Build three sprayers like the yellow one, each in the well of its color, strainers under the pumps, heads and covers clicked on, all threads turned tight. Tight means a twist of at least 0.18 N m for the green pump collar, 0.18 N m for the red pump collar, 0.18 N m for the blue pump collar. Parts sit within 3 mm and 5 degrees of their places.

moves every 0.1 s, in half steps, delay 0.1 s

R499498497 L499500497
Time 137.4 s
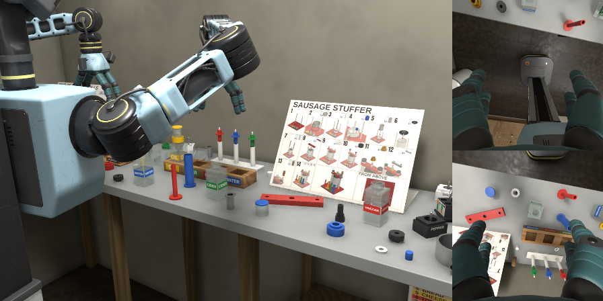C517 R489557543500600500410500545112t519434631i519566631m481566631r481434631e497515468 L401549548500600500590500456112t519566631i519434631m481434631r481566631e326507543

R499494497 L499494497
R499484497e499486504 L499484497e502486501
R499468497e499470504 L499468497e502468501
R499450497e499454504 L499450497e502454501
R499436497e496446505 L499436497e504446499
R499436497e496444505 L499436497e504446501
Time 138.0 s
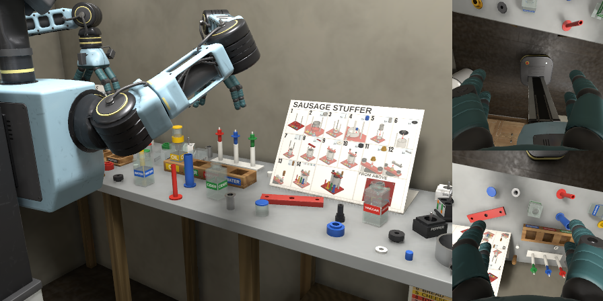C517 R489553543500600500410500544112t519434631i519566631m481566631r481434631e497511468 L401545548500600500590500456112t519566631i519434631m481434631r481566631e326503543

R499438497e496444505 L499438497e502444501
R499444497e499446504 L498444499e502446501
R499444497e499446504 L498444499e502446501
R499444497e499446504 L499446497e502446501
R499446497e499446504 L499446497e502446501
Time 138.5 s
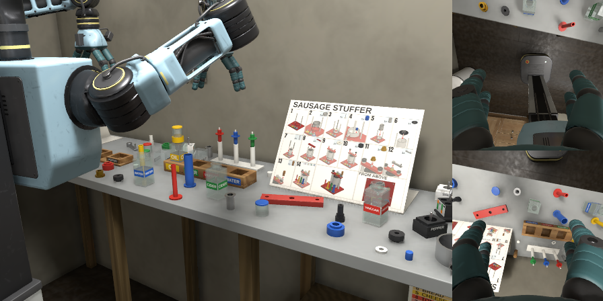C517 R489540543500600500410500544112t519434631i519566631m481566631r481434631e497499468 L401532548500600500590500456112t519566631i519434631m481434631r481566631e326491543

R499446497e499448504 L499446497e502446501
R499450497e499448504 L499450497e501448503
R499458497e501452503 L499458497e501452504
R499474497e501468503 Le501468504
hold
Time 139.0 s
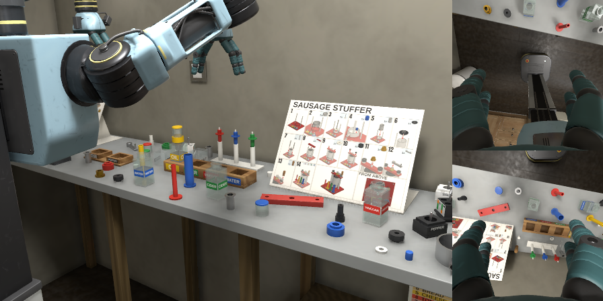C517 R489529543500600500410500545112t519434631i519566631m481566631r481434631e497486468 L401521548500600500590500456112t519566631i519434631m481434631r481566631e326479543

hold
hold
hold
Le506518515
Le509540528
Le516560539
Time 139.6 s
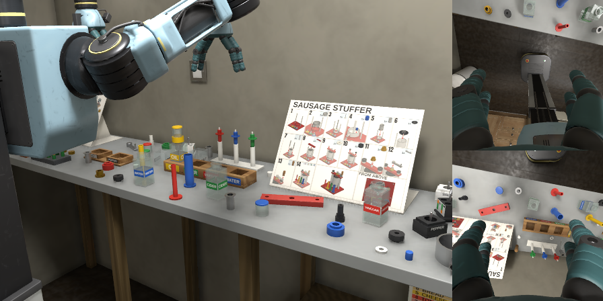C517 R489528543500600500410500544112t519434631i519566631m481566631r481434631e497486468 L401520548500600500590500456112t519566631i519434631m481434631r481566631e326481545

Le522570541
Le526576541
R503500491t500508500i500492500m500492500r500508500 L503502492500496500500t500492500i500508500m500508500r500492500e529566533
R518506470t500512500i500488500m500488500r500512500 L515512473500488500500t500488500i500512500m500512500r500488500e532536519
R538518445500502500500t500511500i500489500m500489500r500511500 L534526450500478500500t500488500i500512500m500512500r500488500
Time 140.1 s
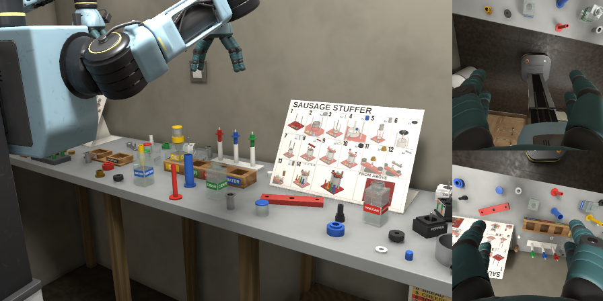C517 R489528543500600500410500544108t519438632i519562632m481562632r481438632e498486467 L401521548500600500590500457108t519562631i519437631m481437631r481563631e331493552

R559534421t500511499i500489499m500489499r500510499 L549544430500468500500t500489500i500511500m500511500r500489500
R571548404500504500500t500511500i500489500m500489500r500511500 L556558422500460500500t500489500i500511500m500511500r500489500
R577560397t500511500i500489500m500489500r500511500 L556564422500454500500t500489500i500511500m500511500r500489500
R576564399500504500500t500503500i500496500m500496500r500504500 L552564427500452500500t500499500i500502500m500502500r500498500
R574566400500504500500t500516499i500476498m500476498r500524498 L548562434499452497500t500485499i500524498m500524498r500476498
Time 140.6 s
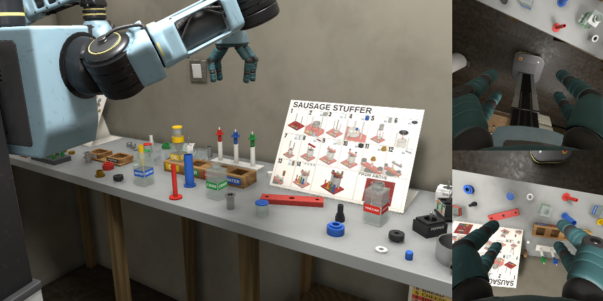C517 R502537526500600501411500546074t519456631i519546631m481546631r481454631e508493448 L412531534500600500598501481074t519544631i519454631m481454631r481546631e341494553

R574566400498504499500t500503500i500496500m500496500r500504500 L543562436499452497500t500497500i500504500m500504500r500496500
R572568400498504499500t500519498i500473496m500473496r500527496 L539560439499452497500t500499500
R572568400498506499500t500495500i500507500m500507500r500494500 L539558441500452500500t500504500r500506500
R571570402 L539558441500452500500
R573570402498506499500 L538556443501452498500
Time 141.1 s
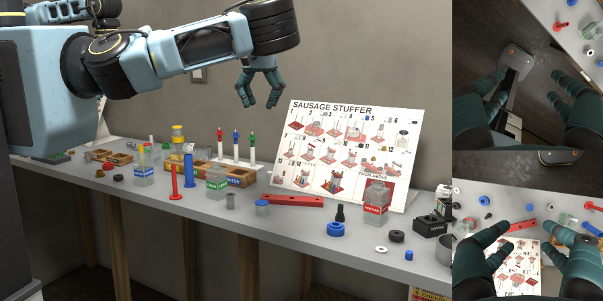C517 R517550508500600501413500549042t519469631i519527630m481527630r481472630e512503432 L420543523500600500599500512064t519541631i519460631m481460631r481540631e350494552

R573572402498506499500i500507500m500507500 L538558443499452497500e558500484
R571572402r500497500 L538558445499454497500
R571572404498504499500 L538558443499454497500
R571572404501504498500 L538560443501452498500
R572572404499506497500 L539562441500452500500
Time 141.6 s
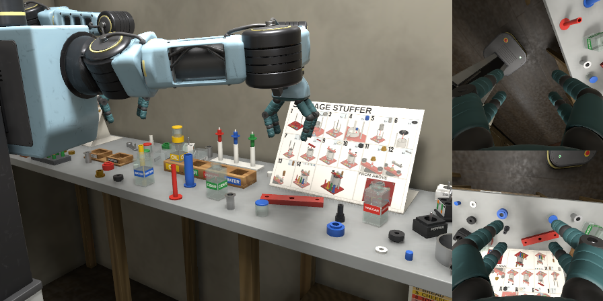C517 R534566486499600500415499552066t519459631i519541631m481541631r481460631e510516412 L430556510500600500588500548066t519541631i519459631m481459631r481541631e366495548

R572574404e476538454 L539564441500452500500
R571574404498504499500 L542568438499452497500
R570576405500504500500 L543572436499452497500
R567578409 L545578435501454498500
R562574416499504497500 L543578436501458498500
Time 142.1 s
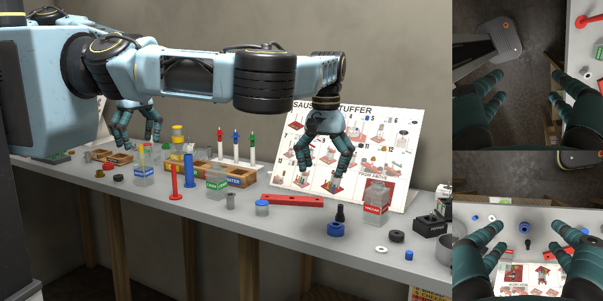C517 R548581468499600500416499554066t519459631i519541631m481541631r481460631e506522404 L439569499500600500569500572066t519541631i519459631m481459631r481541631e378498542

R548562434 L535572446501466498500
R532546454 L524556462499476497500
R515526475 L511532480499486497500
R505510491 L503514492
hold
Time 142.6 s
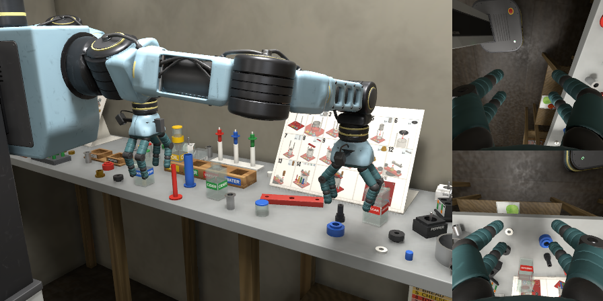C517 R558594455499600500417500556066t519459631i519541631m481541631r481460631e505523402 L446582489500600500551500586066t519541631i519459631m481459631r481541631e389504535

hold
hold
hold
hold
R494496498 L496498499
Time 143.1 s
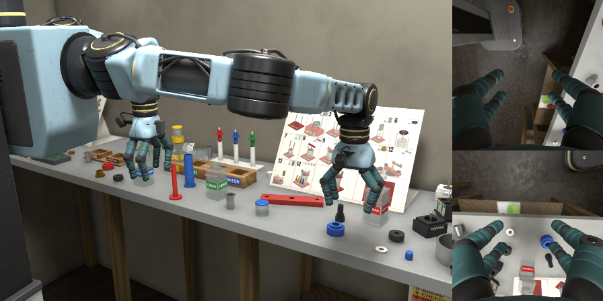C517 R559594455500600500417500556066t519459631i519541631m481541631r481460631e505523402 L446583489500600500550500587066t519541631i519459631m481459631r481541631e389504534

L494498498
R494496498
hold
hold
hold
B503500499
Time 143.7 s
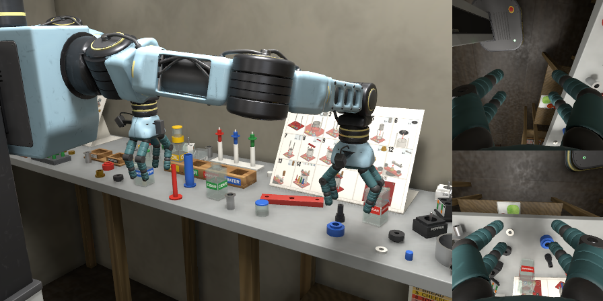C517 R558594455500600500417500556066t519459631i519541631m481541631r481460631e505524402 L446583489500600500550500587066t519541631i519459631m481459631r481541631e389504534

B510501497
B519503494
B528504491
L499500508 B536505489
B543506487
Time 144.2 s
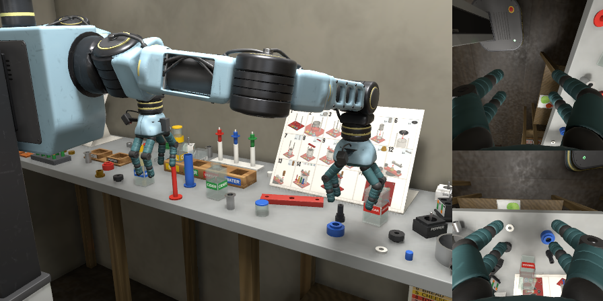C517 R562594461500600500418500558066t519459631i519541631m481541631r481460631e507523410 L450583497500600500552500585066t519541631i519459631m481459631r481541631e395504545

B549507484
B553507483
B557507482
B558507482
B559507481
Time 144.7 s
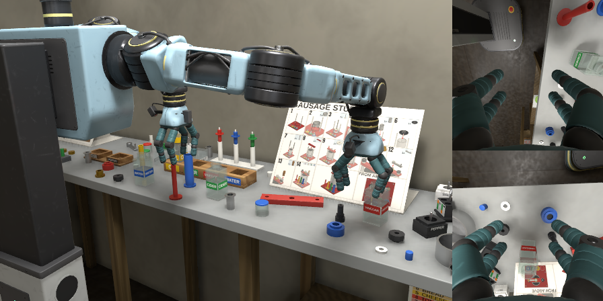C517 R572594478500600500422500563066t519459631i519541631m481541631r481460631e514523429 L464583521500600500557500582066t519541631i519459631m481459631r481541631e411504571

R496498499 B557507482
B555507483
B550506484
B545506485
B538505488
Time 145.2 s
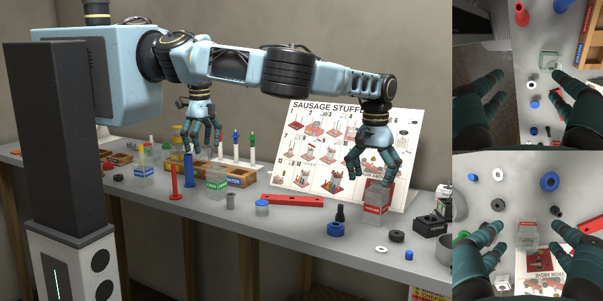C517 R583594491500600500426500567066t519459631i519541631m481541631r481460631e521524444 L477583541500600500562500579066t519541631i519459631m481459631r481541631e425504592

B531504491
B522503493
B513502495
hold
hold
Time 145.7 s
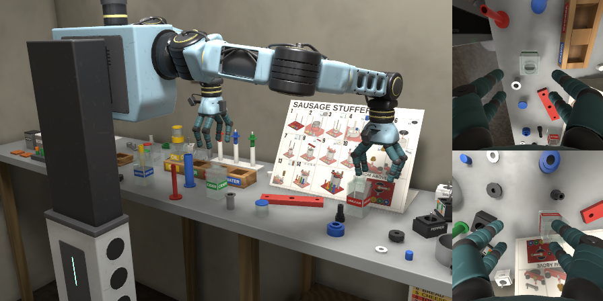C517 R588594498500600500428500569066t519459631i519541631m481541631r481460631e526524454 L484583550500600500564500577066t519541631i519459631m481459631r481541631e435504605

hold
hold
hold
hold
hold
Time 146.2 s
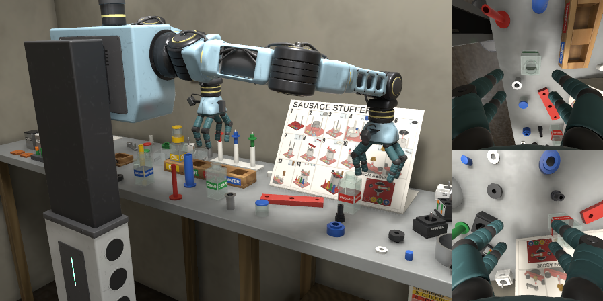C517 R588594497500600500428500569066t519459631i519541631m481541631r481460631e526523454 L483583550500600500564500577066t519541631i519459631m481459631r481541631e435504605

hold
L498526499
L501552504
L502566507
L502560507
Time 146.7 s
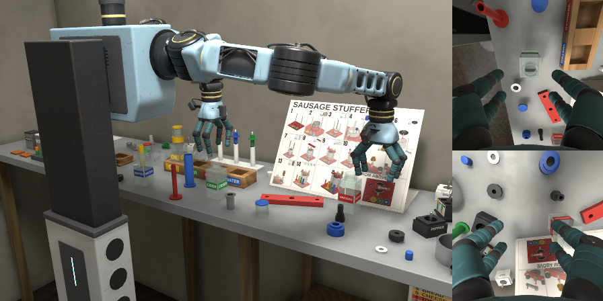C517 R588594497500600500428500569066t519459631i519541631m481541631r481460631e526524454 L484589550500600500564500577066t519541631i519459631m481459631r481541631e436508604

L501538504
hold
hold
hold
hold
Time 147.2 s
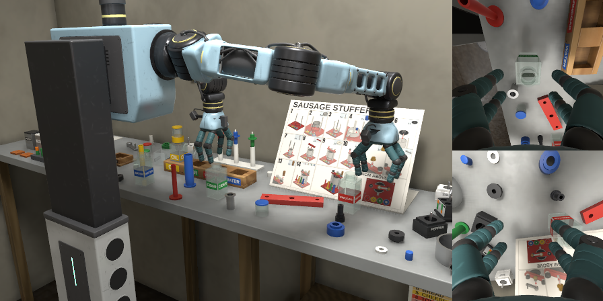C517 R588594497500600500428500569066t519459631i519541631m481541631r481460631e526524454 L484594551500600500564500577066t519541631i519459631m481459631r481541631e436510604

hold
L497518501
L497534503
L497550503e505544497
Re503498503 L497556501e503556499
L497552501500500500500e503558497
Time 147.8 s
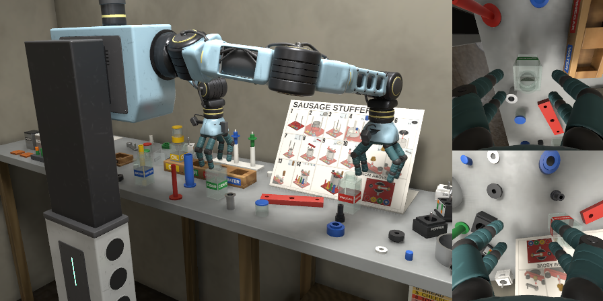C517 R588594497500600500428500569066t519459631i519541631m481541631r481460631e526524454 L484601551500600500564500577066t519541631i519459631m481459631r481541631e437515603

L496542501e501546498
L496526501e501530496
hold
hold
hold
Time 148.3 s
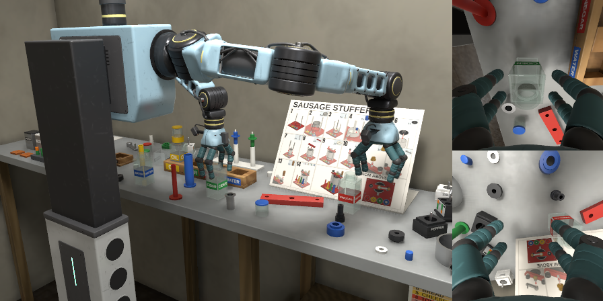C517 R588594497500600500428500569066t519459631i519541631m481541631r481460631e526523454 L484607551500600500564500577066t519541631i519459631m481459631r481541631e437521603

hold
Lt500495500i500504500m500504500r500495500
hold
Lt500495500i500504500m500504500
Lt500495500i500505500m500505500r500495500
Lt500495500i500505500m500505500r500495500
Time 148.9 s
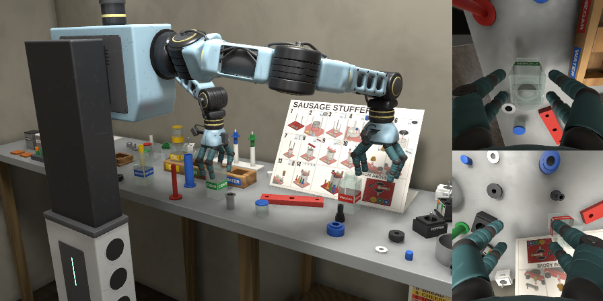C517 R588594497500600500428500569066t519459631i519541631m481541631r481460631e526523454 L484607551500600500564500577057t519536631i519462631m481462631r481537631e437521603

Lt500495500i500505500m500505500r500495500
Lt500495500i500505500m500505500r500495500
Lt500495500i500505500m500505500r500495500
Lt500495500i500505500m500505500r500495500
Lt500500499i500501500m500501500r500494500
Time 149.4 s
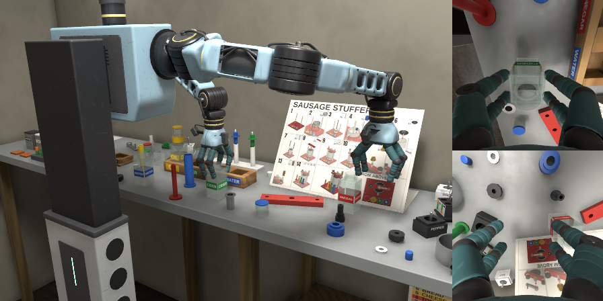C517 R588594497500600500428500569066t519459631i519541631m481541631r481460631e526523454 L484607551500600500564500577045t519530631i519468632m481468632r481530631e437521604

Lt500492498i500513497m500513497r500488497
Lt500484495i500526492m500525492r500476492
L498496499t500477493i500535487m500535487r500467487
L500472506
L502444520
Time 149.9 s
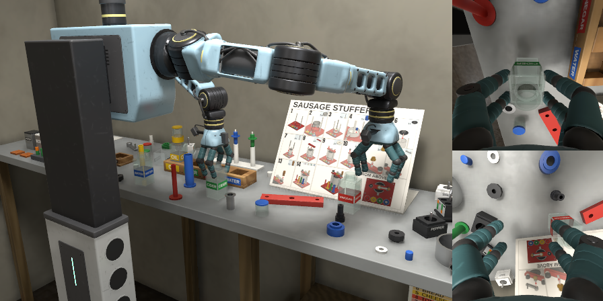C517 R588594497500600500428500569066t519459631i519541631m481541631r481460631e526523454 L484606552500600500564500577042t519528630i519470631m481470631r481528631e437521604

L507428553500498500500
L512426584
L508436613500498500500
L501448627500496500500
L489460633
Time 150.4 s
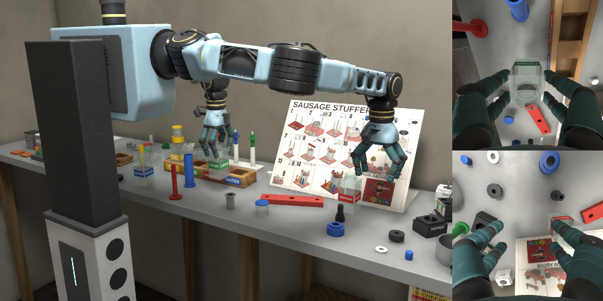C517 R588594497500600500428500569066t519459631i519541631m481541631r481460631e526523454 L486593569500600500563500578042t519528630i519470631m481470631r481528631e429513614

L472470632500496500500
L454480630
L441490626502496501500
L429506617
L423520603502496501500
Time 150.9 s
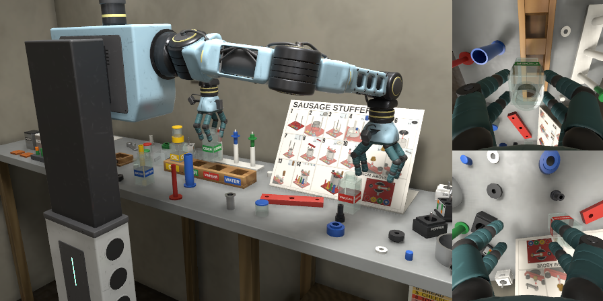C517 R588594497500600500428500569066t519459631i519541631m481541631r481460631e526523454 L479589593500600500561500579042t519528630i519470631m481470631r481528631e416511625

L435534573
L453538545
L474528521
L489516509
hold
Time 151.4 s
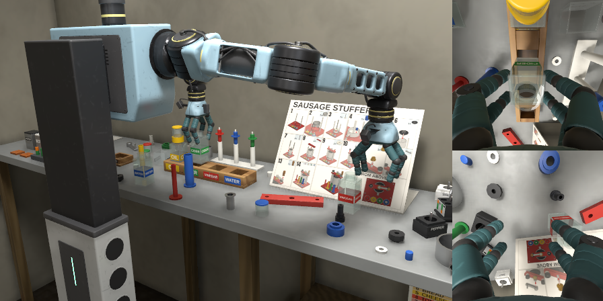C517 R588594497500600500428500569066t519459631i519541631m481541631r481460631e526523454 L469595606500600500560500580042t519528630i519470631m481470631r481528631e402512632

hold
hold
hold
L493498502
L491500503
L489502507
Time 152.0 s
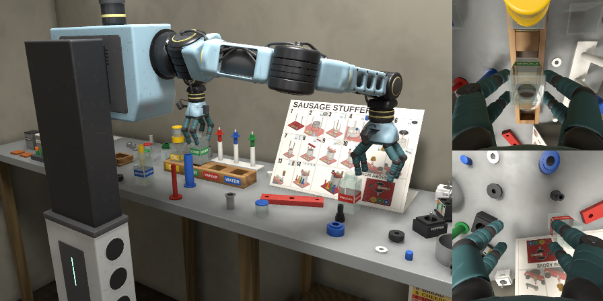C517 R588594497500600500428500569066t519459631i519541631m481541631r481460631e526523454 L469596606500600500560500580042t519528630i519470631m481470631r481528631e402513632

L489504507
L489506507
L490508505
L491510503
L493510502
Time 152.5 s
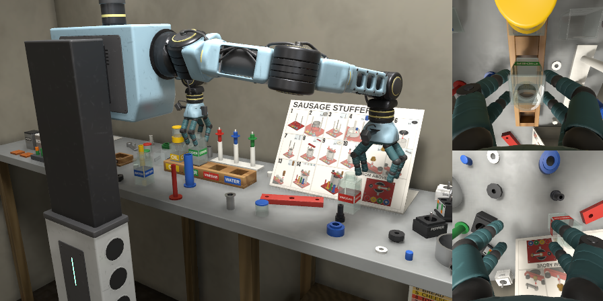C517 R588594497500600500428500569066t519459631i519541631m481541631r481460631e526523454 L467597607500600500560500580042t519528630i519470631m481470631r481528631e400513633

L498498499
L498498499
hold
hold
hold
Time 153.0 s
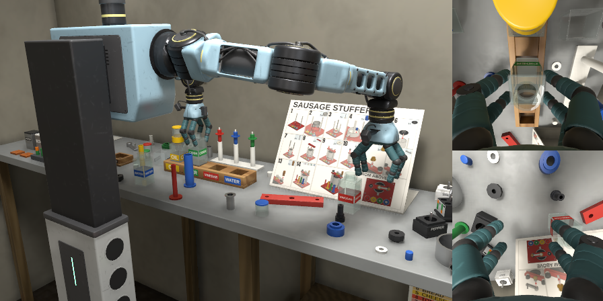C517 R588594497500600500428500569066t519459631i519541631m481541631r481460631e526523454 L467597608500600500560500580042t519528630i519470631m481470631r481528631e400513633

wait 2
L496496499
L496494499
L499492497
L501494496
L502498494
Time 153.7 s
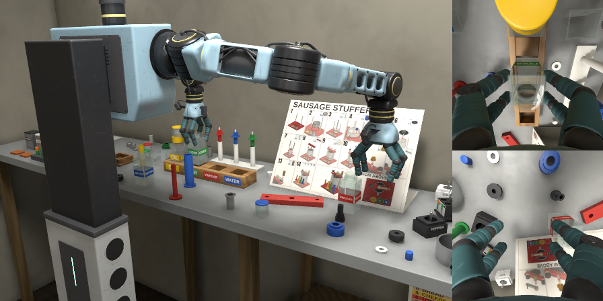C517 R588594497500600500428500569066t519459631i519541631m481541631r481460631e526523454 L467596607500600500560500580042t519528630i519470631m481470631r481528631e400513633

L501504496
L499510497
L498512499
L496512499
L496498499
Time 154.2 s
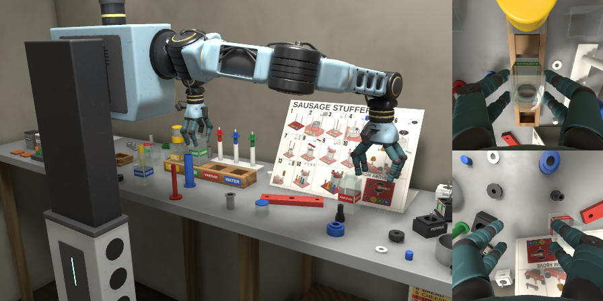C517 R588594497500600500428500569066t519459631i519541631m481541631r481460631e526523454 L467597607500600500560500580041t519528630i519470631m481470631r481528631e401513633

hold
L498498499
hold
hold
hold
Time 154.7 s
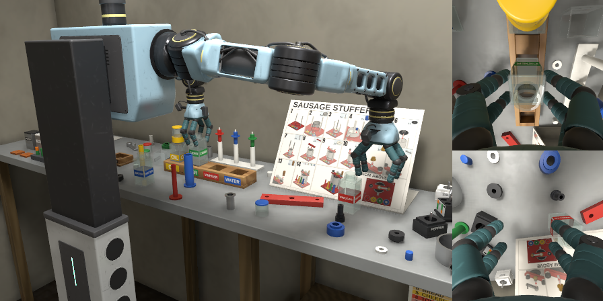C517 R588594497500600500428500569066t519459631i519541631m481541631r481460631e526523454 L467597607500600500560500580041t519528630i519470631m481470631r481528631e401513633

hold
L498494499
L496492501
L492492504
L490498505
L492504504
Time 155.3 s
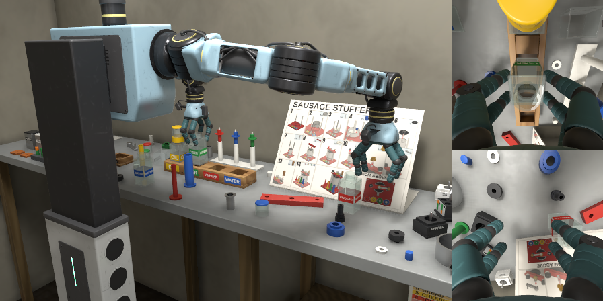C517 R588594497500600500428500569066t519459631i519541631m481541631r481460631e526523454 L467596607500600500560500580041t519528630i519470631m481470631r481528631e400513633

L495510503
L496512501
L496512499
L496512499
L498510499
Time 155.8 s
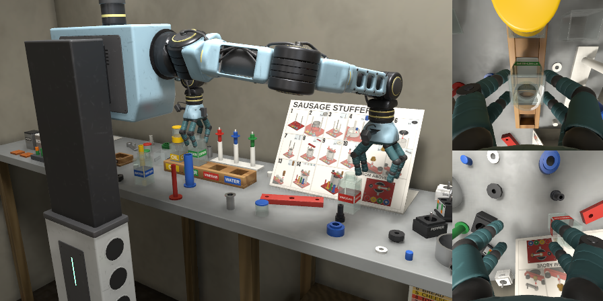C517 R588594497500600500428500569066t519459631i519541631m481541631r481460631e526523454 L467599608500600500560500580041t519528630i519470631m481470631r481528631e400514633

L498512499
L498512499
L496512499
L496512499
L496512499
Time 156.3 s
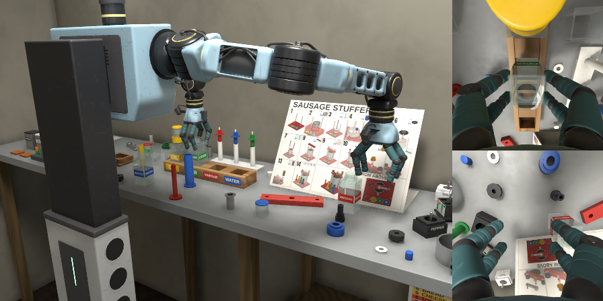C517 R588594497500600500428500569066t519459631i519541631m481541631r481460631e526523454 L467601607500600500560500580041t519528630i519470631m481470631r481528631e401516633

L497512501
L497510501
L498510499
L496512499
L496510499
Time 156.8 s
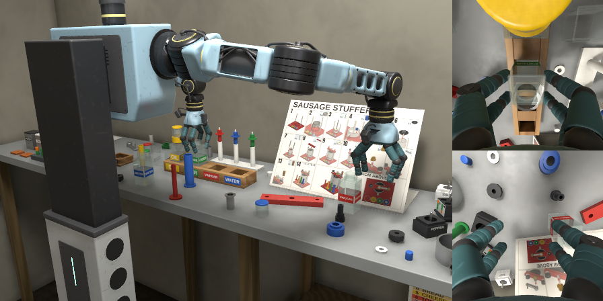C517 R588594497500600500428500569066t519459631i519541631m481541631r481460631e526523454 L467604608500600500560500580041t519528630i519470631m481470631r481528631e401517633

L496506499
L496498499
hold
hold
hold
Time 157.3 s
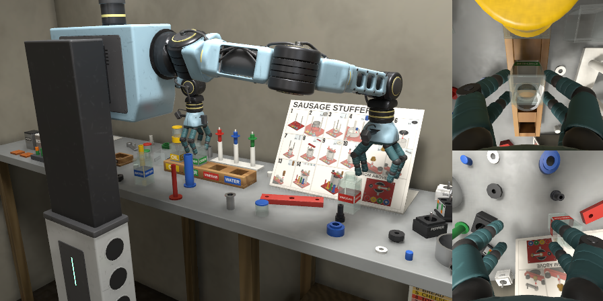C517 R588594497500600500428500569066t519459631i519541631m481541631r481460631e526523454 L466605608500600500560500580041t519528630i519470631m481470631r481528631e401517633

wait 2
L498500499t500483496i500528491m500527491r500473490
Lt500494499i500511498m500511498r500489498
Lt500501500i500499500m500499500r500501500
Lt500503500i500497500m500497500r500503500
Lt500505500i500495500m500495500r500505500
Lt500509500i500492500m500492500r500509500
Li500494500m500494500
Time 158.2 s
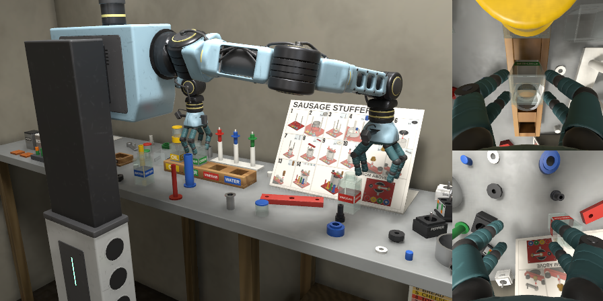C517 R588594497500600500428500569066t519459631i519541631m481541631r481460631e526523454 L467605608500600500560500580048t519531631i519467631m481467631r481531631e402517632

Lt500505500i500497500m500497500r500505500
Lt500501500
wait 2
R500498500 L496470501500496500500
R501498503500502500500 L496442505499490497500
R501498503 L499416523498472493500
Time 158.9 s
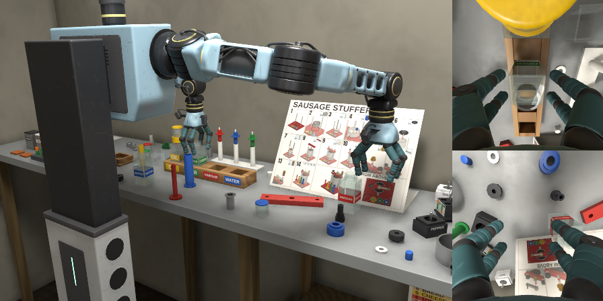C517 R588594497500600500428500569066t519459631i519541631m481541631r481460631e526523454 L467604608500600500560500580060t519538631i519462631m481462631r481538631e401517633

L500408549498452487500
R498498499 L503422579499432483500
L505446605501418479500
L505476622504408476500
L507498629506402475500
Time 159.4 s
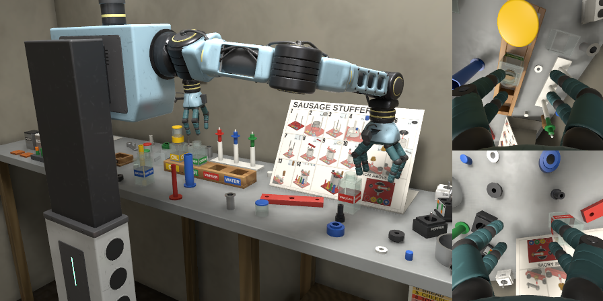C517 R589594498500600500429500570066t519459631i519541631m481541631r481460631e527523455 L468588619509600501528496596060t519538631i519462631m481462631r481538631e391510635

L507514629512400477500e484508503
L508524625516400478500e502510501
L507534623517406480500e515514499
L507544616518412483500
L507548604517428487500
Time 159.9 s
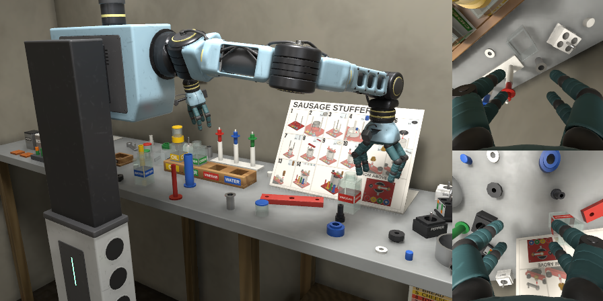C517 R589594498500600500428500570066t519459631i519541631m481541631r481460631e527523455 L470590645518597519459490590060t519538631i519462631m481462631r481538631e387512636

L508550583515444492500
L512550551510466495500
L520550523507482498500
L526550505
L528550497
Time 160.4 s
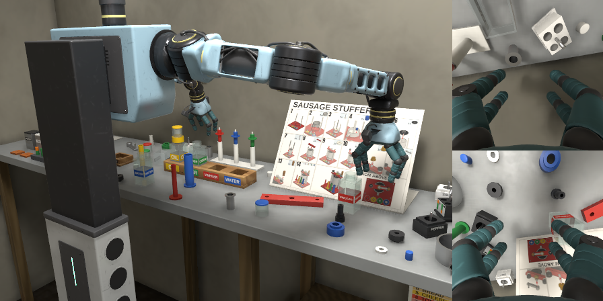C517 R589594498500600500428500570066t519459631i519541631m481541631r481460631e527523455 L473602662513593533427487567060t519538631i519462631m481462631r481538631e397520634

L527546494
L525540494
L516526497
hold
hold
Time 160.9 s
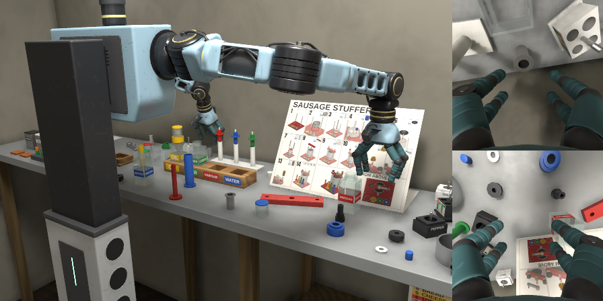C517 R589594498500600500428500570066t519459631i519541631m481541631r481460631e527523455 L478610661513593534427486567060t519538631i519462631m481462631r481538631e403525631

hold
hold
R483490524500498500500
R468484550502494501500
R450484580502490501500
R441490594502488501500
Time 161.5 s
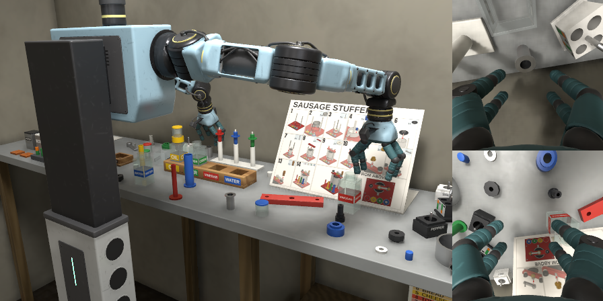C517 R586593502500600500427500569066t519459631i519541631m481541631r481460631e527523455 L479610661513593534427486567060t519538631i519462631m481462631r481538631e403525631

R445500587500490500500
R456508567500492500500
R472508539
hold
hold
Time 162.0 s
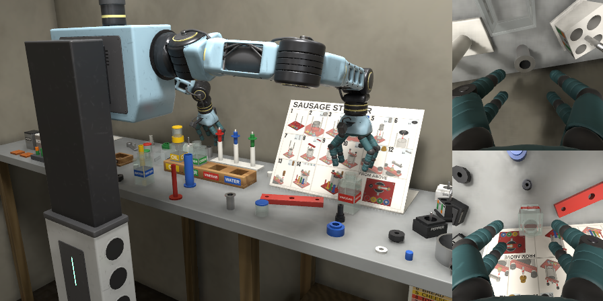C517 R577593517500600500423500564066t519459631i519541631m481541631r481460631e530521459 L479610661513593534427486567060t519538631i519462631m481462631r481538631e403525631

hold
hold
hold
R498516499
R498534499
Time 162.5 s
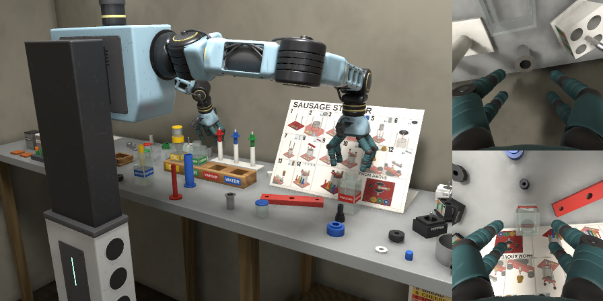C517 R577593517500600500423500564066t519459631i519541631m481541631r481460631e530521459 L479610661513593534427486567060t519538631i519462631m481462631r481538631e403525631

R496552499
R496558501
R496554499
R498542499
R496526499
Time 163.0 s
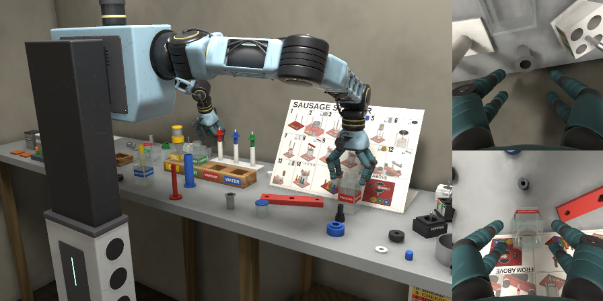C517 R577604517500600500423500564066t519459631i519541631m481541631r481460631e532520462 L479610661513593534427486567060t519538631i519462631m481462631r481538631e403525631

hold
hold
hold
hold
Rt500505500i500495500m500495500r500505500
hold
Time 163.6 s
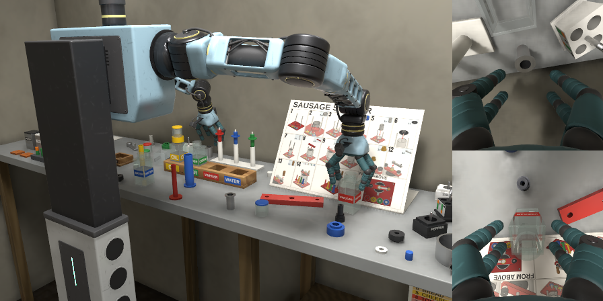C517 R577607517500600500423500564066t519459631i519541631m481541631r481460631e532520463 L479610661513593534427486567060t519538631i519462631m481462631r481538631e403525631

Rt500505500i500495500m500495500
Rt500505500i500495500m500495500r500505500
Rt500505500i500495500m500495500r500505500
Rt500505500i500495500m500495500r500505500
Rt500505500i500495500m500495500r500505500
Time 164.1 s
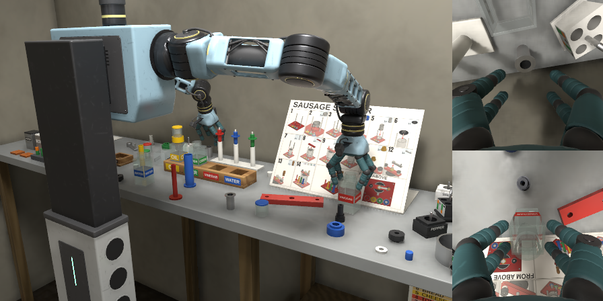C517 R577607517500600500423500564050t519467631i519534631m481534631r481467631e532520463 L479610661513593534427486567060t519538631i519462631m481462631r481538631e403525631

Rt500505500i500495500m500495500r500505500
Rt500501500i500495500m500495500r500505500
Rt500504499i500493499m500493499r500507499
Rt500513497i500480495m500480495r500519495
Rt500521494i500469489m500469489r500531489
R495482503t500522493i500467487m500467487r500533487
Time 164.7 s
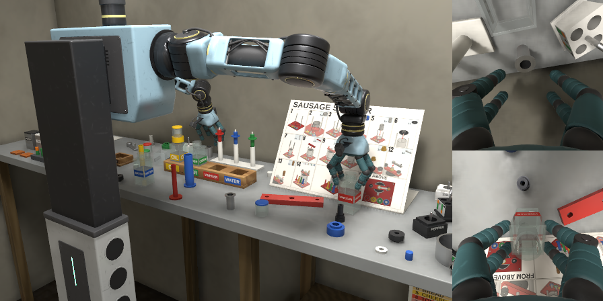C517 R577607517500600500423500564043t519471631i519530631m481529631r481471631e532520463 L479610661513593534427486567060t519538631i519462631m481462631r481538631e403525631

R492454506
R474430521
R447420543
R421426564
R405440580500498500500
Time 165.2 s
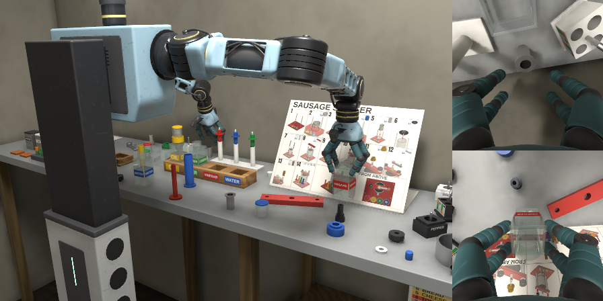C517 R571595523500600500423500564042t519472630i519529631m481529631r481471631e531520460 L479610661513593534427486567060t519538631i519462631m481462631r481538631e403525631

R397456586
R391468590
R389478591502498501500
R388484593
R386488593501496503500
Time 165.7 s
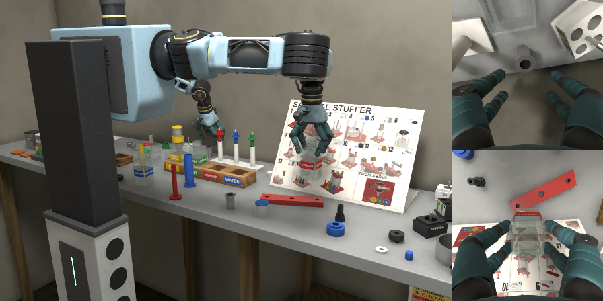C517 R552588539501600500423501563042t519472630i519529631m481529631r481471631e534518465 L479610661513593534427486567060t519538631i519462631m481462631r481538631e403525631

R386492593
R386494593
R386498593e527476613
R386500593502498501500e520476621
R386502593
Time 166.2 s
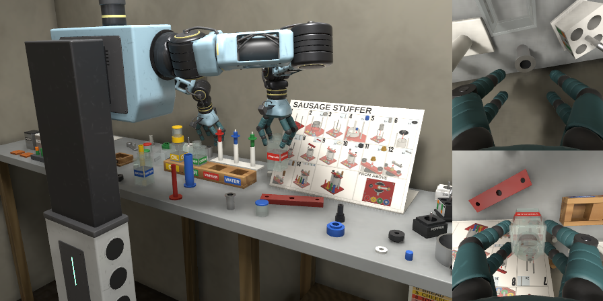C517 R527587560501600500421500562042t519472630i519529631m481529631r481471631e541512488 L479610661513593534427486567060t519538631i519462631m481462631r481538631e403525631

R386504593502498501500
R386508593501498503500
R386510594
R386514593501498503500
R389516591
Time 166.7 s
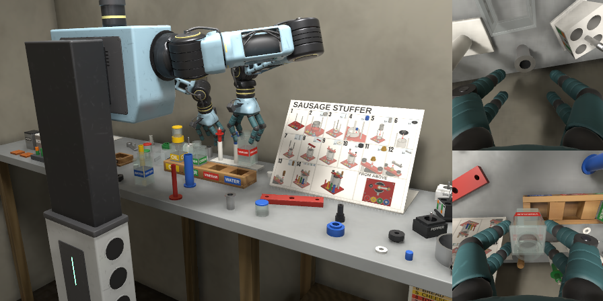C517 R507589578501600500421500561042t519472630i519529631m481529631r481471631e541511510 L479610661513593534427486567060t519538631i519462631m481462631r481538631e403525632

R391520590502498501500e451510627
R404522577502498501500
R423524560
R447520539
L499498496
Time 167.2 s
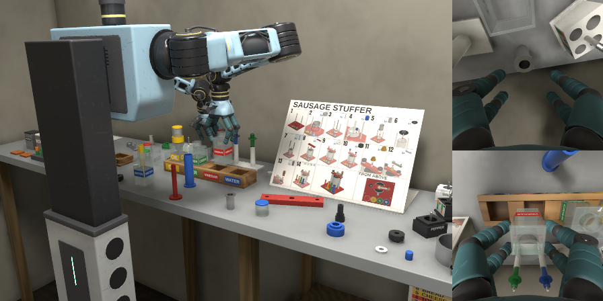C517 R488593594501600500420501560042t519472630i519529631m481529631r481471631e532513534 L478610662513593534427486567060t519538631i519462631m481462631r481538631e403525631

hold
hold
R499500497
hold
hold
hold
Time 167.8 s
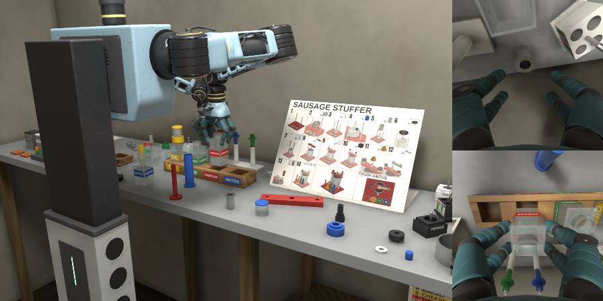C517 R486595596500600501420500560042t519472630i519529631m481529631r481471631e529514537 L478610661513593534427486567060t519538631i519462631m481462631r481538631e403525631

hold
R501500496
hold
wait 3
R497498497
R494500494500498500500
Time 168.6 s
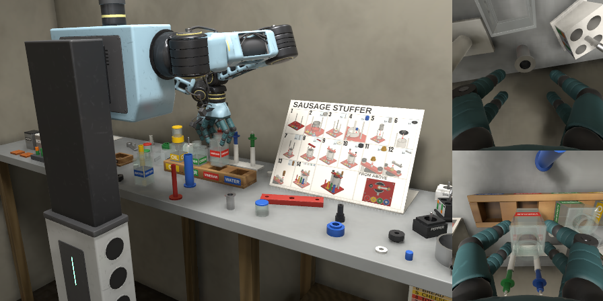C517 R486595596500600501420500560042t519472630i519529631m481529631r481471631e530515537 L478610661513593534427486567060t519538631i519462631m481462631r481538631e403525631

R492502491
R491504489
R491504489
R492506491
R494508494500498500500
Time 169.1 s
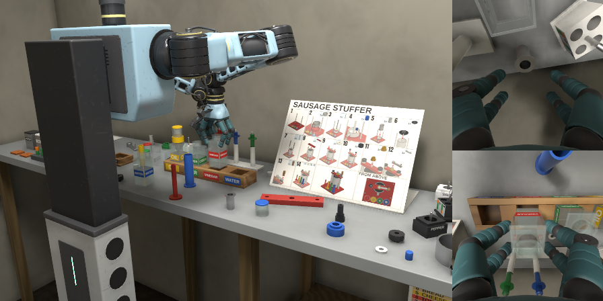C517 R485596594500600501420500559042t519472630i519529631m481529631r481471631e530515537 L478610661513593534427486567060t519538631i519462631m481462631r481538631e403525631

R497512497
R499512497
R499498497
hold
hold
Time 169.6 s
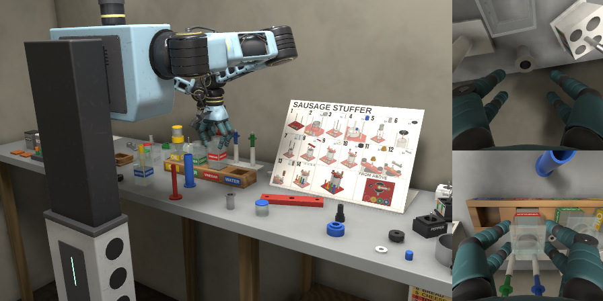C517 R485597594500600501419500559042t519472630i519529631m481529631r481471631e530516537 L478610661513593534427486567060t519538631i519462631m481462631r481538631e403525631

hold
hold
hold
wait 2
R501494498
R499492497
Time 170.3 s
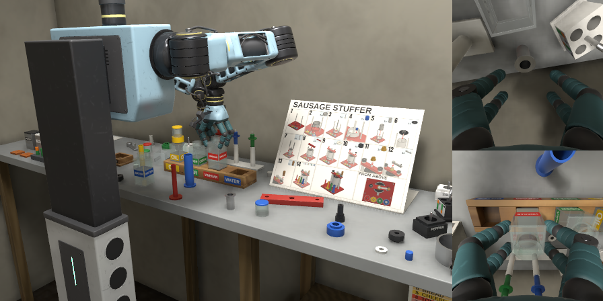C517 R485597594500600500419500559042t519472630i519529631m481529631r481471631e530515537 L478610661513593534427486567060t519538631i519462631m481462631r481538631e403525631

hold
R499498497
R499504497
R499508497
R499510497
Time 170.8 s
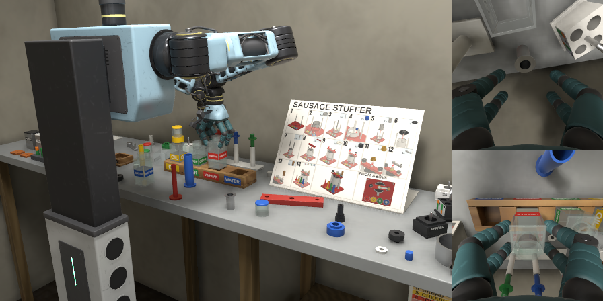C517 R485597594500600500419500559042t519472630i519529631m481529631r481471631e530515537 L478610661513593534427486567060t519538631i519462631m481462631r481538631e403525631

R499512497
R499512497
R499512497
R499512497
R499512497
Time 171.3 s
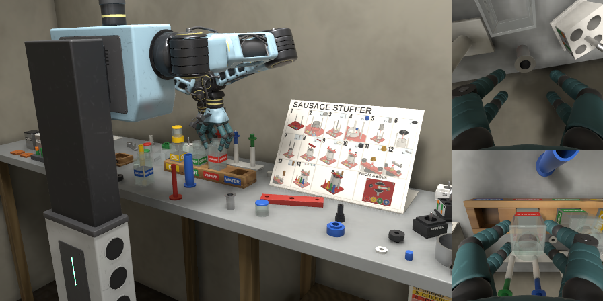C517 R485600594500600500419500559042t519472630i519529631m481529631r481471631e529517538 L478610661513593534427486567060t519538631i519462631m481462631r481538631e403525631

R499512497
R498510499
R498510499
R499510497
R499512497
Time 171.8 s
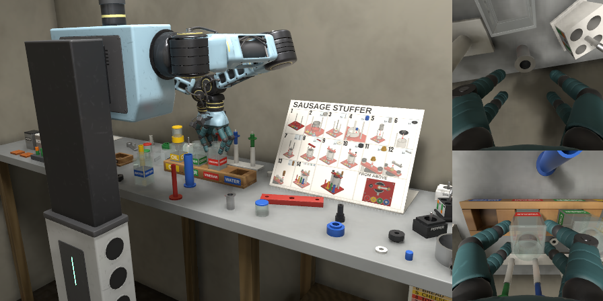C517 R485602594500600500419500559042t519472630i519529631m481529631r481471631e529518538 L478610661513593534427486567060t519538631i519462631m481462631r481538631e403525631

R499512497
R499512497
R499508497
hold
hold
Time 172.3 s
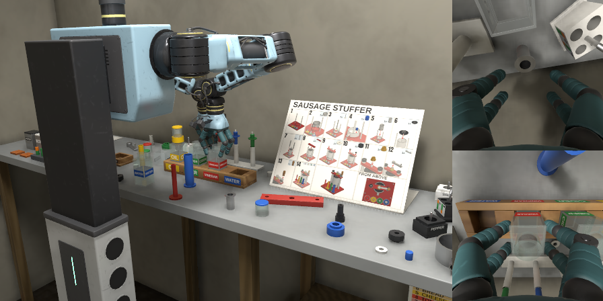C517 R485604593500600500419500559042t519472630i519529631m481529631r481471631e529519538 L478610661513593534427486567060t519538631i519462631m481462631r481538631e403525631

R498502499t500514497i500476493m500476493r500523493
Rt500504500i500493499m500493499r500507499
Rt500499500i500501500m500501500r500499500
Rt500497500i500504500m500504500r500497500
Rt500495500i500505500m500505500r500495500
Rt500492500i500508500m500508500r500492500
Ri500506500
Rt500496500m500504500r500496500
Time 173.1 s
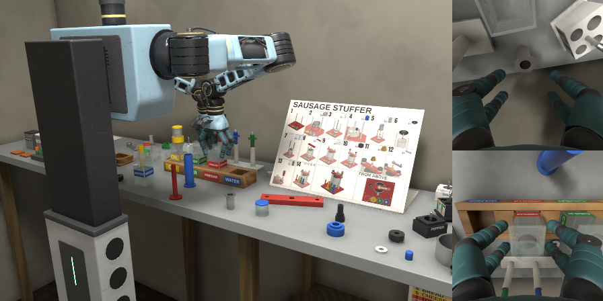C517 R485605594500600500419500559056t519464631i519536631m481536631r481464631e529520538 L478610661513593534427486567060t519538631i519462631m481462631r481538631e403525631

Rt500499500
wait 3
R501468496500496500500 Lt500495500i500507500m500507500r500495500
R504436493500488500500 Li500510500m500510500
R519408475500464500500 Lt500495500i500505500m500505500r500495500
R538400451500438500500 Lt500495500i500505500m500505500r500495500
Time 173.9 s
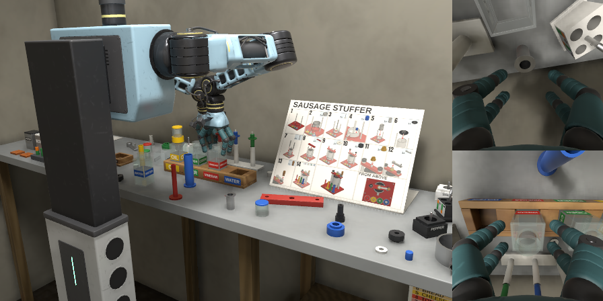C517 R485601594500600501418500557060t519462631i519538631m481538631r481462631e530518537 L478610661513593534427486567052t519535631i519466631m481466631r481535631e403525631

R561412426500412500500 Lt500495500i500503500m500503500r500495500
R578430408498394499500e547462385 Lt500499501i500502500m500502500r500498500
R585452398498384499500e541472372 Lt500494499i500511498m500511498r500490498
R588466395498378499500 Lt500499500i500502500m500501500r500498500
R586480394498374499500 Lt500491498i500512497m500512497r500487497
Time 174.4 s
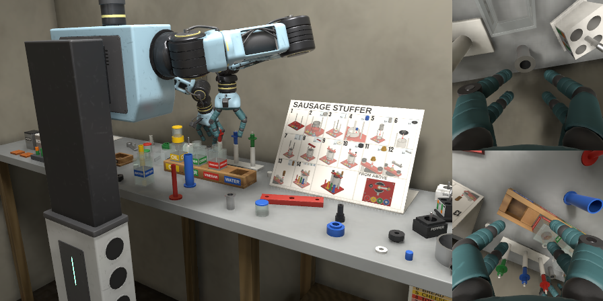C517 R499583578500600501400500492061t519462631i519538631m481538631r481462631e540508512 L479610661513593534427486567037t519528631i519474631m481474631r481527631e403525631

R586486394499372497500 Lt500501501i500496501m500497501r500502501
R586494394497372497500
R586498394497374497500 Lt500504501m500494501r500506501
R587504392497376497500 Li500497500
R590510389499378497500
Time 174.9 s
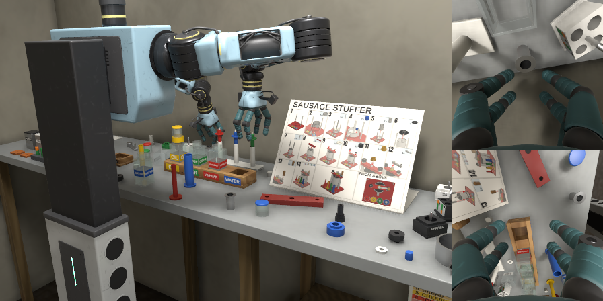C517 R516581559500600501437500422061t519462631i519538631m481538631r481462631e541511487 L479610661513593534427486567038t519528631i519473631m481474631r481527631e403525632

R590516389498386499500
R586522394498398499500
R569526414499422497500
R549528436499444497500
R527520463
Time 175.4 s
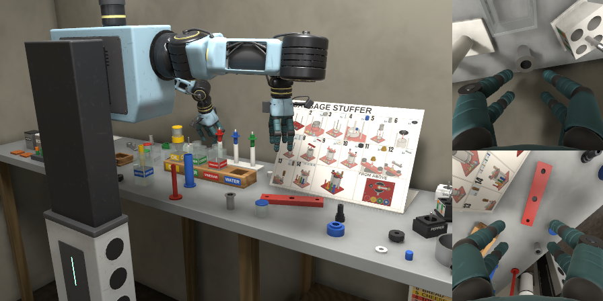C517 R535585536499600501513501401061t519462631i519538631m481538631r481462631e530520459 L479610661513593534427486567040t519528631i519472631m481472631r481528631e403525631

hold
R503502492499496497500
R499500497
hold
hold
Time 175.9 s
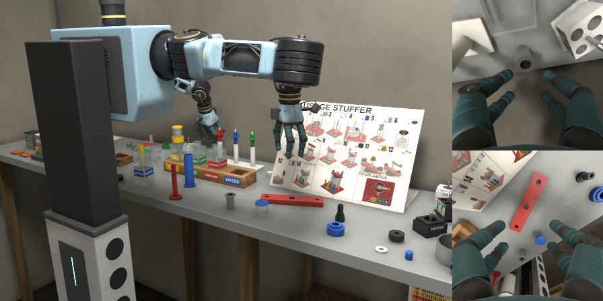C517 R538587533500600500523500403061t519462631i519538631m481538631r481462631e529520457 L479610661513593534427486567040t519528631i519472631m481472631r481528631e403525631

hold
hold
R496498501
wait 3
L496518499
L494536498
L494548498
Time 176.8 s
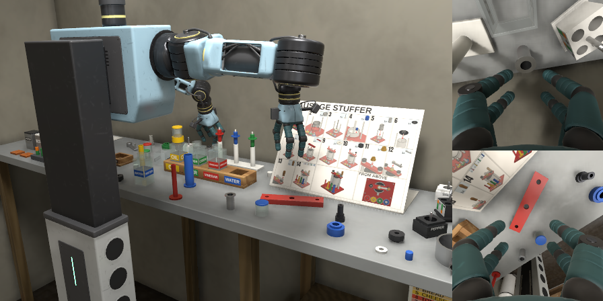C517 R537587533500600500523500403061t519462631i519538631m481538631r481462631e529520457 L479611661513593534427486567040t519528631i519472631m481472631r481528631e403525631

L494544498
L496528499
L496514499
hold
hold
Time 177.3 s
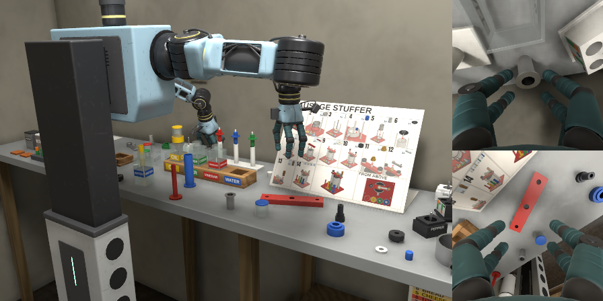C517 R537587533500600500523500403061t519462631i519538631m481538631r481462631e529520457 L478618661513593534427486567040t519528631i519472631m481472631r481528631e405530630

hold
Lt500495500i500505500m500505500r500495500
hold
Lt500495500r500495500
Lt500495500i500505500m500505500r500495500
Lt500495500i500504500m500505500r500495500
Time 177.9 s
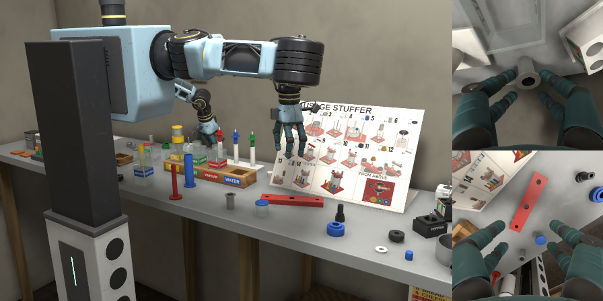C517 R537587533500600500523500403061t519462631i519538631m481538631r481462631e529520457 L478619661513593534427486567030t519523631i519477631m481477631r481524631e405530630

Lt500495500i500504500r500495500
Lt500495500i500504500m500505500r500495500
Lt500495500i500504500m500504500r500495500
Lt500499500i500500501m500504500r500495500
Lm500504500r500495500
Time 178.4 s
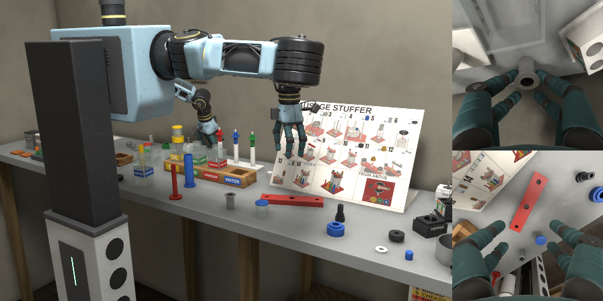C517 R537587533500600500523500403061t519462631i519538631m481538631r481462631e529520457 L478618661513593534427486567020t519517632i519480631m481483631r481517631e405530630

Li500500499m500504500r500495500
Lm500504500r500495500
Lm500504500r500495500
Lm500504500r500495500
Lm500504500r500495500
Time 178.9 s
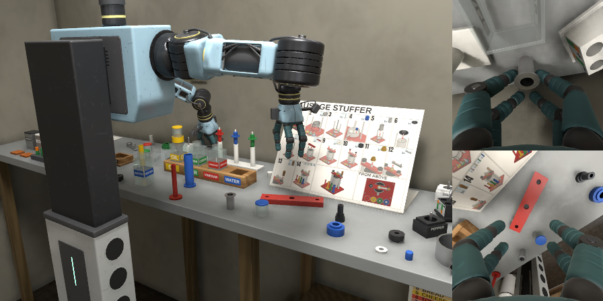C517 R537587533500600500523500403061t519462631i519538631m481538631r481462631e529520457 L478619661513593534427486567022t519517631i519480631m481489631r481510631e405530630

Li500499500m500504500r500495500
Lm500504500
Lm500505500
Lt500496499i500505499m500504498r500495498
Lt500492497i500511497m500509495r500490495
L496494499t500490496i500514495m500512493r500486492
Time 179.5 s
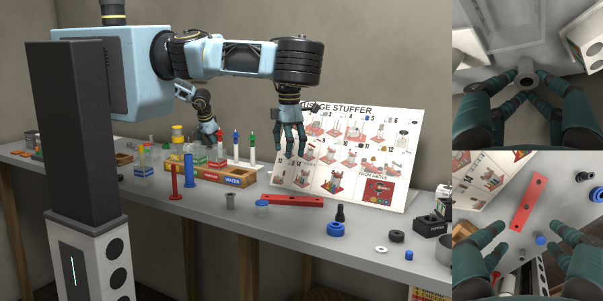C517 R537587533500600500523500403061t519462631i519538631m481538631r481462631e529520457 L478618661513593534427486567020t519516631i519480631m481493631r481506632e405530630

L496470499500502500500r500487493
L496440499500504500500i500513496
L493408489500508500500t500493498
L489390475500512500500e464432519
L481390449500514500500
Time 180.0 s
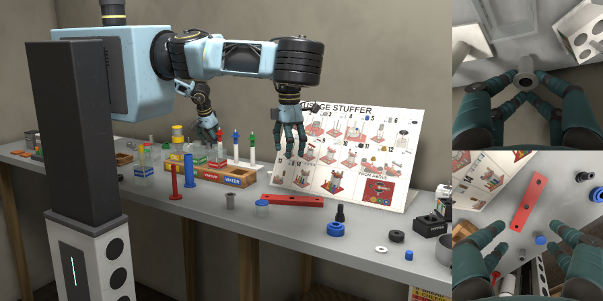C517 R537587533500600500523500403061t519462631i519538631m481538631r481462631e529520457 L478611661514593534428486568018t519514630i519480631m481493630r481504631e402526632

L476400422500516500500
L475418399500518500500
L478432385500520500500
L487446377497520501500
L495458372497522501500e510470495
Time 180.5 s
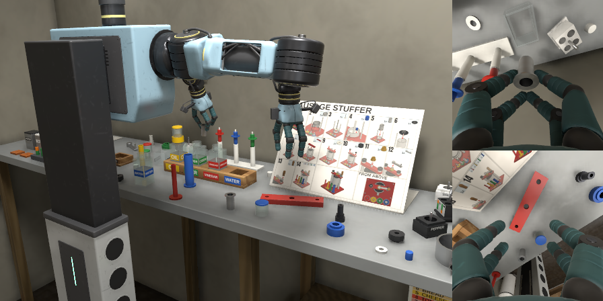C517 R537587533500600500523500403061t519462631i519538631m481538631r481462631e529520457 L475591645518593533437486576018t519515631i519481631m481493630r481504631e393513635

L506466369497522501500
L515474368500522500500
L528480368500520500500
L537486371500518500500
L548494377497516501500
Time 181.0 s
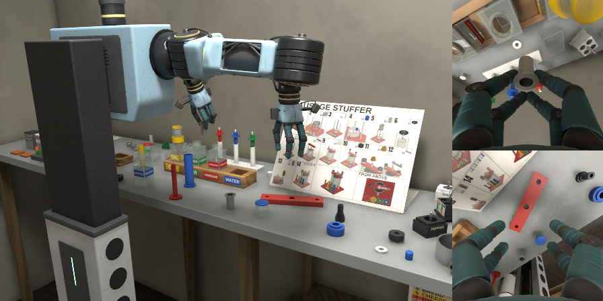C517 R537587533500600500523500403061t519462631i519538631m481538631r481462631e529520458 L477584618523593529449486585018t519515631i519481631m481493630r481504631e398508633

L553502387498516499500e588504458
L547510412498512499500
L534516438
L518514464498504499500
hold
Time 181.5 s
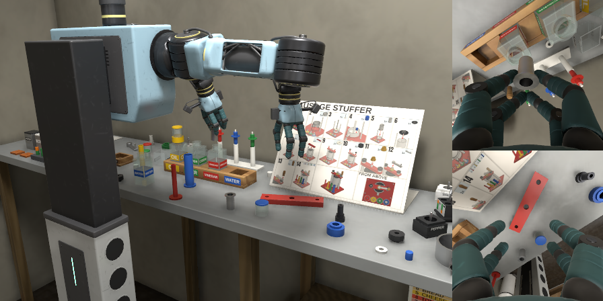C517 R538587533500600500523500403061t519462631i519538631m481538631r481462631e529520458 L487585597525593527457486589018t519515631i519481631m481493630r481504631e415509626

hold
hold
hold
hold
L496500501496500499500
L495500503491500495500
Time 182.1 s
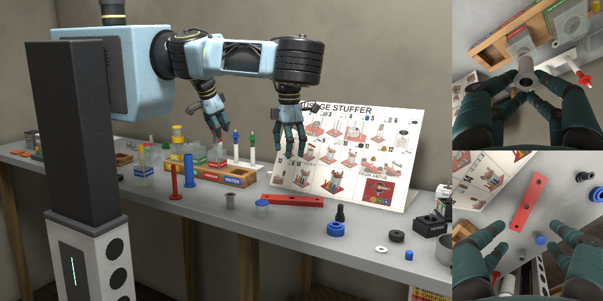C517 R537587533500600500523500403061t519462631i519538631m481538631r481462631e529520458 L488586595525593526458487590018t519515631i519481631m481493630r481504631e416510625

L496502507485500493500
L496504507482500492500
L496508507485500493500
L497510503489500496500
L497512501
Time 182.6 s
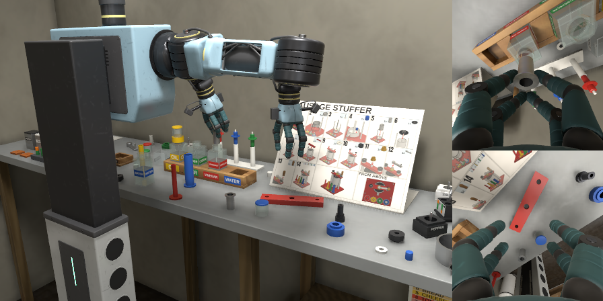C517 R537587533500600500523500403061t519462631i519538631m481538631r481462631e529520458 L488587596529594517458497591018t519515631i519481631m481493630r481504631e412512628

L498512499498500499500
L496512499
L496512499
L496512501
L496512501
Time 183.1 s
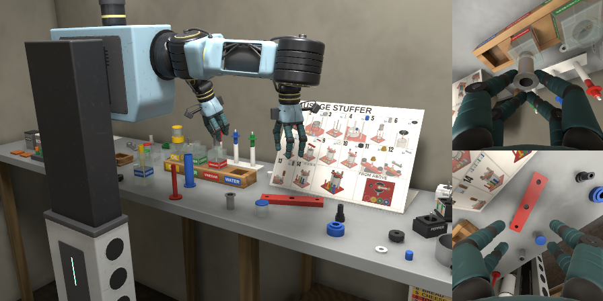C517 R537587533500600500522500403061t519462631i519538631m481538631r481462631e529520457 L488590596530594515458499591018t519515631i519481631m481493630r481504631e411514628

L496512499
L498512499
L498512499
L498512499
L496508499
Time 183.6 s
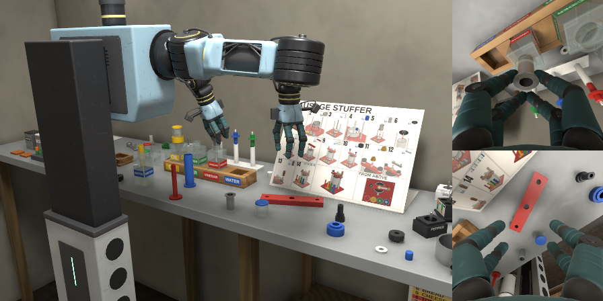C517 R537587533500600500523500403061t519462631i519538631m481538631r481462631e529520458 L488593596530594515458499591018t519515631i519481631m481493630r481504631e411516628

L496504499
hold
hold
L496502499t500494498i500510497m500509496r500491496
L496504499t500498500i500503499m500503499r500497499
Lt500501500i500499500m500499500r500501500
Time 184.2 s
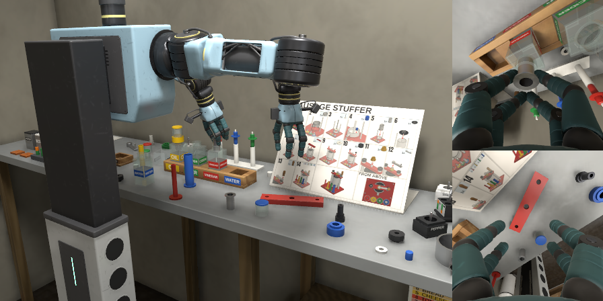C517 R537587533500600500523500403061t519462631i519538631m481538631r481462631e529520458 L488594596530594515458499591018t519515631i519481631m481493630r481505631e412516628

L498504499t500503500i500497500m500497500r500503500
Lt500505500i500495500m500495500r500505500
Lt500517500i500483500m500480500r500523500
Lt500518499i500481500
Lt500511500i500487500m500484500
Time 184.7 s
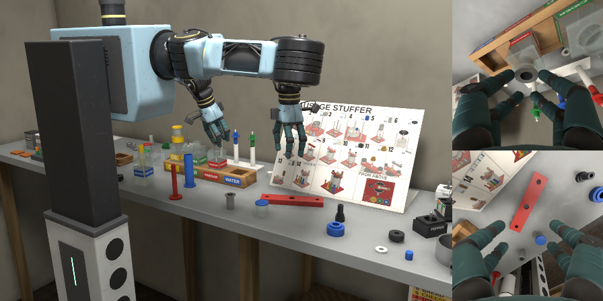C517 R537587533500600500523500403061t519462631i519538631m481538631r481462631e529520458 L488595596530594515458499591046t519530631i519467631m481478631r481521632e412517628

L496500501t500501500i500499500
Lt500496501i500507500
R489492513t500512500i500488500m500488500r500512500 L494484500500504500500
R477484537 L491454501500510500500t500498500
R462478569t500512500i500488500m500488500r500512500 L473428510499518502500
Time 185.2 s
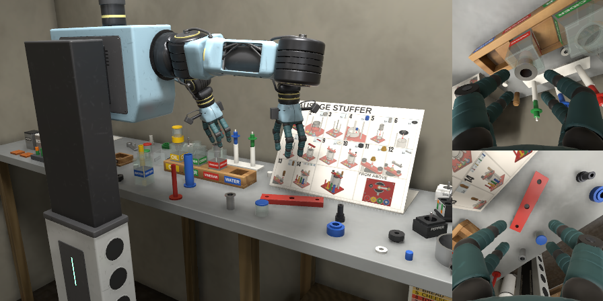C517 R537587534500600500522500403051t519467631i519534631m481534631r481466631e529520458 L488594596530594515459498591045t519530631i519468631m481471631r481529631e411517628

R448478597t500503499i500496499m500495499r500504499e556464603 L446414524499530504500e430448527
R438482616t500510498i500485496m500485496r500515496 L414424536498540506500i500501500e395450536
R432486625t500503500i500495499m500495499r500505499 L392440546498548506500e370464536
R430488626t500510498i500484496m500485496r500516496 L375464551497554508500e353480528
R430490626t500501500i500498500m500498500r500502500 L369482551499558510500
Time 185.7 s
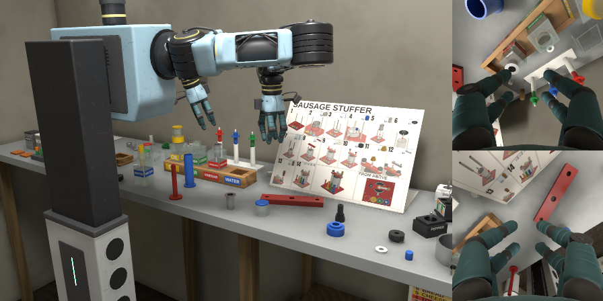C517 R526583555501600499523499403025t519479630i519520629m481519629r481481629e539513479 L474579602530595507482498598043t519529631i519470631m481470631r481529631e396508634

R430492626t500497501i500505502m500505502r500495502 L367496550499562510500
R430494626t500495502 L369504551501566511500
R430496626 L368512553501568511500
R430498626i500503501 L368516553502570511500
R431498629 L368522553502572511500
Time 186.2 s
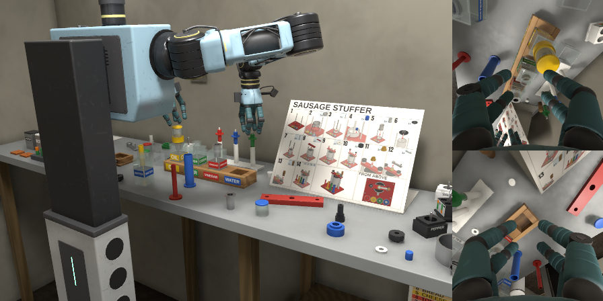C517 R513582581501600499522499403029t519477631i519523631m481522631r481478631e540508510 L447579613524597494527499596043t519529631i519470631m481470631r481529631e364509635

R431500629e444502633 L369526551505572510500
R432502627 L370528549505574510500e399522449
R432502627 L370530549508574509500e409520444
R432502625 L371532549508574509500
R434504626 L372536548509574510500
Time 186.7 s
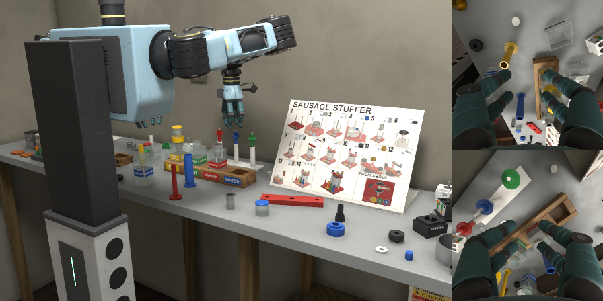C517 R498582608501600499522499403030t519477631i519523631m481523631r481477631e529509537 L420584623514598488572498570043t519529631i519470631m481470631r481529631e340514625

R435508624 L372538548510574508500
R438512622 L372540548510574508500
R445514606 L372540548511572506500
R455516582 L372542548511570506500
R472516552 L373542546511568506500
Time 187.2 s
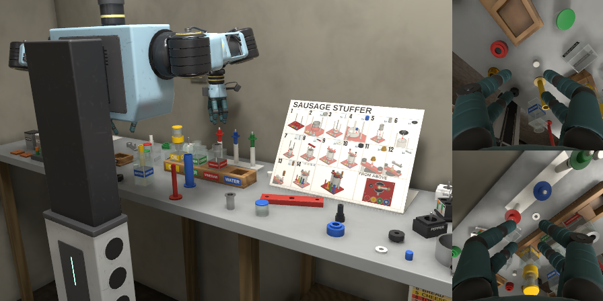C517 R485585633500600499523499403030t519477631i519523631m481523631r481477631e506515558 L394592634505599490597498525043t519529631i519470631m481470631r481529631e325520611

L373544544511566504500e463516435
L375546544509562503500e466514438
R503500499502500501500 L375548544510560501500
L377552545510556501500
L380554544508550501500
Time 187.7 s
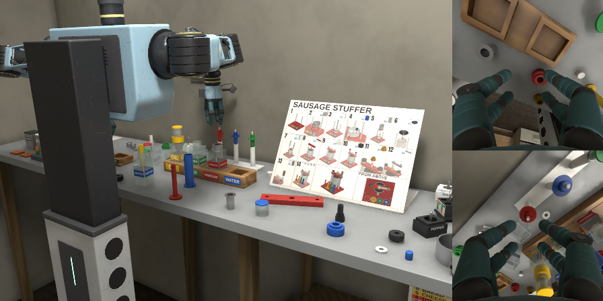C517 R483586638500600500522500403030t519477631i519523631m481523631r481477631e495519563 L366603645501600496597498476043t519529631i519470631m481470631r481529631e315523595

L394552538508542501500
L416544529506532500500e497504491
L446532517504520501500
L472518507504510501500
hold
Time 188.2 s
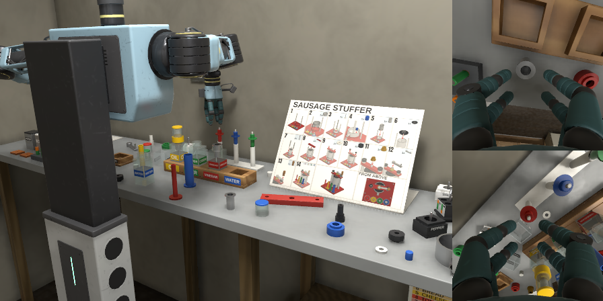C517 R482586638500600500523500403030t519477631i519523631m481523631r481477631e495519563 L351611651501600499590499456043t519529631i519470631m481470631r481529631e314523592

hold
L499498497
L499498497500500500500
hold
hold
hold
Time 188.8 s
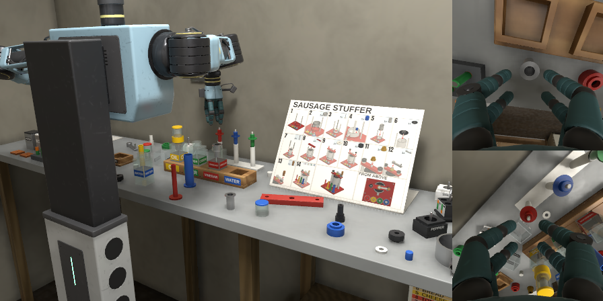C517 R483586638500600500523500403030t519477631i519523631m481523631r481477631e495519563 L350612651500600500589500455043t519529631i519470631m481470631r481529631e314523592

hold
R502500494 L503498497
R504500493 L504498495
L504498495
R503498492
hold
L501498496
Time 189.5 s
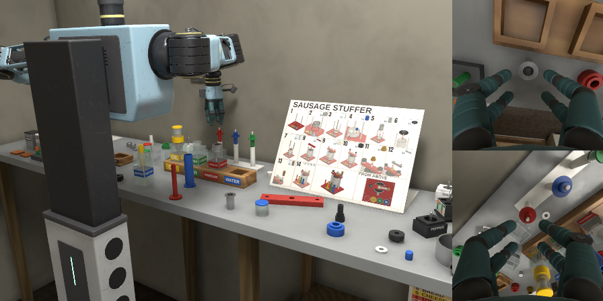C517 R483587638500600500523500403030t519477631i519523631m481523631r481477631e496519563 L350612651500600500589500455043t519529631i519470631m481470631r481529631e314523592

hold
hold
R499506496
R499520497500498500500
R499534497
R499542497
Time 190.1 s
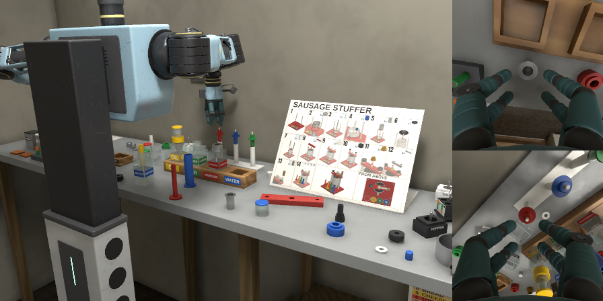C517 R483588638500600500523500403030t519477631i519523631m481523631r481477631e495521563 L350612651500600500589500455043t519529631i519470631m481470631r481529631e314523592

R499542496
R501534496
R501524496
R501512496
hold
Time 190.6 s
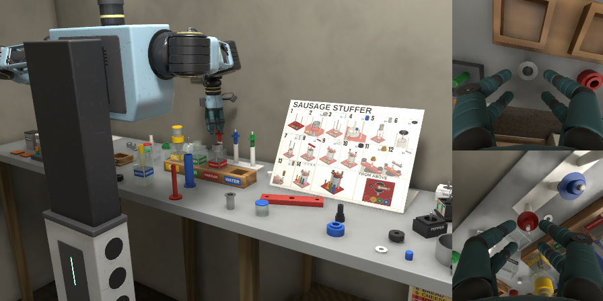C517 R483596638500600500523500403030t519477631i519523631m481523631r481477631e493525563 L350612651500600500589500455043t519529631i519470631m481470631r481529631e314523592

hold
hold
Rt500505500i500495500m500495500r500505500
hold
Rt500505500i500495500m500495500r500505500
Rt500505500i500495500m500495500r500505500
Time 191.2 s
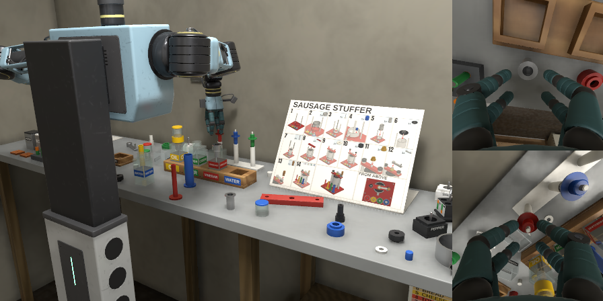C517 R483596638500600500523500403022t519481631i519519631m481519631r481480631e493525563 L350612651500600500589500455043t519529631i519470631m481470631r481529631e314523592

Rt500505500i500495500m500495500r500505500
Rt500505500i500495500m500495500r500505500
Rt500505500i500495500m500495500r500505500
Rt500501500i500499500m500495500r500505500
Rm500495500r500505500
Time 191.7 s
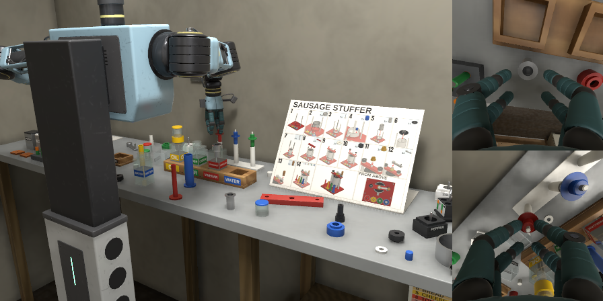C517 R483596638500600500523500403015t519486632i519516632m481512631r481488631e493525563 L350612651500600500589500455043t519529631i519470631m481470631r481529631e314523592

Rt500500499i500499499m500495500r500505500
Rm500495500r500505500
Rm500495500r500505500
Rt500505499i500494498m500497498r500503498
Rt500508498i500489496m500493496r500508496
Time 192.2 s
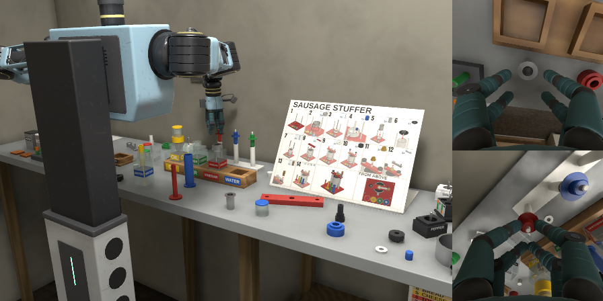C517 R483596638500600500523500403015t519485631i519516632m481507631r481493631e493525563 L350612651500600500589500455043t519529631i519470631m481470631r481529631e314523592

Rt500511496i500484494m500489493r500511493
Rr500511494
R502492494m500490495
R502466494t500510496
R499436496
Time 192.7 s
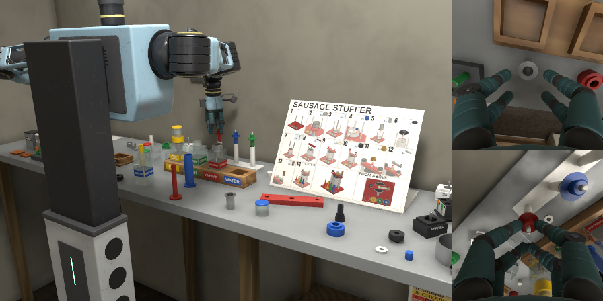C517 R483595638500600500523500403014t519486631i519516632m481506630r481494630e494524563 L350612651500600500589500455043t519529631i519470631m481470631r481529631e314523592

R501402496
R499382491500502500500
R498380470500506500500
R496394442500512500500
R497420408500520500500
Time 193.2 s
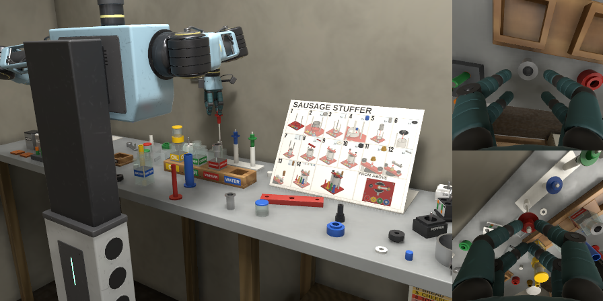C517 R483575636501600500521500402014t518486631i519516632m481506630r481494630e499514562 L350612651500600500589500455043t519529631i519470631m481470631r481529631e314523592

R495444382499526502500
R493462365497532501500
R493474358497534501500
R492484360497534501500
R492492368497530501500e559472425
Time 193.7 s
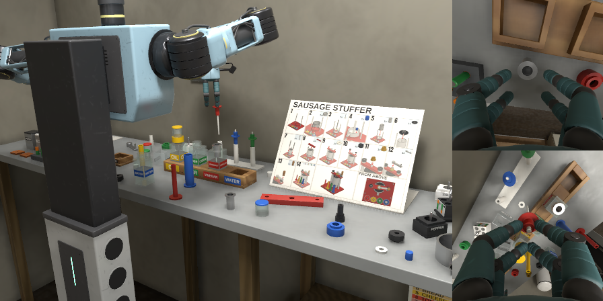C517 R482565612501600501502501400014t518486631i519516632m481506630r481494630e519502548 L351612651500600500589500455043t519529631i519470631m481470631r481529631e314523592

R494504392497522503500
R495510422497516503500
R498512455
R499508478
hold
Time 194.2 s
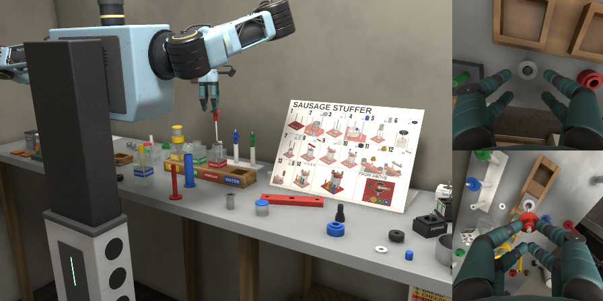C517 R481566595500600501488501401014t518486631i519516632m481506630r481494630e528499535 L350612651500600500589500455043t519529631i519470631m481470631r481529631e314523592

R499500496498500499500
hold
hold
R503508497497500501500
R504524499497500503500
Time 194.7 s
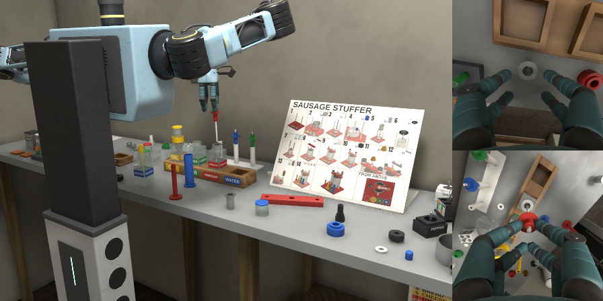C517 R480566594500600500488500401014t518486631i519516632m481506630r481494630e528499535 L350612651500600500589500455043t519529631i519470631m481470631r481529631e314523592

R504540501497500503500
R502548501 L501498498
R501548498499500502500
R501540496
R501528496
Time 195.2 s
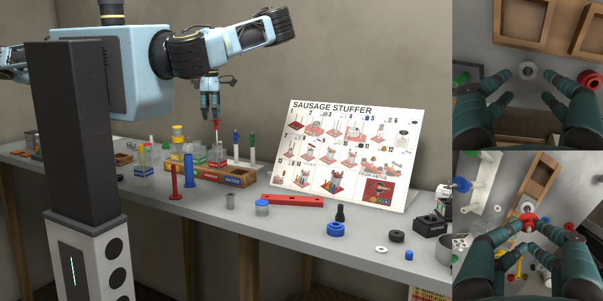C517 R481574595498600498488497401014t518486631i519516632m481506630r481494630e528503537 L350612651500600500589500455043t519529631i519470631m481470631r481529631e314523592

hold
R499506496
hold
hold
hold
R501500498
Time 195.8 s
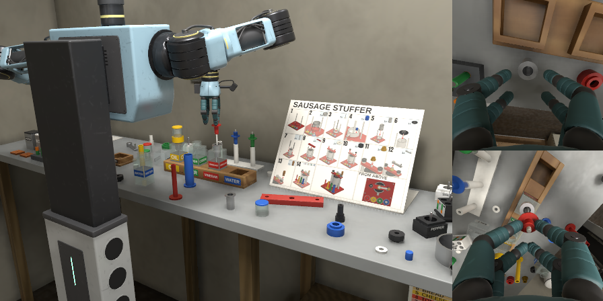C517 R481577595498600498488498401014t518486631i519516632m481506630r481494630e528505537 L350612651500600500589500455043t519529631i519470631m481470631r481529631e314523592

R501504498
R501508498
R501512496
R501512496
R501514496
R501514496
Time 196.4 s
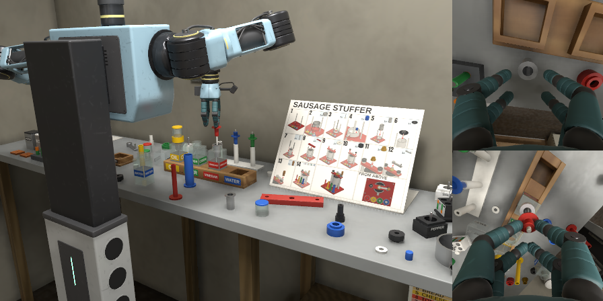C517 R481579595498600498488498401014t518486631i519516632m481506630r481494630e528506538 L350612651500600500589500455043t519529631i519470631m481470631r481529631e314523592

R499514497
R499512497
R499512497
R501512496
R501514496
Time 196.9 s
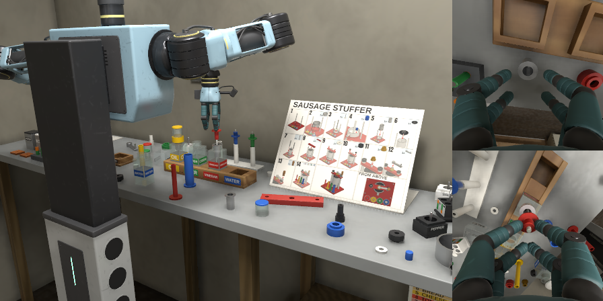C517 R481582595498600498488497401014t518486631i519516632m481506630r481494630e528507538 L350612651500600500589500455043t519529631i519470631m481470631r481529631e314523592

R501514496
R501514496
R501514496
R499514496
R499514496
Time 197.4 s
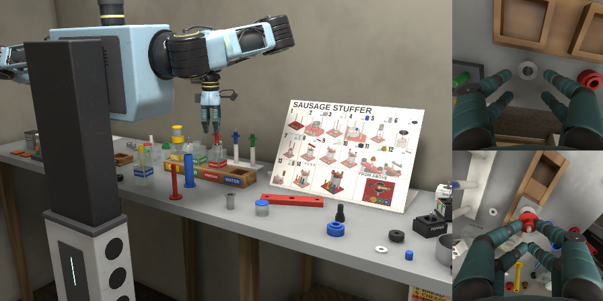C517 R481585595498600498488498401014t518486631i519516632m481506630r481494630e528508538 L350612651500600500589500455043t519529631i519470631m481470631r481529631e314523592

R499512496
R501512496
R501512498
R501514498
R501514498
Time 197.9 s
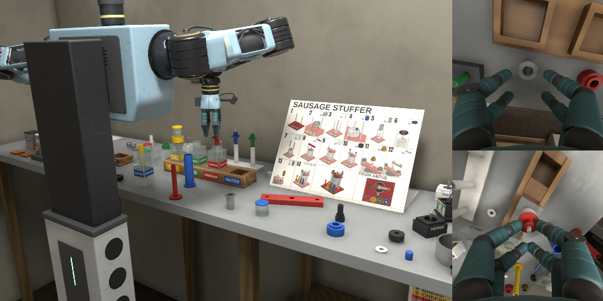C517 R481588595498600498488497401014t518486631i519516632m481506630r481494630e528510539 L350612651500600500589500455043t519529631i519470631m481470631r481529631e314523592

R501514496
R501514496
R499514496
R499512496
R499512496
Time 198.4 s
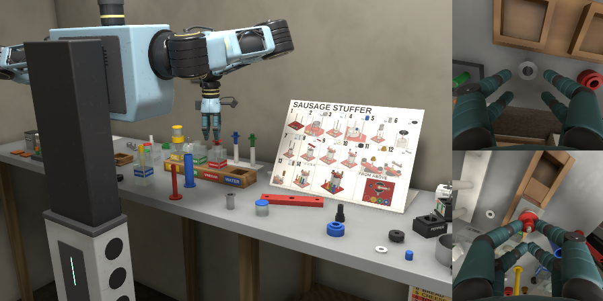C517 R481592594498600498488497401014t518486631i519516632m481506630r481494630e528512539 L350612651500600500589500455043t519529631i519470631m481470631r481529631e314523592

R501512498
R501512498
R501508498
hold
hold
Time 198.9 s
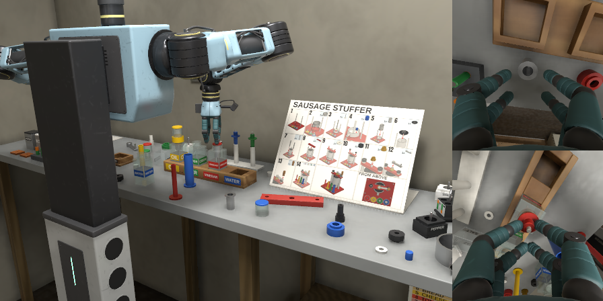C517 R481594595498600498488498401014t518486631i519516632m481506630r481494630e528513540 L350612651500600500589500455043t519529631i519470631m481470631r481529631e314523592

hold
Rt500509496i500485494r500509495
Rt500503498i500492496m500499498r500501498
Rt500492500i500505499m500514501r500486501
Rt500485500i500513499m500523501r500477501
Rt500484500i500515500
Rt500490500i500511501m500514501
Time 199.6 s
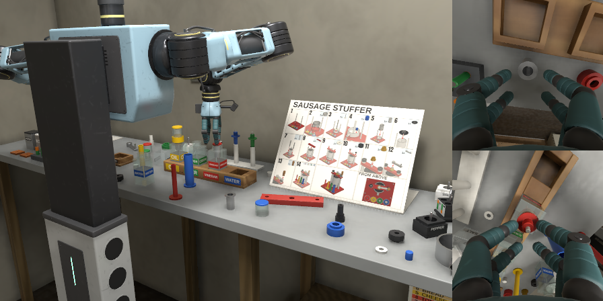C517 R481594595498600498488498401035t518474631i519525631m481523631r481477631e528513540 L350612651500600500589500455043t519529631i519470631m481470631r481529631e314523592

Rt500497500i500505500
Rm500503500
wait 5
R501500498
hold
hold
R502468494t500493500i500507500m500507500r500492500
R508442488500502500500t500488500i500511500m500512500r500488500e507466485
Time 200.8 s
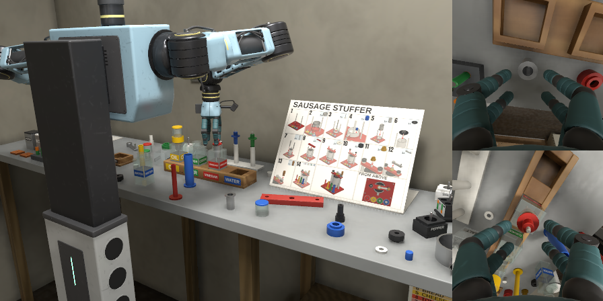C517 R481594595498600498488498401044t518470631i519530631m481530631r481471631e528513540 L350612651500600500589500455043t519529631i519470631m481470631r481529631e314523592

R534432461501510498500
R564446429501520498500t500494500m500507500
R585464404501528498500
R596478391500534500500
R598490390501536498500
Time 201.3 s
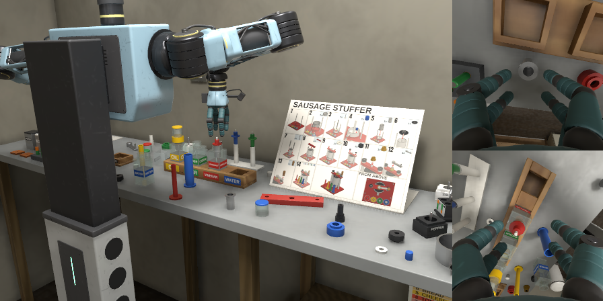C517 R491583584499600499477499403065t518459631i519540631m481541631r481459631e537506522 L350612651500600500589500455043t519529631i519470631m481470631r481529631e314523592

R598498390501536498500
R596506391499536497500e521512355
R592514396499532497500e509518362
R574520413499524497500
R553526436498516499500
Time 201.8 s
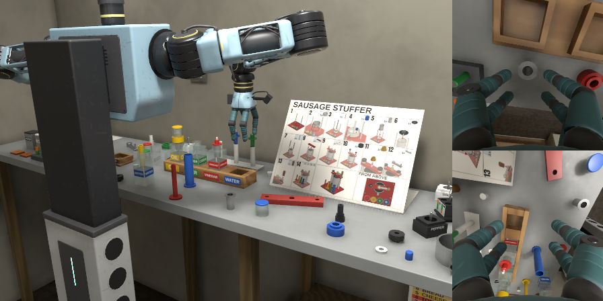C517 R511583563500600500454500411066t518459631i519541631m481541631r481459631e541509493 L350612651500600500589500455043t519529631i519470631m481470631r481529631e314522592

R532520462498510499500
hold
hold
hold
hold
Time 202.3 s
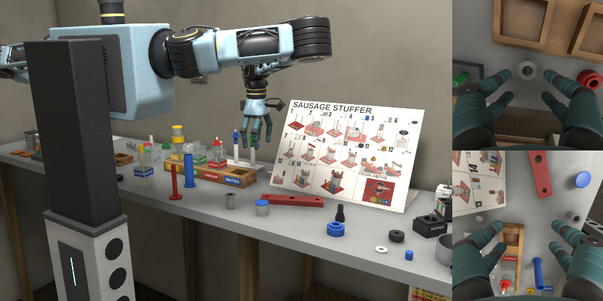C517 R516586556500600500449500414066t518459631i519541631m481541631r481459631e541511487 L351612651500600500589500455043t519529631i519470631m481470631r481529631e314522593

hold
L498518493
L496536492
L498546493
L497542495e511490529
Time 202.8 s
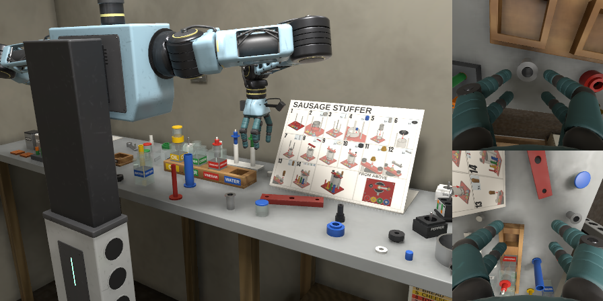C517 R516586556500600500449500414066t518459631i519541631m481541631r481459631e541511487 L350615650500600500589500455043t519529631i519470631m481470631r481529631e315522594

L499528496
hold
hold
hold
hold
Lt500495500i500505500m500505500r500495500
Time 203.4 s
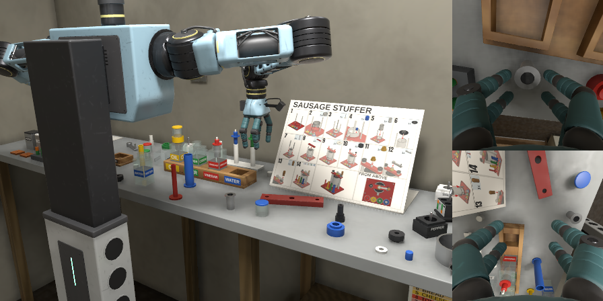C517 R516586556500600499449500414066t518459631i519541631m481541631r481459631e541511487 L350620650500600500589500455043t519529631i519470631m481470631r481529631e316521597

hold
Lt500495500i500505500m500505500r500495500
Lt500495500i500505500m500505500r500495500
Lt500495500i500505500m500505500r500495500
Lt500495500i500505500m500505500r500495500
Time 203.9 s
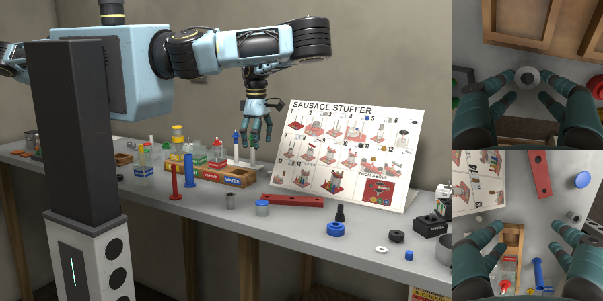C517 R516586556500600499449500414066t518459631i519541631m481541631r481459631e541511487 L350620650500600500589500455029t519522631i519477631m481477631r481522631e316521597

Lt500495500i500505500m500505500r500495500
Lt500495500i500505500m500505500r500495500
Lt500495500i500505500m500505500r500495500
Lt500500499i500500499m500505500r500495500
Lt500501500m500505500r500495500
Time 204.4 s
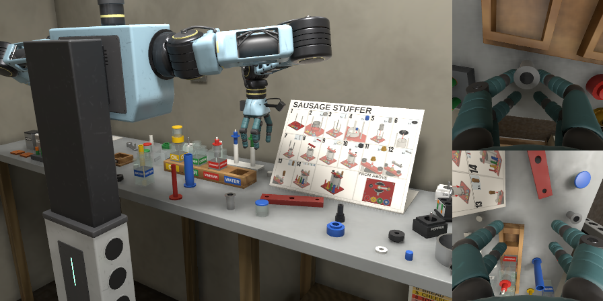C517 R516586556500600499449500414066t518459631i519541631m481541631r481459631e541511487 L350620650500600500589500455020t519517632i519480632m481483631r481516631e316521597

Li500500499m500505500r500495500
Lm500505500r500495500
Li500499500m500505500r500495500
Lm500505500r500495500
Lm500505500r500495500
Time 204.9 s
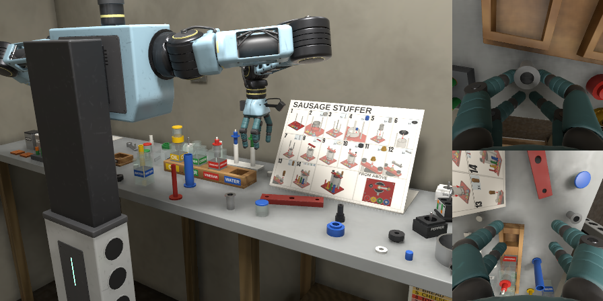C517 R516586556500600499449500414066t518459631i519541631m481541631r481459631e541511487 L350620650500600500589500455023t519518632i519480631m481490631r481509631e316521597

Lm500505500r500495500
Lt500495499i500505499m500504498r500496498
Lt500494500i500504501m500503500r500497500
Lt500496500i500501501
Lt500497499i500504499m500506498r500494498
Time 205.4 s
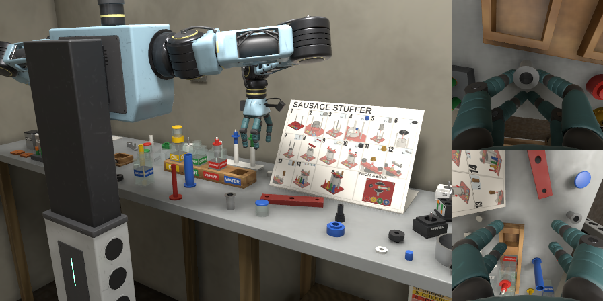C517 R516586556500600499449500414066t518459631i519541631m481541631r481459631e541511487 L350620650500600500589500455020t519516632i519479632m481493632r481507632e316521597

Lt500495497i500511496m500511495r500489495
Lt500493496i500515494m500515492r500485492
Lm500514493
L505484497500498500500t500492497m500515493r500485492
L513460494500496500500r500485493
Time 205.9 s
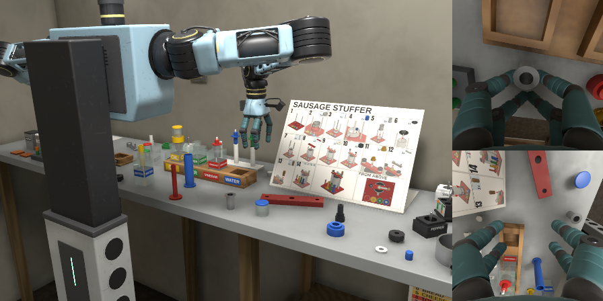C517 R516586556500600499449500414066t518459631i519541631m481541631r481459631e541511487 L350619650500600500589500455018t519515630i519481630m481494631r481505631e316521597

L535436484500492500500
L562422472500488500500
L586418464500484500500
L601422458500482500500e501502503
L608426454500480500500e509506518
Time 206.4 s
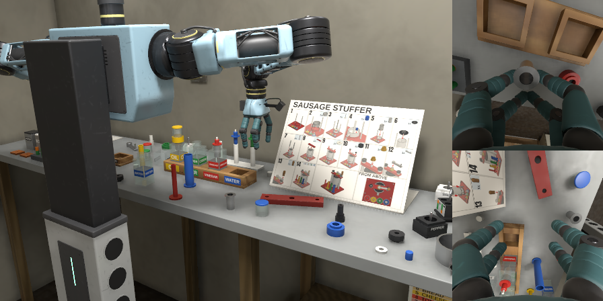C517 R516586556500600499449500414066t518459631i519541631m481541631r481459631e541511487 L363605645500600500593500463018t519515630i519481630m481494632r481505632e315520594

L613432454500478500500e514506532
L613436452500476500500
R499500497 L616438451498474499500
L617440449498474499500
L618444449498474499500
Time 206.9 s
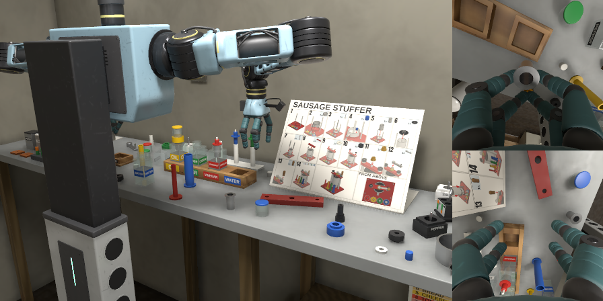C517 R516586556500600499449500414066t518459631i519541631m481541631r481459631e541511487 L387592636500600500598500479018t519515630i519481630m481494632r481505632e319520603

L618448449498472499500
L618450449501472498500
L618452449501472498500
L621454448499472497500e606472586
L621458448499472497500e622466581
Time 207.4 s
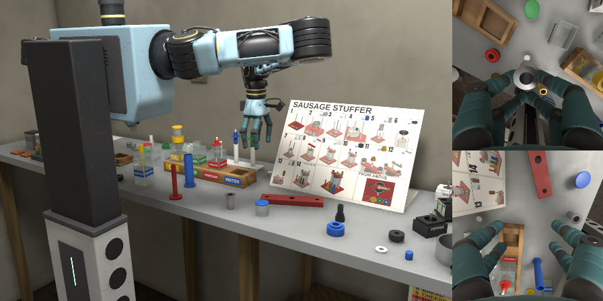C517 R516586556500600499449500414066t518459631i519541631m481541631r481459631e541511487 L409582627499600501600501497018t519515630i519481630m481494632r481505632e331518618

L623462449498472499500
L623466449500472500500
L625468447499472497500
L626474445499474497500
L626482445499474497500
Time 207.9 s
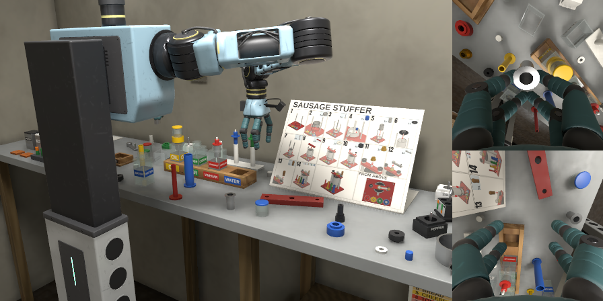C517 R517587556500600499449500414066t518459631i519541631m481541631r481459631e541511487 L435575617499600500599501517018t519515630i519481630m481494632r481505632e358511633

L625494447499476497500
L627506448499476497500e642492497
L618528451499478497500e633506488
L603554457501480498500
L577570467501484496500
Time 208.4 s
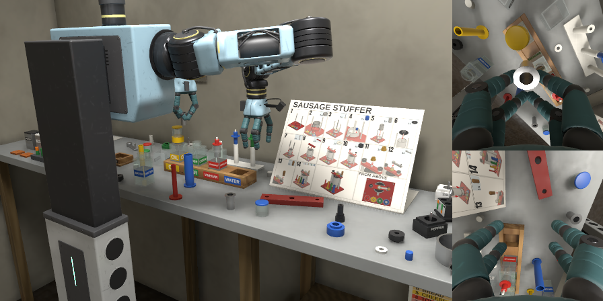C517 R517587556500600499449500414066t518459631i519541631m481541631r481459631e541511487 L460576606499600499594501533018t519515630i519481630m481494632r481505632e388509635

L547570480501488496500
L522554492
L504532499
hold
hold
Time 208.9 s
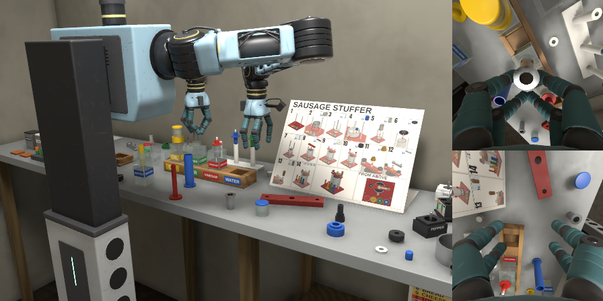C517 R517587556500600500449500414066t518459631i519541631m481541631r481459631e541511487 L469587603500600500592500539018t519515630i519481630m481494632r481505632e400515633

hold
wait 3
L495500503
L493500502
hold
hold
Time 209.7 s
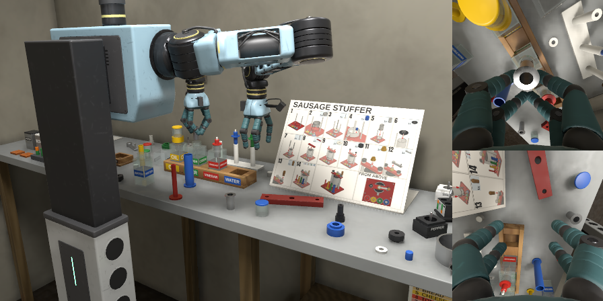C517 R517587556500600500449500414066t518459631i519541631m481541631r481459631e541511487 L469587603500600500592500539018t519515630i519481630m481494632r481505632e400515633

hold
hold
L501502498
L501504498
L501508496
L501510498
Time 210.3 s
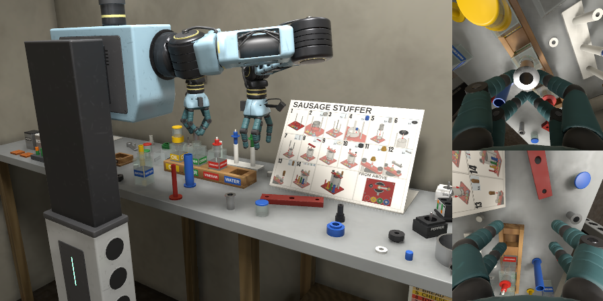C517 R517587556500600500449500414066t518459631i519541631m481541631r481459631e541511487 L469588603500600500592500539018t519515630i519481630m481494632r481505632e400515633

L499512497t500493498i500514495
L498514499
L496514499
L498512499
L498512499
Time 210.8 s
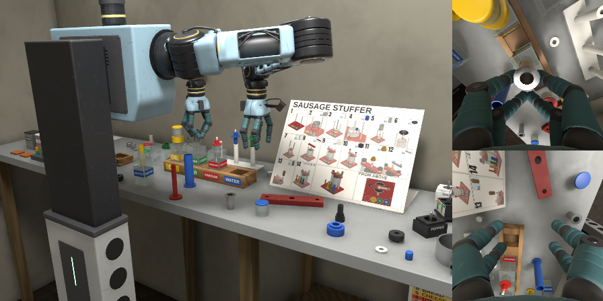C517 R517587556500600500449500414066t518459631i519541631m481541631r481459631e541511487 L469591603500600500592500539018t519516631i519482630m481494632r481505632e401517633

L497514501
L497512501
L496512499
L496512499
L496512499
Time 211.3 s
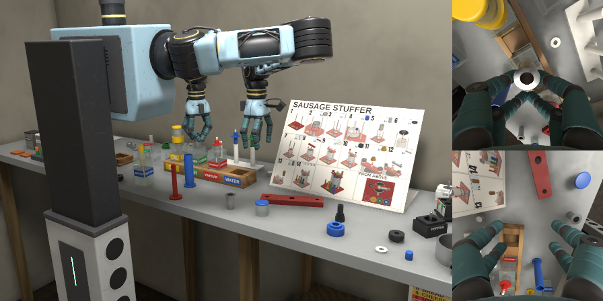C517 R517587556500600500449500414066t518459631i519541631m481541631r481459631e541511487 L469594603500600500592500539018t519516631i519482630m481494632r481505632e401518633

L498510499
hold
hold
hold
L496500499t500493498i500511496m500513494r500487494
L496502499t500497500i500505499m500505498r500495498
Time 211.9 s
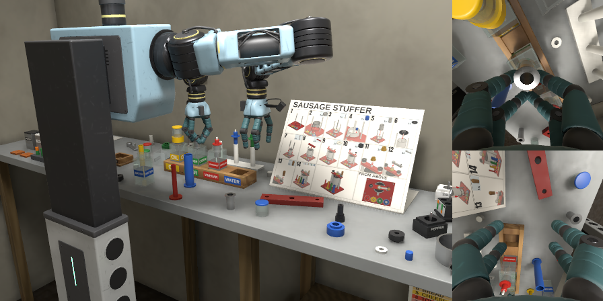C517 R517587556500600500449500414066t518459631i519541631m481541631r481459631e541511487 L469595603500600500592500539018t519516631i519482630m481494632r481505632e402519632

L496504499t500501500i500499500m500499500r500501500
L498504499t500503500i500497500m500497500r500503500
Lt500505500i500495500m500495500r500505500
L498502499t500514499i500485500m500479499r500521499
Lt500515499i500480500m500479499r500522499
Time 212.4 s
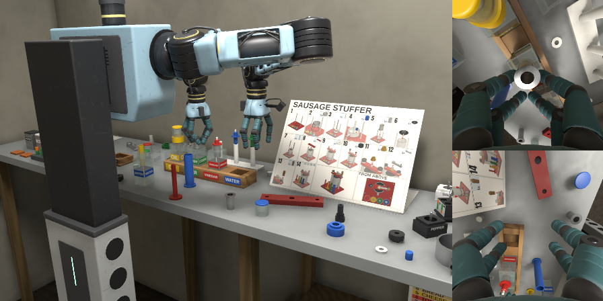C517 R517587556500600500449500414066t518459631i519541631m481541631r481459631e541511487 L469596603500600500592500539026t519520631i519479630m481490632r481509632e402519632

Lt500510500i500482500
Lt500501500i500495500r500509499
Li500505501
R484494503 L493482502500494500500i500509500r500501500
R460486512 L487454506500488500500i500507500
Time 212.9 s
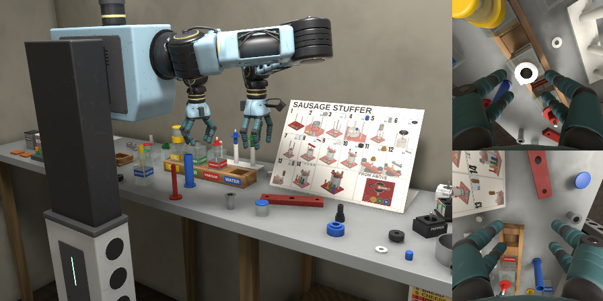C517 R516586556500600500449500414066t518459631i519541631m481541631r481459631e541511487 L469596603500600500592500540047t519530631i519467631m481471631r481530631e402519632

R430484521 L468430521500476500500
R399486529e503476585 L440420541500462500500
R378492537e498474611 L411428558500446500500
R368496540e488476629 L390444568500436500500
R366500541 L379464571497428501500
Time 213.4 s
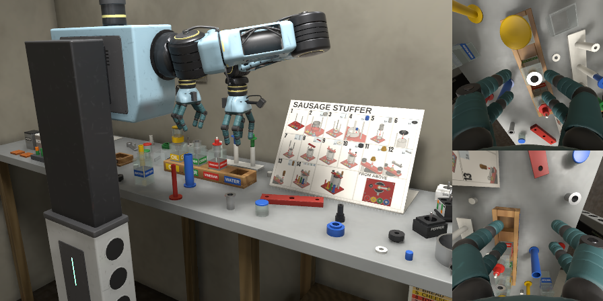C517 R500584561501600499449500414066t518459631i519541631m481541631r481459631e541508499 L459583610501600500580499560044t519530631i519470631m481470631r481530631e391513635

R366502539 L371480568497424501500e356490496
R369504538 L367492563499420502500
R369506538 L363502555499416502500
R367510537 L361512548499414502500
R367510537 L359520543499412502500
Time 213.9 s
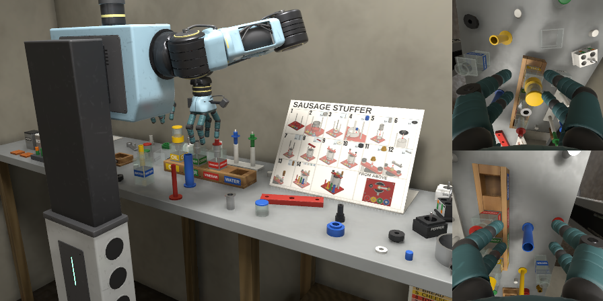C517 R471585571501600499449500414066t518459631i519541631m481541631r481459631e531506533 L430580625501600500530500595044t519530631i519470631m481470631r481530631e354512632

R367510537 L359530537499412502500
R369512538 L359538529499412504500
R369514538 L362548521499412504500
R371516539 L364558515499414504500
R373518537 L370568509501418503500
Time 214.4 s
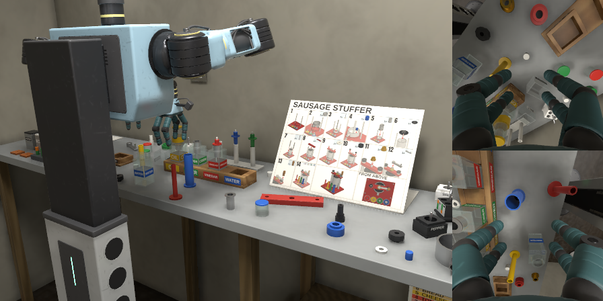C517 R443588579501600499449499414066t518459631i519541631m481541631r481459631e512511555 L401588631501600499469501595044t519530631i519470631m481470631r481530631e328518615

R378522537 L379580503501422503500e431518405
R392524531 L392592500501428503500
R418526523 L413606496501436503500
R447520514 L436604495501448503500
R474512508 L461590495502460501500
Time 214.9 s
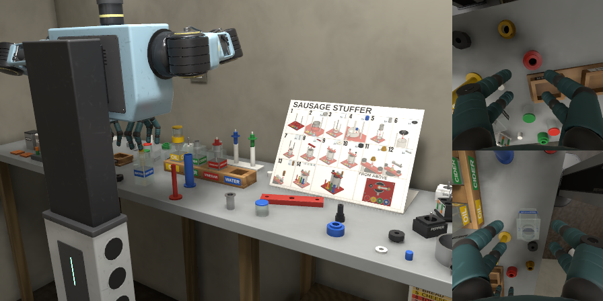C517 R424593585501600499449499414066t518459631i519541631m481541631r481459631e495516563 L381606632500600499429501571044t519530631i519470631m481470631r481530631e318521601

L482562496500474500500
hold
hold
R501500496
hold
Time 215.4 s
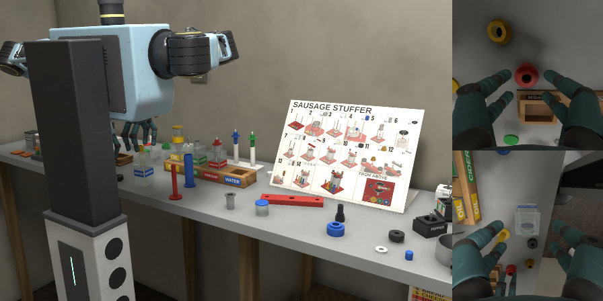C517 R422594586500600499449499414066t518459631i519541631m481541631r481459631e492517564 L378616632500600499419501559044t519530631i519470631m481470631r481530631e319521603

hold
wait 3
L504498495
hold
hold
hold
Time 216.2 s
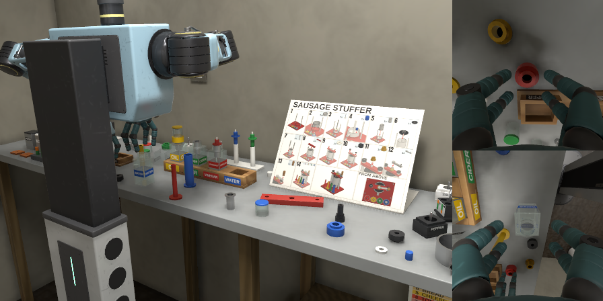C517 R422594586500600499449500414066t518459631i519541631m481541631r481459631e492517564 L378616631500600499419501559044t519530631i519470631m481470631r481530631e319521603

hold
R501516498500504500500
R501534498502506501500
R501552496
R501558496
R501554496
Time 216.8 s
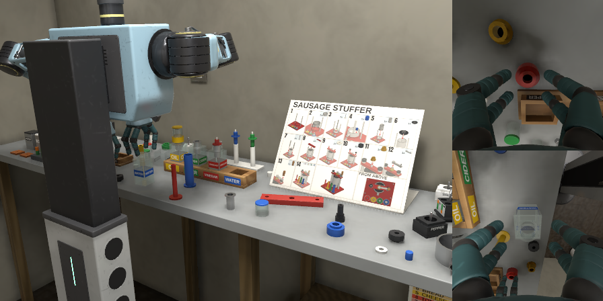C517 R422600586500600500447500415066t518459631i519541631m481541631r481459631e491520564 L378616631500600499419501559044t519530631i519470631m481470631r481530631e319521603

R501544496
R501526496
hold
hold
R501500498
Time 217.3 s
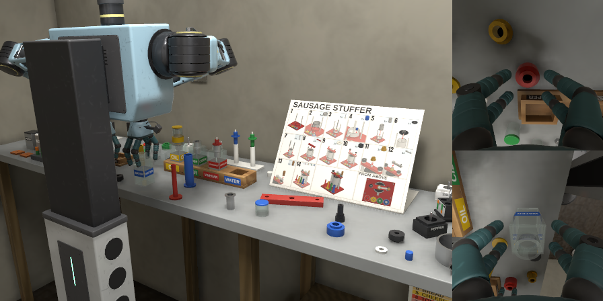C517 R422607586500600500447500415066t518459631i519541631m481541631r481459631e490523564 L378616631500600499419501559044t519530631i519470631m481470631r481530631e319521603

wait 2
Rt500505500i500495500m500495500r500506500
hold
Ri500495500m500495500
Rt500505500i500495500m500495500r500505500
Rt500505500i500495500m500495500r500505500
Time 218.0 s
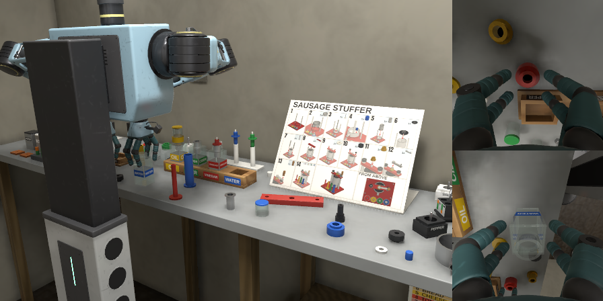C517 R422607586500600500447500415057t518463631i519537631m481537631r481464631e490523564 L378616631500600499419501559044t519530631i519470631m481470631r481530631e319521603

Rt500505500i500495500m500495500r500505500
Rt500505500i500495500m500495500r500505500
Rt500505500i500495500m500495500r500505500
Rt500505500i500499500m500495500r500505500
Rt500508498i500488498m500488498r500511498
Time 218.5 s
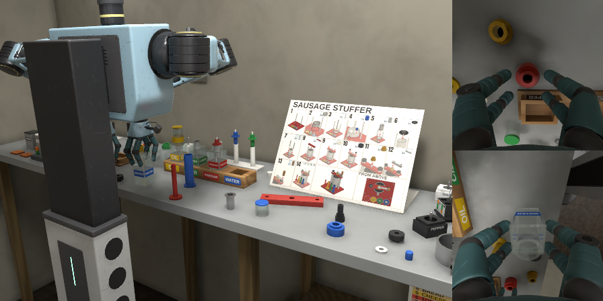C517 R422607586500600500447500415045t518470631i519531631m481531631r481470631e490523564 L378616631500600499419501559044t519530631i519470631m481470631r481530631e319521603

Rt500515495i500475493m500476493r500523493
Rt500522493i500465487m500466487r500533488
R501484496t500521493r500532488
R504458493
R517428482500502500500
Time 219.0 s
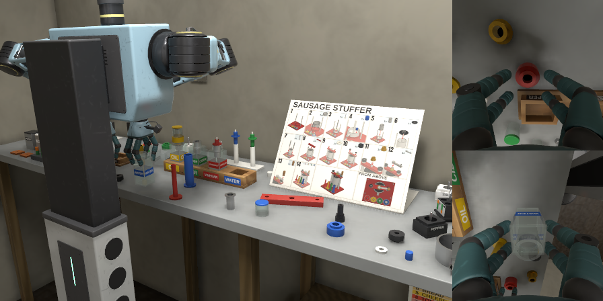C517 R422606586500600500447500415042t518472630i519530631m481530631r481472631e490523564 L378616631500600499419501559044t519530631i519470631m481470631r481530631e319521603

R536410463
R558404448
R577410435498502499500
R591420431
R601430433499504497500
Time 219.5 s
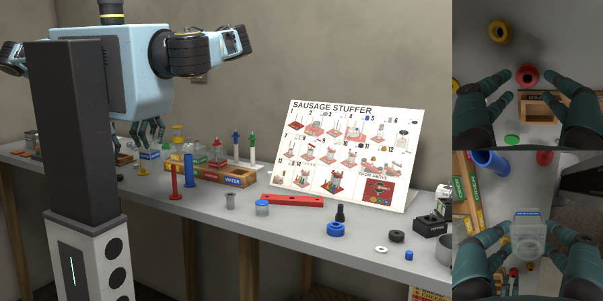C517 R432588578499600500446500416042t518472630i519530631m481530631r481472631e501513561 L378616631500600499419501559044t519530631i519470631m481470631r481530631e319521603

R609438440
R617446449 L501500498
R623454459498502499500
R628462471498504499500
R634472486 L501498498
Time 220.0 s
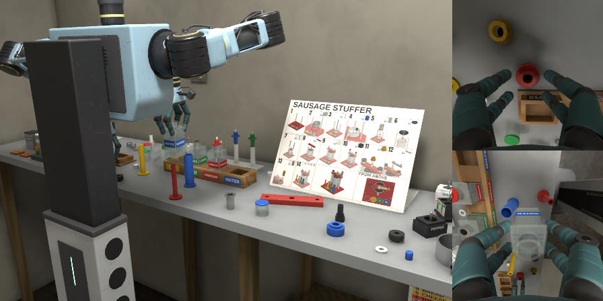C517 R455576568500600501444500417042t518472630i519530631m481530631r481472631e523505544 L378616631500600499419501559044t519530631i519470631m481470631r481530631e320521603

R635482501
R633494518499504497500
R631508532
R624524544
R617544552501502498500
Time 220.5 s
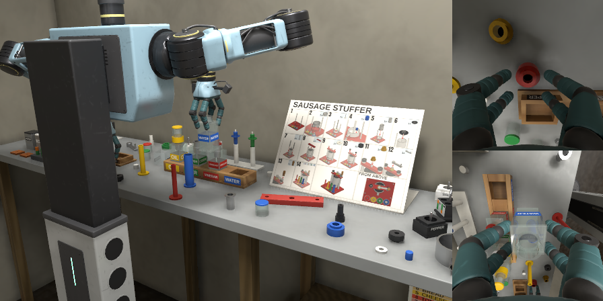C517 R484575572500600500442500419042t518472630i519530631m481530631r481472631e538507519 L378616631500600499419501559044t519530631i519470631m481470631r481530631e319521603

R603564552501504498500
R583584547
R559588532
R535580520
R516558508
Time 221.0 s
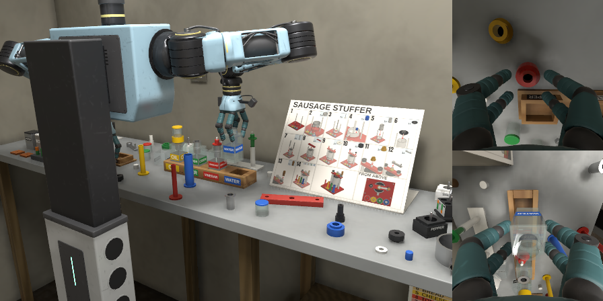C517 R500589581500600499441499420042t518472630i519530631m481530631r481472631e539513518 L378616631500600499419500559044t519530631i519470631m481470631r481530631e319521603

R506534500
hold
hold
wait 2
R503500497
R506500496499500502500
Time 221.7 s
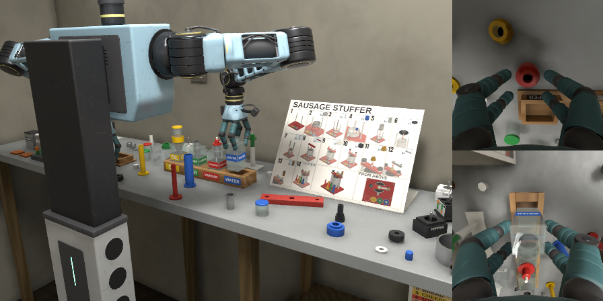C517 R501595581500600500441500420042t518472630i519530631m481530631r481472631e539516519 L378616631500600499419501559044t519530631i519470631m481470631r481530631e319521603

R510502495
R511504493
R511506493499500502500
R508508494
R506510496
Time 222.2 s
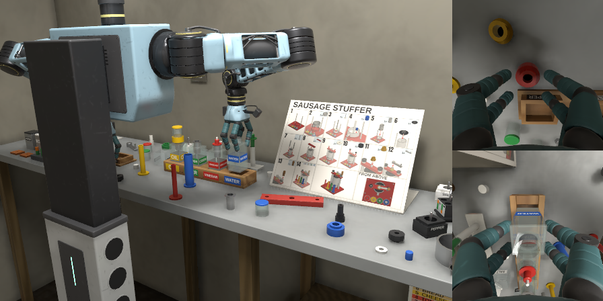C517 R503595581499600500441499420042t518472630i519530631m481530631r481472631e539517518 L378616631500600499419501559044t519530631i519470631m481470631r481530631e319521603

R501512496
R499512496
R499512497
R501512498
R501512498
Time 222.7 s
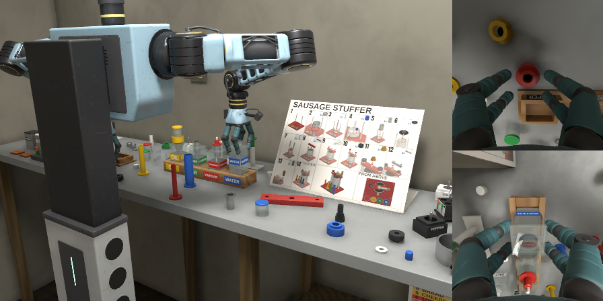C517 R503598580499600499441499420042t518472630i519530631m481530631r481472631e539518518 L378616631500600499419501559044t519530631i519470631m481470631r481530631e319521603

R501512498
R499512496
R499512496
R499512497t500519494
R501512498
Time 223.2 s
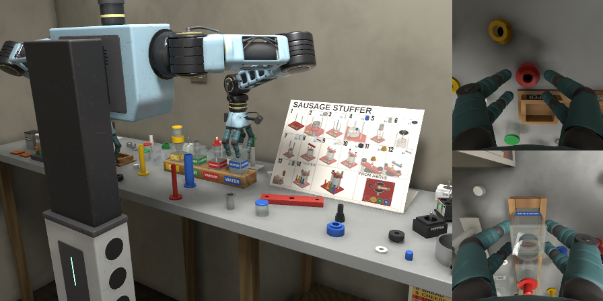C517 R503601580499600499441499420042t518472630i519530631m481530631r481472631e539520518 L378616631500600499419501559044t519530631i519470631m481470631r481530631e319521603

R501512498
R501512498
R499512497e497500508
R499510497
hold
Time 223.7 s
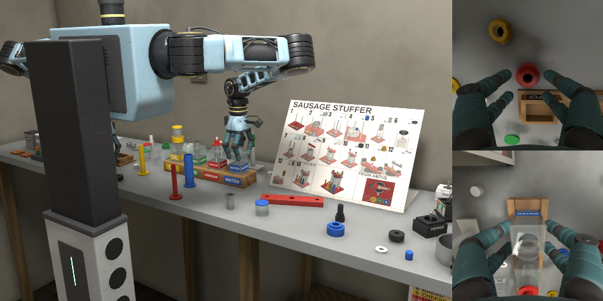C517 R503604581499600499441499420042t518472630i519530631m481530631r481472631e539520519 L378616631500600499419501559044t519530631i519470631m481470631r481530631e319521603

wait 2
Rt500510498i500482496m500482496r500517496
Rt500501500i500501500m500501500r500501500
Rt500498500i500502500m500502500r500498500
Rt500496500i500504500m500504500r500496500
Rt500491500i500507500m500507500r500491500
Rt500491500i500508500m500507500r500491500
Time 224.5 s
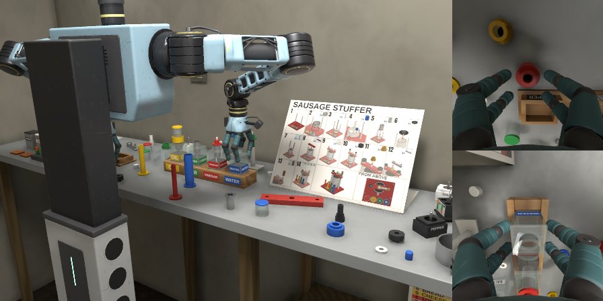C517 R503604581499600499441499420049t518469631i519533631m481533631r481469631e539520519 L378616631500600499419501559044t519530631i519470631m481470631r481530631e320521603

Rt500494500i500504500m500504500r500494500
Rt500498500
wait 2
R501468496500492500500
R505438491500480500500
R518420472502446501500
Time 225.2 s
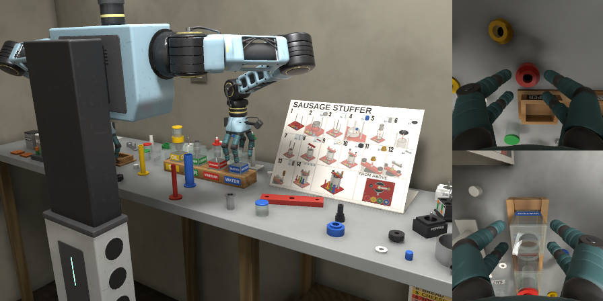C517 R503604580499600499441499419061t518462631i519539631m481538631r481462631e539520519 L378616631500600499419501559044t519530631i519470631m481470631r481530631e320521603

R531424451500412500500
R543440436500386500500
R546456431500376500500
R546470431500374500500e507484416
R546476433500372500500 Le501500503
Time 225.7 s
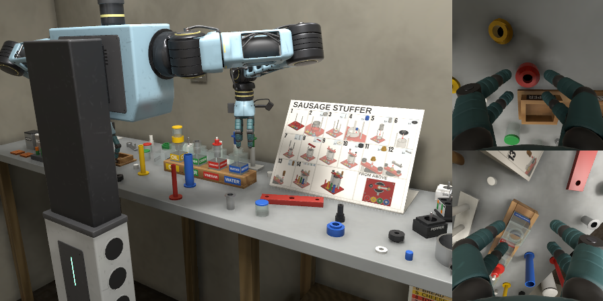C517 R509590572499600500496500400061t518462631i519539631m481538631r481462631e542514505 L378616631500600499419501559044t519530631i519470631m481470631r481530631e319521603

R545480435500372500500
R543484436500372500500
R543486436500372500500
R543488436500372500500
R543490434501372498500
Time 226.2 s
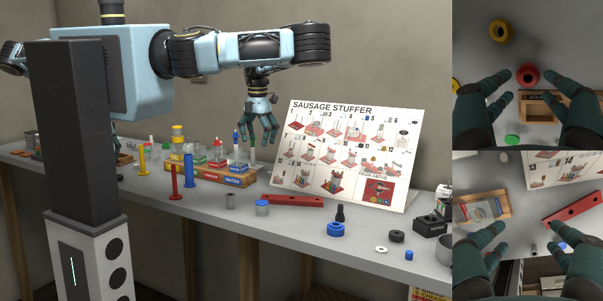C517 R519585559499600500577500436061t518462631i519539631m481538631r481462631e541514487 L378616631500600499419501559044t519530631i519470631m481470631r481530631e320521603

R543492434501372498500
R546494433501372498500
R546496431498372499500
R550500426498374499500
R551506424498380499500
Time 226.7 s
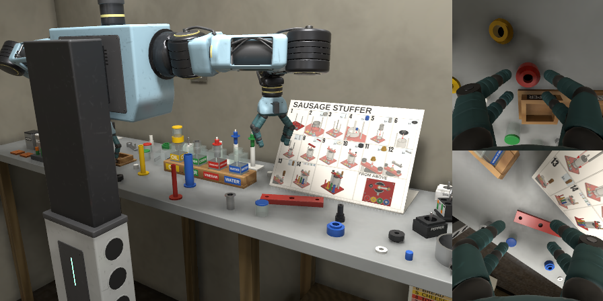C517 R528584546500600501598500522061t518462631i519539631m481538631r481462631e536517470 L378616631500600499419501559044t519530631i519470631m481470631r481530631e320521603

R546514433500398500500
R535518446500422500500e469514454
R522514467498452499500e481510475
Re492508491
hold
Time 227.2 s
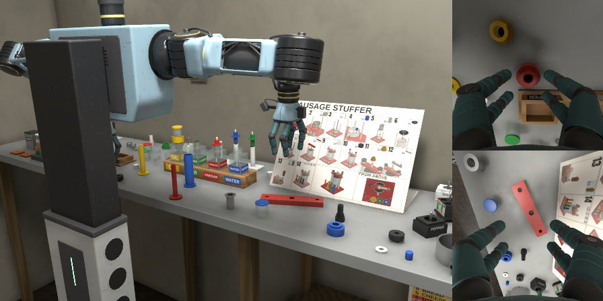C517 R537586533499600500562500578061t518462631i519539631m481538631r481462631e529519458 L378616631500600499419500559044t519530631i519470631m481470631r481530631e320521603

hold
R499500497500500500500
hold
hold
hold
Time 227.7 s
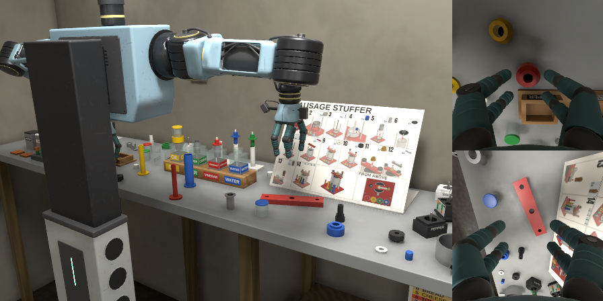C517 R537587533500600500560500580061t518462631i519539631m481538631r481462631e529520458 L378616631500600499419500559044t519530631i519470631m481470631r481530631e319521603

hold
hold
R496498501 L496500499
hold
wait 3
L499512497
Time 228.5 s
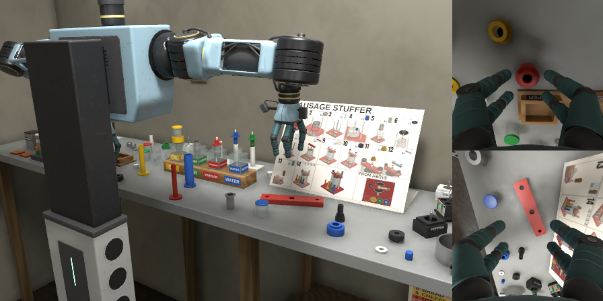C517 R537587533500600500560500580061t518462631i519539631m481538631r481462631e529520458 L378616631500600499419500559044t519530631i519470631m481470631r481530631e319521603

L499526497e510494520
L499538497
L499542496
L499538497
L499530497
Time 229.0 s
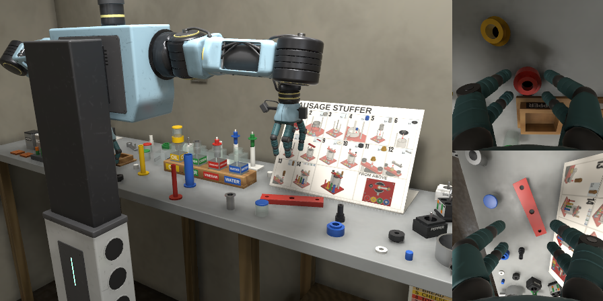C517 R537587533500600500560500580061t518462631i519539631m481538631r481462631e529520458 L378622631500600499419500559044t519530631i519470631m481470631r481530631e322521607

R499500497 L499518497
hold
hold
hold
Lt500495500i500505500m500505500r500495500
hold
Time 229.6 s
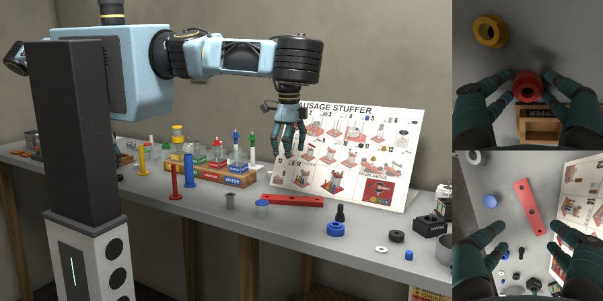C517 R537587533500600500560500580061t518462631i519539631m481538631r481462631e529520458 L378625631500600499419500559042t519529631i519471631m481471631r481529631e324521609

L498500499i500505500r500495500
Lt500495500i500505500m500505500r500495500
Li500505500m500505500r500495500
Lt500496500i500505500r500495500
Lt500496500i500505500m500505500r500495500
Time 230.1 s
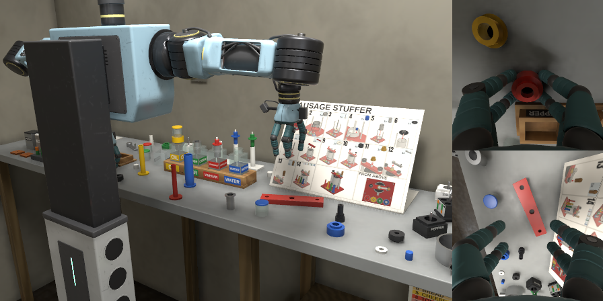C517 R537587533500600500560500580061t518462631i519539631m481538631r481462631e529520458 L378625631500600499419500559029t519522631i519477631m481477631r481523631e324521609

Lt500496500i500499500m500499500r500500499
Lt500499500i500502499m500502499r500497499
Lt500494498i500513496m500512496r500487496
Lt500488495i500524491m500523491r500477491
Lt500483493i500528488m500528488r500472488
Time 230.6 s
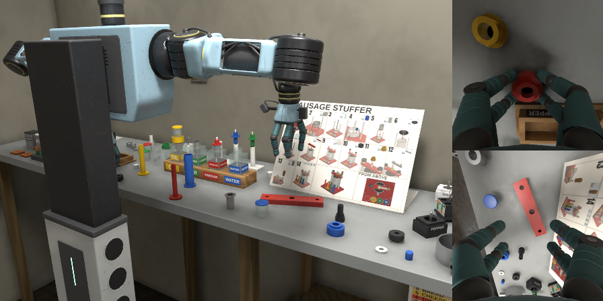C517 R537587533500600500560500580061t518462631i519539631m481538631r481462631e529520458 L378625631500600499419500559023t519519631i519480631m481479631r481521631e324521609

L501494498
L506470496i500524489m500524489
L513440494
L534412486
L556400477502502501500
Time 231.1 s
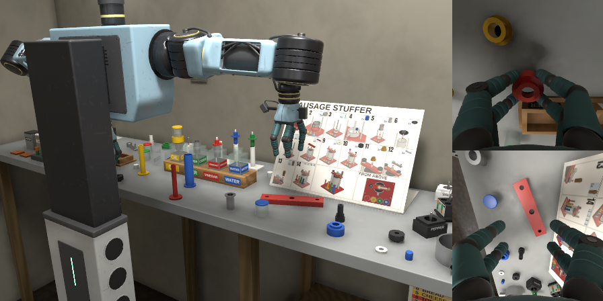C517 R537587533500600500560500580061t518462631i519539631m481538631r481462631e529520458 L379620631500600499419500559019t520518630i519483630m481482630r481518630e322521607

L579398467
L592404464
L604410461
L609416459
L612422456
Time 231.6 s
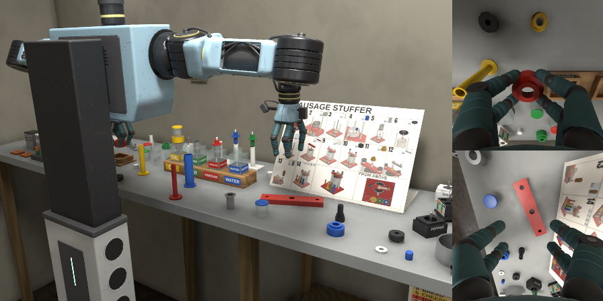C517 R537587533500600500560500580061t518462631i519539631m481538631r481462631e529520458 L397600625500600500420499560018t520517630i519483630m481482630r481517630e324520610

L612428456
L615432454
L617436455e622480577
L621440454e632476566
L622444452e640472556
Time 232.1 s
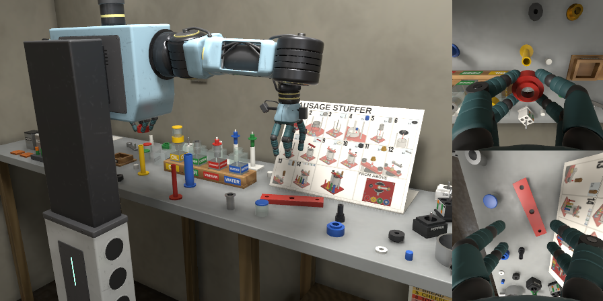C517 R537587533500600500560500580061t518462631i519539631m481538631r481462631e529520458 L421585616499600501420499560018t520517630i519483630m481482630r481517630e344518627

L624448453i501523489m501524489r501477489e644474542
L624452453e647476527
L622458451e647440509
L620466452e647384482
L621472454499500497500t498486494i501523489m501523489r501477489e644370462
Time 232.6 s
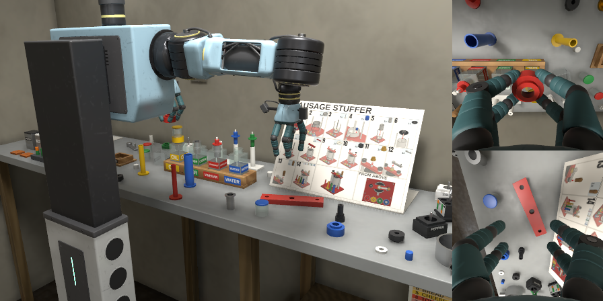C517 R537587533500600500560500580061t518462631i519539631m481538631r481462631e529520458 L449575605499600500420499560018t520517630i519483630m481482630r481517630e381507636

L624478458i501523489m501523489r501477489e640398448
L627492456i501523489m501523489r501477489e634452448
L627508456i501523489m501524489r501477489
L615536461i501523489m501524489r501477489
L598562466i501523489m502524489r502477489
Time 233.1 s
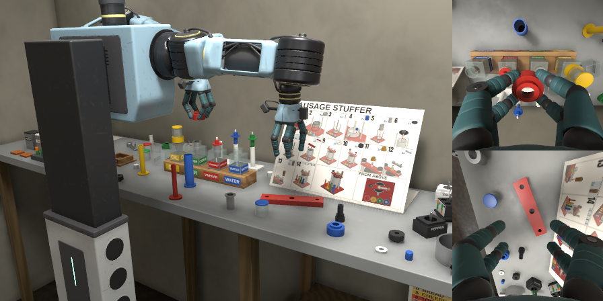C517 R537587533500600500560500580061t518462631i519539631m481538631r481462631e529520458 L476574596498600500420499560018t520517629i519483630m481482630r481517630e409496625

L569574477i502523489m502524489r502477489
L539570486i502523489m502524489r502477489
L514550496i502523489m502524489r502477489
Li502523489m502524489r502477489
Li502523489m502524489r502477489
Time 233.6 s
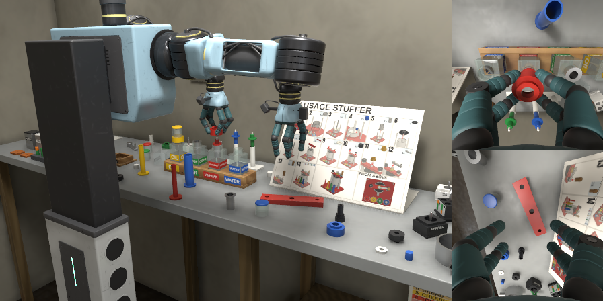C517 R537587533500600500560500580061t518462631i519539631m481538631r481462631e529520458 L485586593499600500420500560018t520517629i519483630m481482630r481517630e419503621

L497502501i502523489m502524489r502477489
Li502523489m502524489r502477489
Li502523489m502524489r502477489
L497500501i502523489m502524489r502477489
L497504503i502523489m502524489r502477489
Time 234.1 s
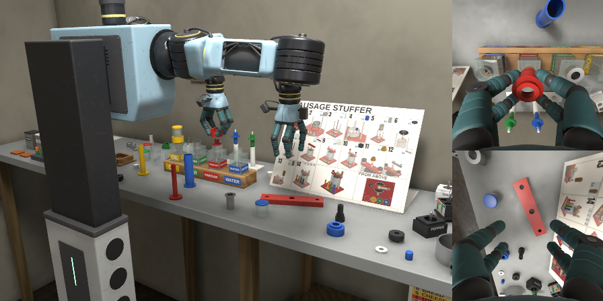C517 R537587533500600500560500580061t518462631i519539631m481538631r481462631e529520457 L485587593500600500420500560018t520517629i519483630m481482630r481517630e419504621

L497508503i502523489m502524489r502477489
L497510503i502523489m502524489r502477489
L497512503i502523489m502524489r502477489
L497512503i502523489m502524489r502477489
L497512501i502523489m502524489r502477489
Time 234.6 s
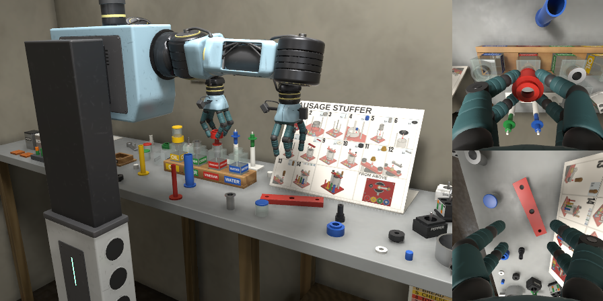C517 R537587533500600500560500580061t518462631i519539631m481538631r481462631e529520458 L485589594500600500420500560018t520517629i519483630m481482630r481517630e420505621

L497510501i502523489m502524489r502477489
L497510501i502523489m502524489r503477489
L497510501i503523489m503524489r503477489
L498512499i503523489m503524489r503477489
L496512499i503523489m503524489r503477489
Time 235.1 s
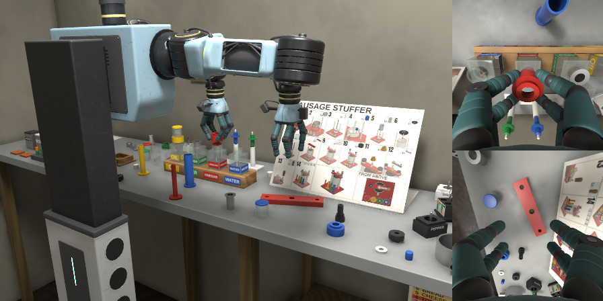C517 R537587533500600500560500580061t518462631i519539631m481538631r481462631e529520458 L485591594500600500420500560018t520517629i519483630m481482630r481517630e420506621

L496512499i503523489m503524489r503477489
L496512499i503523489m503524489r503477489
L498510499i503523489m503524489r503477489
L498508499i503523489m503524489r503477489
Li503523489m503524489r503477489
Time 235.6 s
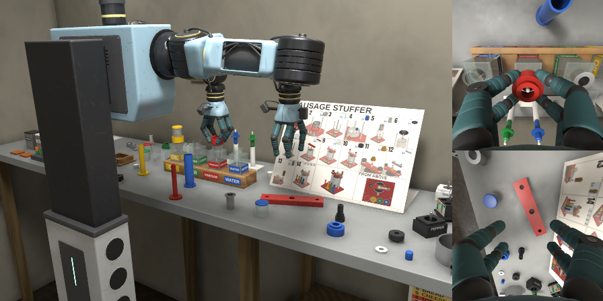C517 R537587533500600500560500580061t518462631i519539631m481538631r481462631e529520458 L485594594500600500420500560018t520517629i519483630m481482630r481517630e420507621

L496502501i503523489m503524489r503477489
L494502500i503523489m503524489r503477489
L496506501i503523489m503524490r503477490
L496508499i503523489m503524490r503477490
L498510499i503523489m503524489r503477489
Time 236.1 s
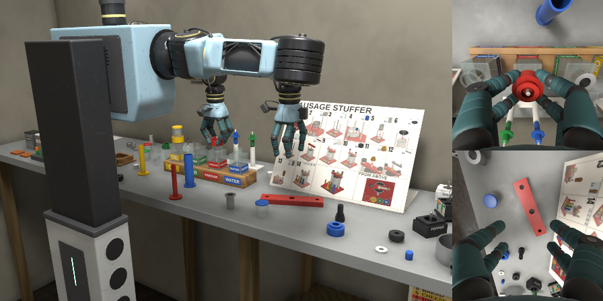C517 R537587533500600500560500580061t518462631i519539631m481538631r481462631e529520458 L485595594500600500420500560018t520517629i519483630m481482630r481517630e421508621

L496510499i503524489m503524489r503476489
Li503524489m503523489r503476489
Lt498486494i503524488m503523489r503476488
L498498499i503524488m503523489r503476488
Li504525488m504523489r504476488
Li504524488m504523489r504476488
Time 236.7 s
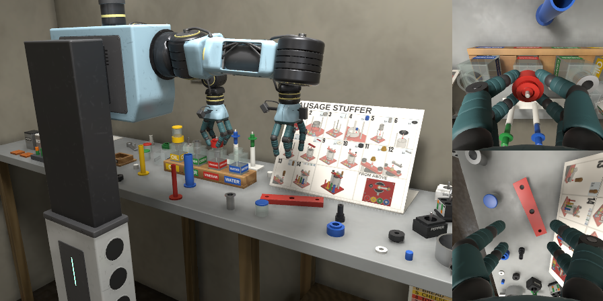C517 R537587533500600500560500580061t518462631i519539631m481538631r481462631e529520458 L485596594500600500420500560019t520517629i519482630m481482630r481518630e421509621

Li504524489m504523490r504475489
Li504524489m504523490r504475489
Li504525488m504523489r504475489
L496500501500514500500i504525488m504523489r504475489
L496500501500552500500t497486495i504525488m504523489r504475489
L496500501500594500500i504525488m504523489r504475488
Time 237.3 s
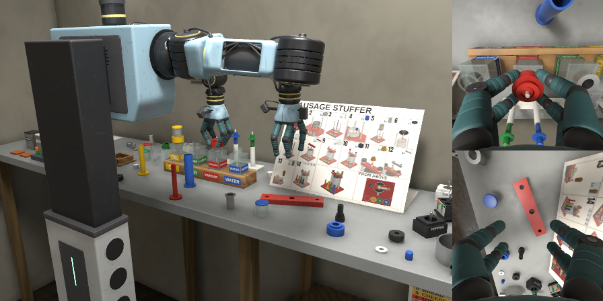C517 R537587533500600500560500580061t518462631i519539631m481538631r481462631e529520458 L485596594500600500425500567019t520517629i519482630m481482630r481518630e421509621

L498502499500622500500i504524488m504523489r504475488
L498502499500634500500i504524488m504523489r504475488
L498500499500638500500i504524488m504523489r504475488
L498500499501638498500i504524488m504523489r504475488
L498500499501638498500i504524488m504523489r504475488
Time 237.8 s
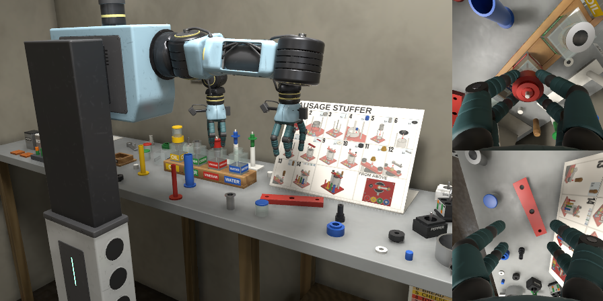C517 R537587533500600500560500580061t518462631i519539631m481538631r481462631e529520458 L485596594500600500498500600019t519518630i519482630m481482630r481518630e420511622

L498500499500638500500i504524488m504523489r504475488
L497500501500638500500i504524488m504523489r504475488
L497502501500638500500i504524488m504523489r504475488
L497500501501638498500i504524488m504523489r504475488
L497500501501638498500i504524488m504523489r504475488
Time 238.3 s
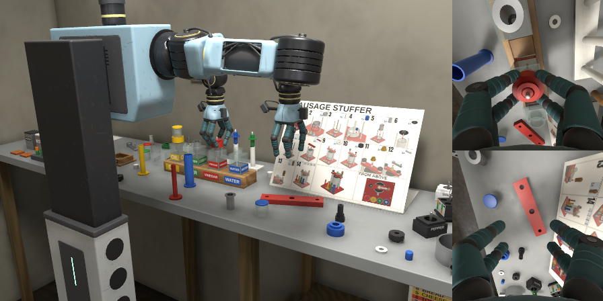C517 R537587533500600500560500580061t518462631i519539631m481538631r481462631e529520458 L485597594500600500588501548019t519518630i519482630m481482630r481518630e419514623

L498500499501638498500i504524488m504523489r504475488
L498500499501638498500i504524488m504523489r504475488
L498500499501640498500i504524488m504523489r504475488
L498502499500640500500i504524489m504523490r504475489
L498502499500638500500i504524489m504523490r504475489
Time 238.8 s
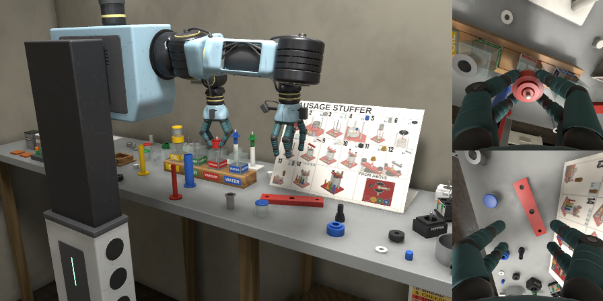C517 R537587533500600500560500580061t518462631i519539631m481538631r481462631e529520458 L485597594500600500593500462019t519518630i519482630m481482630r481518630e419515623

L498500499501638498500i504524488m504523489r504475488
L497500501501638498500i504524488m504523489r504475488
L497500501501638498500i504524488m504523489r504475488
L497500501501638498500i504524488m504523489r504475488
L498500499500638500500i504524488m504523489r504475488
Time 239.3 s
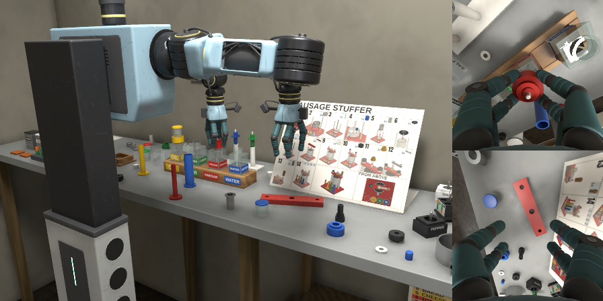C517 R537587533500600500560500580061t518462631i519539631m481538631r481462631e529520458 L485597594500600500519500402019t519518630i519482630m481482630r481518630e419516623

L498502499500638500500i504524488m505523489r505475488
L498502499500638500500i504524488m505523489r505475488
L498502499501638498500i505524488m505523489r505475488
L497500501501638498500i505524488m505523489r505475488
L497500501501638498500i505524489m505523490r505475489
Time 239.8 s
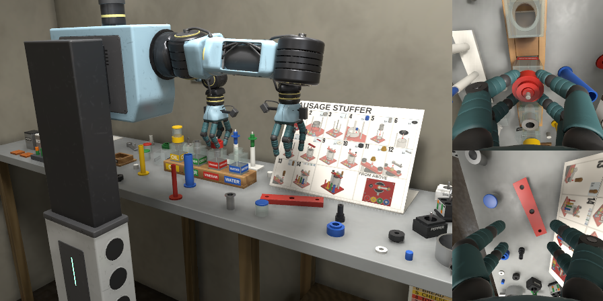C517 R537587533500600500560500580061t518462631i519539631m481538631r481462631e529520458 L485597594500600500429500430019t519518630i519482630m481482630r481518630e419518623

L497500501500640500500i505524488m505523489r505475488
L497500501500640500500i505524488m505523489r505475488
L497502501500626500500i505524488m505523489r505475488
L497502501500586500500i505524488m505523489r505475488
Li505524489m505523489r505475489
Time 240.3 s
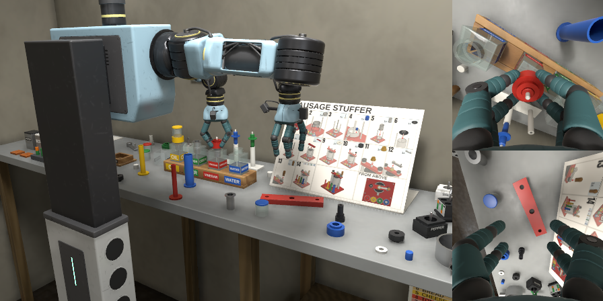C517 R537587533500600500560500580061t518462631i519539631m481538631r481462631e529520458 L485597594500600500402500518019t519518630i519482630m481482630r481518630e418518624

Li505524489m505523489r505475489
Li505524488m505523489r505475488
Li505524488m505523489r505475488
L497500501500500500500t499487495i503522490m503521491r503478490
Lt499494498i502510497m502510497r502490497
Lt500501500i500499500m500499500r500501500
Lt500503500i500497500m500497500r500503500
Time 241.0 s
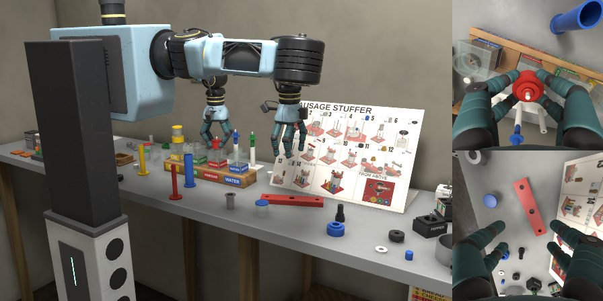C517 R537587533500600500560500580061t518462631i519539631m481538631r481462631e529520458 L485597594499600500405500530021t520519630i519481630m481482630r481519631e418518624

L496500501501498498500t499505500i500496500m500496500r500504500
Lt499506500i500494500m500494500r500506500
L496500499t499507501i500494500m500493500r500506500
Lt499504501i500494500r500504500
Li500497501m500497501
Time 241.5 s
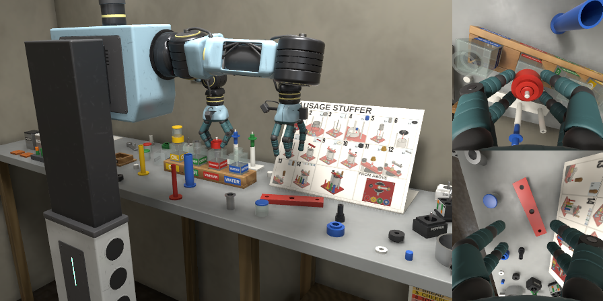C517 R537587533500600500560500580061t518462631i519539631m481538631r481462631e529520458 L485597594500600500404500529035t519526630i519475630m481475630r481526631e418518624

Li500499501m500500501
Li500501500
L498498499i500501500
hold
L498496499500468500500
L496496499500422500500
L496498501500382500500
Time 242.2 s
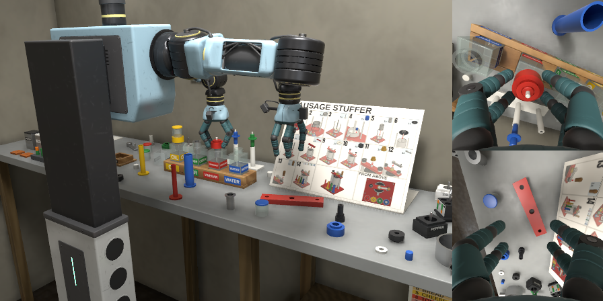C517 R537587533500600500560500580061t518462631i519539631m481538631r481462631e529520458 L485597594500600500401500514038t518527631i519473631m481474631r481527631e418518624

L496498501500362500500
L497500501500358500500
L498500499500356500500
L498500499500356500500
L496498499501354498500
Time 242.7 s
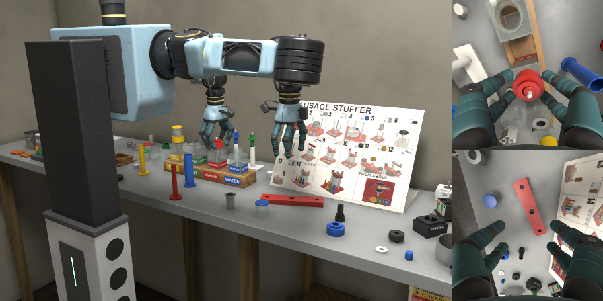C517 R537587533500600500560500580061t518462631i519539631m481538631r481462631e529520458 L485597594499600500427500431038t518527631i519473631m481474631r481527631e418519624

L496498499501354498500e503494499
L496498499501354498500
L498498499500354500500
L498500499500356500500
L498500499500356500500
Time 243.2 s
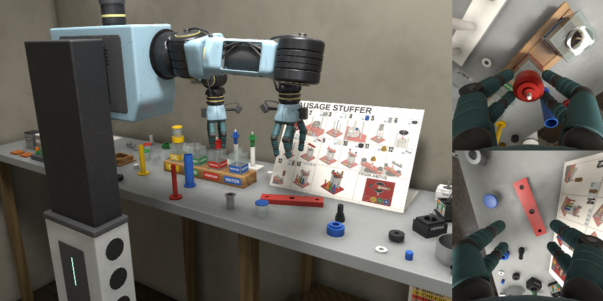C517 R537587533500600500560500580061t518462631i519539631m481538631r481462631e529519458 L485597594500600500523500403038t518527631i519473631m481474631r481527631e418518624

L496500499500356500500
L496498501500354500500
L496498501500354500500
L496498499500354500500
L498500499500354500500e505492497
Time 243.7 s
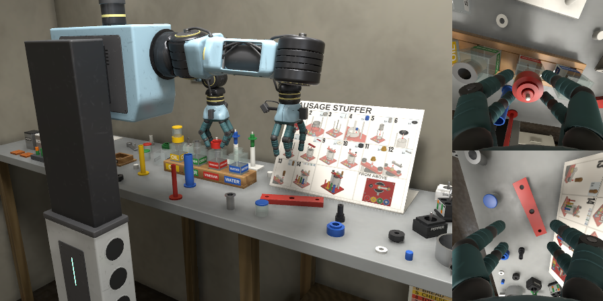C517 R537587533500600500560500580061t518462631i519539631m481538631r481462631e529519458 L485597594500600500598500480038t518527631i519473631m481474631r481527631e418518624

L498500499500354500500
L498500499500356500500
L498498499500356500500
L496498499500356500500
L496498499500354500500
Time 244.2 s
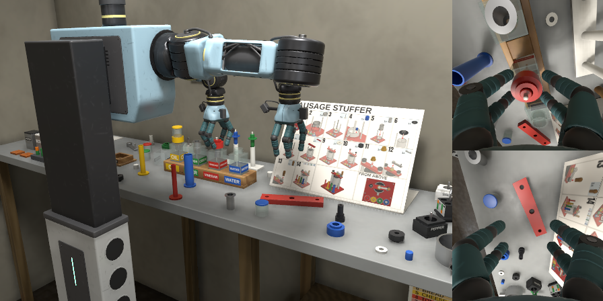C517 R537587533500600500560500580061t518462631i519539631m481538631r481462631e529520457 L485597594500600500567500574038t518527631i519473631m481474631r481527631e419517624

L496498499500354500500
L498498499500354500500
L498500499500356500500
L497500501500356500500
L496500501500356500500
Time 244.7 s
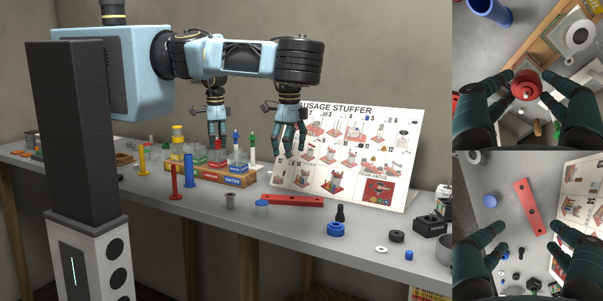C517 R537587533500600500560500580061t518462631i519539631m481538631r481462631e529520457 L485597594500600500480500598038t518527631i519473631m481474631r481527631e419517623

L496498499500388500500
L496498499500432500500
hold
hold
hold
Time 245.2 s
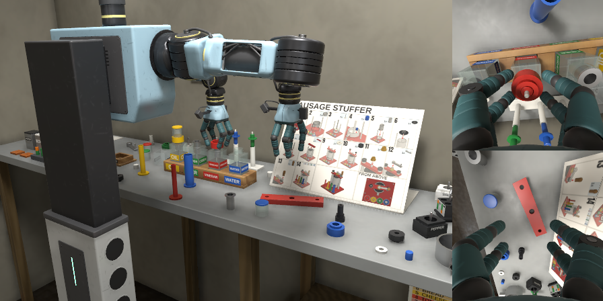C517 R537587533500600500560500580061t518462631i519539631m481538631r481462631e529520457 L485597594500600500427500569038t518527631i519473631m481474631r481527631e419517623

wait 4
L496498501
hold
hold
hold
Lt501495500i500505500m500506500r500496500
hold
Li500505500r500496500
Lt500495500i500505500m500506500r500496500
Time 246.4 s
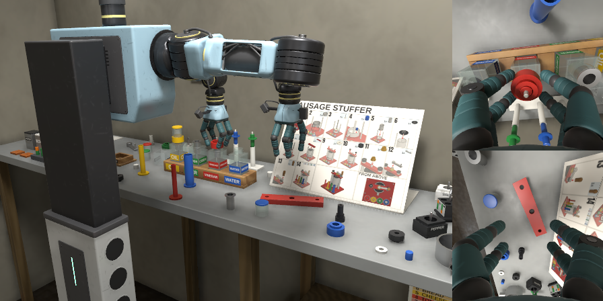C517 R537587533500600500560500580061t518462631i519539631m481538631r481462631e529520457 L485597594500600500427500569032t519524631i519476631m481477631r481524631e418517624

Li500499500m500506500r500496500
L496502499t500501500m500501500r500496500
Lr500496500
L496502499t500499500i500502500m500504499r500499500
L496502501t500491498i500512497m500514496r500491497
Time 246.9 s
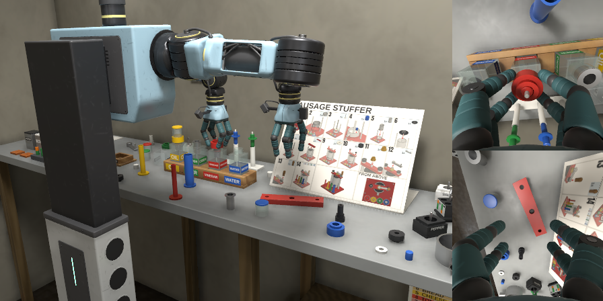C517 R537587533500600500560500580061t518462631i519539631m481538631r481462631e529520457 L485597594500600500427500569030t519522631i519476631m481479632r481520631e419517624

Lt500486496i500519494m500521492r500484494
Lt500486495i500520492m500523490r500481492
Li500518493m500521491r500482493
Li500517494
L498500499t499488496m500520492
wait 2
L496502499
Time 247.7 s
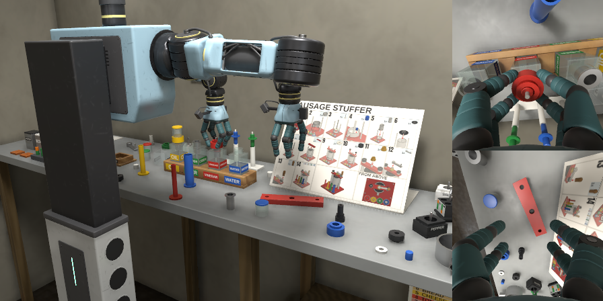C517 R537587533500600500560500580061t518462631i519539631m481538631r481462631e529520457 L485597594500600500427500569023t519519631i519480630m481483631r481518630e419517623

hold
Li500518493m500521491r500482493
L496500501t499486495i500521492m500523490r500479492
L496500501500514500500t499484494i500523491m500526488r500477490
L496500501500556500500t499483493i500525489m500527486r500476488
L498502499500598500500r500476489
L498502499500628500500
L498500499500640500500m500527487
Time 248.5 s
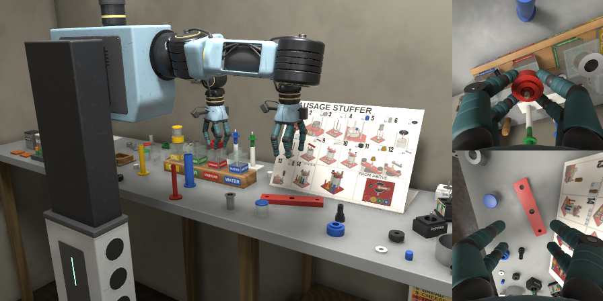C517 R537587533500600500560500580061t518462631i519539631m481538631r481462631e529520457 L485597594500600500463500593023t519519630i519480630m481483631r481517630e418517624

L497500501500644500500
L497500501500646500500
L497500501500646500500
L496500501501646498500
L496500501501646498500
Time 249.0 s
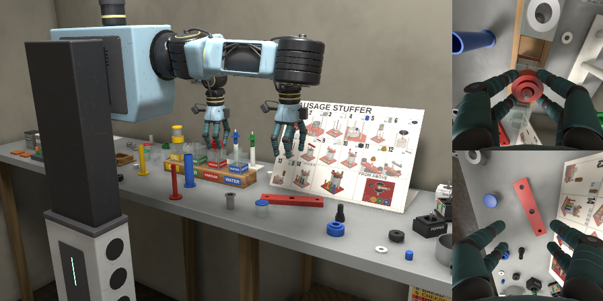C517 R537587533500600500560500580061t518462631i519539631m481538631r481462631e529520458 L485597594500600500561500579023t519519630i519480630m481483631r481517630e418518624

L496500501501646498500
L497500501500646500500
L497502501500646500500
L498502499500646500500
L498500499501646498500
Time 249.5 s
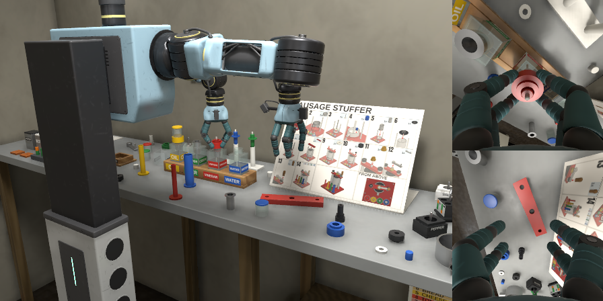C517 R537587533500600500560500580061t518462631i519539631m481538631r481462631e529520458 L485597594500600499600500497023t519519630i519480630m481483631r481517630e418519624

L497500501501646498500
L497500501501646498500
L498500499501646498500
L498500499501646498500
L498500499501646498500
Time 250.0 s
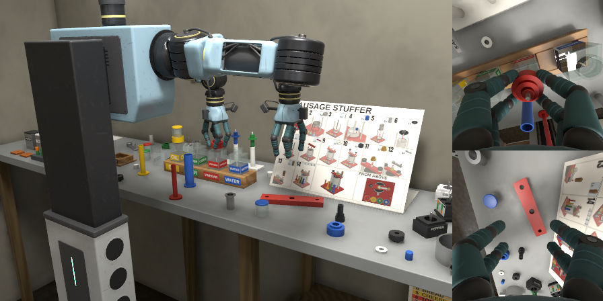C517 R537587533500600500560500580061t518462631i519539631m481538631r481462631e529520458 L485598594500600500538500408023t519519630i519480630m481483631r481517630e418520624

L498500499500646500500
L498500499500646500500
L498500499500646500500
L498500499501646498500
L498500499501646498500
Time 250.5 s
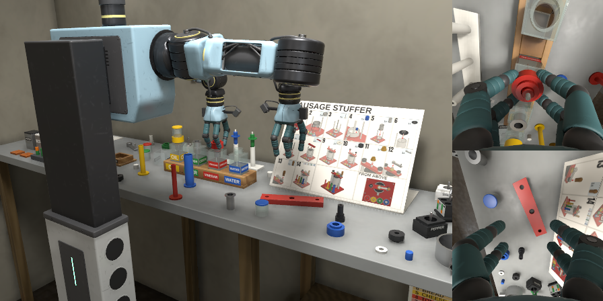C517 R537587533500600500560500580061t518462631i519539631m481538631r481462631e529520457 L485598594500600500439500421023t519519630i519480630m481483631r481517630e418520624

L498500499500646500500
L498502499500644500500
L498502499500646500500
L497502501500632500500
L497502501500590500500
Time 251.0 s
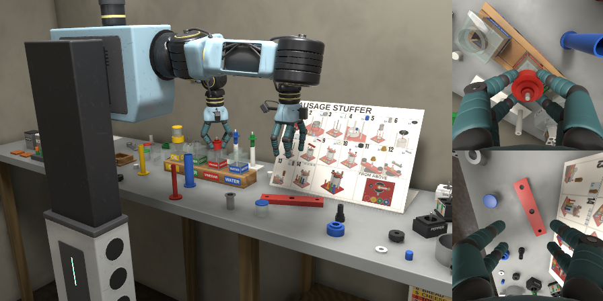C517 R537587533500600500560500580061t518462631i519539631m481538631r481462631e529520457 L485598594500600500401500511023t519519630i519480630m481483631r481517630e418520624

L498500499500546500500
L498500499
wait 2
Lt499485494i501523490m501525488r501478490
Lt500493498i500511497m500512496r500490497
Lt500501500i500499500m500499500r500501500
Lt500502500i500497500m500497500r500502500
Lt500504500i500496500m500496500r500504500
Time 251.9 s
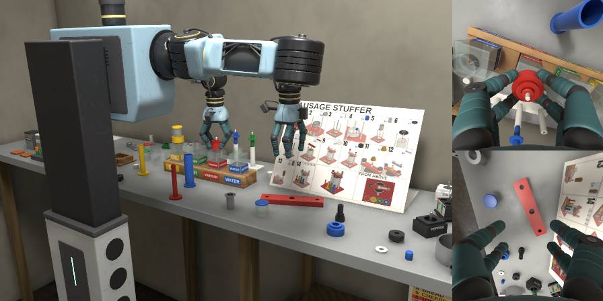C517 R537587533500600500560500580061t518462631i519539631m481538631r481462631e529520457 L485598594500600500405500531026t520521630i519479631m481481631r481519630e418520624

Lt499505500i500495500m500492500r500506500
Lt499506500i500494500m500492499r500507500
Li500497501m500494500
Lt500501500i500499500m500498500r500502500
hold
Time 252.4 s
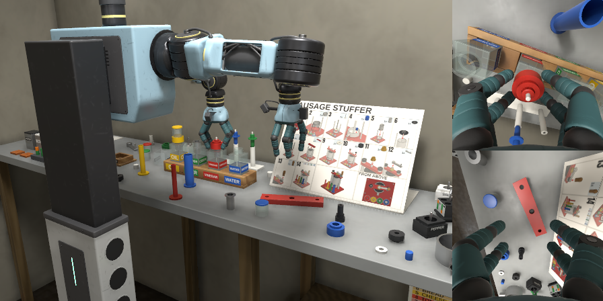C517 R537587533500600500560500580061t518462631i519539631m481538631r481462631e529520457 L485598594500600500405500531039t519527630i519473631m481473631r481527630e418520624

Lt500499501i500501500r500500501
hold
L496496499
L496496499500472500500
L496496499500432500500
L497498501500398500500
L497500501500380500500
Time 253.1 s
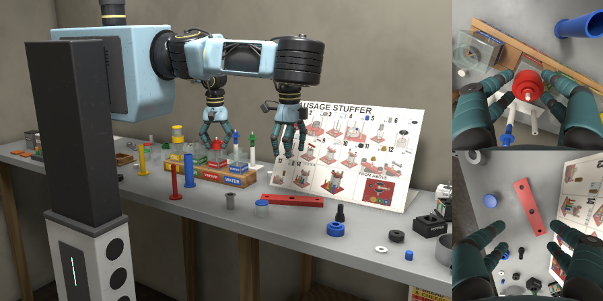C517 R537587533500600500560500580061t518462631i519539631m481538631r481462631e529520457 L485598594500600500400500501037t519526631i519474631m481473631r481527631e418520624

L497500501500376500500
L496500499500374500500
L496498499500374500500
L496498499501372498500
L496498499501372498500
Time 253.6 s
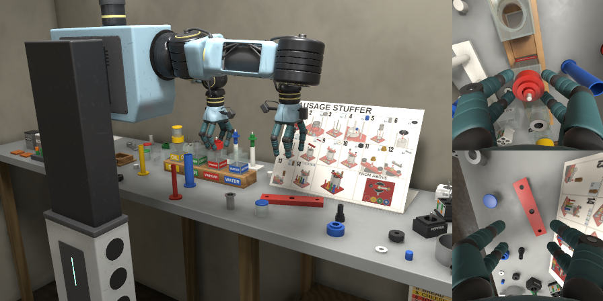C517 R537587533500600500560500580061t518462631i519539631m481538631r481462631e529520457 L485598594500600500437500423037t519526631i519474631m481473631r481527631e418521624

L496500499501372498500
L496500499500374500500
L498500499500374500500e503500497
Re501500503 L498498499500402500500
L498498499500442500500
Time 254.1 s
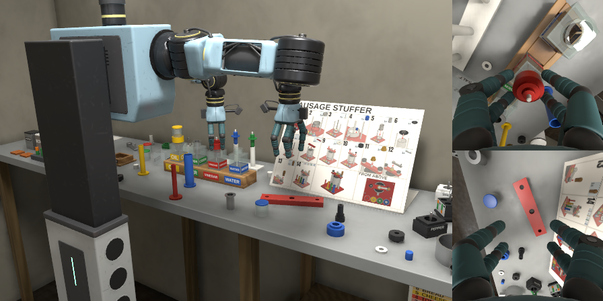C517 R537587533500600500560500580061t518462631i519539631m481538631r481462631e529519458 L485598594500600500519500402037t519526631i519474631m481473631r481527631e418521624

hold
hold
L497498501501498498500
hold
hold
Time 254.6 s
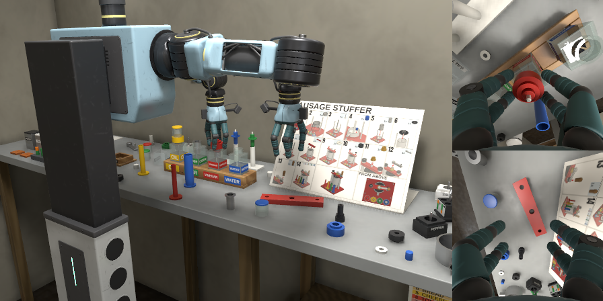C517 R537587533500600500560500580061t518462631i519539631m481538631r481462631e529520457 L485598594500600500530500405037t519526631i519474631m481473631r481527631e417522624

L496500499
Lt500494500i500505500m500505500r500494500
hold
Lt500494500i500505500m500505500r500494500
Lt500494500i500505500m500505500r500500499
Lt500494499i500505500m500505500
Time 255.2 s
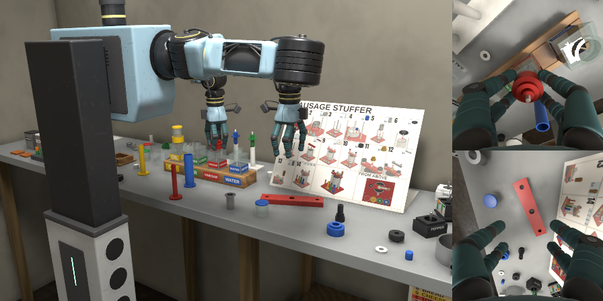C517 R537587533500600500560500580061t518462631i519539631m481538631r481462631e529520457 L485598594500600500530500405026t519521632i519478631m481477631r481523632e417522624

Lt500498499i500502499m500502499r500497499
Lt500493497i500511497m500511497r500486497
L498500499t500488495i500517493m500518493r500479494
L498502499t500486495i500519493m500520493r500480493
Li500519492m500520492
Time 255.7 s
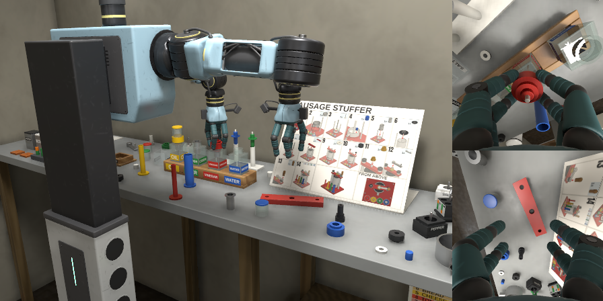C517 R537587533500600500560500580061t518462631i519539631m481538631r481462631e529520457 L485598594500600500530500405020t519518630i519481631m481479631r481520631e417522624

Lm500520492r500481493
Li500519492
Lt499487495i500520492m500521492r500480492
L496502501t499486495i500522491m500523491r500478491
L496502501500514500500t499484493i500524489m500525488r500475489
L496500501500552500500i500525488m500526488
L496500499500594500500
L498500499500622500500r500475489
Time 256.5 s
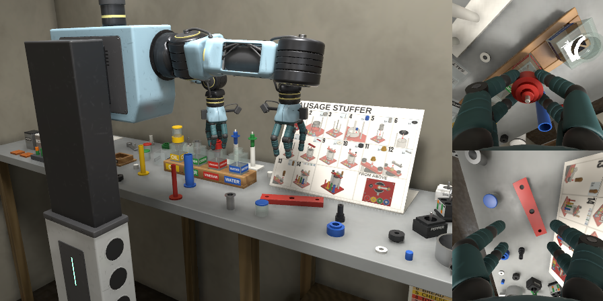C517 R537587533500600500560500580061t518462631i519539631m481538631r481462631e529520458 L485598594500600500521500402019t519517630i519482630m481480630r481519631e417522624

L498500499500624500500i500524489m500525489
L497500501500598500500
L497502501500568500500
L497502501500546500500
L497500501500538500500
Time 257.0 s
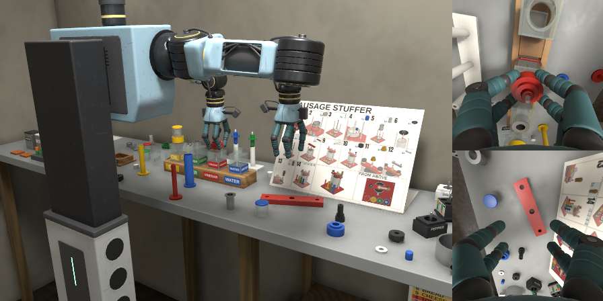C517 R537587533500600500560500580061t518462631i519539631m481538631r481462631e529520458 L485598594500600500449500414019t519517630i519482630m481480630r481519631e418522624

L497502501500534500500
L497502501500534500500
L497500501500534500500
L497500501500534500500
L497500501500534500500
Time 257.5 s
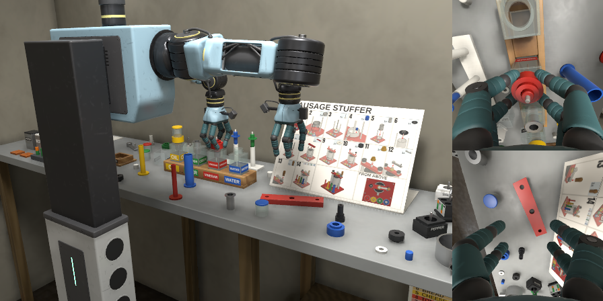C517 R537587533500600500560500580061t518462631i519539631m481538631r481462631e529520458 L485598594499600500427500432019t519517630i519482630m481480630r481519631e418522624

L497502501499534497500
L497502501499534497500m501526488r500474488
L497500501500534500500
L497500501500536500500
L497502501500536500500
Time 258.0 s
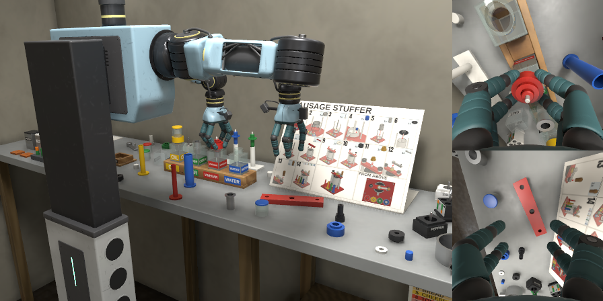C517 R537587533500600500560500580061t518462631i519539631m481538631r481462631e529520458 L485598594500600500414500449019t519517630i519482630m481481630r481519630e417522624

L496502501500536500500
L496500501500534500500
L496500501500526500500
L497500501500520500500t498485494i501525489m501524489r501474488
L498500499500494500500
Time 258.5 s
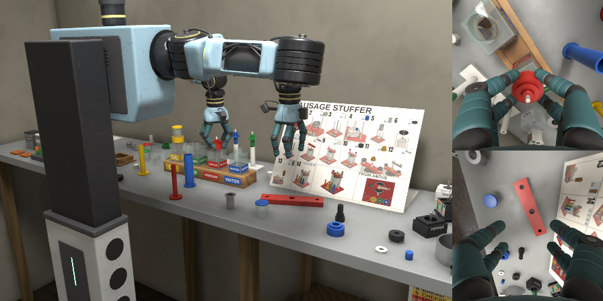C517 R537587533500600500560500580061t518462631i519539631m481538631r481462631e529520458 L485598594500600500405500470019t520516630i519482630m481482630r481519630e417522624

hold
hold
hold
hold
Lt499491497i501514495m501514495r501485494
L496498501t500499500i500501500m500501500r500499500
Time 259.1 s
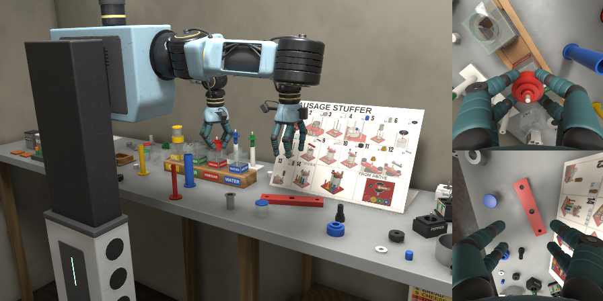C517 R537587533500600500560500580061t518462631i519539631m481538631r481462631e529520458 L485598594500600500405499468020t520517630i519481630m481481630r481520631e418522624

Lt500502500i500498500m500498500r500502500
Lt500504500i500496500m500496500r500504500
Lt499507500i500494500m500494500r500506500
Lt499509500i500493500m500493500r500507500
Lt498508500
Li500497500m500498500r500502500
Lt499500500i500499500
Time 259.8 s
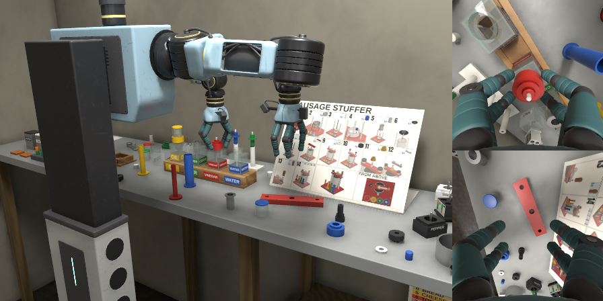C517 R537587533500600500560500580061t518462631i519539631m481538631r481462631e529520457 L485598594500600500405500468037t519527630i519474631m481473631r481527631e417522624

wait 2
R480490523t500511500i500489500m500489500r500511500 L498470499500498500500
R462482549t500512500i500488500m500488500r500512500 L494440504500492500500
R447482583t500512500i500488500m500488500r500512500 L483418530500472500500
R438490608t500503500i500495499m500495499r500505499 L468418563500448500500
R438502627t500510498i500485496m500485496r500515496 L452436593500426500500
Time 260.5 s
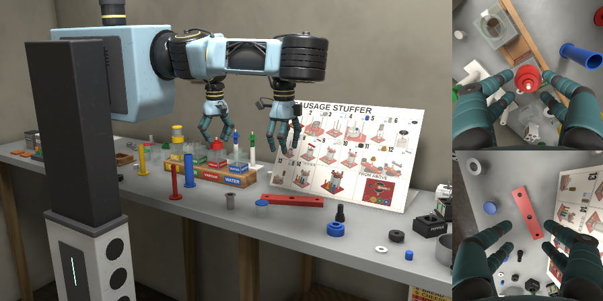C517 R532585541500600500560500580038t518474631i519528631m481527631r481473631e536517469 L484589596500600500408500460038t518527630i519473631m481473631r481527631e413516627

R446512636t500504500i500494499m500493499r500506499 L441460613500410500500
R460522638t500511497i500483495m500483495r500517495e530482660 L432482619500400500500
R472532638t500497501i500504502m500505502r500495502e515490655 L428496619500392500500
R487542637i500506502m500507502e501500652 L424506618500386500500
R499550633 L421514615500382500500
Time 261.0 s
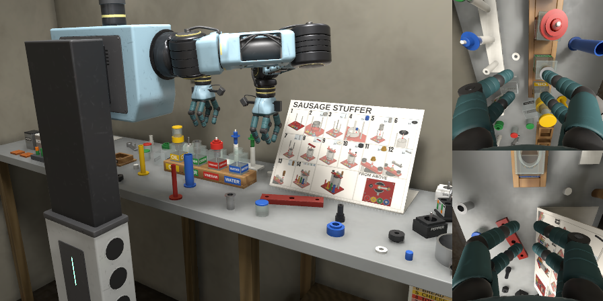C517 R524588566500600499560501580017t518482629i519515628m481514628r481485628e542514495 L473583617500600499447500416038t518527630i519473631m481473631r481527631e399513633

R510564626t500497501 L420518612499380502500
R517580613 L420522606499378502500
R519598589 L419524601499378502500
R516610560 L416526598502378501500
R510604533 L415530594502378501500
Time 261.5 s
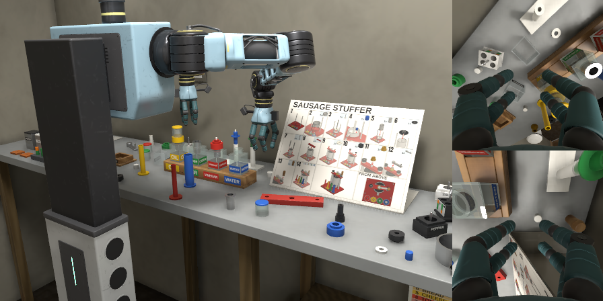C517 R526604593499600498560502580032t518476631i519524631m481524631r481476631e536522524 L455587643501600499538499407038t518527630i519473631m481473631r481527631e379515637

R504584512 L412530593502378501500
R504550501 L410534590499378502500
R503524497 L407536589499378502500
R501508496 L405540588499380502500
L401544587501382503500
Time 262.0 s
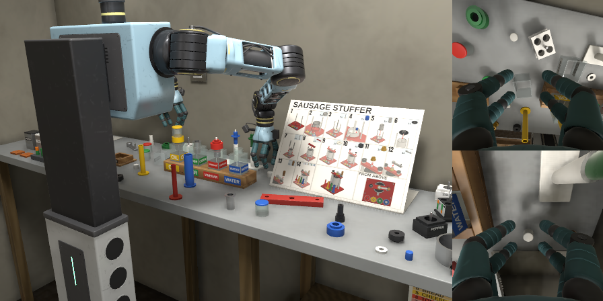C517 R527617596499600499560501580033t518476631i519524631m481524631r481476631e534528528 L439593660501600499592499462038t518527630i519473631m481473631r481527631e369517636

L398548584502386501500e468514495
Re501498504 L397552579502392501500
L399556574502402501500
L405558567502414501500
L426558549501434503500
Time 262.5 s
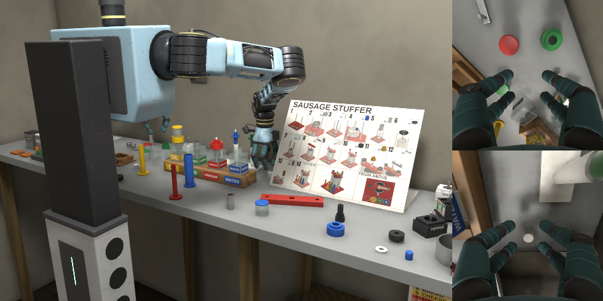C517 R527618596500600500560500580033t518476631i519524631m481524631r481476631e534528527 L418604678501600499591500541038t518527630i519473631m481473631r481527631e361520634

L449550531501452503500
L474534514
L490516505502488501500
L498504499
hold
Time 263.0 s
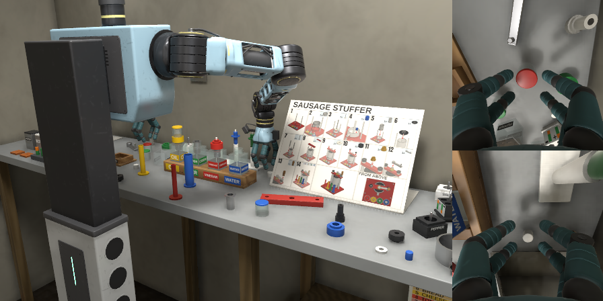C517 R527618596500600500560500580033t518476631i519524631m481524631r481476631e534528528 L408613686500600500573500569038t518527630i519473631m481473631r481527631e361525634

hold
hold
hold
L504498495
hold
hold
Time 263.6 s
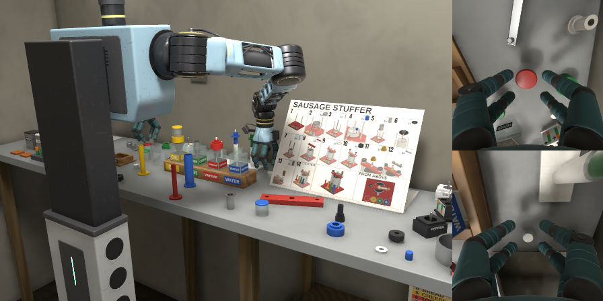C517 R527618596500600500560500580033t518476631i519524631m481524631r481476631e534528528 L408613685500600500573500569038t518527630i519473631m481473631r481527631e361525634

hold
hold
R499516497
R498534499
R498544499
R499540497
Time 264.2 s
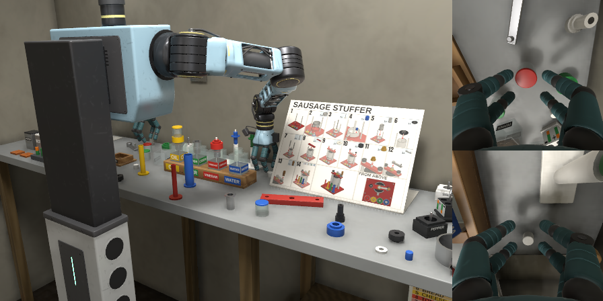C517 R526621596500600500560501580033t518476631i519524631m481524631r481476631e534529528 L408613685500600500573500569038t518527630i519473631m481473631r481527631e361525634

R501526498
hold
R499504497
hold
hold
Rt500505500i500495500m500495500r500505500
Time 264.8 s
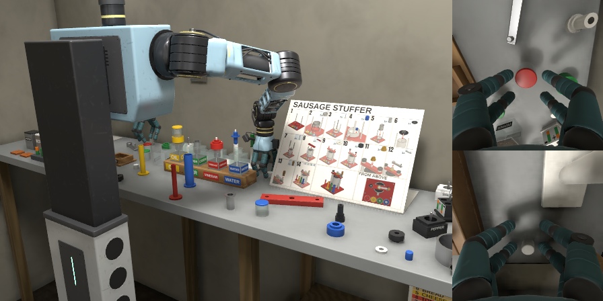C517 R526625596500600500560500580033t518476631i519524631m481524631r481476631e532532530 L408613685500600500573500569038t518527630i519473631m481473631r481527631e361525634

hold
Rt500505500m500495500
Rt500505500i500495500m500495500r500505500
Rt500505500i500495500m500495500r500505500
Rt500505500i500495500m500495500
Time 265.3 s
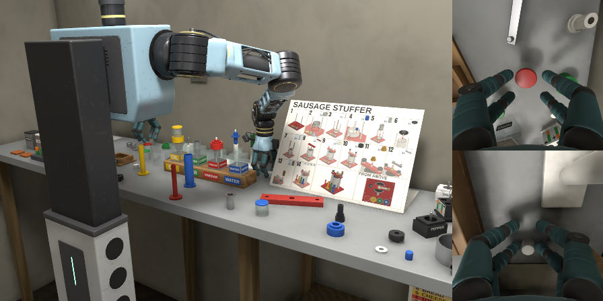C517 R526625596500600500560500580020t518482631i519518631m481518631r481482631e532532530 L408613685500600500573500569038t518527630i519473631m481473631r481527631e361525634

Rt500505500i500495500m500495500r500505500
Rt500505500i500495500m500500499r500499500
Rt500505500i500495500
Rt500505500i500495500m500500499r500500499
Rt500505500i500495500
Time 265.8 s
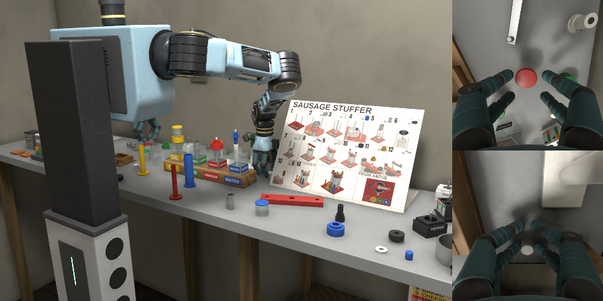C517 R526625596500600500560500580005t518490631i519511631m481517631r481482631e532532530 L408613685500600500573500569038t518527630i519473631m481473631r481527631e361525634

Rt500505500i500495500m500501500
Rt500504500i500495500
Rt500502499i500497499m500496499r500504499
Rt500502498i500496498m500494499r500505499
Rt500506497i500491495m500489497r500510497
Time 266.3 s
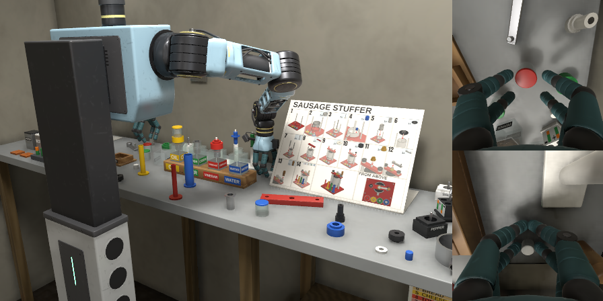C517 R526625596500600500560500580000t518494631i519507632m481517631r481483631e532532530 L408613685500600500573500569038t518527630i519473631m481473631r481527631e361525634

R499484497500504500500t500510495i500485492m500484494r500516494
R497456497500510500500
R488424498500524500500t500509495
R473398497500542500500
R457386496500560500500
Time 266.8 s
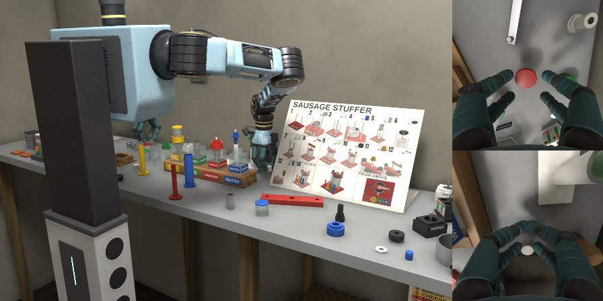C517 R525618596500600500566500575000t518495630i519506630m481515631r481485631e534529528 L408613685500600500573500569038t518527630i519473631m481473631r481527631e361525634

R438384496500572500500t500503499i500495498m500494498r500506498
R423390497500580500500t500500499i500499499m500497499r500503499
R413398496498584499500e496450511 Le506504502
R402406496499586502500e491454520
R394414496499586502500t500501500e483454530
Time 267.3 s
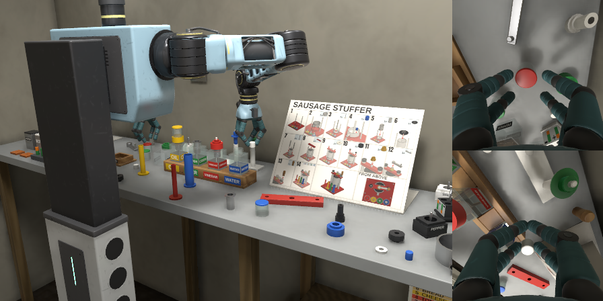C517 R512595596501600501595499532000t518494630i519507630m481516631r481484631e536518526 L408613685500600500573500569038t518527630i519473631m481473631r481527631e361525634

R385428497499580502500e479464537
R381448496499574502500
R396472496499560502500
R425504496499544502500t500502499
R457518496499526502500
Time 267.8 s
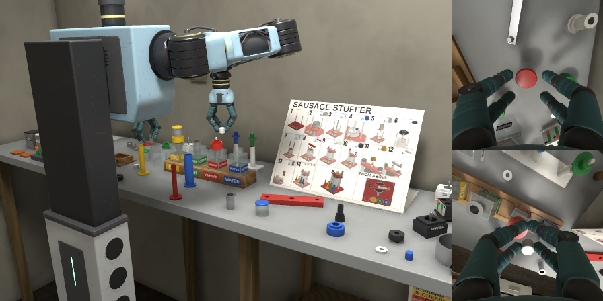C517 R489583596500600501598500480000t518493631i519507630m481516631r481484631e532511533 L408613685500600500573500569038t518527630i519473631m481473631r481527631e361525634

R480518495499514502500i500497499 L501496496
hold
R499502497500502500500
Rt500503500
hold
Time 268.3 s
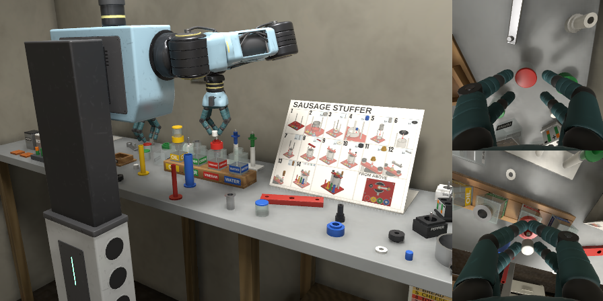C517 R485586596500600500596500471000t518494630i519507630m481516631r481484631e530512536 L408613685500600500573500569038t518527630i519473631m481473631r481527631e361525634

hold
Rt500502499
hold
hold
R501498496
R502498494
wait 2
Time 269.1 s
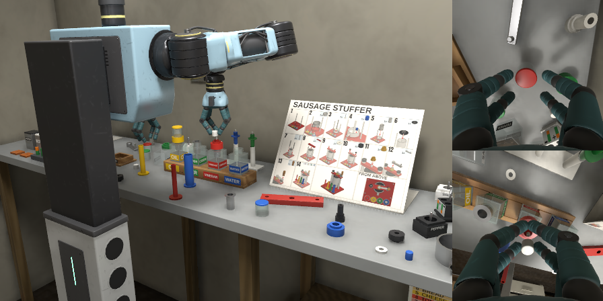C517 R485586596500600500596500471000t518494631i519507631m481516631r481484631e530512536 L408613685500600500573500569038t518527630i519473631m481473631r481527631e361525634

R501500496
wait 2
R500500500
R503500503
R504502508
R504504508
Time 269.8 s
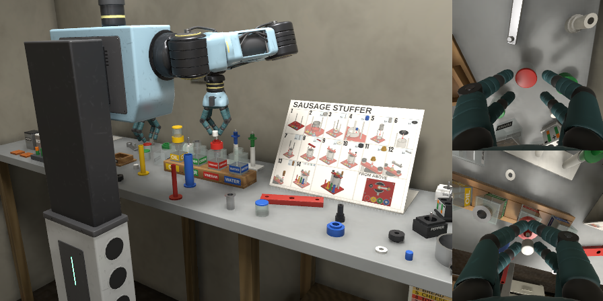C517 R486586596500600500596500471000t518494631i519507631m481516631r481484631e530512536 L408613685500600500573500569038t518527630i519473631m481473631r481527631e361525634

R504506508
R503508505
R503508503
R502510501
R501512498
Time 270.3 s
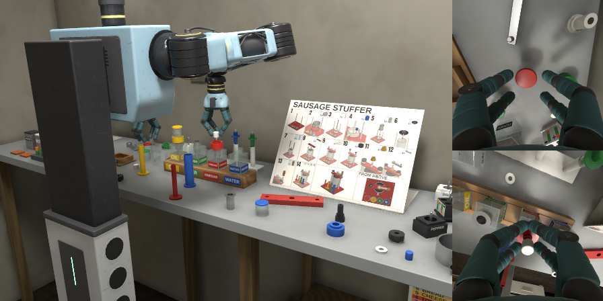C517 R486588598500600500596500471000t518494631i519507631m481516631r481484631e529513538 L408613685500600500573500569038t518527630i519473631m481473631r481527631e361525634

R501514498
R501510496
R501506496
hold
hold
Rt500500499i500498499m500497499r500503499
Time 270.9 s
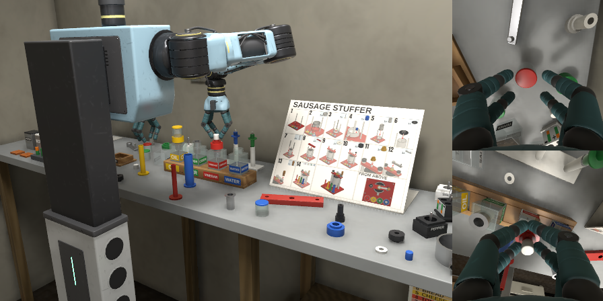C517 R486590598500600500596500471000t518494631i519507631m481516631r481484631e529514538 L408613685500600500573500569038t518527630i519473631m481473631r481527631e361525634

Rt500494500i500504500m500500499r500500499
Rt500487500i500512500m500504500r500496500
Rt500486500i500514500m500505500r500495500
Rt500490501m500505501r500495501
Ri500506500r500497500
Rr500499500
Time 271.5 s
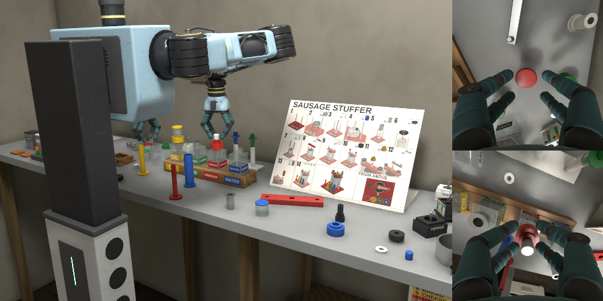C517 R486590598500600500596500471024t518480631i519520631m481521631r481479631e529514538 L408613685500600500573500569038t518527630i519473631m481473631r481527631e361525634

Rt500499500
R499494497
R499484497
R499476496
R501470496
R501474496
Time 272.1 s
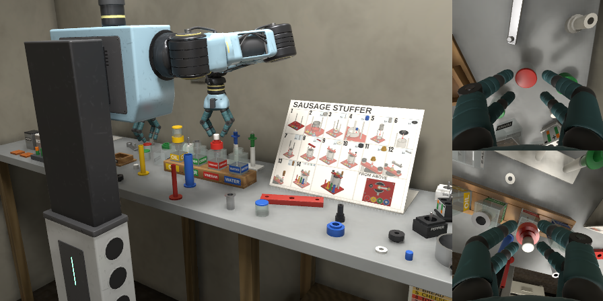C517 R486587598500600500596500471027t518478631i519521631m481522631r481478631e529513537 L408613685500600500573500569038t518527630i519473631m481473631r481527631e361525634

hold
hold
hold
hold
Rt500506500i500496501m500494500r500504501
Rr500504501
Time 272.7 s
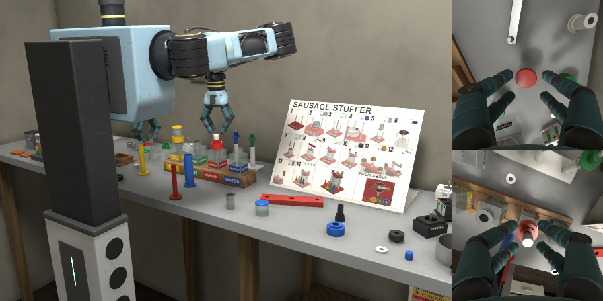C517 R486585598500600500596500471026t518479631i519521631m481521632r481479631e529512537 L408613685500600500573500569038t518527630i519473631m481473631r481527631e361525634

Ri500496500m500494500r500505500
Rt500506500i500494500m500494500r500506500
Rt500506500i500494500m500494500r500506500
Rt500506500m500494500r500506500
Rt500506500i500494500m500494500r500506500
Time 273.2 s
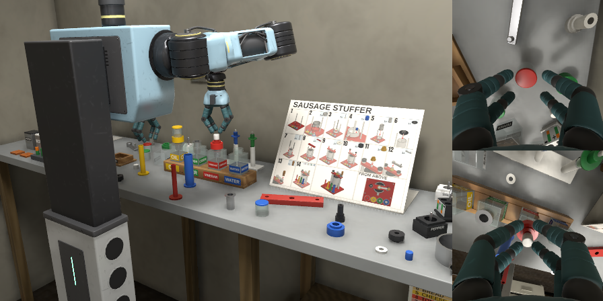C517 R486585598500600500596500471008t518489631i519513631m481512632r481487632e529512537 L408613685500600500573500569038t518527630i519473631m481473631r481527631e361525634

Rt500506500i500494500m500494500r500506500
Rt500505500i500494500m500494500r500506500
Ri500494500r500506500
R499502496t500505498i500493497m500493497r500507497
R499508496t500514493i500480489m500480489r500520489
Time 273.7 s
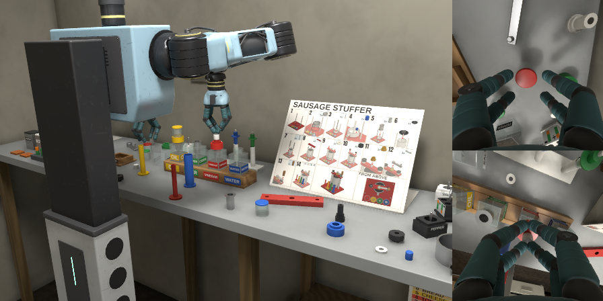C517 R486585598500600500596500471000t518494632i519508632m481506632r481493632e529512537 L408613685500600500573500569038t518527630i519473631m481473631r481527631e361525634

R499514496t500508497i500489495m500488495r500511495
R501518496t500504499i500495498m500494498r500505498
R501522496m500495498
R501528496t500503498i500496498m500496498r500503498
R499530496t500502498m500497498
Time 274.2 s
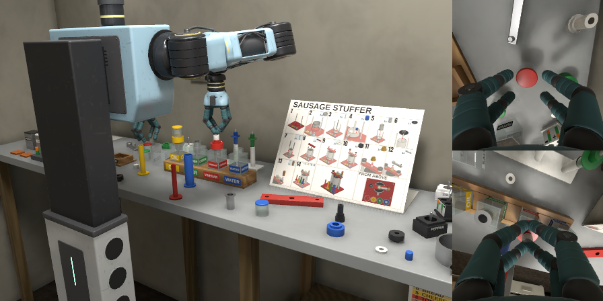C517 R486586598500600500596500471000t518495632i519507632m481505631r481494631e529513537 L408613685500600500573500569038t518527630i519473631m481473631r481527631e361525634

Rt500503498i500495497m500496498
Rm500496499
R501526496
R501516496t500503499m500496500r500502500
R501500496m500497500
R501490496
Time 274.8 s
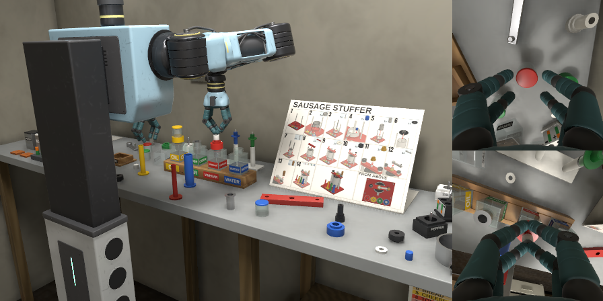C517 R486586598500600499596500471000t518495631i519508631m481506629r481494629e529513538 L408613685500600500573500569038t518527630i519473631m481473631r481527631e361525634

Ri500496498
Rr500502499
Rt500502499
hold
Rr500503499
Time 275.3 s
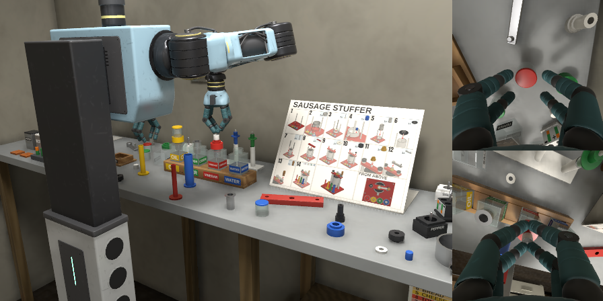C517 R486585598500600500596500471000t518495631i519508631m481506630r481493630e530512537 L408613685500600500573500569038t518527630i519473631m481473631r481527631e361525634

R502496494
R509482486500508500500t500497500i500501500m500503500r500498500
R520468471500518500500t500487500i500511500m500513501r500488501
R543466443500536500500t500481500i500517500m500519501r500482501
R562474417500554500500e545480410
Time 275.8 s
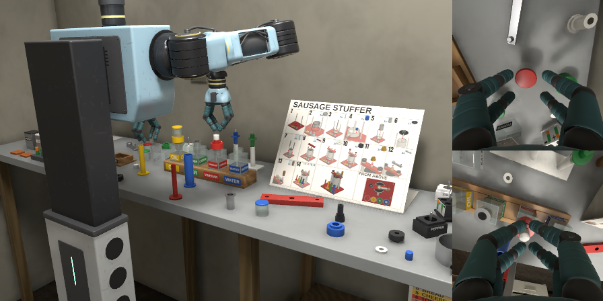C517 R488582596500600500594500466008t518488631i519512631m481512631r481487631e531511535 L408613685500600500573500569038t518527630i519473631m481473631r481527631e361525634

R576486401500572500500e548484390
R580492394500582500500i500504500m500504500r500497500
R581498392498592499500t500499500i500501500
R581500392498596499500t500501500
R581504392498600499500i500499500m500499500r500501500
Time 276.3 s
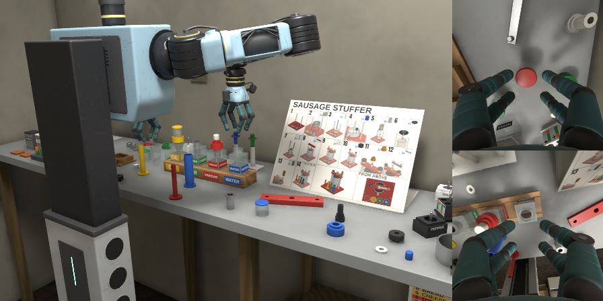C517 R504580576500600501563501423033t518475631i519524631m481525631r481475631e540509513 L408613685500600500573500569038t518527630i519473631m481473631r481527631e361525634

R581506392498602499500
R581508392497604501500
R581510392497602501500m500499500r500501500
R581512392498598499500
R579514392498592499500
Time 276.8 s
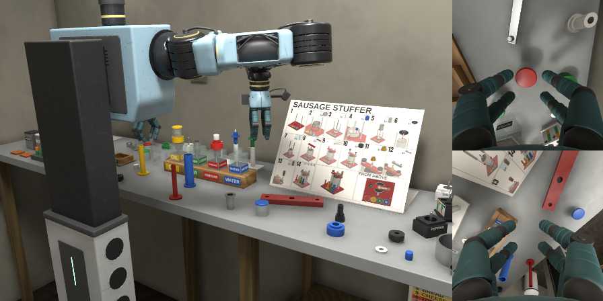C517 R522581553500600501489501401031t518476631i519524631m481524631r481476631e539514478 L408613685500600500573500569038t518527630i519473631m481473631r481527631e361525634

R578518395498584499500
R573520402498574499500
R559524421498556499500
R543524443498538499500
R524518466498522499500
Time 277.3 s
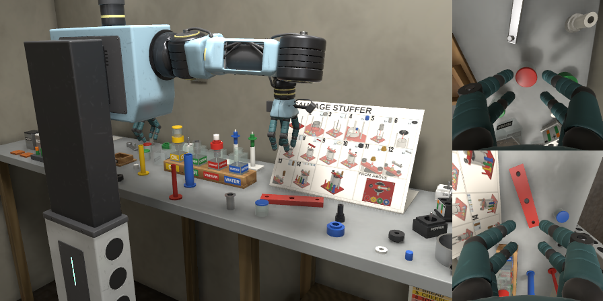C517 R536585535500600501444500417031t518476631i519523631m481523631r481477631e530519458 L408613685500600500573500569038t518527630i519473631m481473631r481527631e361525634

hold
hold
hold
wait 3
R496500499 L498500499
hold
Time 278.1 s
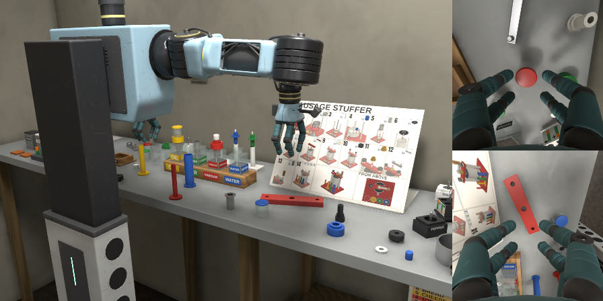C517 R537586533500600500440500420031t518476631i519523631m481523631r481477631e529520457 L408613685500600500573500569038t518527630i519473631m481473631r481527631e361525634

hold
R498500499
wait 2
L495518496
L493536496
L493546496
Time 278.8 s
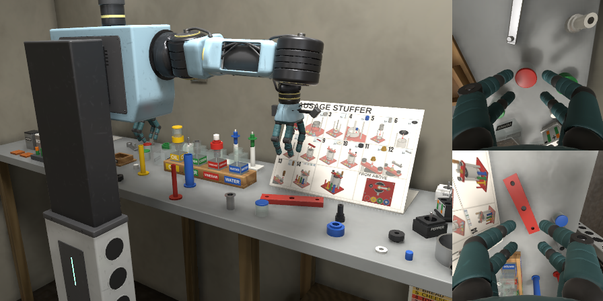C517 R537587533500600500440500420031t518476631i519523631m481523631r481477631e529520457 L408615685500600500573500569038t518527630i519473631m481473631r481527631e362526634

L496542499
L499528497
hold
L499504497
hold
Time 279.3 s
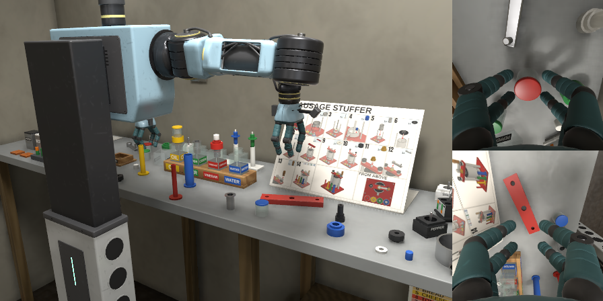C517 R537587533500600500440500420031t518476631i519523631m481523631r481477631e529520457 L408621685500600500573500569038t518527630i519473631m481473631r481527631e364529634

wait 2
Lt500496500i500504500m500504500r500496500
hold
Lm500504500r500496500
Lt500496500i500504500m500504500r500496500
Li500504500m500504500r500496500
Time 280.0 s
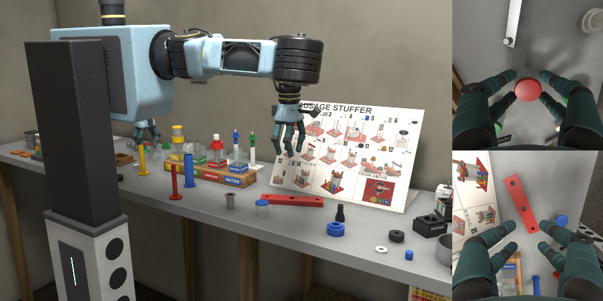C517 R537587533500600500440500420031t518476631i519523631m481523631r481477631e529520457 L407622685500600500573500569031t518524630i519476631m481476631r481524631e364529634

Lt500496501m500504501r500496501
Lt500497501i500504501m500504501r500496501
Lt500496500i500504500m500504500r500495500
Lt500495500i500504500m500505500r500494500
Lt500495500i500505500m500503500r500494500
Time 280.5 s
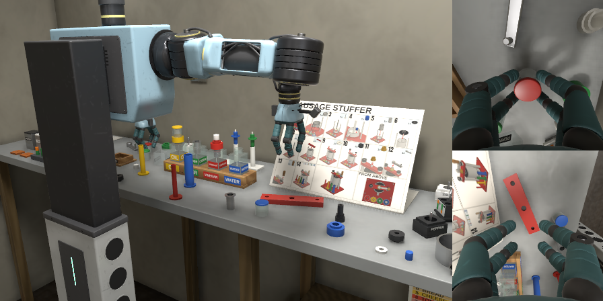C517 R537587533500600500440500420031t518476631i519523631m481523631r481477631e529520457 L407622685500600500573500569021t518518631i519482631m481482631r481518631e364529634

Lt500499499i500501499m500502499r500498499
Lt500492496i500513495m500514494r500487494
Lt500485492i500525488m500526487r500476487
Lt500480491i500531484m500532483r500469483
R495494509 L504484495t500482492r500471484
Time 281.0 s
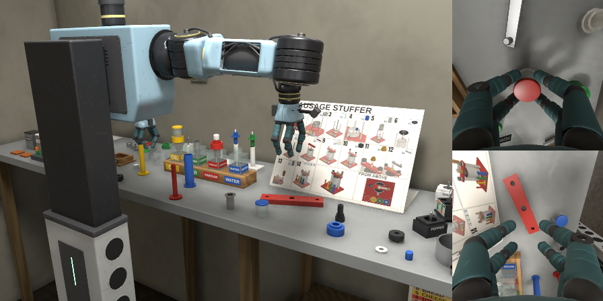C517 R537587533500600500440500420031t518476631i519523631m481523631r481477631e529520457 L407622685500600500573500569015t518515630i519484630m481484630r481515630e364529634

R490488528 L515458488
R483484556 L534434474m500529484
R477486581 L562424455
R471492598e553472606 L582424437e499478502
R472500602 L597428425e519468506
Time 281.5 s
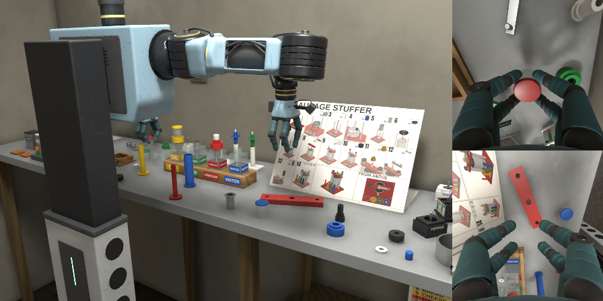C517 R535585540500600500440500420031t518476631i519523631m481523631r481477631e534518465 L412613681500600500573499569013t519514629i519485630m481485630r481515630e362525634

R474506590 L602432418
R479512567 L602438412
R486512542 L599442407
R492508518 L598444404
L597446400
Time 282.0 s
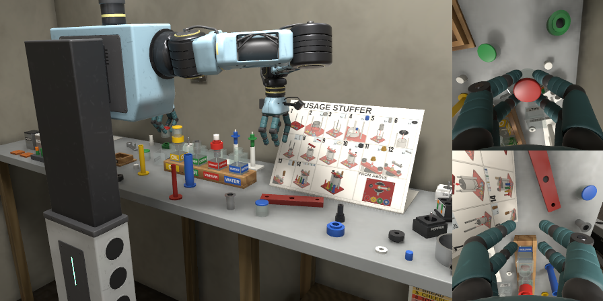C517 R530586558500600499440499420031t518476631i519523631m481523631r481477631e541514484 L433600665500600501573500569013t519514629i519485630m481485630r481515630e367519636

Re501500504 L595448399e564478505
L592450396e569476502
L589452393
L586454390
L582456388
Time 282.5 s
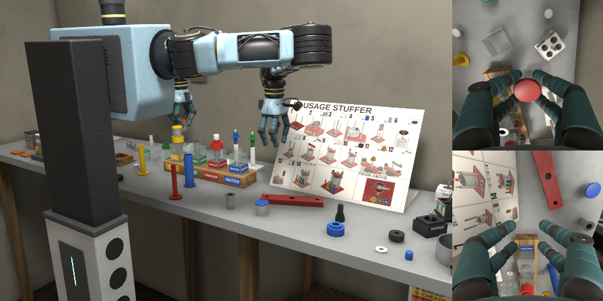C517 R530587559500600500440500420031t518476631i519523631m481523631r481477631e541515484 L455588643500600501573500569013t519514629i519485630m481485630r481515630e382513636

L579460385
L576462382
L573464379
L571468376
L568474375e590486465
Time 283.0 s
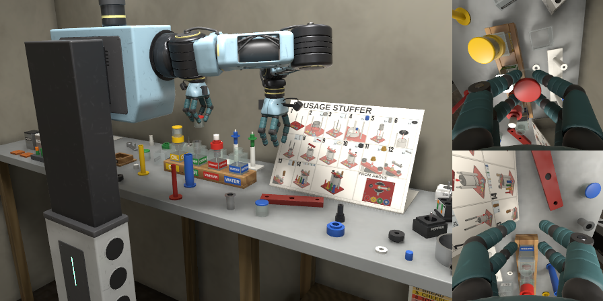C517 R530587559500600500440500420031t518476631i519523631m481523631r481477631e541515484 L470581621500600500573500569013t519514629i519485630m481485630r481515630e396511634

L562482373e590488459
L552496389
L537510415
R496498501 L520516446
L509514473
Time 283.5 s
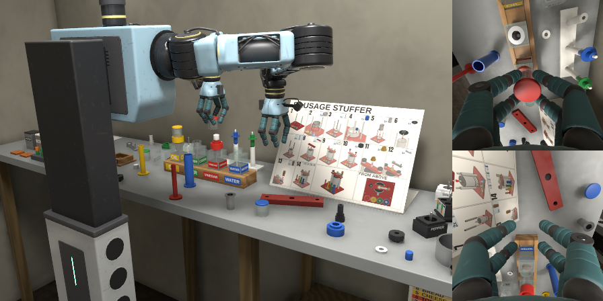C517 R530587558500600500440500420031t518476631i519523631m481523631r481477631e541515484 L483578597500600501573500569013t519514629i519485630m481485630r481515630e414509626

hold
Lt499484493i501529484m501529484r501471484
hold
L496498499
L496498499498500499500
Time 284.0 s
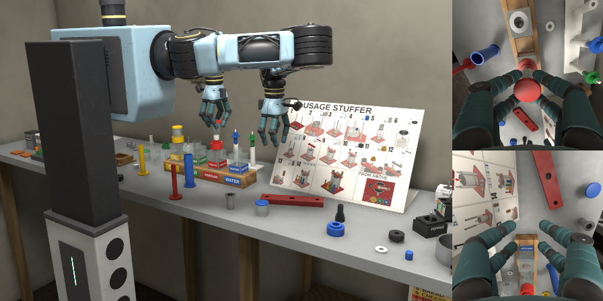C517 R530587559500600500440500420031t518476631i519523631m481523631r481477631e541515485 L485580594500600500573500569013t519514629i519485630m481485630r481515630e416510625

L496502499
L496508501497500501500
L497512501497500501500
L498512499497500501500i501529484m501529484r501471484
L498512499i501529484m501529484r501471484
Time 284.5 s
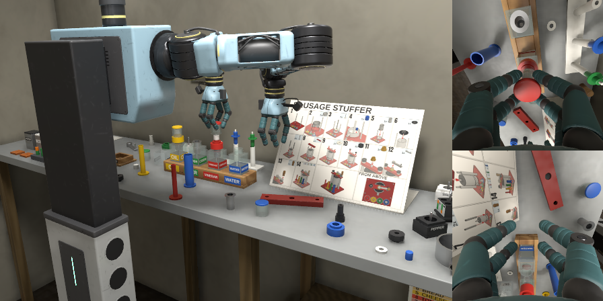C517 R530587559500600500440500420031t518476631i519523631m481523631r481477631e541515485 L485581594499600498573501569013t519514629i519485630m481485630r481515630e416511625

L496514499i501529484m501529484r501471484
L496514499i501529484m501529484r501471484
L496514499i501529484m501529484r501471484
L496512499i501529483m501529484r501471484
L496512501i501529483m501529484r501471484
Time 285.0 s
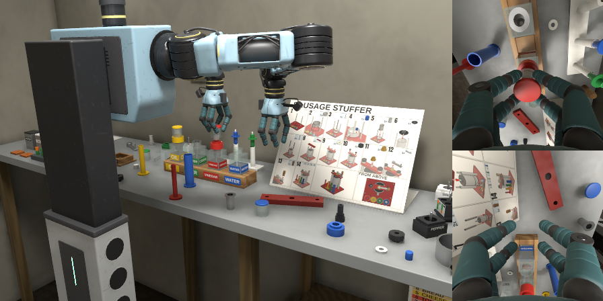C517 R530587559500600500440500420031t518476631i519523631m481523631r481477631e541515485 L485584594499600498573502569013t519514629i519485630m481485630r481515630e416513625

L497512501i501529483m501529484r501471484
L498512499i502529484m502529484r502471484
L498514499i502529484m502529484r502471484
L496514499i502529484m502529484r502471484
L496514499i502529484m502529484r502471484
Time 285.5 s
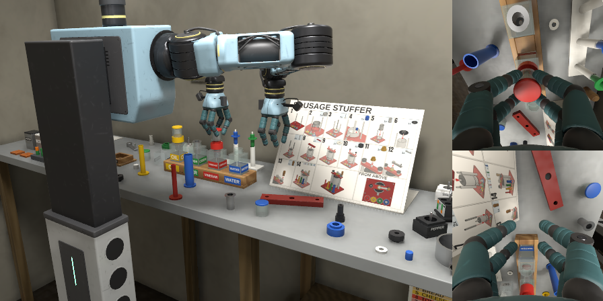C517 R530587559500600500440500420031t518476631i519523631m481523631r481477631e541515485 L485587594499600498573502569013t519514629i519485630m481485630r481515630e417514625

L496512499i502529484m502529484r502471484
Li502529484m502529484r502471484
Li502529484m502529484r502471484
Li502529484m502529484r502471484
Li502529484m502529484r502471484
Li502529484m502529484r502471484
Li502529484m502529484r502471484
Li502529484m502529484r502471484
Li502529484m502529484r502471484
L496500501i502529484m502529484r502471484
Li502529484m502529484r502471484
Lt499484494i502529484m502529484r502471484
Li502529484m502529484r502471484
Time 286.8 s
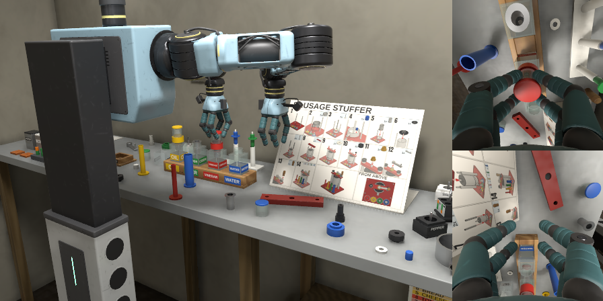C517 R530587559500600500440500420031t518476631i519523631m481523631r481477631e541515485 L485589594499600498573502569013t519514629i519485630m481485630r481515630e417515625

Li502529484m502529484r502471484
Lt499484493i502529484m502529484r502471484
Li502529484m502529484r502471484
L496502501t499475487i502539473m502539473r502461473
L496508499t499473484i502542468m502542468r502458468
L496512499t499473484i502542467m502542467r502457467
L498516499i502542467m502542468r502457467
L497522501i502542467m502542468r502458467
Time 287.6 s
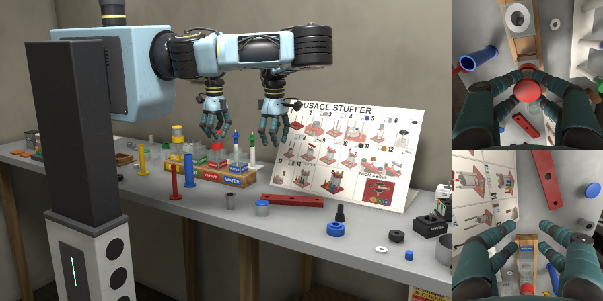C517 R530587559500600500440500420031t518476631i519523631m481523631r481477631e541515485 L485589594499600498573502569011t519513629i519486630m481486630r481514630e417515625

L497526501i502542467m502541468r502458467
L497528501t499472483i500541468
hold
hold
hold
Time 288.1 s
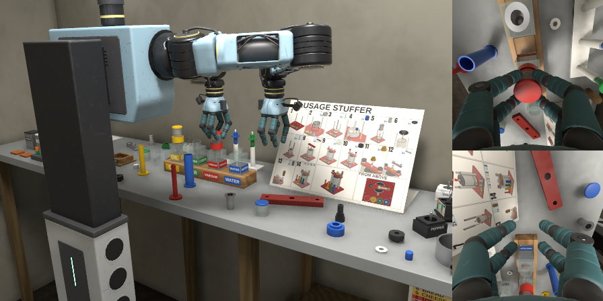C517 R530587558500600500440500420031t518476631i519523631m481523631r481477631e541514485 L485590594500600498573501568011t520513629i519486629m481487629r481513629e417516624

L497516501
L497504501
L497500501
L496500501
L496500501
hold
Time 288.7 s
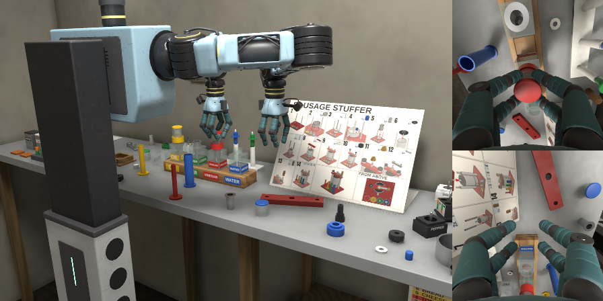C517 R530587559500600500440500420031t518476631i519523631m481523631r481477631e541515485 L485590594499600498573502568010t520513628i519486629m481488629r481513629e417516624

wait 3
Lt499479489i500533479m500532479r500466478
Lt499493497i500513495m500512495r500487495
Lt500501500i500499500m500499500r500501500
Lt499503500i500497500m500497500r500503500
Lt499504500i500496500m500495500r500504500
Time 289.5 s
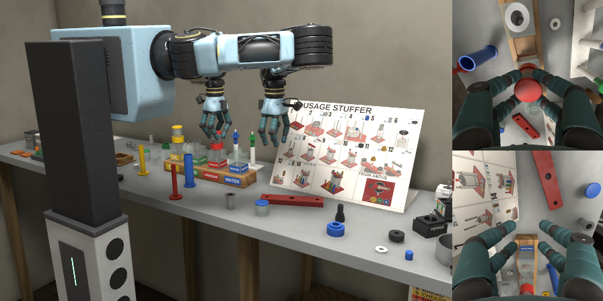C517 R530587559500600500440500420031t518476631i519523631m481523631r481477631e541515485 L485590594499600498573502569015t521515629i519483630m481486629r481516630e417516625

Lt499513501i500488500m500486500r500513500
Lt499516502i500486501m500483501r500515501
Lt498513502i500490501r500514501
Lt499504501i500496501m500495501r500505501
hold
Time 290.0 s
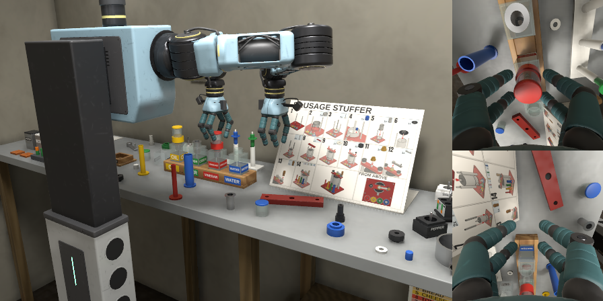C517 R530587559500600500440500420031t518476631i519523631m481523631r481477631e541515485 L485590594499600498573502569043t520530631i519471631m481471630r481529631e417516625

Lt500498500i500501500r500498500
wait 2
R490488522e504484527 L496470499
R484478547e507478555 L491444503
R477472581e508478589 L463428517
R469476604e504484613 L429434535
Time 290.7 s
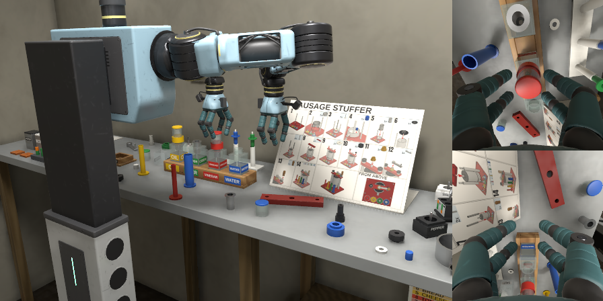C517 R530585561500600500440500420031t518476631i519523631m481523631r481477631e541513488 L485586594499600498573502569042t519529631i519471631m481471631r481529631e416514625

R464484619e496484623 L401452549
R460488624e487488626 L383470558
R460492626e477498630 L377486558
R462496624e468502626 L375494559
R462502624 L375500557
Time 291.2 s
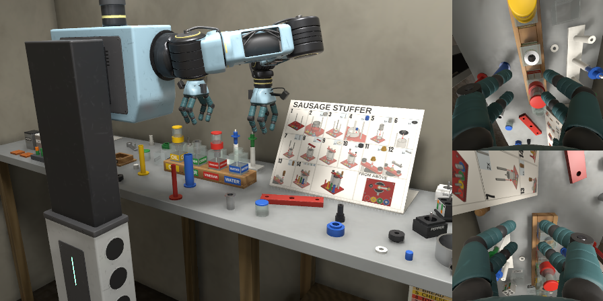C517 R523582585500600499440499420031t518476631i519523631m481523631r481477631e540510512 L466577603500600498573501569042t519529631i519471631m481471631r481529631e397508633

R462504624 L375504559
R463510621 L375506559
R466514613 L375510559
R474520590 L375512559
R481522563 L377512558
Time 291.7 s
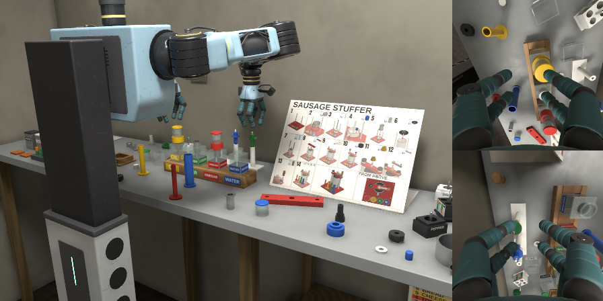C517 R516584610499600499440499420031t518476631i519523631m481523631r481477631e530512537 L441577616500600498573501569042t519529631i519471631m481471631r481529631e368509635

R491516533 L377514558
L378516556
R502502501 L378520556
L378522556
L380526555
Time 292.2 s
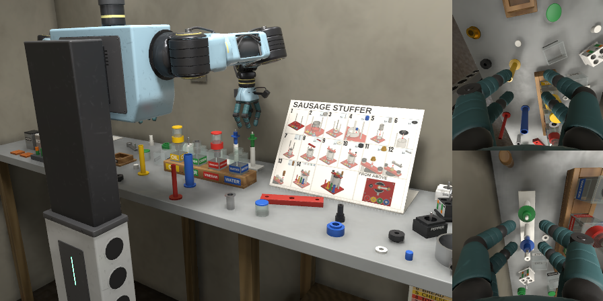C517 R513586619500600500440500420031t518476631i519523631m481523631r481477631e524515544 L413581629501600498573501569042t519529631i519471631m481471631r481529631e336516622

L387528553
L407528543
L433528530
L461520516
hold
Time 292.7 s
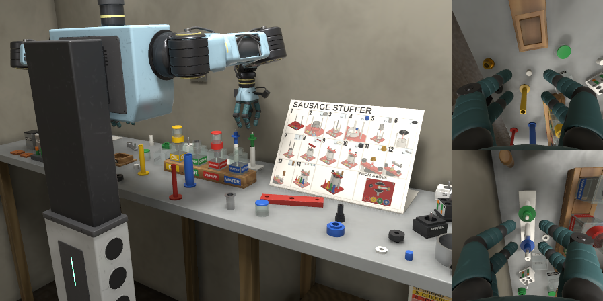C517 R513586619500600500440500420031t518476631i519523631m481523631r481477631e524515544 L395586638500600497573502569042t519529631i519471631m481471631r481529631e325519611

hold
hold
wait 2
L501498496
R501498496 L504498495
hold
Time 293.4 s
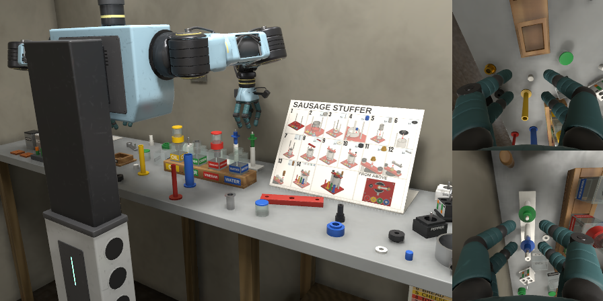C517 R513587619500600500440500420031t518476631i519523631m481523631r481477631e524515544 L393587639499600498573502569042t519529631i519471631m481471631r481529631e324519610

hold
hold
L501498496
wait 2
R501512496
R499526496
R499540497
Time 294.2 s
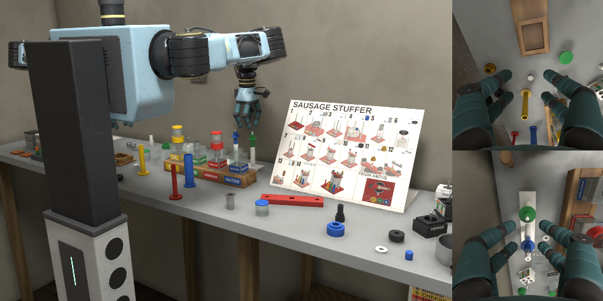C517 R514587619500600500440500420031t518476631i519523631m481523631r481477631e524516544 L393587639499600498573502569042t519529631i519471631m481471631r481529631e324519610

R499544497
R499540497
R499532496
R501520496500500500500
hold
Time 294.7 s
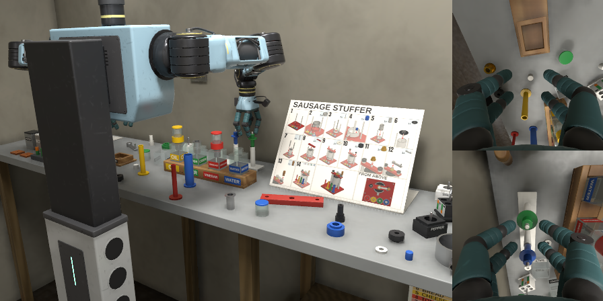C517 R513595619500600500440500420031t518476631i519523631m481523631r481477631e523520545 L393587639499600498573502569042t519529631i519471631m481471631r481529631e324519610

hold
hold
Rt500505500i500496500m500494500r500505500
hold
Rt500505500i500496500m500494500r500505500
Rt500505500i500496500m500494500r500505500
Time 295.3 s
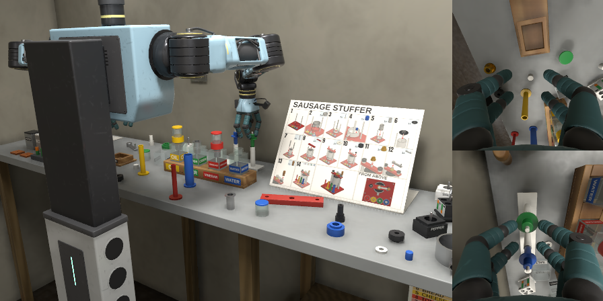C517 R514596619500600500440500420024t518481631i519521631m481519631r481480631e523520546 L393587639499600498573502569042t519529631i519471631m481471631r481529631e324519610

Rt500505500i500496500m500494500r500505500
Rt500505500i500496500m500494500r500505500
Rt500505500i500496500m500494500r500505500
Rt500505500i500496500m500494500r500505500
Rt500500499i500501500m500494500r500505500
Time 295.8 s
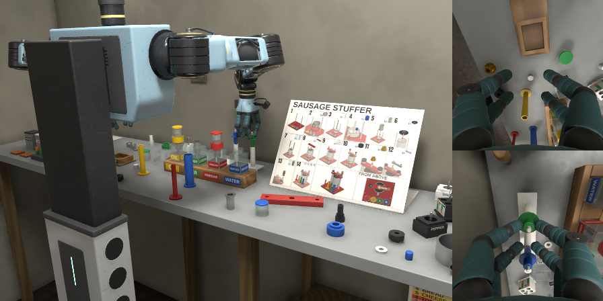C517 R514596619500600500440500420014t518486632i519517631m481511631r481487631e523520546 L393587639499600498573502569042t519529631i519471631m481471631r481529631e324519610

Rm500494500r500505500
Rr500505500
Rr500505500
Rt500502500i500495499m500496498r500504498
Rt500505499i500490497m500491495r500508496
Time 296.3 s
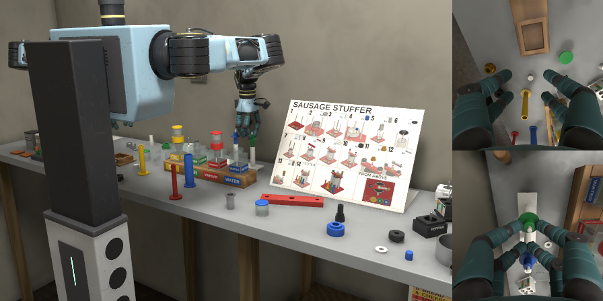C517 R514596619500600500440500420016t518486630i519518631m481506632r481492632e523520546 L393587639499600498573502569042t519529631i519471631m481471631r481529631e324519610

Rt500509497i500486495m500486492r500512493
Rm500487493
R499494496
R499470496
R499442496
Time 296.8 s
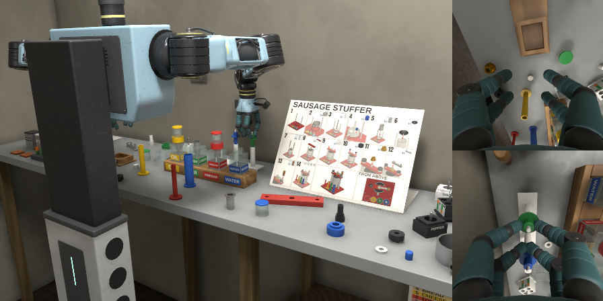C517 R514596619500600500440500420013t518486631i519515631m481504631r481493631e523520546 L393587639499600498573502569042t519529631i519471631m481471631r481529631e324519610

R499408496
R495388496
R481382494
R461392489
R427416484
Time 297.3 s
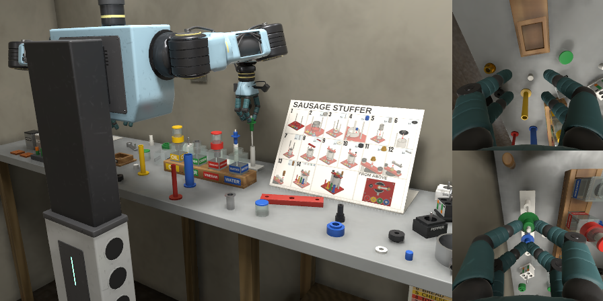C517 R512576619500600500440500420011t518487631i519514630m481504631r481493630e524510543 L393587639499600498573502569042t519529631i519471631m481471631r481529631e324519610

R401440479
R382460475
R374470472
R370480471e471476522
R368484472
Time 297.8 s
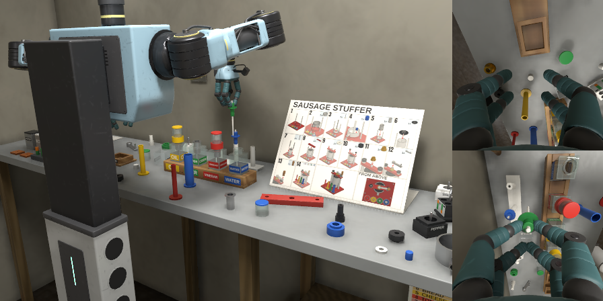C517 R493566615500600500440500420011t518487630i519514630m481504631r481493630e522505544 L393587639499600498573502569042t519529631i519471631m481471631r481529631e324519610

R372492474
R380498474
R404508478
R432514483
R461514489
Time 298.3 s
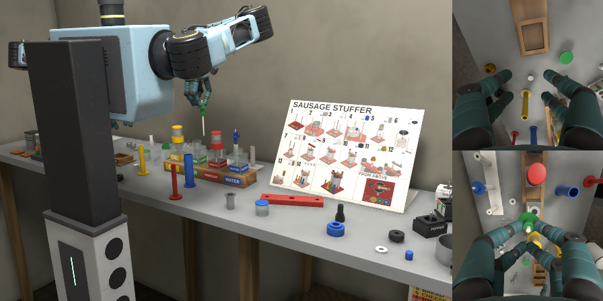C517 R466565610501600500440500420011t518487630i519514630m481504631r481493630e514501551 L393587639499600498573502569042t519529631i519471631m481471631r481529631e324519610

hold
hold
hold
hold
R503514499
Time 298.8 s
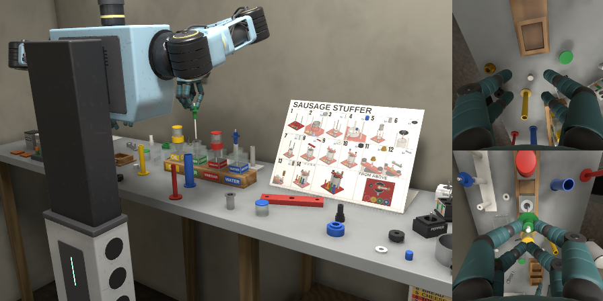C517 R463566610500600500440500420011t518487630i519514630m481504631r481493630e513502552 L393587639499600498573502569042t519529631i519471631m481471631r481529631e324519610

R504530499
R504546499
R503550499
R501546496
R499536496
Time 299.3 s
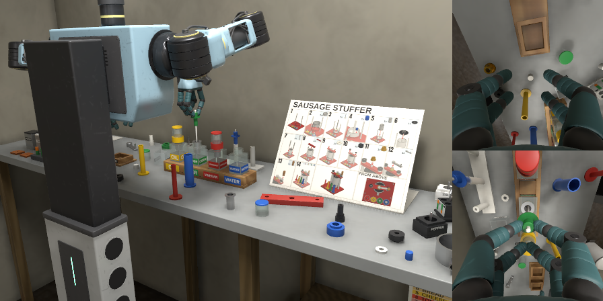C517 R464574610500600500440500420011t518487630i519514630m481504631r481493630e513505553 L393587639499600498573502569042t519529631i519471631m481471631r481529631e324519610

R499522496
hold
hold
R501500496
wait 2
R501502498t500507497i500488495
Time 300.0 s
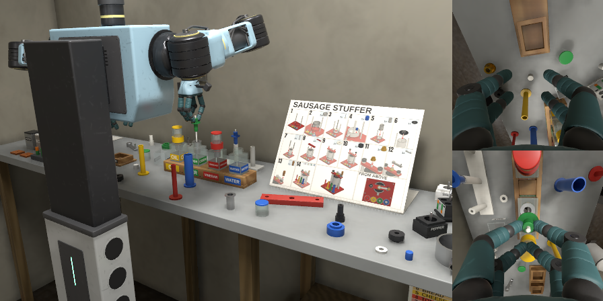C517 R463577610500600500440500420011t518487630i519514630m481504631r481493630e513507553 L393587639499600498573502569042t519529631i519471631m481471631r481529631e324519610

R501506498
R501510498
R501512496
R501512496
R499514496
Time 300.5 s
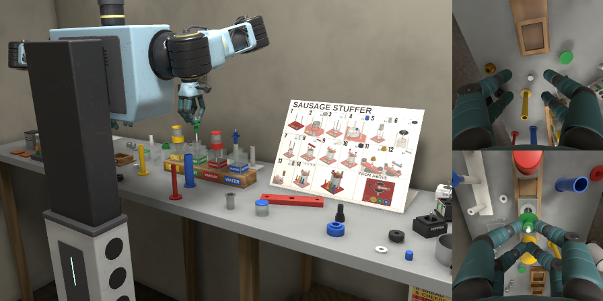C517 R464579610500600500440500420011t518487630i519514630m481504631r481493630e513508553 L393587639499600498573502569042t519529631i519471631m481471631r481529631e324519610

R499514496
R499514496
R501512496
R501512498
R501512498
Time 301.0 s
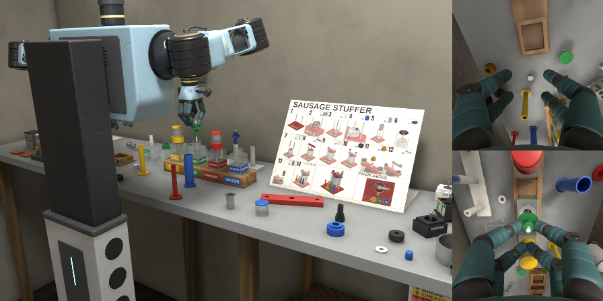C517 R463582610500600500440500420011t518487630i519514630m481504631r481493630e513509554 L393587639499600498573502569042t519529631i519471631m481471631r481529631e324519610

R499514496
R499514496
R499514496
R499512496
R499512496
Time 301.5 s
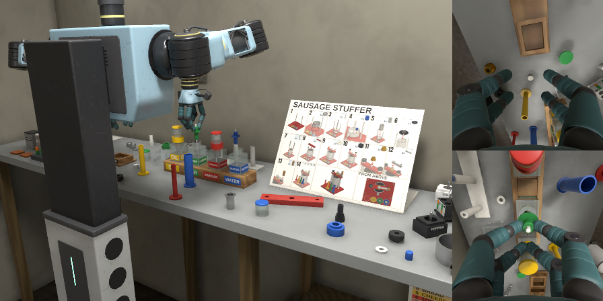C517 R463585610500600500440500420011t518487630i519514630m481504631r481493630e512511554 L393587639499600498573502569042t519529631i519471631m481471631r481529631e324519610

R499512496
R501514498
R501514498
R501514498
R499514496
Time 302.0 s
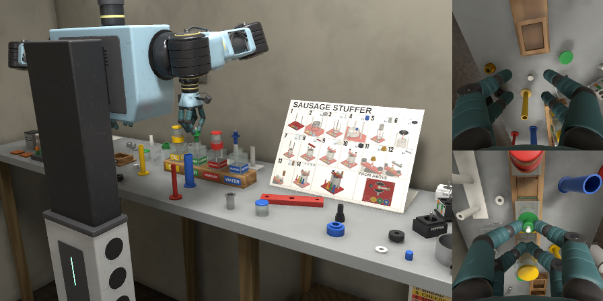C517 R463588610500600500440500420011t518487630i519514630m481504631r481493630e512512554 L393587639499600498573502569042t519529631i519471631m481471631r481529631e324519610

R499512496
R499512496
R501512496
R501514498
R501514498
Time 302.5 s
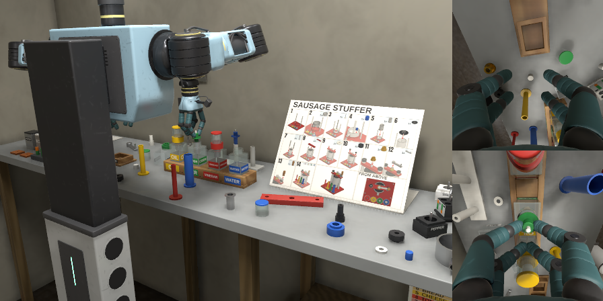C517 R463592610500600500440500420011t518487630i519514630m481504631r481493630e512514555 L393587639499600498573502569042t519529631i519471631m481471631r481529631e324519610

R501514498
R501512496
R501510496
hold
hold
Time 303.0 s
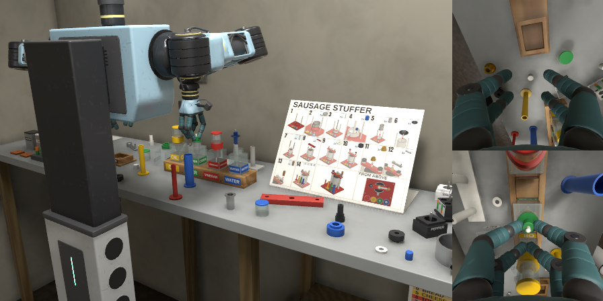C517 R463594610500600500440500420011t518487630i519514630m481504631r481493630e512515555 L393587639499600498573502569042t519529631i519471631m481471631r481529631e324519610

hold
Rt500503499i500494497m500494497r500506497
Rt500501500i500501500m500499500r500499500
Rt500498500i500502500m500502500r500498500
Rt500495500i500504500m500504500r500496500
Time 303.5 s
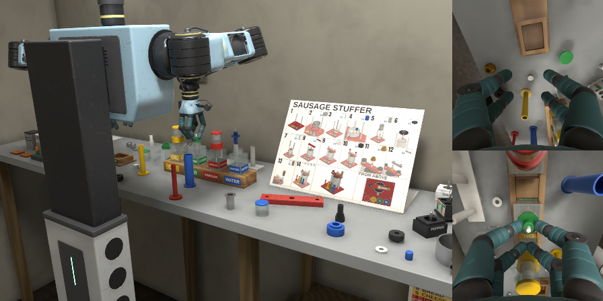C517 R463594610500600500440500420013t518487630i519516630m481505631r481491631e511515555 L393587639499600498573502569042t519529631i519471631m481471631r481529631e324519610

Rt500488500i500510500m500516500r500487500
Rt500481500i500518500m500523500r500481500
Rt500488500i500512500r500483500
Ri500505501m500513500
Rt500500501
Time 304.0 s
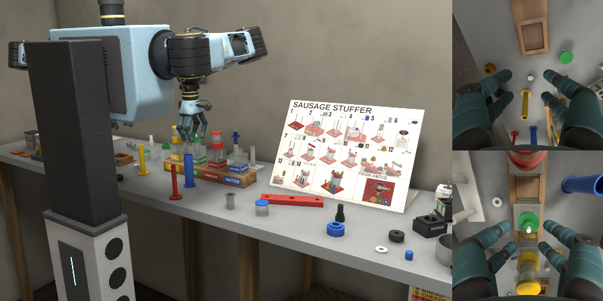C517 R463594610500600500440500420044t518470630i519530631m481526631r481474631e512515555 L393587639499600498573502569042t519529631i519471631m481471631r481529631e324519610

hold
hold
hold
R499470496 L492496516500478500500
R498442487 L483494539500452500500t500493499i500511498m500510498r500489498
R500434449 L476500557500422500500t500498500i500502500m500502500r500498500
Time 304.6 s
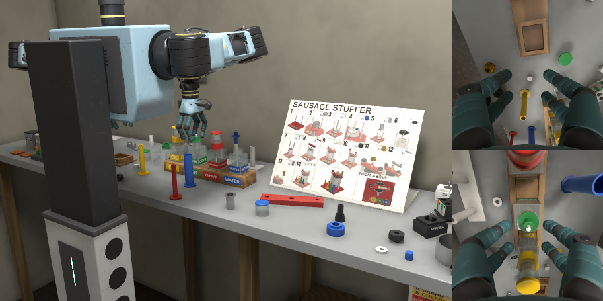C517 R463592610500600500440500420043t518470631i519529632m481529631r481471631e512515555 L393587641500600498569502573042t519529631i519471631m481471631r481529631e324519610

R504444408500498500500 L471508566502404501500t500490498i500515497m500515497r500485497
R517464375 L471514566502392501500t500502501i500497501m500497501r500503501
R532478363500496500500 L472516564501388503500
R554490366498496499500e574474411 L474518563501386503500
R573498377498496499500e572480400 L474522563503388503500
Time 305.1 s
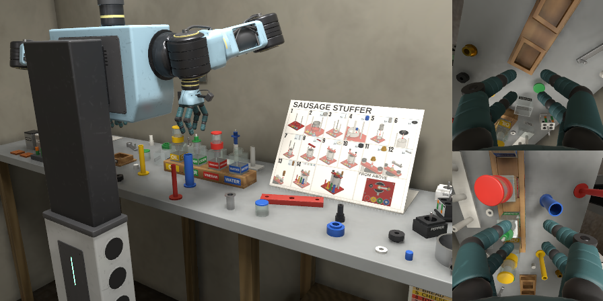C517 R466583590500600501442501419043t518470631i519529632m481529631r481471631e522507545 L387589654501600497505503600034t519526631i519476631m481475631r481524631e325519612

R591506393e569490388 L472526564503390503500
R598512409497496501500e563502382 L472530564504396501500
R586518432 L478530554502414501500
R567522453 L482528540502436501500
R541518474 L488520523502462501500
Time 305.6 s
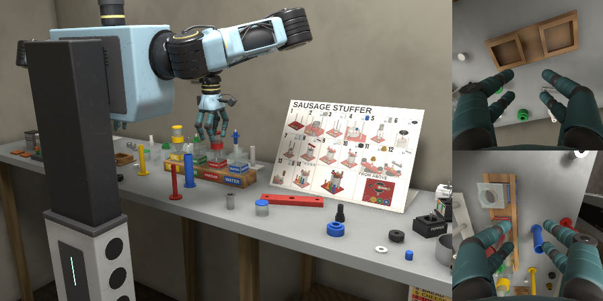C517 R484584571499600501443501418043t518470631i519529632m481529631r481471631e536505523 L382595668501600498437502578037t519527631i519473631m481473631r481527631e329519615

hold
hold
hold
L501498496
hold
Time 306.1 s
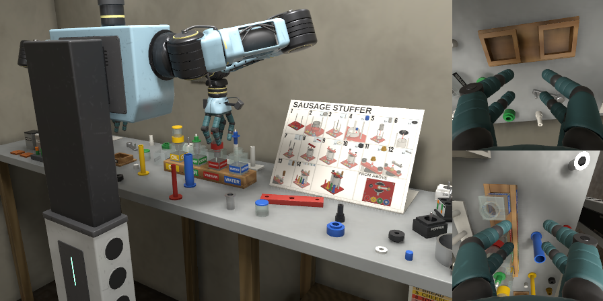C517 R487586569500600500444500417043t518470631i519529632m481529631r481471631e538506517 L380598670501600499428501569038t519527631i519473631m481473631r481527631e330519617

hold
hold
B499501496
B498503484
B495505468
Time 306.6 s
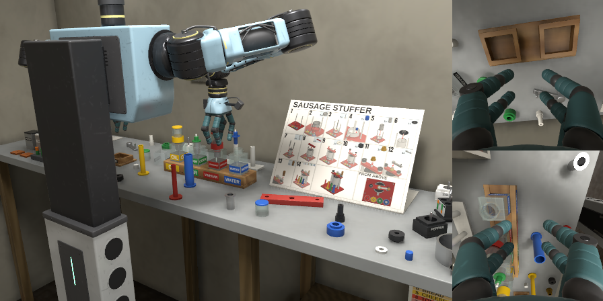C517 R488586569500600500443500418043t518470631i519529632m481529631r481471631e538506517 L381598670501600499429501570038t519527631i519473631m481473631r481527631e330519617

B493508452
B491511440
B490512433
R499500497 B490512431
B490512433
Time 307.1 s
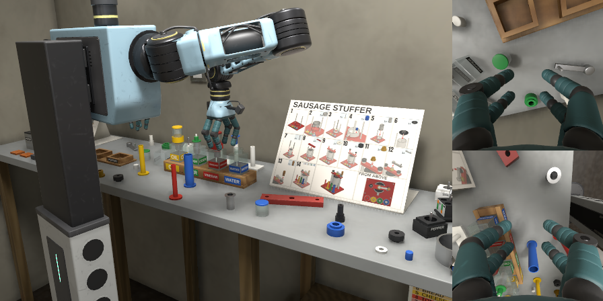C517 R490586553500600500428500431043t518470631i519529632m481529631r481471631e530506495 L406597674500600499444501583038t519527631i519473631m481473631r481527631e343519630

B491511440
B493509452
B495506468
B498503485
hold
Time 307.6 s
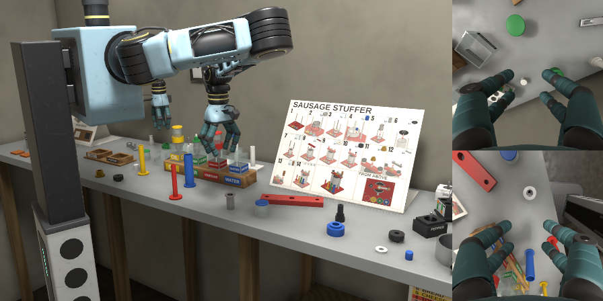C517 R488586539500600500416500445043t518470631i519529632m481529631r481471631e516506472 L427598673500600499460501592038t519527631i519473631m481473631r481527631e361519643

hold
hold
hold
hold
L495510515
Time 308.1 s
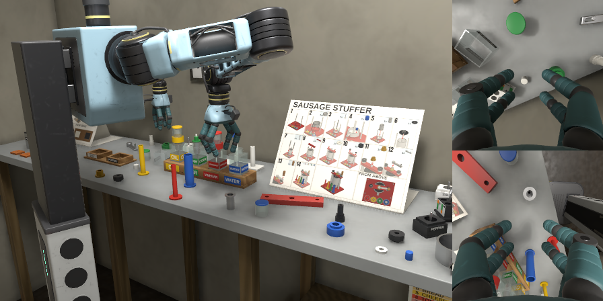C517 R489586539500600500417500445043t518470631i519529632m481529631r481471631e516506472 L427597673500600499460501592038t519527631i519473631m481473631r481527631e361519643

L490524537
L486546559
L483562570502500501500
L483568568
L486562561
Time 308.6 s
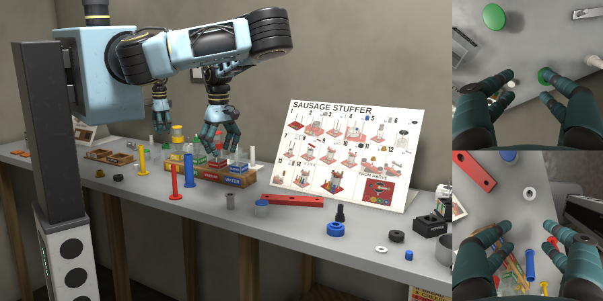C517 R489586540500600500417500445043t518470631i519529632m481529631r481471631e516506472 L425606683500600499460501592038t519527631i519473631m481473631r481527631e365520644

L495550547
L506536538
L516524533
L519516530
L514508520
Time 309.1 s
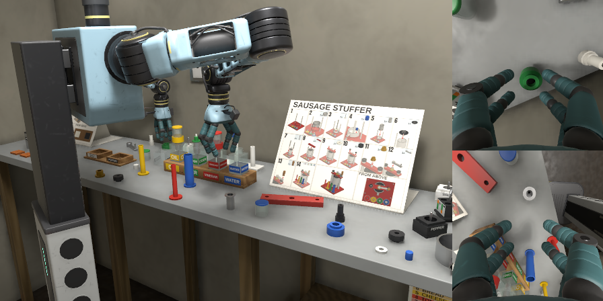C517 R489586539500600500417500445043t518470631i519529632m481529631r481471631e516506472 L426615693500600499460501592038t519527631i519473631m481473631r481527631e375524647

hold
hold
hold
hold
hold
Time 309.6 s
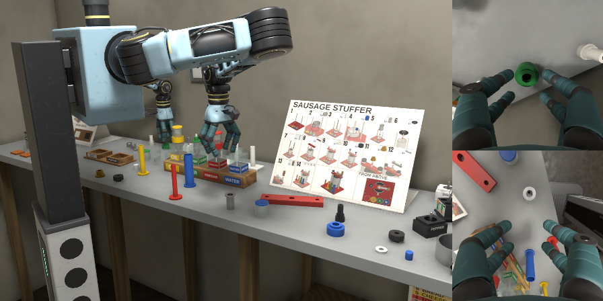C517 R488586539500600500417500445043t518470631i519529632m481529631r481471631e516506472 L427616695500600500460500592038t519527631i519473631m481473631r481527631e378525647

L499512496
L499526496
L499538496
L499542496
L499538496
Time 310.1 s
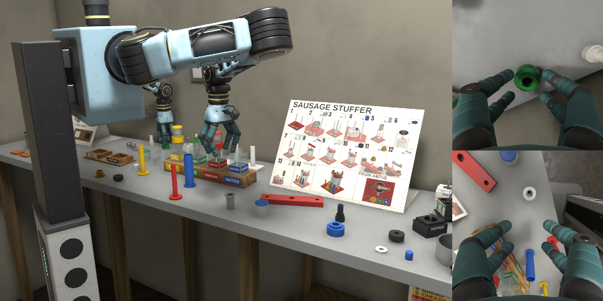C517 R489586539500600500417500445043t518470631i519529632m481529631r481471631e516506472 L427620695500600500460500592038t519527631i519473631m481473631r481527631e380526647

L499530496
L499516497
hold
L499500497
hold
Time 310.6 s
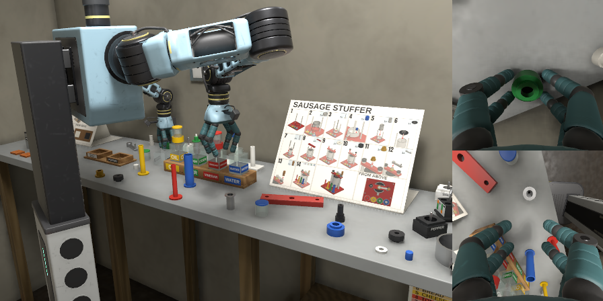C517 R489586539500600500417500445043t518470631i519529632m481529631r481471631e516506472 L427625695500600500460500592038t519527631i519473631m481473631r481527631e383529647

hold
Lt500494500i500505500m500505500r500495500
hold
Lt500494500i500505500r500495500
Lt500494500i500505500m500505500r500495500
Lt500494500i500505500m500505500r500495500
Lt500499499i500501500m500499500r500498500
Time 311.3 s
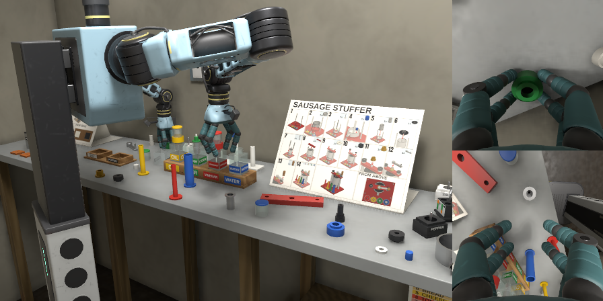C517 R489586540500600500417500445043t518470631i519529632m481529631r481471631e516506472 L427625695500600500460500592026t519521632i519478631m481477631r481522631e382529647

Lt500493497i500511497m500510497r500490497
Lt500486494i500521492m500521492r500480492
Lt500481492i500529487m500529487r500473487
Lt499483493i500527487
L496490492m500525489
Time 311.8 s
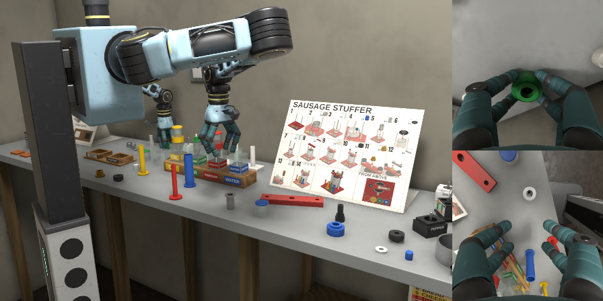C517 R489586540500600500417500445043t518470631i519529632m481529631r481471631e516506472 L427625695500600500460500592019t520516630i519481631m481481630r481518630e382529647

L492478487t499487495i500522490m500521491r500478490
L487470477t499490497i500518493m500517494r500483493
L480466466
L494460456500498500500
L519448445500496500500t499489496i500520492m500519493r500481492
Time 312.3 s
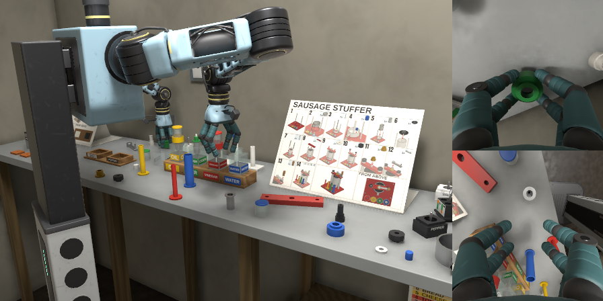C517 R489586540500600500417500445043t518470631i519529632m481529631r481471631e516506472 L425621691500600500460500592020t520517630i519481631m481481630r481519630e375525647

L547436436500494500500t499487495i500522490m500521491r500478491
L568430424500494500500t499485494i500525489m500524490r500476489
L578428414500492500500t499484494i500526488m500525489r500474488e507476504
L578426406500492500500
L576428401498490499500
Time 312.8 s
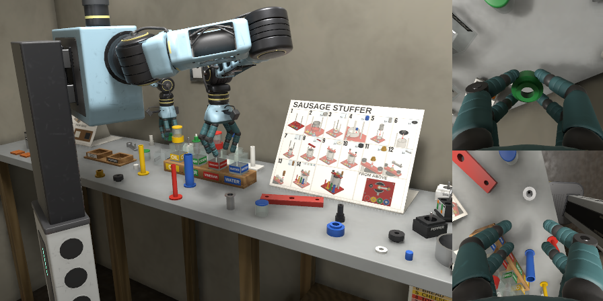C517 R489587539500600500417500445043t518470631i519529632m481529631r481471631e516506472 L434610679500600501457499590019t520517630i519481631m481481630r481518630e372522646

L573430396498490499500
L570432393498488499500
L567434390498488499500
L562436386497488501500
L559438383497490501500
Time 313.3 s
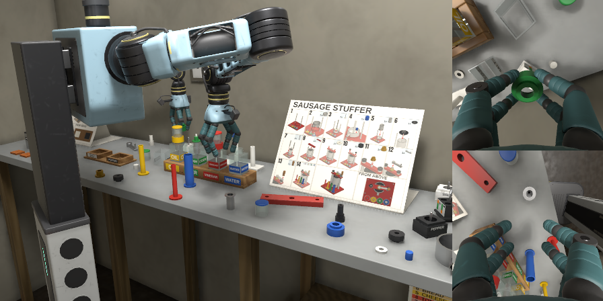C517 R489586539500600500417500445043t518470631i519529632m481529631r481471631e516506472 L449596658500600501450499586019t520516630i519481631m481481630r481518630e376518647

L554442377500490500500
L549446373500490500500
L544452369498490499500e563480500
L538458367498490499500e575478496
L533474365498490499500
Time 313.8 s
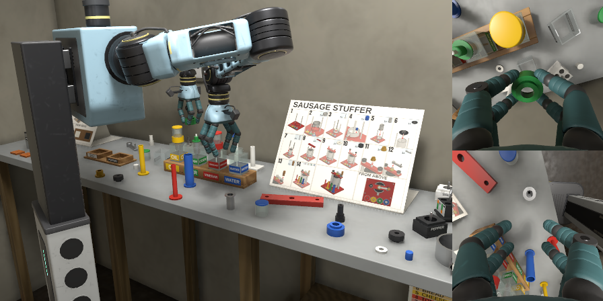C517 R489586539500600500417500445043t518470631i519529632m481529631r481471631e516506472 L462583631500600501443499582019t520516630i519481631m481481630r481518630e390514648

L528494368498492499500
L519518388498492499500
L512534422
L505538455
hold
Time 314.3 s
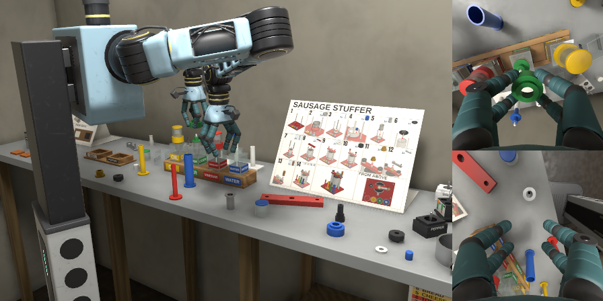C517 R489587539500600500417500445043t518470631i519529632m481529631r481471631e516506472 L467584608500600501438499579019t520516630i519481631m481481630r481518630e403515646

Lt498488495i501522490m501521491r501478490
Lt498491497i501518492m501517493r501483493
Li501518493m501517494r501482493
Li501518493m501517494r501482493
Li501518492m501517493r501482492
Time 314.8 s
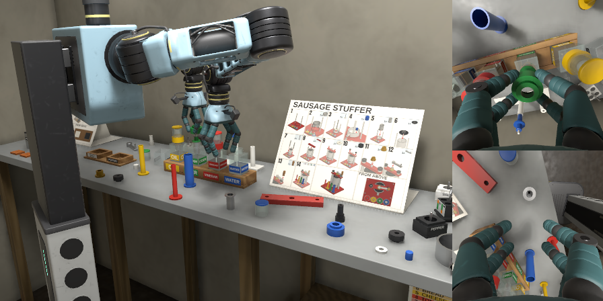C517 R489586539500600500417500445043t518470631i519529632m481529631r481471631e516506472 L467587607500600501438500578020t519517631i519481631m481481630r481519630e403516646

Li501518492m501517493r501482493
L498500499i501518492m501517493r501482493
Li501518493m502517494r502482493
Li502518493m502517494r502482493
Li502518493m502517494r502482493
L498498499i502518492m502517493r502482492
Li502518493m502517493r502482493
Li502518493m502517493r502482493
L498500499i502518493m502517494r502482493
L498504499i502518493m502517494r502482493
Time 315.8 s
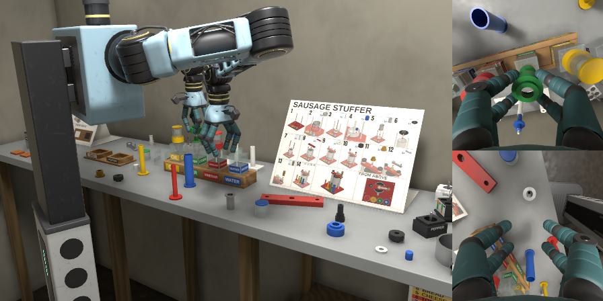C517 R489586539500600500417500445043t518470631i519529632m481529631r481471631e516506472 L467587607500600501438500578020t519517631i519481630m481481630r481519630e403516646

L498508499i502518493m502517494r502482493
L496510499i502518492m502517493r502482492
L497510497i502518492m502517493r502482492
L497512497i502518493m502517493r502482493
L497512497i502518493m502517493r502482493
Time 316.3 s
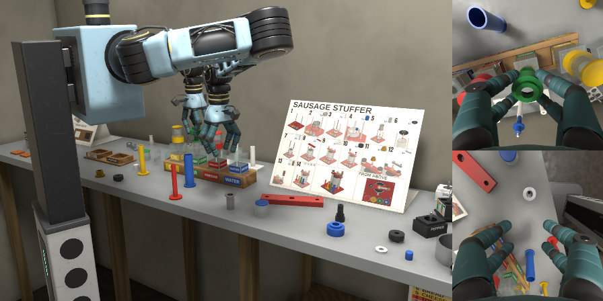C517 R489586539500600500417500445043t518470631i519529632m481529631r481471631e516506472 L467589607500600500438500578020t519517631i519481630m481481630r481519630e403516646

L498512499i502518493m502517493r502482493
L498512499i502518493m502517494r502482493
L498510499i502518493m502517494r502482493
L499510497i502518493m502517494r502482493
L499510497i502518493m502517493r502482493
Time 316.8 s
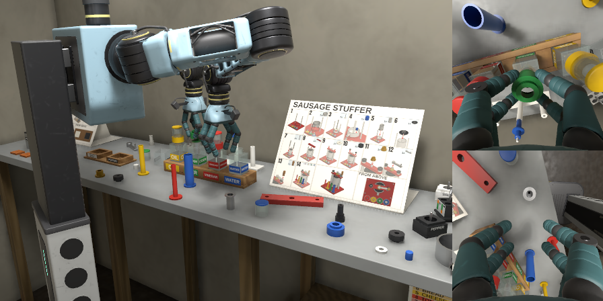C517 R489586539500600500417500445043t518470631i519529632m481529631r481471631e516506472 L467591607500600501438500578020t519517631i519481630m481481630r481519630e403518646

L499512497i502518493m502517493r502482493
L498512499i502518493m502517493r502482493
L498512499i502518493m502517494r502482493
L498510499i502518493m502517494r502482493
Li502518493m502517494r502482493
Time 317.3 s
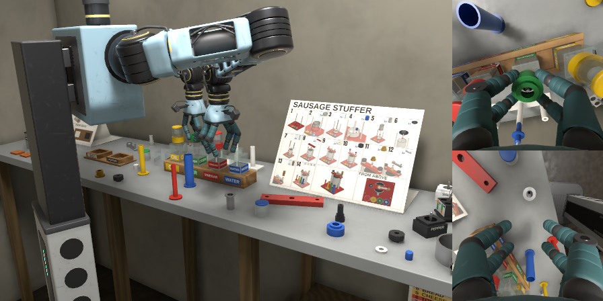C517 R489586539500600500417500445043t518470631i519529632m481529631r481471631e516506472 L467594607500600500438500579020t519517631i519481630m481481630r481519630e404519646

L498498499t498488495i502521491m502520491r502479491
Lt498487495i502522491m502521491r502478491
Li502522490m502521491r502478490
Li502522490m502521491r502478490
Li502522490m502521491r502478490
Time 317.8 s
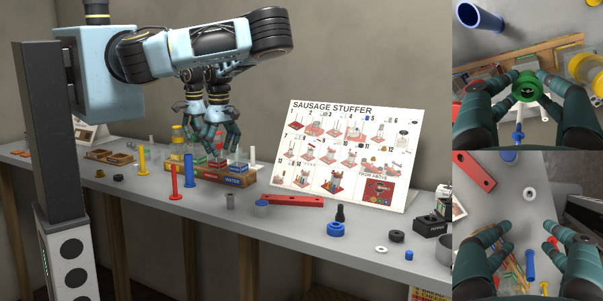C517 R489586539500600500417500445043t518470631i519529632m481529631r481471631e516506472 L467594607500600500438500578020t519517630i519482630m481481630r481518630e404519646

Li502522491m502521491r502478491
Li502522491m502521491r502478491
L499498497i502522491m502521491r502478491
L499494497t499490497i502518493m502517493r502482493
Li502518493m502517493r502482493
Li502518493m502517493r502482493
L497502497i502518493m502517493r502482493
L497506497i502518493m502517493r502482493
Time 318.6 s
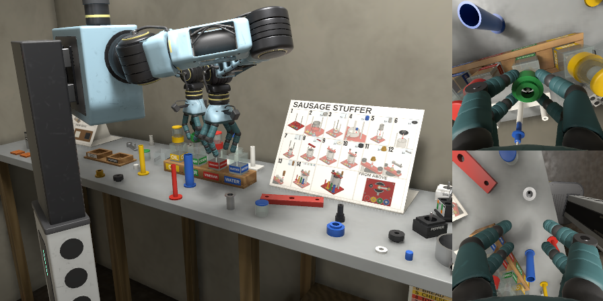C517 R489586539500600500417500445043t518470631i519529632m481529631r481471631e516506472 L467593607500600501438500578020t519518631i519481630m481481630r481519630e404519646

L498508499i502518493m502517493r502482493
L499504504i502518493m502517493r502482493
Li502518493m502517493r502482493
L497500501i502518493m502517493r502482493
L498502499i502518493m502517493r502482493
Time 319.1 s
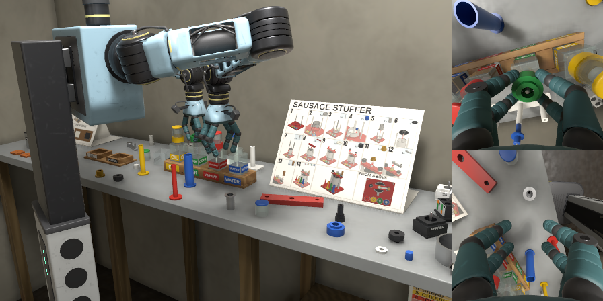C517 R489586539500600500417500445043t518470631i519529632m481529631r481471631e516506472 L467594607500600500438500578020t519518631i519481630m481481630r481519630e404519646

L499506497i502518493m502517493r502482493
L499510497i502518493m502517493r502482493
L499514497t498489496i502519493m502518493r502480492
L498498499t498487495i502521491m502521491r502477490
Li502521491m502521491r502478490
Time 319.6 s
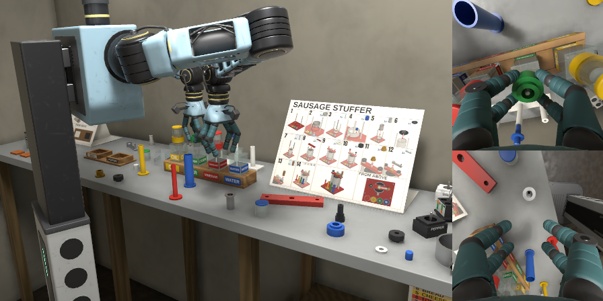C517 R489586539500600500417500445043t518470631i519529632m481529631r481471631e516506472 L467595607500600500438500578019t519518631i519482630m481481630r481519631e404519646

Li502521491m502521491r502478490
Lt499487495i502521491m502521491r502478490
Li502521491m502521491r502478490
Li502521491m502521491r502478490
Lt499490497i502517494m502517494r502482493
L499498497i502517494m502517494r502482493
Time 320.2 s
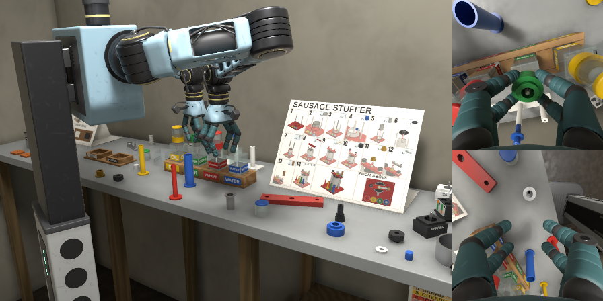C517 R489586539500600500417500445043t518470631i519529632m481529631r481471631e516506472 L467595607500600500438500578019t519518631i519482630m481481630r481519630e404519646

L499496497i502517493m502517493r502481492
L499494497i502518493m502517493r502481492
L497494497i502518493m502517493r502481492
L497498495i502518493m502517493r502481492
L499502496i502518493m502517493r502481492
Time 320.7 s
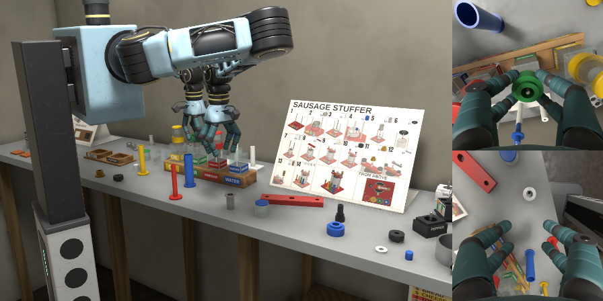C517 R489586539500600500417500445043t518470631i519529632m481529631r481471631e516506472 L467594607500600501438500578020t519518631i519481630m481481630r481519630e404519646

L499506497i502518493m502517493r502481492
Li502518493m502517493r502481492
Li502517493m502517493r502481492
L498504499i502517493m502517493r502481492
L498506499i502518493m502517493r502481492
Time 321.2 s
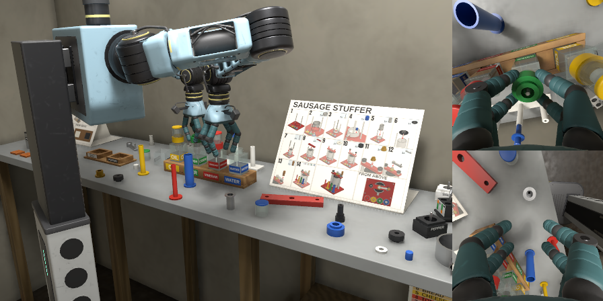C517 R489586539500600500417500445043t518470631i519529632m481529631r481471631e516506472 L467595607500600500438500578020t519518631i519481630m481481630r481519630e404520646

L498510499i502518493m502517493r502481492
L498508499i503517493m503517493r502481492
L498506499i503517493m503517493r503481492
Li503517493m503517493r503481492
Lt498489496i503519493m503518493r503480492
Lt498487495i503521491m503521491r502477490
Lt498485494i502524489m502523489r502475488
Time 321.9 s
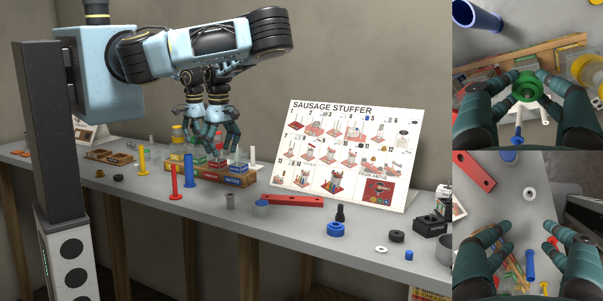C517 R489586539500600500417500445043t518470631i519529632m481529631r481471631e516506472 L467596607500600501438500578020t519517631i519482630m481481630r481519630e404520646

L499500497500504500500t499484494i502525489m502525489r502474488
L499500497500538500500i502525489m502525489r502474488
L499502497500582500500i502525489m502525489r502474488
L499502497500620500500t498485494i502525489m502524489r502474488
L499500497500638500500i502525489m502524489r502474488
L499500497502644501500i503525489m503524489r502474488
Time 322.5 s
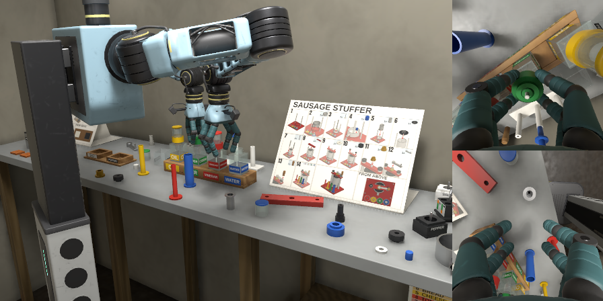C517 R489586539500600500417500445043t518470631i519529632m481529631r481471631e516506472 L467597607500600500479500598019t519517630i519482630m481481630r481519630e404520646

L499500497502646501500i503525489m503524489r503474488
L499500497502646501500i503525489m503524489r503474488
L499500497500646500500i503525489m503524489r503474488
L499500497500646500500i503525489m503524489r503474488
L498500499500646500500i503525489m503524489r503474488
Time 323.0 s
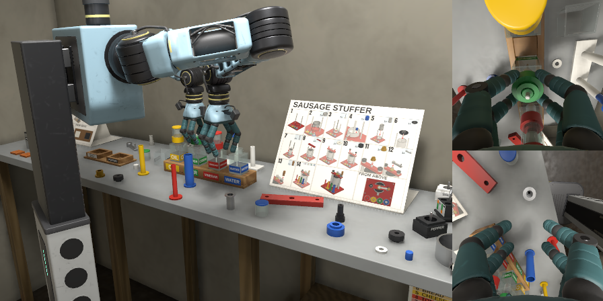C517 R489586539500600500417500445043t518470631i519529632m481529631r481471631e516506472 L467597607500600500574500568019t519517630i519482630m481481630r481519630e405520646

L498498499502646501500i503525489m503524489r503474488
L499500497502646501500i503525489m503524489r503474488
L499500497502646501500i503525489m503524489r503474488
L499500497500646500500i503525489m503525489r503474488
L498500499500646500500i503525489m503525489r503474488
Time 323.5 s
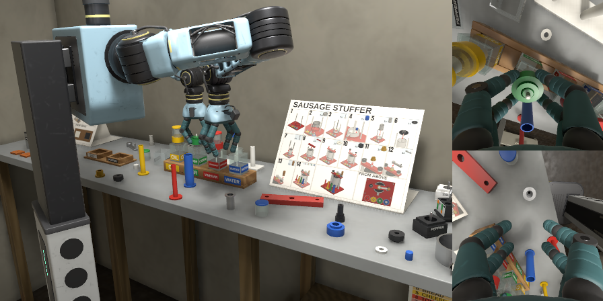C517 R489586539500600500417500445043t518470631i519529632m481529631r481471631e516506472 L467597607500600501595500470019t519517630i519482630m481481630r481518630e405519646

L498500499500646500500i503525489m503525489r503474488
L498498499502646501500i503525489m503525489r503474488
L499500497502646501500i503525489m503524489r503474488
L499500497502646501500i503525488m503525488r503474487
L499500497500646500500i503525488m503525488r503474487
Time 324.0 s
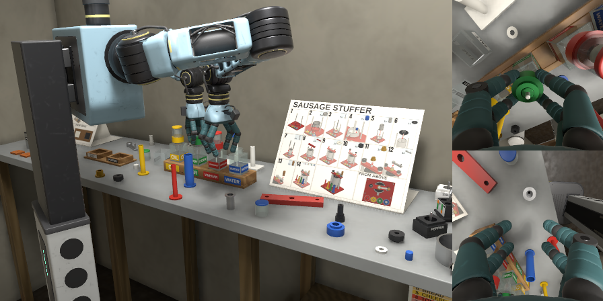C517 R489586539500600500417500445043t518470631i519529632m481529631r481471631e516506472 L467597607500600501522501403019t519517630i519482630m481481630r481518630e405519646

L498502499500646500500i503525488m503525488r503474487
L498502499500646500500i503525489m503525489r503474488
L498502499502646501500i503525489m503525489r503474488
L499502497502644501500i503525488m503525488r503474488
L499502497502644501500i503525488m503525488r503474488
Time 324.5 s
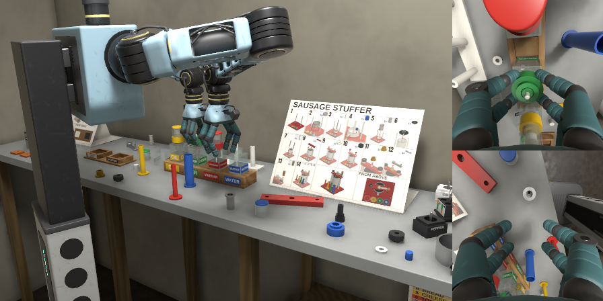C517 R489586539500600500417500445043t518470631i519529632m481529631r481471631e516506472 L467597607501600501427501432019t519517630i519482630m481481630r481518630e405518646

L499500497502646501500i503525488m503525488r503474487
L499500497502646501500i503525488m503525488r503474487
L499500497501644503500i503525488m503525488r503474487
L499500497499608502500i503525488m503525488r503474487
L500500500500564500500i503525489m503525489r503474488
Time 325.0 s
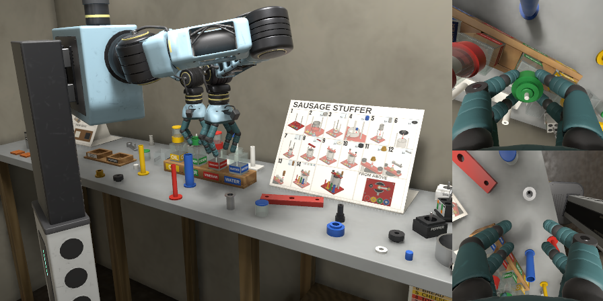C517 R489586539500600500417500445043t518470631i519529632m481529631r481471631e516506472 L467597607500600501404500527019t519517630i519482630m481481630r481518630e405518646

Li503525489m503525489r503474488
Li503525488m503525488r503474487
L499500497t498486495i503523490m503523490r503476489
Lt499490497i503517493m503517493r503482493
Lt499494498i502511496m502511496r502489496
Lt500499500i500502500m500502500r500498500
Lt500501500i500498500m500498500r500501500
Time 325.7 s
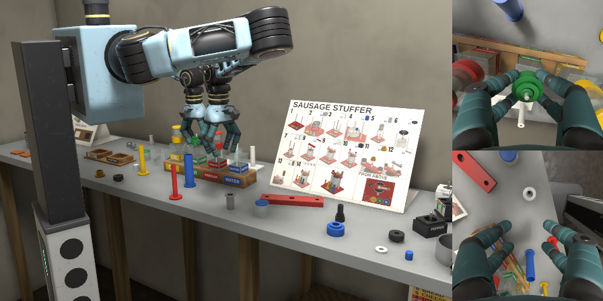C517 R489586539500600500417500445043t518470631i519529632m481529631r481471631e516506472 L467597607501600500410500544021t519518631i519481631m481480631r481520631e405518646

Lt500503500i500496500m500496500r500503500
Lt499507500i500494500m500494500r500506500
Lt499508500i500493500m500493500r500507500
Lt499507500i500495500r500507500
Lt500503500i500498500m500498500r500503500
Lt500500501r500500501
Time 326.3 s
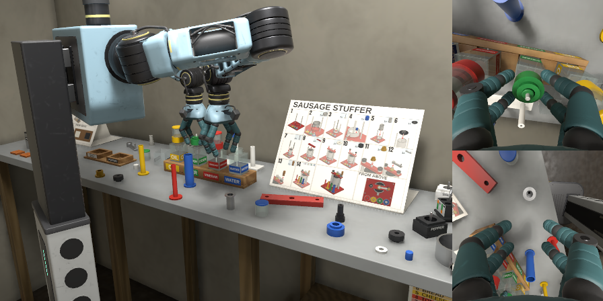C517 R489586539500600500417500445043t518470631i519529632m481529631r481471631e516506472 L467597607501600500410500544037t519527631i519474631m481473631r481527631e405518646

Lt500499500r500499500
L498498499
Lr500499500
L498496499500482500500
L498496499500440500500
L498498499500398500500
L498500499500370500500
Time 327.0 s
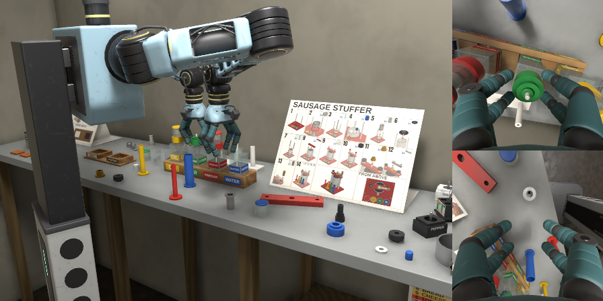C517 R489586539500600500417500445043t518470631i519529632m481529631r481471631e516506472 L467597607500600501404500528037t519527631i519473631m481473631r481527631e405518646

L499500497498358499500
L499498497498356499500e500504500
L498498499501354498500
L498498499501354498500
L498500499501354498500
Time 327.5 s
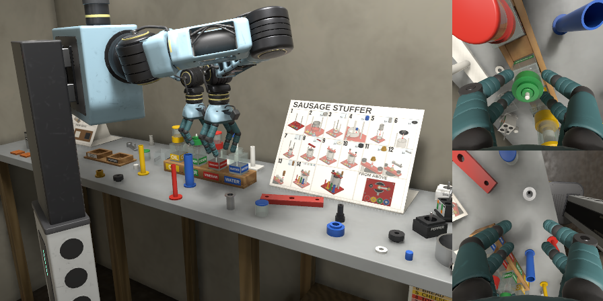C517 R489586539500600500417500445043t518470631i519529632m481529631r481471631e516506472 L467597607500600500419500442037t519527631i519473631m481473631r481527631e405519646

L499500497499354497500
L498500499498354499500e500504500
L498498499498356499500
L498498499500356500500
L499498497500356500500
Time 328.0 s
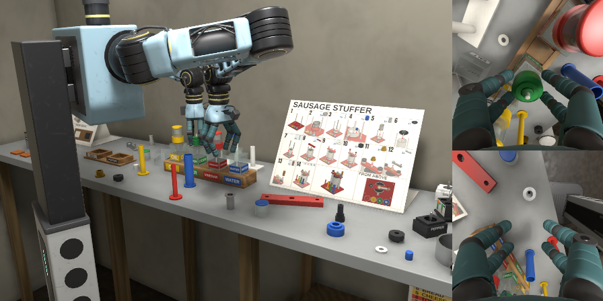C517 R489586539500600500417500445043t518470631i519529632m481529631r481471631e516506472 L467597607500600500520500402037t519527631i519473631m481473631r481527631e404521646

L499500497500354500500
L499500497501354498500
L498500499501354498500
L496500499501354498500e498508499
L498498499498354499500
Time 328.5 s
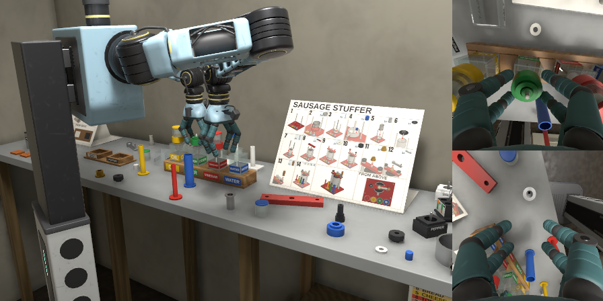C517 R489586539500600500417500445043t518470631i519529632m481529631r481471631e516506472 L467597607500600501595500467037t519527631i519473631m481473631r481527631e403524646

L499498497498354499500
L499500497498356499500
L499500497500356500500e500506500
L498500499500356500500
L498498499500354500500
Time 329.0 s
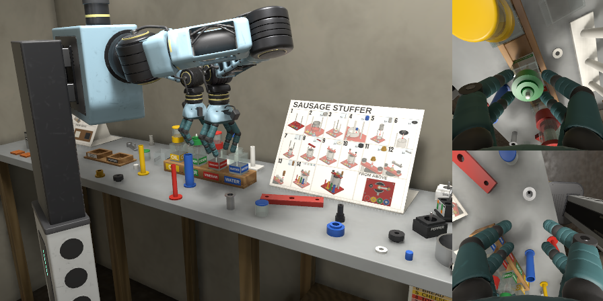C517 R489587539500600500417500445043t518470631i519529632m481529631r481471631e516506472 L467597607500600500582500557037t519527631i519473631m481473631r481527631e403525646

L498498499500354500500
L498498499501354498500
L499500497501354498500e500506500
L499500497499354497500
L499500497498372499500
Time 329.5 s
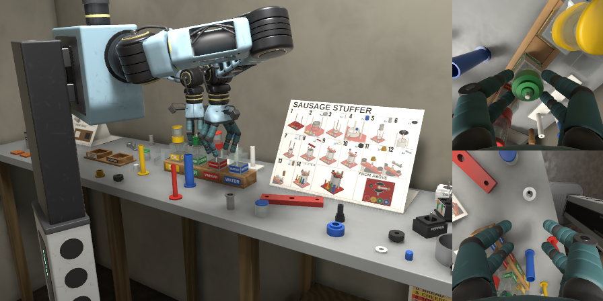C517 R489586539500600500417500445043t518470631i519529632m481529631r481471631e516506472 L467597607500600501492499600037t519527631i519473631m481473631r481527631e402527646

L498498499498414499500
hold
hold
hold
hold
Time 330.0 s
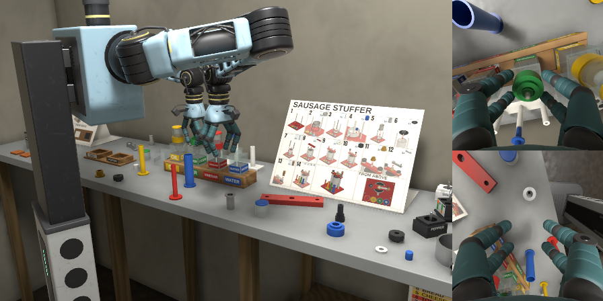C517 R489586539500600500417500445043t518470631i519529632m481529631r481471631e516506472 L467597607500600500438500579037t519527631i519473631m481473631r481527631e402528646

Lt500497500i500503500m500503500r500496500
Lt500495500i500504500m500504500r500495500
Lr500495500
Lt500495500i500504500m500504500r500495500
Lt500495500i500504501m500504501r500495500
L499500497t500495500r500499500
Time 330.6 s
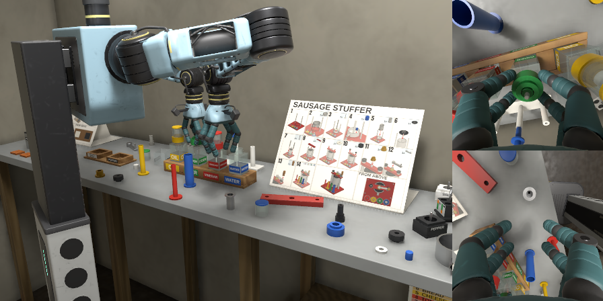C517 R489586539500600500417500445043t518470631i519529632m481529631r481471631e516506472 L467597607500600500439500579028t519522631i519477631m481477631r481522631e402528646

Lt500499500i500501500m500499500r500499500
L499502497t500494498i500509497m500509497r500490497
Lt500488495i500520492m500520492r500479492
Lt500482492i500528488m500527488r500471487
Lr500473488
Lt500488495i500520492m500519492r500480491
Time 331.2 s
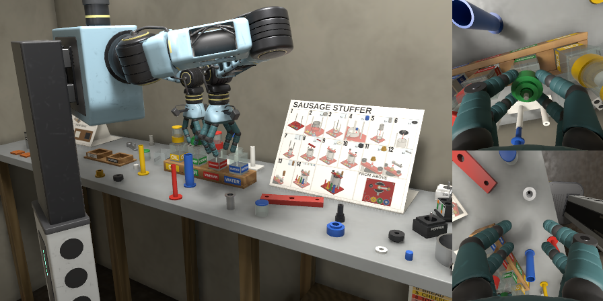C517 R489586539500600500417500445043t518470631i519529632m481529631r481471631e516506472 L467597607500600500439500579021t519518630i519480630m481480630r481518631e402528645

Lt499490497i500517493m500517494r500482493
L498500499
hold
L499502497
hold
Lt500489496i500519493m500519493r500481492
L498500499500504500500t500487495i500521491m500521491r500478490
L498500499500538500500t500485494i500524490m500524490r500476489
L499500497502582501500i500525489m500525489r500474488
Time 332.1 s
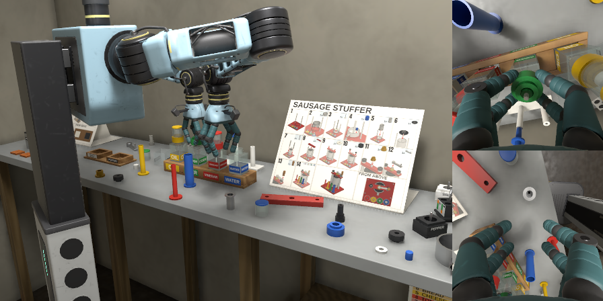C517 R489586539500600500417500445043t518470631i519529632m481529631r481471631e516506472 L467597607501600500440500580021t519518630i519480630m481480630r481518631e402528645

L499500497502618501500t499487495i500523491m500522491r500477490
L499500497502636501500t499485494i500525489m500524489r500474488
L499500497501642503500
L499502497501646503500
L499502497502646501500
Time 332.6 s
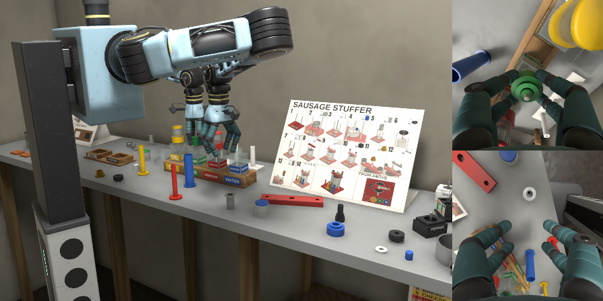C517 R489586539500600500417500445043t518470631i519529632m481529631r481471631e516506472 L467597607500600501520499598021t519517630i519481630m481481630r481518631e402528646

L498502499500646500500
L498502499500644500500
L498502499502644501500
L499500497502644501500
L499500497502646501500
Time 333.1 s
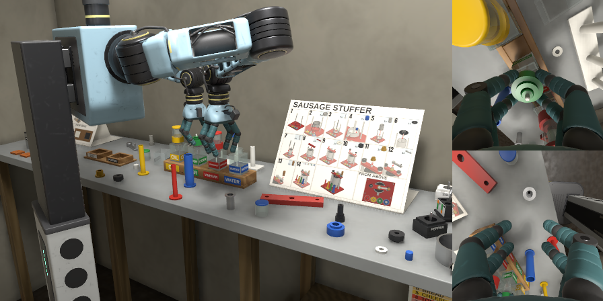C517 R489586539500600500417500445043t518470631i519529632m481529631r481471631e516506472 L467597607500600500595500532021t519517630i519481630m481481630r481518631e402527646

L498500499502646501500
L498502499502646501500
L498500499500644500500
L498500499500644500500
L498500499500644500500
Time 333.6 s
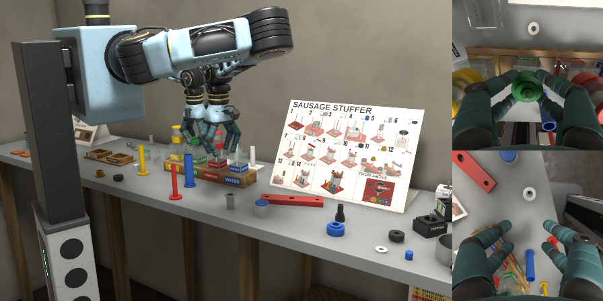C517 R489586539500600500417500445043t518470631i519529632m481529631r481471631e516506472 L467598607500600500569500428021t519517630i519481630m481481630r481518631e403525646

L498500499501646498500
L498502499501646498500
L498500499500646500500
L498500499502644501500
L501500498502644501500
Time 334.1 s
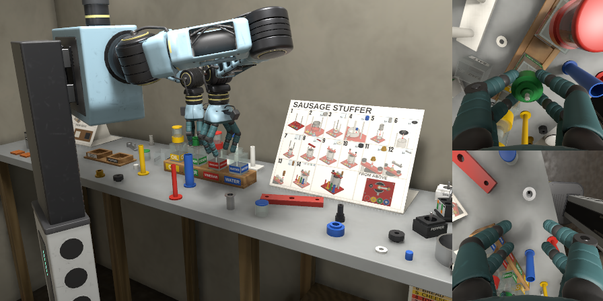C517 R489586539500600500417500445043t518470631i519529632m481529631r481471631e516506472 L467598607500600500482500402021t519517630i519481630m481481630r481518631e403524646

L501500498500644500500
L499500497500646500500
L498500499500646500500
L499502497500646500500
L501502498500644500500
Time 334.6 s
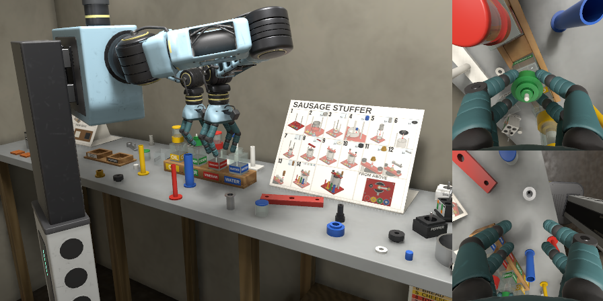C517 R489586539500600500417500445043t518470631i519529632m481529631r481471631e516506472 L467598607500600501406500465021t519517630i519481630m481481630r481518631e404523646

L501502498500642500500
L501502498500608500500
hold
L499502497500526500500
Li501525488m501524489r501474487
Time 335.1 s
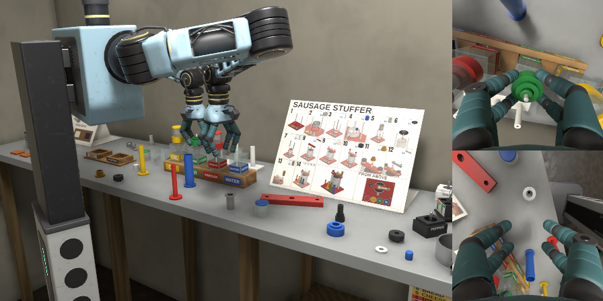C517 R489586539500600500417500445043t518470631i519529632m481529631r481471631e516506472 L467598607500600500409500541021t519517630i519481630m481481630r481518631e404523646

Li501525488m501524489r501474487
Li501525488m501524489r501474487
L499500497t499491497i501516494m501515495r501484494
Lt500498499i500503499m500503499r500497499
Lt500502500i500498500m500498500r500502500
Lt500503500i500496500m500496500r500503500
Lt500505500i500495500m500494500r500506500
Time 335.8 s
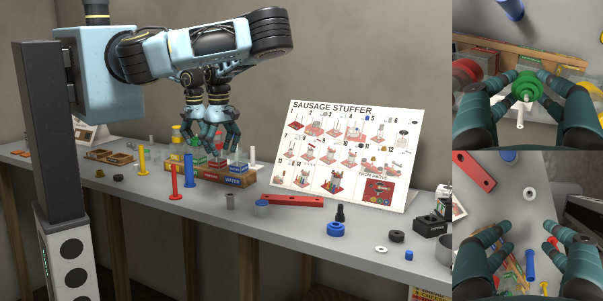C517 R489586539500600500417500445043t518470631i519529632m481529631r481471631e516506472 L467598607500600500410500543025t519520630i519479630m481479630r481520631e404523646

Lt499507500i500494500m500493500r500507500
Lt499506501m500496501r500506500
Lt499503501i500498501m500499501
Lr500501500
Lr500499500
hold
L498498499
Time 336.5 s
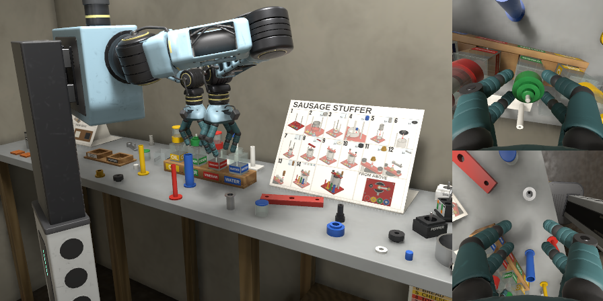C517 R489586539500600500417500445043t518470631i519529632m481529631r481471631e516506472 L467598607500600500409500542037t518527631i519473631m481474631r481527631e404523646

L498496499500484500500
L498496499500444500500
L498498499500404500500
L499500497500380500500
L499500497500370500500
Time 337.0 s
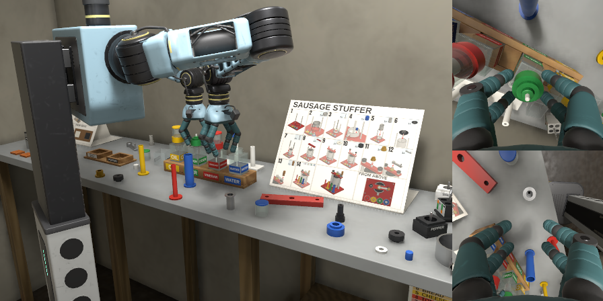C517 R489586539500600500417500445043t518470631i519529632m481529631r481471631e516506472 L467598607500600500400500510037t518527631i519473631m481474631r481527631e403523646

L499498497501368498500
L498498499501366498500e501508498
L498498499501366498500
L498500499499366497500
L499500497499366497500
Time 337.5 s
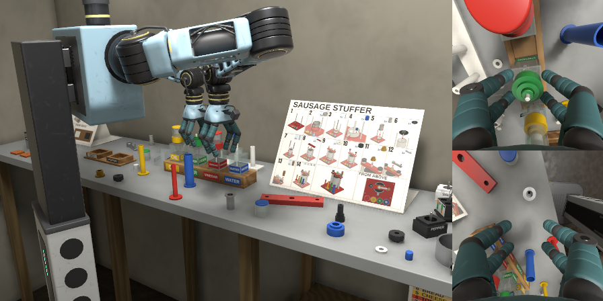C517 R489586539500600500417500445043t518470631i519529632m481529631r481471631e516506472 L467598607500600501434501425037t518527631i519473631m481474631r481527631e403525646

L498500499498366499500e501508498
L499498497498366499500
L498498499500382500500
L498500499500422500500
hold
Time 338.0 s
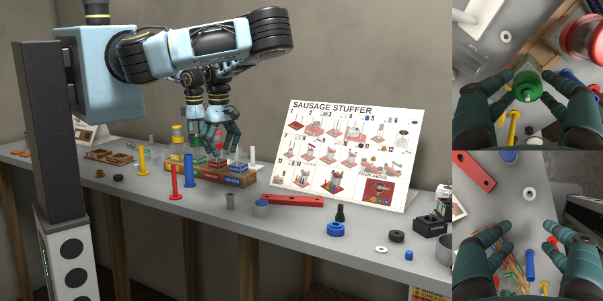C517 R489586539500600500417500445043t518470631i519529632m481529631r481471631e516506472 L467598607500600500519500402037t518527631i519473631m481474631r481527631e402527646

hold
L499498497
hold
Lt500496500i500504500m500504500r500497500
Lt500495500i500506500m500505500r500495500
Lt500495500m500505500
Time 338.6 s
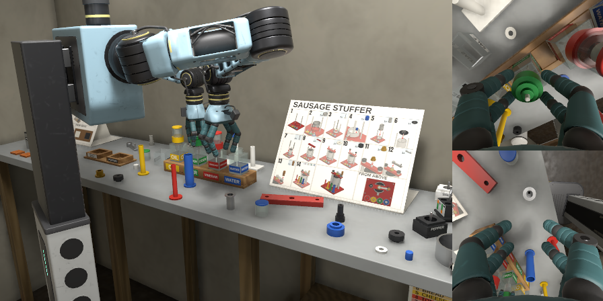C517 R489586539500600500417500445043t518470631i519529632m481529631r481471631e516506472 L467598607500600500529500404034t518525631i519475631m481475631r481526631e402527646

Lt500495500i500506500m500505500r500495500
Lt500495500i500506500m500500499r500495500
Lt500498499i500504499m500503499r500498499
L499500497t500492497i500514495m500515495r500487496
L498502499t500487495i500521491m500523492r500481493
Lm500521493r500481493
hold
Lt500489496i500518493m500519493
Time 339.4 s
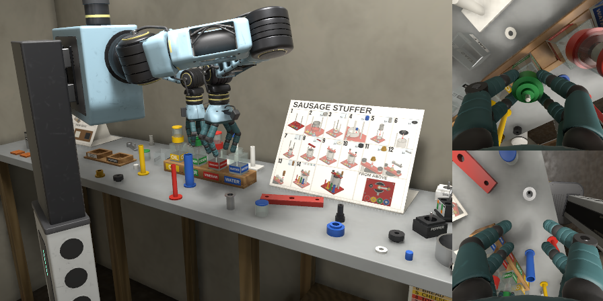C517 R489586539500600500417500445043t518470631i519529632m481529631r481471631e516506472 L467598607500600500529500404022t519519630i519481631m481480631r481521631e402527645

L499500497
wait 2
Lt500488496i500520492m500520492r500480492
L499502497500526500500t500486495i500522491m500523491r500477491
L499502497500560500500
L499500497500588500500i500524490m500524490r500476490
L498500499501602498500t499485494i500526488m500527488r500474488
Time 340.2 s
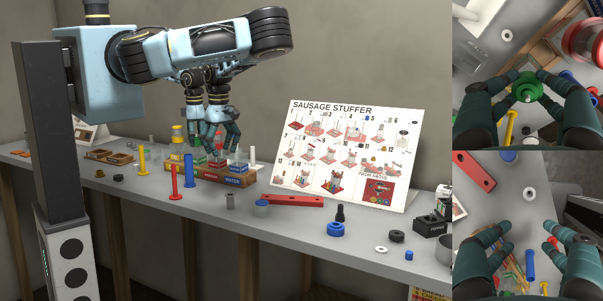C517 R489586539500600500417500445043t518470631i519529632m481529631r481471631e516506472 L467598607500600500511500401021t519518630i519481631m481480631r481520631e402527645

L498500499501606498500
L498500499502606501500
L498500499502588501500
L499500497500566500500
L498502499500546500500
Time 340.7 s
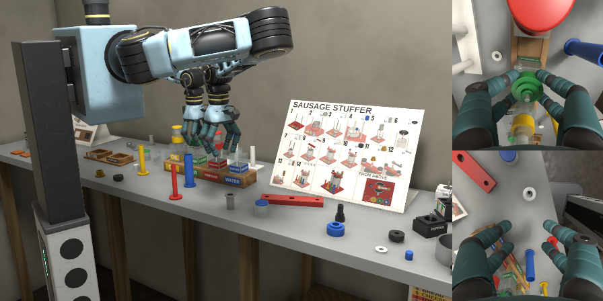C517 R489586539500600500417500445043t518470631i519529632m481529631r481471631e516506472 L467598607500600501440501420021t519518630i519481631m481480631r481520630e403526646

L498500499500538500500
L498500499500534500500
L498500499500534500500
L498502499500534500500
L498500499500534500500
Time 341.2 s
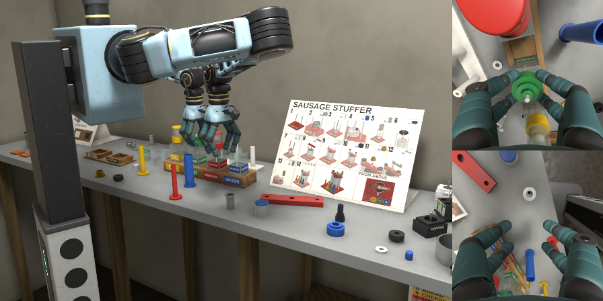C517 R489586539500600500417500445043t518470631i519529632m481529631r481471631e516506472 L467598607500600500423500436021t519518630i519481631m481480631r481520630e403526646

L498500499500534500500
L498500499500534500500
L498502499500534500500
L498502499500534500500
L498500499500534500500
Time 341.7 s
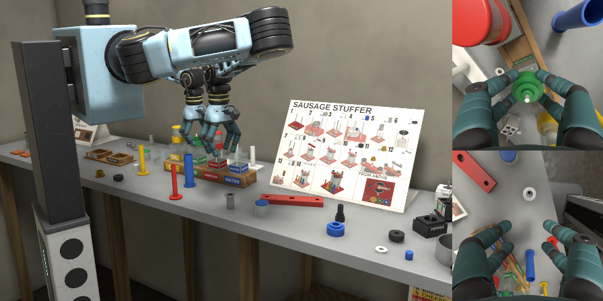C517 R489586539500600500417500445043t518470631i519529632m481529631r481471631e516506472 L467598607500600500409500459021t519518630i519481631m481481631r481520630e403526646

L499500497500536500500
L499500497500536500500
L499500497500536500500
L499502497500530500500i501526488m501524488r501474488
L499500497500522500500i501526488m501524489r501474488
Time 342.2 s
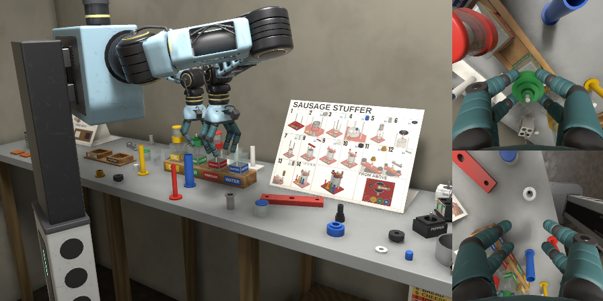C517 R489586539500600500417500445043t518470631i519529632m481529631r481471631e516506472 L467598607500600500402500479020t520518630i519481630m481482630r481519630e403525646

L499498497500500500500
Li501525488m501523489r501474488
Li501525488m501523489r501474488
Li501525488m501524489r501475488
Li502525488m502524489r502475488
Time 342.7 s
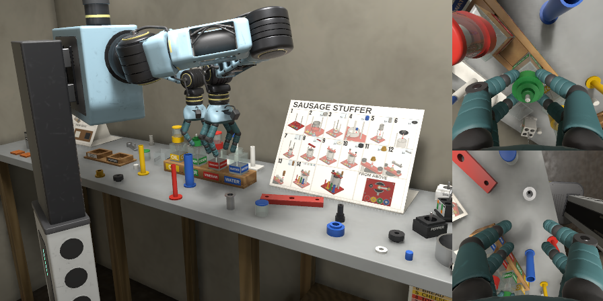C517 R489586539500600500417500445043t518470631i519529632m481529631r481471631e516506472 L467598607500600500402500481021t520518630i519481630m481482630r481520630e403525646

Lt499487496i501523490m501521491r501477490
Lt499494498i501511496m501510496r501489496
Lt500501500i500499500m500499500r500501500
Lt500503500i500497500m500497500r500503500
Lt500504500i500496500m500496500r500504500
Lt500504500i500496500m500496500r500504500
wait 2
Lt499501500i500498500m500498500
Lt499502500m500498500
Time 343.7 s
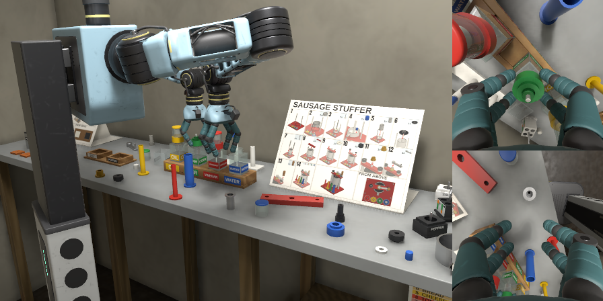C517 R489586539500600500417500445043t518470631i519529632m481529631r481471631e516506472 L467598607500600500402500481033t520524630i519475631m481475630r481525630e403525646

Lt499502501r500501501
Lt499502501m500498501
Li500499501
Li500499500
hold
R499508496 L498490499
R503536486 L498464499500498500500
R508568477 L497434503500496500500
R512600466 L489404513500488500500
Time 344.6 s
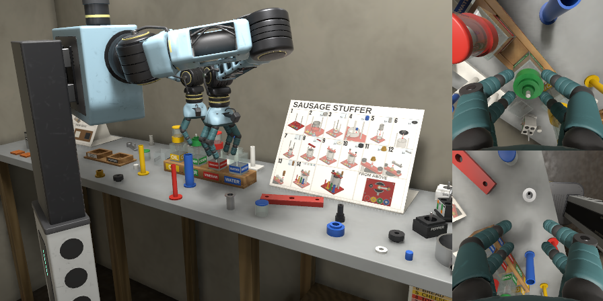C517 R489590538500600500417500445043t518470631i519529632m481529631r481471631e516507472 L467595607500600500402500481036t519526631i519474631m481473631r481526631e403525646

R511612461 L480392533500478500500
R510600465 L463402559500470500500
R506574477e501532503 L445426583500464500500
R501542485 L427456598499460502500
L413484601499458502500
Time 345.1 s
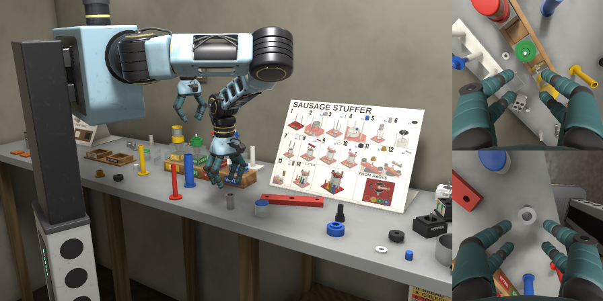C517 R492609532499600500417500445043t518470631i519529632m481529631r481471631e517517470 L461577617501600500407501464036t519526631i519474631m481473631r481526631e392518648

L401510593499456502500
L393528578501454503500
R501500498 L389544560501454503500
L389554543502454501500
L386562525500452500500
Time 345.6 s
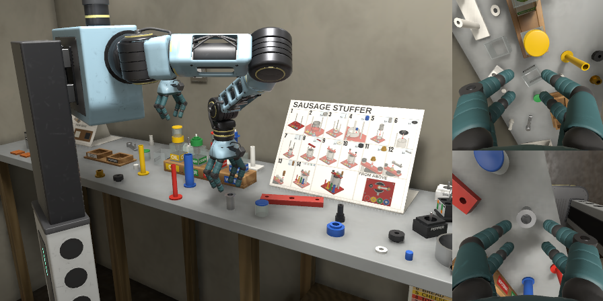C517 R491611532500600500417500445043t518470631i519529632m481529631r481471631e517517470 L440580635500600500423500436036t519526631i519474631m481473631r481526631e367518645

L387568510500454500500
L387574496499454502500
L391580486501456503500
L396586476501456503500
R499500497 L404590472500460500500e449494457
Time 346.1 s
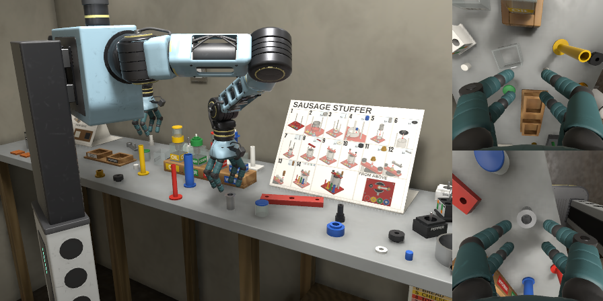C517 R492611532500600500417500445043t518470631i519529632m481529631r481471631e517517470 L417596636500600500448500415036t519526631i519474631m481473631r481526631e346517635

L413596469500464500500
L430594470500468500500
L451582477500476500500
L472562484500484500500
L486536491
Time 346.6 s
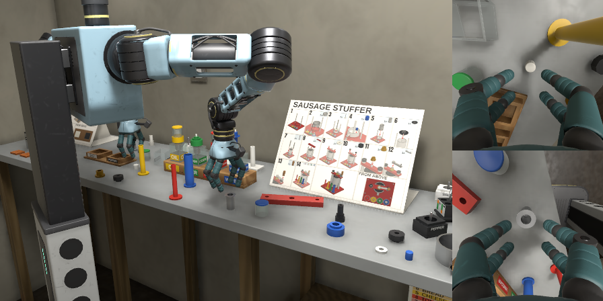C517 R491611532500600500417500445043t518470631i519529632m481529631r481471631e517517471 L402615631500600500469500405036t519526631i519474631m481473631r481526631e340515629

hold
L499504497
L499500497
hold
hold
hold
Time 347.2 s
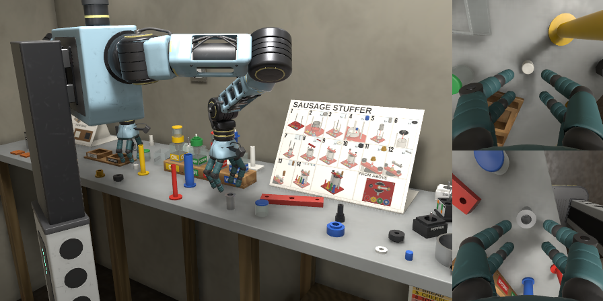C517 R491611532500600500417500445043t518470631i519529632m481529631r481471631e517517471 L401618630500600500472500404036t519526631i519474631m481473631r481526631e341516631

R500500500
hold
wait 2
R500520500
R500540500498500499500
R501552498
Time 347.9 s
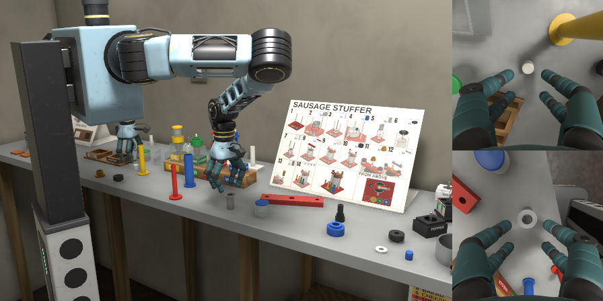C517 R492612532500600500417500445043t518470631i519529632m481529631r481471631e517518471 L401618630500600500472500404036t519526631i519474631m481473631r481526631e341516631

R501546498
R501530498e499522502
R499516497
hold
hold
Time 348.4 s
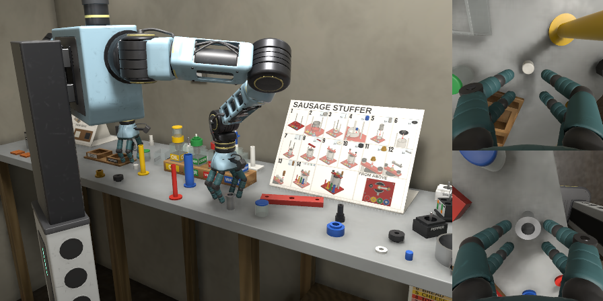C517 R492620532500600499417500445043t518470631i519529632m481529631r481471631e517523474 L401618630500600500472500404036t519526631i519474631m481473631r481526631e341516631

hold
Rt500506500i500494500m500495500r500505500
hold
Rt500506500i500494500m500495500
Rt500506500i500494500m500495500r500505500
Rt500506500i500494500m500495500r500505500
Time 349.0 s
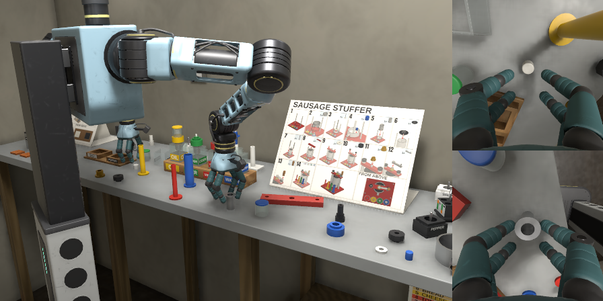C517 R492620532500600499417500445032t518476631i519524632m481525631r481475631e517523474 L401618630500600500472500404036t519526631i519474631m481473631r481526631e341516631

Rt500506500i500494500m500495500
Rt500506500i500494500m500495500r500505500
Rt500506500i500494500m500495500r500504500
Rt500501499i500499499m500495500r500504500
Rm500495500r500504500
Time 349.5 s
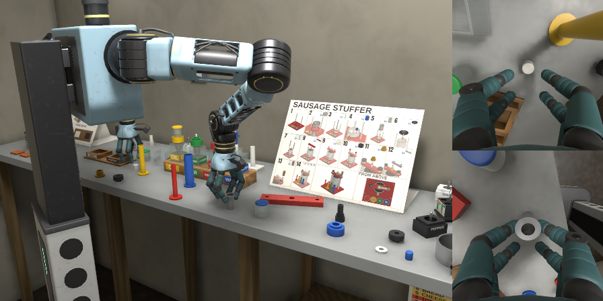C517 R492620532500600499417500445020t518483632i519519632m481518631r481481631e517523474 L401618630500600500472500404036t519526631i519474631m481473631r481526631e341516631

Rm500495500r500504500
Rm500495500r500504500
Rm500495500r500504500
Ri500499500m500495500r500504500
Rm500495500r500504500
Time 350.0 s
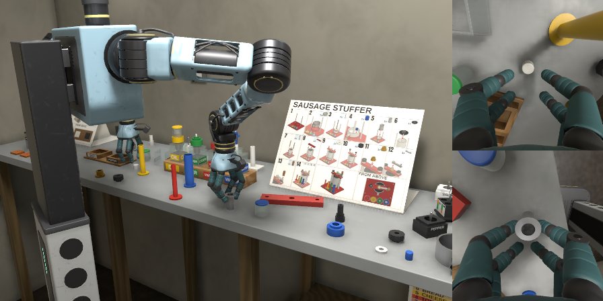C517 R492620532500600499417500445021t518482631i519519631m481511631r481487631e517523474 L401618630500600500472500404036t519526631i519474631m481473631r481526631e341516631

Rm500495500r500504500
Rm500495500r500504500
Rr500504500
Ri500497499m500498499r500501500
Rt500505498i500492497m500494496r500506497
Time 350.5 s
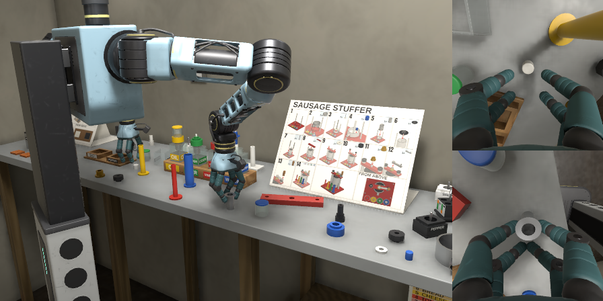C517 R492620532500600499417500445021t518482631i519520632m481506632r481491631e517523474 L401618630500600500472500404036t519526631i519474631m481473631r481526631e341516631

Rt500508498i500487496m500489494r500510495
Rt500509497i500486495m500488494r500512494
R500494500
R501474509
R503448522
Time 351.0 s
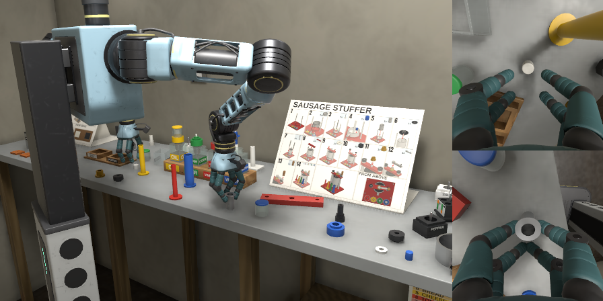C517 R492620532500600499417500445018t518484631i519518631m481504630r481493630e517523474 L401618630500600500472500404036t519526631i519474631m481473631r481526631e341516631

R507426547
R512416572
R515414592
R516414603
R517418607
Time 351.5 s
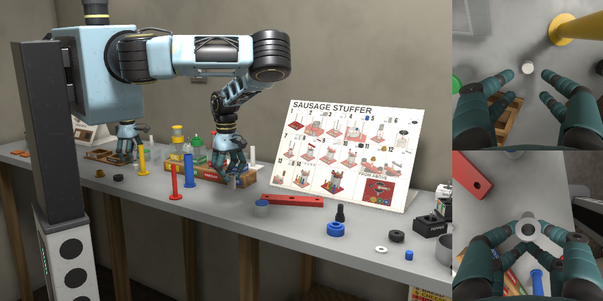C517 R494606543500600499417500445018t518484631i519518631m481504630r481493630e517517479 L401618630500600500472500404036t519526631i519474631m481473631r481526631e341516631

R516422609
R517426611
R519430614
R519442614
R517456611
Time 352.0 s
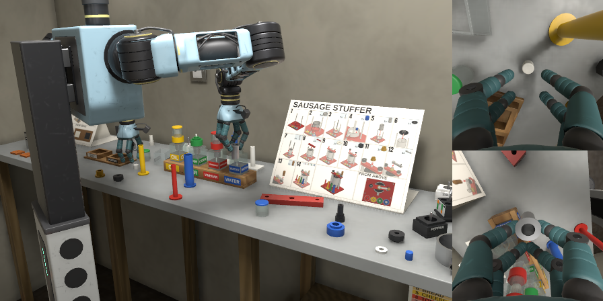C517 R498590566500600499417499445018t518484631i519518631m481504630r481493630e515513496 L401618630500600500472500404036t519526631i519474631m481473631r481526631e341516631

R513484587
R509506560
R505516529
hold
hold
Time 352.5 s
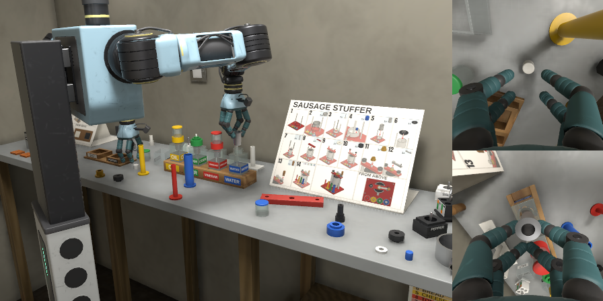C517 R500586584500600499417499445018t518484631i519518631m481504630r481493630e510514510 L401618630500600500472500404036t519526631i519474631m481473631r481526631e341516631

hold
hold
hold
R501504498
R501508498
R499510497
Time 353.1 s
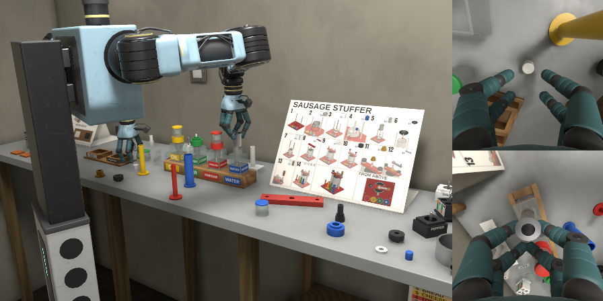C517 R500587584500600499417500445018t518484631i519518631m481504630r481493630e509514510 L401618630500600500472500404036t519526631i519474631m481473631r481526631e341516631

R499512497
R499512497
R499512497
R499512497
R499512496
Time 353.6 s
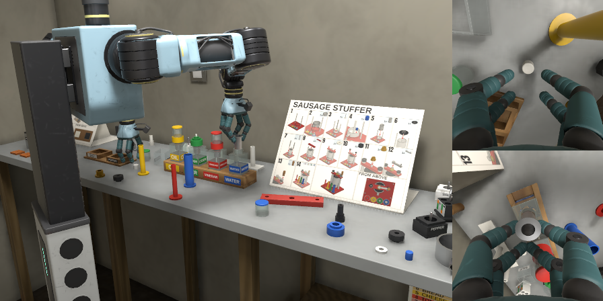C517 R500590584500600499417500445018t518484631i519518631m481504630r481493630e509516511 L401618630500600500472500404036t519526631i519474631m481473631r481526631e341516631

R499512496
R499512496
R499514497
R499514497
R499512497
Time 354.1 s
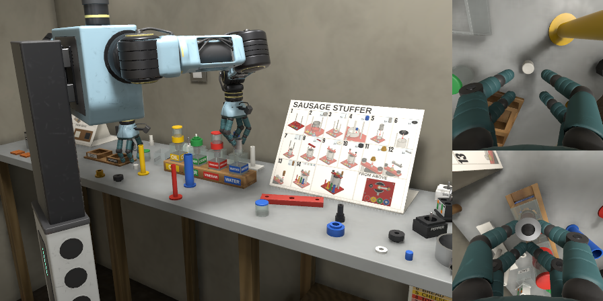C517 R500593584500600499417500445018t518484631i519518631m481504630r481493630e509518511 L401618630500600500472500404036t519526631i519474631m481473631r481526631e341516631

R499512497
hold
hold
hold
hold
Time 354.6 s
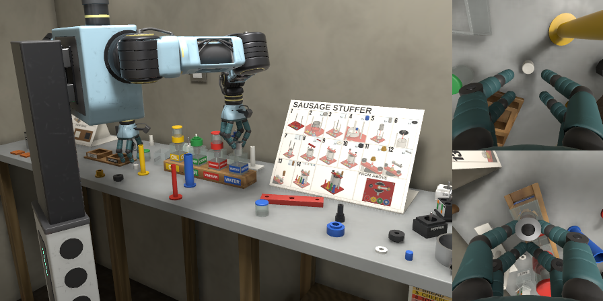C517 R500595584500600499417500445018t518484631i519518631m481504630r481493630e509518512 L401618630500600500472500404036t519526631i519474631m481473631r481526631e341516631

hold
hold
R499498496
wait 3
R499500497t500504498i500493498m500494497r500506497
R499502497t500501500i500501500m500501500r500501500
R499504497t500498500i500502500m500502500r500498500
R499504496t500496500i500504500m500504500r500496500e498498506
Rt500489500i500510500m500515500r500484500e498496506
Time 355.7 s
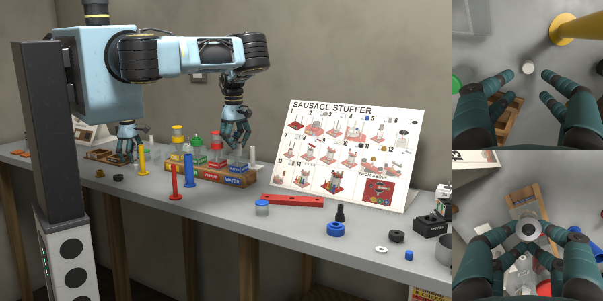C517 R500596584500600499417500445021t518483631i519520631m481506631r481492631e509519511 L401618630500600500472500404036t519526631i519474631m481473631r481526631e341516631

Rt500482500i500516499m500522500r500480500
R501500498i500512500m500520500
R501500498t500496500i500504500r500490500
Rt500503500i500497500m500506500
hold
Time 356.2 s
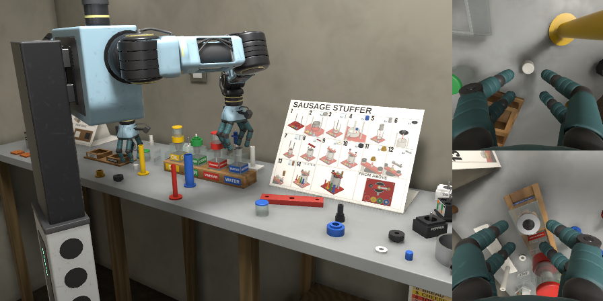C517 R500596584500600499417500445052t518466631i519533631m481527631r481472631e509518512 L401618630500600500472500404036t519526631i519474631m481473631r481526631e341516631

R504488489500496500500 Lt500497500i500504500m500505499r500495499
R513470473500486500500 Lt500492498i500513497m500514496r500486496
R529462444500468500500 Lt500496499i500506499m500507498r500493498
R549468411500446500500 Lt500501501i500498501m500498501r500503501
R564480386500424500500 Lt500504501r500507502
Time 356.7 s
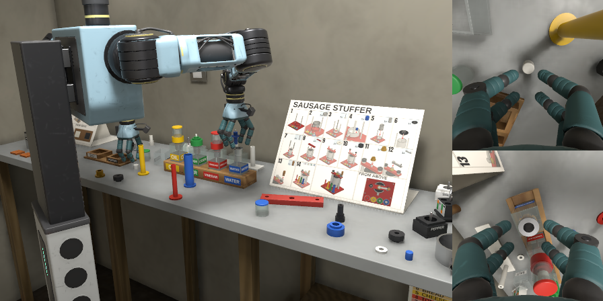C517 R502593581500600499421500439044t518470631i519530631m481529631r481471631e511516508 L401618630500600500472500404023t519521630i519481629m481482629r481518629e341516631

R570490374500408500500
R571496370500398500500
R573502371500392500500 Li500499500
R573506371500392500500 Lm500499500
R573510371498392499500e495500384
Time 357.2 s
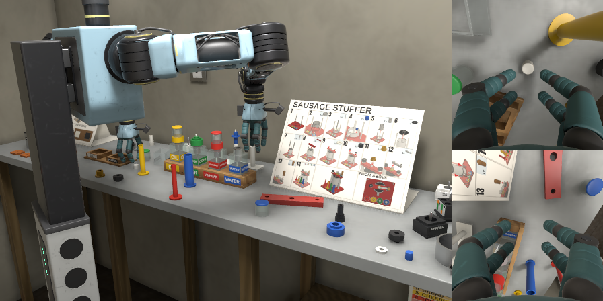C517 R517590557501600501472501404044t518470631i519530631m481529631r481471631e517513483 L401618630500600500472500404033t519524631i519476631m481476631r481524631e341516631

R571514372498398499500e488500392 Le498504499
R570518374498406499500e482500403
R561524390498422499500e482508422
R546526414498442499500
R529524444498464499500
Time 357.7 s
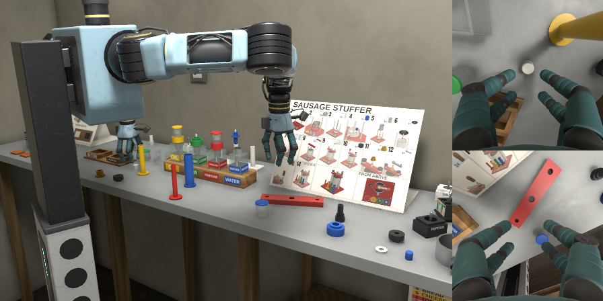C517 R532593531500600501541501409044t518470631i519530631m481529631r481471631e515514460 L401618630500600500472500404033t519525631i519475631m481475631r481524631e341516630

R516514472
R506506489
R499502496500498500500
hold
hold
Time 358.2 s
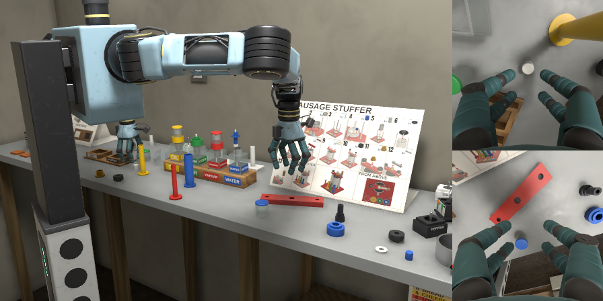C517 R536597524500600500555500416044t518470631i519530631m481529631r481471631e513515456 L401618630500600500472500404033t519525631i519475631m481475631r481524631e341516630

hold
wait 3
R499498502
hold
hold
hold
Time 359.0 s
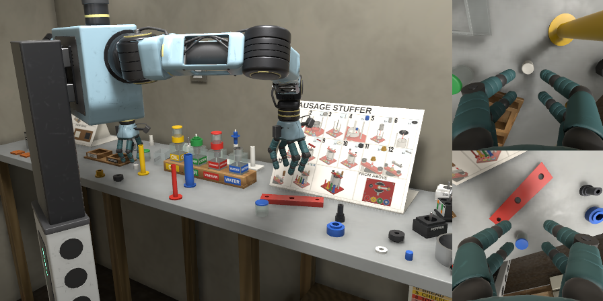C517 R536597525500600500555500416044t518470631i519530631m481529631r481471631e513515456 L401618630500600500472500404033t519525631i519475631m481475631r481524631e341516630

hold
L498516499
L497534497
L497544497
L499540497
L499526497
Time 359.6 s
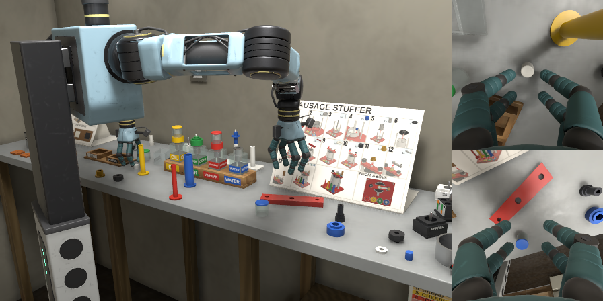C517 R536597525500600500555500416044t518470631i519530631m481529631r481471631e513515456 L401622630500600500472500404033t519525631i519475631m481475631r481524631e343517633

hold
hold
hold
L498500499
hold
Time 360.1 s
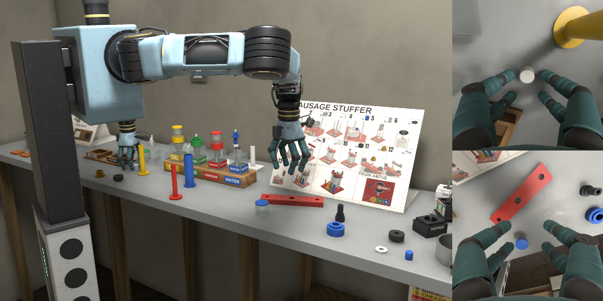C517 R536597525500600500555500416044t518470631i519530631m481529631r481471631e513515456 L401626630500600500471500404033t519525631i519476631m481475631r481524631e345518634

Lt500495500i500505500m500506500r500495500
hold
Li500505500r500495500
Lt500495500i500505500m500506500r500495500
Li500505500m500506500r500495500
Lt500496500i500505500m500506500r500495500
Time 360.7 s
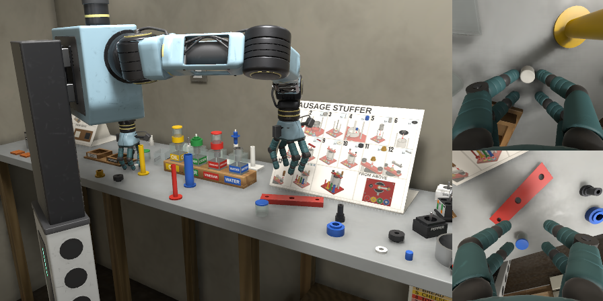C517 R536597525500600500555500416044t518470631i519530631m481529631r481471631e513515456 L401626630500600500471500404019t519517631i519482631m481482631r481517631e345518634

Lt500495500i500505500m500506500r500495500
Lt500501500i500500499m500506500r500495500
Lt500501500m500506500r500495500
Li500500499m500506499r500495500
Lm500506500r500495500
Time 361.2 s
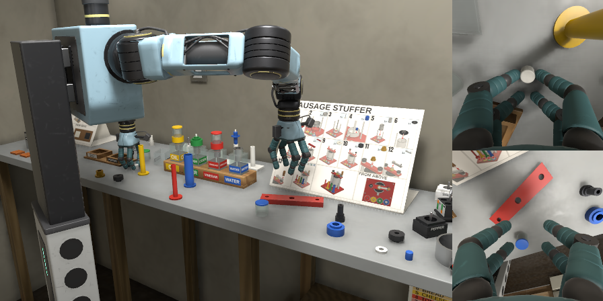C517 R536597525500600500555500416044t518470631i519530631m481529631r481471631e513515456 L401626630500600500472500404019t519517631i519482631m481489631r481511631e345518634

Lm500506500r500495500
Lr500495500
Lt500497499i500504499m500503498r500497498
Lt500492497i500511496m500510495r500490495
Lt500488496i500517494m500516492r500485492
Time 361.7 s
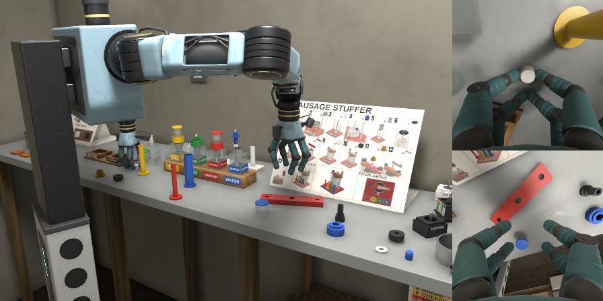C517 R536597525500600500555500416044t518470631i519530631m481529631r481471631e513515456 L401626630500600500472500404017t519517631i519483631m481493631r481507631e345518634

R504498487 L500484500500498500500m500515492r500485492
R515496467 L502456501500494500500i500516494
R531502441 L511422504500486500500
R545514418 L527396507500476500500
R554530402 L545384511500466500500e477498480
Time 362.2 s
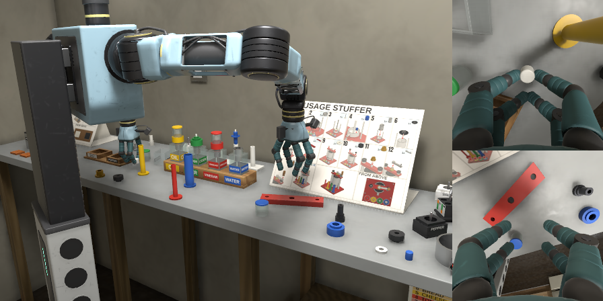C517 R540597517500600501555500416044t518470631i519530631m481529631r481471631e511516451 L403616631500600500478500402014t519515630i519484631m481495630r481506630e341516630

R558540397 L564384517500460500500
R560546398 L578392518500456500500
R557548399 L587402517500454500500
R555552400 L590412514500454500500
R551554405e493512489 L595420507500454500500
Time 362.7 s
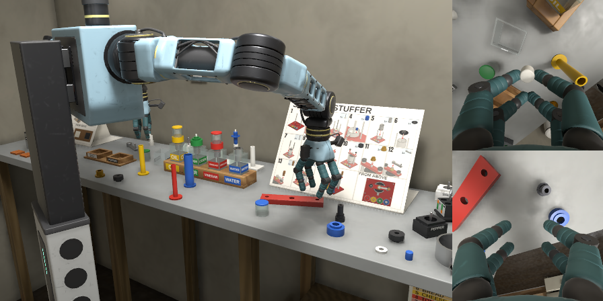C517 R552607497500600501555501416044t518470631i519530631m481529631r481471631e507519443 L418594635500600500509500400014t519515631i519484631m481495630r481506630e345517634

R544552420 L596428497500452500500
R532546441 L597434486500452500500
R518534464 L598442474500452500500
R508520482 L598448461501454498500
L594456445499454497500
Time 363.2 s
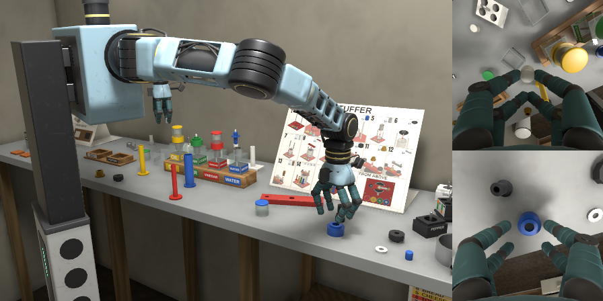C517 R559615485500600501555501416044t518470631i519530631m481529631r481471631e507522443 L439581632499600500541500409014t519515631i519484631m481495630r481506630e364518644

L591464431499454497500e615490528
L586476415498454499500e619492521
L578490400500454500500e625494511
L568510392500456500500e624502502
L556532390501458498500e614506494
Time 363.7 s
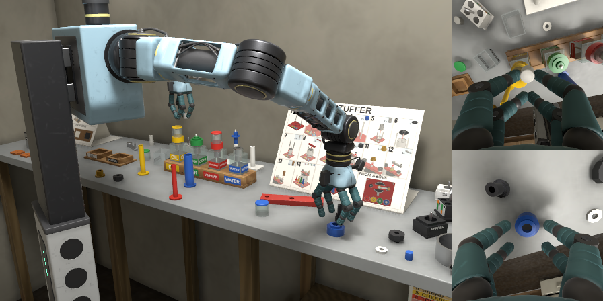C517 R559616485500600500555500416044t518470631i519530631m481529631r481471631e507522443 L455576617499600500566500425014t519515631i519484631m481495630r481506630e383516648

L540548408499466497500
L521554437499474497500
L509546467498484499500
L500528487
Lt500492497i500513495m500512494r500488494
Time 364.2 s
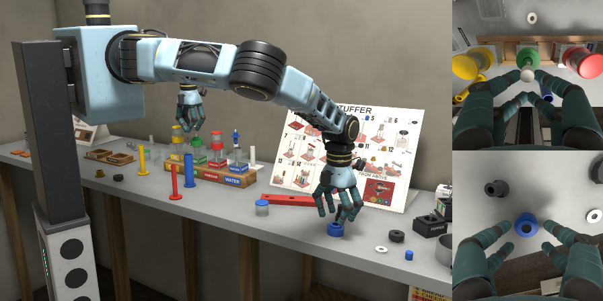C517 R559616485500600501555500416044t518470631i519530631m481529631r481471631e507522443 L463585602499600500580501440014t519515631i519484631m481495630r481506630e401519647

Lt500495499i500509497m500507497r500493497
Lt500497499i500507498m500505498r500495498
hold
Lt500496498m500506497
Lr500494497
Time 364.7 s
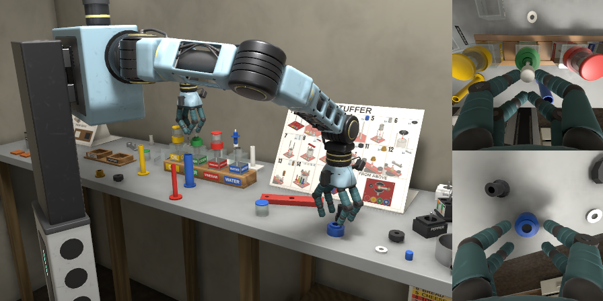C517 R559616485500600500555500416044t518470631i519530631m481529631r481471631e507522443 L463586602499600500580500440015t519516631i519484631m481494631r481506631e402520646

L497500501
R496496501 L497500503
hold
hold
R497498501
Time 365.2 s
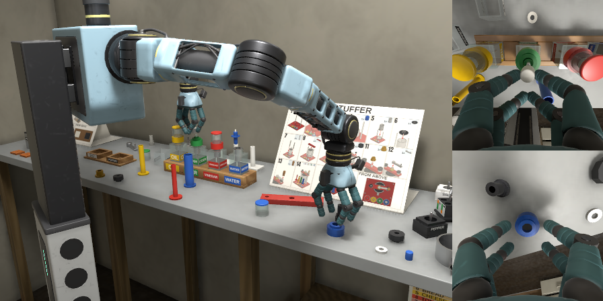C517 R559616485500600500555500416044t518470631i519530631m481529631r481471631e507522443 L463586602499600500580500440016t519516630i519484631m481494631r481506630e401520647

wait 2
L500500500502500501500
L503502503506500506500
L505504504509500510500
L505506504511500510500
L505510504508500507500
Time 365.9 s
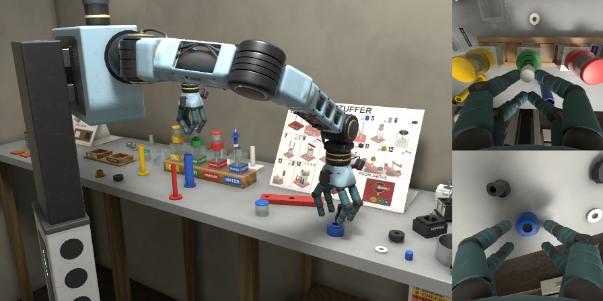C517 R559616485500600500555500416044t518470631i519530631m481529631r481471631e507522443 L463587603495600504580506441016t519516630i519484631m481494631r481506630e405520646

L501512503
L497512501
L496512501
L497510501500500500500
hold
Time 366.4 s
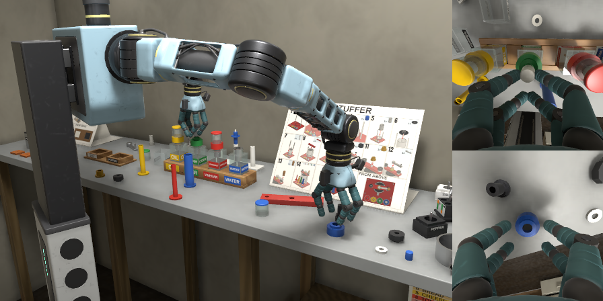C517 R559616485500600500555500416044t518470631i519530631m481529631r481471631e507522443 L464589603493600506580509441016t519516630i519484631m481494631r481506630e407521645

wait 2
Lt500497499i500506498m500505498r500495498
Lt500499500i500502499m500502499r500498499
Lt500501500i500499500m500499500r500501500
Lt500503500i500497500m500497500r500503500
Lt500505500i500495500m500495500r500505500
Lt500508500i500492500m500486500r500513500
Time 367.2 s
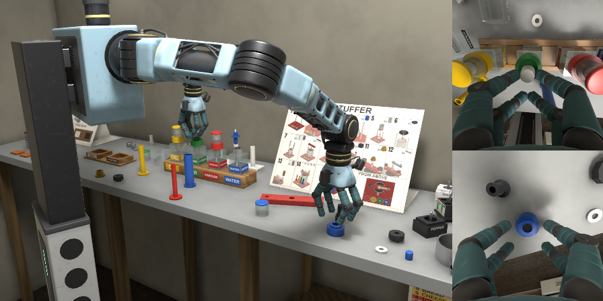C517 R559616485500600500555500416044t518470631i519530631m481529631r481471631e507522443 L464590603493600506580509441020t519518631i519482631m481492631r481508631e407521645

Lt500504500i500496500
Lt500500501i500499500
Lt500498500
L497492501r500502500
L497482501
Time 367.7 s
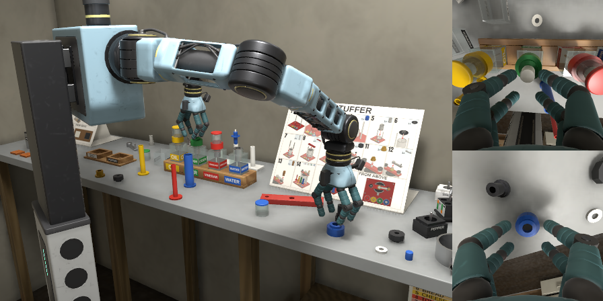C517 R559616485500600500555500416044t518470631i519530631m481529631r481471631e507522443 L464590603493600506580509441028t519522631i519478631m481479631r481520631e407521645

L497474501
L496474501
L496480501
hold
L498496499
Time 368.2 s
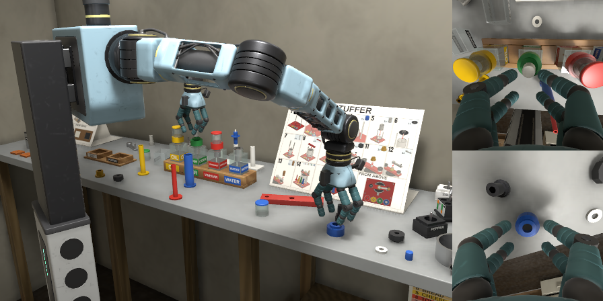C517 R559616485500600500555500416044t518470631i519530631m481529631r481471631e507522443 L464586603493600506580509441027t519521631i519478631m481479631r481521631e407519645

hold
hold
hold
Lt500496500i500505500m500505500r500496500
hold
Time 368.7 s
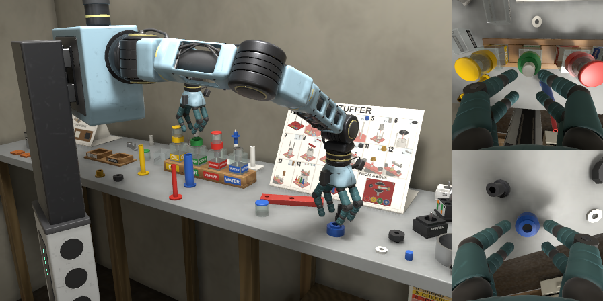C517 R559616485500600500555500416044t518470631i519530631m481529631r481471631e507522443 L464585603493600506580509441027t519521631i519478631m481479631r481521631e407519645

Lt500496500r500496500
Lt500496500i500505500m500505500r500496500
Lt500496500i500505500m500505500r500496500
Lt500496500r500496500
Lt500496500i500505500m500505500r500496500
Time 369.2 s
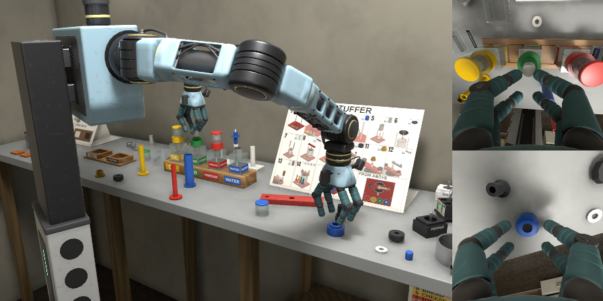C517 R559616485500600500555500416044t518470631i519530631m481529631r481471631e507522443 L464585603493600506580509441012t519514631i519486631m481487631r481515631e407519645

Lt500496500i500505500m500505500r500496500
Lt500496500r500496500
Lt500496500i500505500m500505500r500496500
Lt500496500i500505500m500505500r500496500
Lt500496500i500505500r500496500
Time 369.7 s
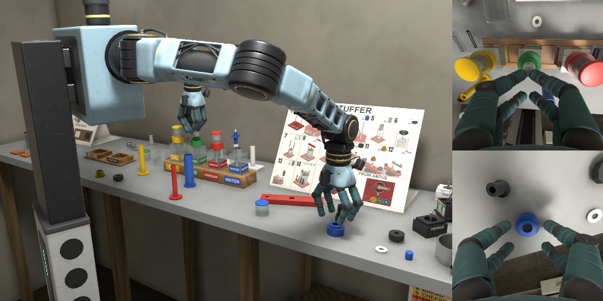C517 R559616485500600500555500416044t518470631i519530631m481529631r481471631e507522443 L464585603493600506580509441001t519509631i519492631m481492631r481510631e407519645

L497502501i500502500m500501500r500501500
L497508501t500493497i500512495m500512495r500489495
L497514501t500489495i500517491m500517491r500483492
L496520501t500489495i500518491m500517491r500482492
L496524501t500488494i500521488m500520489r500480490
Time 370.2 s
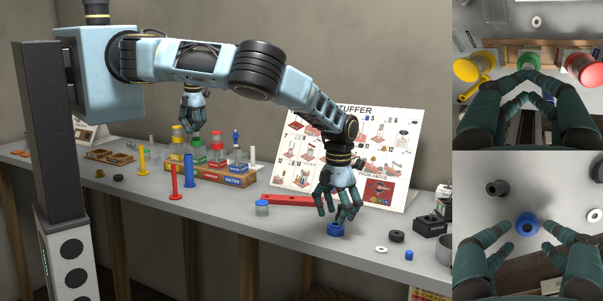C517 R559616485500600501555500416044t518470631i519530631m481529631r481471631e507522443 L464586603494600506580509441000t519505630i519494631m481496631r481507630e407519645

L495528503t500478486i500534474m500533475r500467476
L497530503t500473481i500540465m500539465r500461467
Li500540466m500538466
Lt500475483i500539467
L497526503
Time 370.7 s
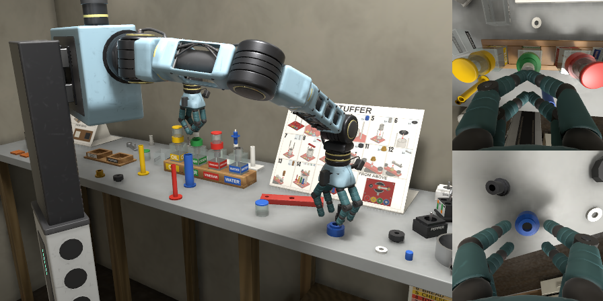C517 R559616485500600501555500416044t518470631i519530631m481529631r481471631e507522444 L464587603495600507580509441000t519504629i519495630m481497630r481506630e407520645

L497518503
L497500503
L497492503
hold
hold
L494494498
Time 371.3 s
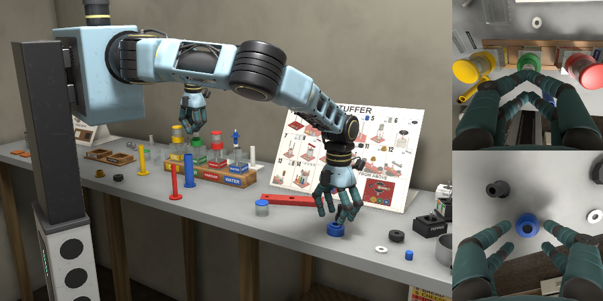C517 R559616485500600500555500416044t518470631i519530631m481529631r481471631e507522443 L464586603493600506580509441000t519504629i519495630m481497630r481506630e407520645

hold
hold
L509482505500492500500i500539468m500537467r500462469
L525468515498482499500t500485490i500529480m500527479r500472480
L554466529499458497500t500504499i500504495m500502495r500496495
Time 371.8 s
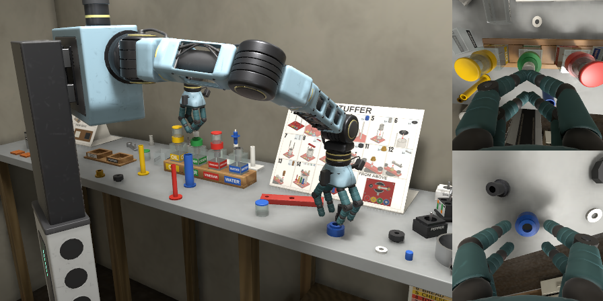C517 R559616485500600500555500416044t518470631i519530631m481529631r481471631e507522443 L465584603493600506581509442000t519504629i519495630m481497630r481506630e407519645

L579476541497436495500t500519502i500484501m500481501r500516501
L597490552498416493500t500520502i500480501m500479501r500519501
L605498557498404493500t500515502m500482502r500517502e554498478
L607506557499396491500i500490501r500509501
L607510557499396489500m500497500
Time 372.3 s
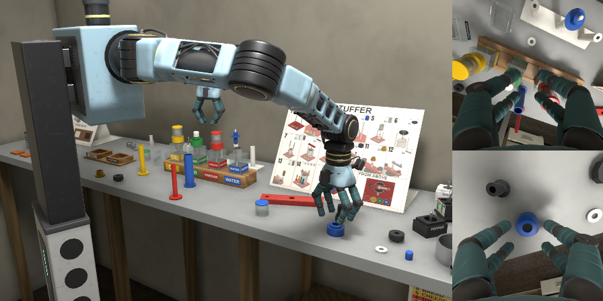C517 R559616485500600500555500416044t518470631i519530631m481529631r481471631e507522443 L482581612494600501599506489030t519524631i519478631m481478631r481522631e416518641

L602516554501402490500i500499500
L593522550503414492500
L573526540503434492500t500499500i500501500
L550528527504456495500m500501500r500499500
L527520515504476495500
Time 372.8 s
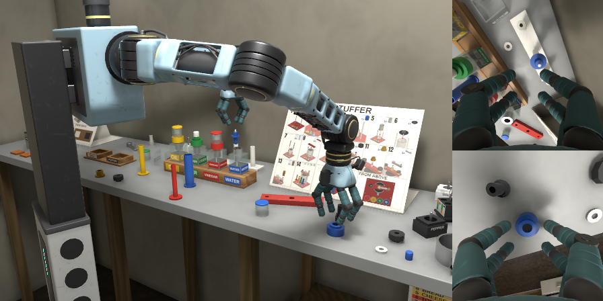C517 R559616485500600500555500416044t518470631i519530631m481529631r481471631e507522443 L501584622498600499589502546032t519524631i519476631m481476631r481524631e426520636

hold
L501504503501496498500
hold
hold
hold
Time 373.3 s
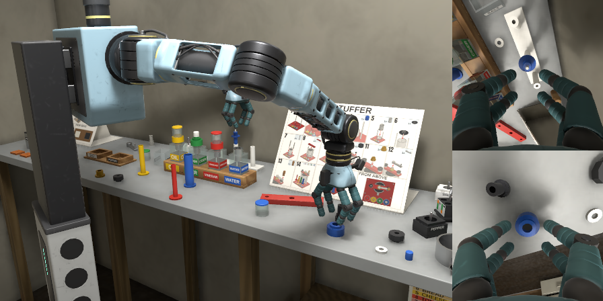C517 R559616485500600501555500416044t518470631i519530631m481529631r481471631e507522443 L505587624500600500583500555030t519523631i519477631m481477631r481523631e429522633

L496512501
L496526501
L494538500
L496542501
L496540501
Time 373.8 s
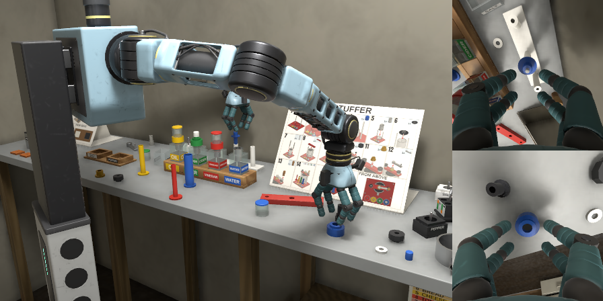C517 R559616485500600501555500416044t518470631i519530631m481529631r481471631e507522443 L505592624500600500583500555030t519523631i519477631m481477631r481523631e429524633

L497532501
L498518499
L496508499
hold
hold
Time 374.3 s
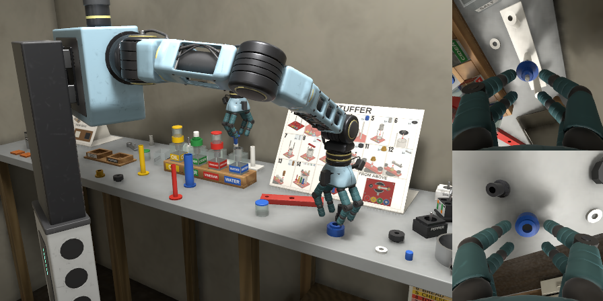C517 R559616485500600501555500416044t518470631i519530631m481529631r481471631e507522443 L505596624500600500583500555030t519523631i519477631m481477631r481523631e430526632

hold
Lt500496500i500504500m500505500r500495500
hold
Lt500496500i500504500r500495500
Lt500496500i500504500m500505500r500495500
Lt500496500i500504500m500505500r500495500
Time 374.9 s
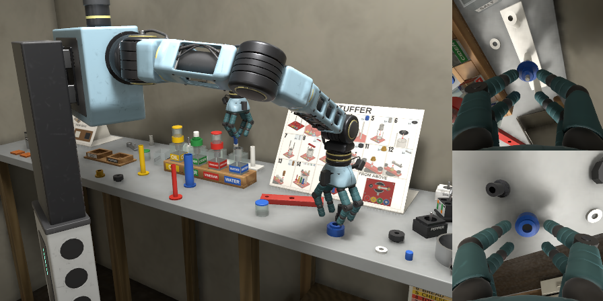C517 R559616485500600500555500416044t518470631i519530631m481529631r481471631e507522443 L505596624500600500583500555022t519519631i519481631m481481631r481518631e430526633

Lt500496500i500504500m500505500r500495500
Lt500496500i500504500m500505500r500495500
Lt500496500i500504500m500505500r500495500
Lt500501500i500499500m500505500r500495500
Lm500505500r500495500
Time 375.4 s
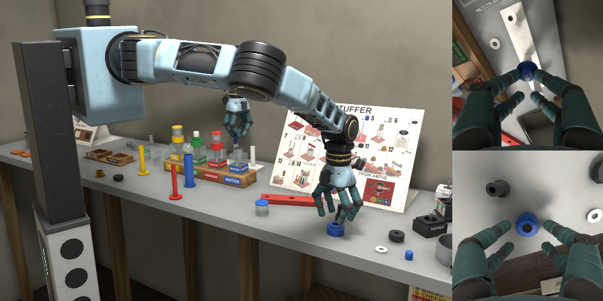C517 R559616485500600501555500416044t518470631i519530631m481529631r481471631e507522443 L505596624500600500583500555015t519515631i519484631m481488631r481511631e429526633

Lm500505500r500495500
Lm500505500r500495500
Lt500499500i500503499m500502499r500498499
Lt500495499i500508498m500506497r500494497
Lt500496500i500504500m500503499r500497499
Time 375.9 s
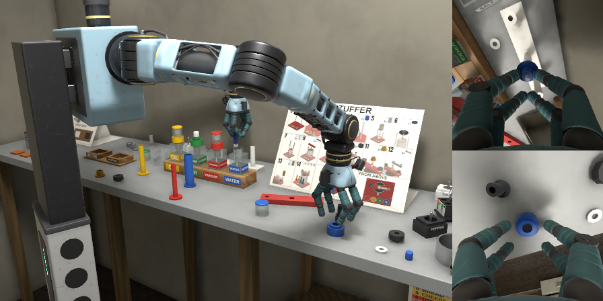C517 R559616485500600500555500416044t518470631i519530631m481529631r481471631e507522443 L505596624500600500583500555015t519516631i519484631m481493631r481507631e430526633

Lt499499500i500501500m500502500
Lt499496499i500506498m500506498r500493498
Lt500493497i500511495m500511494r500488494
L497484501t500492496i500513494m500513493r500487493
L497454501i500513495
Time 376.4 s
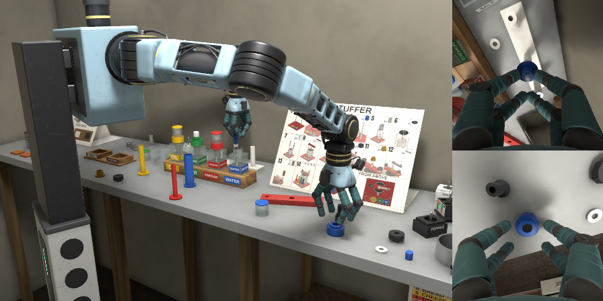C517 R559616485500600500555500416044t518470631i519530631m481529631r481471631e507522443 L505596624500600500583500555015t519515631i519484631m481494631r481505631e429526633

L497416501
L496384501
L494376485
L496384456
L495408420
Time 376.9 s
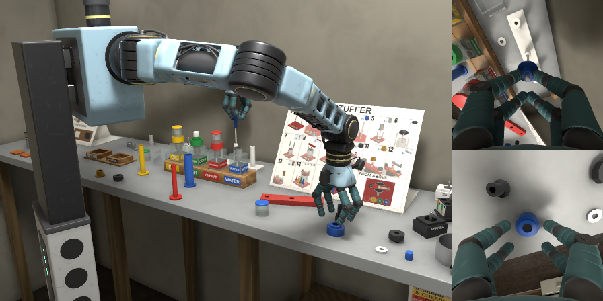C517 R559616485500600500555500416044t518470631i519530631m481529631r481471631e507522443 L505578623501600500583500555011t518513630i519486630m481494630r481505631e428519634

L497434389
L497456370
L497468360
L497478360
L497486360
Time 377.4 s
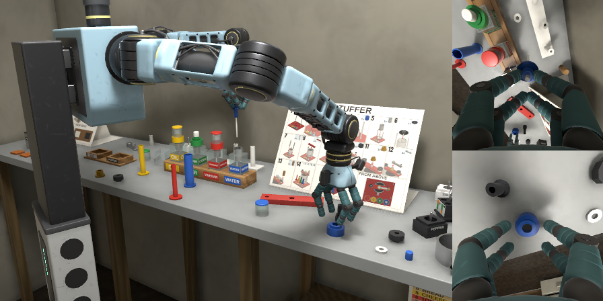C517 R559616485500600500555500416044t518470631i519530631m481529631r481471631e507522443 L505565596500600500583500555011t518513630i519486630m481494630r481505631e435512628

L495498376
L495508403498502499500
L496512437
L496510469
hold
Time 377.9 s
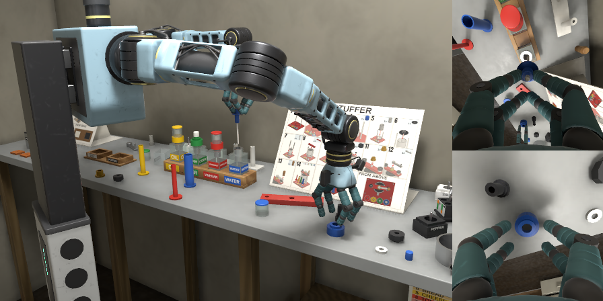C517 R559616485500600501555500416044t518470631i519530631m481529631r481471631e507522443 L505566577500600500584500555011t518513630i519486630m481494630r481505631e441512621

hold
hold
hold
L497514501499500502500
L499530502499500504500
L499544502
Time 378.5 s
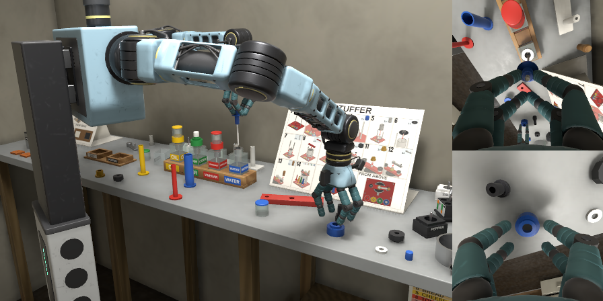C517 R559616485500600501555500416044t518470631i519530631m481529631r481471631e507522443 L505567576500600500584500555011t518513630i519486630m481494630r481505631e442513621

L497550501
L496546501497500501500
L496536499
L496522501
hold
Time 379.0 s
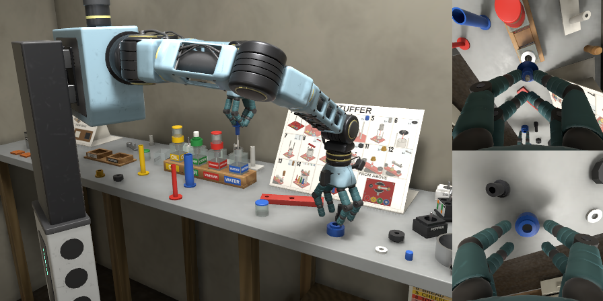C517 R559616485500600500555500416044t518470631i519530631m481529631r481471631e507522443 L505576577498600498584503555011t518513630i519486630m481494630r481505631e442518620

hold
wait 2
L497500501
L497504501
L497510501
L496512499
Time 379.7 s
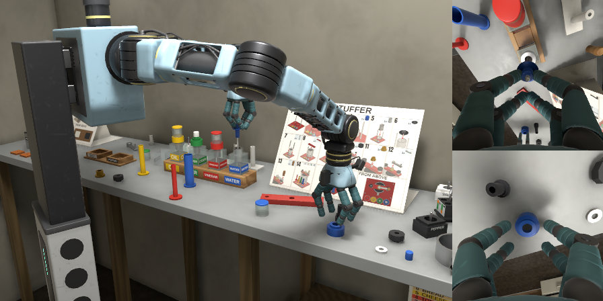C517 R559616485500600501555500416044t518470631i519530631m481529631r481471631e507522443 L505578577498600498584503555011t518513630i519486630m481494630r481505631e442519620

L496514499
L496514501
L497514501
L497514501
L496512501
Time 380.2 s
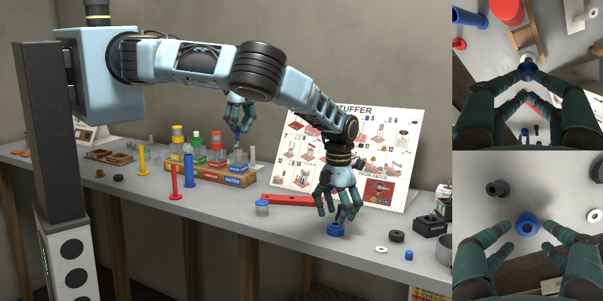C517 R559616485500600501555500416044t518470631i519530631m481529631r481471631e507522443 L505581576498600498584503555011t518513630i519486630m481494630r481505631e442520620

L496512501
L496512501
L497514501
L497514501
L497514501
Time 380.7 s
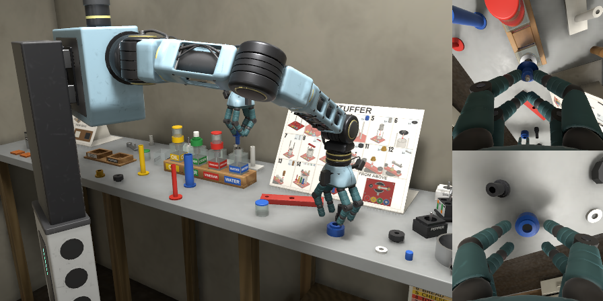C517 R559616485500600501555500416044t518470631i519530631m481529631r481471631e507522443 L505584576498600498584503555011t518513630i519486630m481494630r481505631e442521620

L496512501
L496512501
L496512501
L498514499
L498514499
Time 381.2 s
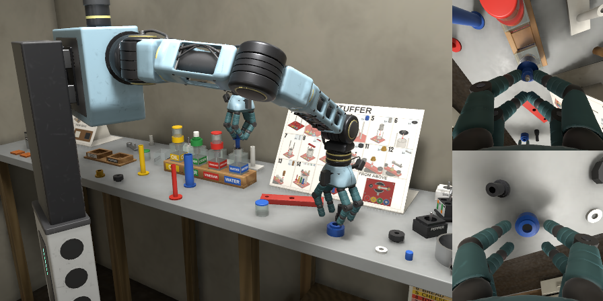C517 R559616485500600501555500416044t518470631i519530631m481529631r481471631e507522443 L505587577498600498584503555011t518513630i519486630m481494630r481505631e442522620

L497514501
L497512501
L496512501
L496512501
L496514501
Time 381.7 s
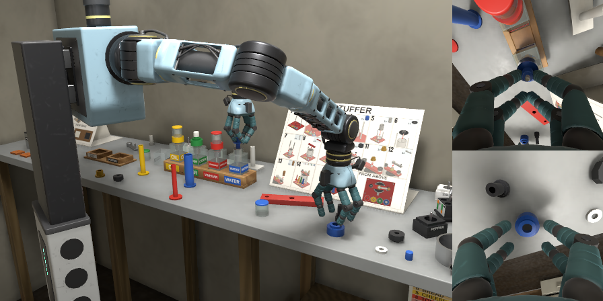C517 R559616485500600501555500416044t518470631i519530631m481529631r481471631e507522443 L505590576498600498584503555011t518513630i519486630m481494630r481505631e442524619

L497514501
L497514501
L497512501
L497512501
L496510501
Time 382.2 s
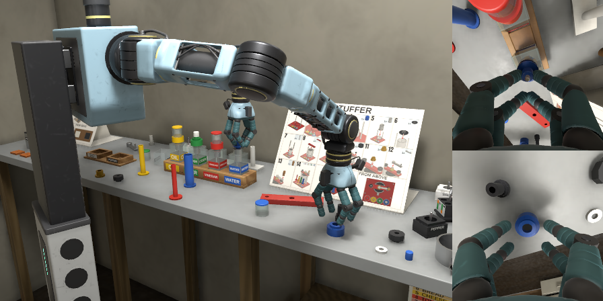C517 R559616485500600501555500416044t518470631i519530631m481529631r481471631e507522443 L505593577498600498584503555011t518513630i519486630m481494630r481505631e442526619

hold
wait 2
Lt500496499i500509497m500509496r500491496
Lt500499500i500503499m500503499r500497499
Lt500501500i500499500m500499500r500501500
Lt500503500i500497500m500497500r500503500
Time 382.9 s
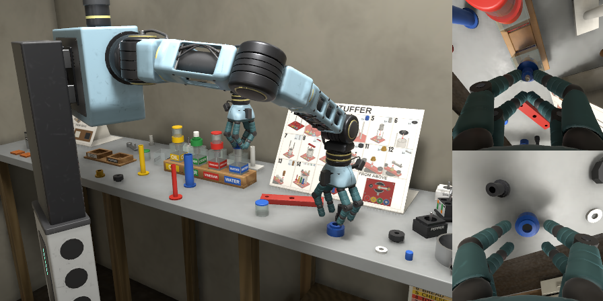C517 R559616485500600501555500416044t518470631i519530631m481529631r481471631e507522443 L505594577498600498584503555013t518514630i519485631m481493631r481507631e442526619

L498500499t500505500i500495500m500495500r500505500
Lt500513501i500488500m500484500r500517500
Li500492500
Lt500505501m500488500
Li500499500
hold
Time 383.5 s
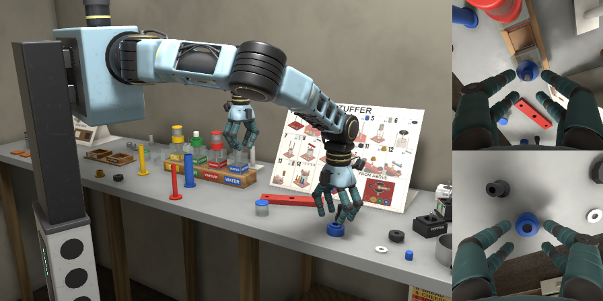C517 R559616485500600500555500416044t518470631i519530631m481529631r481471631e507522443 L505594576498600498584503555034t518526631i519476631m481477631r481523631e443526619

hold
Lr500501500
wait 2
L496470501
L494442506501506498500
L478422528501530498500
L461420554503558499500
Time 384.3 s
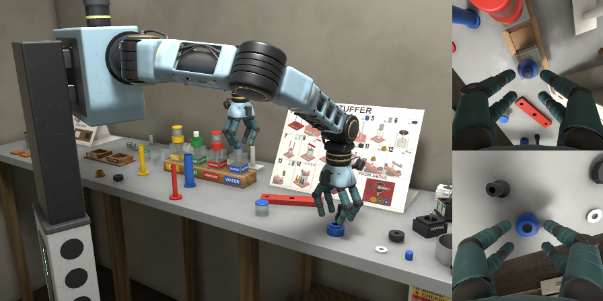C517 R559616485500600501555500416044t518470631i519530631m481529631r481471631e507522443 L505589577499600498585502553033t518525631i519476631m481476631r481524631e441523621

L441430579502584501500e444460566
L432444595502600501500e431466572
L427460602500610500500e419474572
L427472602500614500500
L428478600500618500500
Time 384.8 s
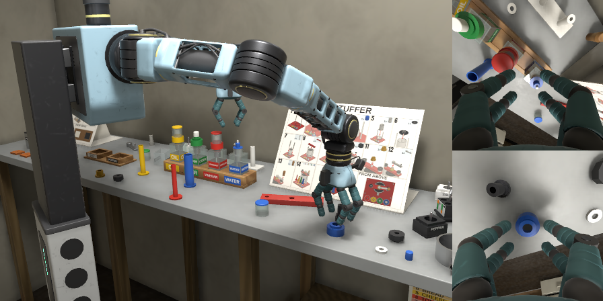C517 R559616485500600500555500416044t518470631i519530631m481529631r481471631e507522443 L495577592499600500600501502033t518525631i519476631m481476631r481525631e430517633

L431482599502618501500
L431486597502618501500
L431490599502616501500
L427492602500616500500
L426494606500614500500
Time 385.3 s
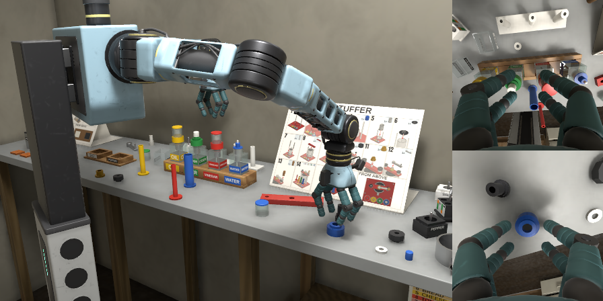C517 R559616485500600501555500416044t518470631i519530631m481529631r481471631e507522443 L480573614500600501562501421033t518525631i519476631m481476631r481525631e407515645

L424500605500608500500
L428506600499598502500
L441512581501576503500
L457516559501552503500
L474514533502530501500
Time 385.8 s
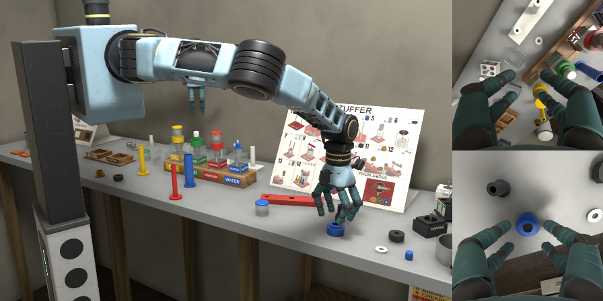C517 R559616485500600500555500416044t518470631i519530631m481529631r481471631e507522443 L466574634500600500498500400033t518525631i519476631m481476631r481525631e389517648

hold
hold
hold
hold
hold
hold
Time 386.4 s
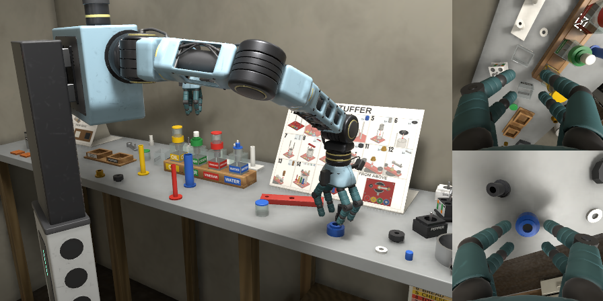C517 R559616485500600500555500416044t518470631i519530631m481529631r481471631e507522443 L463576637500600500488501401033t518525631i519476631m481476631r481525631e387517648

R497512501
R499526502
R499538502
R499542502
R498538499
R498530499
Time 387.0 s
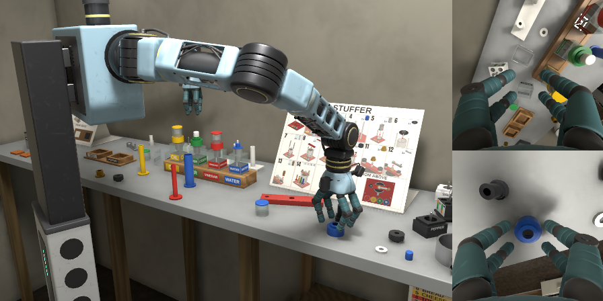C517 R559621485500600500555500416044t518470631i519530631m481529631r481471631e508524446 L464576637500600501488501401033t518525631i519476631m481476631r481525631e387517648

R498518499
hold
hold
hold
Rt500505500i500495500m500495500r500505500
hold
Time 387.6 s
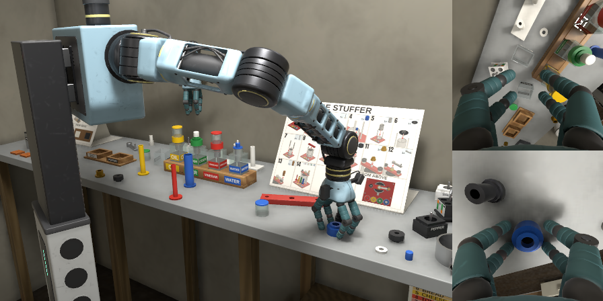C517 R559625485500600500555500416044t518470631i519530631m481529631r481471631e509526447 L463576637500600500488501401033t518525631i519476631m481476631r481525631e387517648

Ri500495500
Rt500504500i500495500m500495500r500505500
Rt500504500i500495500m500495500r500504500
Rt500504500i500495500r500504500
Rt500504500i500495500m500495500r500504500
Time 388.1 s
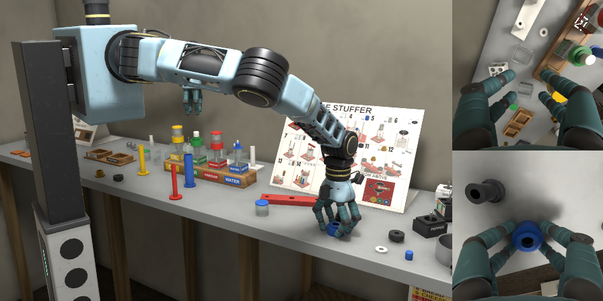C517 R559625485500600500555500416030t518477631i519523631m481523631r481477631e509526447 L464576637500600500488501401033t518525631i519476631m481476631r481525631e387517648

Rt500504500i500501500m500498500r500499500
Rt500505498i500490497m500491497r500509497
Rt500512495i500480492m500481492r500520492
R496496501498498499500t500517493i500471487m500473487r500528488 L497500503
R493474508498492499500t500516494i500474488m500474488r500526489 L485504520
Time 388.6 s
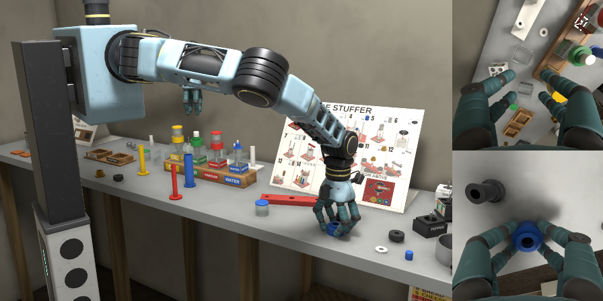C517 R559625485500600500555500416022t519481630i519519630m481519630r481481630e509526447 L464576637500600500488501401033t518525631i519476631m481476631r481525631e387517648

R485448520500484500500m500475489 L469514542
R470430545500468500500r500524489 L452532566
R455422569500454500500 L441552581
R445426589500440500500e506470506 L436566590
R439432600499430502500 L435576592500500500500
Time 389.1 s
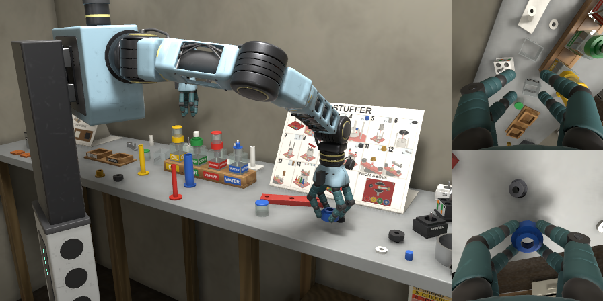C517 R556616491501600500567500426021t519481630i519519630m481518630r481481630e508522445 L458580646500600500488500401033t518525631i519476631m481476631r481525631e381518648

R437438605499424502500 L436580588
R434442607499418502500 L439584587e474510495
R434446607499414502500 L440586583e484508497
R433448606499412502500 L441590579
R432452608499408502500 L446594573
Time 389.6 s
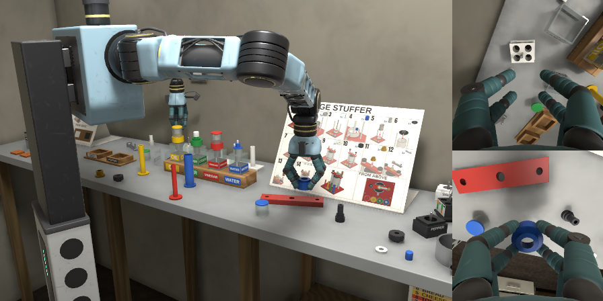C517 R542602515500600499597499477021t519481630i519519630m481518630r481481630e512516452 L444599666500600499488499401033t518525631i519476631m481476631r481525631e373521647

R432452608501408503500 L454594562
R431456610501406503500 L468584546
R432458608501406503500e519478587 L480566527
R432460608502408501500e516480590 L490540511
R432460608502410501500
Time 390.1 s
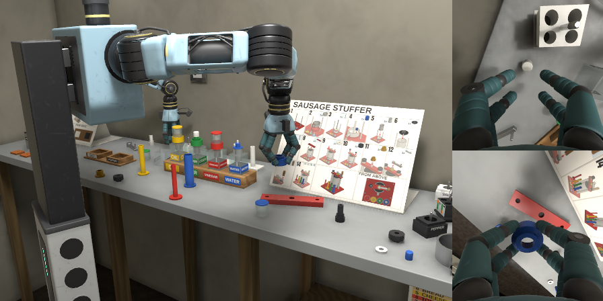C517 R529593536500600499593500536021t519481630i519519630m481518630r481481630e516514464 L436615677500600499488499401033t518525631i519476631m481476631r481525631e375525647

R431462610502412501500
R431466610500414500500
R431470612500418500500
R431474612502424501500
R431482610501432503500
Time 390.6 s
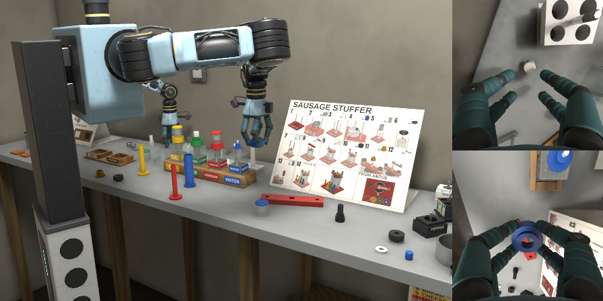C517 R515586559500600499553501585021t519481630i519519630m481518630r481481630e517511485 L436618678500600500488500401033t518525631i519476631m481476631r481525631e376525647

R434490602501440503500
R447506581502452501500
R462518555502466501500
R480518527
hold
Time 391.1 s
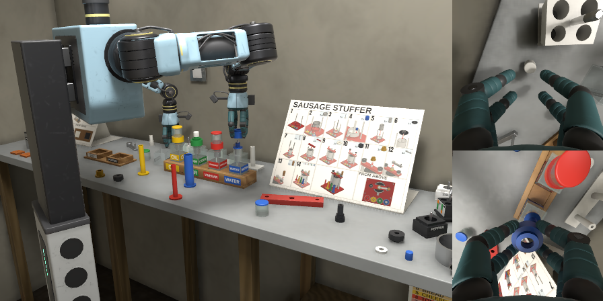C517 R503585579500600499515502599021t519481630i519519630m481518630r481481630e512513505 L436618678500600500488500401033t518525631i519476631m481476631r481525631e376525647

hold
L499498496
hold
hold
hold
hold
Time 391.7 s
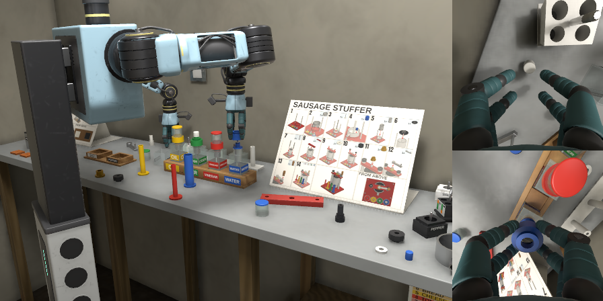C517 R502587580500600499512501599021t519481630i519519630m481518630r481481630e511514506 L436618678500600500488500401033t518525631i519476631m481476631r481525631e376525647

R502498494 L502496494
hold
hold
R499500496 L499498496
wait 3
R501504498i501475488m501476489r501524489
R501508498i501475488m501476489r501524489
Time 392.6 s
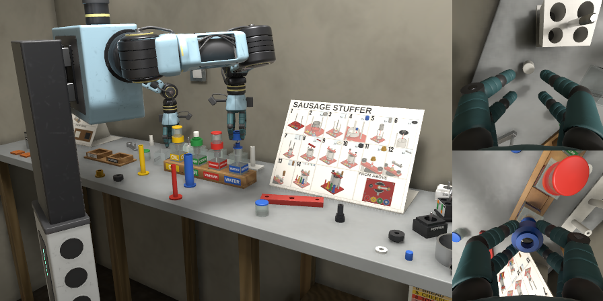C517 R502587580500600499512501599021t519481630i519519630m481518630r481481630e511514506 L436618677500600500488500401033t518525631i519476631m481476631r481525631e376525647

R501512498i501475488m501476489r501524489
R501512498i501475488m501476489r501524489
R501512498i501475488m501476489r501524489
R499512497i501475488m501476489r501524489
R499512497i501475488m501476489r501524489
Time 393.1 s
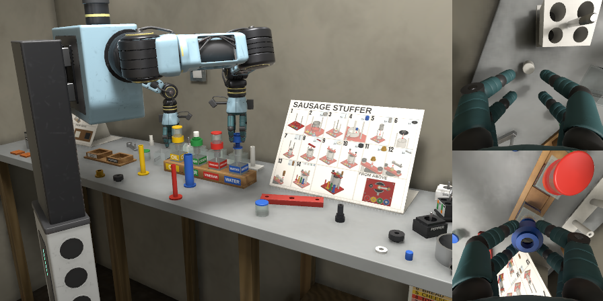C517 R503589580500600499512501599021t519481630i519518630m481518630r481481630e511515506 L436618677500600500488500401033t518525631i519476631m481476631r481525631e376525647

R499512497i501475488m501476489r501524489
R499512497i502475488m502476489r502524489e498500506
R499512496i502475488m502476489r502524489
R499510496i502475488m502476489r502524489
R499510496i502475488m502476489r502524489
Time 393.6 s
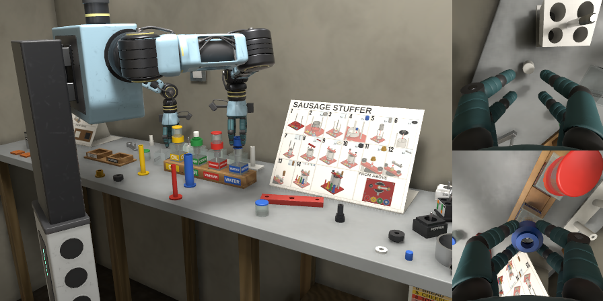C517 R503592580500600499512501599021t519481630i519518630m481518630r481481630e511516507 L436618677500600500488500401033t518525631i519476631m481476631r481525631e376525647

R499512497i502475488m502476489r502524489
R499510497i502475488m502476489r502524489
R499508497i502475488m502476489r502524489
Ri502475488m502476489r502524489
R501502498i502475488m502476489r502524489
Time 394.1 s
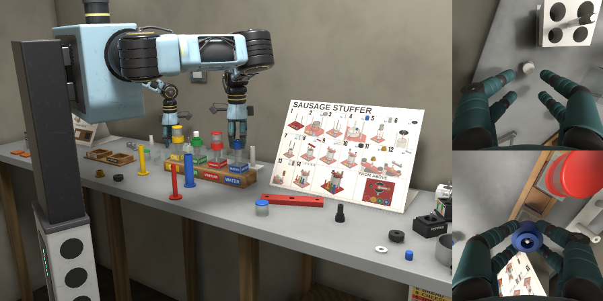C517 R503594580499600499512501599021t519481630i519518630m481518630r481481630e511517507 L436618677500600500488500401033t518525631i519476631m481476631r481525631e376525647

R501502496i502475488m502476489r502524489
R501506496i502475488m502476489r502524489
R501510496i502475488m502476489r502524489
R499512497t499514495i502475489m502476489r502524489
R499498497i502475489m502476489r502525489
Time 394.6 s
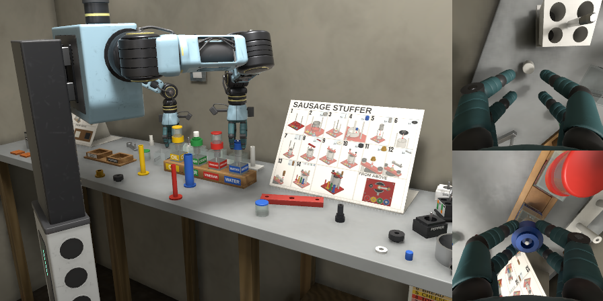C517 R503595580499600499512501599021t519481630i519518630m481518630r481481630e511517507 L436618677500600500488500401033t518525631i519476631m481476631r481525631e376525647

Ri502476489m502476489r502525489
Ri502475489m502476489r502524489
Ri502475489m502476489r502524489
Ri502475489m502476489r502524489
Ri502475489m502476489r502524489
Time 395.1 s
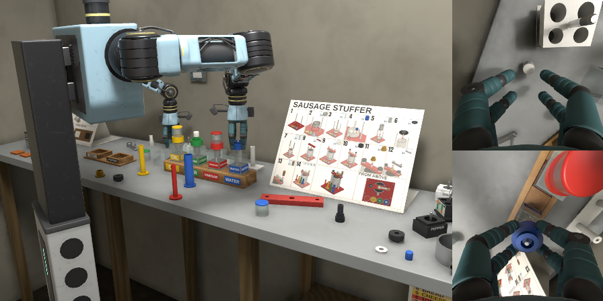C517 R503595580499600499512501599021t519481630i519518630m481518630r481481630e511517507 L436618677500600500488500401033t518525631i519476631m481476631r481525631e376525647

Ri502475489m502476489r502524489
R501496498i502475489m502476489r502524489
R499494497i502475489m502476489r502524489
Ri502475489m502476489r502524489
R497496495i502475489m502476489r502525489
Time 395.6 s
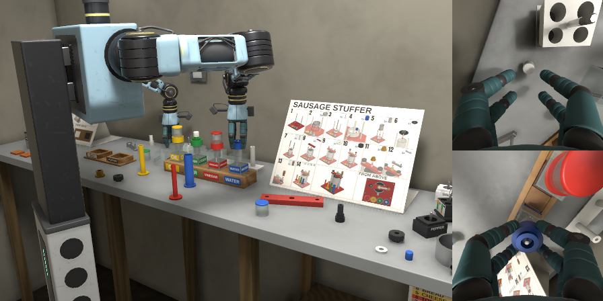C517 R503594581500600499512501599021t519481630i519518630m481518630r481481630e511517507 L436618677500600500488500401033t518525631i519476631m481476631r481525631e376525647

R497502495i502475489m502476489r502525489
Ri502475489m502476489r502524489
R499504497i502475489m502476489r502524489
R501502498i502475489m502476489r502524489
R501506498i502475489m502476489r502525489
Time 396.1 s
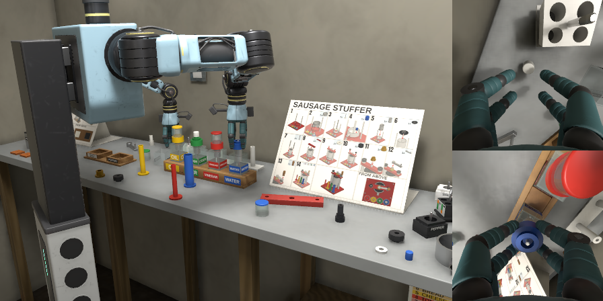C517 R503595580500600499512501599021t519481630i519518630m481518630r481481630e511517507 L436618677500600500488500401033t518525631i519476631m481476631r481525631e376525647

R499508496i502475489m502476489r502525489
R499500497i502475489m502476489r502524489
Ri502475488m502476489r502524489
R501498498i502475488m502476489r502524489
Ri502475488m502476489r502525489
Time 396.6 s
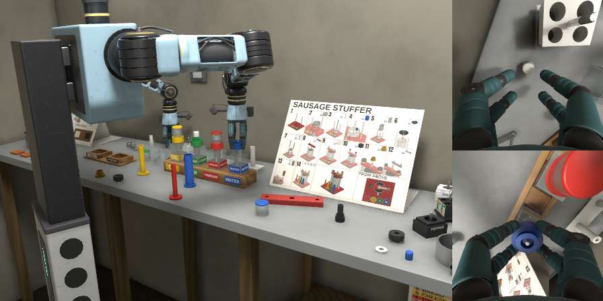C517 R503595580500600499512501599021t519481630i519518630m481518630r481481630e511517508 L436618677500600500488500401033t518525631i519476631m481476631r481525631e376525647

Ri502475488m502476489r502525489
Ri502475488m502476489r502525489
Ri502475488m502476489r502525489
R499498496i502475488m502476489r502525489
R499496496i503475488m503476489r503525489
R497494495i503475488m503476489r503525489
Ri503475489m503476489r503525489
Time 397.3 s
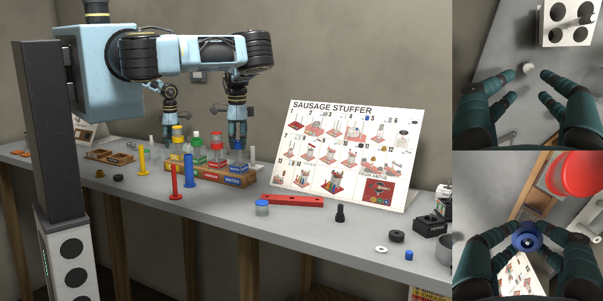C517 R503594580500600499512501599021t519481630i519518630m481518630r481481630e511517507 L436618677500600500488500401033t518525631i519476631m481476631r481525631e376525647

R495498496i503475489m503476489r503525489
R497504497i503475488m503476489r503525489
R499506497i503475489m503476490r503525489
Rt499514495i503475489m503476490r503525489
R501504496i503475489m503476490r503525489
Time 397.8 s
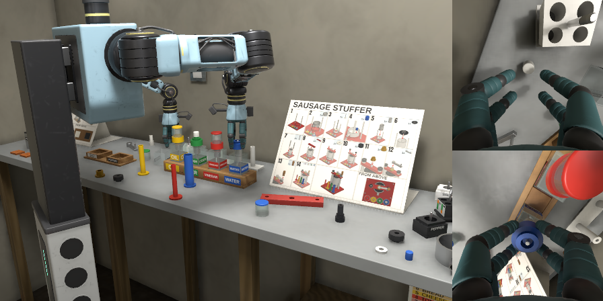C517 R502595580500600499512501599021t519481630i519518630m481518630r481481630e511517507 L436618677500600500488500401033t518525631i519476631m481476631r481525631e376525647

R501508496i503475489m503476489r503525489
R501510496i503475489m503476489r503525489
R499498497i503475489m503476489r503524489
Ri503475488m503476489r503525489
Ri503475488m503476489r503525489
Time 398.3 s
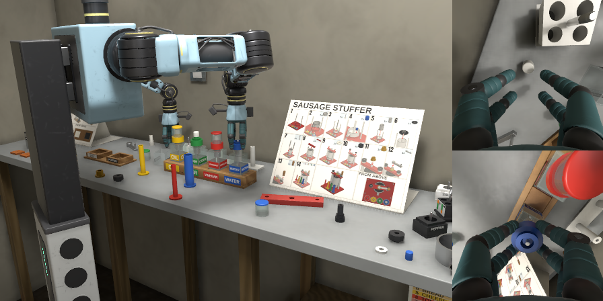C517 R502595580500600499512501599021t519481630i519518630m481518630r481481630e511517507 L436618677500600500488500401033t518525631i519476631m481476631r481525631e376525647

Ri503475489m503476490r503525489
R499500496i503475489m503476490r503525489
Ri503475488m503476489r503525489
Ri503475489m503476489r503525489
Ri503475489m503476489r503525489
R499502496i503475489m503476489r503525489
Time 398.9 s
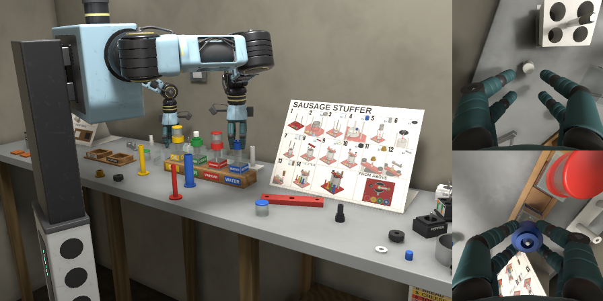C517 R503595580500600499512501599021t519481630i519518630m481518630r481481630e511517507 L436618677500600500488500401033t518525631i519476631m481476631r481525631e376525647

R499504496i503475489m503476489r503525489
Ri503475489m503476489r503525489
Ri503475489m503476489r503525489
Ri503475489m503476489r503525489
R501500498i503475489m503476489r503525489
R499498496i503475489m503476489r503525489
R500500494i503475489m503476489r503525489
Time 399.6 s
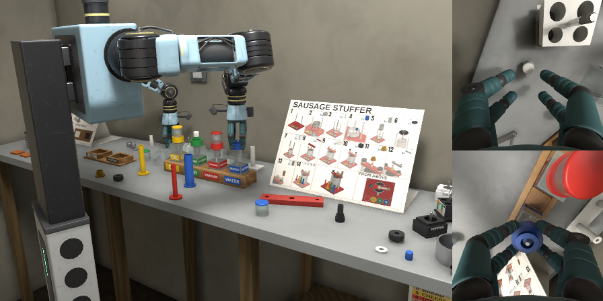C517 R503595580500600499512501599021t519481630i519518630m481518630r481481630e511517507 L436618677500600500488500401033t518525631i519476631m481476631r481525631e376525647

R497498495i503475489m503476489r503525489
R496498499i503475489m503476489r503525489
Ri503475489m503476489r503525489
R498502499i503475489m503476489r503525489
Ri503475489m503476489r503525489
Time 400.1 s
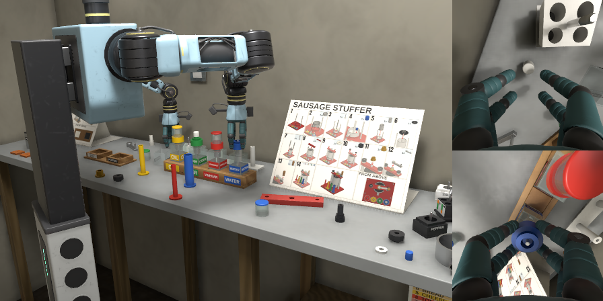C517 R502595580500600499512501599021t519481630i519518630m481518630r481481630e511517507 L436618677500600500488500401033t518525631i519476631m481476631r481525631e376525647

R501504498i503475489m503476489r503525489
R499506496i503475489m503476489r503525489
R499504497i503475489m503476489r503525489
Ri503475489m503476489r503525489
R503500499i503475489m503476489r503525489
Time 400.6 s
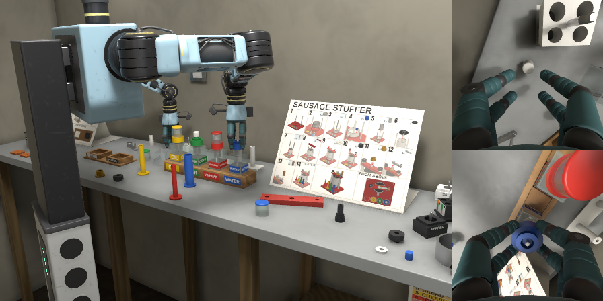C517 R502595580500600499512501599021t519481630i519518630m481518630r481481630e511517507 L436618677500600500488500401033t518525631i519476631m481476631r481525631e376525647

Ri503476489m503476489r503525489
R503500499i503476489m503476489r503525489
R501498496i503475489m503476489r503525489
R502498494i503475489m503476489r503525489
Ri503475489m503476489r503525489
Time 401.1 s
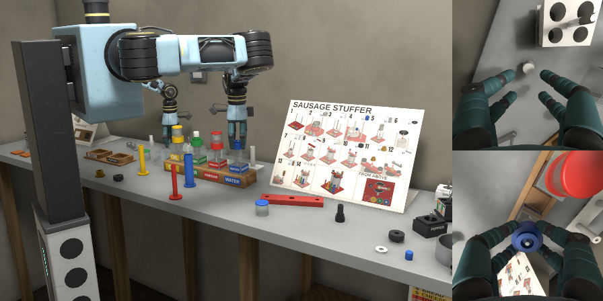C517 R503595580500600499512501599021t519481630i519518630m481518630r481481630e511517507 L436618677500600500488500401033t518525631i519476631m481476631r481525631e376525647

R498496493i503475489m503476489r503525489
R498496493i503475489m503476489r503525489
R498498493i503475489m503476489r503525489
R499502496i503475489m503476489r503525489
R499504496i503475489m503476489r503525489
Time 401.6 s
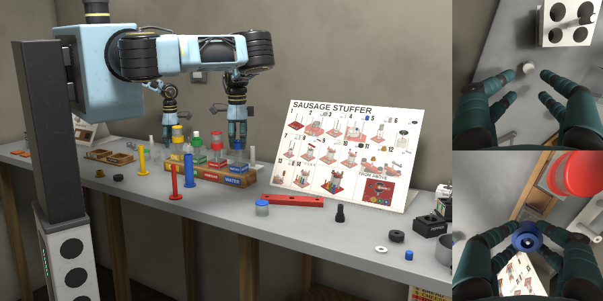C517 R503594580500600499512501599021t519481630i519518630m481518630r481481630e511517507 L436618677500600500488500401033t518525631i519476631m481476631r481525631e376525647

R499506497i503475489m503476489r503525489
R499506497i503475489m503476489r503525489
Ri503475489m503476489r503525489
Ri503476489m503476489r503525489
R499502497i503476489m503476489r503525489
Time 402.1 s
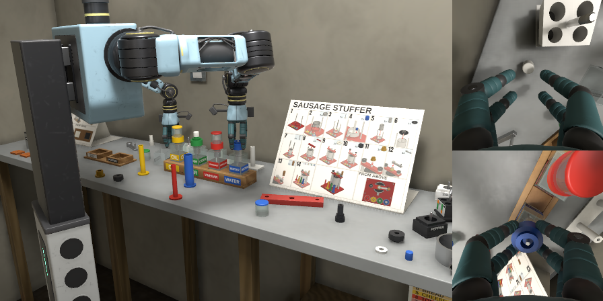C517 R503595580500600500512501599021t519481630i519518630m481518630r481481630e511517507 L436618677500600500488500401033t518525631i519476631m481476631r481525631e376525647

R497500497i503476489m503476489r503525489
Ri503476489m503476489r503525489
R494498498i503475489m503476489r503525489
R494498498i503475489m503476489r503525489
Ri503475489m503476489r503525489
R494496498i503475489m503476489r503525489
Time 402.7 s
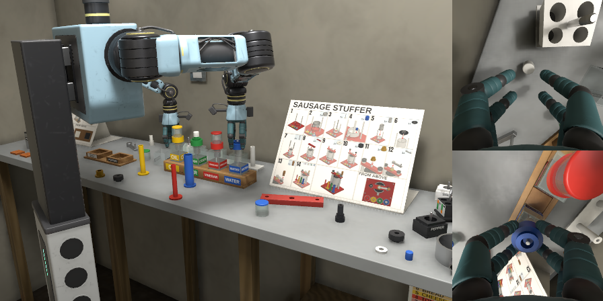C517 R502595580500600499512501599021t519481630i519518630m481518630r481481630e511517507 L436618677500600500488500401033t518525631i519476631m481476631r481525631e376525647

Ri503475489m503476489r503525489
R496498499i503475489m503476489r503525489
R499502497i503475489m503476489r503525489
R499504497i503475489m503476489r503525489
R499506497i503475489m504476489r503525489
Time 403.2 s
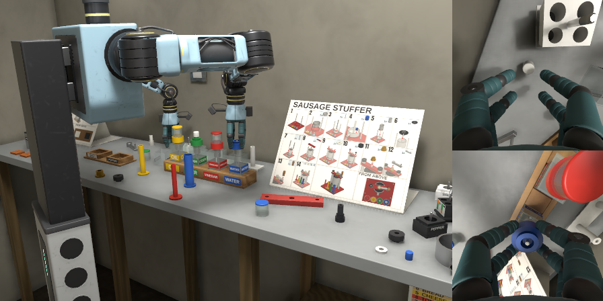C517 R502595580500600499512501599021t519481630i519518630m481518630r481481630e511517507 L436618677500600500488500401033t518525631i519476631m481476631r481525631e376525647

R499506497i504475489m504476489r504525489
Ri504475489m504476489r504525489
R501504496i504476489m504476489r504525489
R501502496i504476489m504476489r504525489
R502500501i504475489m504476489r504525489
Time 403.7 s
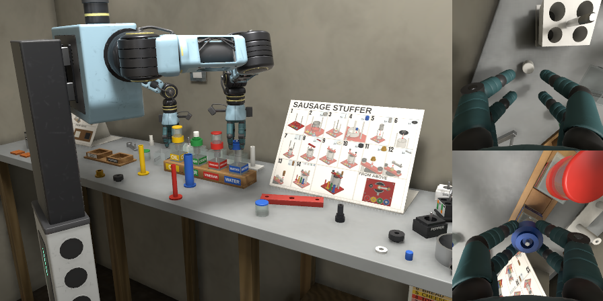C517 R502595580500600499512501599021t519481630i519518630m481518630r481481630e511517507 L436618677500600500488500401033t518525631i519476631m481476631r481525631e376525647

Ri504475489m504476489r504525489
R504498499i504475489m504476489r504525489
R504498499i504475489m504476489r504525489
Ri504475489m504476489r504525489
R501498496i504475489m504476489r504525489
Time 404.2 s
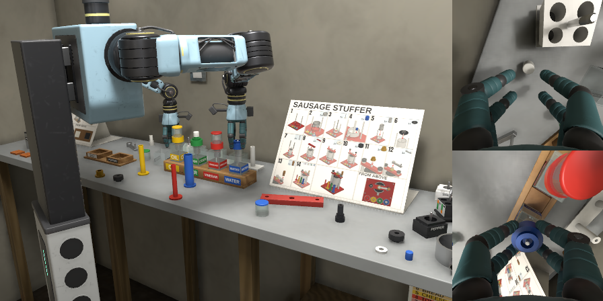C517 R503595581500600499512501599021t519481630i519518630m481518630r481481630e511518508 L436618677500600500488500401033t518525631i519476631m481476631r481525631e376525647

Ri504475489m504476489r504525489
Ri504475489m504476489r504525489
R499502496i504475489m504476489r504525489
R499504497i504475489m504476489r504525489
R501506498i504475489m504476489r504525489
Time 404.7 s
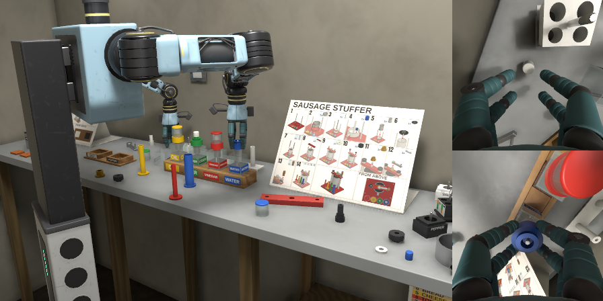C517 R503595580500600499512501599021t519481630i519518630m481518630r481481630e511518507 L436618677500600500488500401033t518525631i519476631m481476631r481525631e376525647

R499504497i504475489m504476489r504525489
R497504495i504475489m504476489r504525489
R497504495i504475489m504476489r504525489
R499506496i504475489m504476489r504525489
R499506497i504475489m504476489r504525489
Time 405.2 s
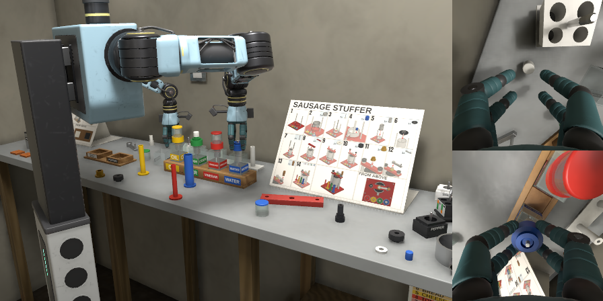C517 R503596580500600499512501599021t519481630i519518630m481518630r481481630e511518508 L436618677500600500488500401033t518525631i519476631m481476631r481525631e376525647

Ri504476489m504476489r504525489
R499504497i504476489m504476489r504525489
R499506497i504476489m504476489r504525489
Ri504476489m504476489r504525489
R499508497i504476489m504476489r504525489
R499506497t498514495i504476489m504476489r504525489
R499504497i504476489m504476489r504525489
Ri504476489m504476489r504525489
Rt499514495i504476489m504476489r504525489
R501500498i504476489m504476489r504525489
Ri504476489m504476489r504525489
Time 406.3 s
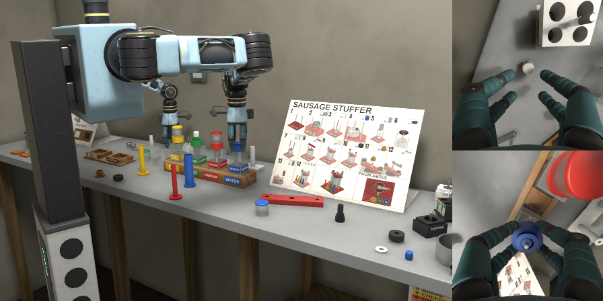C517 R503596580500600499512501599021t518481630i519518630m481518630r481481630e511519508 L436618677500600500488500401033t518525631i519476631m481476631r481525631e376525647

Ri504476489m504476489r504525489
R499500497i504476489m504476489r504525489
Ri504476489m504476489r504525489
R499500497500510500500i504476489m504476489r504525489
R499500497500550500500i504476489m504476489r504525489
R499500497500594500500i504476489m504476489r504525489
R499500497501626498500i504476489m504476489r504525489
R499500497501638498500i504476489m504476489r504525489
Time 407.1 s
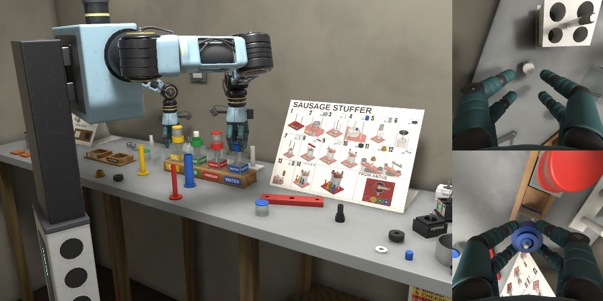C517 R503596580499600499543501591021t518481630i519518630m481518630r481481630e511519508 L436618677500600500488500401033t518525631i519476631m481476631r481525631e376525647

R499500497501642498500i504476489m504476489r504525489
R499500497500642500500i504476489m504476489r504525489
R499500497500644500500i504476489m504476489r504525489
R499500496500644500500i504476489m504476489r504525489
R499502496501644498500i504476489m504476489r504525489
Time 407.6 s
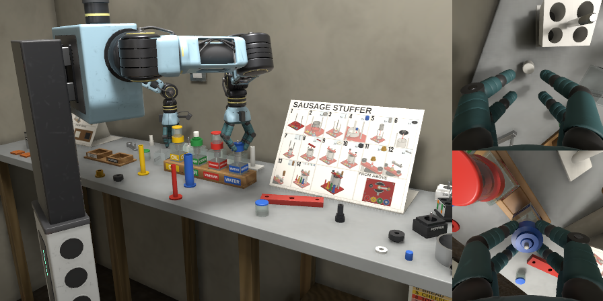C517 R503596581500600499598501522021t518481630i519518630m481518630r481481630e511519508 L436618677500600500488500401033t518525631i519476631m481476631r481525631e376525647

R499500497501642498500i504476489m504476489r504525489
R499502497498642499500i504476489m504476489r504525489
R499500497500644500500i504476489m504476489r504525489
R499502497500644500500i504476489m504476489r504525489
R499500497501644498500i504476489m504476489r504525489
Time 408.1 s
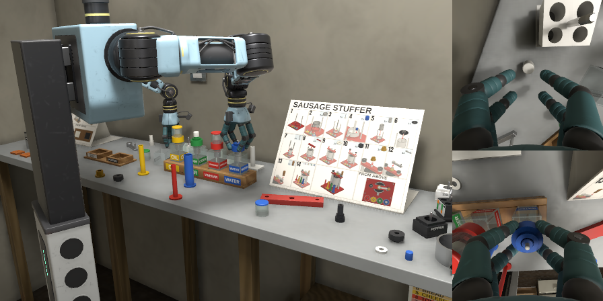C517 R503597580500600499570500428021t518481630i519518630m481518630r481481630e511519508 L436618677500600500488500401033t518525631i519476631m481476631r481525631e376525647

R499500497498644499500i504476489m504476489r504525489
R499502497498644499500i504476489m504476489r504525489
R499502497498644499500i504476489m504476489r504525489
R499500497500642500500i504476489m504476489r504525489
R499500497501642498500i504476489m504476489r504525489
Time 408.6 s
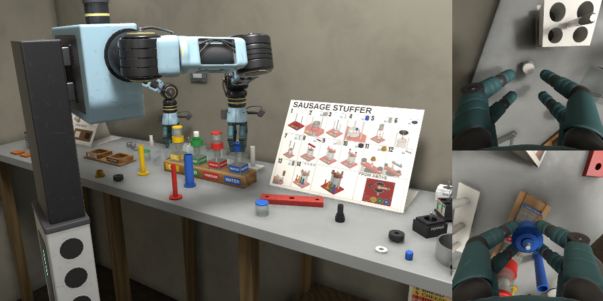C517 R503597580500600499474499403021t518481630i519518630m481518630r481481630e511519508 L436618677500600500488500401033t518525631i519476631m481476631r481525631e376525647

R501502498501642498500i504476489m504476489r504525489
R501502498498644499500i504476489m504476489r504525489
R499500497500644500500i504476489m504476489r504525489
R499500497500644500500i504476489m504476489r504525489
R499500497500644500500i504476489m504476489r504525489
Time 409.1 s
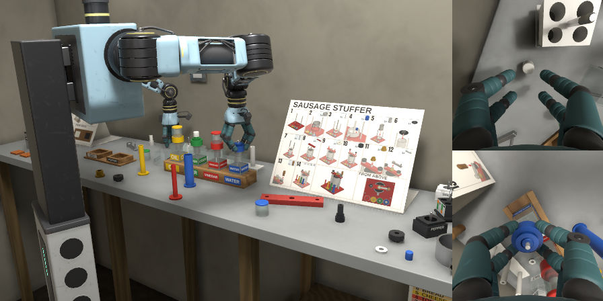C517 R503597581500600499404500472021t518481630i519518630m481518630r481481630e511519508 L436618677500600500488500401033t518525631i519476631m481476631r481525631e376525647

R499502497500644500500i504476489m504476489r504525489
R499500496500644500500i504476489m504476489r504525489
R499500496498644499500i504476489m504476489r504525489
R501500498500632500500i504476489m504476489r504525489
R501500498500592500500i504476489m504476489r504525489
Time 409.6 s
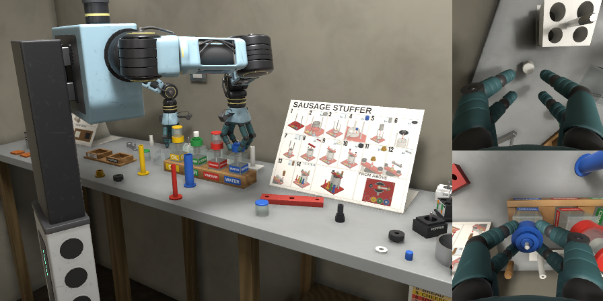C517 R503597580500600499433500575021t518481630i519518630m481518630r481481630e511520508 L436618677500600500488500401033t518525631i519476631m481476631r481525631e376525647

R499500497500550500500i504476489m504476489r504525489
Ri504476489m504476489r504525489
Ri504476489m504476489r504525489
Ri504476489m504476489r504525489
Ri503477490m503477490r503524490
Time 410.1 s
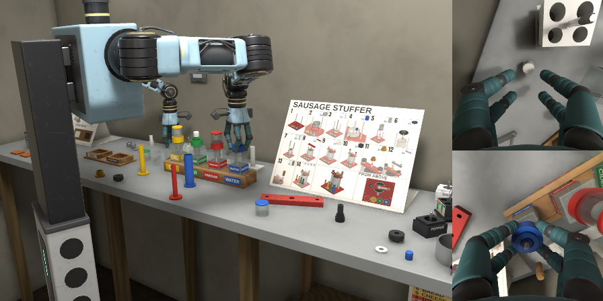C517 R503597581500600499460501591023t519480630i519519630m481519630r481480630e511520508 L436618677500600500488500401033t518525631i519476631m481476631r481525631e376525647

Rt500507498i502489496m502489496r502512496
Rt500499500i500501500m500501500r500499500
Rt500498500i500502500m500502500r500498500
Rt500496500i500504500m500504500r500496500
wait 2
Rt500499500r500498500
Rr500499500
R499498496
Rt500499500i500502500m500502500
Ri500503500m500503500r500499500
R499496497t500498501i500503501m500503501
R499496497500470500500r500498501
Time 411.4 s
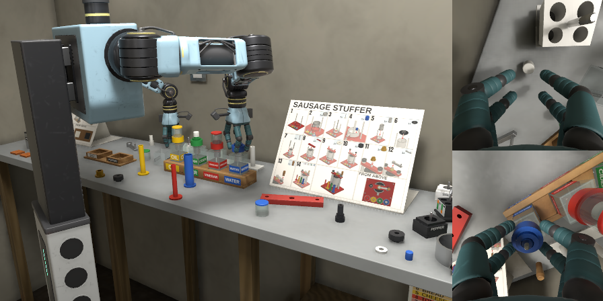C517 R503597580499600499460501591034t519475630i519525630m481525630r481475630e511520507 L436618677500600500488500401033t518525631i519476631m481476631r481525631e376525647

R499496497500426500500
R499498497502386501500
R499500497502366501500
R499500497502358501500
R499500496500356500500
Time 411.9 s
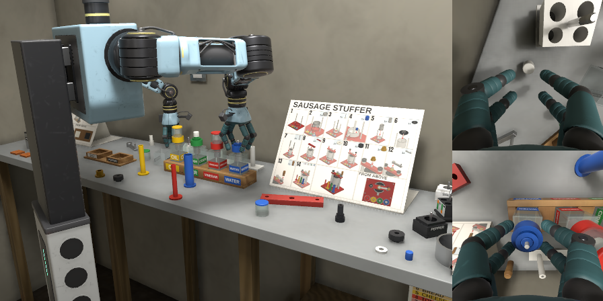C517 R503597581500600499414500551037t519474631i519526631m481526631r481473631e511520507 L436618677500600500488500401033t518525631i519476631m481476631r481525631e376525647

R499498496500354500500
R499498497500354500500
R499498497500354500500
R499498497502354501500
R499498497501354503500
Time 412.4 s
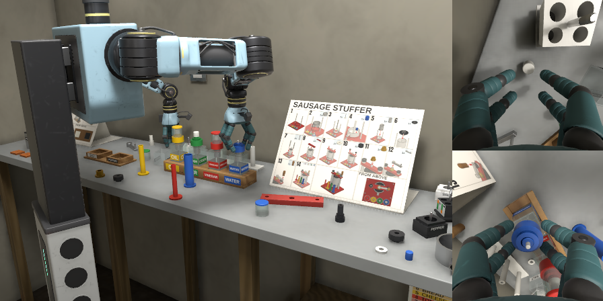C517 R503597580500600499418500442037t519474631i519526631m481526631r481473631e511520507 L436618677500600500488500401033t518525631i519476631m481476631r481525631e376525647

R499500497499354502500
R501500496500354500500
R499500497502354501500
R499498496502356501500
R499498497502356501500e499494504
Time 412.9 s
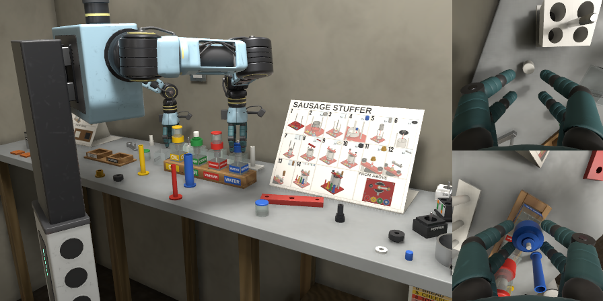C517 R503597581499600499509499400037t519474631i519526631m481526631r481473631e511521507 L436618677500600500488500401033t518525631i519476631m481476631r481525631e376525647

R499498496500356500500
R499498497500354500500
R499498497502354501500
R499500497501354503500
R499500496501354503500
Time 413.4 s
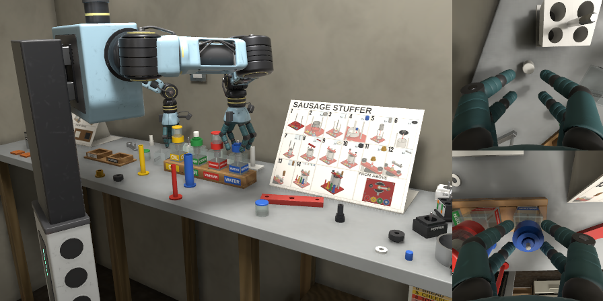C517 R503597581500600499585500448037t519474631i519526631m481526631r481473631e511520507 L436618677500600500488500401033t518525631i519476631m481476631r481525631e376525647

R501500496500354500500
R501498498500354500500
R499498497500354500500
R499498497501356503500
R499500497501356503500
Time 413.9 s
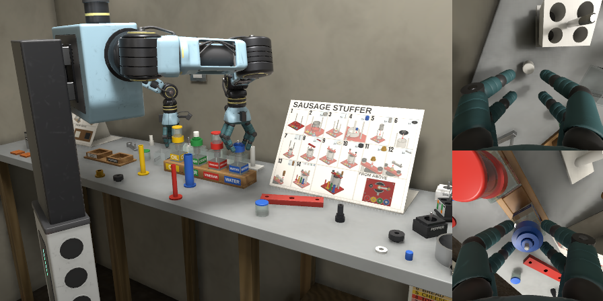C517 R503597580500600499588500548037t519474631i519526631m481526631r481473631e511520507 L436618677500600500488500401033t518525631i519476631m481476631r481525631e376525647

R499500496501356503500
R499500496500354500500
R499498497500382500500
R499498497500428500500
hold
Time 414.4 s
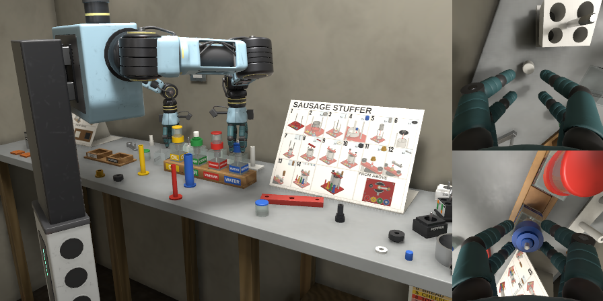C517 R503597580500600499507501600037t519474631i519526631m481526631r481473631e511521507 L436618677500600500488500401033t518525631i519476631m481476631r481525631e376525647

hold
hold
hold
Rt500505500i500494500m500495500r500506500
hold
Rt500505500m500495500r500506500
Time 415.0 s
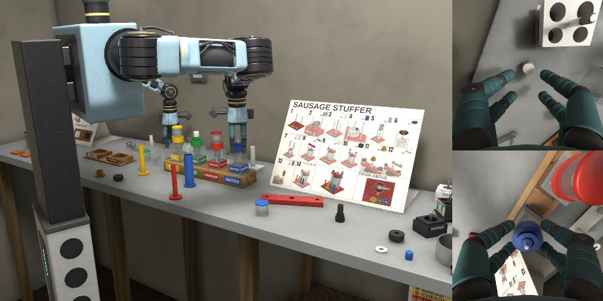C517 R503597580500600499504501600032t519476631i519524631m481524631r481476631e511521507 L436618677500600500488500401033t518525631i519476631m481476631r481525631e376525647

Rt500505500i500494500m500495500r500506500
Rt500505500i500494500m500495500r500501500
R499500497t500504499i500493498m500493498r500507498
R499502497t500510496i500484493m500483493r500518493
Rt500513494i500480491m500480491r500522491
R499502497t500512495m500481492
R499502497i500482493m500482493
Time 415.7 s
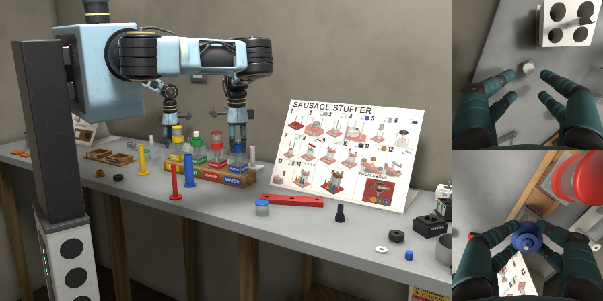C517 R503597580500600499504501600021t519482630i519518631m481519630r481480631e511521507 L436618677500600500488500401033t518525631i519476631m481476631r481525631e376525647

hold
R499502496
Rt499512496i500480492m500480492r500522491
Rt499514495i500477490m500477490r500525489
R499502497500510500500t499516494i500475488m500475489r500527488
R499502497500550500500
R499502497500594500500
R499502497500628500500
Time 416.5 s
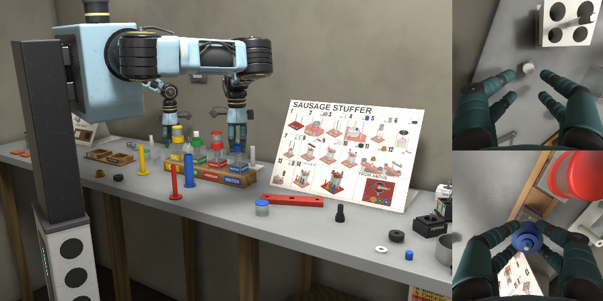C517 R503597580500600499525501597020t519482630i519518630m481519630r481481631e511521507 L436618677500600500488500401033t518525631i519476631m481476631r481525631e376525647

R499500497501642498500
R499500497501646498500
R499500496500646500500
R499502496500646500500
R499500497500646500500
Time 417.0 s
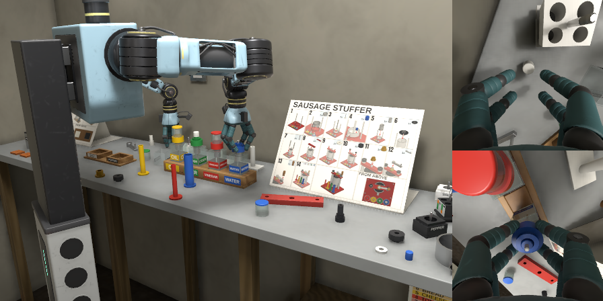C517 R503597580500600499592501538020t519482630i519518630m481519630r481481631e511522507 L436618677500600500488500401033t518525631i519476631m481476631r481525631e376525647

R499500497501646498500
R499500497501646498500
R499500497500644500500
R499500497500644500500
R499502497498646499500
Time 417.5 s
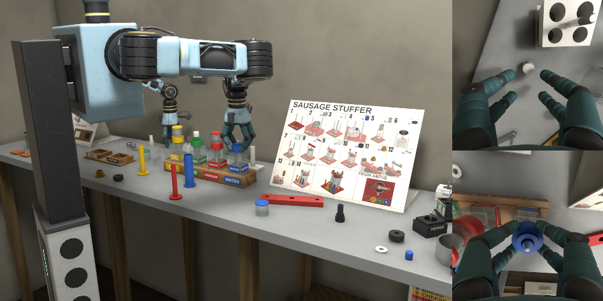C517 R503597581499600500573500432020t519482630i519518630m481519630r481481631e511523507 L436618677500600500488500401033t518525631i519476631m481476631r481525631e376525647

R499502497498646499500
R499500497499646497500
R499500497501646498500
R499500497501646498500
R499502497500646500500
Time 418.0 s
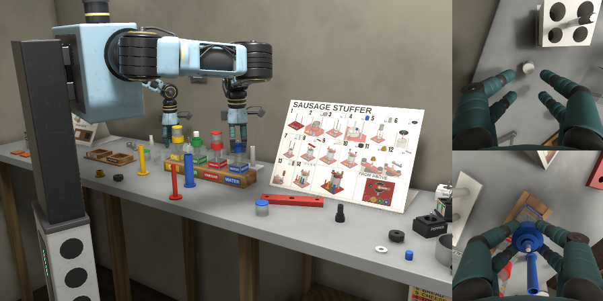C517 R503597581500600499488499401020t519482630i519518630m481519630r481481631e511524507 L436618677500600500488500401033t518525631i519476631m481476631r481525631e376525647

R499502497500646500500
R499500497500646500500
R499500497500646500500
R499502497498644499500
R499502497500644500500
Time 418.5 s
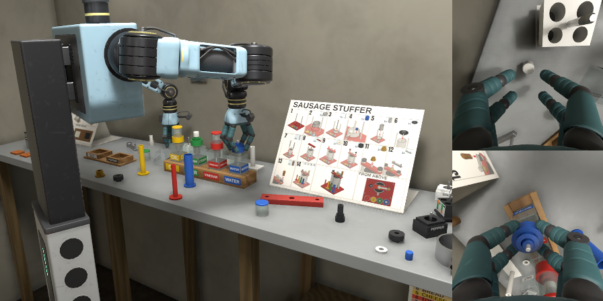C517 R503597580500600500408500460020t519482630i519518630m481519630r481481631e511525506 L436618677500600500488500401033t518525631i519476631m481476631r481525631e376525647

R499500497500646500500
R499500497500646500500
R499500497500646500500
R499500497500646500500
R499500497500636500500
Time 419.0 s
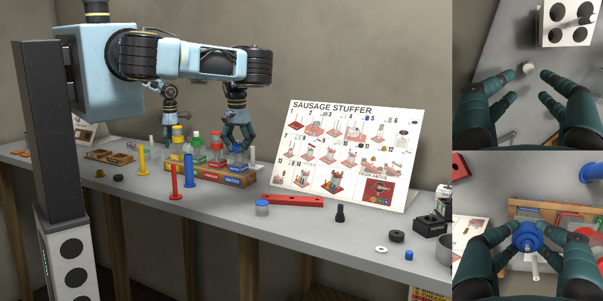C517 R503598580500600499419500559020t519482630i519518630m481519630r481481631e511526506 L436618677500600500488500401033t518525631i519476631m481476631r481525631e376525647

R499500497500594500500
R499500496500550500500
hold
hold
R499500497
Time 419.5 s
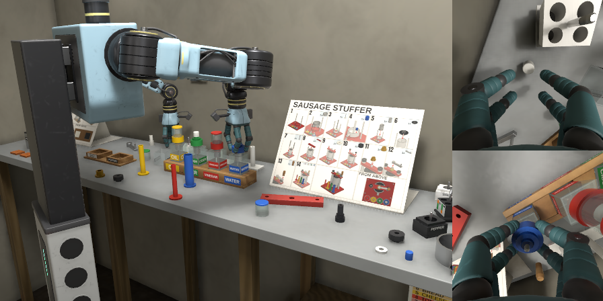C517 R503598580500600499459501591020t519482630i519518630m481519630r481481631e511528506 L436618677500600500488500401033t518525631i519476631m481476631r481525631e376525647

Rt500512495i500479491m500479491r500522490
Rt500506498i500490496m500490496r500511496
Rt500499500i500501500m500501500r500499500
Rt500498500i500502500m500502500r500498500
Rt500496500i500504500m500504500r500496500
Rt500494500i500506500m500506500r500495500
Rt499494500i500507500m500506500r500494500
Ri500505500m500504500r500496500
Rt499498500i500502500m500501500r500498500
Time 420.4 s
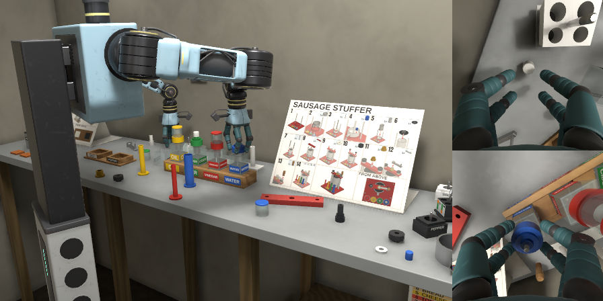C517 R503598580500600499459500591035t519474630i519526631m481526631r481474631e510528506 L436618677500600500488500401033t518525631i519476631m481476631r481525631e376525647

hold
Rt500500501r500501500
hold
R501496498
R499496497500474500500
R499496497500430500500
R499498496500392500500
R499498496500370500500
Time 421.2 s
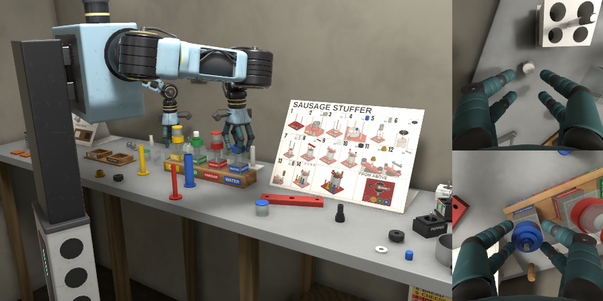C517 R503597581500600499434500575038t518473631i519527631m481527631r481474631e511527506 L436618677500600500488500401033t518525631i519476631m481476631r481525631e376525647

R499500496499364502500
R499500497499362502500
R499498497501362503500
R499498497502362501500
R499498497502362501500
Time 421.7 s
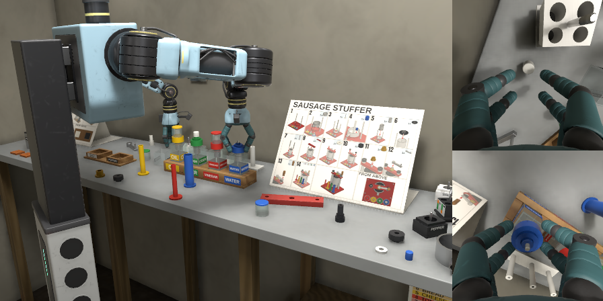C517 R503597580499600499401499486038t518473631i519527631m481527631r481474631e511526506 L436618677500600500488500401033t518525631i519476631m481476631r481525631e376525647

R499498497502362501500
R499498497500362500500
R501500496500362500500
R499500496500388500500
R499500496502432501500
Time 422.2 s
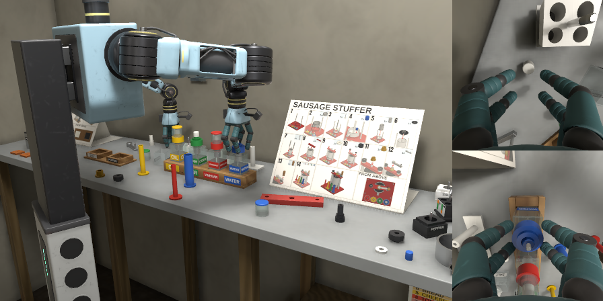C517 R503597580500600499448499415038t518473631i519527631m481527631r481474631e511525506 L436618677500600500488500401033t518525631i519476631m481476631r481525631e376525647

R499498497502470501500
hold
R499498497500498500500
hold
Rt500505500i500496500m500496500r500505500
hold
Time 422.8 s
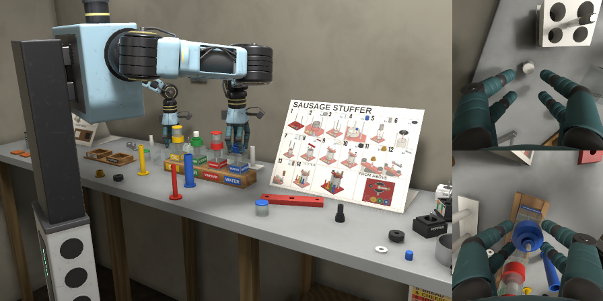C517 R503597580500600499467499406036t518474631i519526631m481526631r481474631e511525506 L436618677500600500488500401033t518525631i519476631m481476631r481525631e376525647

Rt500505500i500496500
Rt500505499i500496500m500496500r500504500
Rt500503499i500496500m500496500r500505500
R499500497t501500500i500501500r500500501
R499502497t500505499i500494498m500494499r500506498
Rt500512496i500483494m500484494r500517493
R499502496t500514495i500480493m500482493r500520492
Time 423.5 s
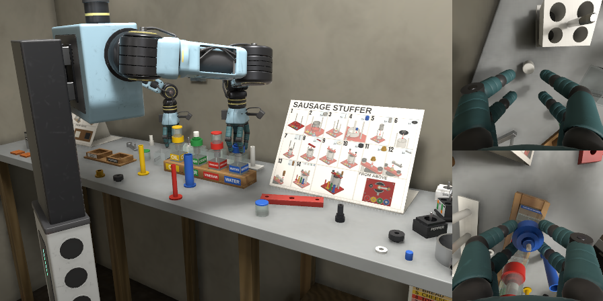C517 R503598581500600499467499406027t519479631i519522631m481521631r481479631e511525506 L436618677500600500488500401033t518525631i519476631m481476631r481525631e376525647

R499502496
Rr500517494
Ri500480493m500482494r500518493
Rt499514495i500478491m500480492r500521491
Rt499516494i500475490m500478491r500523490
R499502497500508500500t499517494i500474489m500477490r500525489
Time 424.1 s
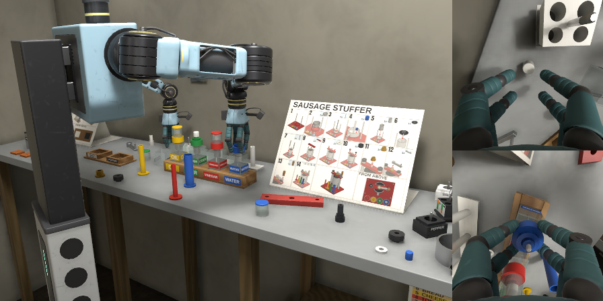C517 R503598580500600499467499406024t519481630i519521630m481519630r481481630e511525506 L436618677500600500488500401033t518525631i519476631m481476631r481525631e376525647

R499500497500540500500r500524489
R499500497500576500500
R499502496500602500500
R499502496501612498500
R499500496501614498500
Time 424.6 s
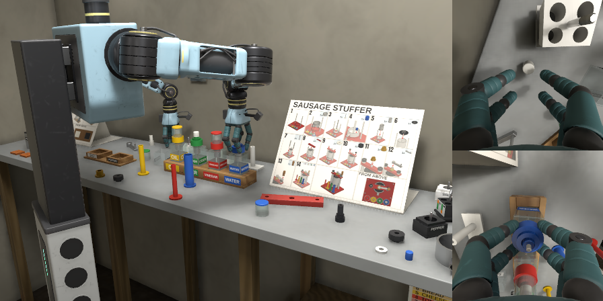C517 R503598581499600499432499427023t519481630i519521630m481519630r481482630e511526506 L436618677500600500488500401033t518525631i519476631m481476631r481525631e376525647

R499500496500610500500
R499500497500588500500
R499502497500562500500
R499500497500544500500
R499500497500536500500
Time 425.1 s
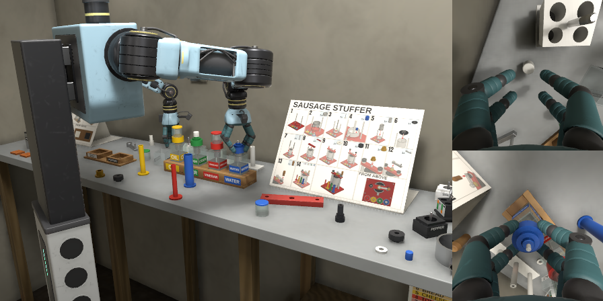C517 R503598581500600500402500480023t519481630i519521630m481519630r481482630e511527506 L436618677500600500488500401033t518525631i519476631m481476631r481525631e376525647

R499500497500536500500
R499502497500534500500
R497502495500534500500
R497500495500534500500
R497500495500534500500
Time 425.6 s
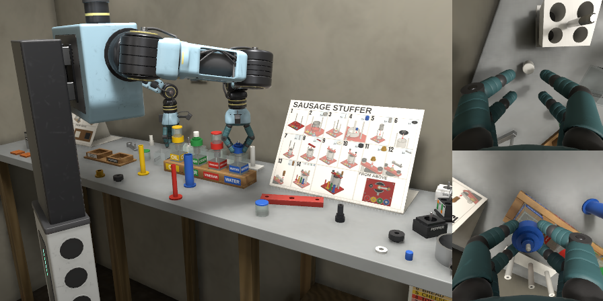C517 R503598581499600500400499506024t519481630i519520630m481519630r481482630e510527506 L436618677500600500488500401033t518525631i519476631m481476631r481525631e376525647

R499502497500536500500
R499502497500536500500
R499500497500534500500
R497500497500526500500
R497500497500520500500
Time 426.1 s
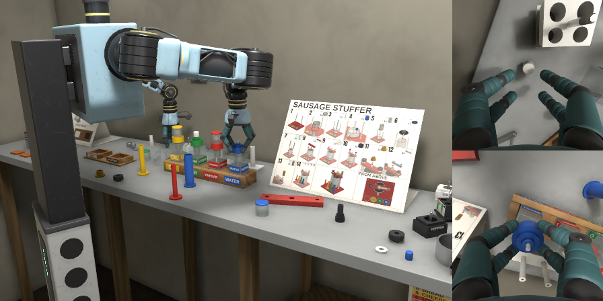C517 R503598581499600499405500530024t519481630i519520630m481519630r481482630e510528506 L436618677500600500488500401033t518525631i519476631m481476631r481525631e376525647

R497500497501516498500
R499498497500498500500t499517493i501475489m501477490r501523490
hold
hold
hold
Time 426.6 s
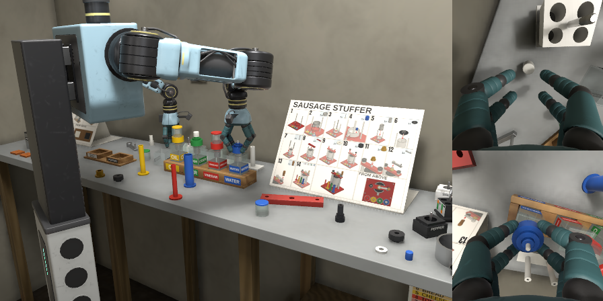C517 R503598581499600499407500536024t519481630i519521630m481519630r481482630e510528506 L436618677500600500488500401033t518525631i519476631m481476631r481525631e376525647

hold
Rt499513495i501480492m501482493r501517493
Rt500504499i500493498m500494498r500506498
Rt500499500i500501500m500501500r500499500
Rt500497500i500503500m500503500r500497500
Rt500496500i500505500m500505500r500496500
hold
Rt500498500m500502500
Ri500499500m500501500
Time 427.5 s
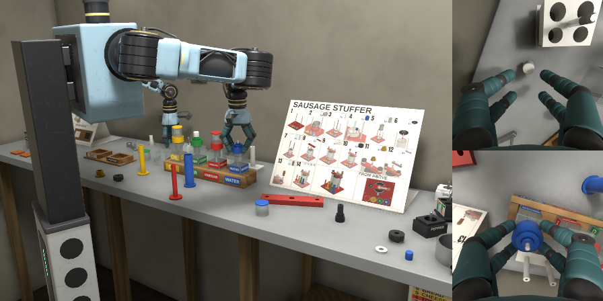C517 R503598581499600499406500535033t519476631i519525630m481524630r481477630e510528506 L436618677500600500488500401033t518525631i519476631m481476631r481525631e376525647

Ri500499500
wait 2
R499468496t500499500i500501500m500501500r500498500
R498442489m500502500r500497500
R489434456t500498501m500502501r500497501
R480450415500498500500i500501501
R481480382500496500500
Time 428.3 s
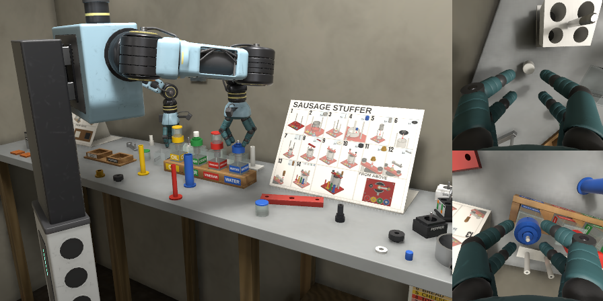C517 R502591579499600500406500535036t519474631i519526630m481526630r481475630e512525503 L436618677500600500488500401033t518525631i519476631m481476631r481525631e376525647

R485506364m500501500r500499500
R494528361500496500500
R502540362
R514548363497496501500
R524552367497496501500
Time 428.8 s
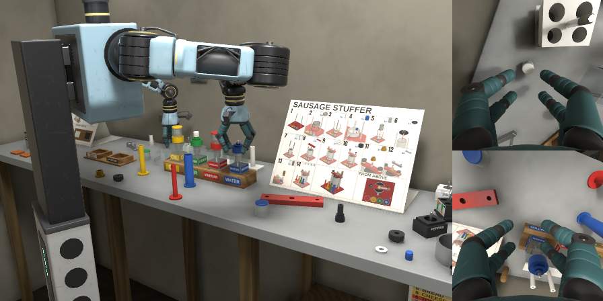C517 R501592554500600501406500533038t519473632i519527631m481527631r481473631e517524479 L436618677500600500488500401033t518525631i519476631m481476631r481525631e376525647

R537556371497494501500
R546560376e471502387
R555562386500496500500e468500402
R557562395e468498420
R549556417
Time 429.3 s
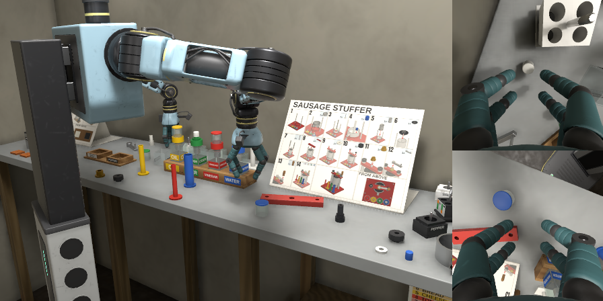C517 R510605526500600501404499530038t519473632i519527631m481527631r481473631e511525451 L436618677500600500488500401033t518525631i519476631m481476631r481525631e376525647

R536546443499498497500
R522530467
hold
R502504494500500500500
hold
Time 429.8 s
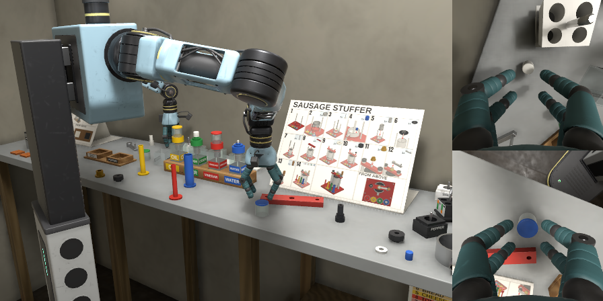C517 R516612516500600500404500529038t519473632i519527631m481527631r481473631e508526447 L436618677500600500488500401033t518525631i519476631m481476631r481525631e376525647

hold
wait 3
R497500501
hold
hold
hold
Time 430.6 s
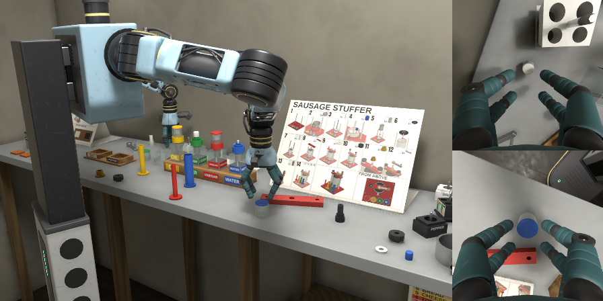C517 R516612517500600500404500529038t519473632i519527631m481527631r481473631e508526447 L436618677500600500488500401033t518525631i519476631m481476631r481525631e376525647

L497516497
L495534496
L497542497
L497540497
L499526497
hold
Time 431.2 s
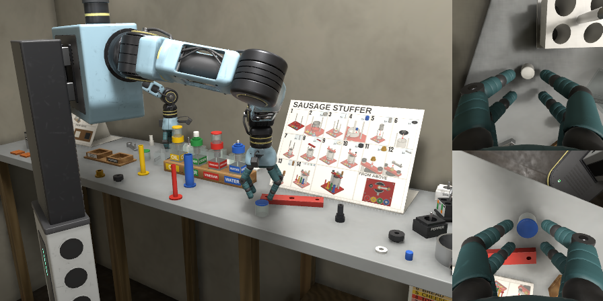C517 R516612517500600500404500529038t519473632i519527631m481527631r481473631e508526447 L436624677500600500488500401033t518525631i519476631m481476631r481525631e378527647

hold
hold
hold
Lt500495500i500504500m500505500r500495500
hold
Lt500495500i500504500m500505500r500495500
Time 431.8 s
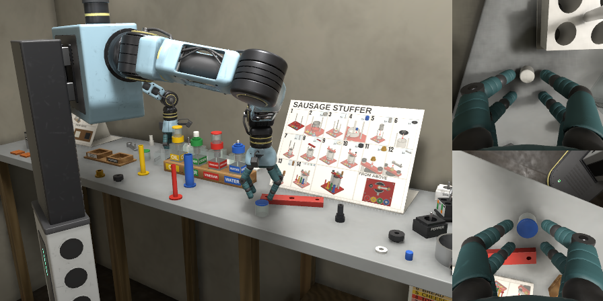C517 R516612517500600500404500529038t519473632i519527631m481527631r481473631e508526447 L436626677500600500488500401031t518524631i519476631m481476631r481524631e379528647

Lt500495500i500504500m500505500r500495500
Lt500495500i500504500m500505500r500495500
Lt500495500i500504500m500505500r500495500
Lt500495500i500504500m500505500r500495500
Lt500499500i500499500m500505500r500495500
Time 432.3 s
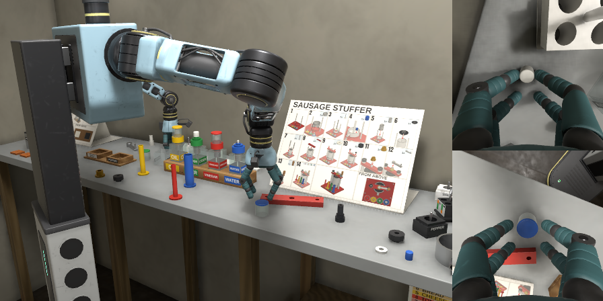C517 R516612517500600500404500529038t519473632i519527631m481527631r481473631e508526447 L436626677500600500488500401017t518515631i519482631m481485631r481516631e379528647

Lm500505500r500495500
Lm500505500r500495500
Lm500505500r500495500
Lm500505500r500495500
Lm500505500r500495500
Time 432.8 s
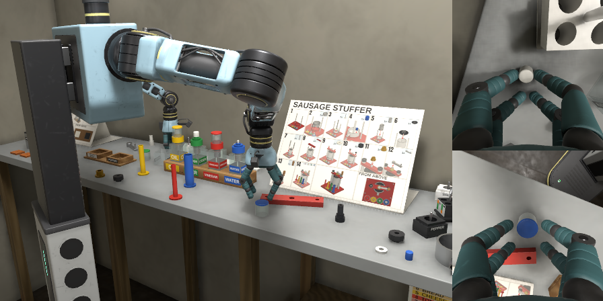C517 R516612517500600500404500529038t519473632i519527631m481527631r481473631e508526447 L436626677500600500488500401019t518515631i519480631m481491631r481509631e379528647

Lt500495499i500506499m500504498r500495498
Lt500491496i500512496m500510494r500490494
Lt500488495i500517494m500515491r500485491
L498482499500498500500m500514492r500486492
L498452499500494500500i500517494m500514493
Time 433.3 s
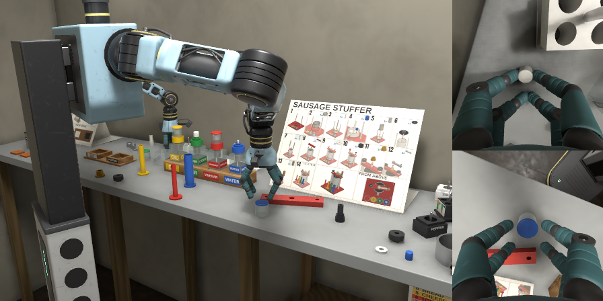C517 R516612517500600500404500529038t519473632i519527631m481527631r481473631e508526447 L436625677500600500489500401014t518512630i519482631m481495630r481506630e379528647

L503416491500488500500
L513390475500482500500
L527384450500476500500
L541392427500472500500
L554406409499468502500
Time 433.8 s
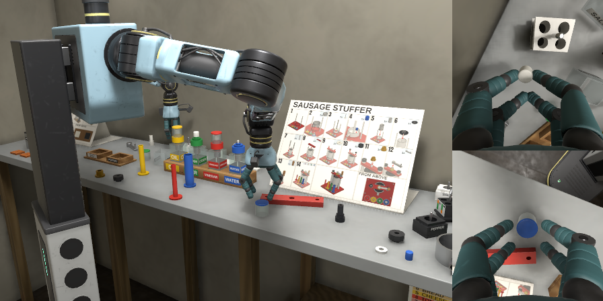C517 R516612517500600500404500529038t519473632i519527631m481527631r481473631e508526447 L438608672501600501499501400014t518512630i519482631m481495630r481506630e373523646

L562418397497464501500
L568428388497462501500e535486508
L569436384498460499500e550488508
L569442382500460500500e563488508
L570448380500460500500
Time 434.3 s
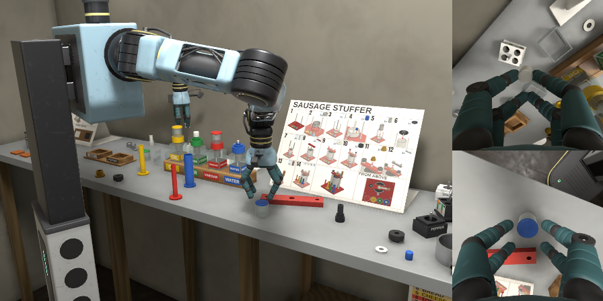C517 R516612517500600500404500529038t519473632i519527631m481527631r481473631e508526447 L452592651500600500525500403014t518512630i519482631m481495630r481506630e376520647

L573452379498458499500
L573456379498458499500
L571460376498458499500
L571462376498458499500
L571468376498458499500
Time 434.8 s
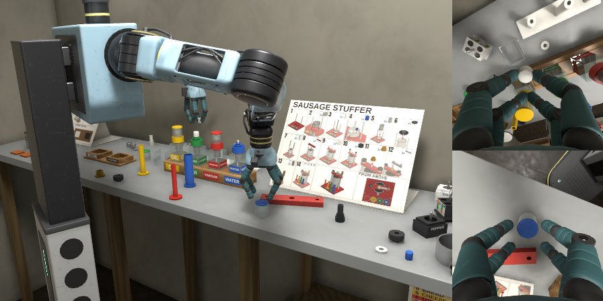C517 R516612517500600500404500529038t519473632i519527631m481527631r481473631e508526447 L467582626500600501552500415014t518512630i519482631m481495630r481506630e392518648

L573470377498458499500e613494471
L574476375498458499500e617490461
L574480375500460500500
L574488375500462500500
L574496375501464498500
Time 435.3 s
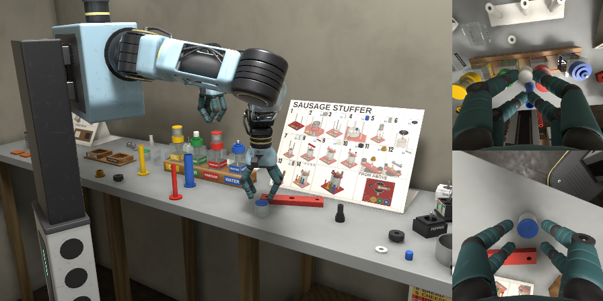C517 R516612517500600500404500529038t519473632i519527631m481527631r481473631e508526447 L485577598499600501577501436014t518512630i519482631m481495630r481506630e421517639

L573508377499468497500
L569526382499470497500
L556540403499476497500t500491497i500517493
L537550434499480497500
L518544466
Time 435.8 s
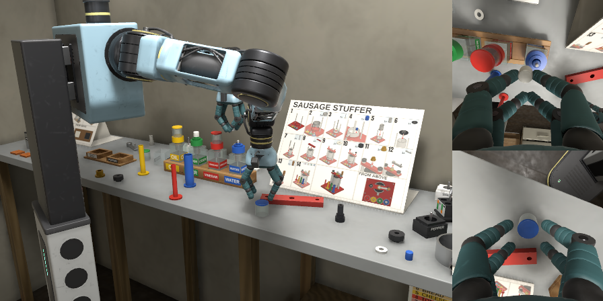C517 R516612516500600500404500529038t519473632i519527631m481527631r481473631e508526447 L498581577499600501587501452014t518513631i519482631m481495630r481506630e437519626

L504530487
hold
L497504501
hold
hold
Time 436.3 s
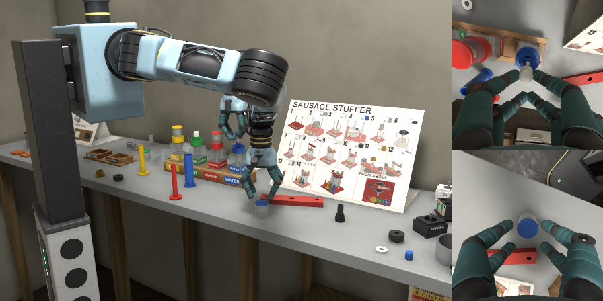C517 R516612517500600500404500529038t519473632i519527631m481527631r481473631e508526447 L500586574500600500589500455014t518513631i519482630m481495630r481506630e440522622

hold
hold
L495498503
L494500504
hold
hold
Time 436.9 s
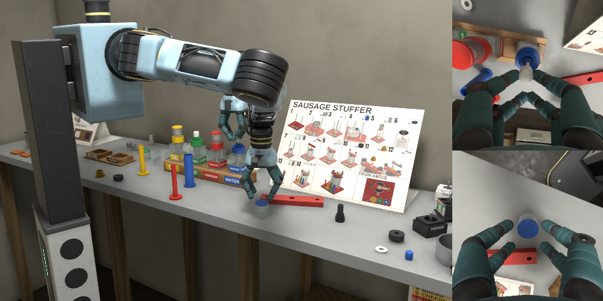C517 R516612516500600500404500529038t519473632i519527631m481527631r481473631e508526447 L500586574500600500589500455014t518513631i519482630m481495630r481506630e440522622

hold
L497498501
L499500504
L503500505
L504502508
L504504508
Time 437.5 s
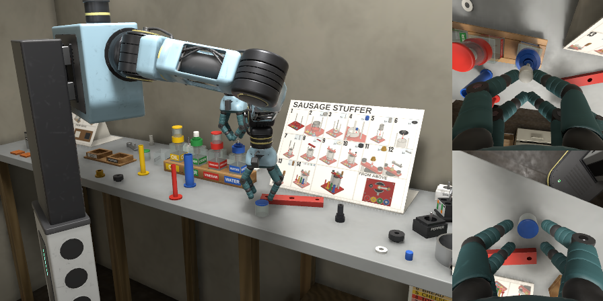C517 R516612516500600500404500529038t519473632i519527631m481527631r481473631e508526447 L500586575500600500589500455014t518513631i519482630m481495630r481506630e440522622

L502506507
L501508504
L499510502
L497510501
L497510501
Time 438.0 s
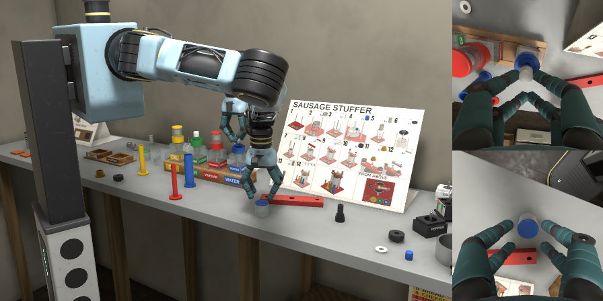C517 R516612516500600500404500529038t519473632i519527631m481527631r481473631e508526447 L501588576500600500589500455014t518513631i519482630m481495630r481506630e440523622

L497510501
L497508501
hold
hold
L496500501
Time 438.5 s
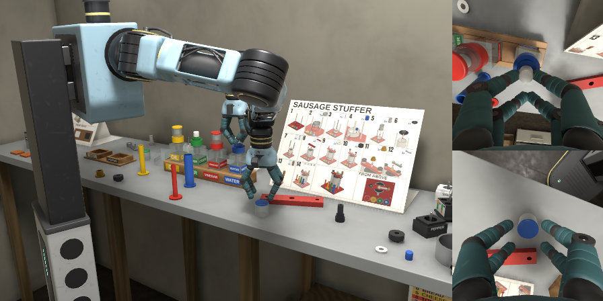C517 R516612516500600500404500529038t519473632i519527631m481527631r481473631e508526447 L501590576500600500589500455014t518513631i519483630m481495630r481506630e440524622

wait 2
Lt500494498i500510497m500508496r500492496
Lt500499500i500502500m500501500r500499500
Lt500502500i500498500m500498500r500502500
Lt500504500i500496500m500496500r500504500
Lt500508500i500492500m500489500r500511500
Lt500509499i500492500m500487500r500512500
Lt500504500i500497500r500511501
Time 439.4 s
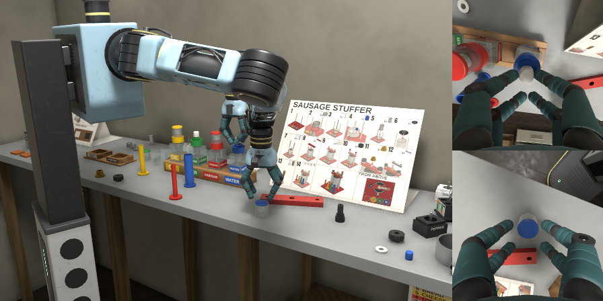C517 R516612516500600500404500529038t519473632i519527631m481527631r481473631e508526447 L501590576500600500589500455023t518518631i519479631m481490630r481510630e440524622

Li500503500
L497494501m500497500
L496486501m500498501r500502500
L495478503
L495474503
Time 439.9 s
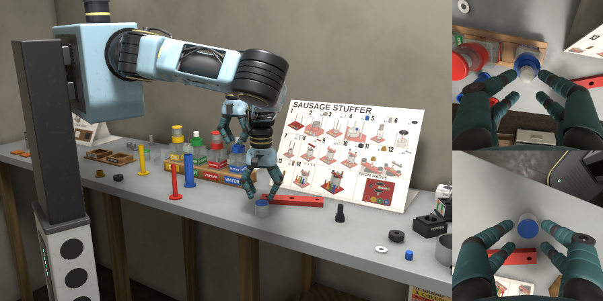C517 R516612516500600500404500529038t519473632i519527631m481527631r481473631e508526447 L501589576500600500589500455027t518522631i519478631m481479631r481521631e440523622

L495474503
hold
hold
hold
hold
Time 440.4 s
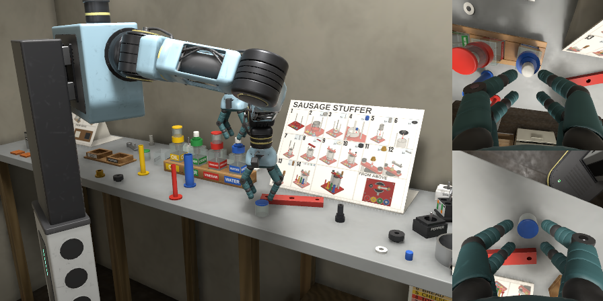C517 R516612516500600500404500529038t519473632i519527631m481527631r481473631e508526447 L500585576500600500589500455027t518522631i519479631m481478631r481522631e440522623

Lt500495500i500504500m500506500r500495500
hold
Lt500495500i500504500m500506500r500495500
Lt500495500i500504500m500506500r500495500
Lt500495500i500504500m500506500r500495500
Lt500495500i500504500m500506500r500495500
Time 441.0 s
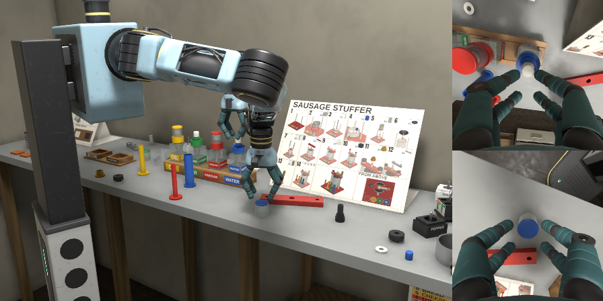C517 R516612516500600500404500529038t519473632i519527631m481527631r481473631e508526447 L500585576500600500589500455017t518516631i519483631m481485631r481516631e440522623

Lt500495500i500504500m500506500r500495500
Lt500495500i500504500m500506500r500495500
Lt500495500i500504500m500506500r500495500
Lt500495500i500504500r500495500
L497500501t500496500i500504500r500495500
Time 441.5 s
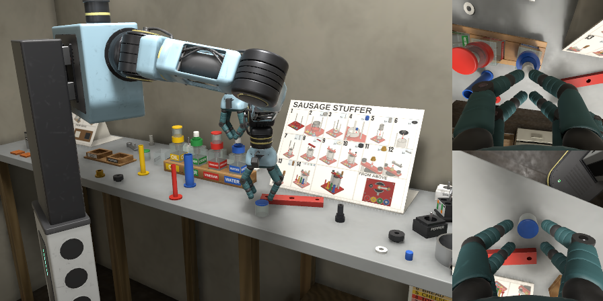C517 R516612516500600500404500529038t519473632i519527631m481527631r481473631e508526447 L500585576500600500589500455002t518507631i519489631m481494632r481509631e440522623

L497506501i500504500
L497512501i500502500m500502499
L496516501t500493497i500509496m500512494r500489495
L496522501t500484491i500523487m500525485r500476485
L496528501t500482489i500528483m500530480r500471481
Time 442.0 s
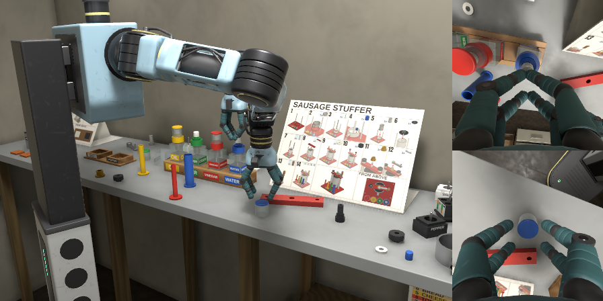C517 R516612516500600500404500529038t519473632i519527631m481527631r481473631e508526447 L501586576501600500589500455000t519503631i519491631m481495632r481506632e440522623

L497528503t500484491i500527484m500529482r500473483
L497526503i500527483m500529481r500473482
Lt500484491i500528483m500530480r500472481
Lt500483491i500529482m500531479r500471480
L497518503t500483490i500530481m500532478r500470479
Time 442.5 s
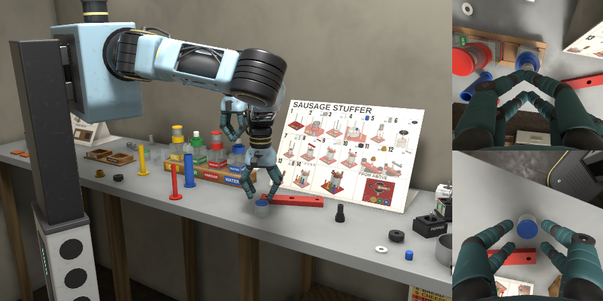C517 R516612516500600500404500529038t519473632i519527631m481527631r481473631e509526447 L501587576501600501589500455000t518501629i519491630m481496631r481505631e440522622

L497502503t500482490i500532480m500533477r500469478
L497490503t500482489i500532479m500533476r500468477
Lt500481489i500533478m500534475r500467476
L496490501t500480487i500534476m500535473r500466474
Li500534477m500534474r500466475
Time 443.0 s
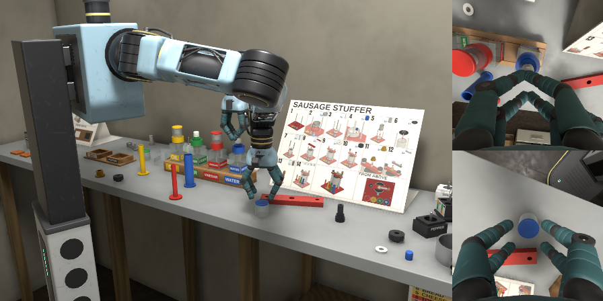C517 R516613517500600500404500529038t519473632i519527631m481527631r481473631e508526447 L501586577500600500589500455000t518501629i519492630m481496631r481505631e440522623

Li500534476m500535473r500465474
Lt500479486i500535475m500536472r500465473
L497498501500498500500i500536474m500536471r500464472
L492484512500488500500t500486491i500528482m500528479r500472480
L480464527500474500500t500506499i500506495m500504494r500496494
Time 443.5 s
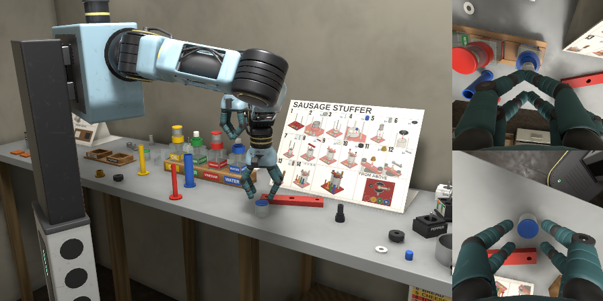C517 R516612516500600500404500529038t519473632i519527631m481527631r481473631e508526447 L500585576500600500589500455000t518501629i519492630m481496631r481505631e440522623

L461456552500446500500t500524502i500484501m500480500r500518500
L444462578500416500500t500526502i500479501m500476500r500523500
L434474594500394500500t500520502r500521502
L433484598500384500500
L436492595499380502500t500502500i500496500m500495500r500505500e417492558
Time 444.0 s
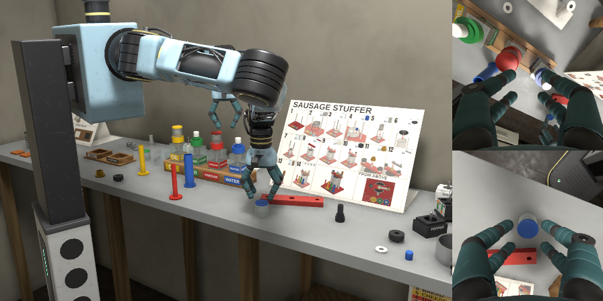C517 R516612516500600500404500529038t519473632i519527631m481527631r481473631e508526447 L492578589501600500600499503037t518527631i519474631m481475631r481525631e431519632

L438496589499380502500m500499500r500501500e418492550
L440500585499378502500
L440502585499378502500
L439508587499378502500t500499500i500501500m500501500r500499500
L438512591499380502500
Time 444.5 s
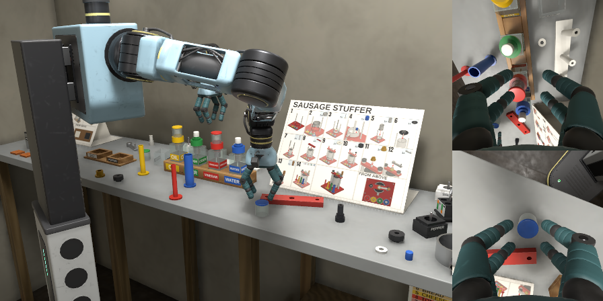C517 R516612516500600500404500529038t519473632i519527631m481527631r481473631e508526447 L480578608501600500562500578040t518528631i519472631m481472631r481528631e413518643

L437520593499382502500
L437532593499388502500
L447540575500408500500
L464544551502432501500
L478534526502460501500
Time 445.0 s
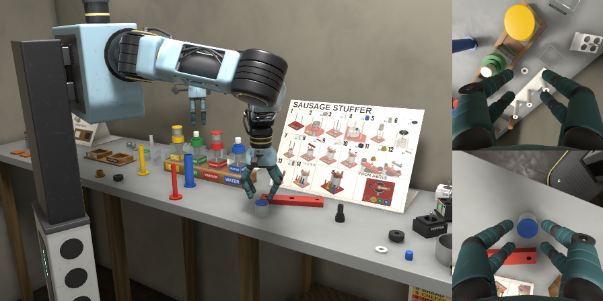C517 R516612517500600500404500529038t519473632i519527631m481527631r481473631e508526447 L468584626501600499489501599038t518527631i519473631m481473631r481527631e395520647

hold
hold
L498502499500498500500
hold
hold
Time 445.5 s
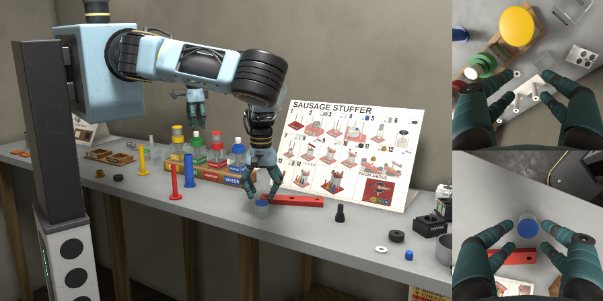C517 R516612517500600500404500529038t519473632i519527631m481527631r481473631e508526447 L466587628500600500477500597038t518527631i519473631m481473631r481527631e392521648

hold
hold
hold
L499498497
L499498496
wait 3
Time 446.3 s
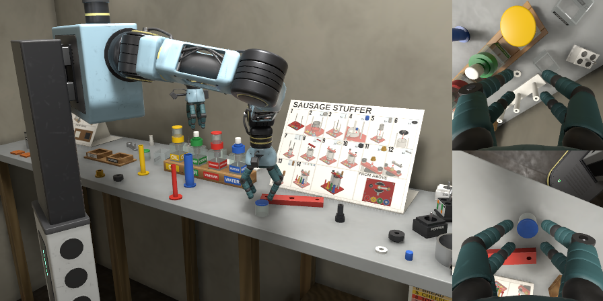C517 R516612517500600500404500529038t519473632i519527631m481527631r481473631e508526447 L466587628500600500476500597038t518527631i519473631m481473631r481527631e393521648

R498520499
R497540501
R497552501
R500548500
R498532499
hold
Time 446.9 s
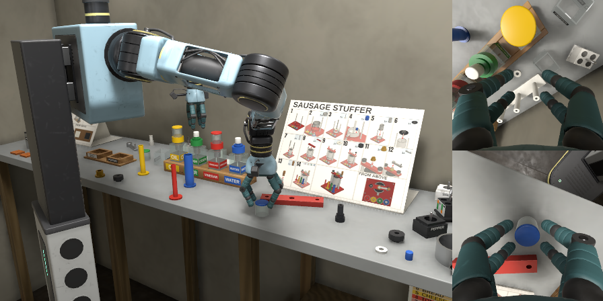C517 R516620517500600500404500529038t519473632i519527631m481527631r481473631e509529450 L466587628500600500477500597038t518527631i519473631m481473631r481527631e393521648

R498504499
hold
hold
Rt500506499i500494500m500496500r500505500
hold
Rt500506499m500496500r500505500
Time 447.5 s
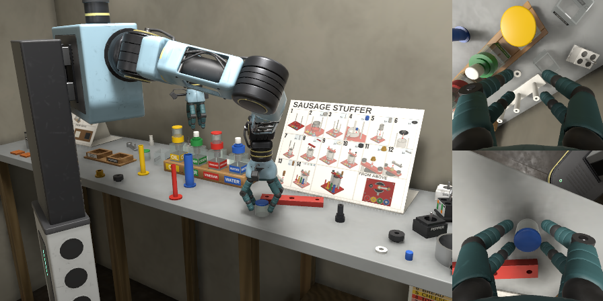C517 R516622517500600500404500529033t519475631i519524631m481526631r481475631e509530450 L466587628500600500477500597038t518527631i519473631m481473631r481527631e393521648

Rt500505500i500494500m500496500r500505500
Rt500504500i500494500m500496500r500505500
Rt500504500i500494500m500496500r500505500
Rt500504500i500494500m500496500r500505500
Rt500504500i500499499m500496500r500500501
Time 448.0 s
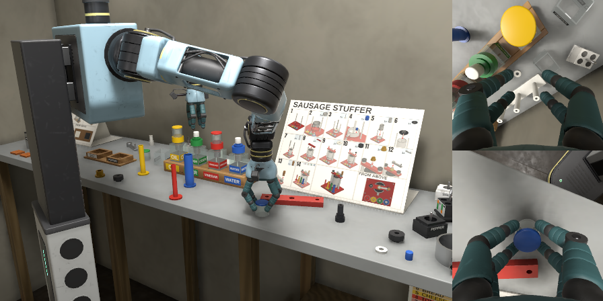C517 R516622517500600500404500529019t519482631i519517632m481520631r481481631e509530450 L466587628500600500477500597038t518527631i519473631m481473631r481527631e393521648

Rt500499500i500500499m500496500r500499500
Rt499500500i500497499m500501500r500501500
Rt499508497i500485495m500489496r500514495
Rt500515494i500476490m500481492r500524490
R497496501t500516493i500476489m500478490r500524489 L497498503
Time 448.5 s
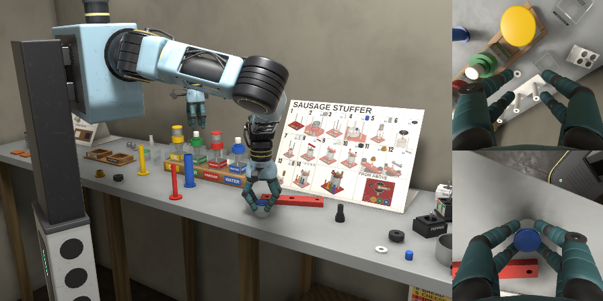C517 R516622517500600500404500529016t519483631i519516631m481518631r481482631e509530450 L466587628500600500477500597038t518527631i519473631m481473631r481527631e393521648

R497472509t500514494m500480491 L485494520
R494446525m500480491 L469492540
R487424552 L446498566e438490502
R480412578 L428510581e424488500
R476410597t499514494i500475487m500477489r500524488 L413520589
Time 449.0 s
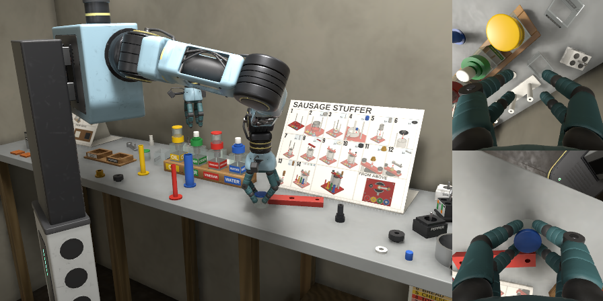C517 R516615520500600500404500529011t519487630i519514631m481516630r481484631e510528451 L462586633500600499477501597038t518527631i519473631m481473631r481527631e387521648

R475412606t499516493i500472485m500474487r500527486 L405528586
R476414610t499518492i500469483m500472485r500530484 L398534577
R475416612t499515493i500473485m500475487r500527486e524476605 L393538565
R475420612t499511495i500478489m500481491r500521490 L390542556
R474422614 L387544546
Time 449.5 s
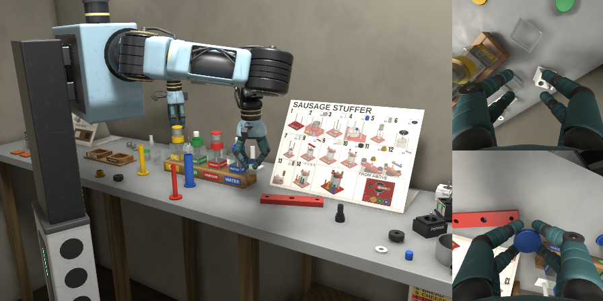C517 R511597542500600500404500529010t520488629i519513631m481516630r481485631e516525467 L443592650501600499477501597038t518527631i519473631m481473631r481527631e368519646

R474424616 L386548537
R473430618 L385554527
R473438618 L391560518
R474450614t499514494i500475487m500478489r500525488 L401564511
R477478592t499515493i500473485m500475487r500527486 L427560505
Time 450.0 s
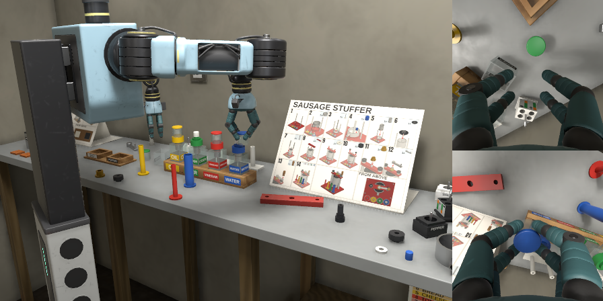C517 R506582567500600500404500529010t520487630i519513631m481516630r481484631e516520491 L420603658501600499477501597038t518527631i519473631m481473631r481527631e352517639

R485500564t499517492i500470483m500472485r500530484 L451550500
R493512533 L476532496
hold
Rt499512495i500478489m500480491r500522489
Rt499511495m500481491r500522490
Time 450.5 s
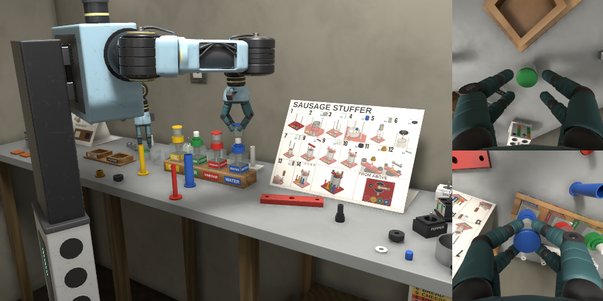C517 R503580580500600500404500529009t520488629i519513631m481515630r481484631e512520504 L410613659500600499477501597038t518527631i519473631m481473631r481527631e349517637

hold
hold
hold
hold
R500500494
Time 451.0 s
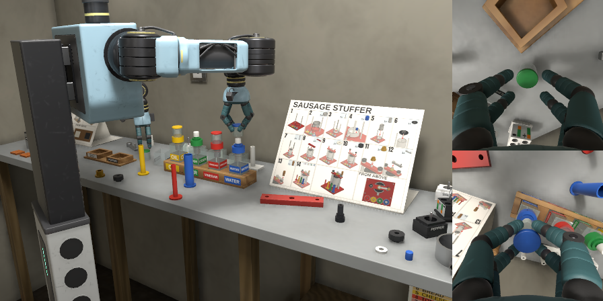C517 R503580580500600500404500529010t520487629i519513631m481515630r481484631e512520504 L410613659500600499476501597038t518527631i519473631m481473631r481527631e349517637

L501496496
hold
L501498498
hold
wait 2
R499500497
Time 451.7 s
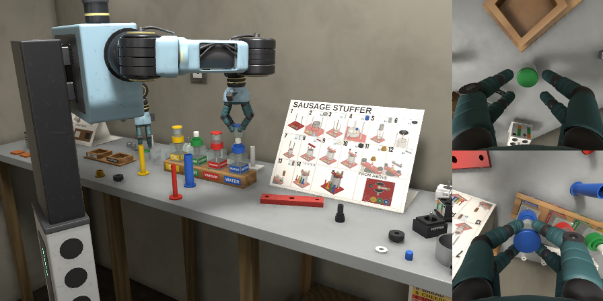C517 R503580580500600500404500529010t520487629i519513631m481515630r481484631e512520504 L410613659500600499477501597038t518527631i519473631m481473631r481527631e349517637

R499504497
R501508498
R501512498
R499512497
R499512497
R499512497
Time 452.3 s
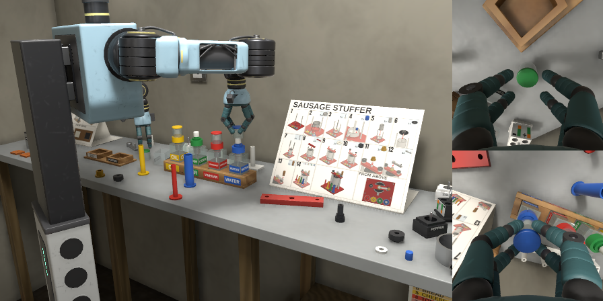C517 R503582580500600500404500529010t520487629i519513631m481515630r481484631e512521504 L410613659500600499477501597038t518527631i519473631m481473631r481527631e349517637

R499512497
R499512497
R499512497
R499514496
R499514496
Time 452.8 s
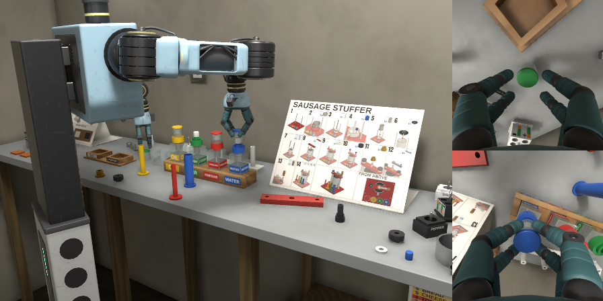C517 R503585580500600500404500529010t520487629i519513631m481515630r481484631e512522504 L410613659500600499477501597038t518527631i519473631m481473631r481527631e349517637

R501514496
R501512498
R499512497
R499512497
R499510497
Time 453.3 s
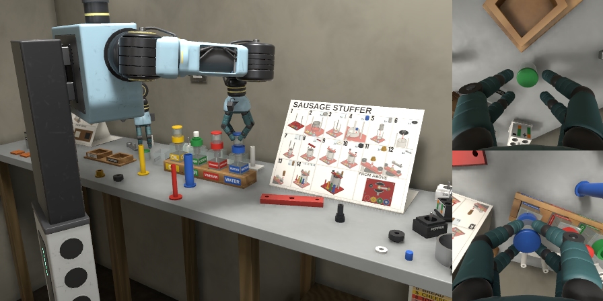C517 R503588580500600500404500529010t520487629i519513631m481515630r481484631e512524505 L410613659500600499477501597038t518527631i519473631m481473631r481527631e349517637

hold
hold
R499506497t499516493i500472484m500474487r500529485
R499512497t499525485i500461471m500462474r500540472
R499516496t499528483i500457466m500459469r500544467
R499520496m500459469
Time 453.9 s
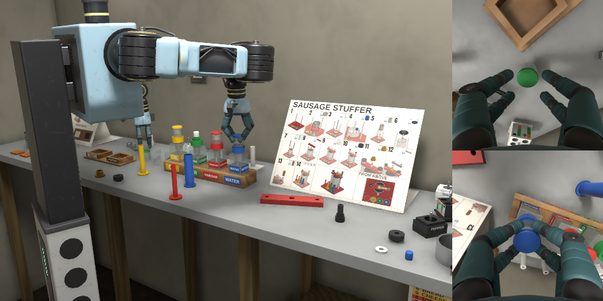C517 R503589580500600500404500529008t520488629i519512630m481515630r481484631e512524505 L410613659500600500477501597038t518527631i519473631m481473631r481527631e349517637

R501524496
R501528496t497524485
R501528496
hold
hold
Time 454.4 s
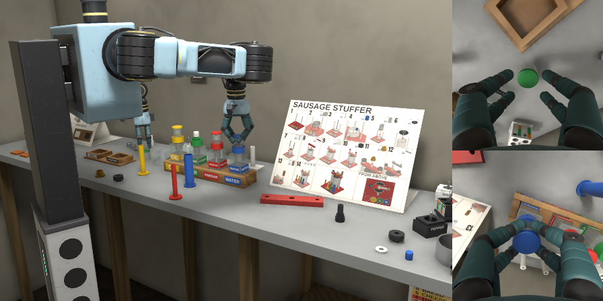C517 R503590580501600501404500529004t521491628i519511630m481514629r481484630e511524505 L410613659500600500477500597038t518527631i519473631m481473631r481527631e349517637

R501524496
R501514496
R501502496
hold
R501502496
hold
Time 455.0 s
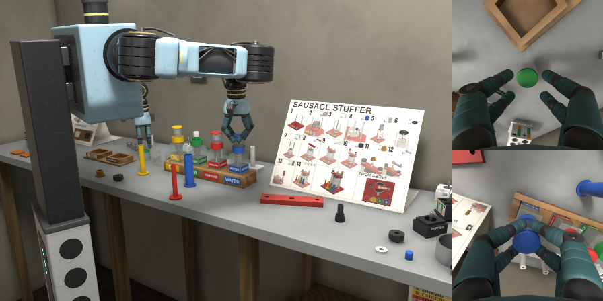C517 R503590581500600501404500529004t521491628i519511630m481514629r481484630e512524504 L410613659500600499477501597038t518527631i519473631m481473631r481527631e349517637

hold
R499498497500500500500
hold
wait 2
R499500496t498522486i500461470m500462473r500542469
R499502496t499511494i500474485m500475486r500529484
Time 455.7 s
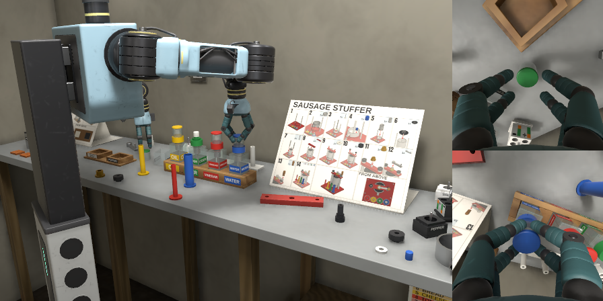C517 R503590581500600501404500529004t521491628i519512630m481514629r481484630e512524504 L410613659500600499477501597038t518527631i519473631m481473631r481527631e349517637

R499502496498500499500t499494501i500499498m500497499r500505497
Rt499485503i500512501m500510502r500492500
Rt498485503i500514501m500512502r500492500
Rt498486503i500514502m500512502r500492501
Rt498494501i500508501m500506501r500495501
Rt499500500i500502500m500501500r500499500
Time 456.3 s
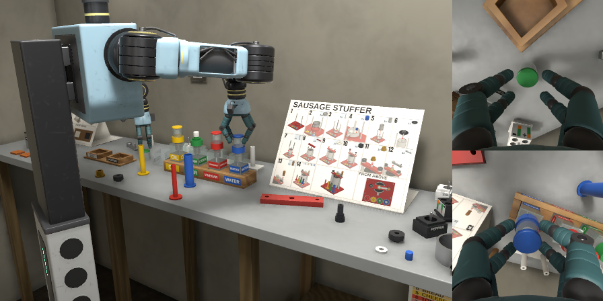C517 R503590580500600500404500529035t520474631i519525631m481525631r481476631e511524505 L410613659500600499477501597038t518527631i519473631m481473631r481527631e349517637

Ri500499500r500501500
Ri500498500
Rm500499500
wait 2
R498470493
R497440484
R494430449
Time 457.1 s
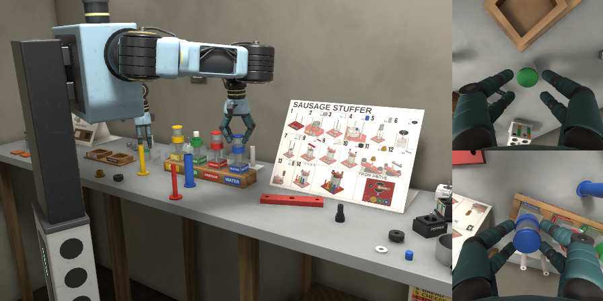C517 R503589580500600500404500529033t519475631i519524631m481524631r481476631e512524504 L410613659500600499477501597038t518527631i519473631m481473631r481527631e349517637

R489444408
R487476377
R484508372
R487534401
R490548437
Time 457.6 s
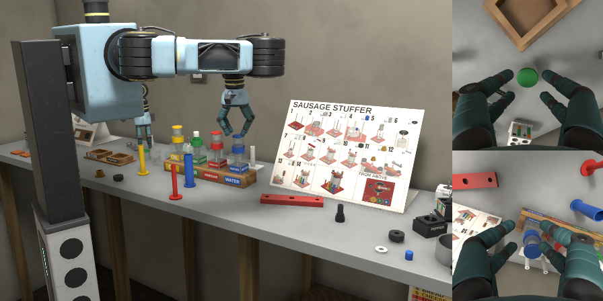C517 R501580564501600501404501529033t519475631i519524631m481524631r481476631e516520488 L410613659500600499477501597038t518527631i519473631m481473631r481527631e349517637

R493538470
R498522489497500501500
hold
hold
hold
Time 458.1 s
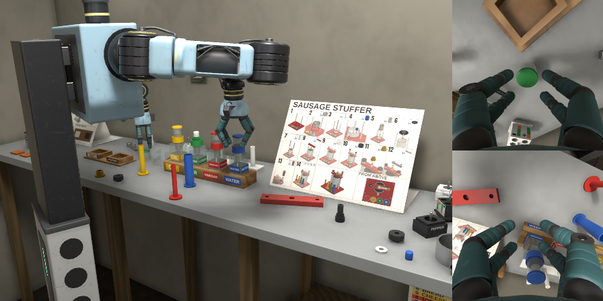C517 R500587556500600500404500529033t519475631i519524631m481524631r481476631e517522482 L410613659500600499477501597038t518527631i519473631m481473631r481527631e349517637

hold
hold
L499518497
L497538495
L497548495
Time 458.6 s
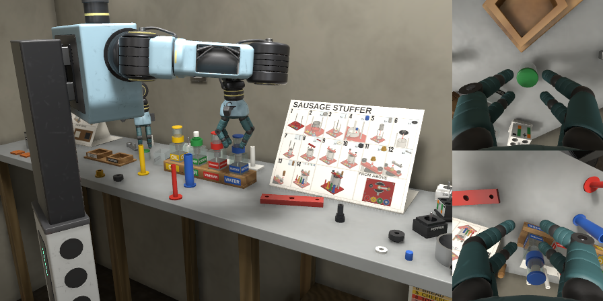C517 R500587556500600500404500529033t519475631i519524631m481524631r481476631e517522482 L410613659500600499476501597038t518527631i519473631m481473631r481527631e349517637

L497544497
L499530496
L499514497
hold
hold
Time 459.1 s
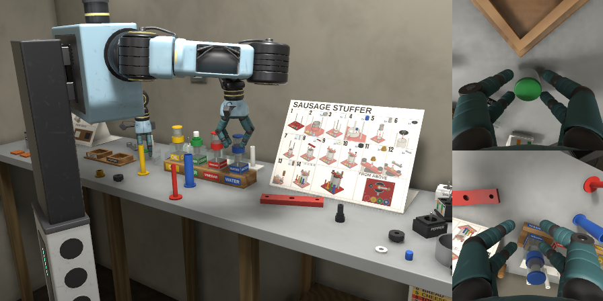C517 R500587556500600500404500529033t519475631i519524631m481524631r481476631e517522482 L410622659500600499477501597038t518527631i519473631m481473631r481527631e353519639

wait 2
Lt500495500i500505500m500504500r500495500
hold
Lt500495500i500505500m500504500r500495500
Lt500495500i500505500m500504500r500495500
Lt500495500i500505500m500504500r500495500
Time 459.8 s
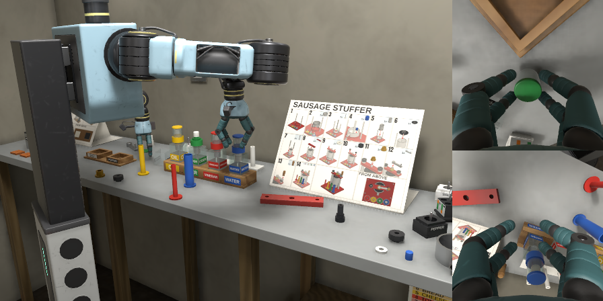C517 R500587556500600500404500529033t519475631i519524631m481524631r481476631e517522482 L410622659500600500477501597029t518523631i519477631m481476631r481523631e353519639

Lt500495500i500505500m500504500r500495500
Lt500495500i500505500m500504500r500495500
Lt500495500i500505500m500504500r500495500
Lt500499500i500499500m500504500r500500499
Lt500493497i500512496m500511497r500489496
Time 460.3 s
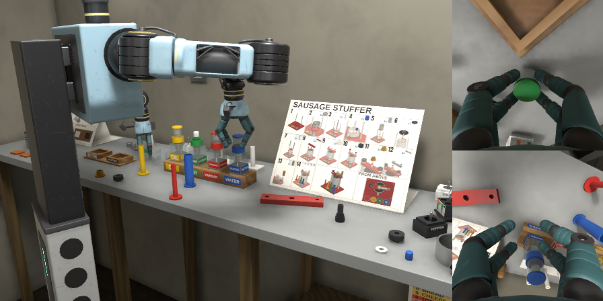C517 R500587556500600500404500529033t519475631i519524631m481524631r481476631e517522482 L410622659500600500477501597017t518516632i519482632m481481631r481517631e353519639

Lt500486493i500523489m500522490r500477489
Lt500482491i500528486m500526487r500473487
L499494496t500487495i500521490m500520491r500479491
L504470495r500480491
L511440493
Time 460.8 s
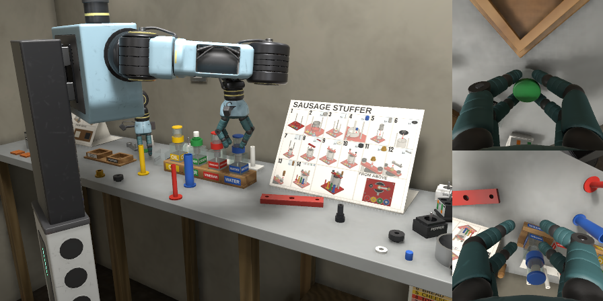C517 R500587556500600500404500529033t519475631i519524631m481524631r481476631e517522482 L410622659500600499477501597012t519513630i519485630m481484630r481515630e353519639

L530410487
L549394479t499487494i500522489m500521490r500479490
L570392469t499485493i500525487m500524488r500476488
L583396460t499483492i500528485m500527486r500473486
L593404451i500529485m500528485r500472485
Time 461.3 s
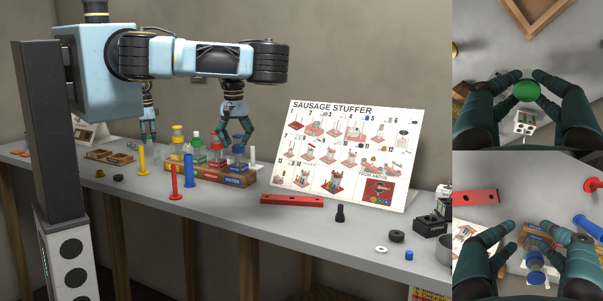C517 R500587556500600500404500529033t519475631i519524631m481524631r481476631e517522482 L417605656500600500476500597012t519513630i519485630m481484630r481515630e350516638

R499500497 L597410444t499483491
L598416436
L598422430
L596428423
L592434415e595500530
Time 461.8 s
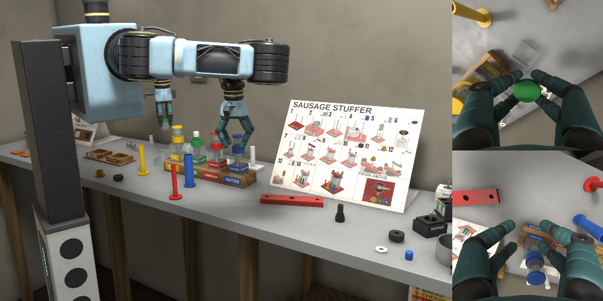C517 R500587556500600500404500529033t519475631i519524631m481524631r481476631e517522482 L436587645500600500476500597010t520512629i519486630m481484630r481515630e361518643

L588440407
L585446400
L581456392
L576470386500502500500
L568494386
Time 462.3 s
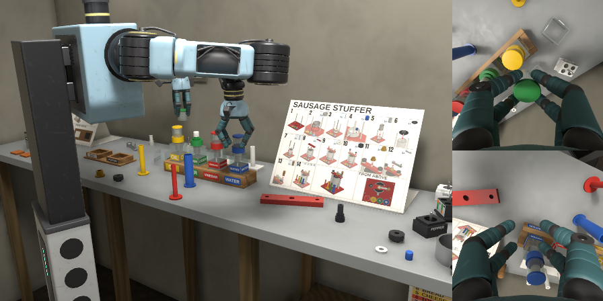C517 R500587556500600500404500529033t519475631i519524631m481524631r481476631e517522482 L455575627500600500476500597010t520512629i519486630m481484630r481515630e382518648

L555518392
L538538418
L519546449
L508534477
hold
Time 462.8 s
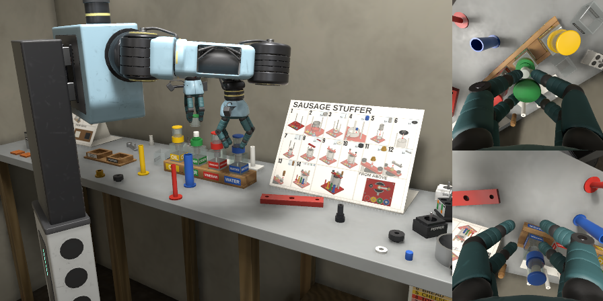C517 R500587556500600500404500529033t519475631i519524631m481524631r481476631e517522482 L466578607499600501477499597010t520512629i519486630m481484630r481515630e401521646

L499506497
hold
hold
hold
hold
hold
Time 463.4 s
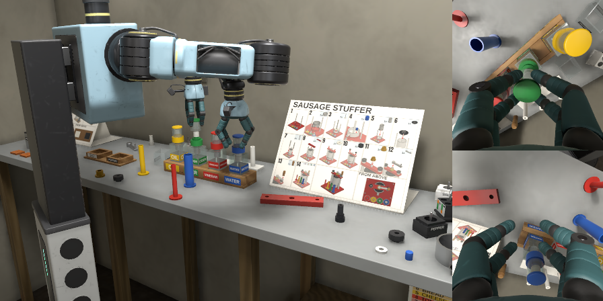C517 R500587556500600500404500529033t519475631i519524631m481524631r481476631e517522482 L467581607500600500477500597010t520512629i519486630m481484630r481515630e401522646

L496500499
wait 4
L498502499499500497500
L496506501497500495500
L496510501496500494500
L496512501
L497512501
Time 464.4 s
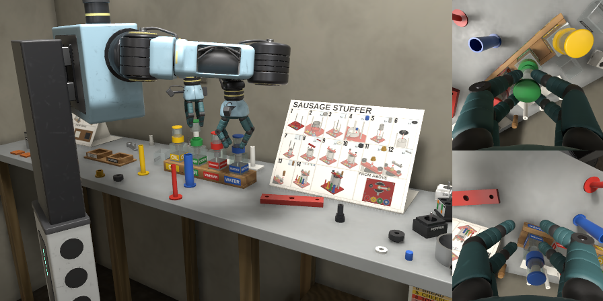C517 R500587556500600500404500529033t519475631i519524631m481524631r481476631e517522482 L466582607502600499477502597010t520512629i519486630m481484630r481515630e400523647

L498512499499500497500
L499512497
L499512497
L499512497
L498512499
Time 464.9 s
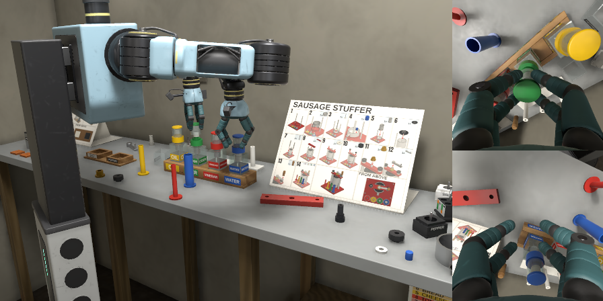C517 R500587556500600500404500529033t519475631i519524631m481524631r481476631e517522482 L466585607503600497477503597010t520512629i519486630m481484630r481515630e398524647

L499514497
L499514497
L499512497
L499512497e504498499
L499512497
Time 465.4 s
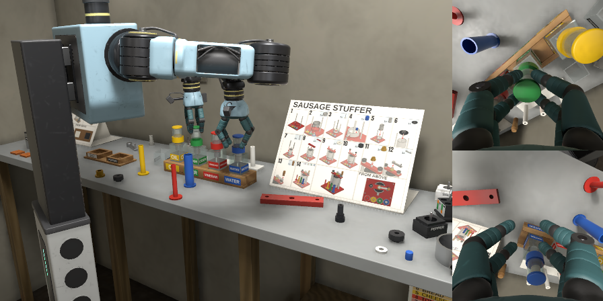C517 R500587556500600500404500529033t519475631i519524631m481524631r481476631e517522482 L466587607503600497477503597010t520512629i519486630m481484630r481515630e398525647

L499512497
Lt499486494i500524487m500524488r500475487
Lt499487495i500524488r500476488
Lt499486494i500525487m500525488r500474487
L498498499t499484492i500528484m500528485r500472484
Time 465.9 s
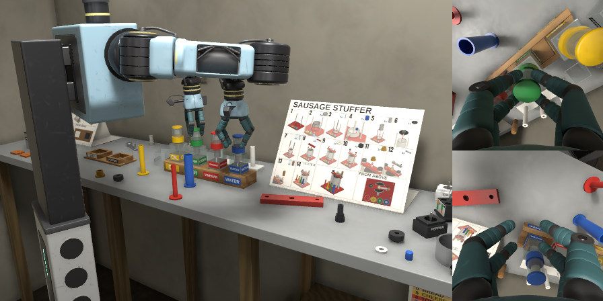C517 R500587556500600500404500529033t519475631i519524631m481524631r481476631e517522482 L466589607504600498477503597010t520512629i519486630m481484630r481515630e399525646

hold
hold
L499500497
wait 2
L498504499t498486494i500526486m500525487r500474486
L498510499t498483491i500530482m500530483r500469482
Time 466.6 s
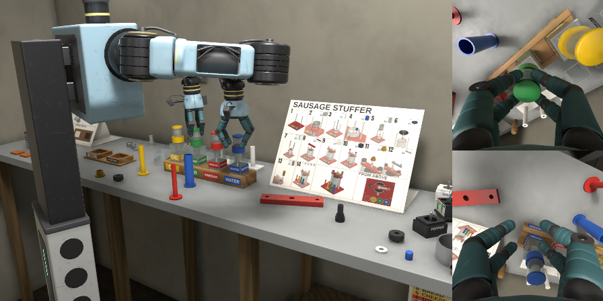C517 R500587556500600500404500529033t519475631i519524631m481524631r481476631e517522482 L466589607503600497477503597009t520511629i519486630m481484630r481515630e399525646

L496514499t498481490i500533479m500533480r500466479
L498520499t499478488i500537475m500537476r500462475
L498524499t499475485i500540471m500540471r500459470
L498528499t498474484i500541469m500541469r500458468
Lt498476485
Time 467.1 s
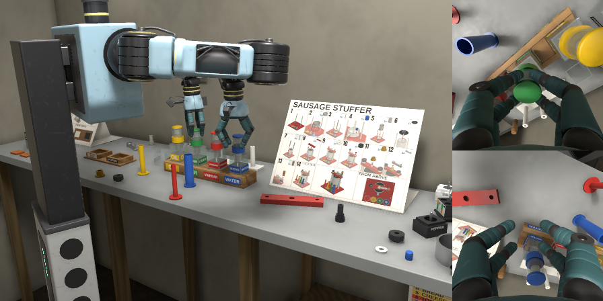C517 R500587556500600500404500529033t519475631i519524631m481524631r481476631e517522482 L466590607504600498477503597005t521508627i519487629m481485629r481514630e399525646

Lm500540470
hold
L496522499
L496512499
L496502499
L496500499
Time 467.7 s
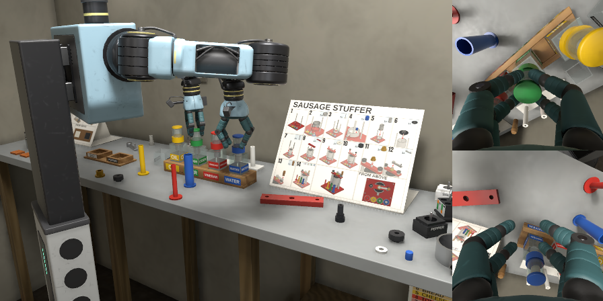C517 R500587556500600500404500529033t519475631i519524631m481524631r481476631e517522482 L466590607504600498477503597005t521508627i519487629m481486629r481515630e399525646

L496500499
hold
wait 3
Lt498480488i500537474m500537474r500461472
Lt499493496i500521489m500521489r500477488
Lt499509502i500498500m500499500r500500499
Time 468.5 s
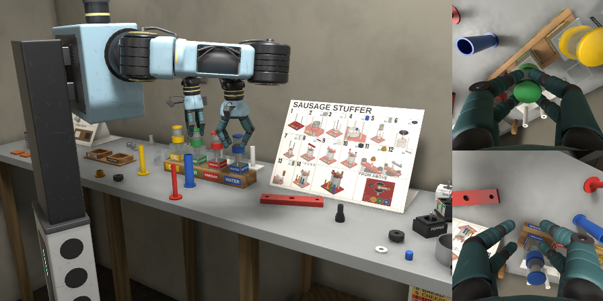C517 R500587556500600500404500529033t519475631i519524631m481524631r481476631e517522482 L466590607504600498477503597005t521509627i519487629m481485629r481515630e399525646

Lt499515504i500489502m500491502r500509501
Lt499516503i500487502m500489502r500509501
Lt498514503i500487502m500489502r500509502
Lt498505501i500494501m500495501r500505501
Lt498499500i500499500m500499500r500501500
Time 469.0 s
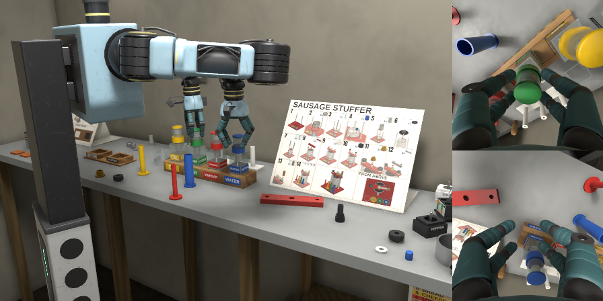C517 R500587556500600500404500529033t519475631i519524631m481524631r481476631e517522482 L466590607503600497477503597036t519526632i519474631m481474631r481526631e399525646

Lm500501500r500499500
Li500502500
Lt500499500m500501500r500499500
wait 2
R515488482 L498472499t500511500i500489500m500489500r500511500
R532480462 L498442499
R555476438 L499406497i500490500
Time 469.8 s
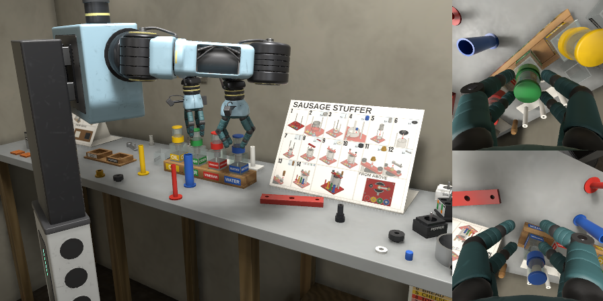C517 R501586555500600500404500529033t519475631i519524631m481524631r481476631e517522481 L466588607503600497477503597041t518529631i519472631m481472631r481528631e398525647

R571482421 L499386496
R584490408 L499372496
R587498405 L501368498
R586504407 L498368499e511448498
R579510415 L498368499
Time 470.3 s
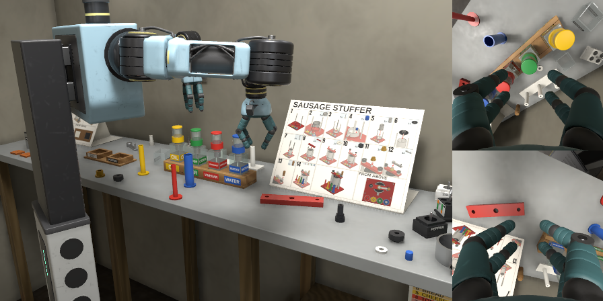C517 R517583538500600501404500528033t519475631i519524631m481524631r481476631e515520464 L466564607504600498477503597054t518535631i519465631m481465631r481535631e398517647

R563516433 L498370499
R542520451 L498378499
R522516472 L498398499
L498424499
R501502496 L498454499
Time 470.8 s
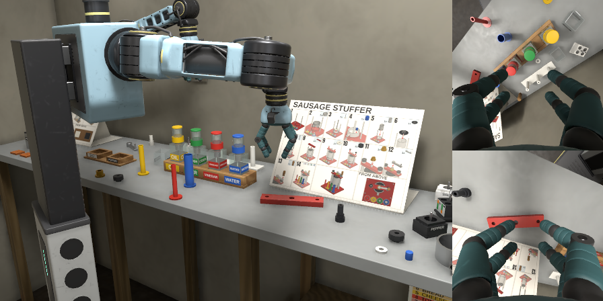C517 R528587527500600500404500528033t519475631i519524631m481524631r481476631e512520453 L466538607504600498477503597054t518535631i519465631m481465631r481535631e402506646

hold
hold
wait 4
R497498501
R497498503
hold
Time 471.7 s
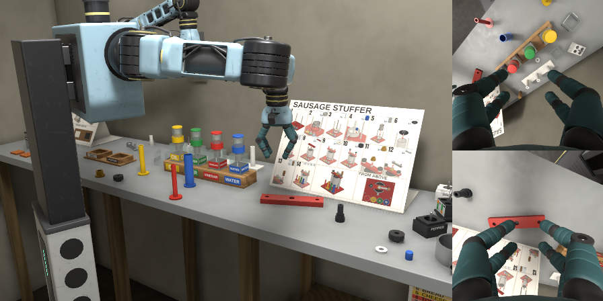C517 R528587527500600500404500529033t519475631i519524631m481524631r481476631e512520453 L466536607503600497477503597054t518535631i519465631m481465631r481535631e402505646

hold
hold
hold
hold
hold
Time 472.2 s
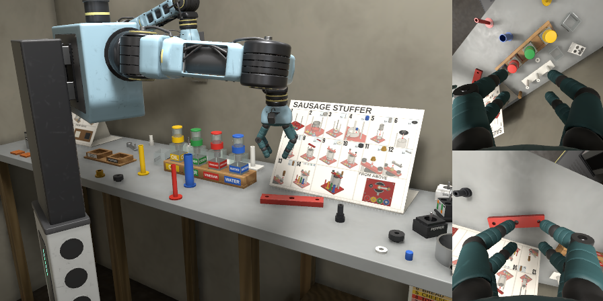C517 R528587527500600500404500529033t519475631i519524631m481524631r481476631e512520453 L466536607503600497477503597054t518535631i519465631m481465631r481535631e402505646

hold
hold
hold
hold
hold
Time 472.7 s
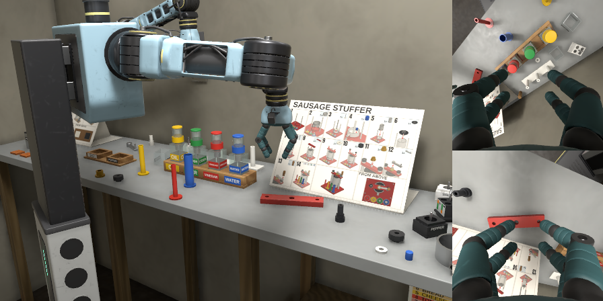C517 R528587527500600500404500529033t519475631i519524631m481524631r481476631e512520453 L466536607503600497477503597054t518535631i519465631m481465631r481535631e402505646

done
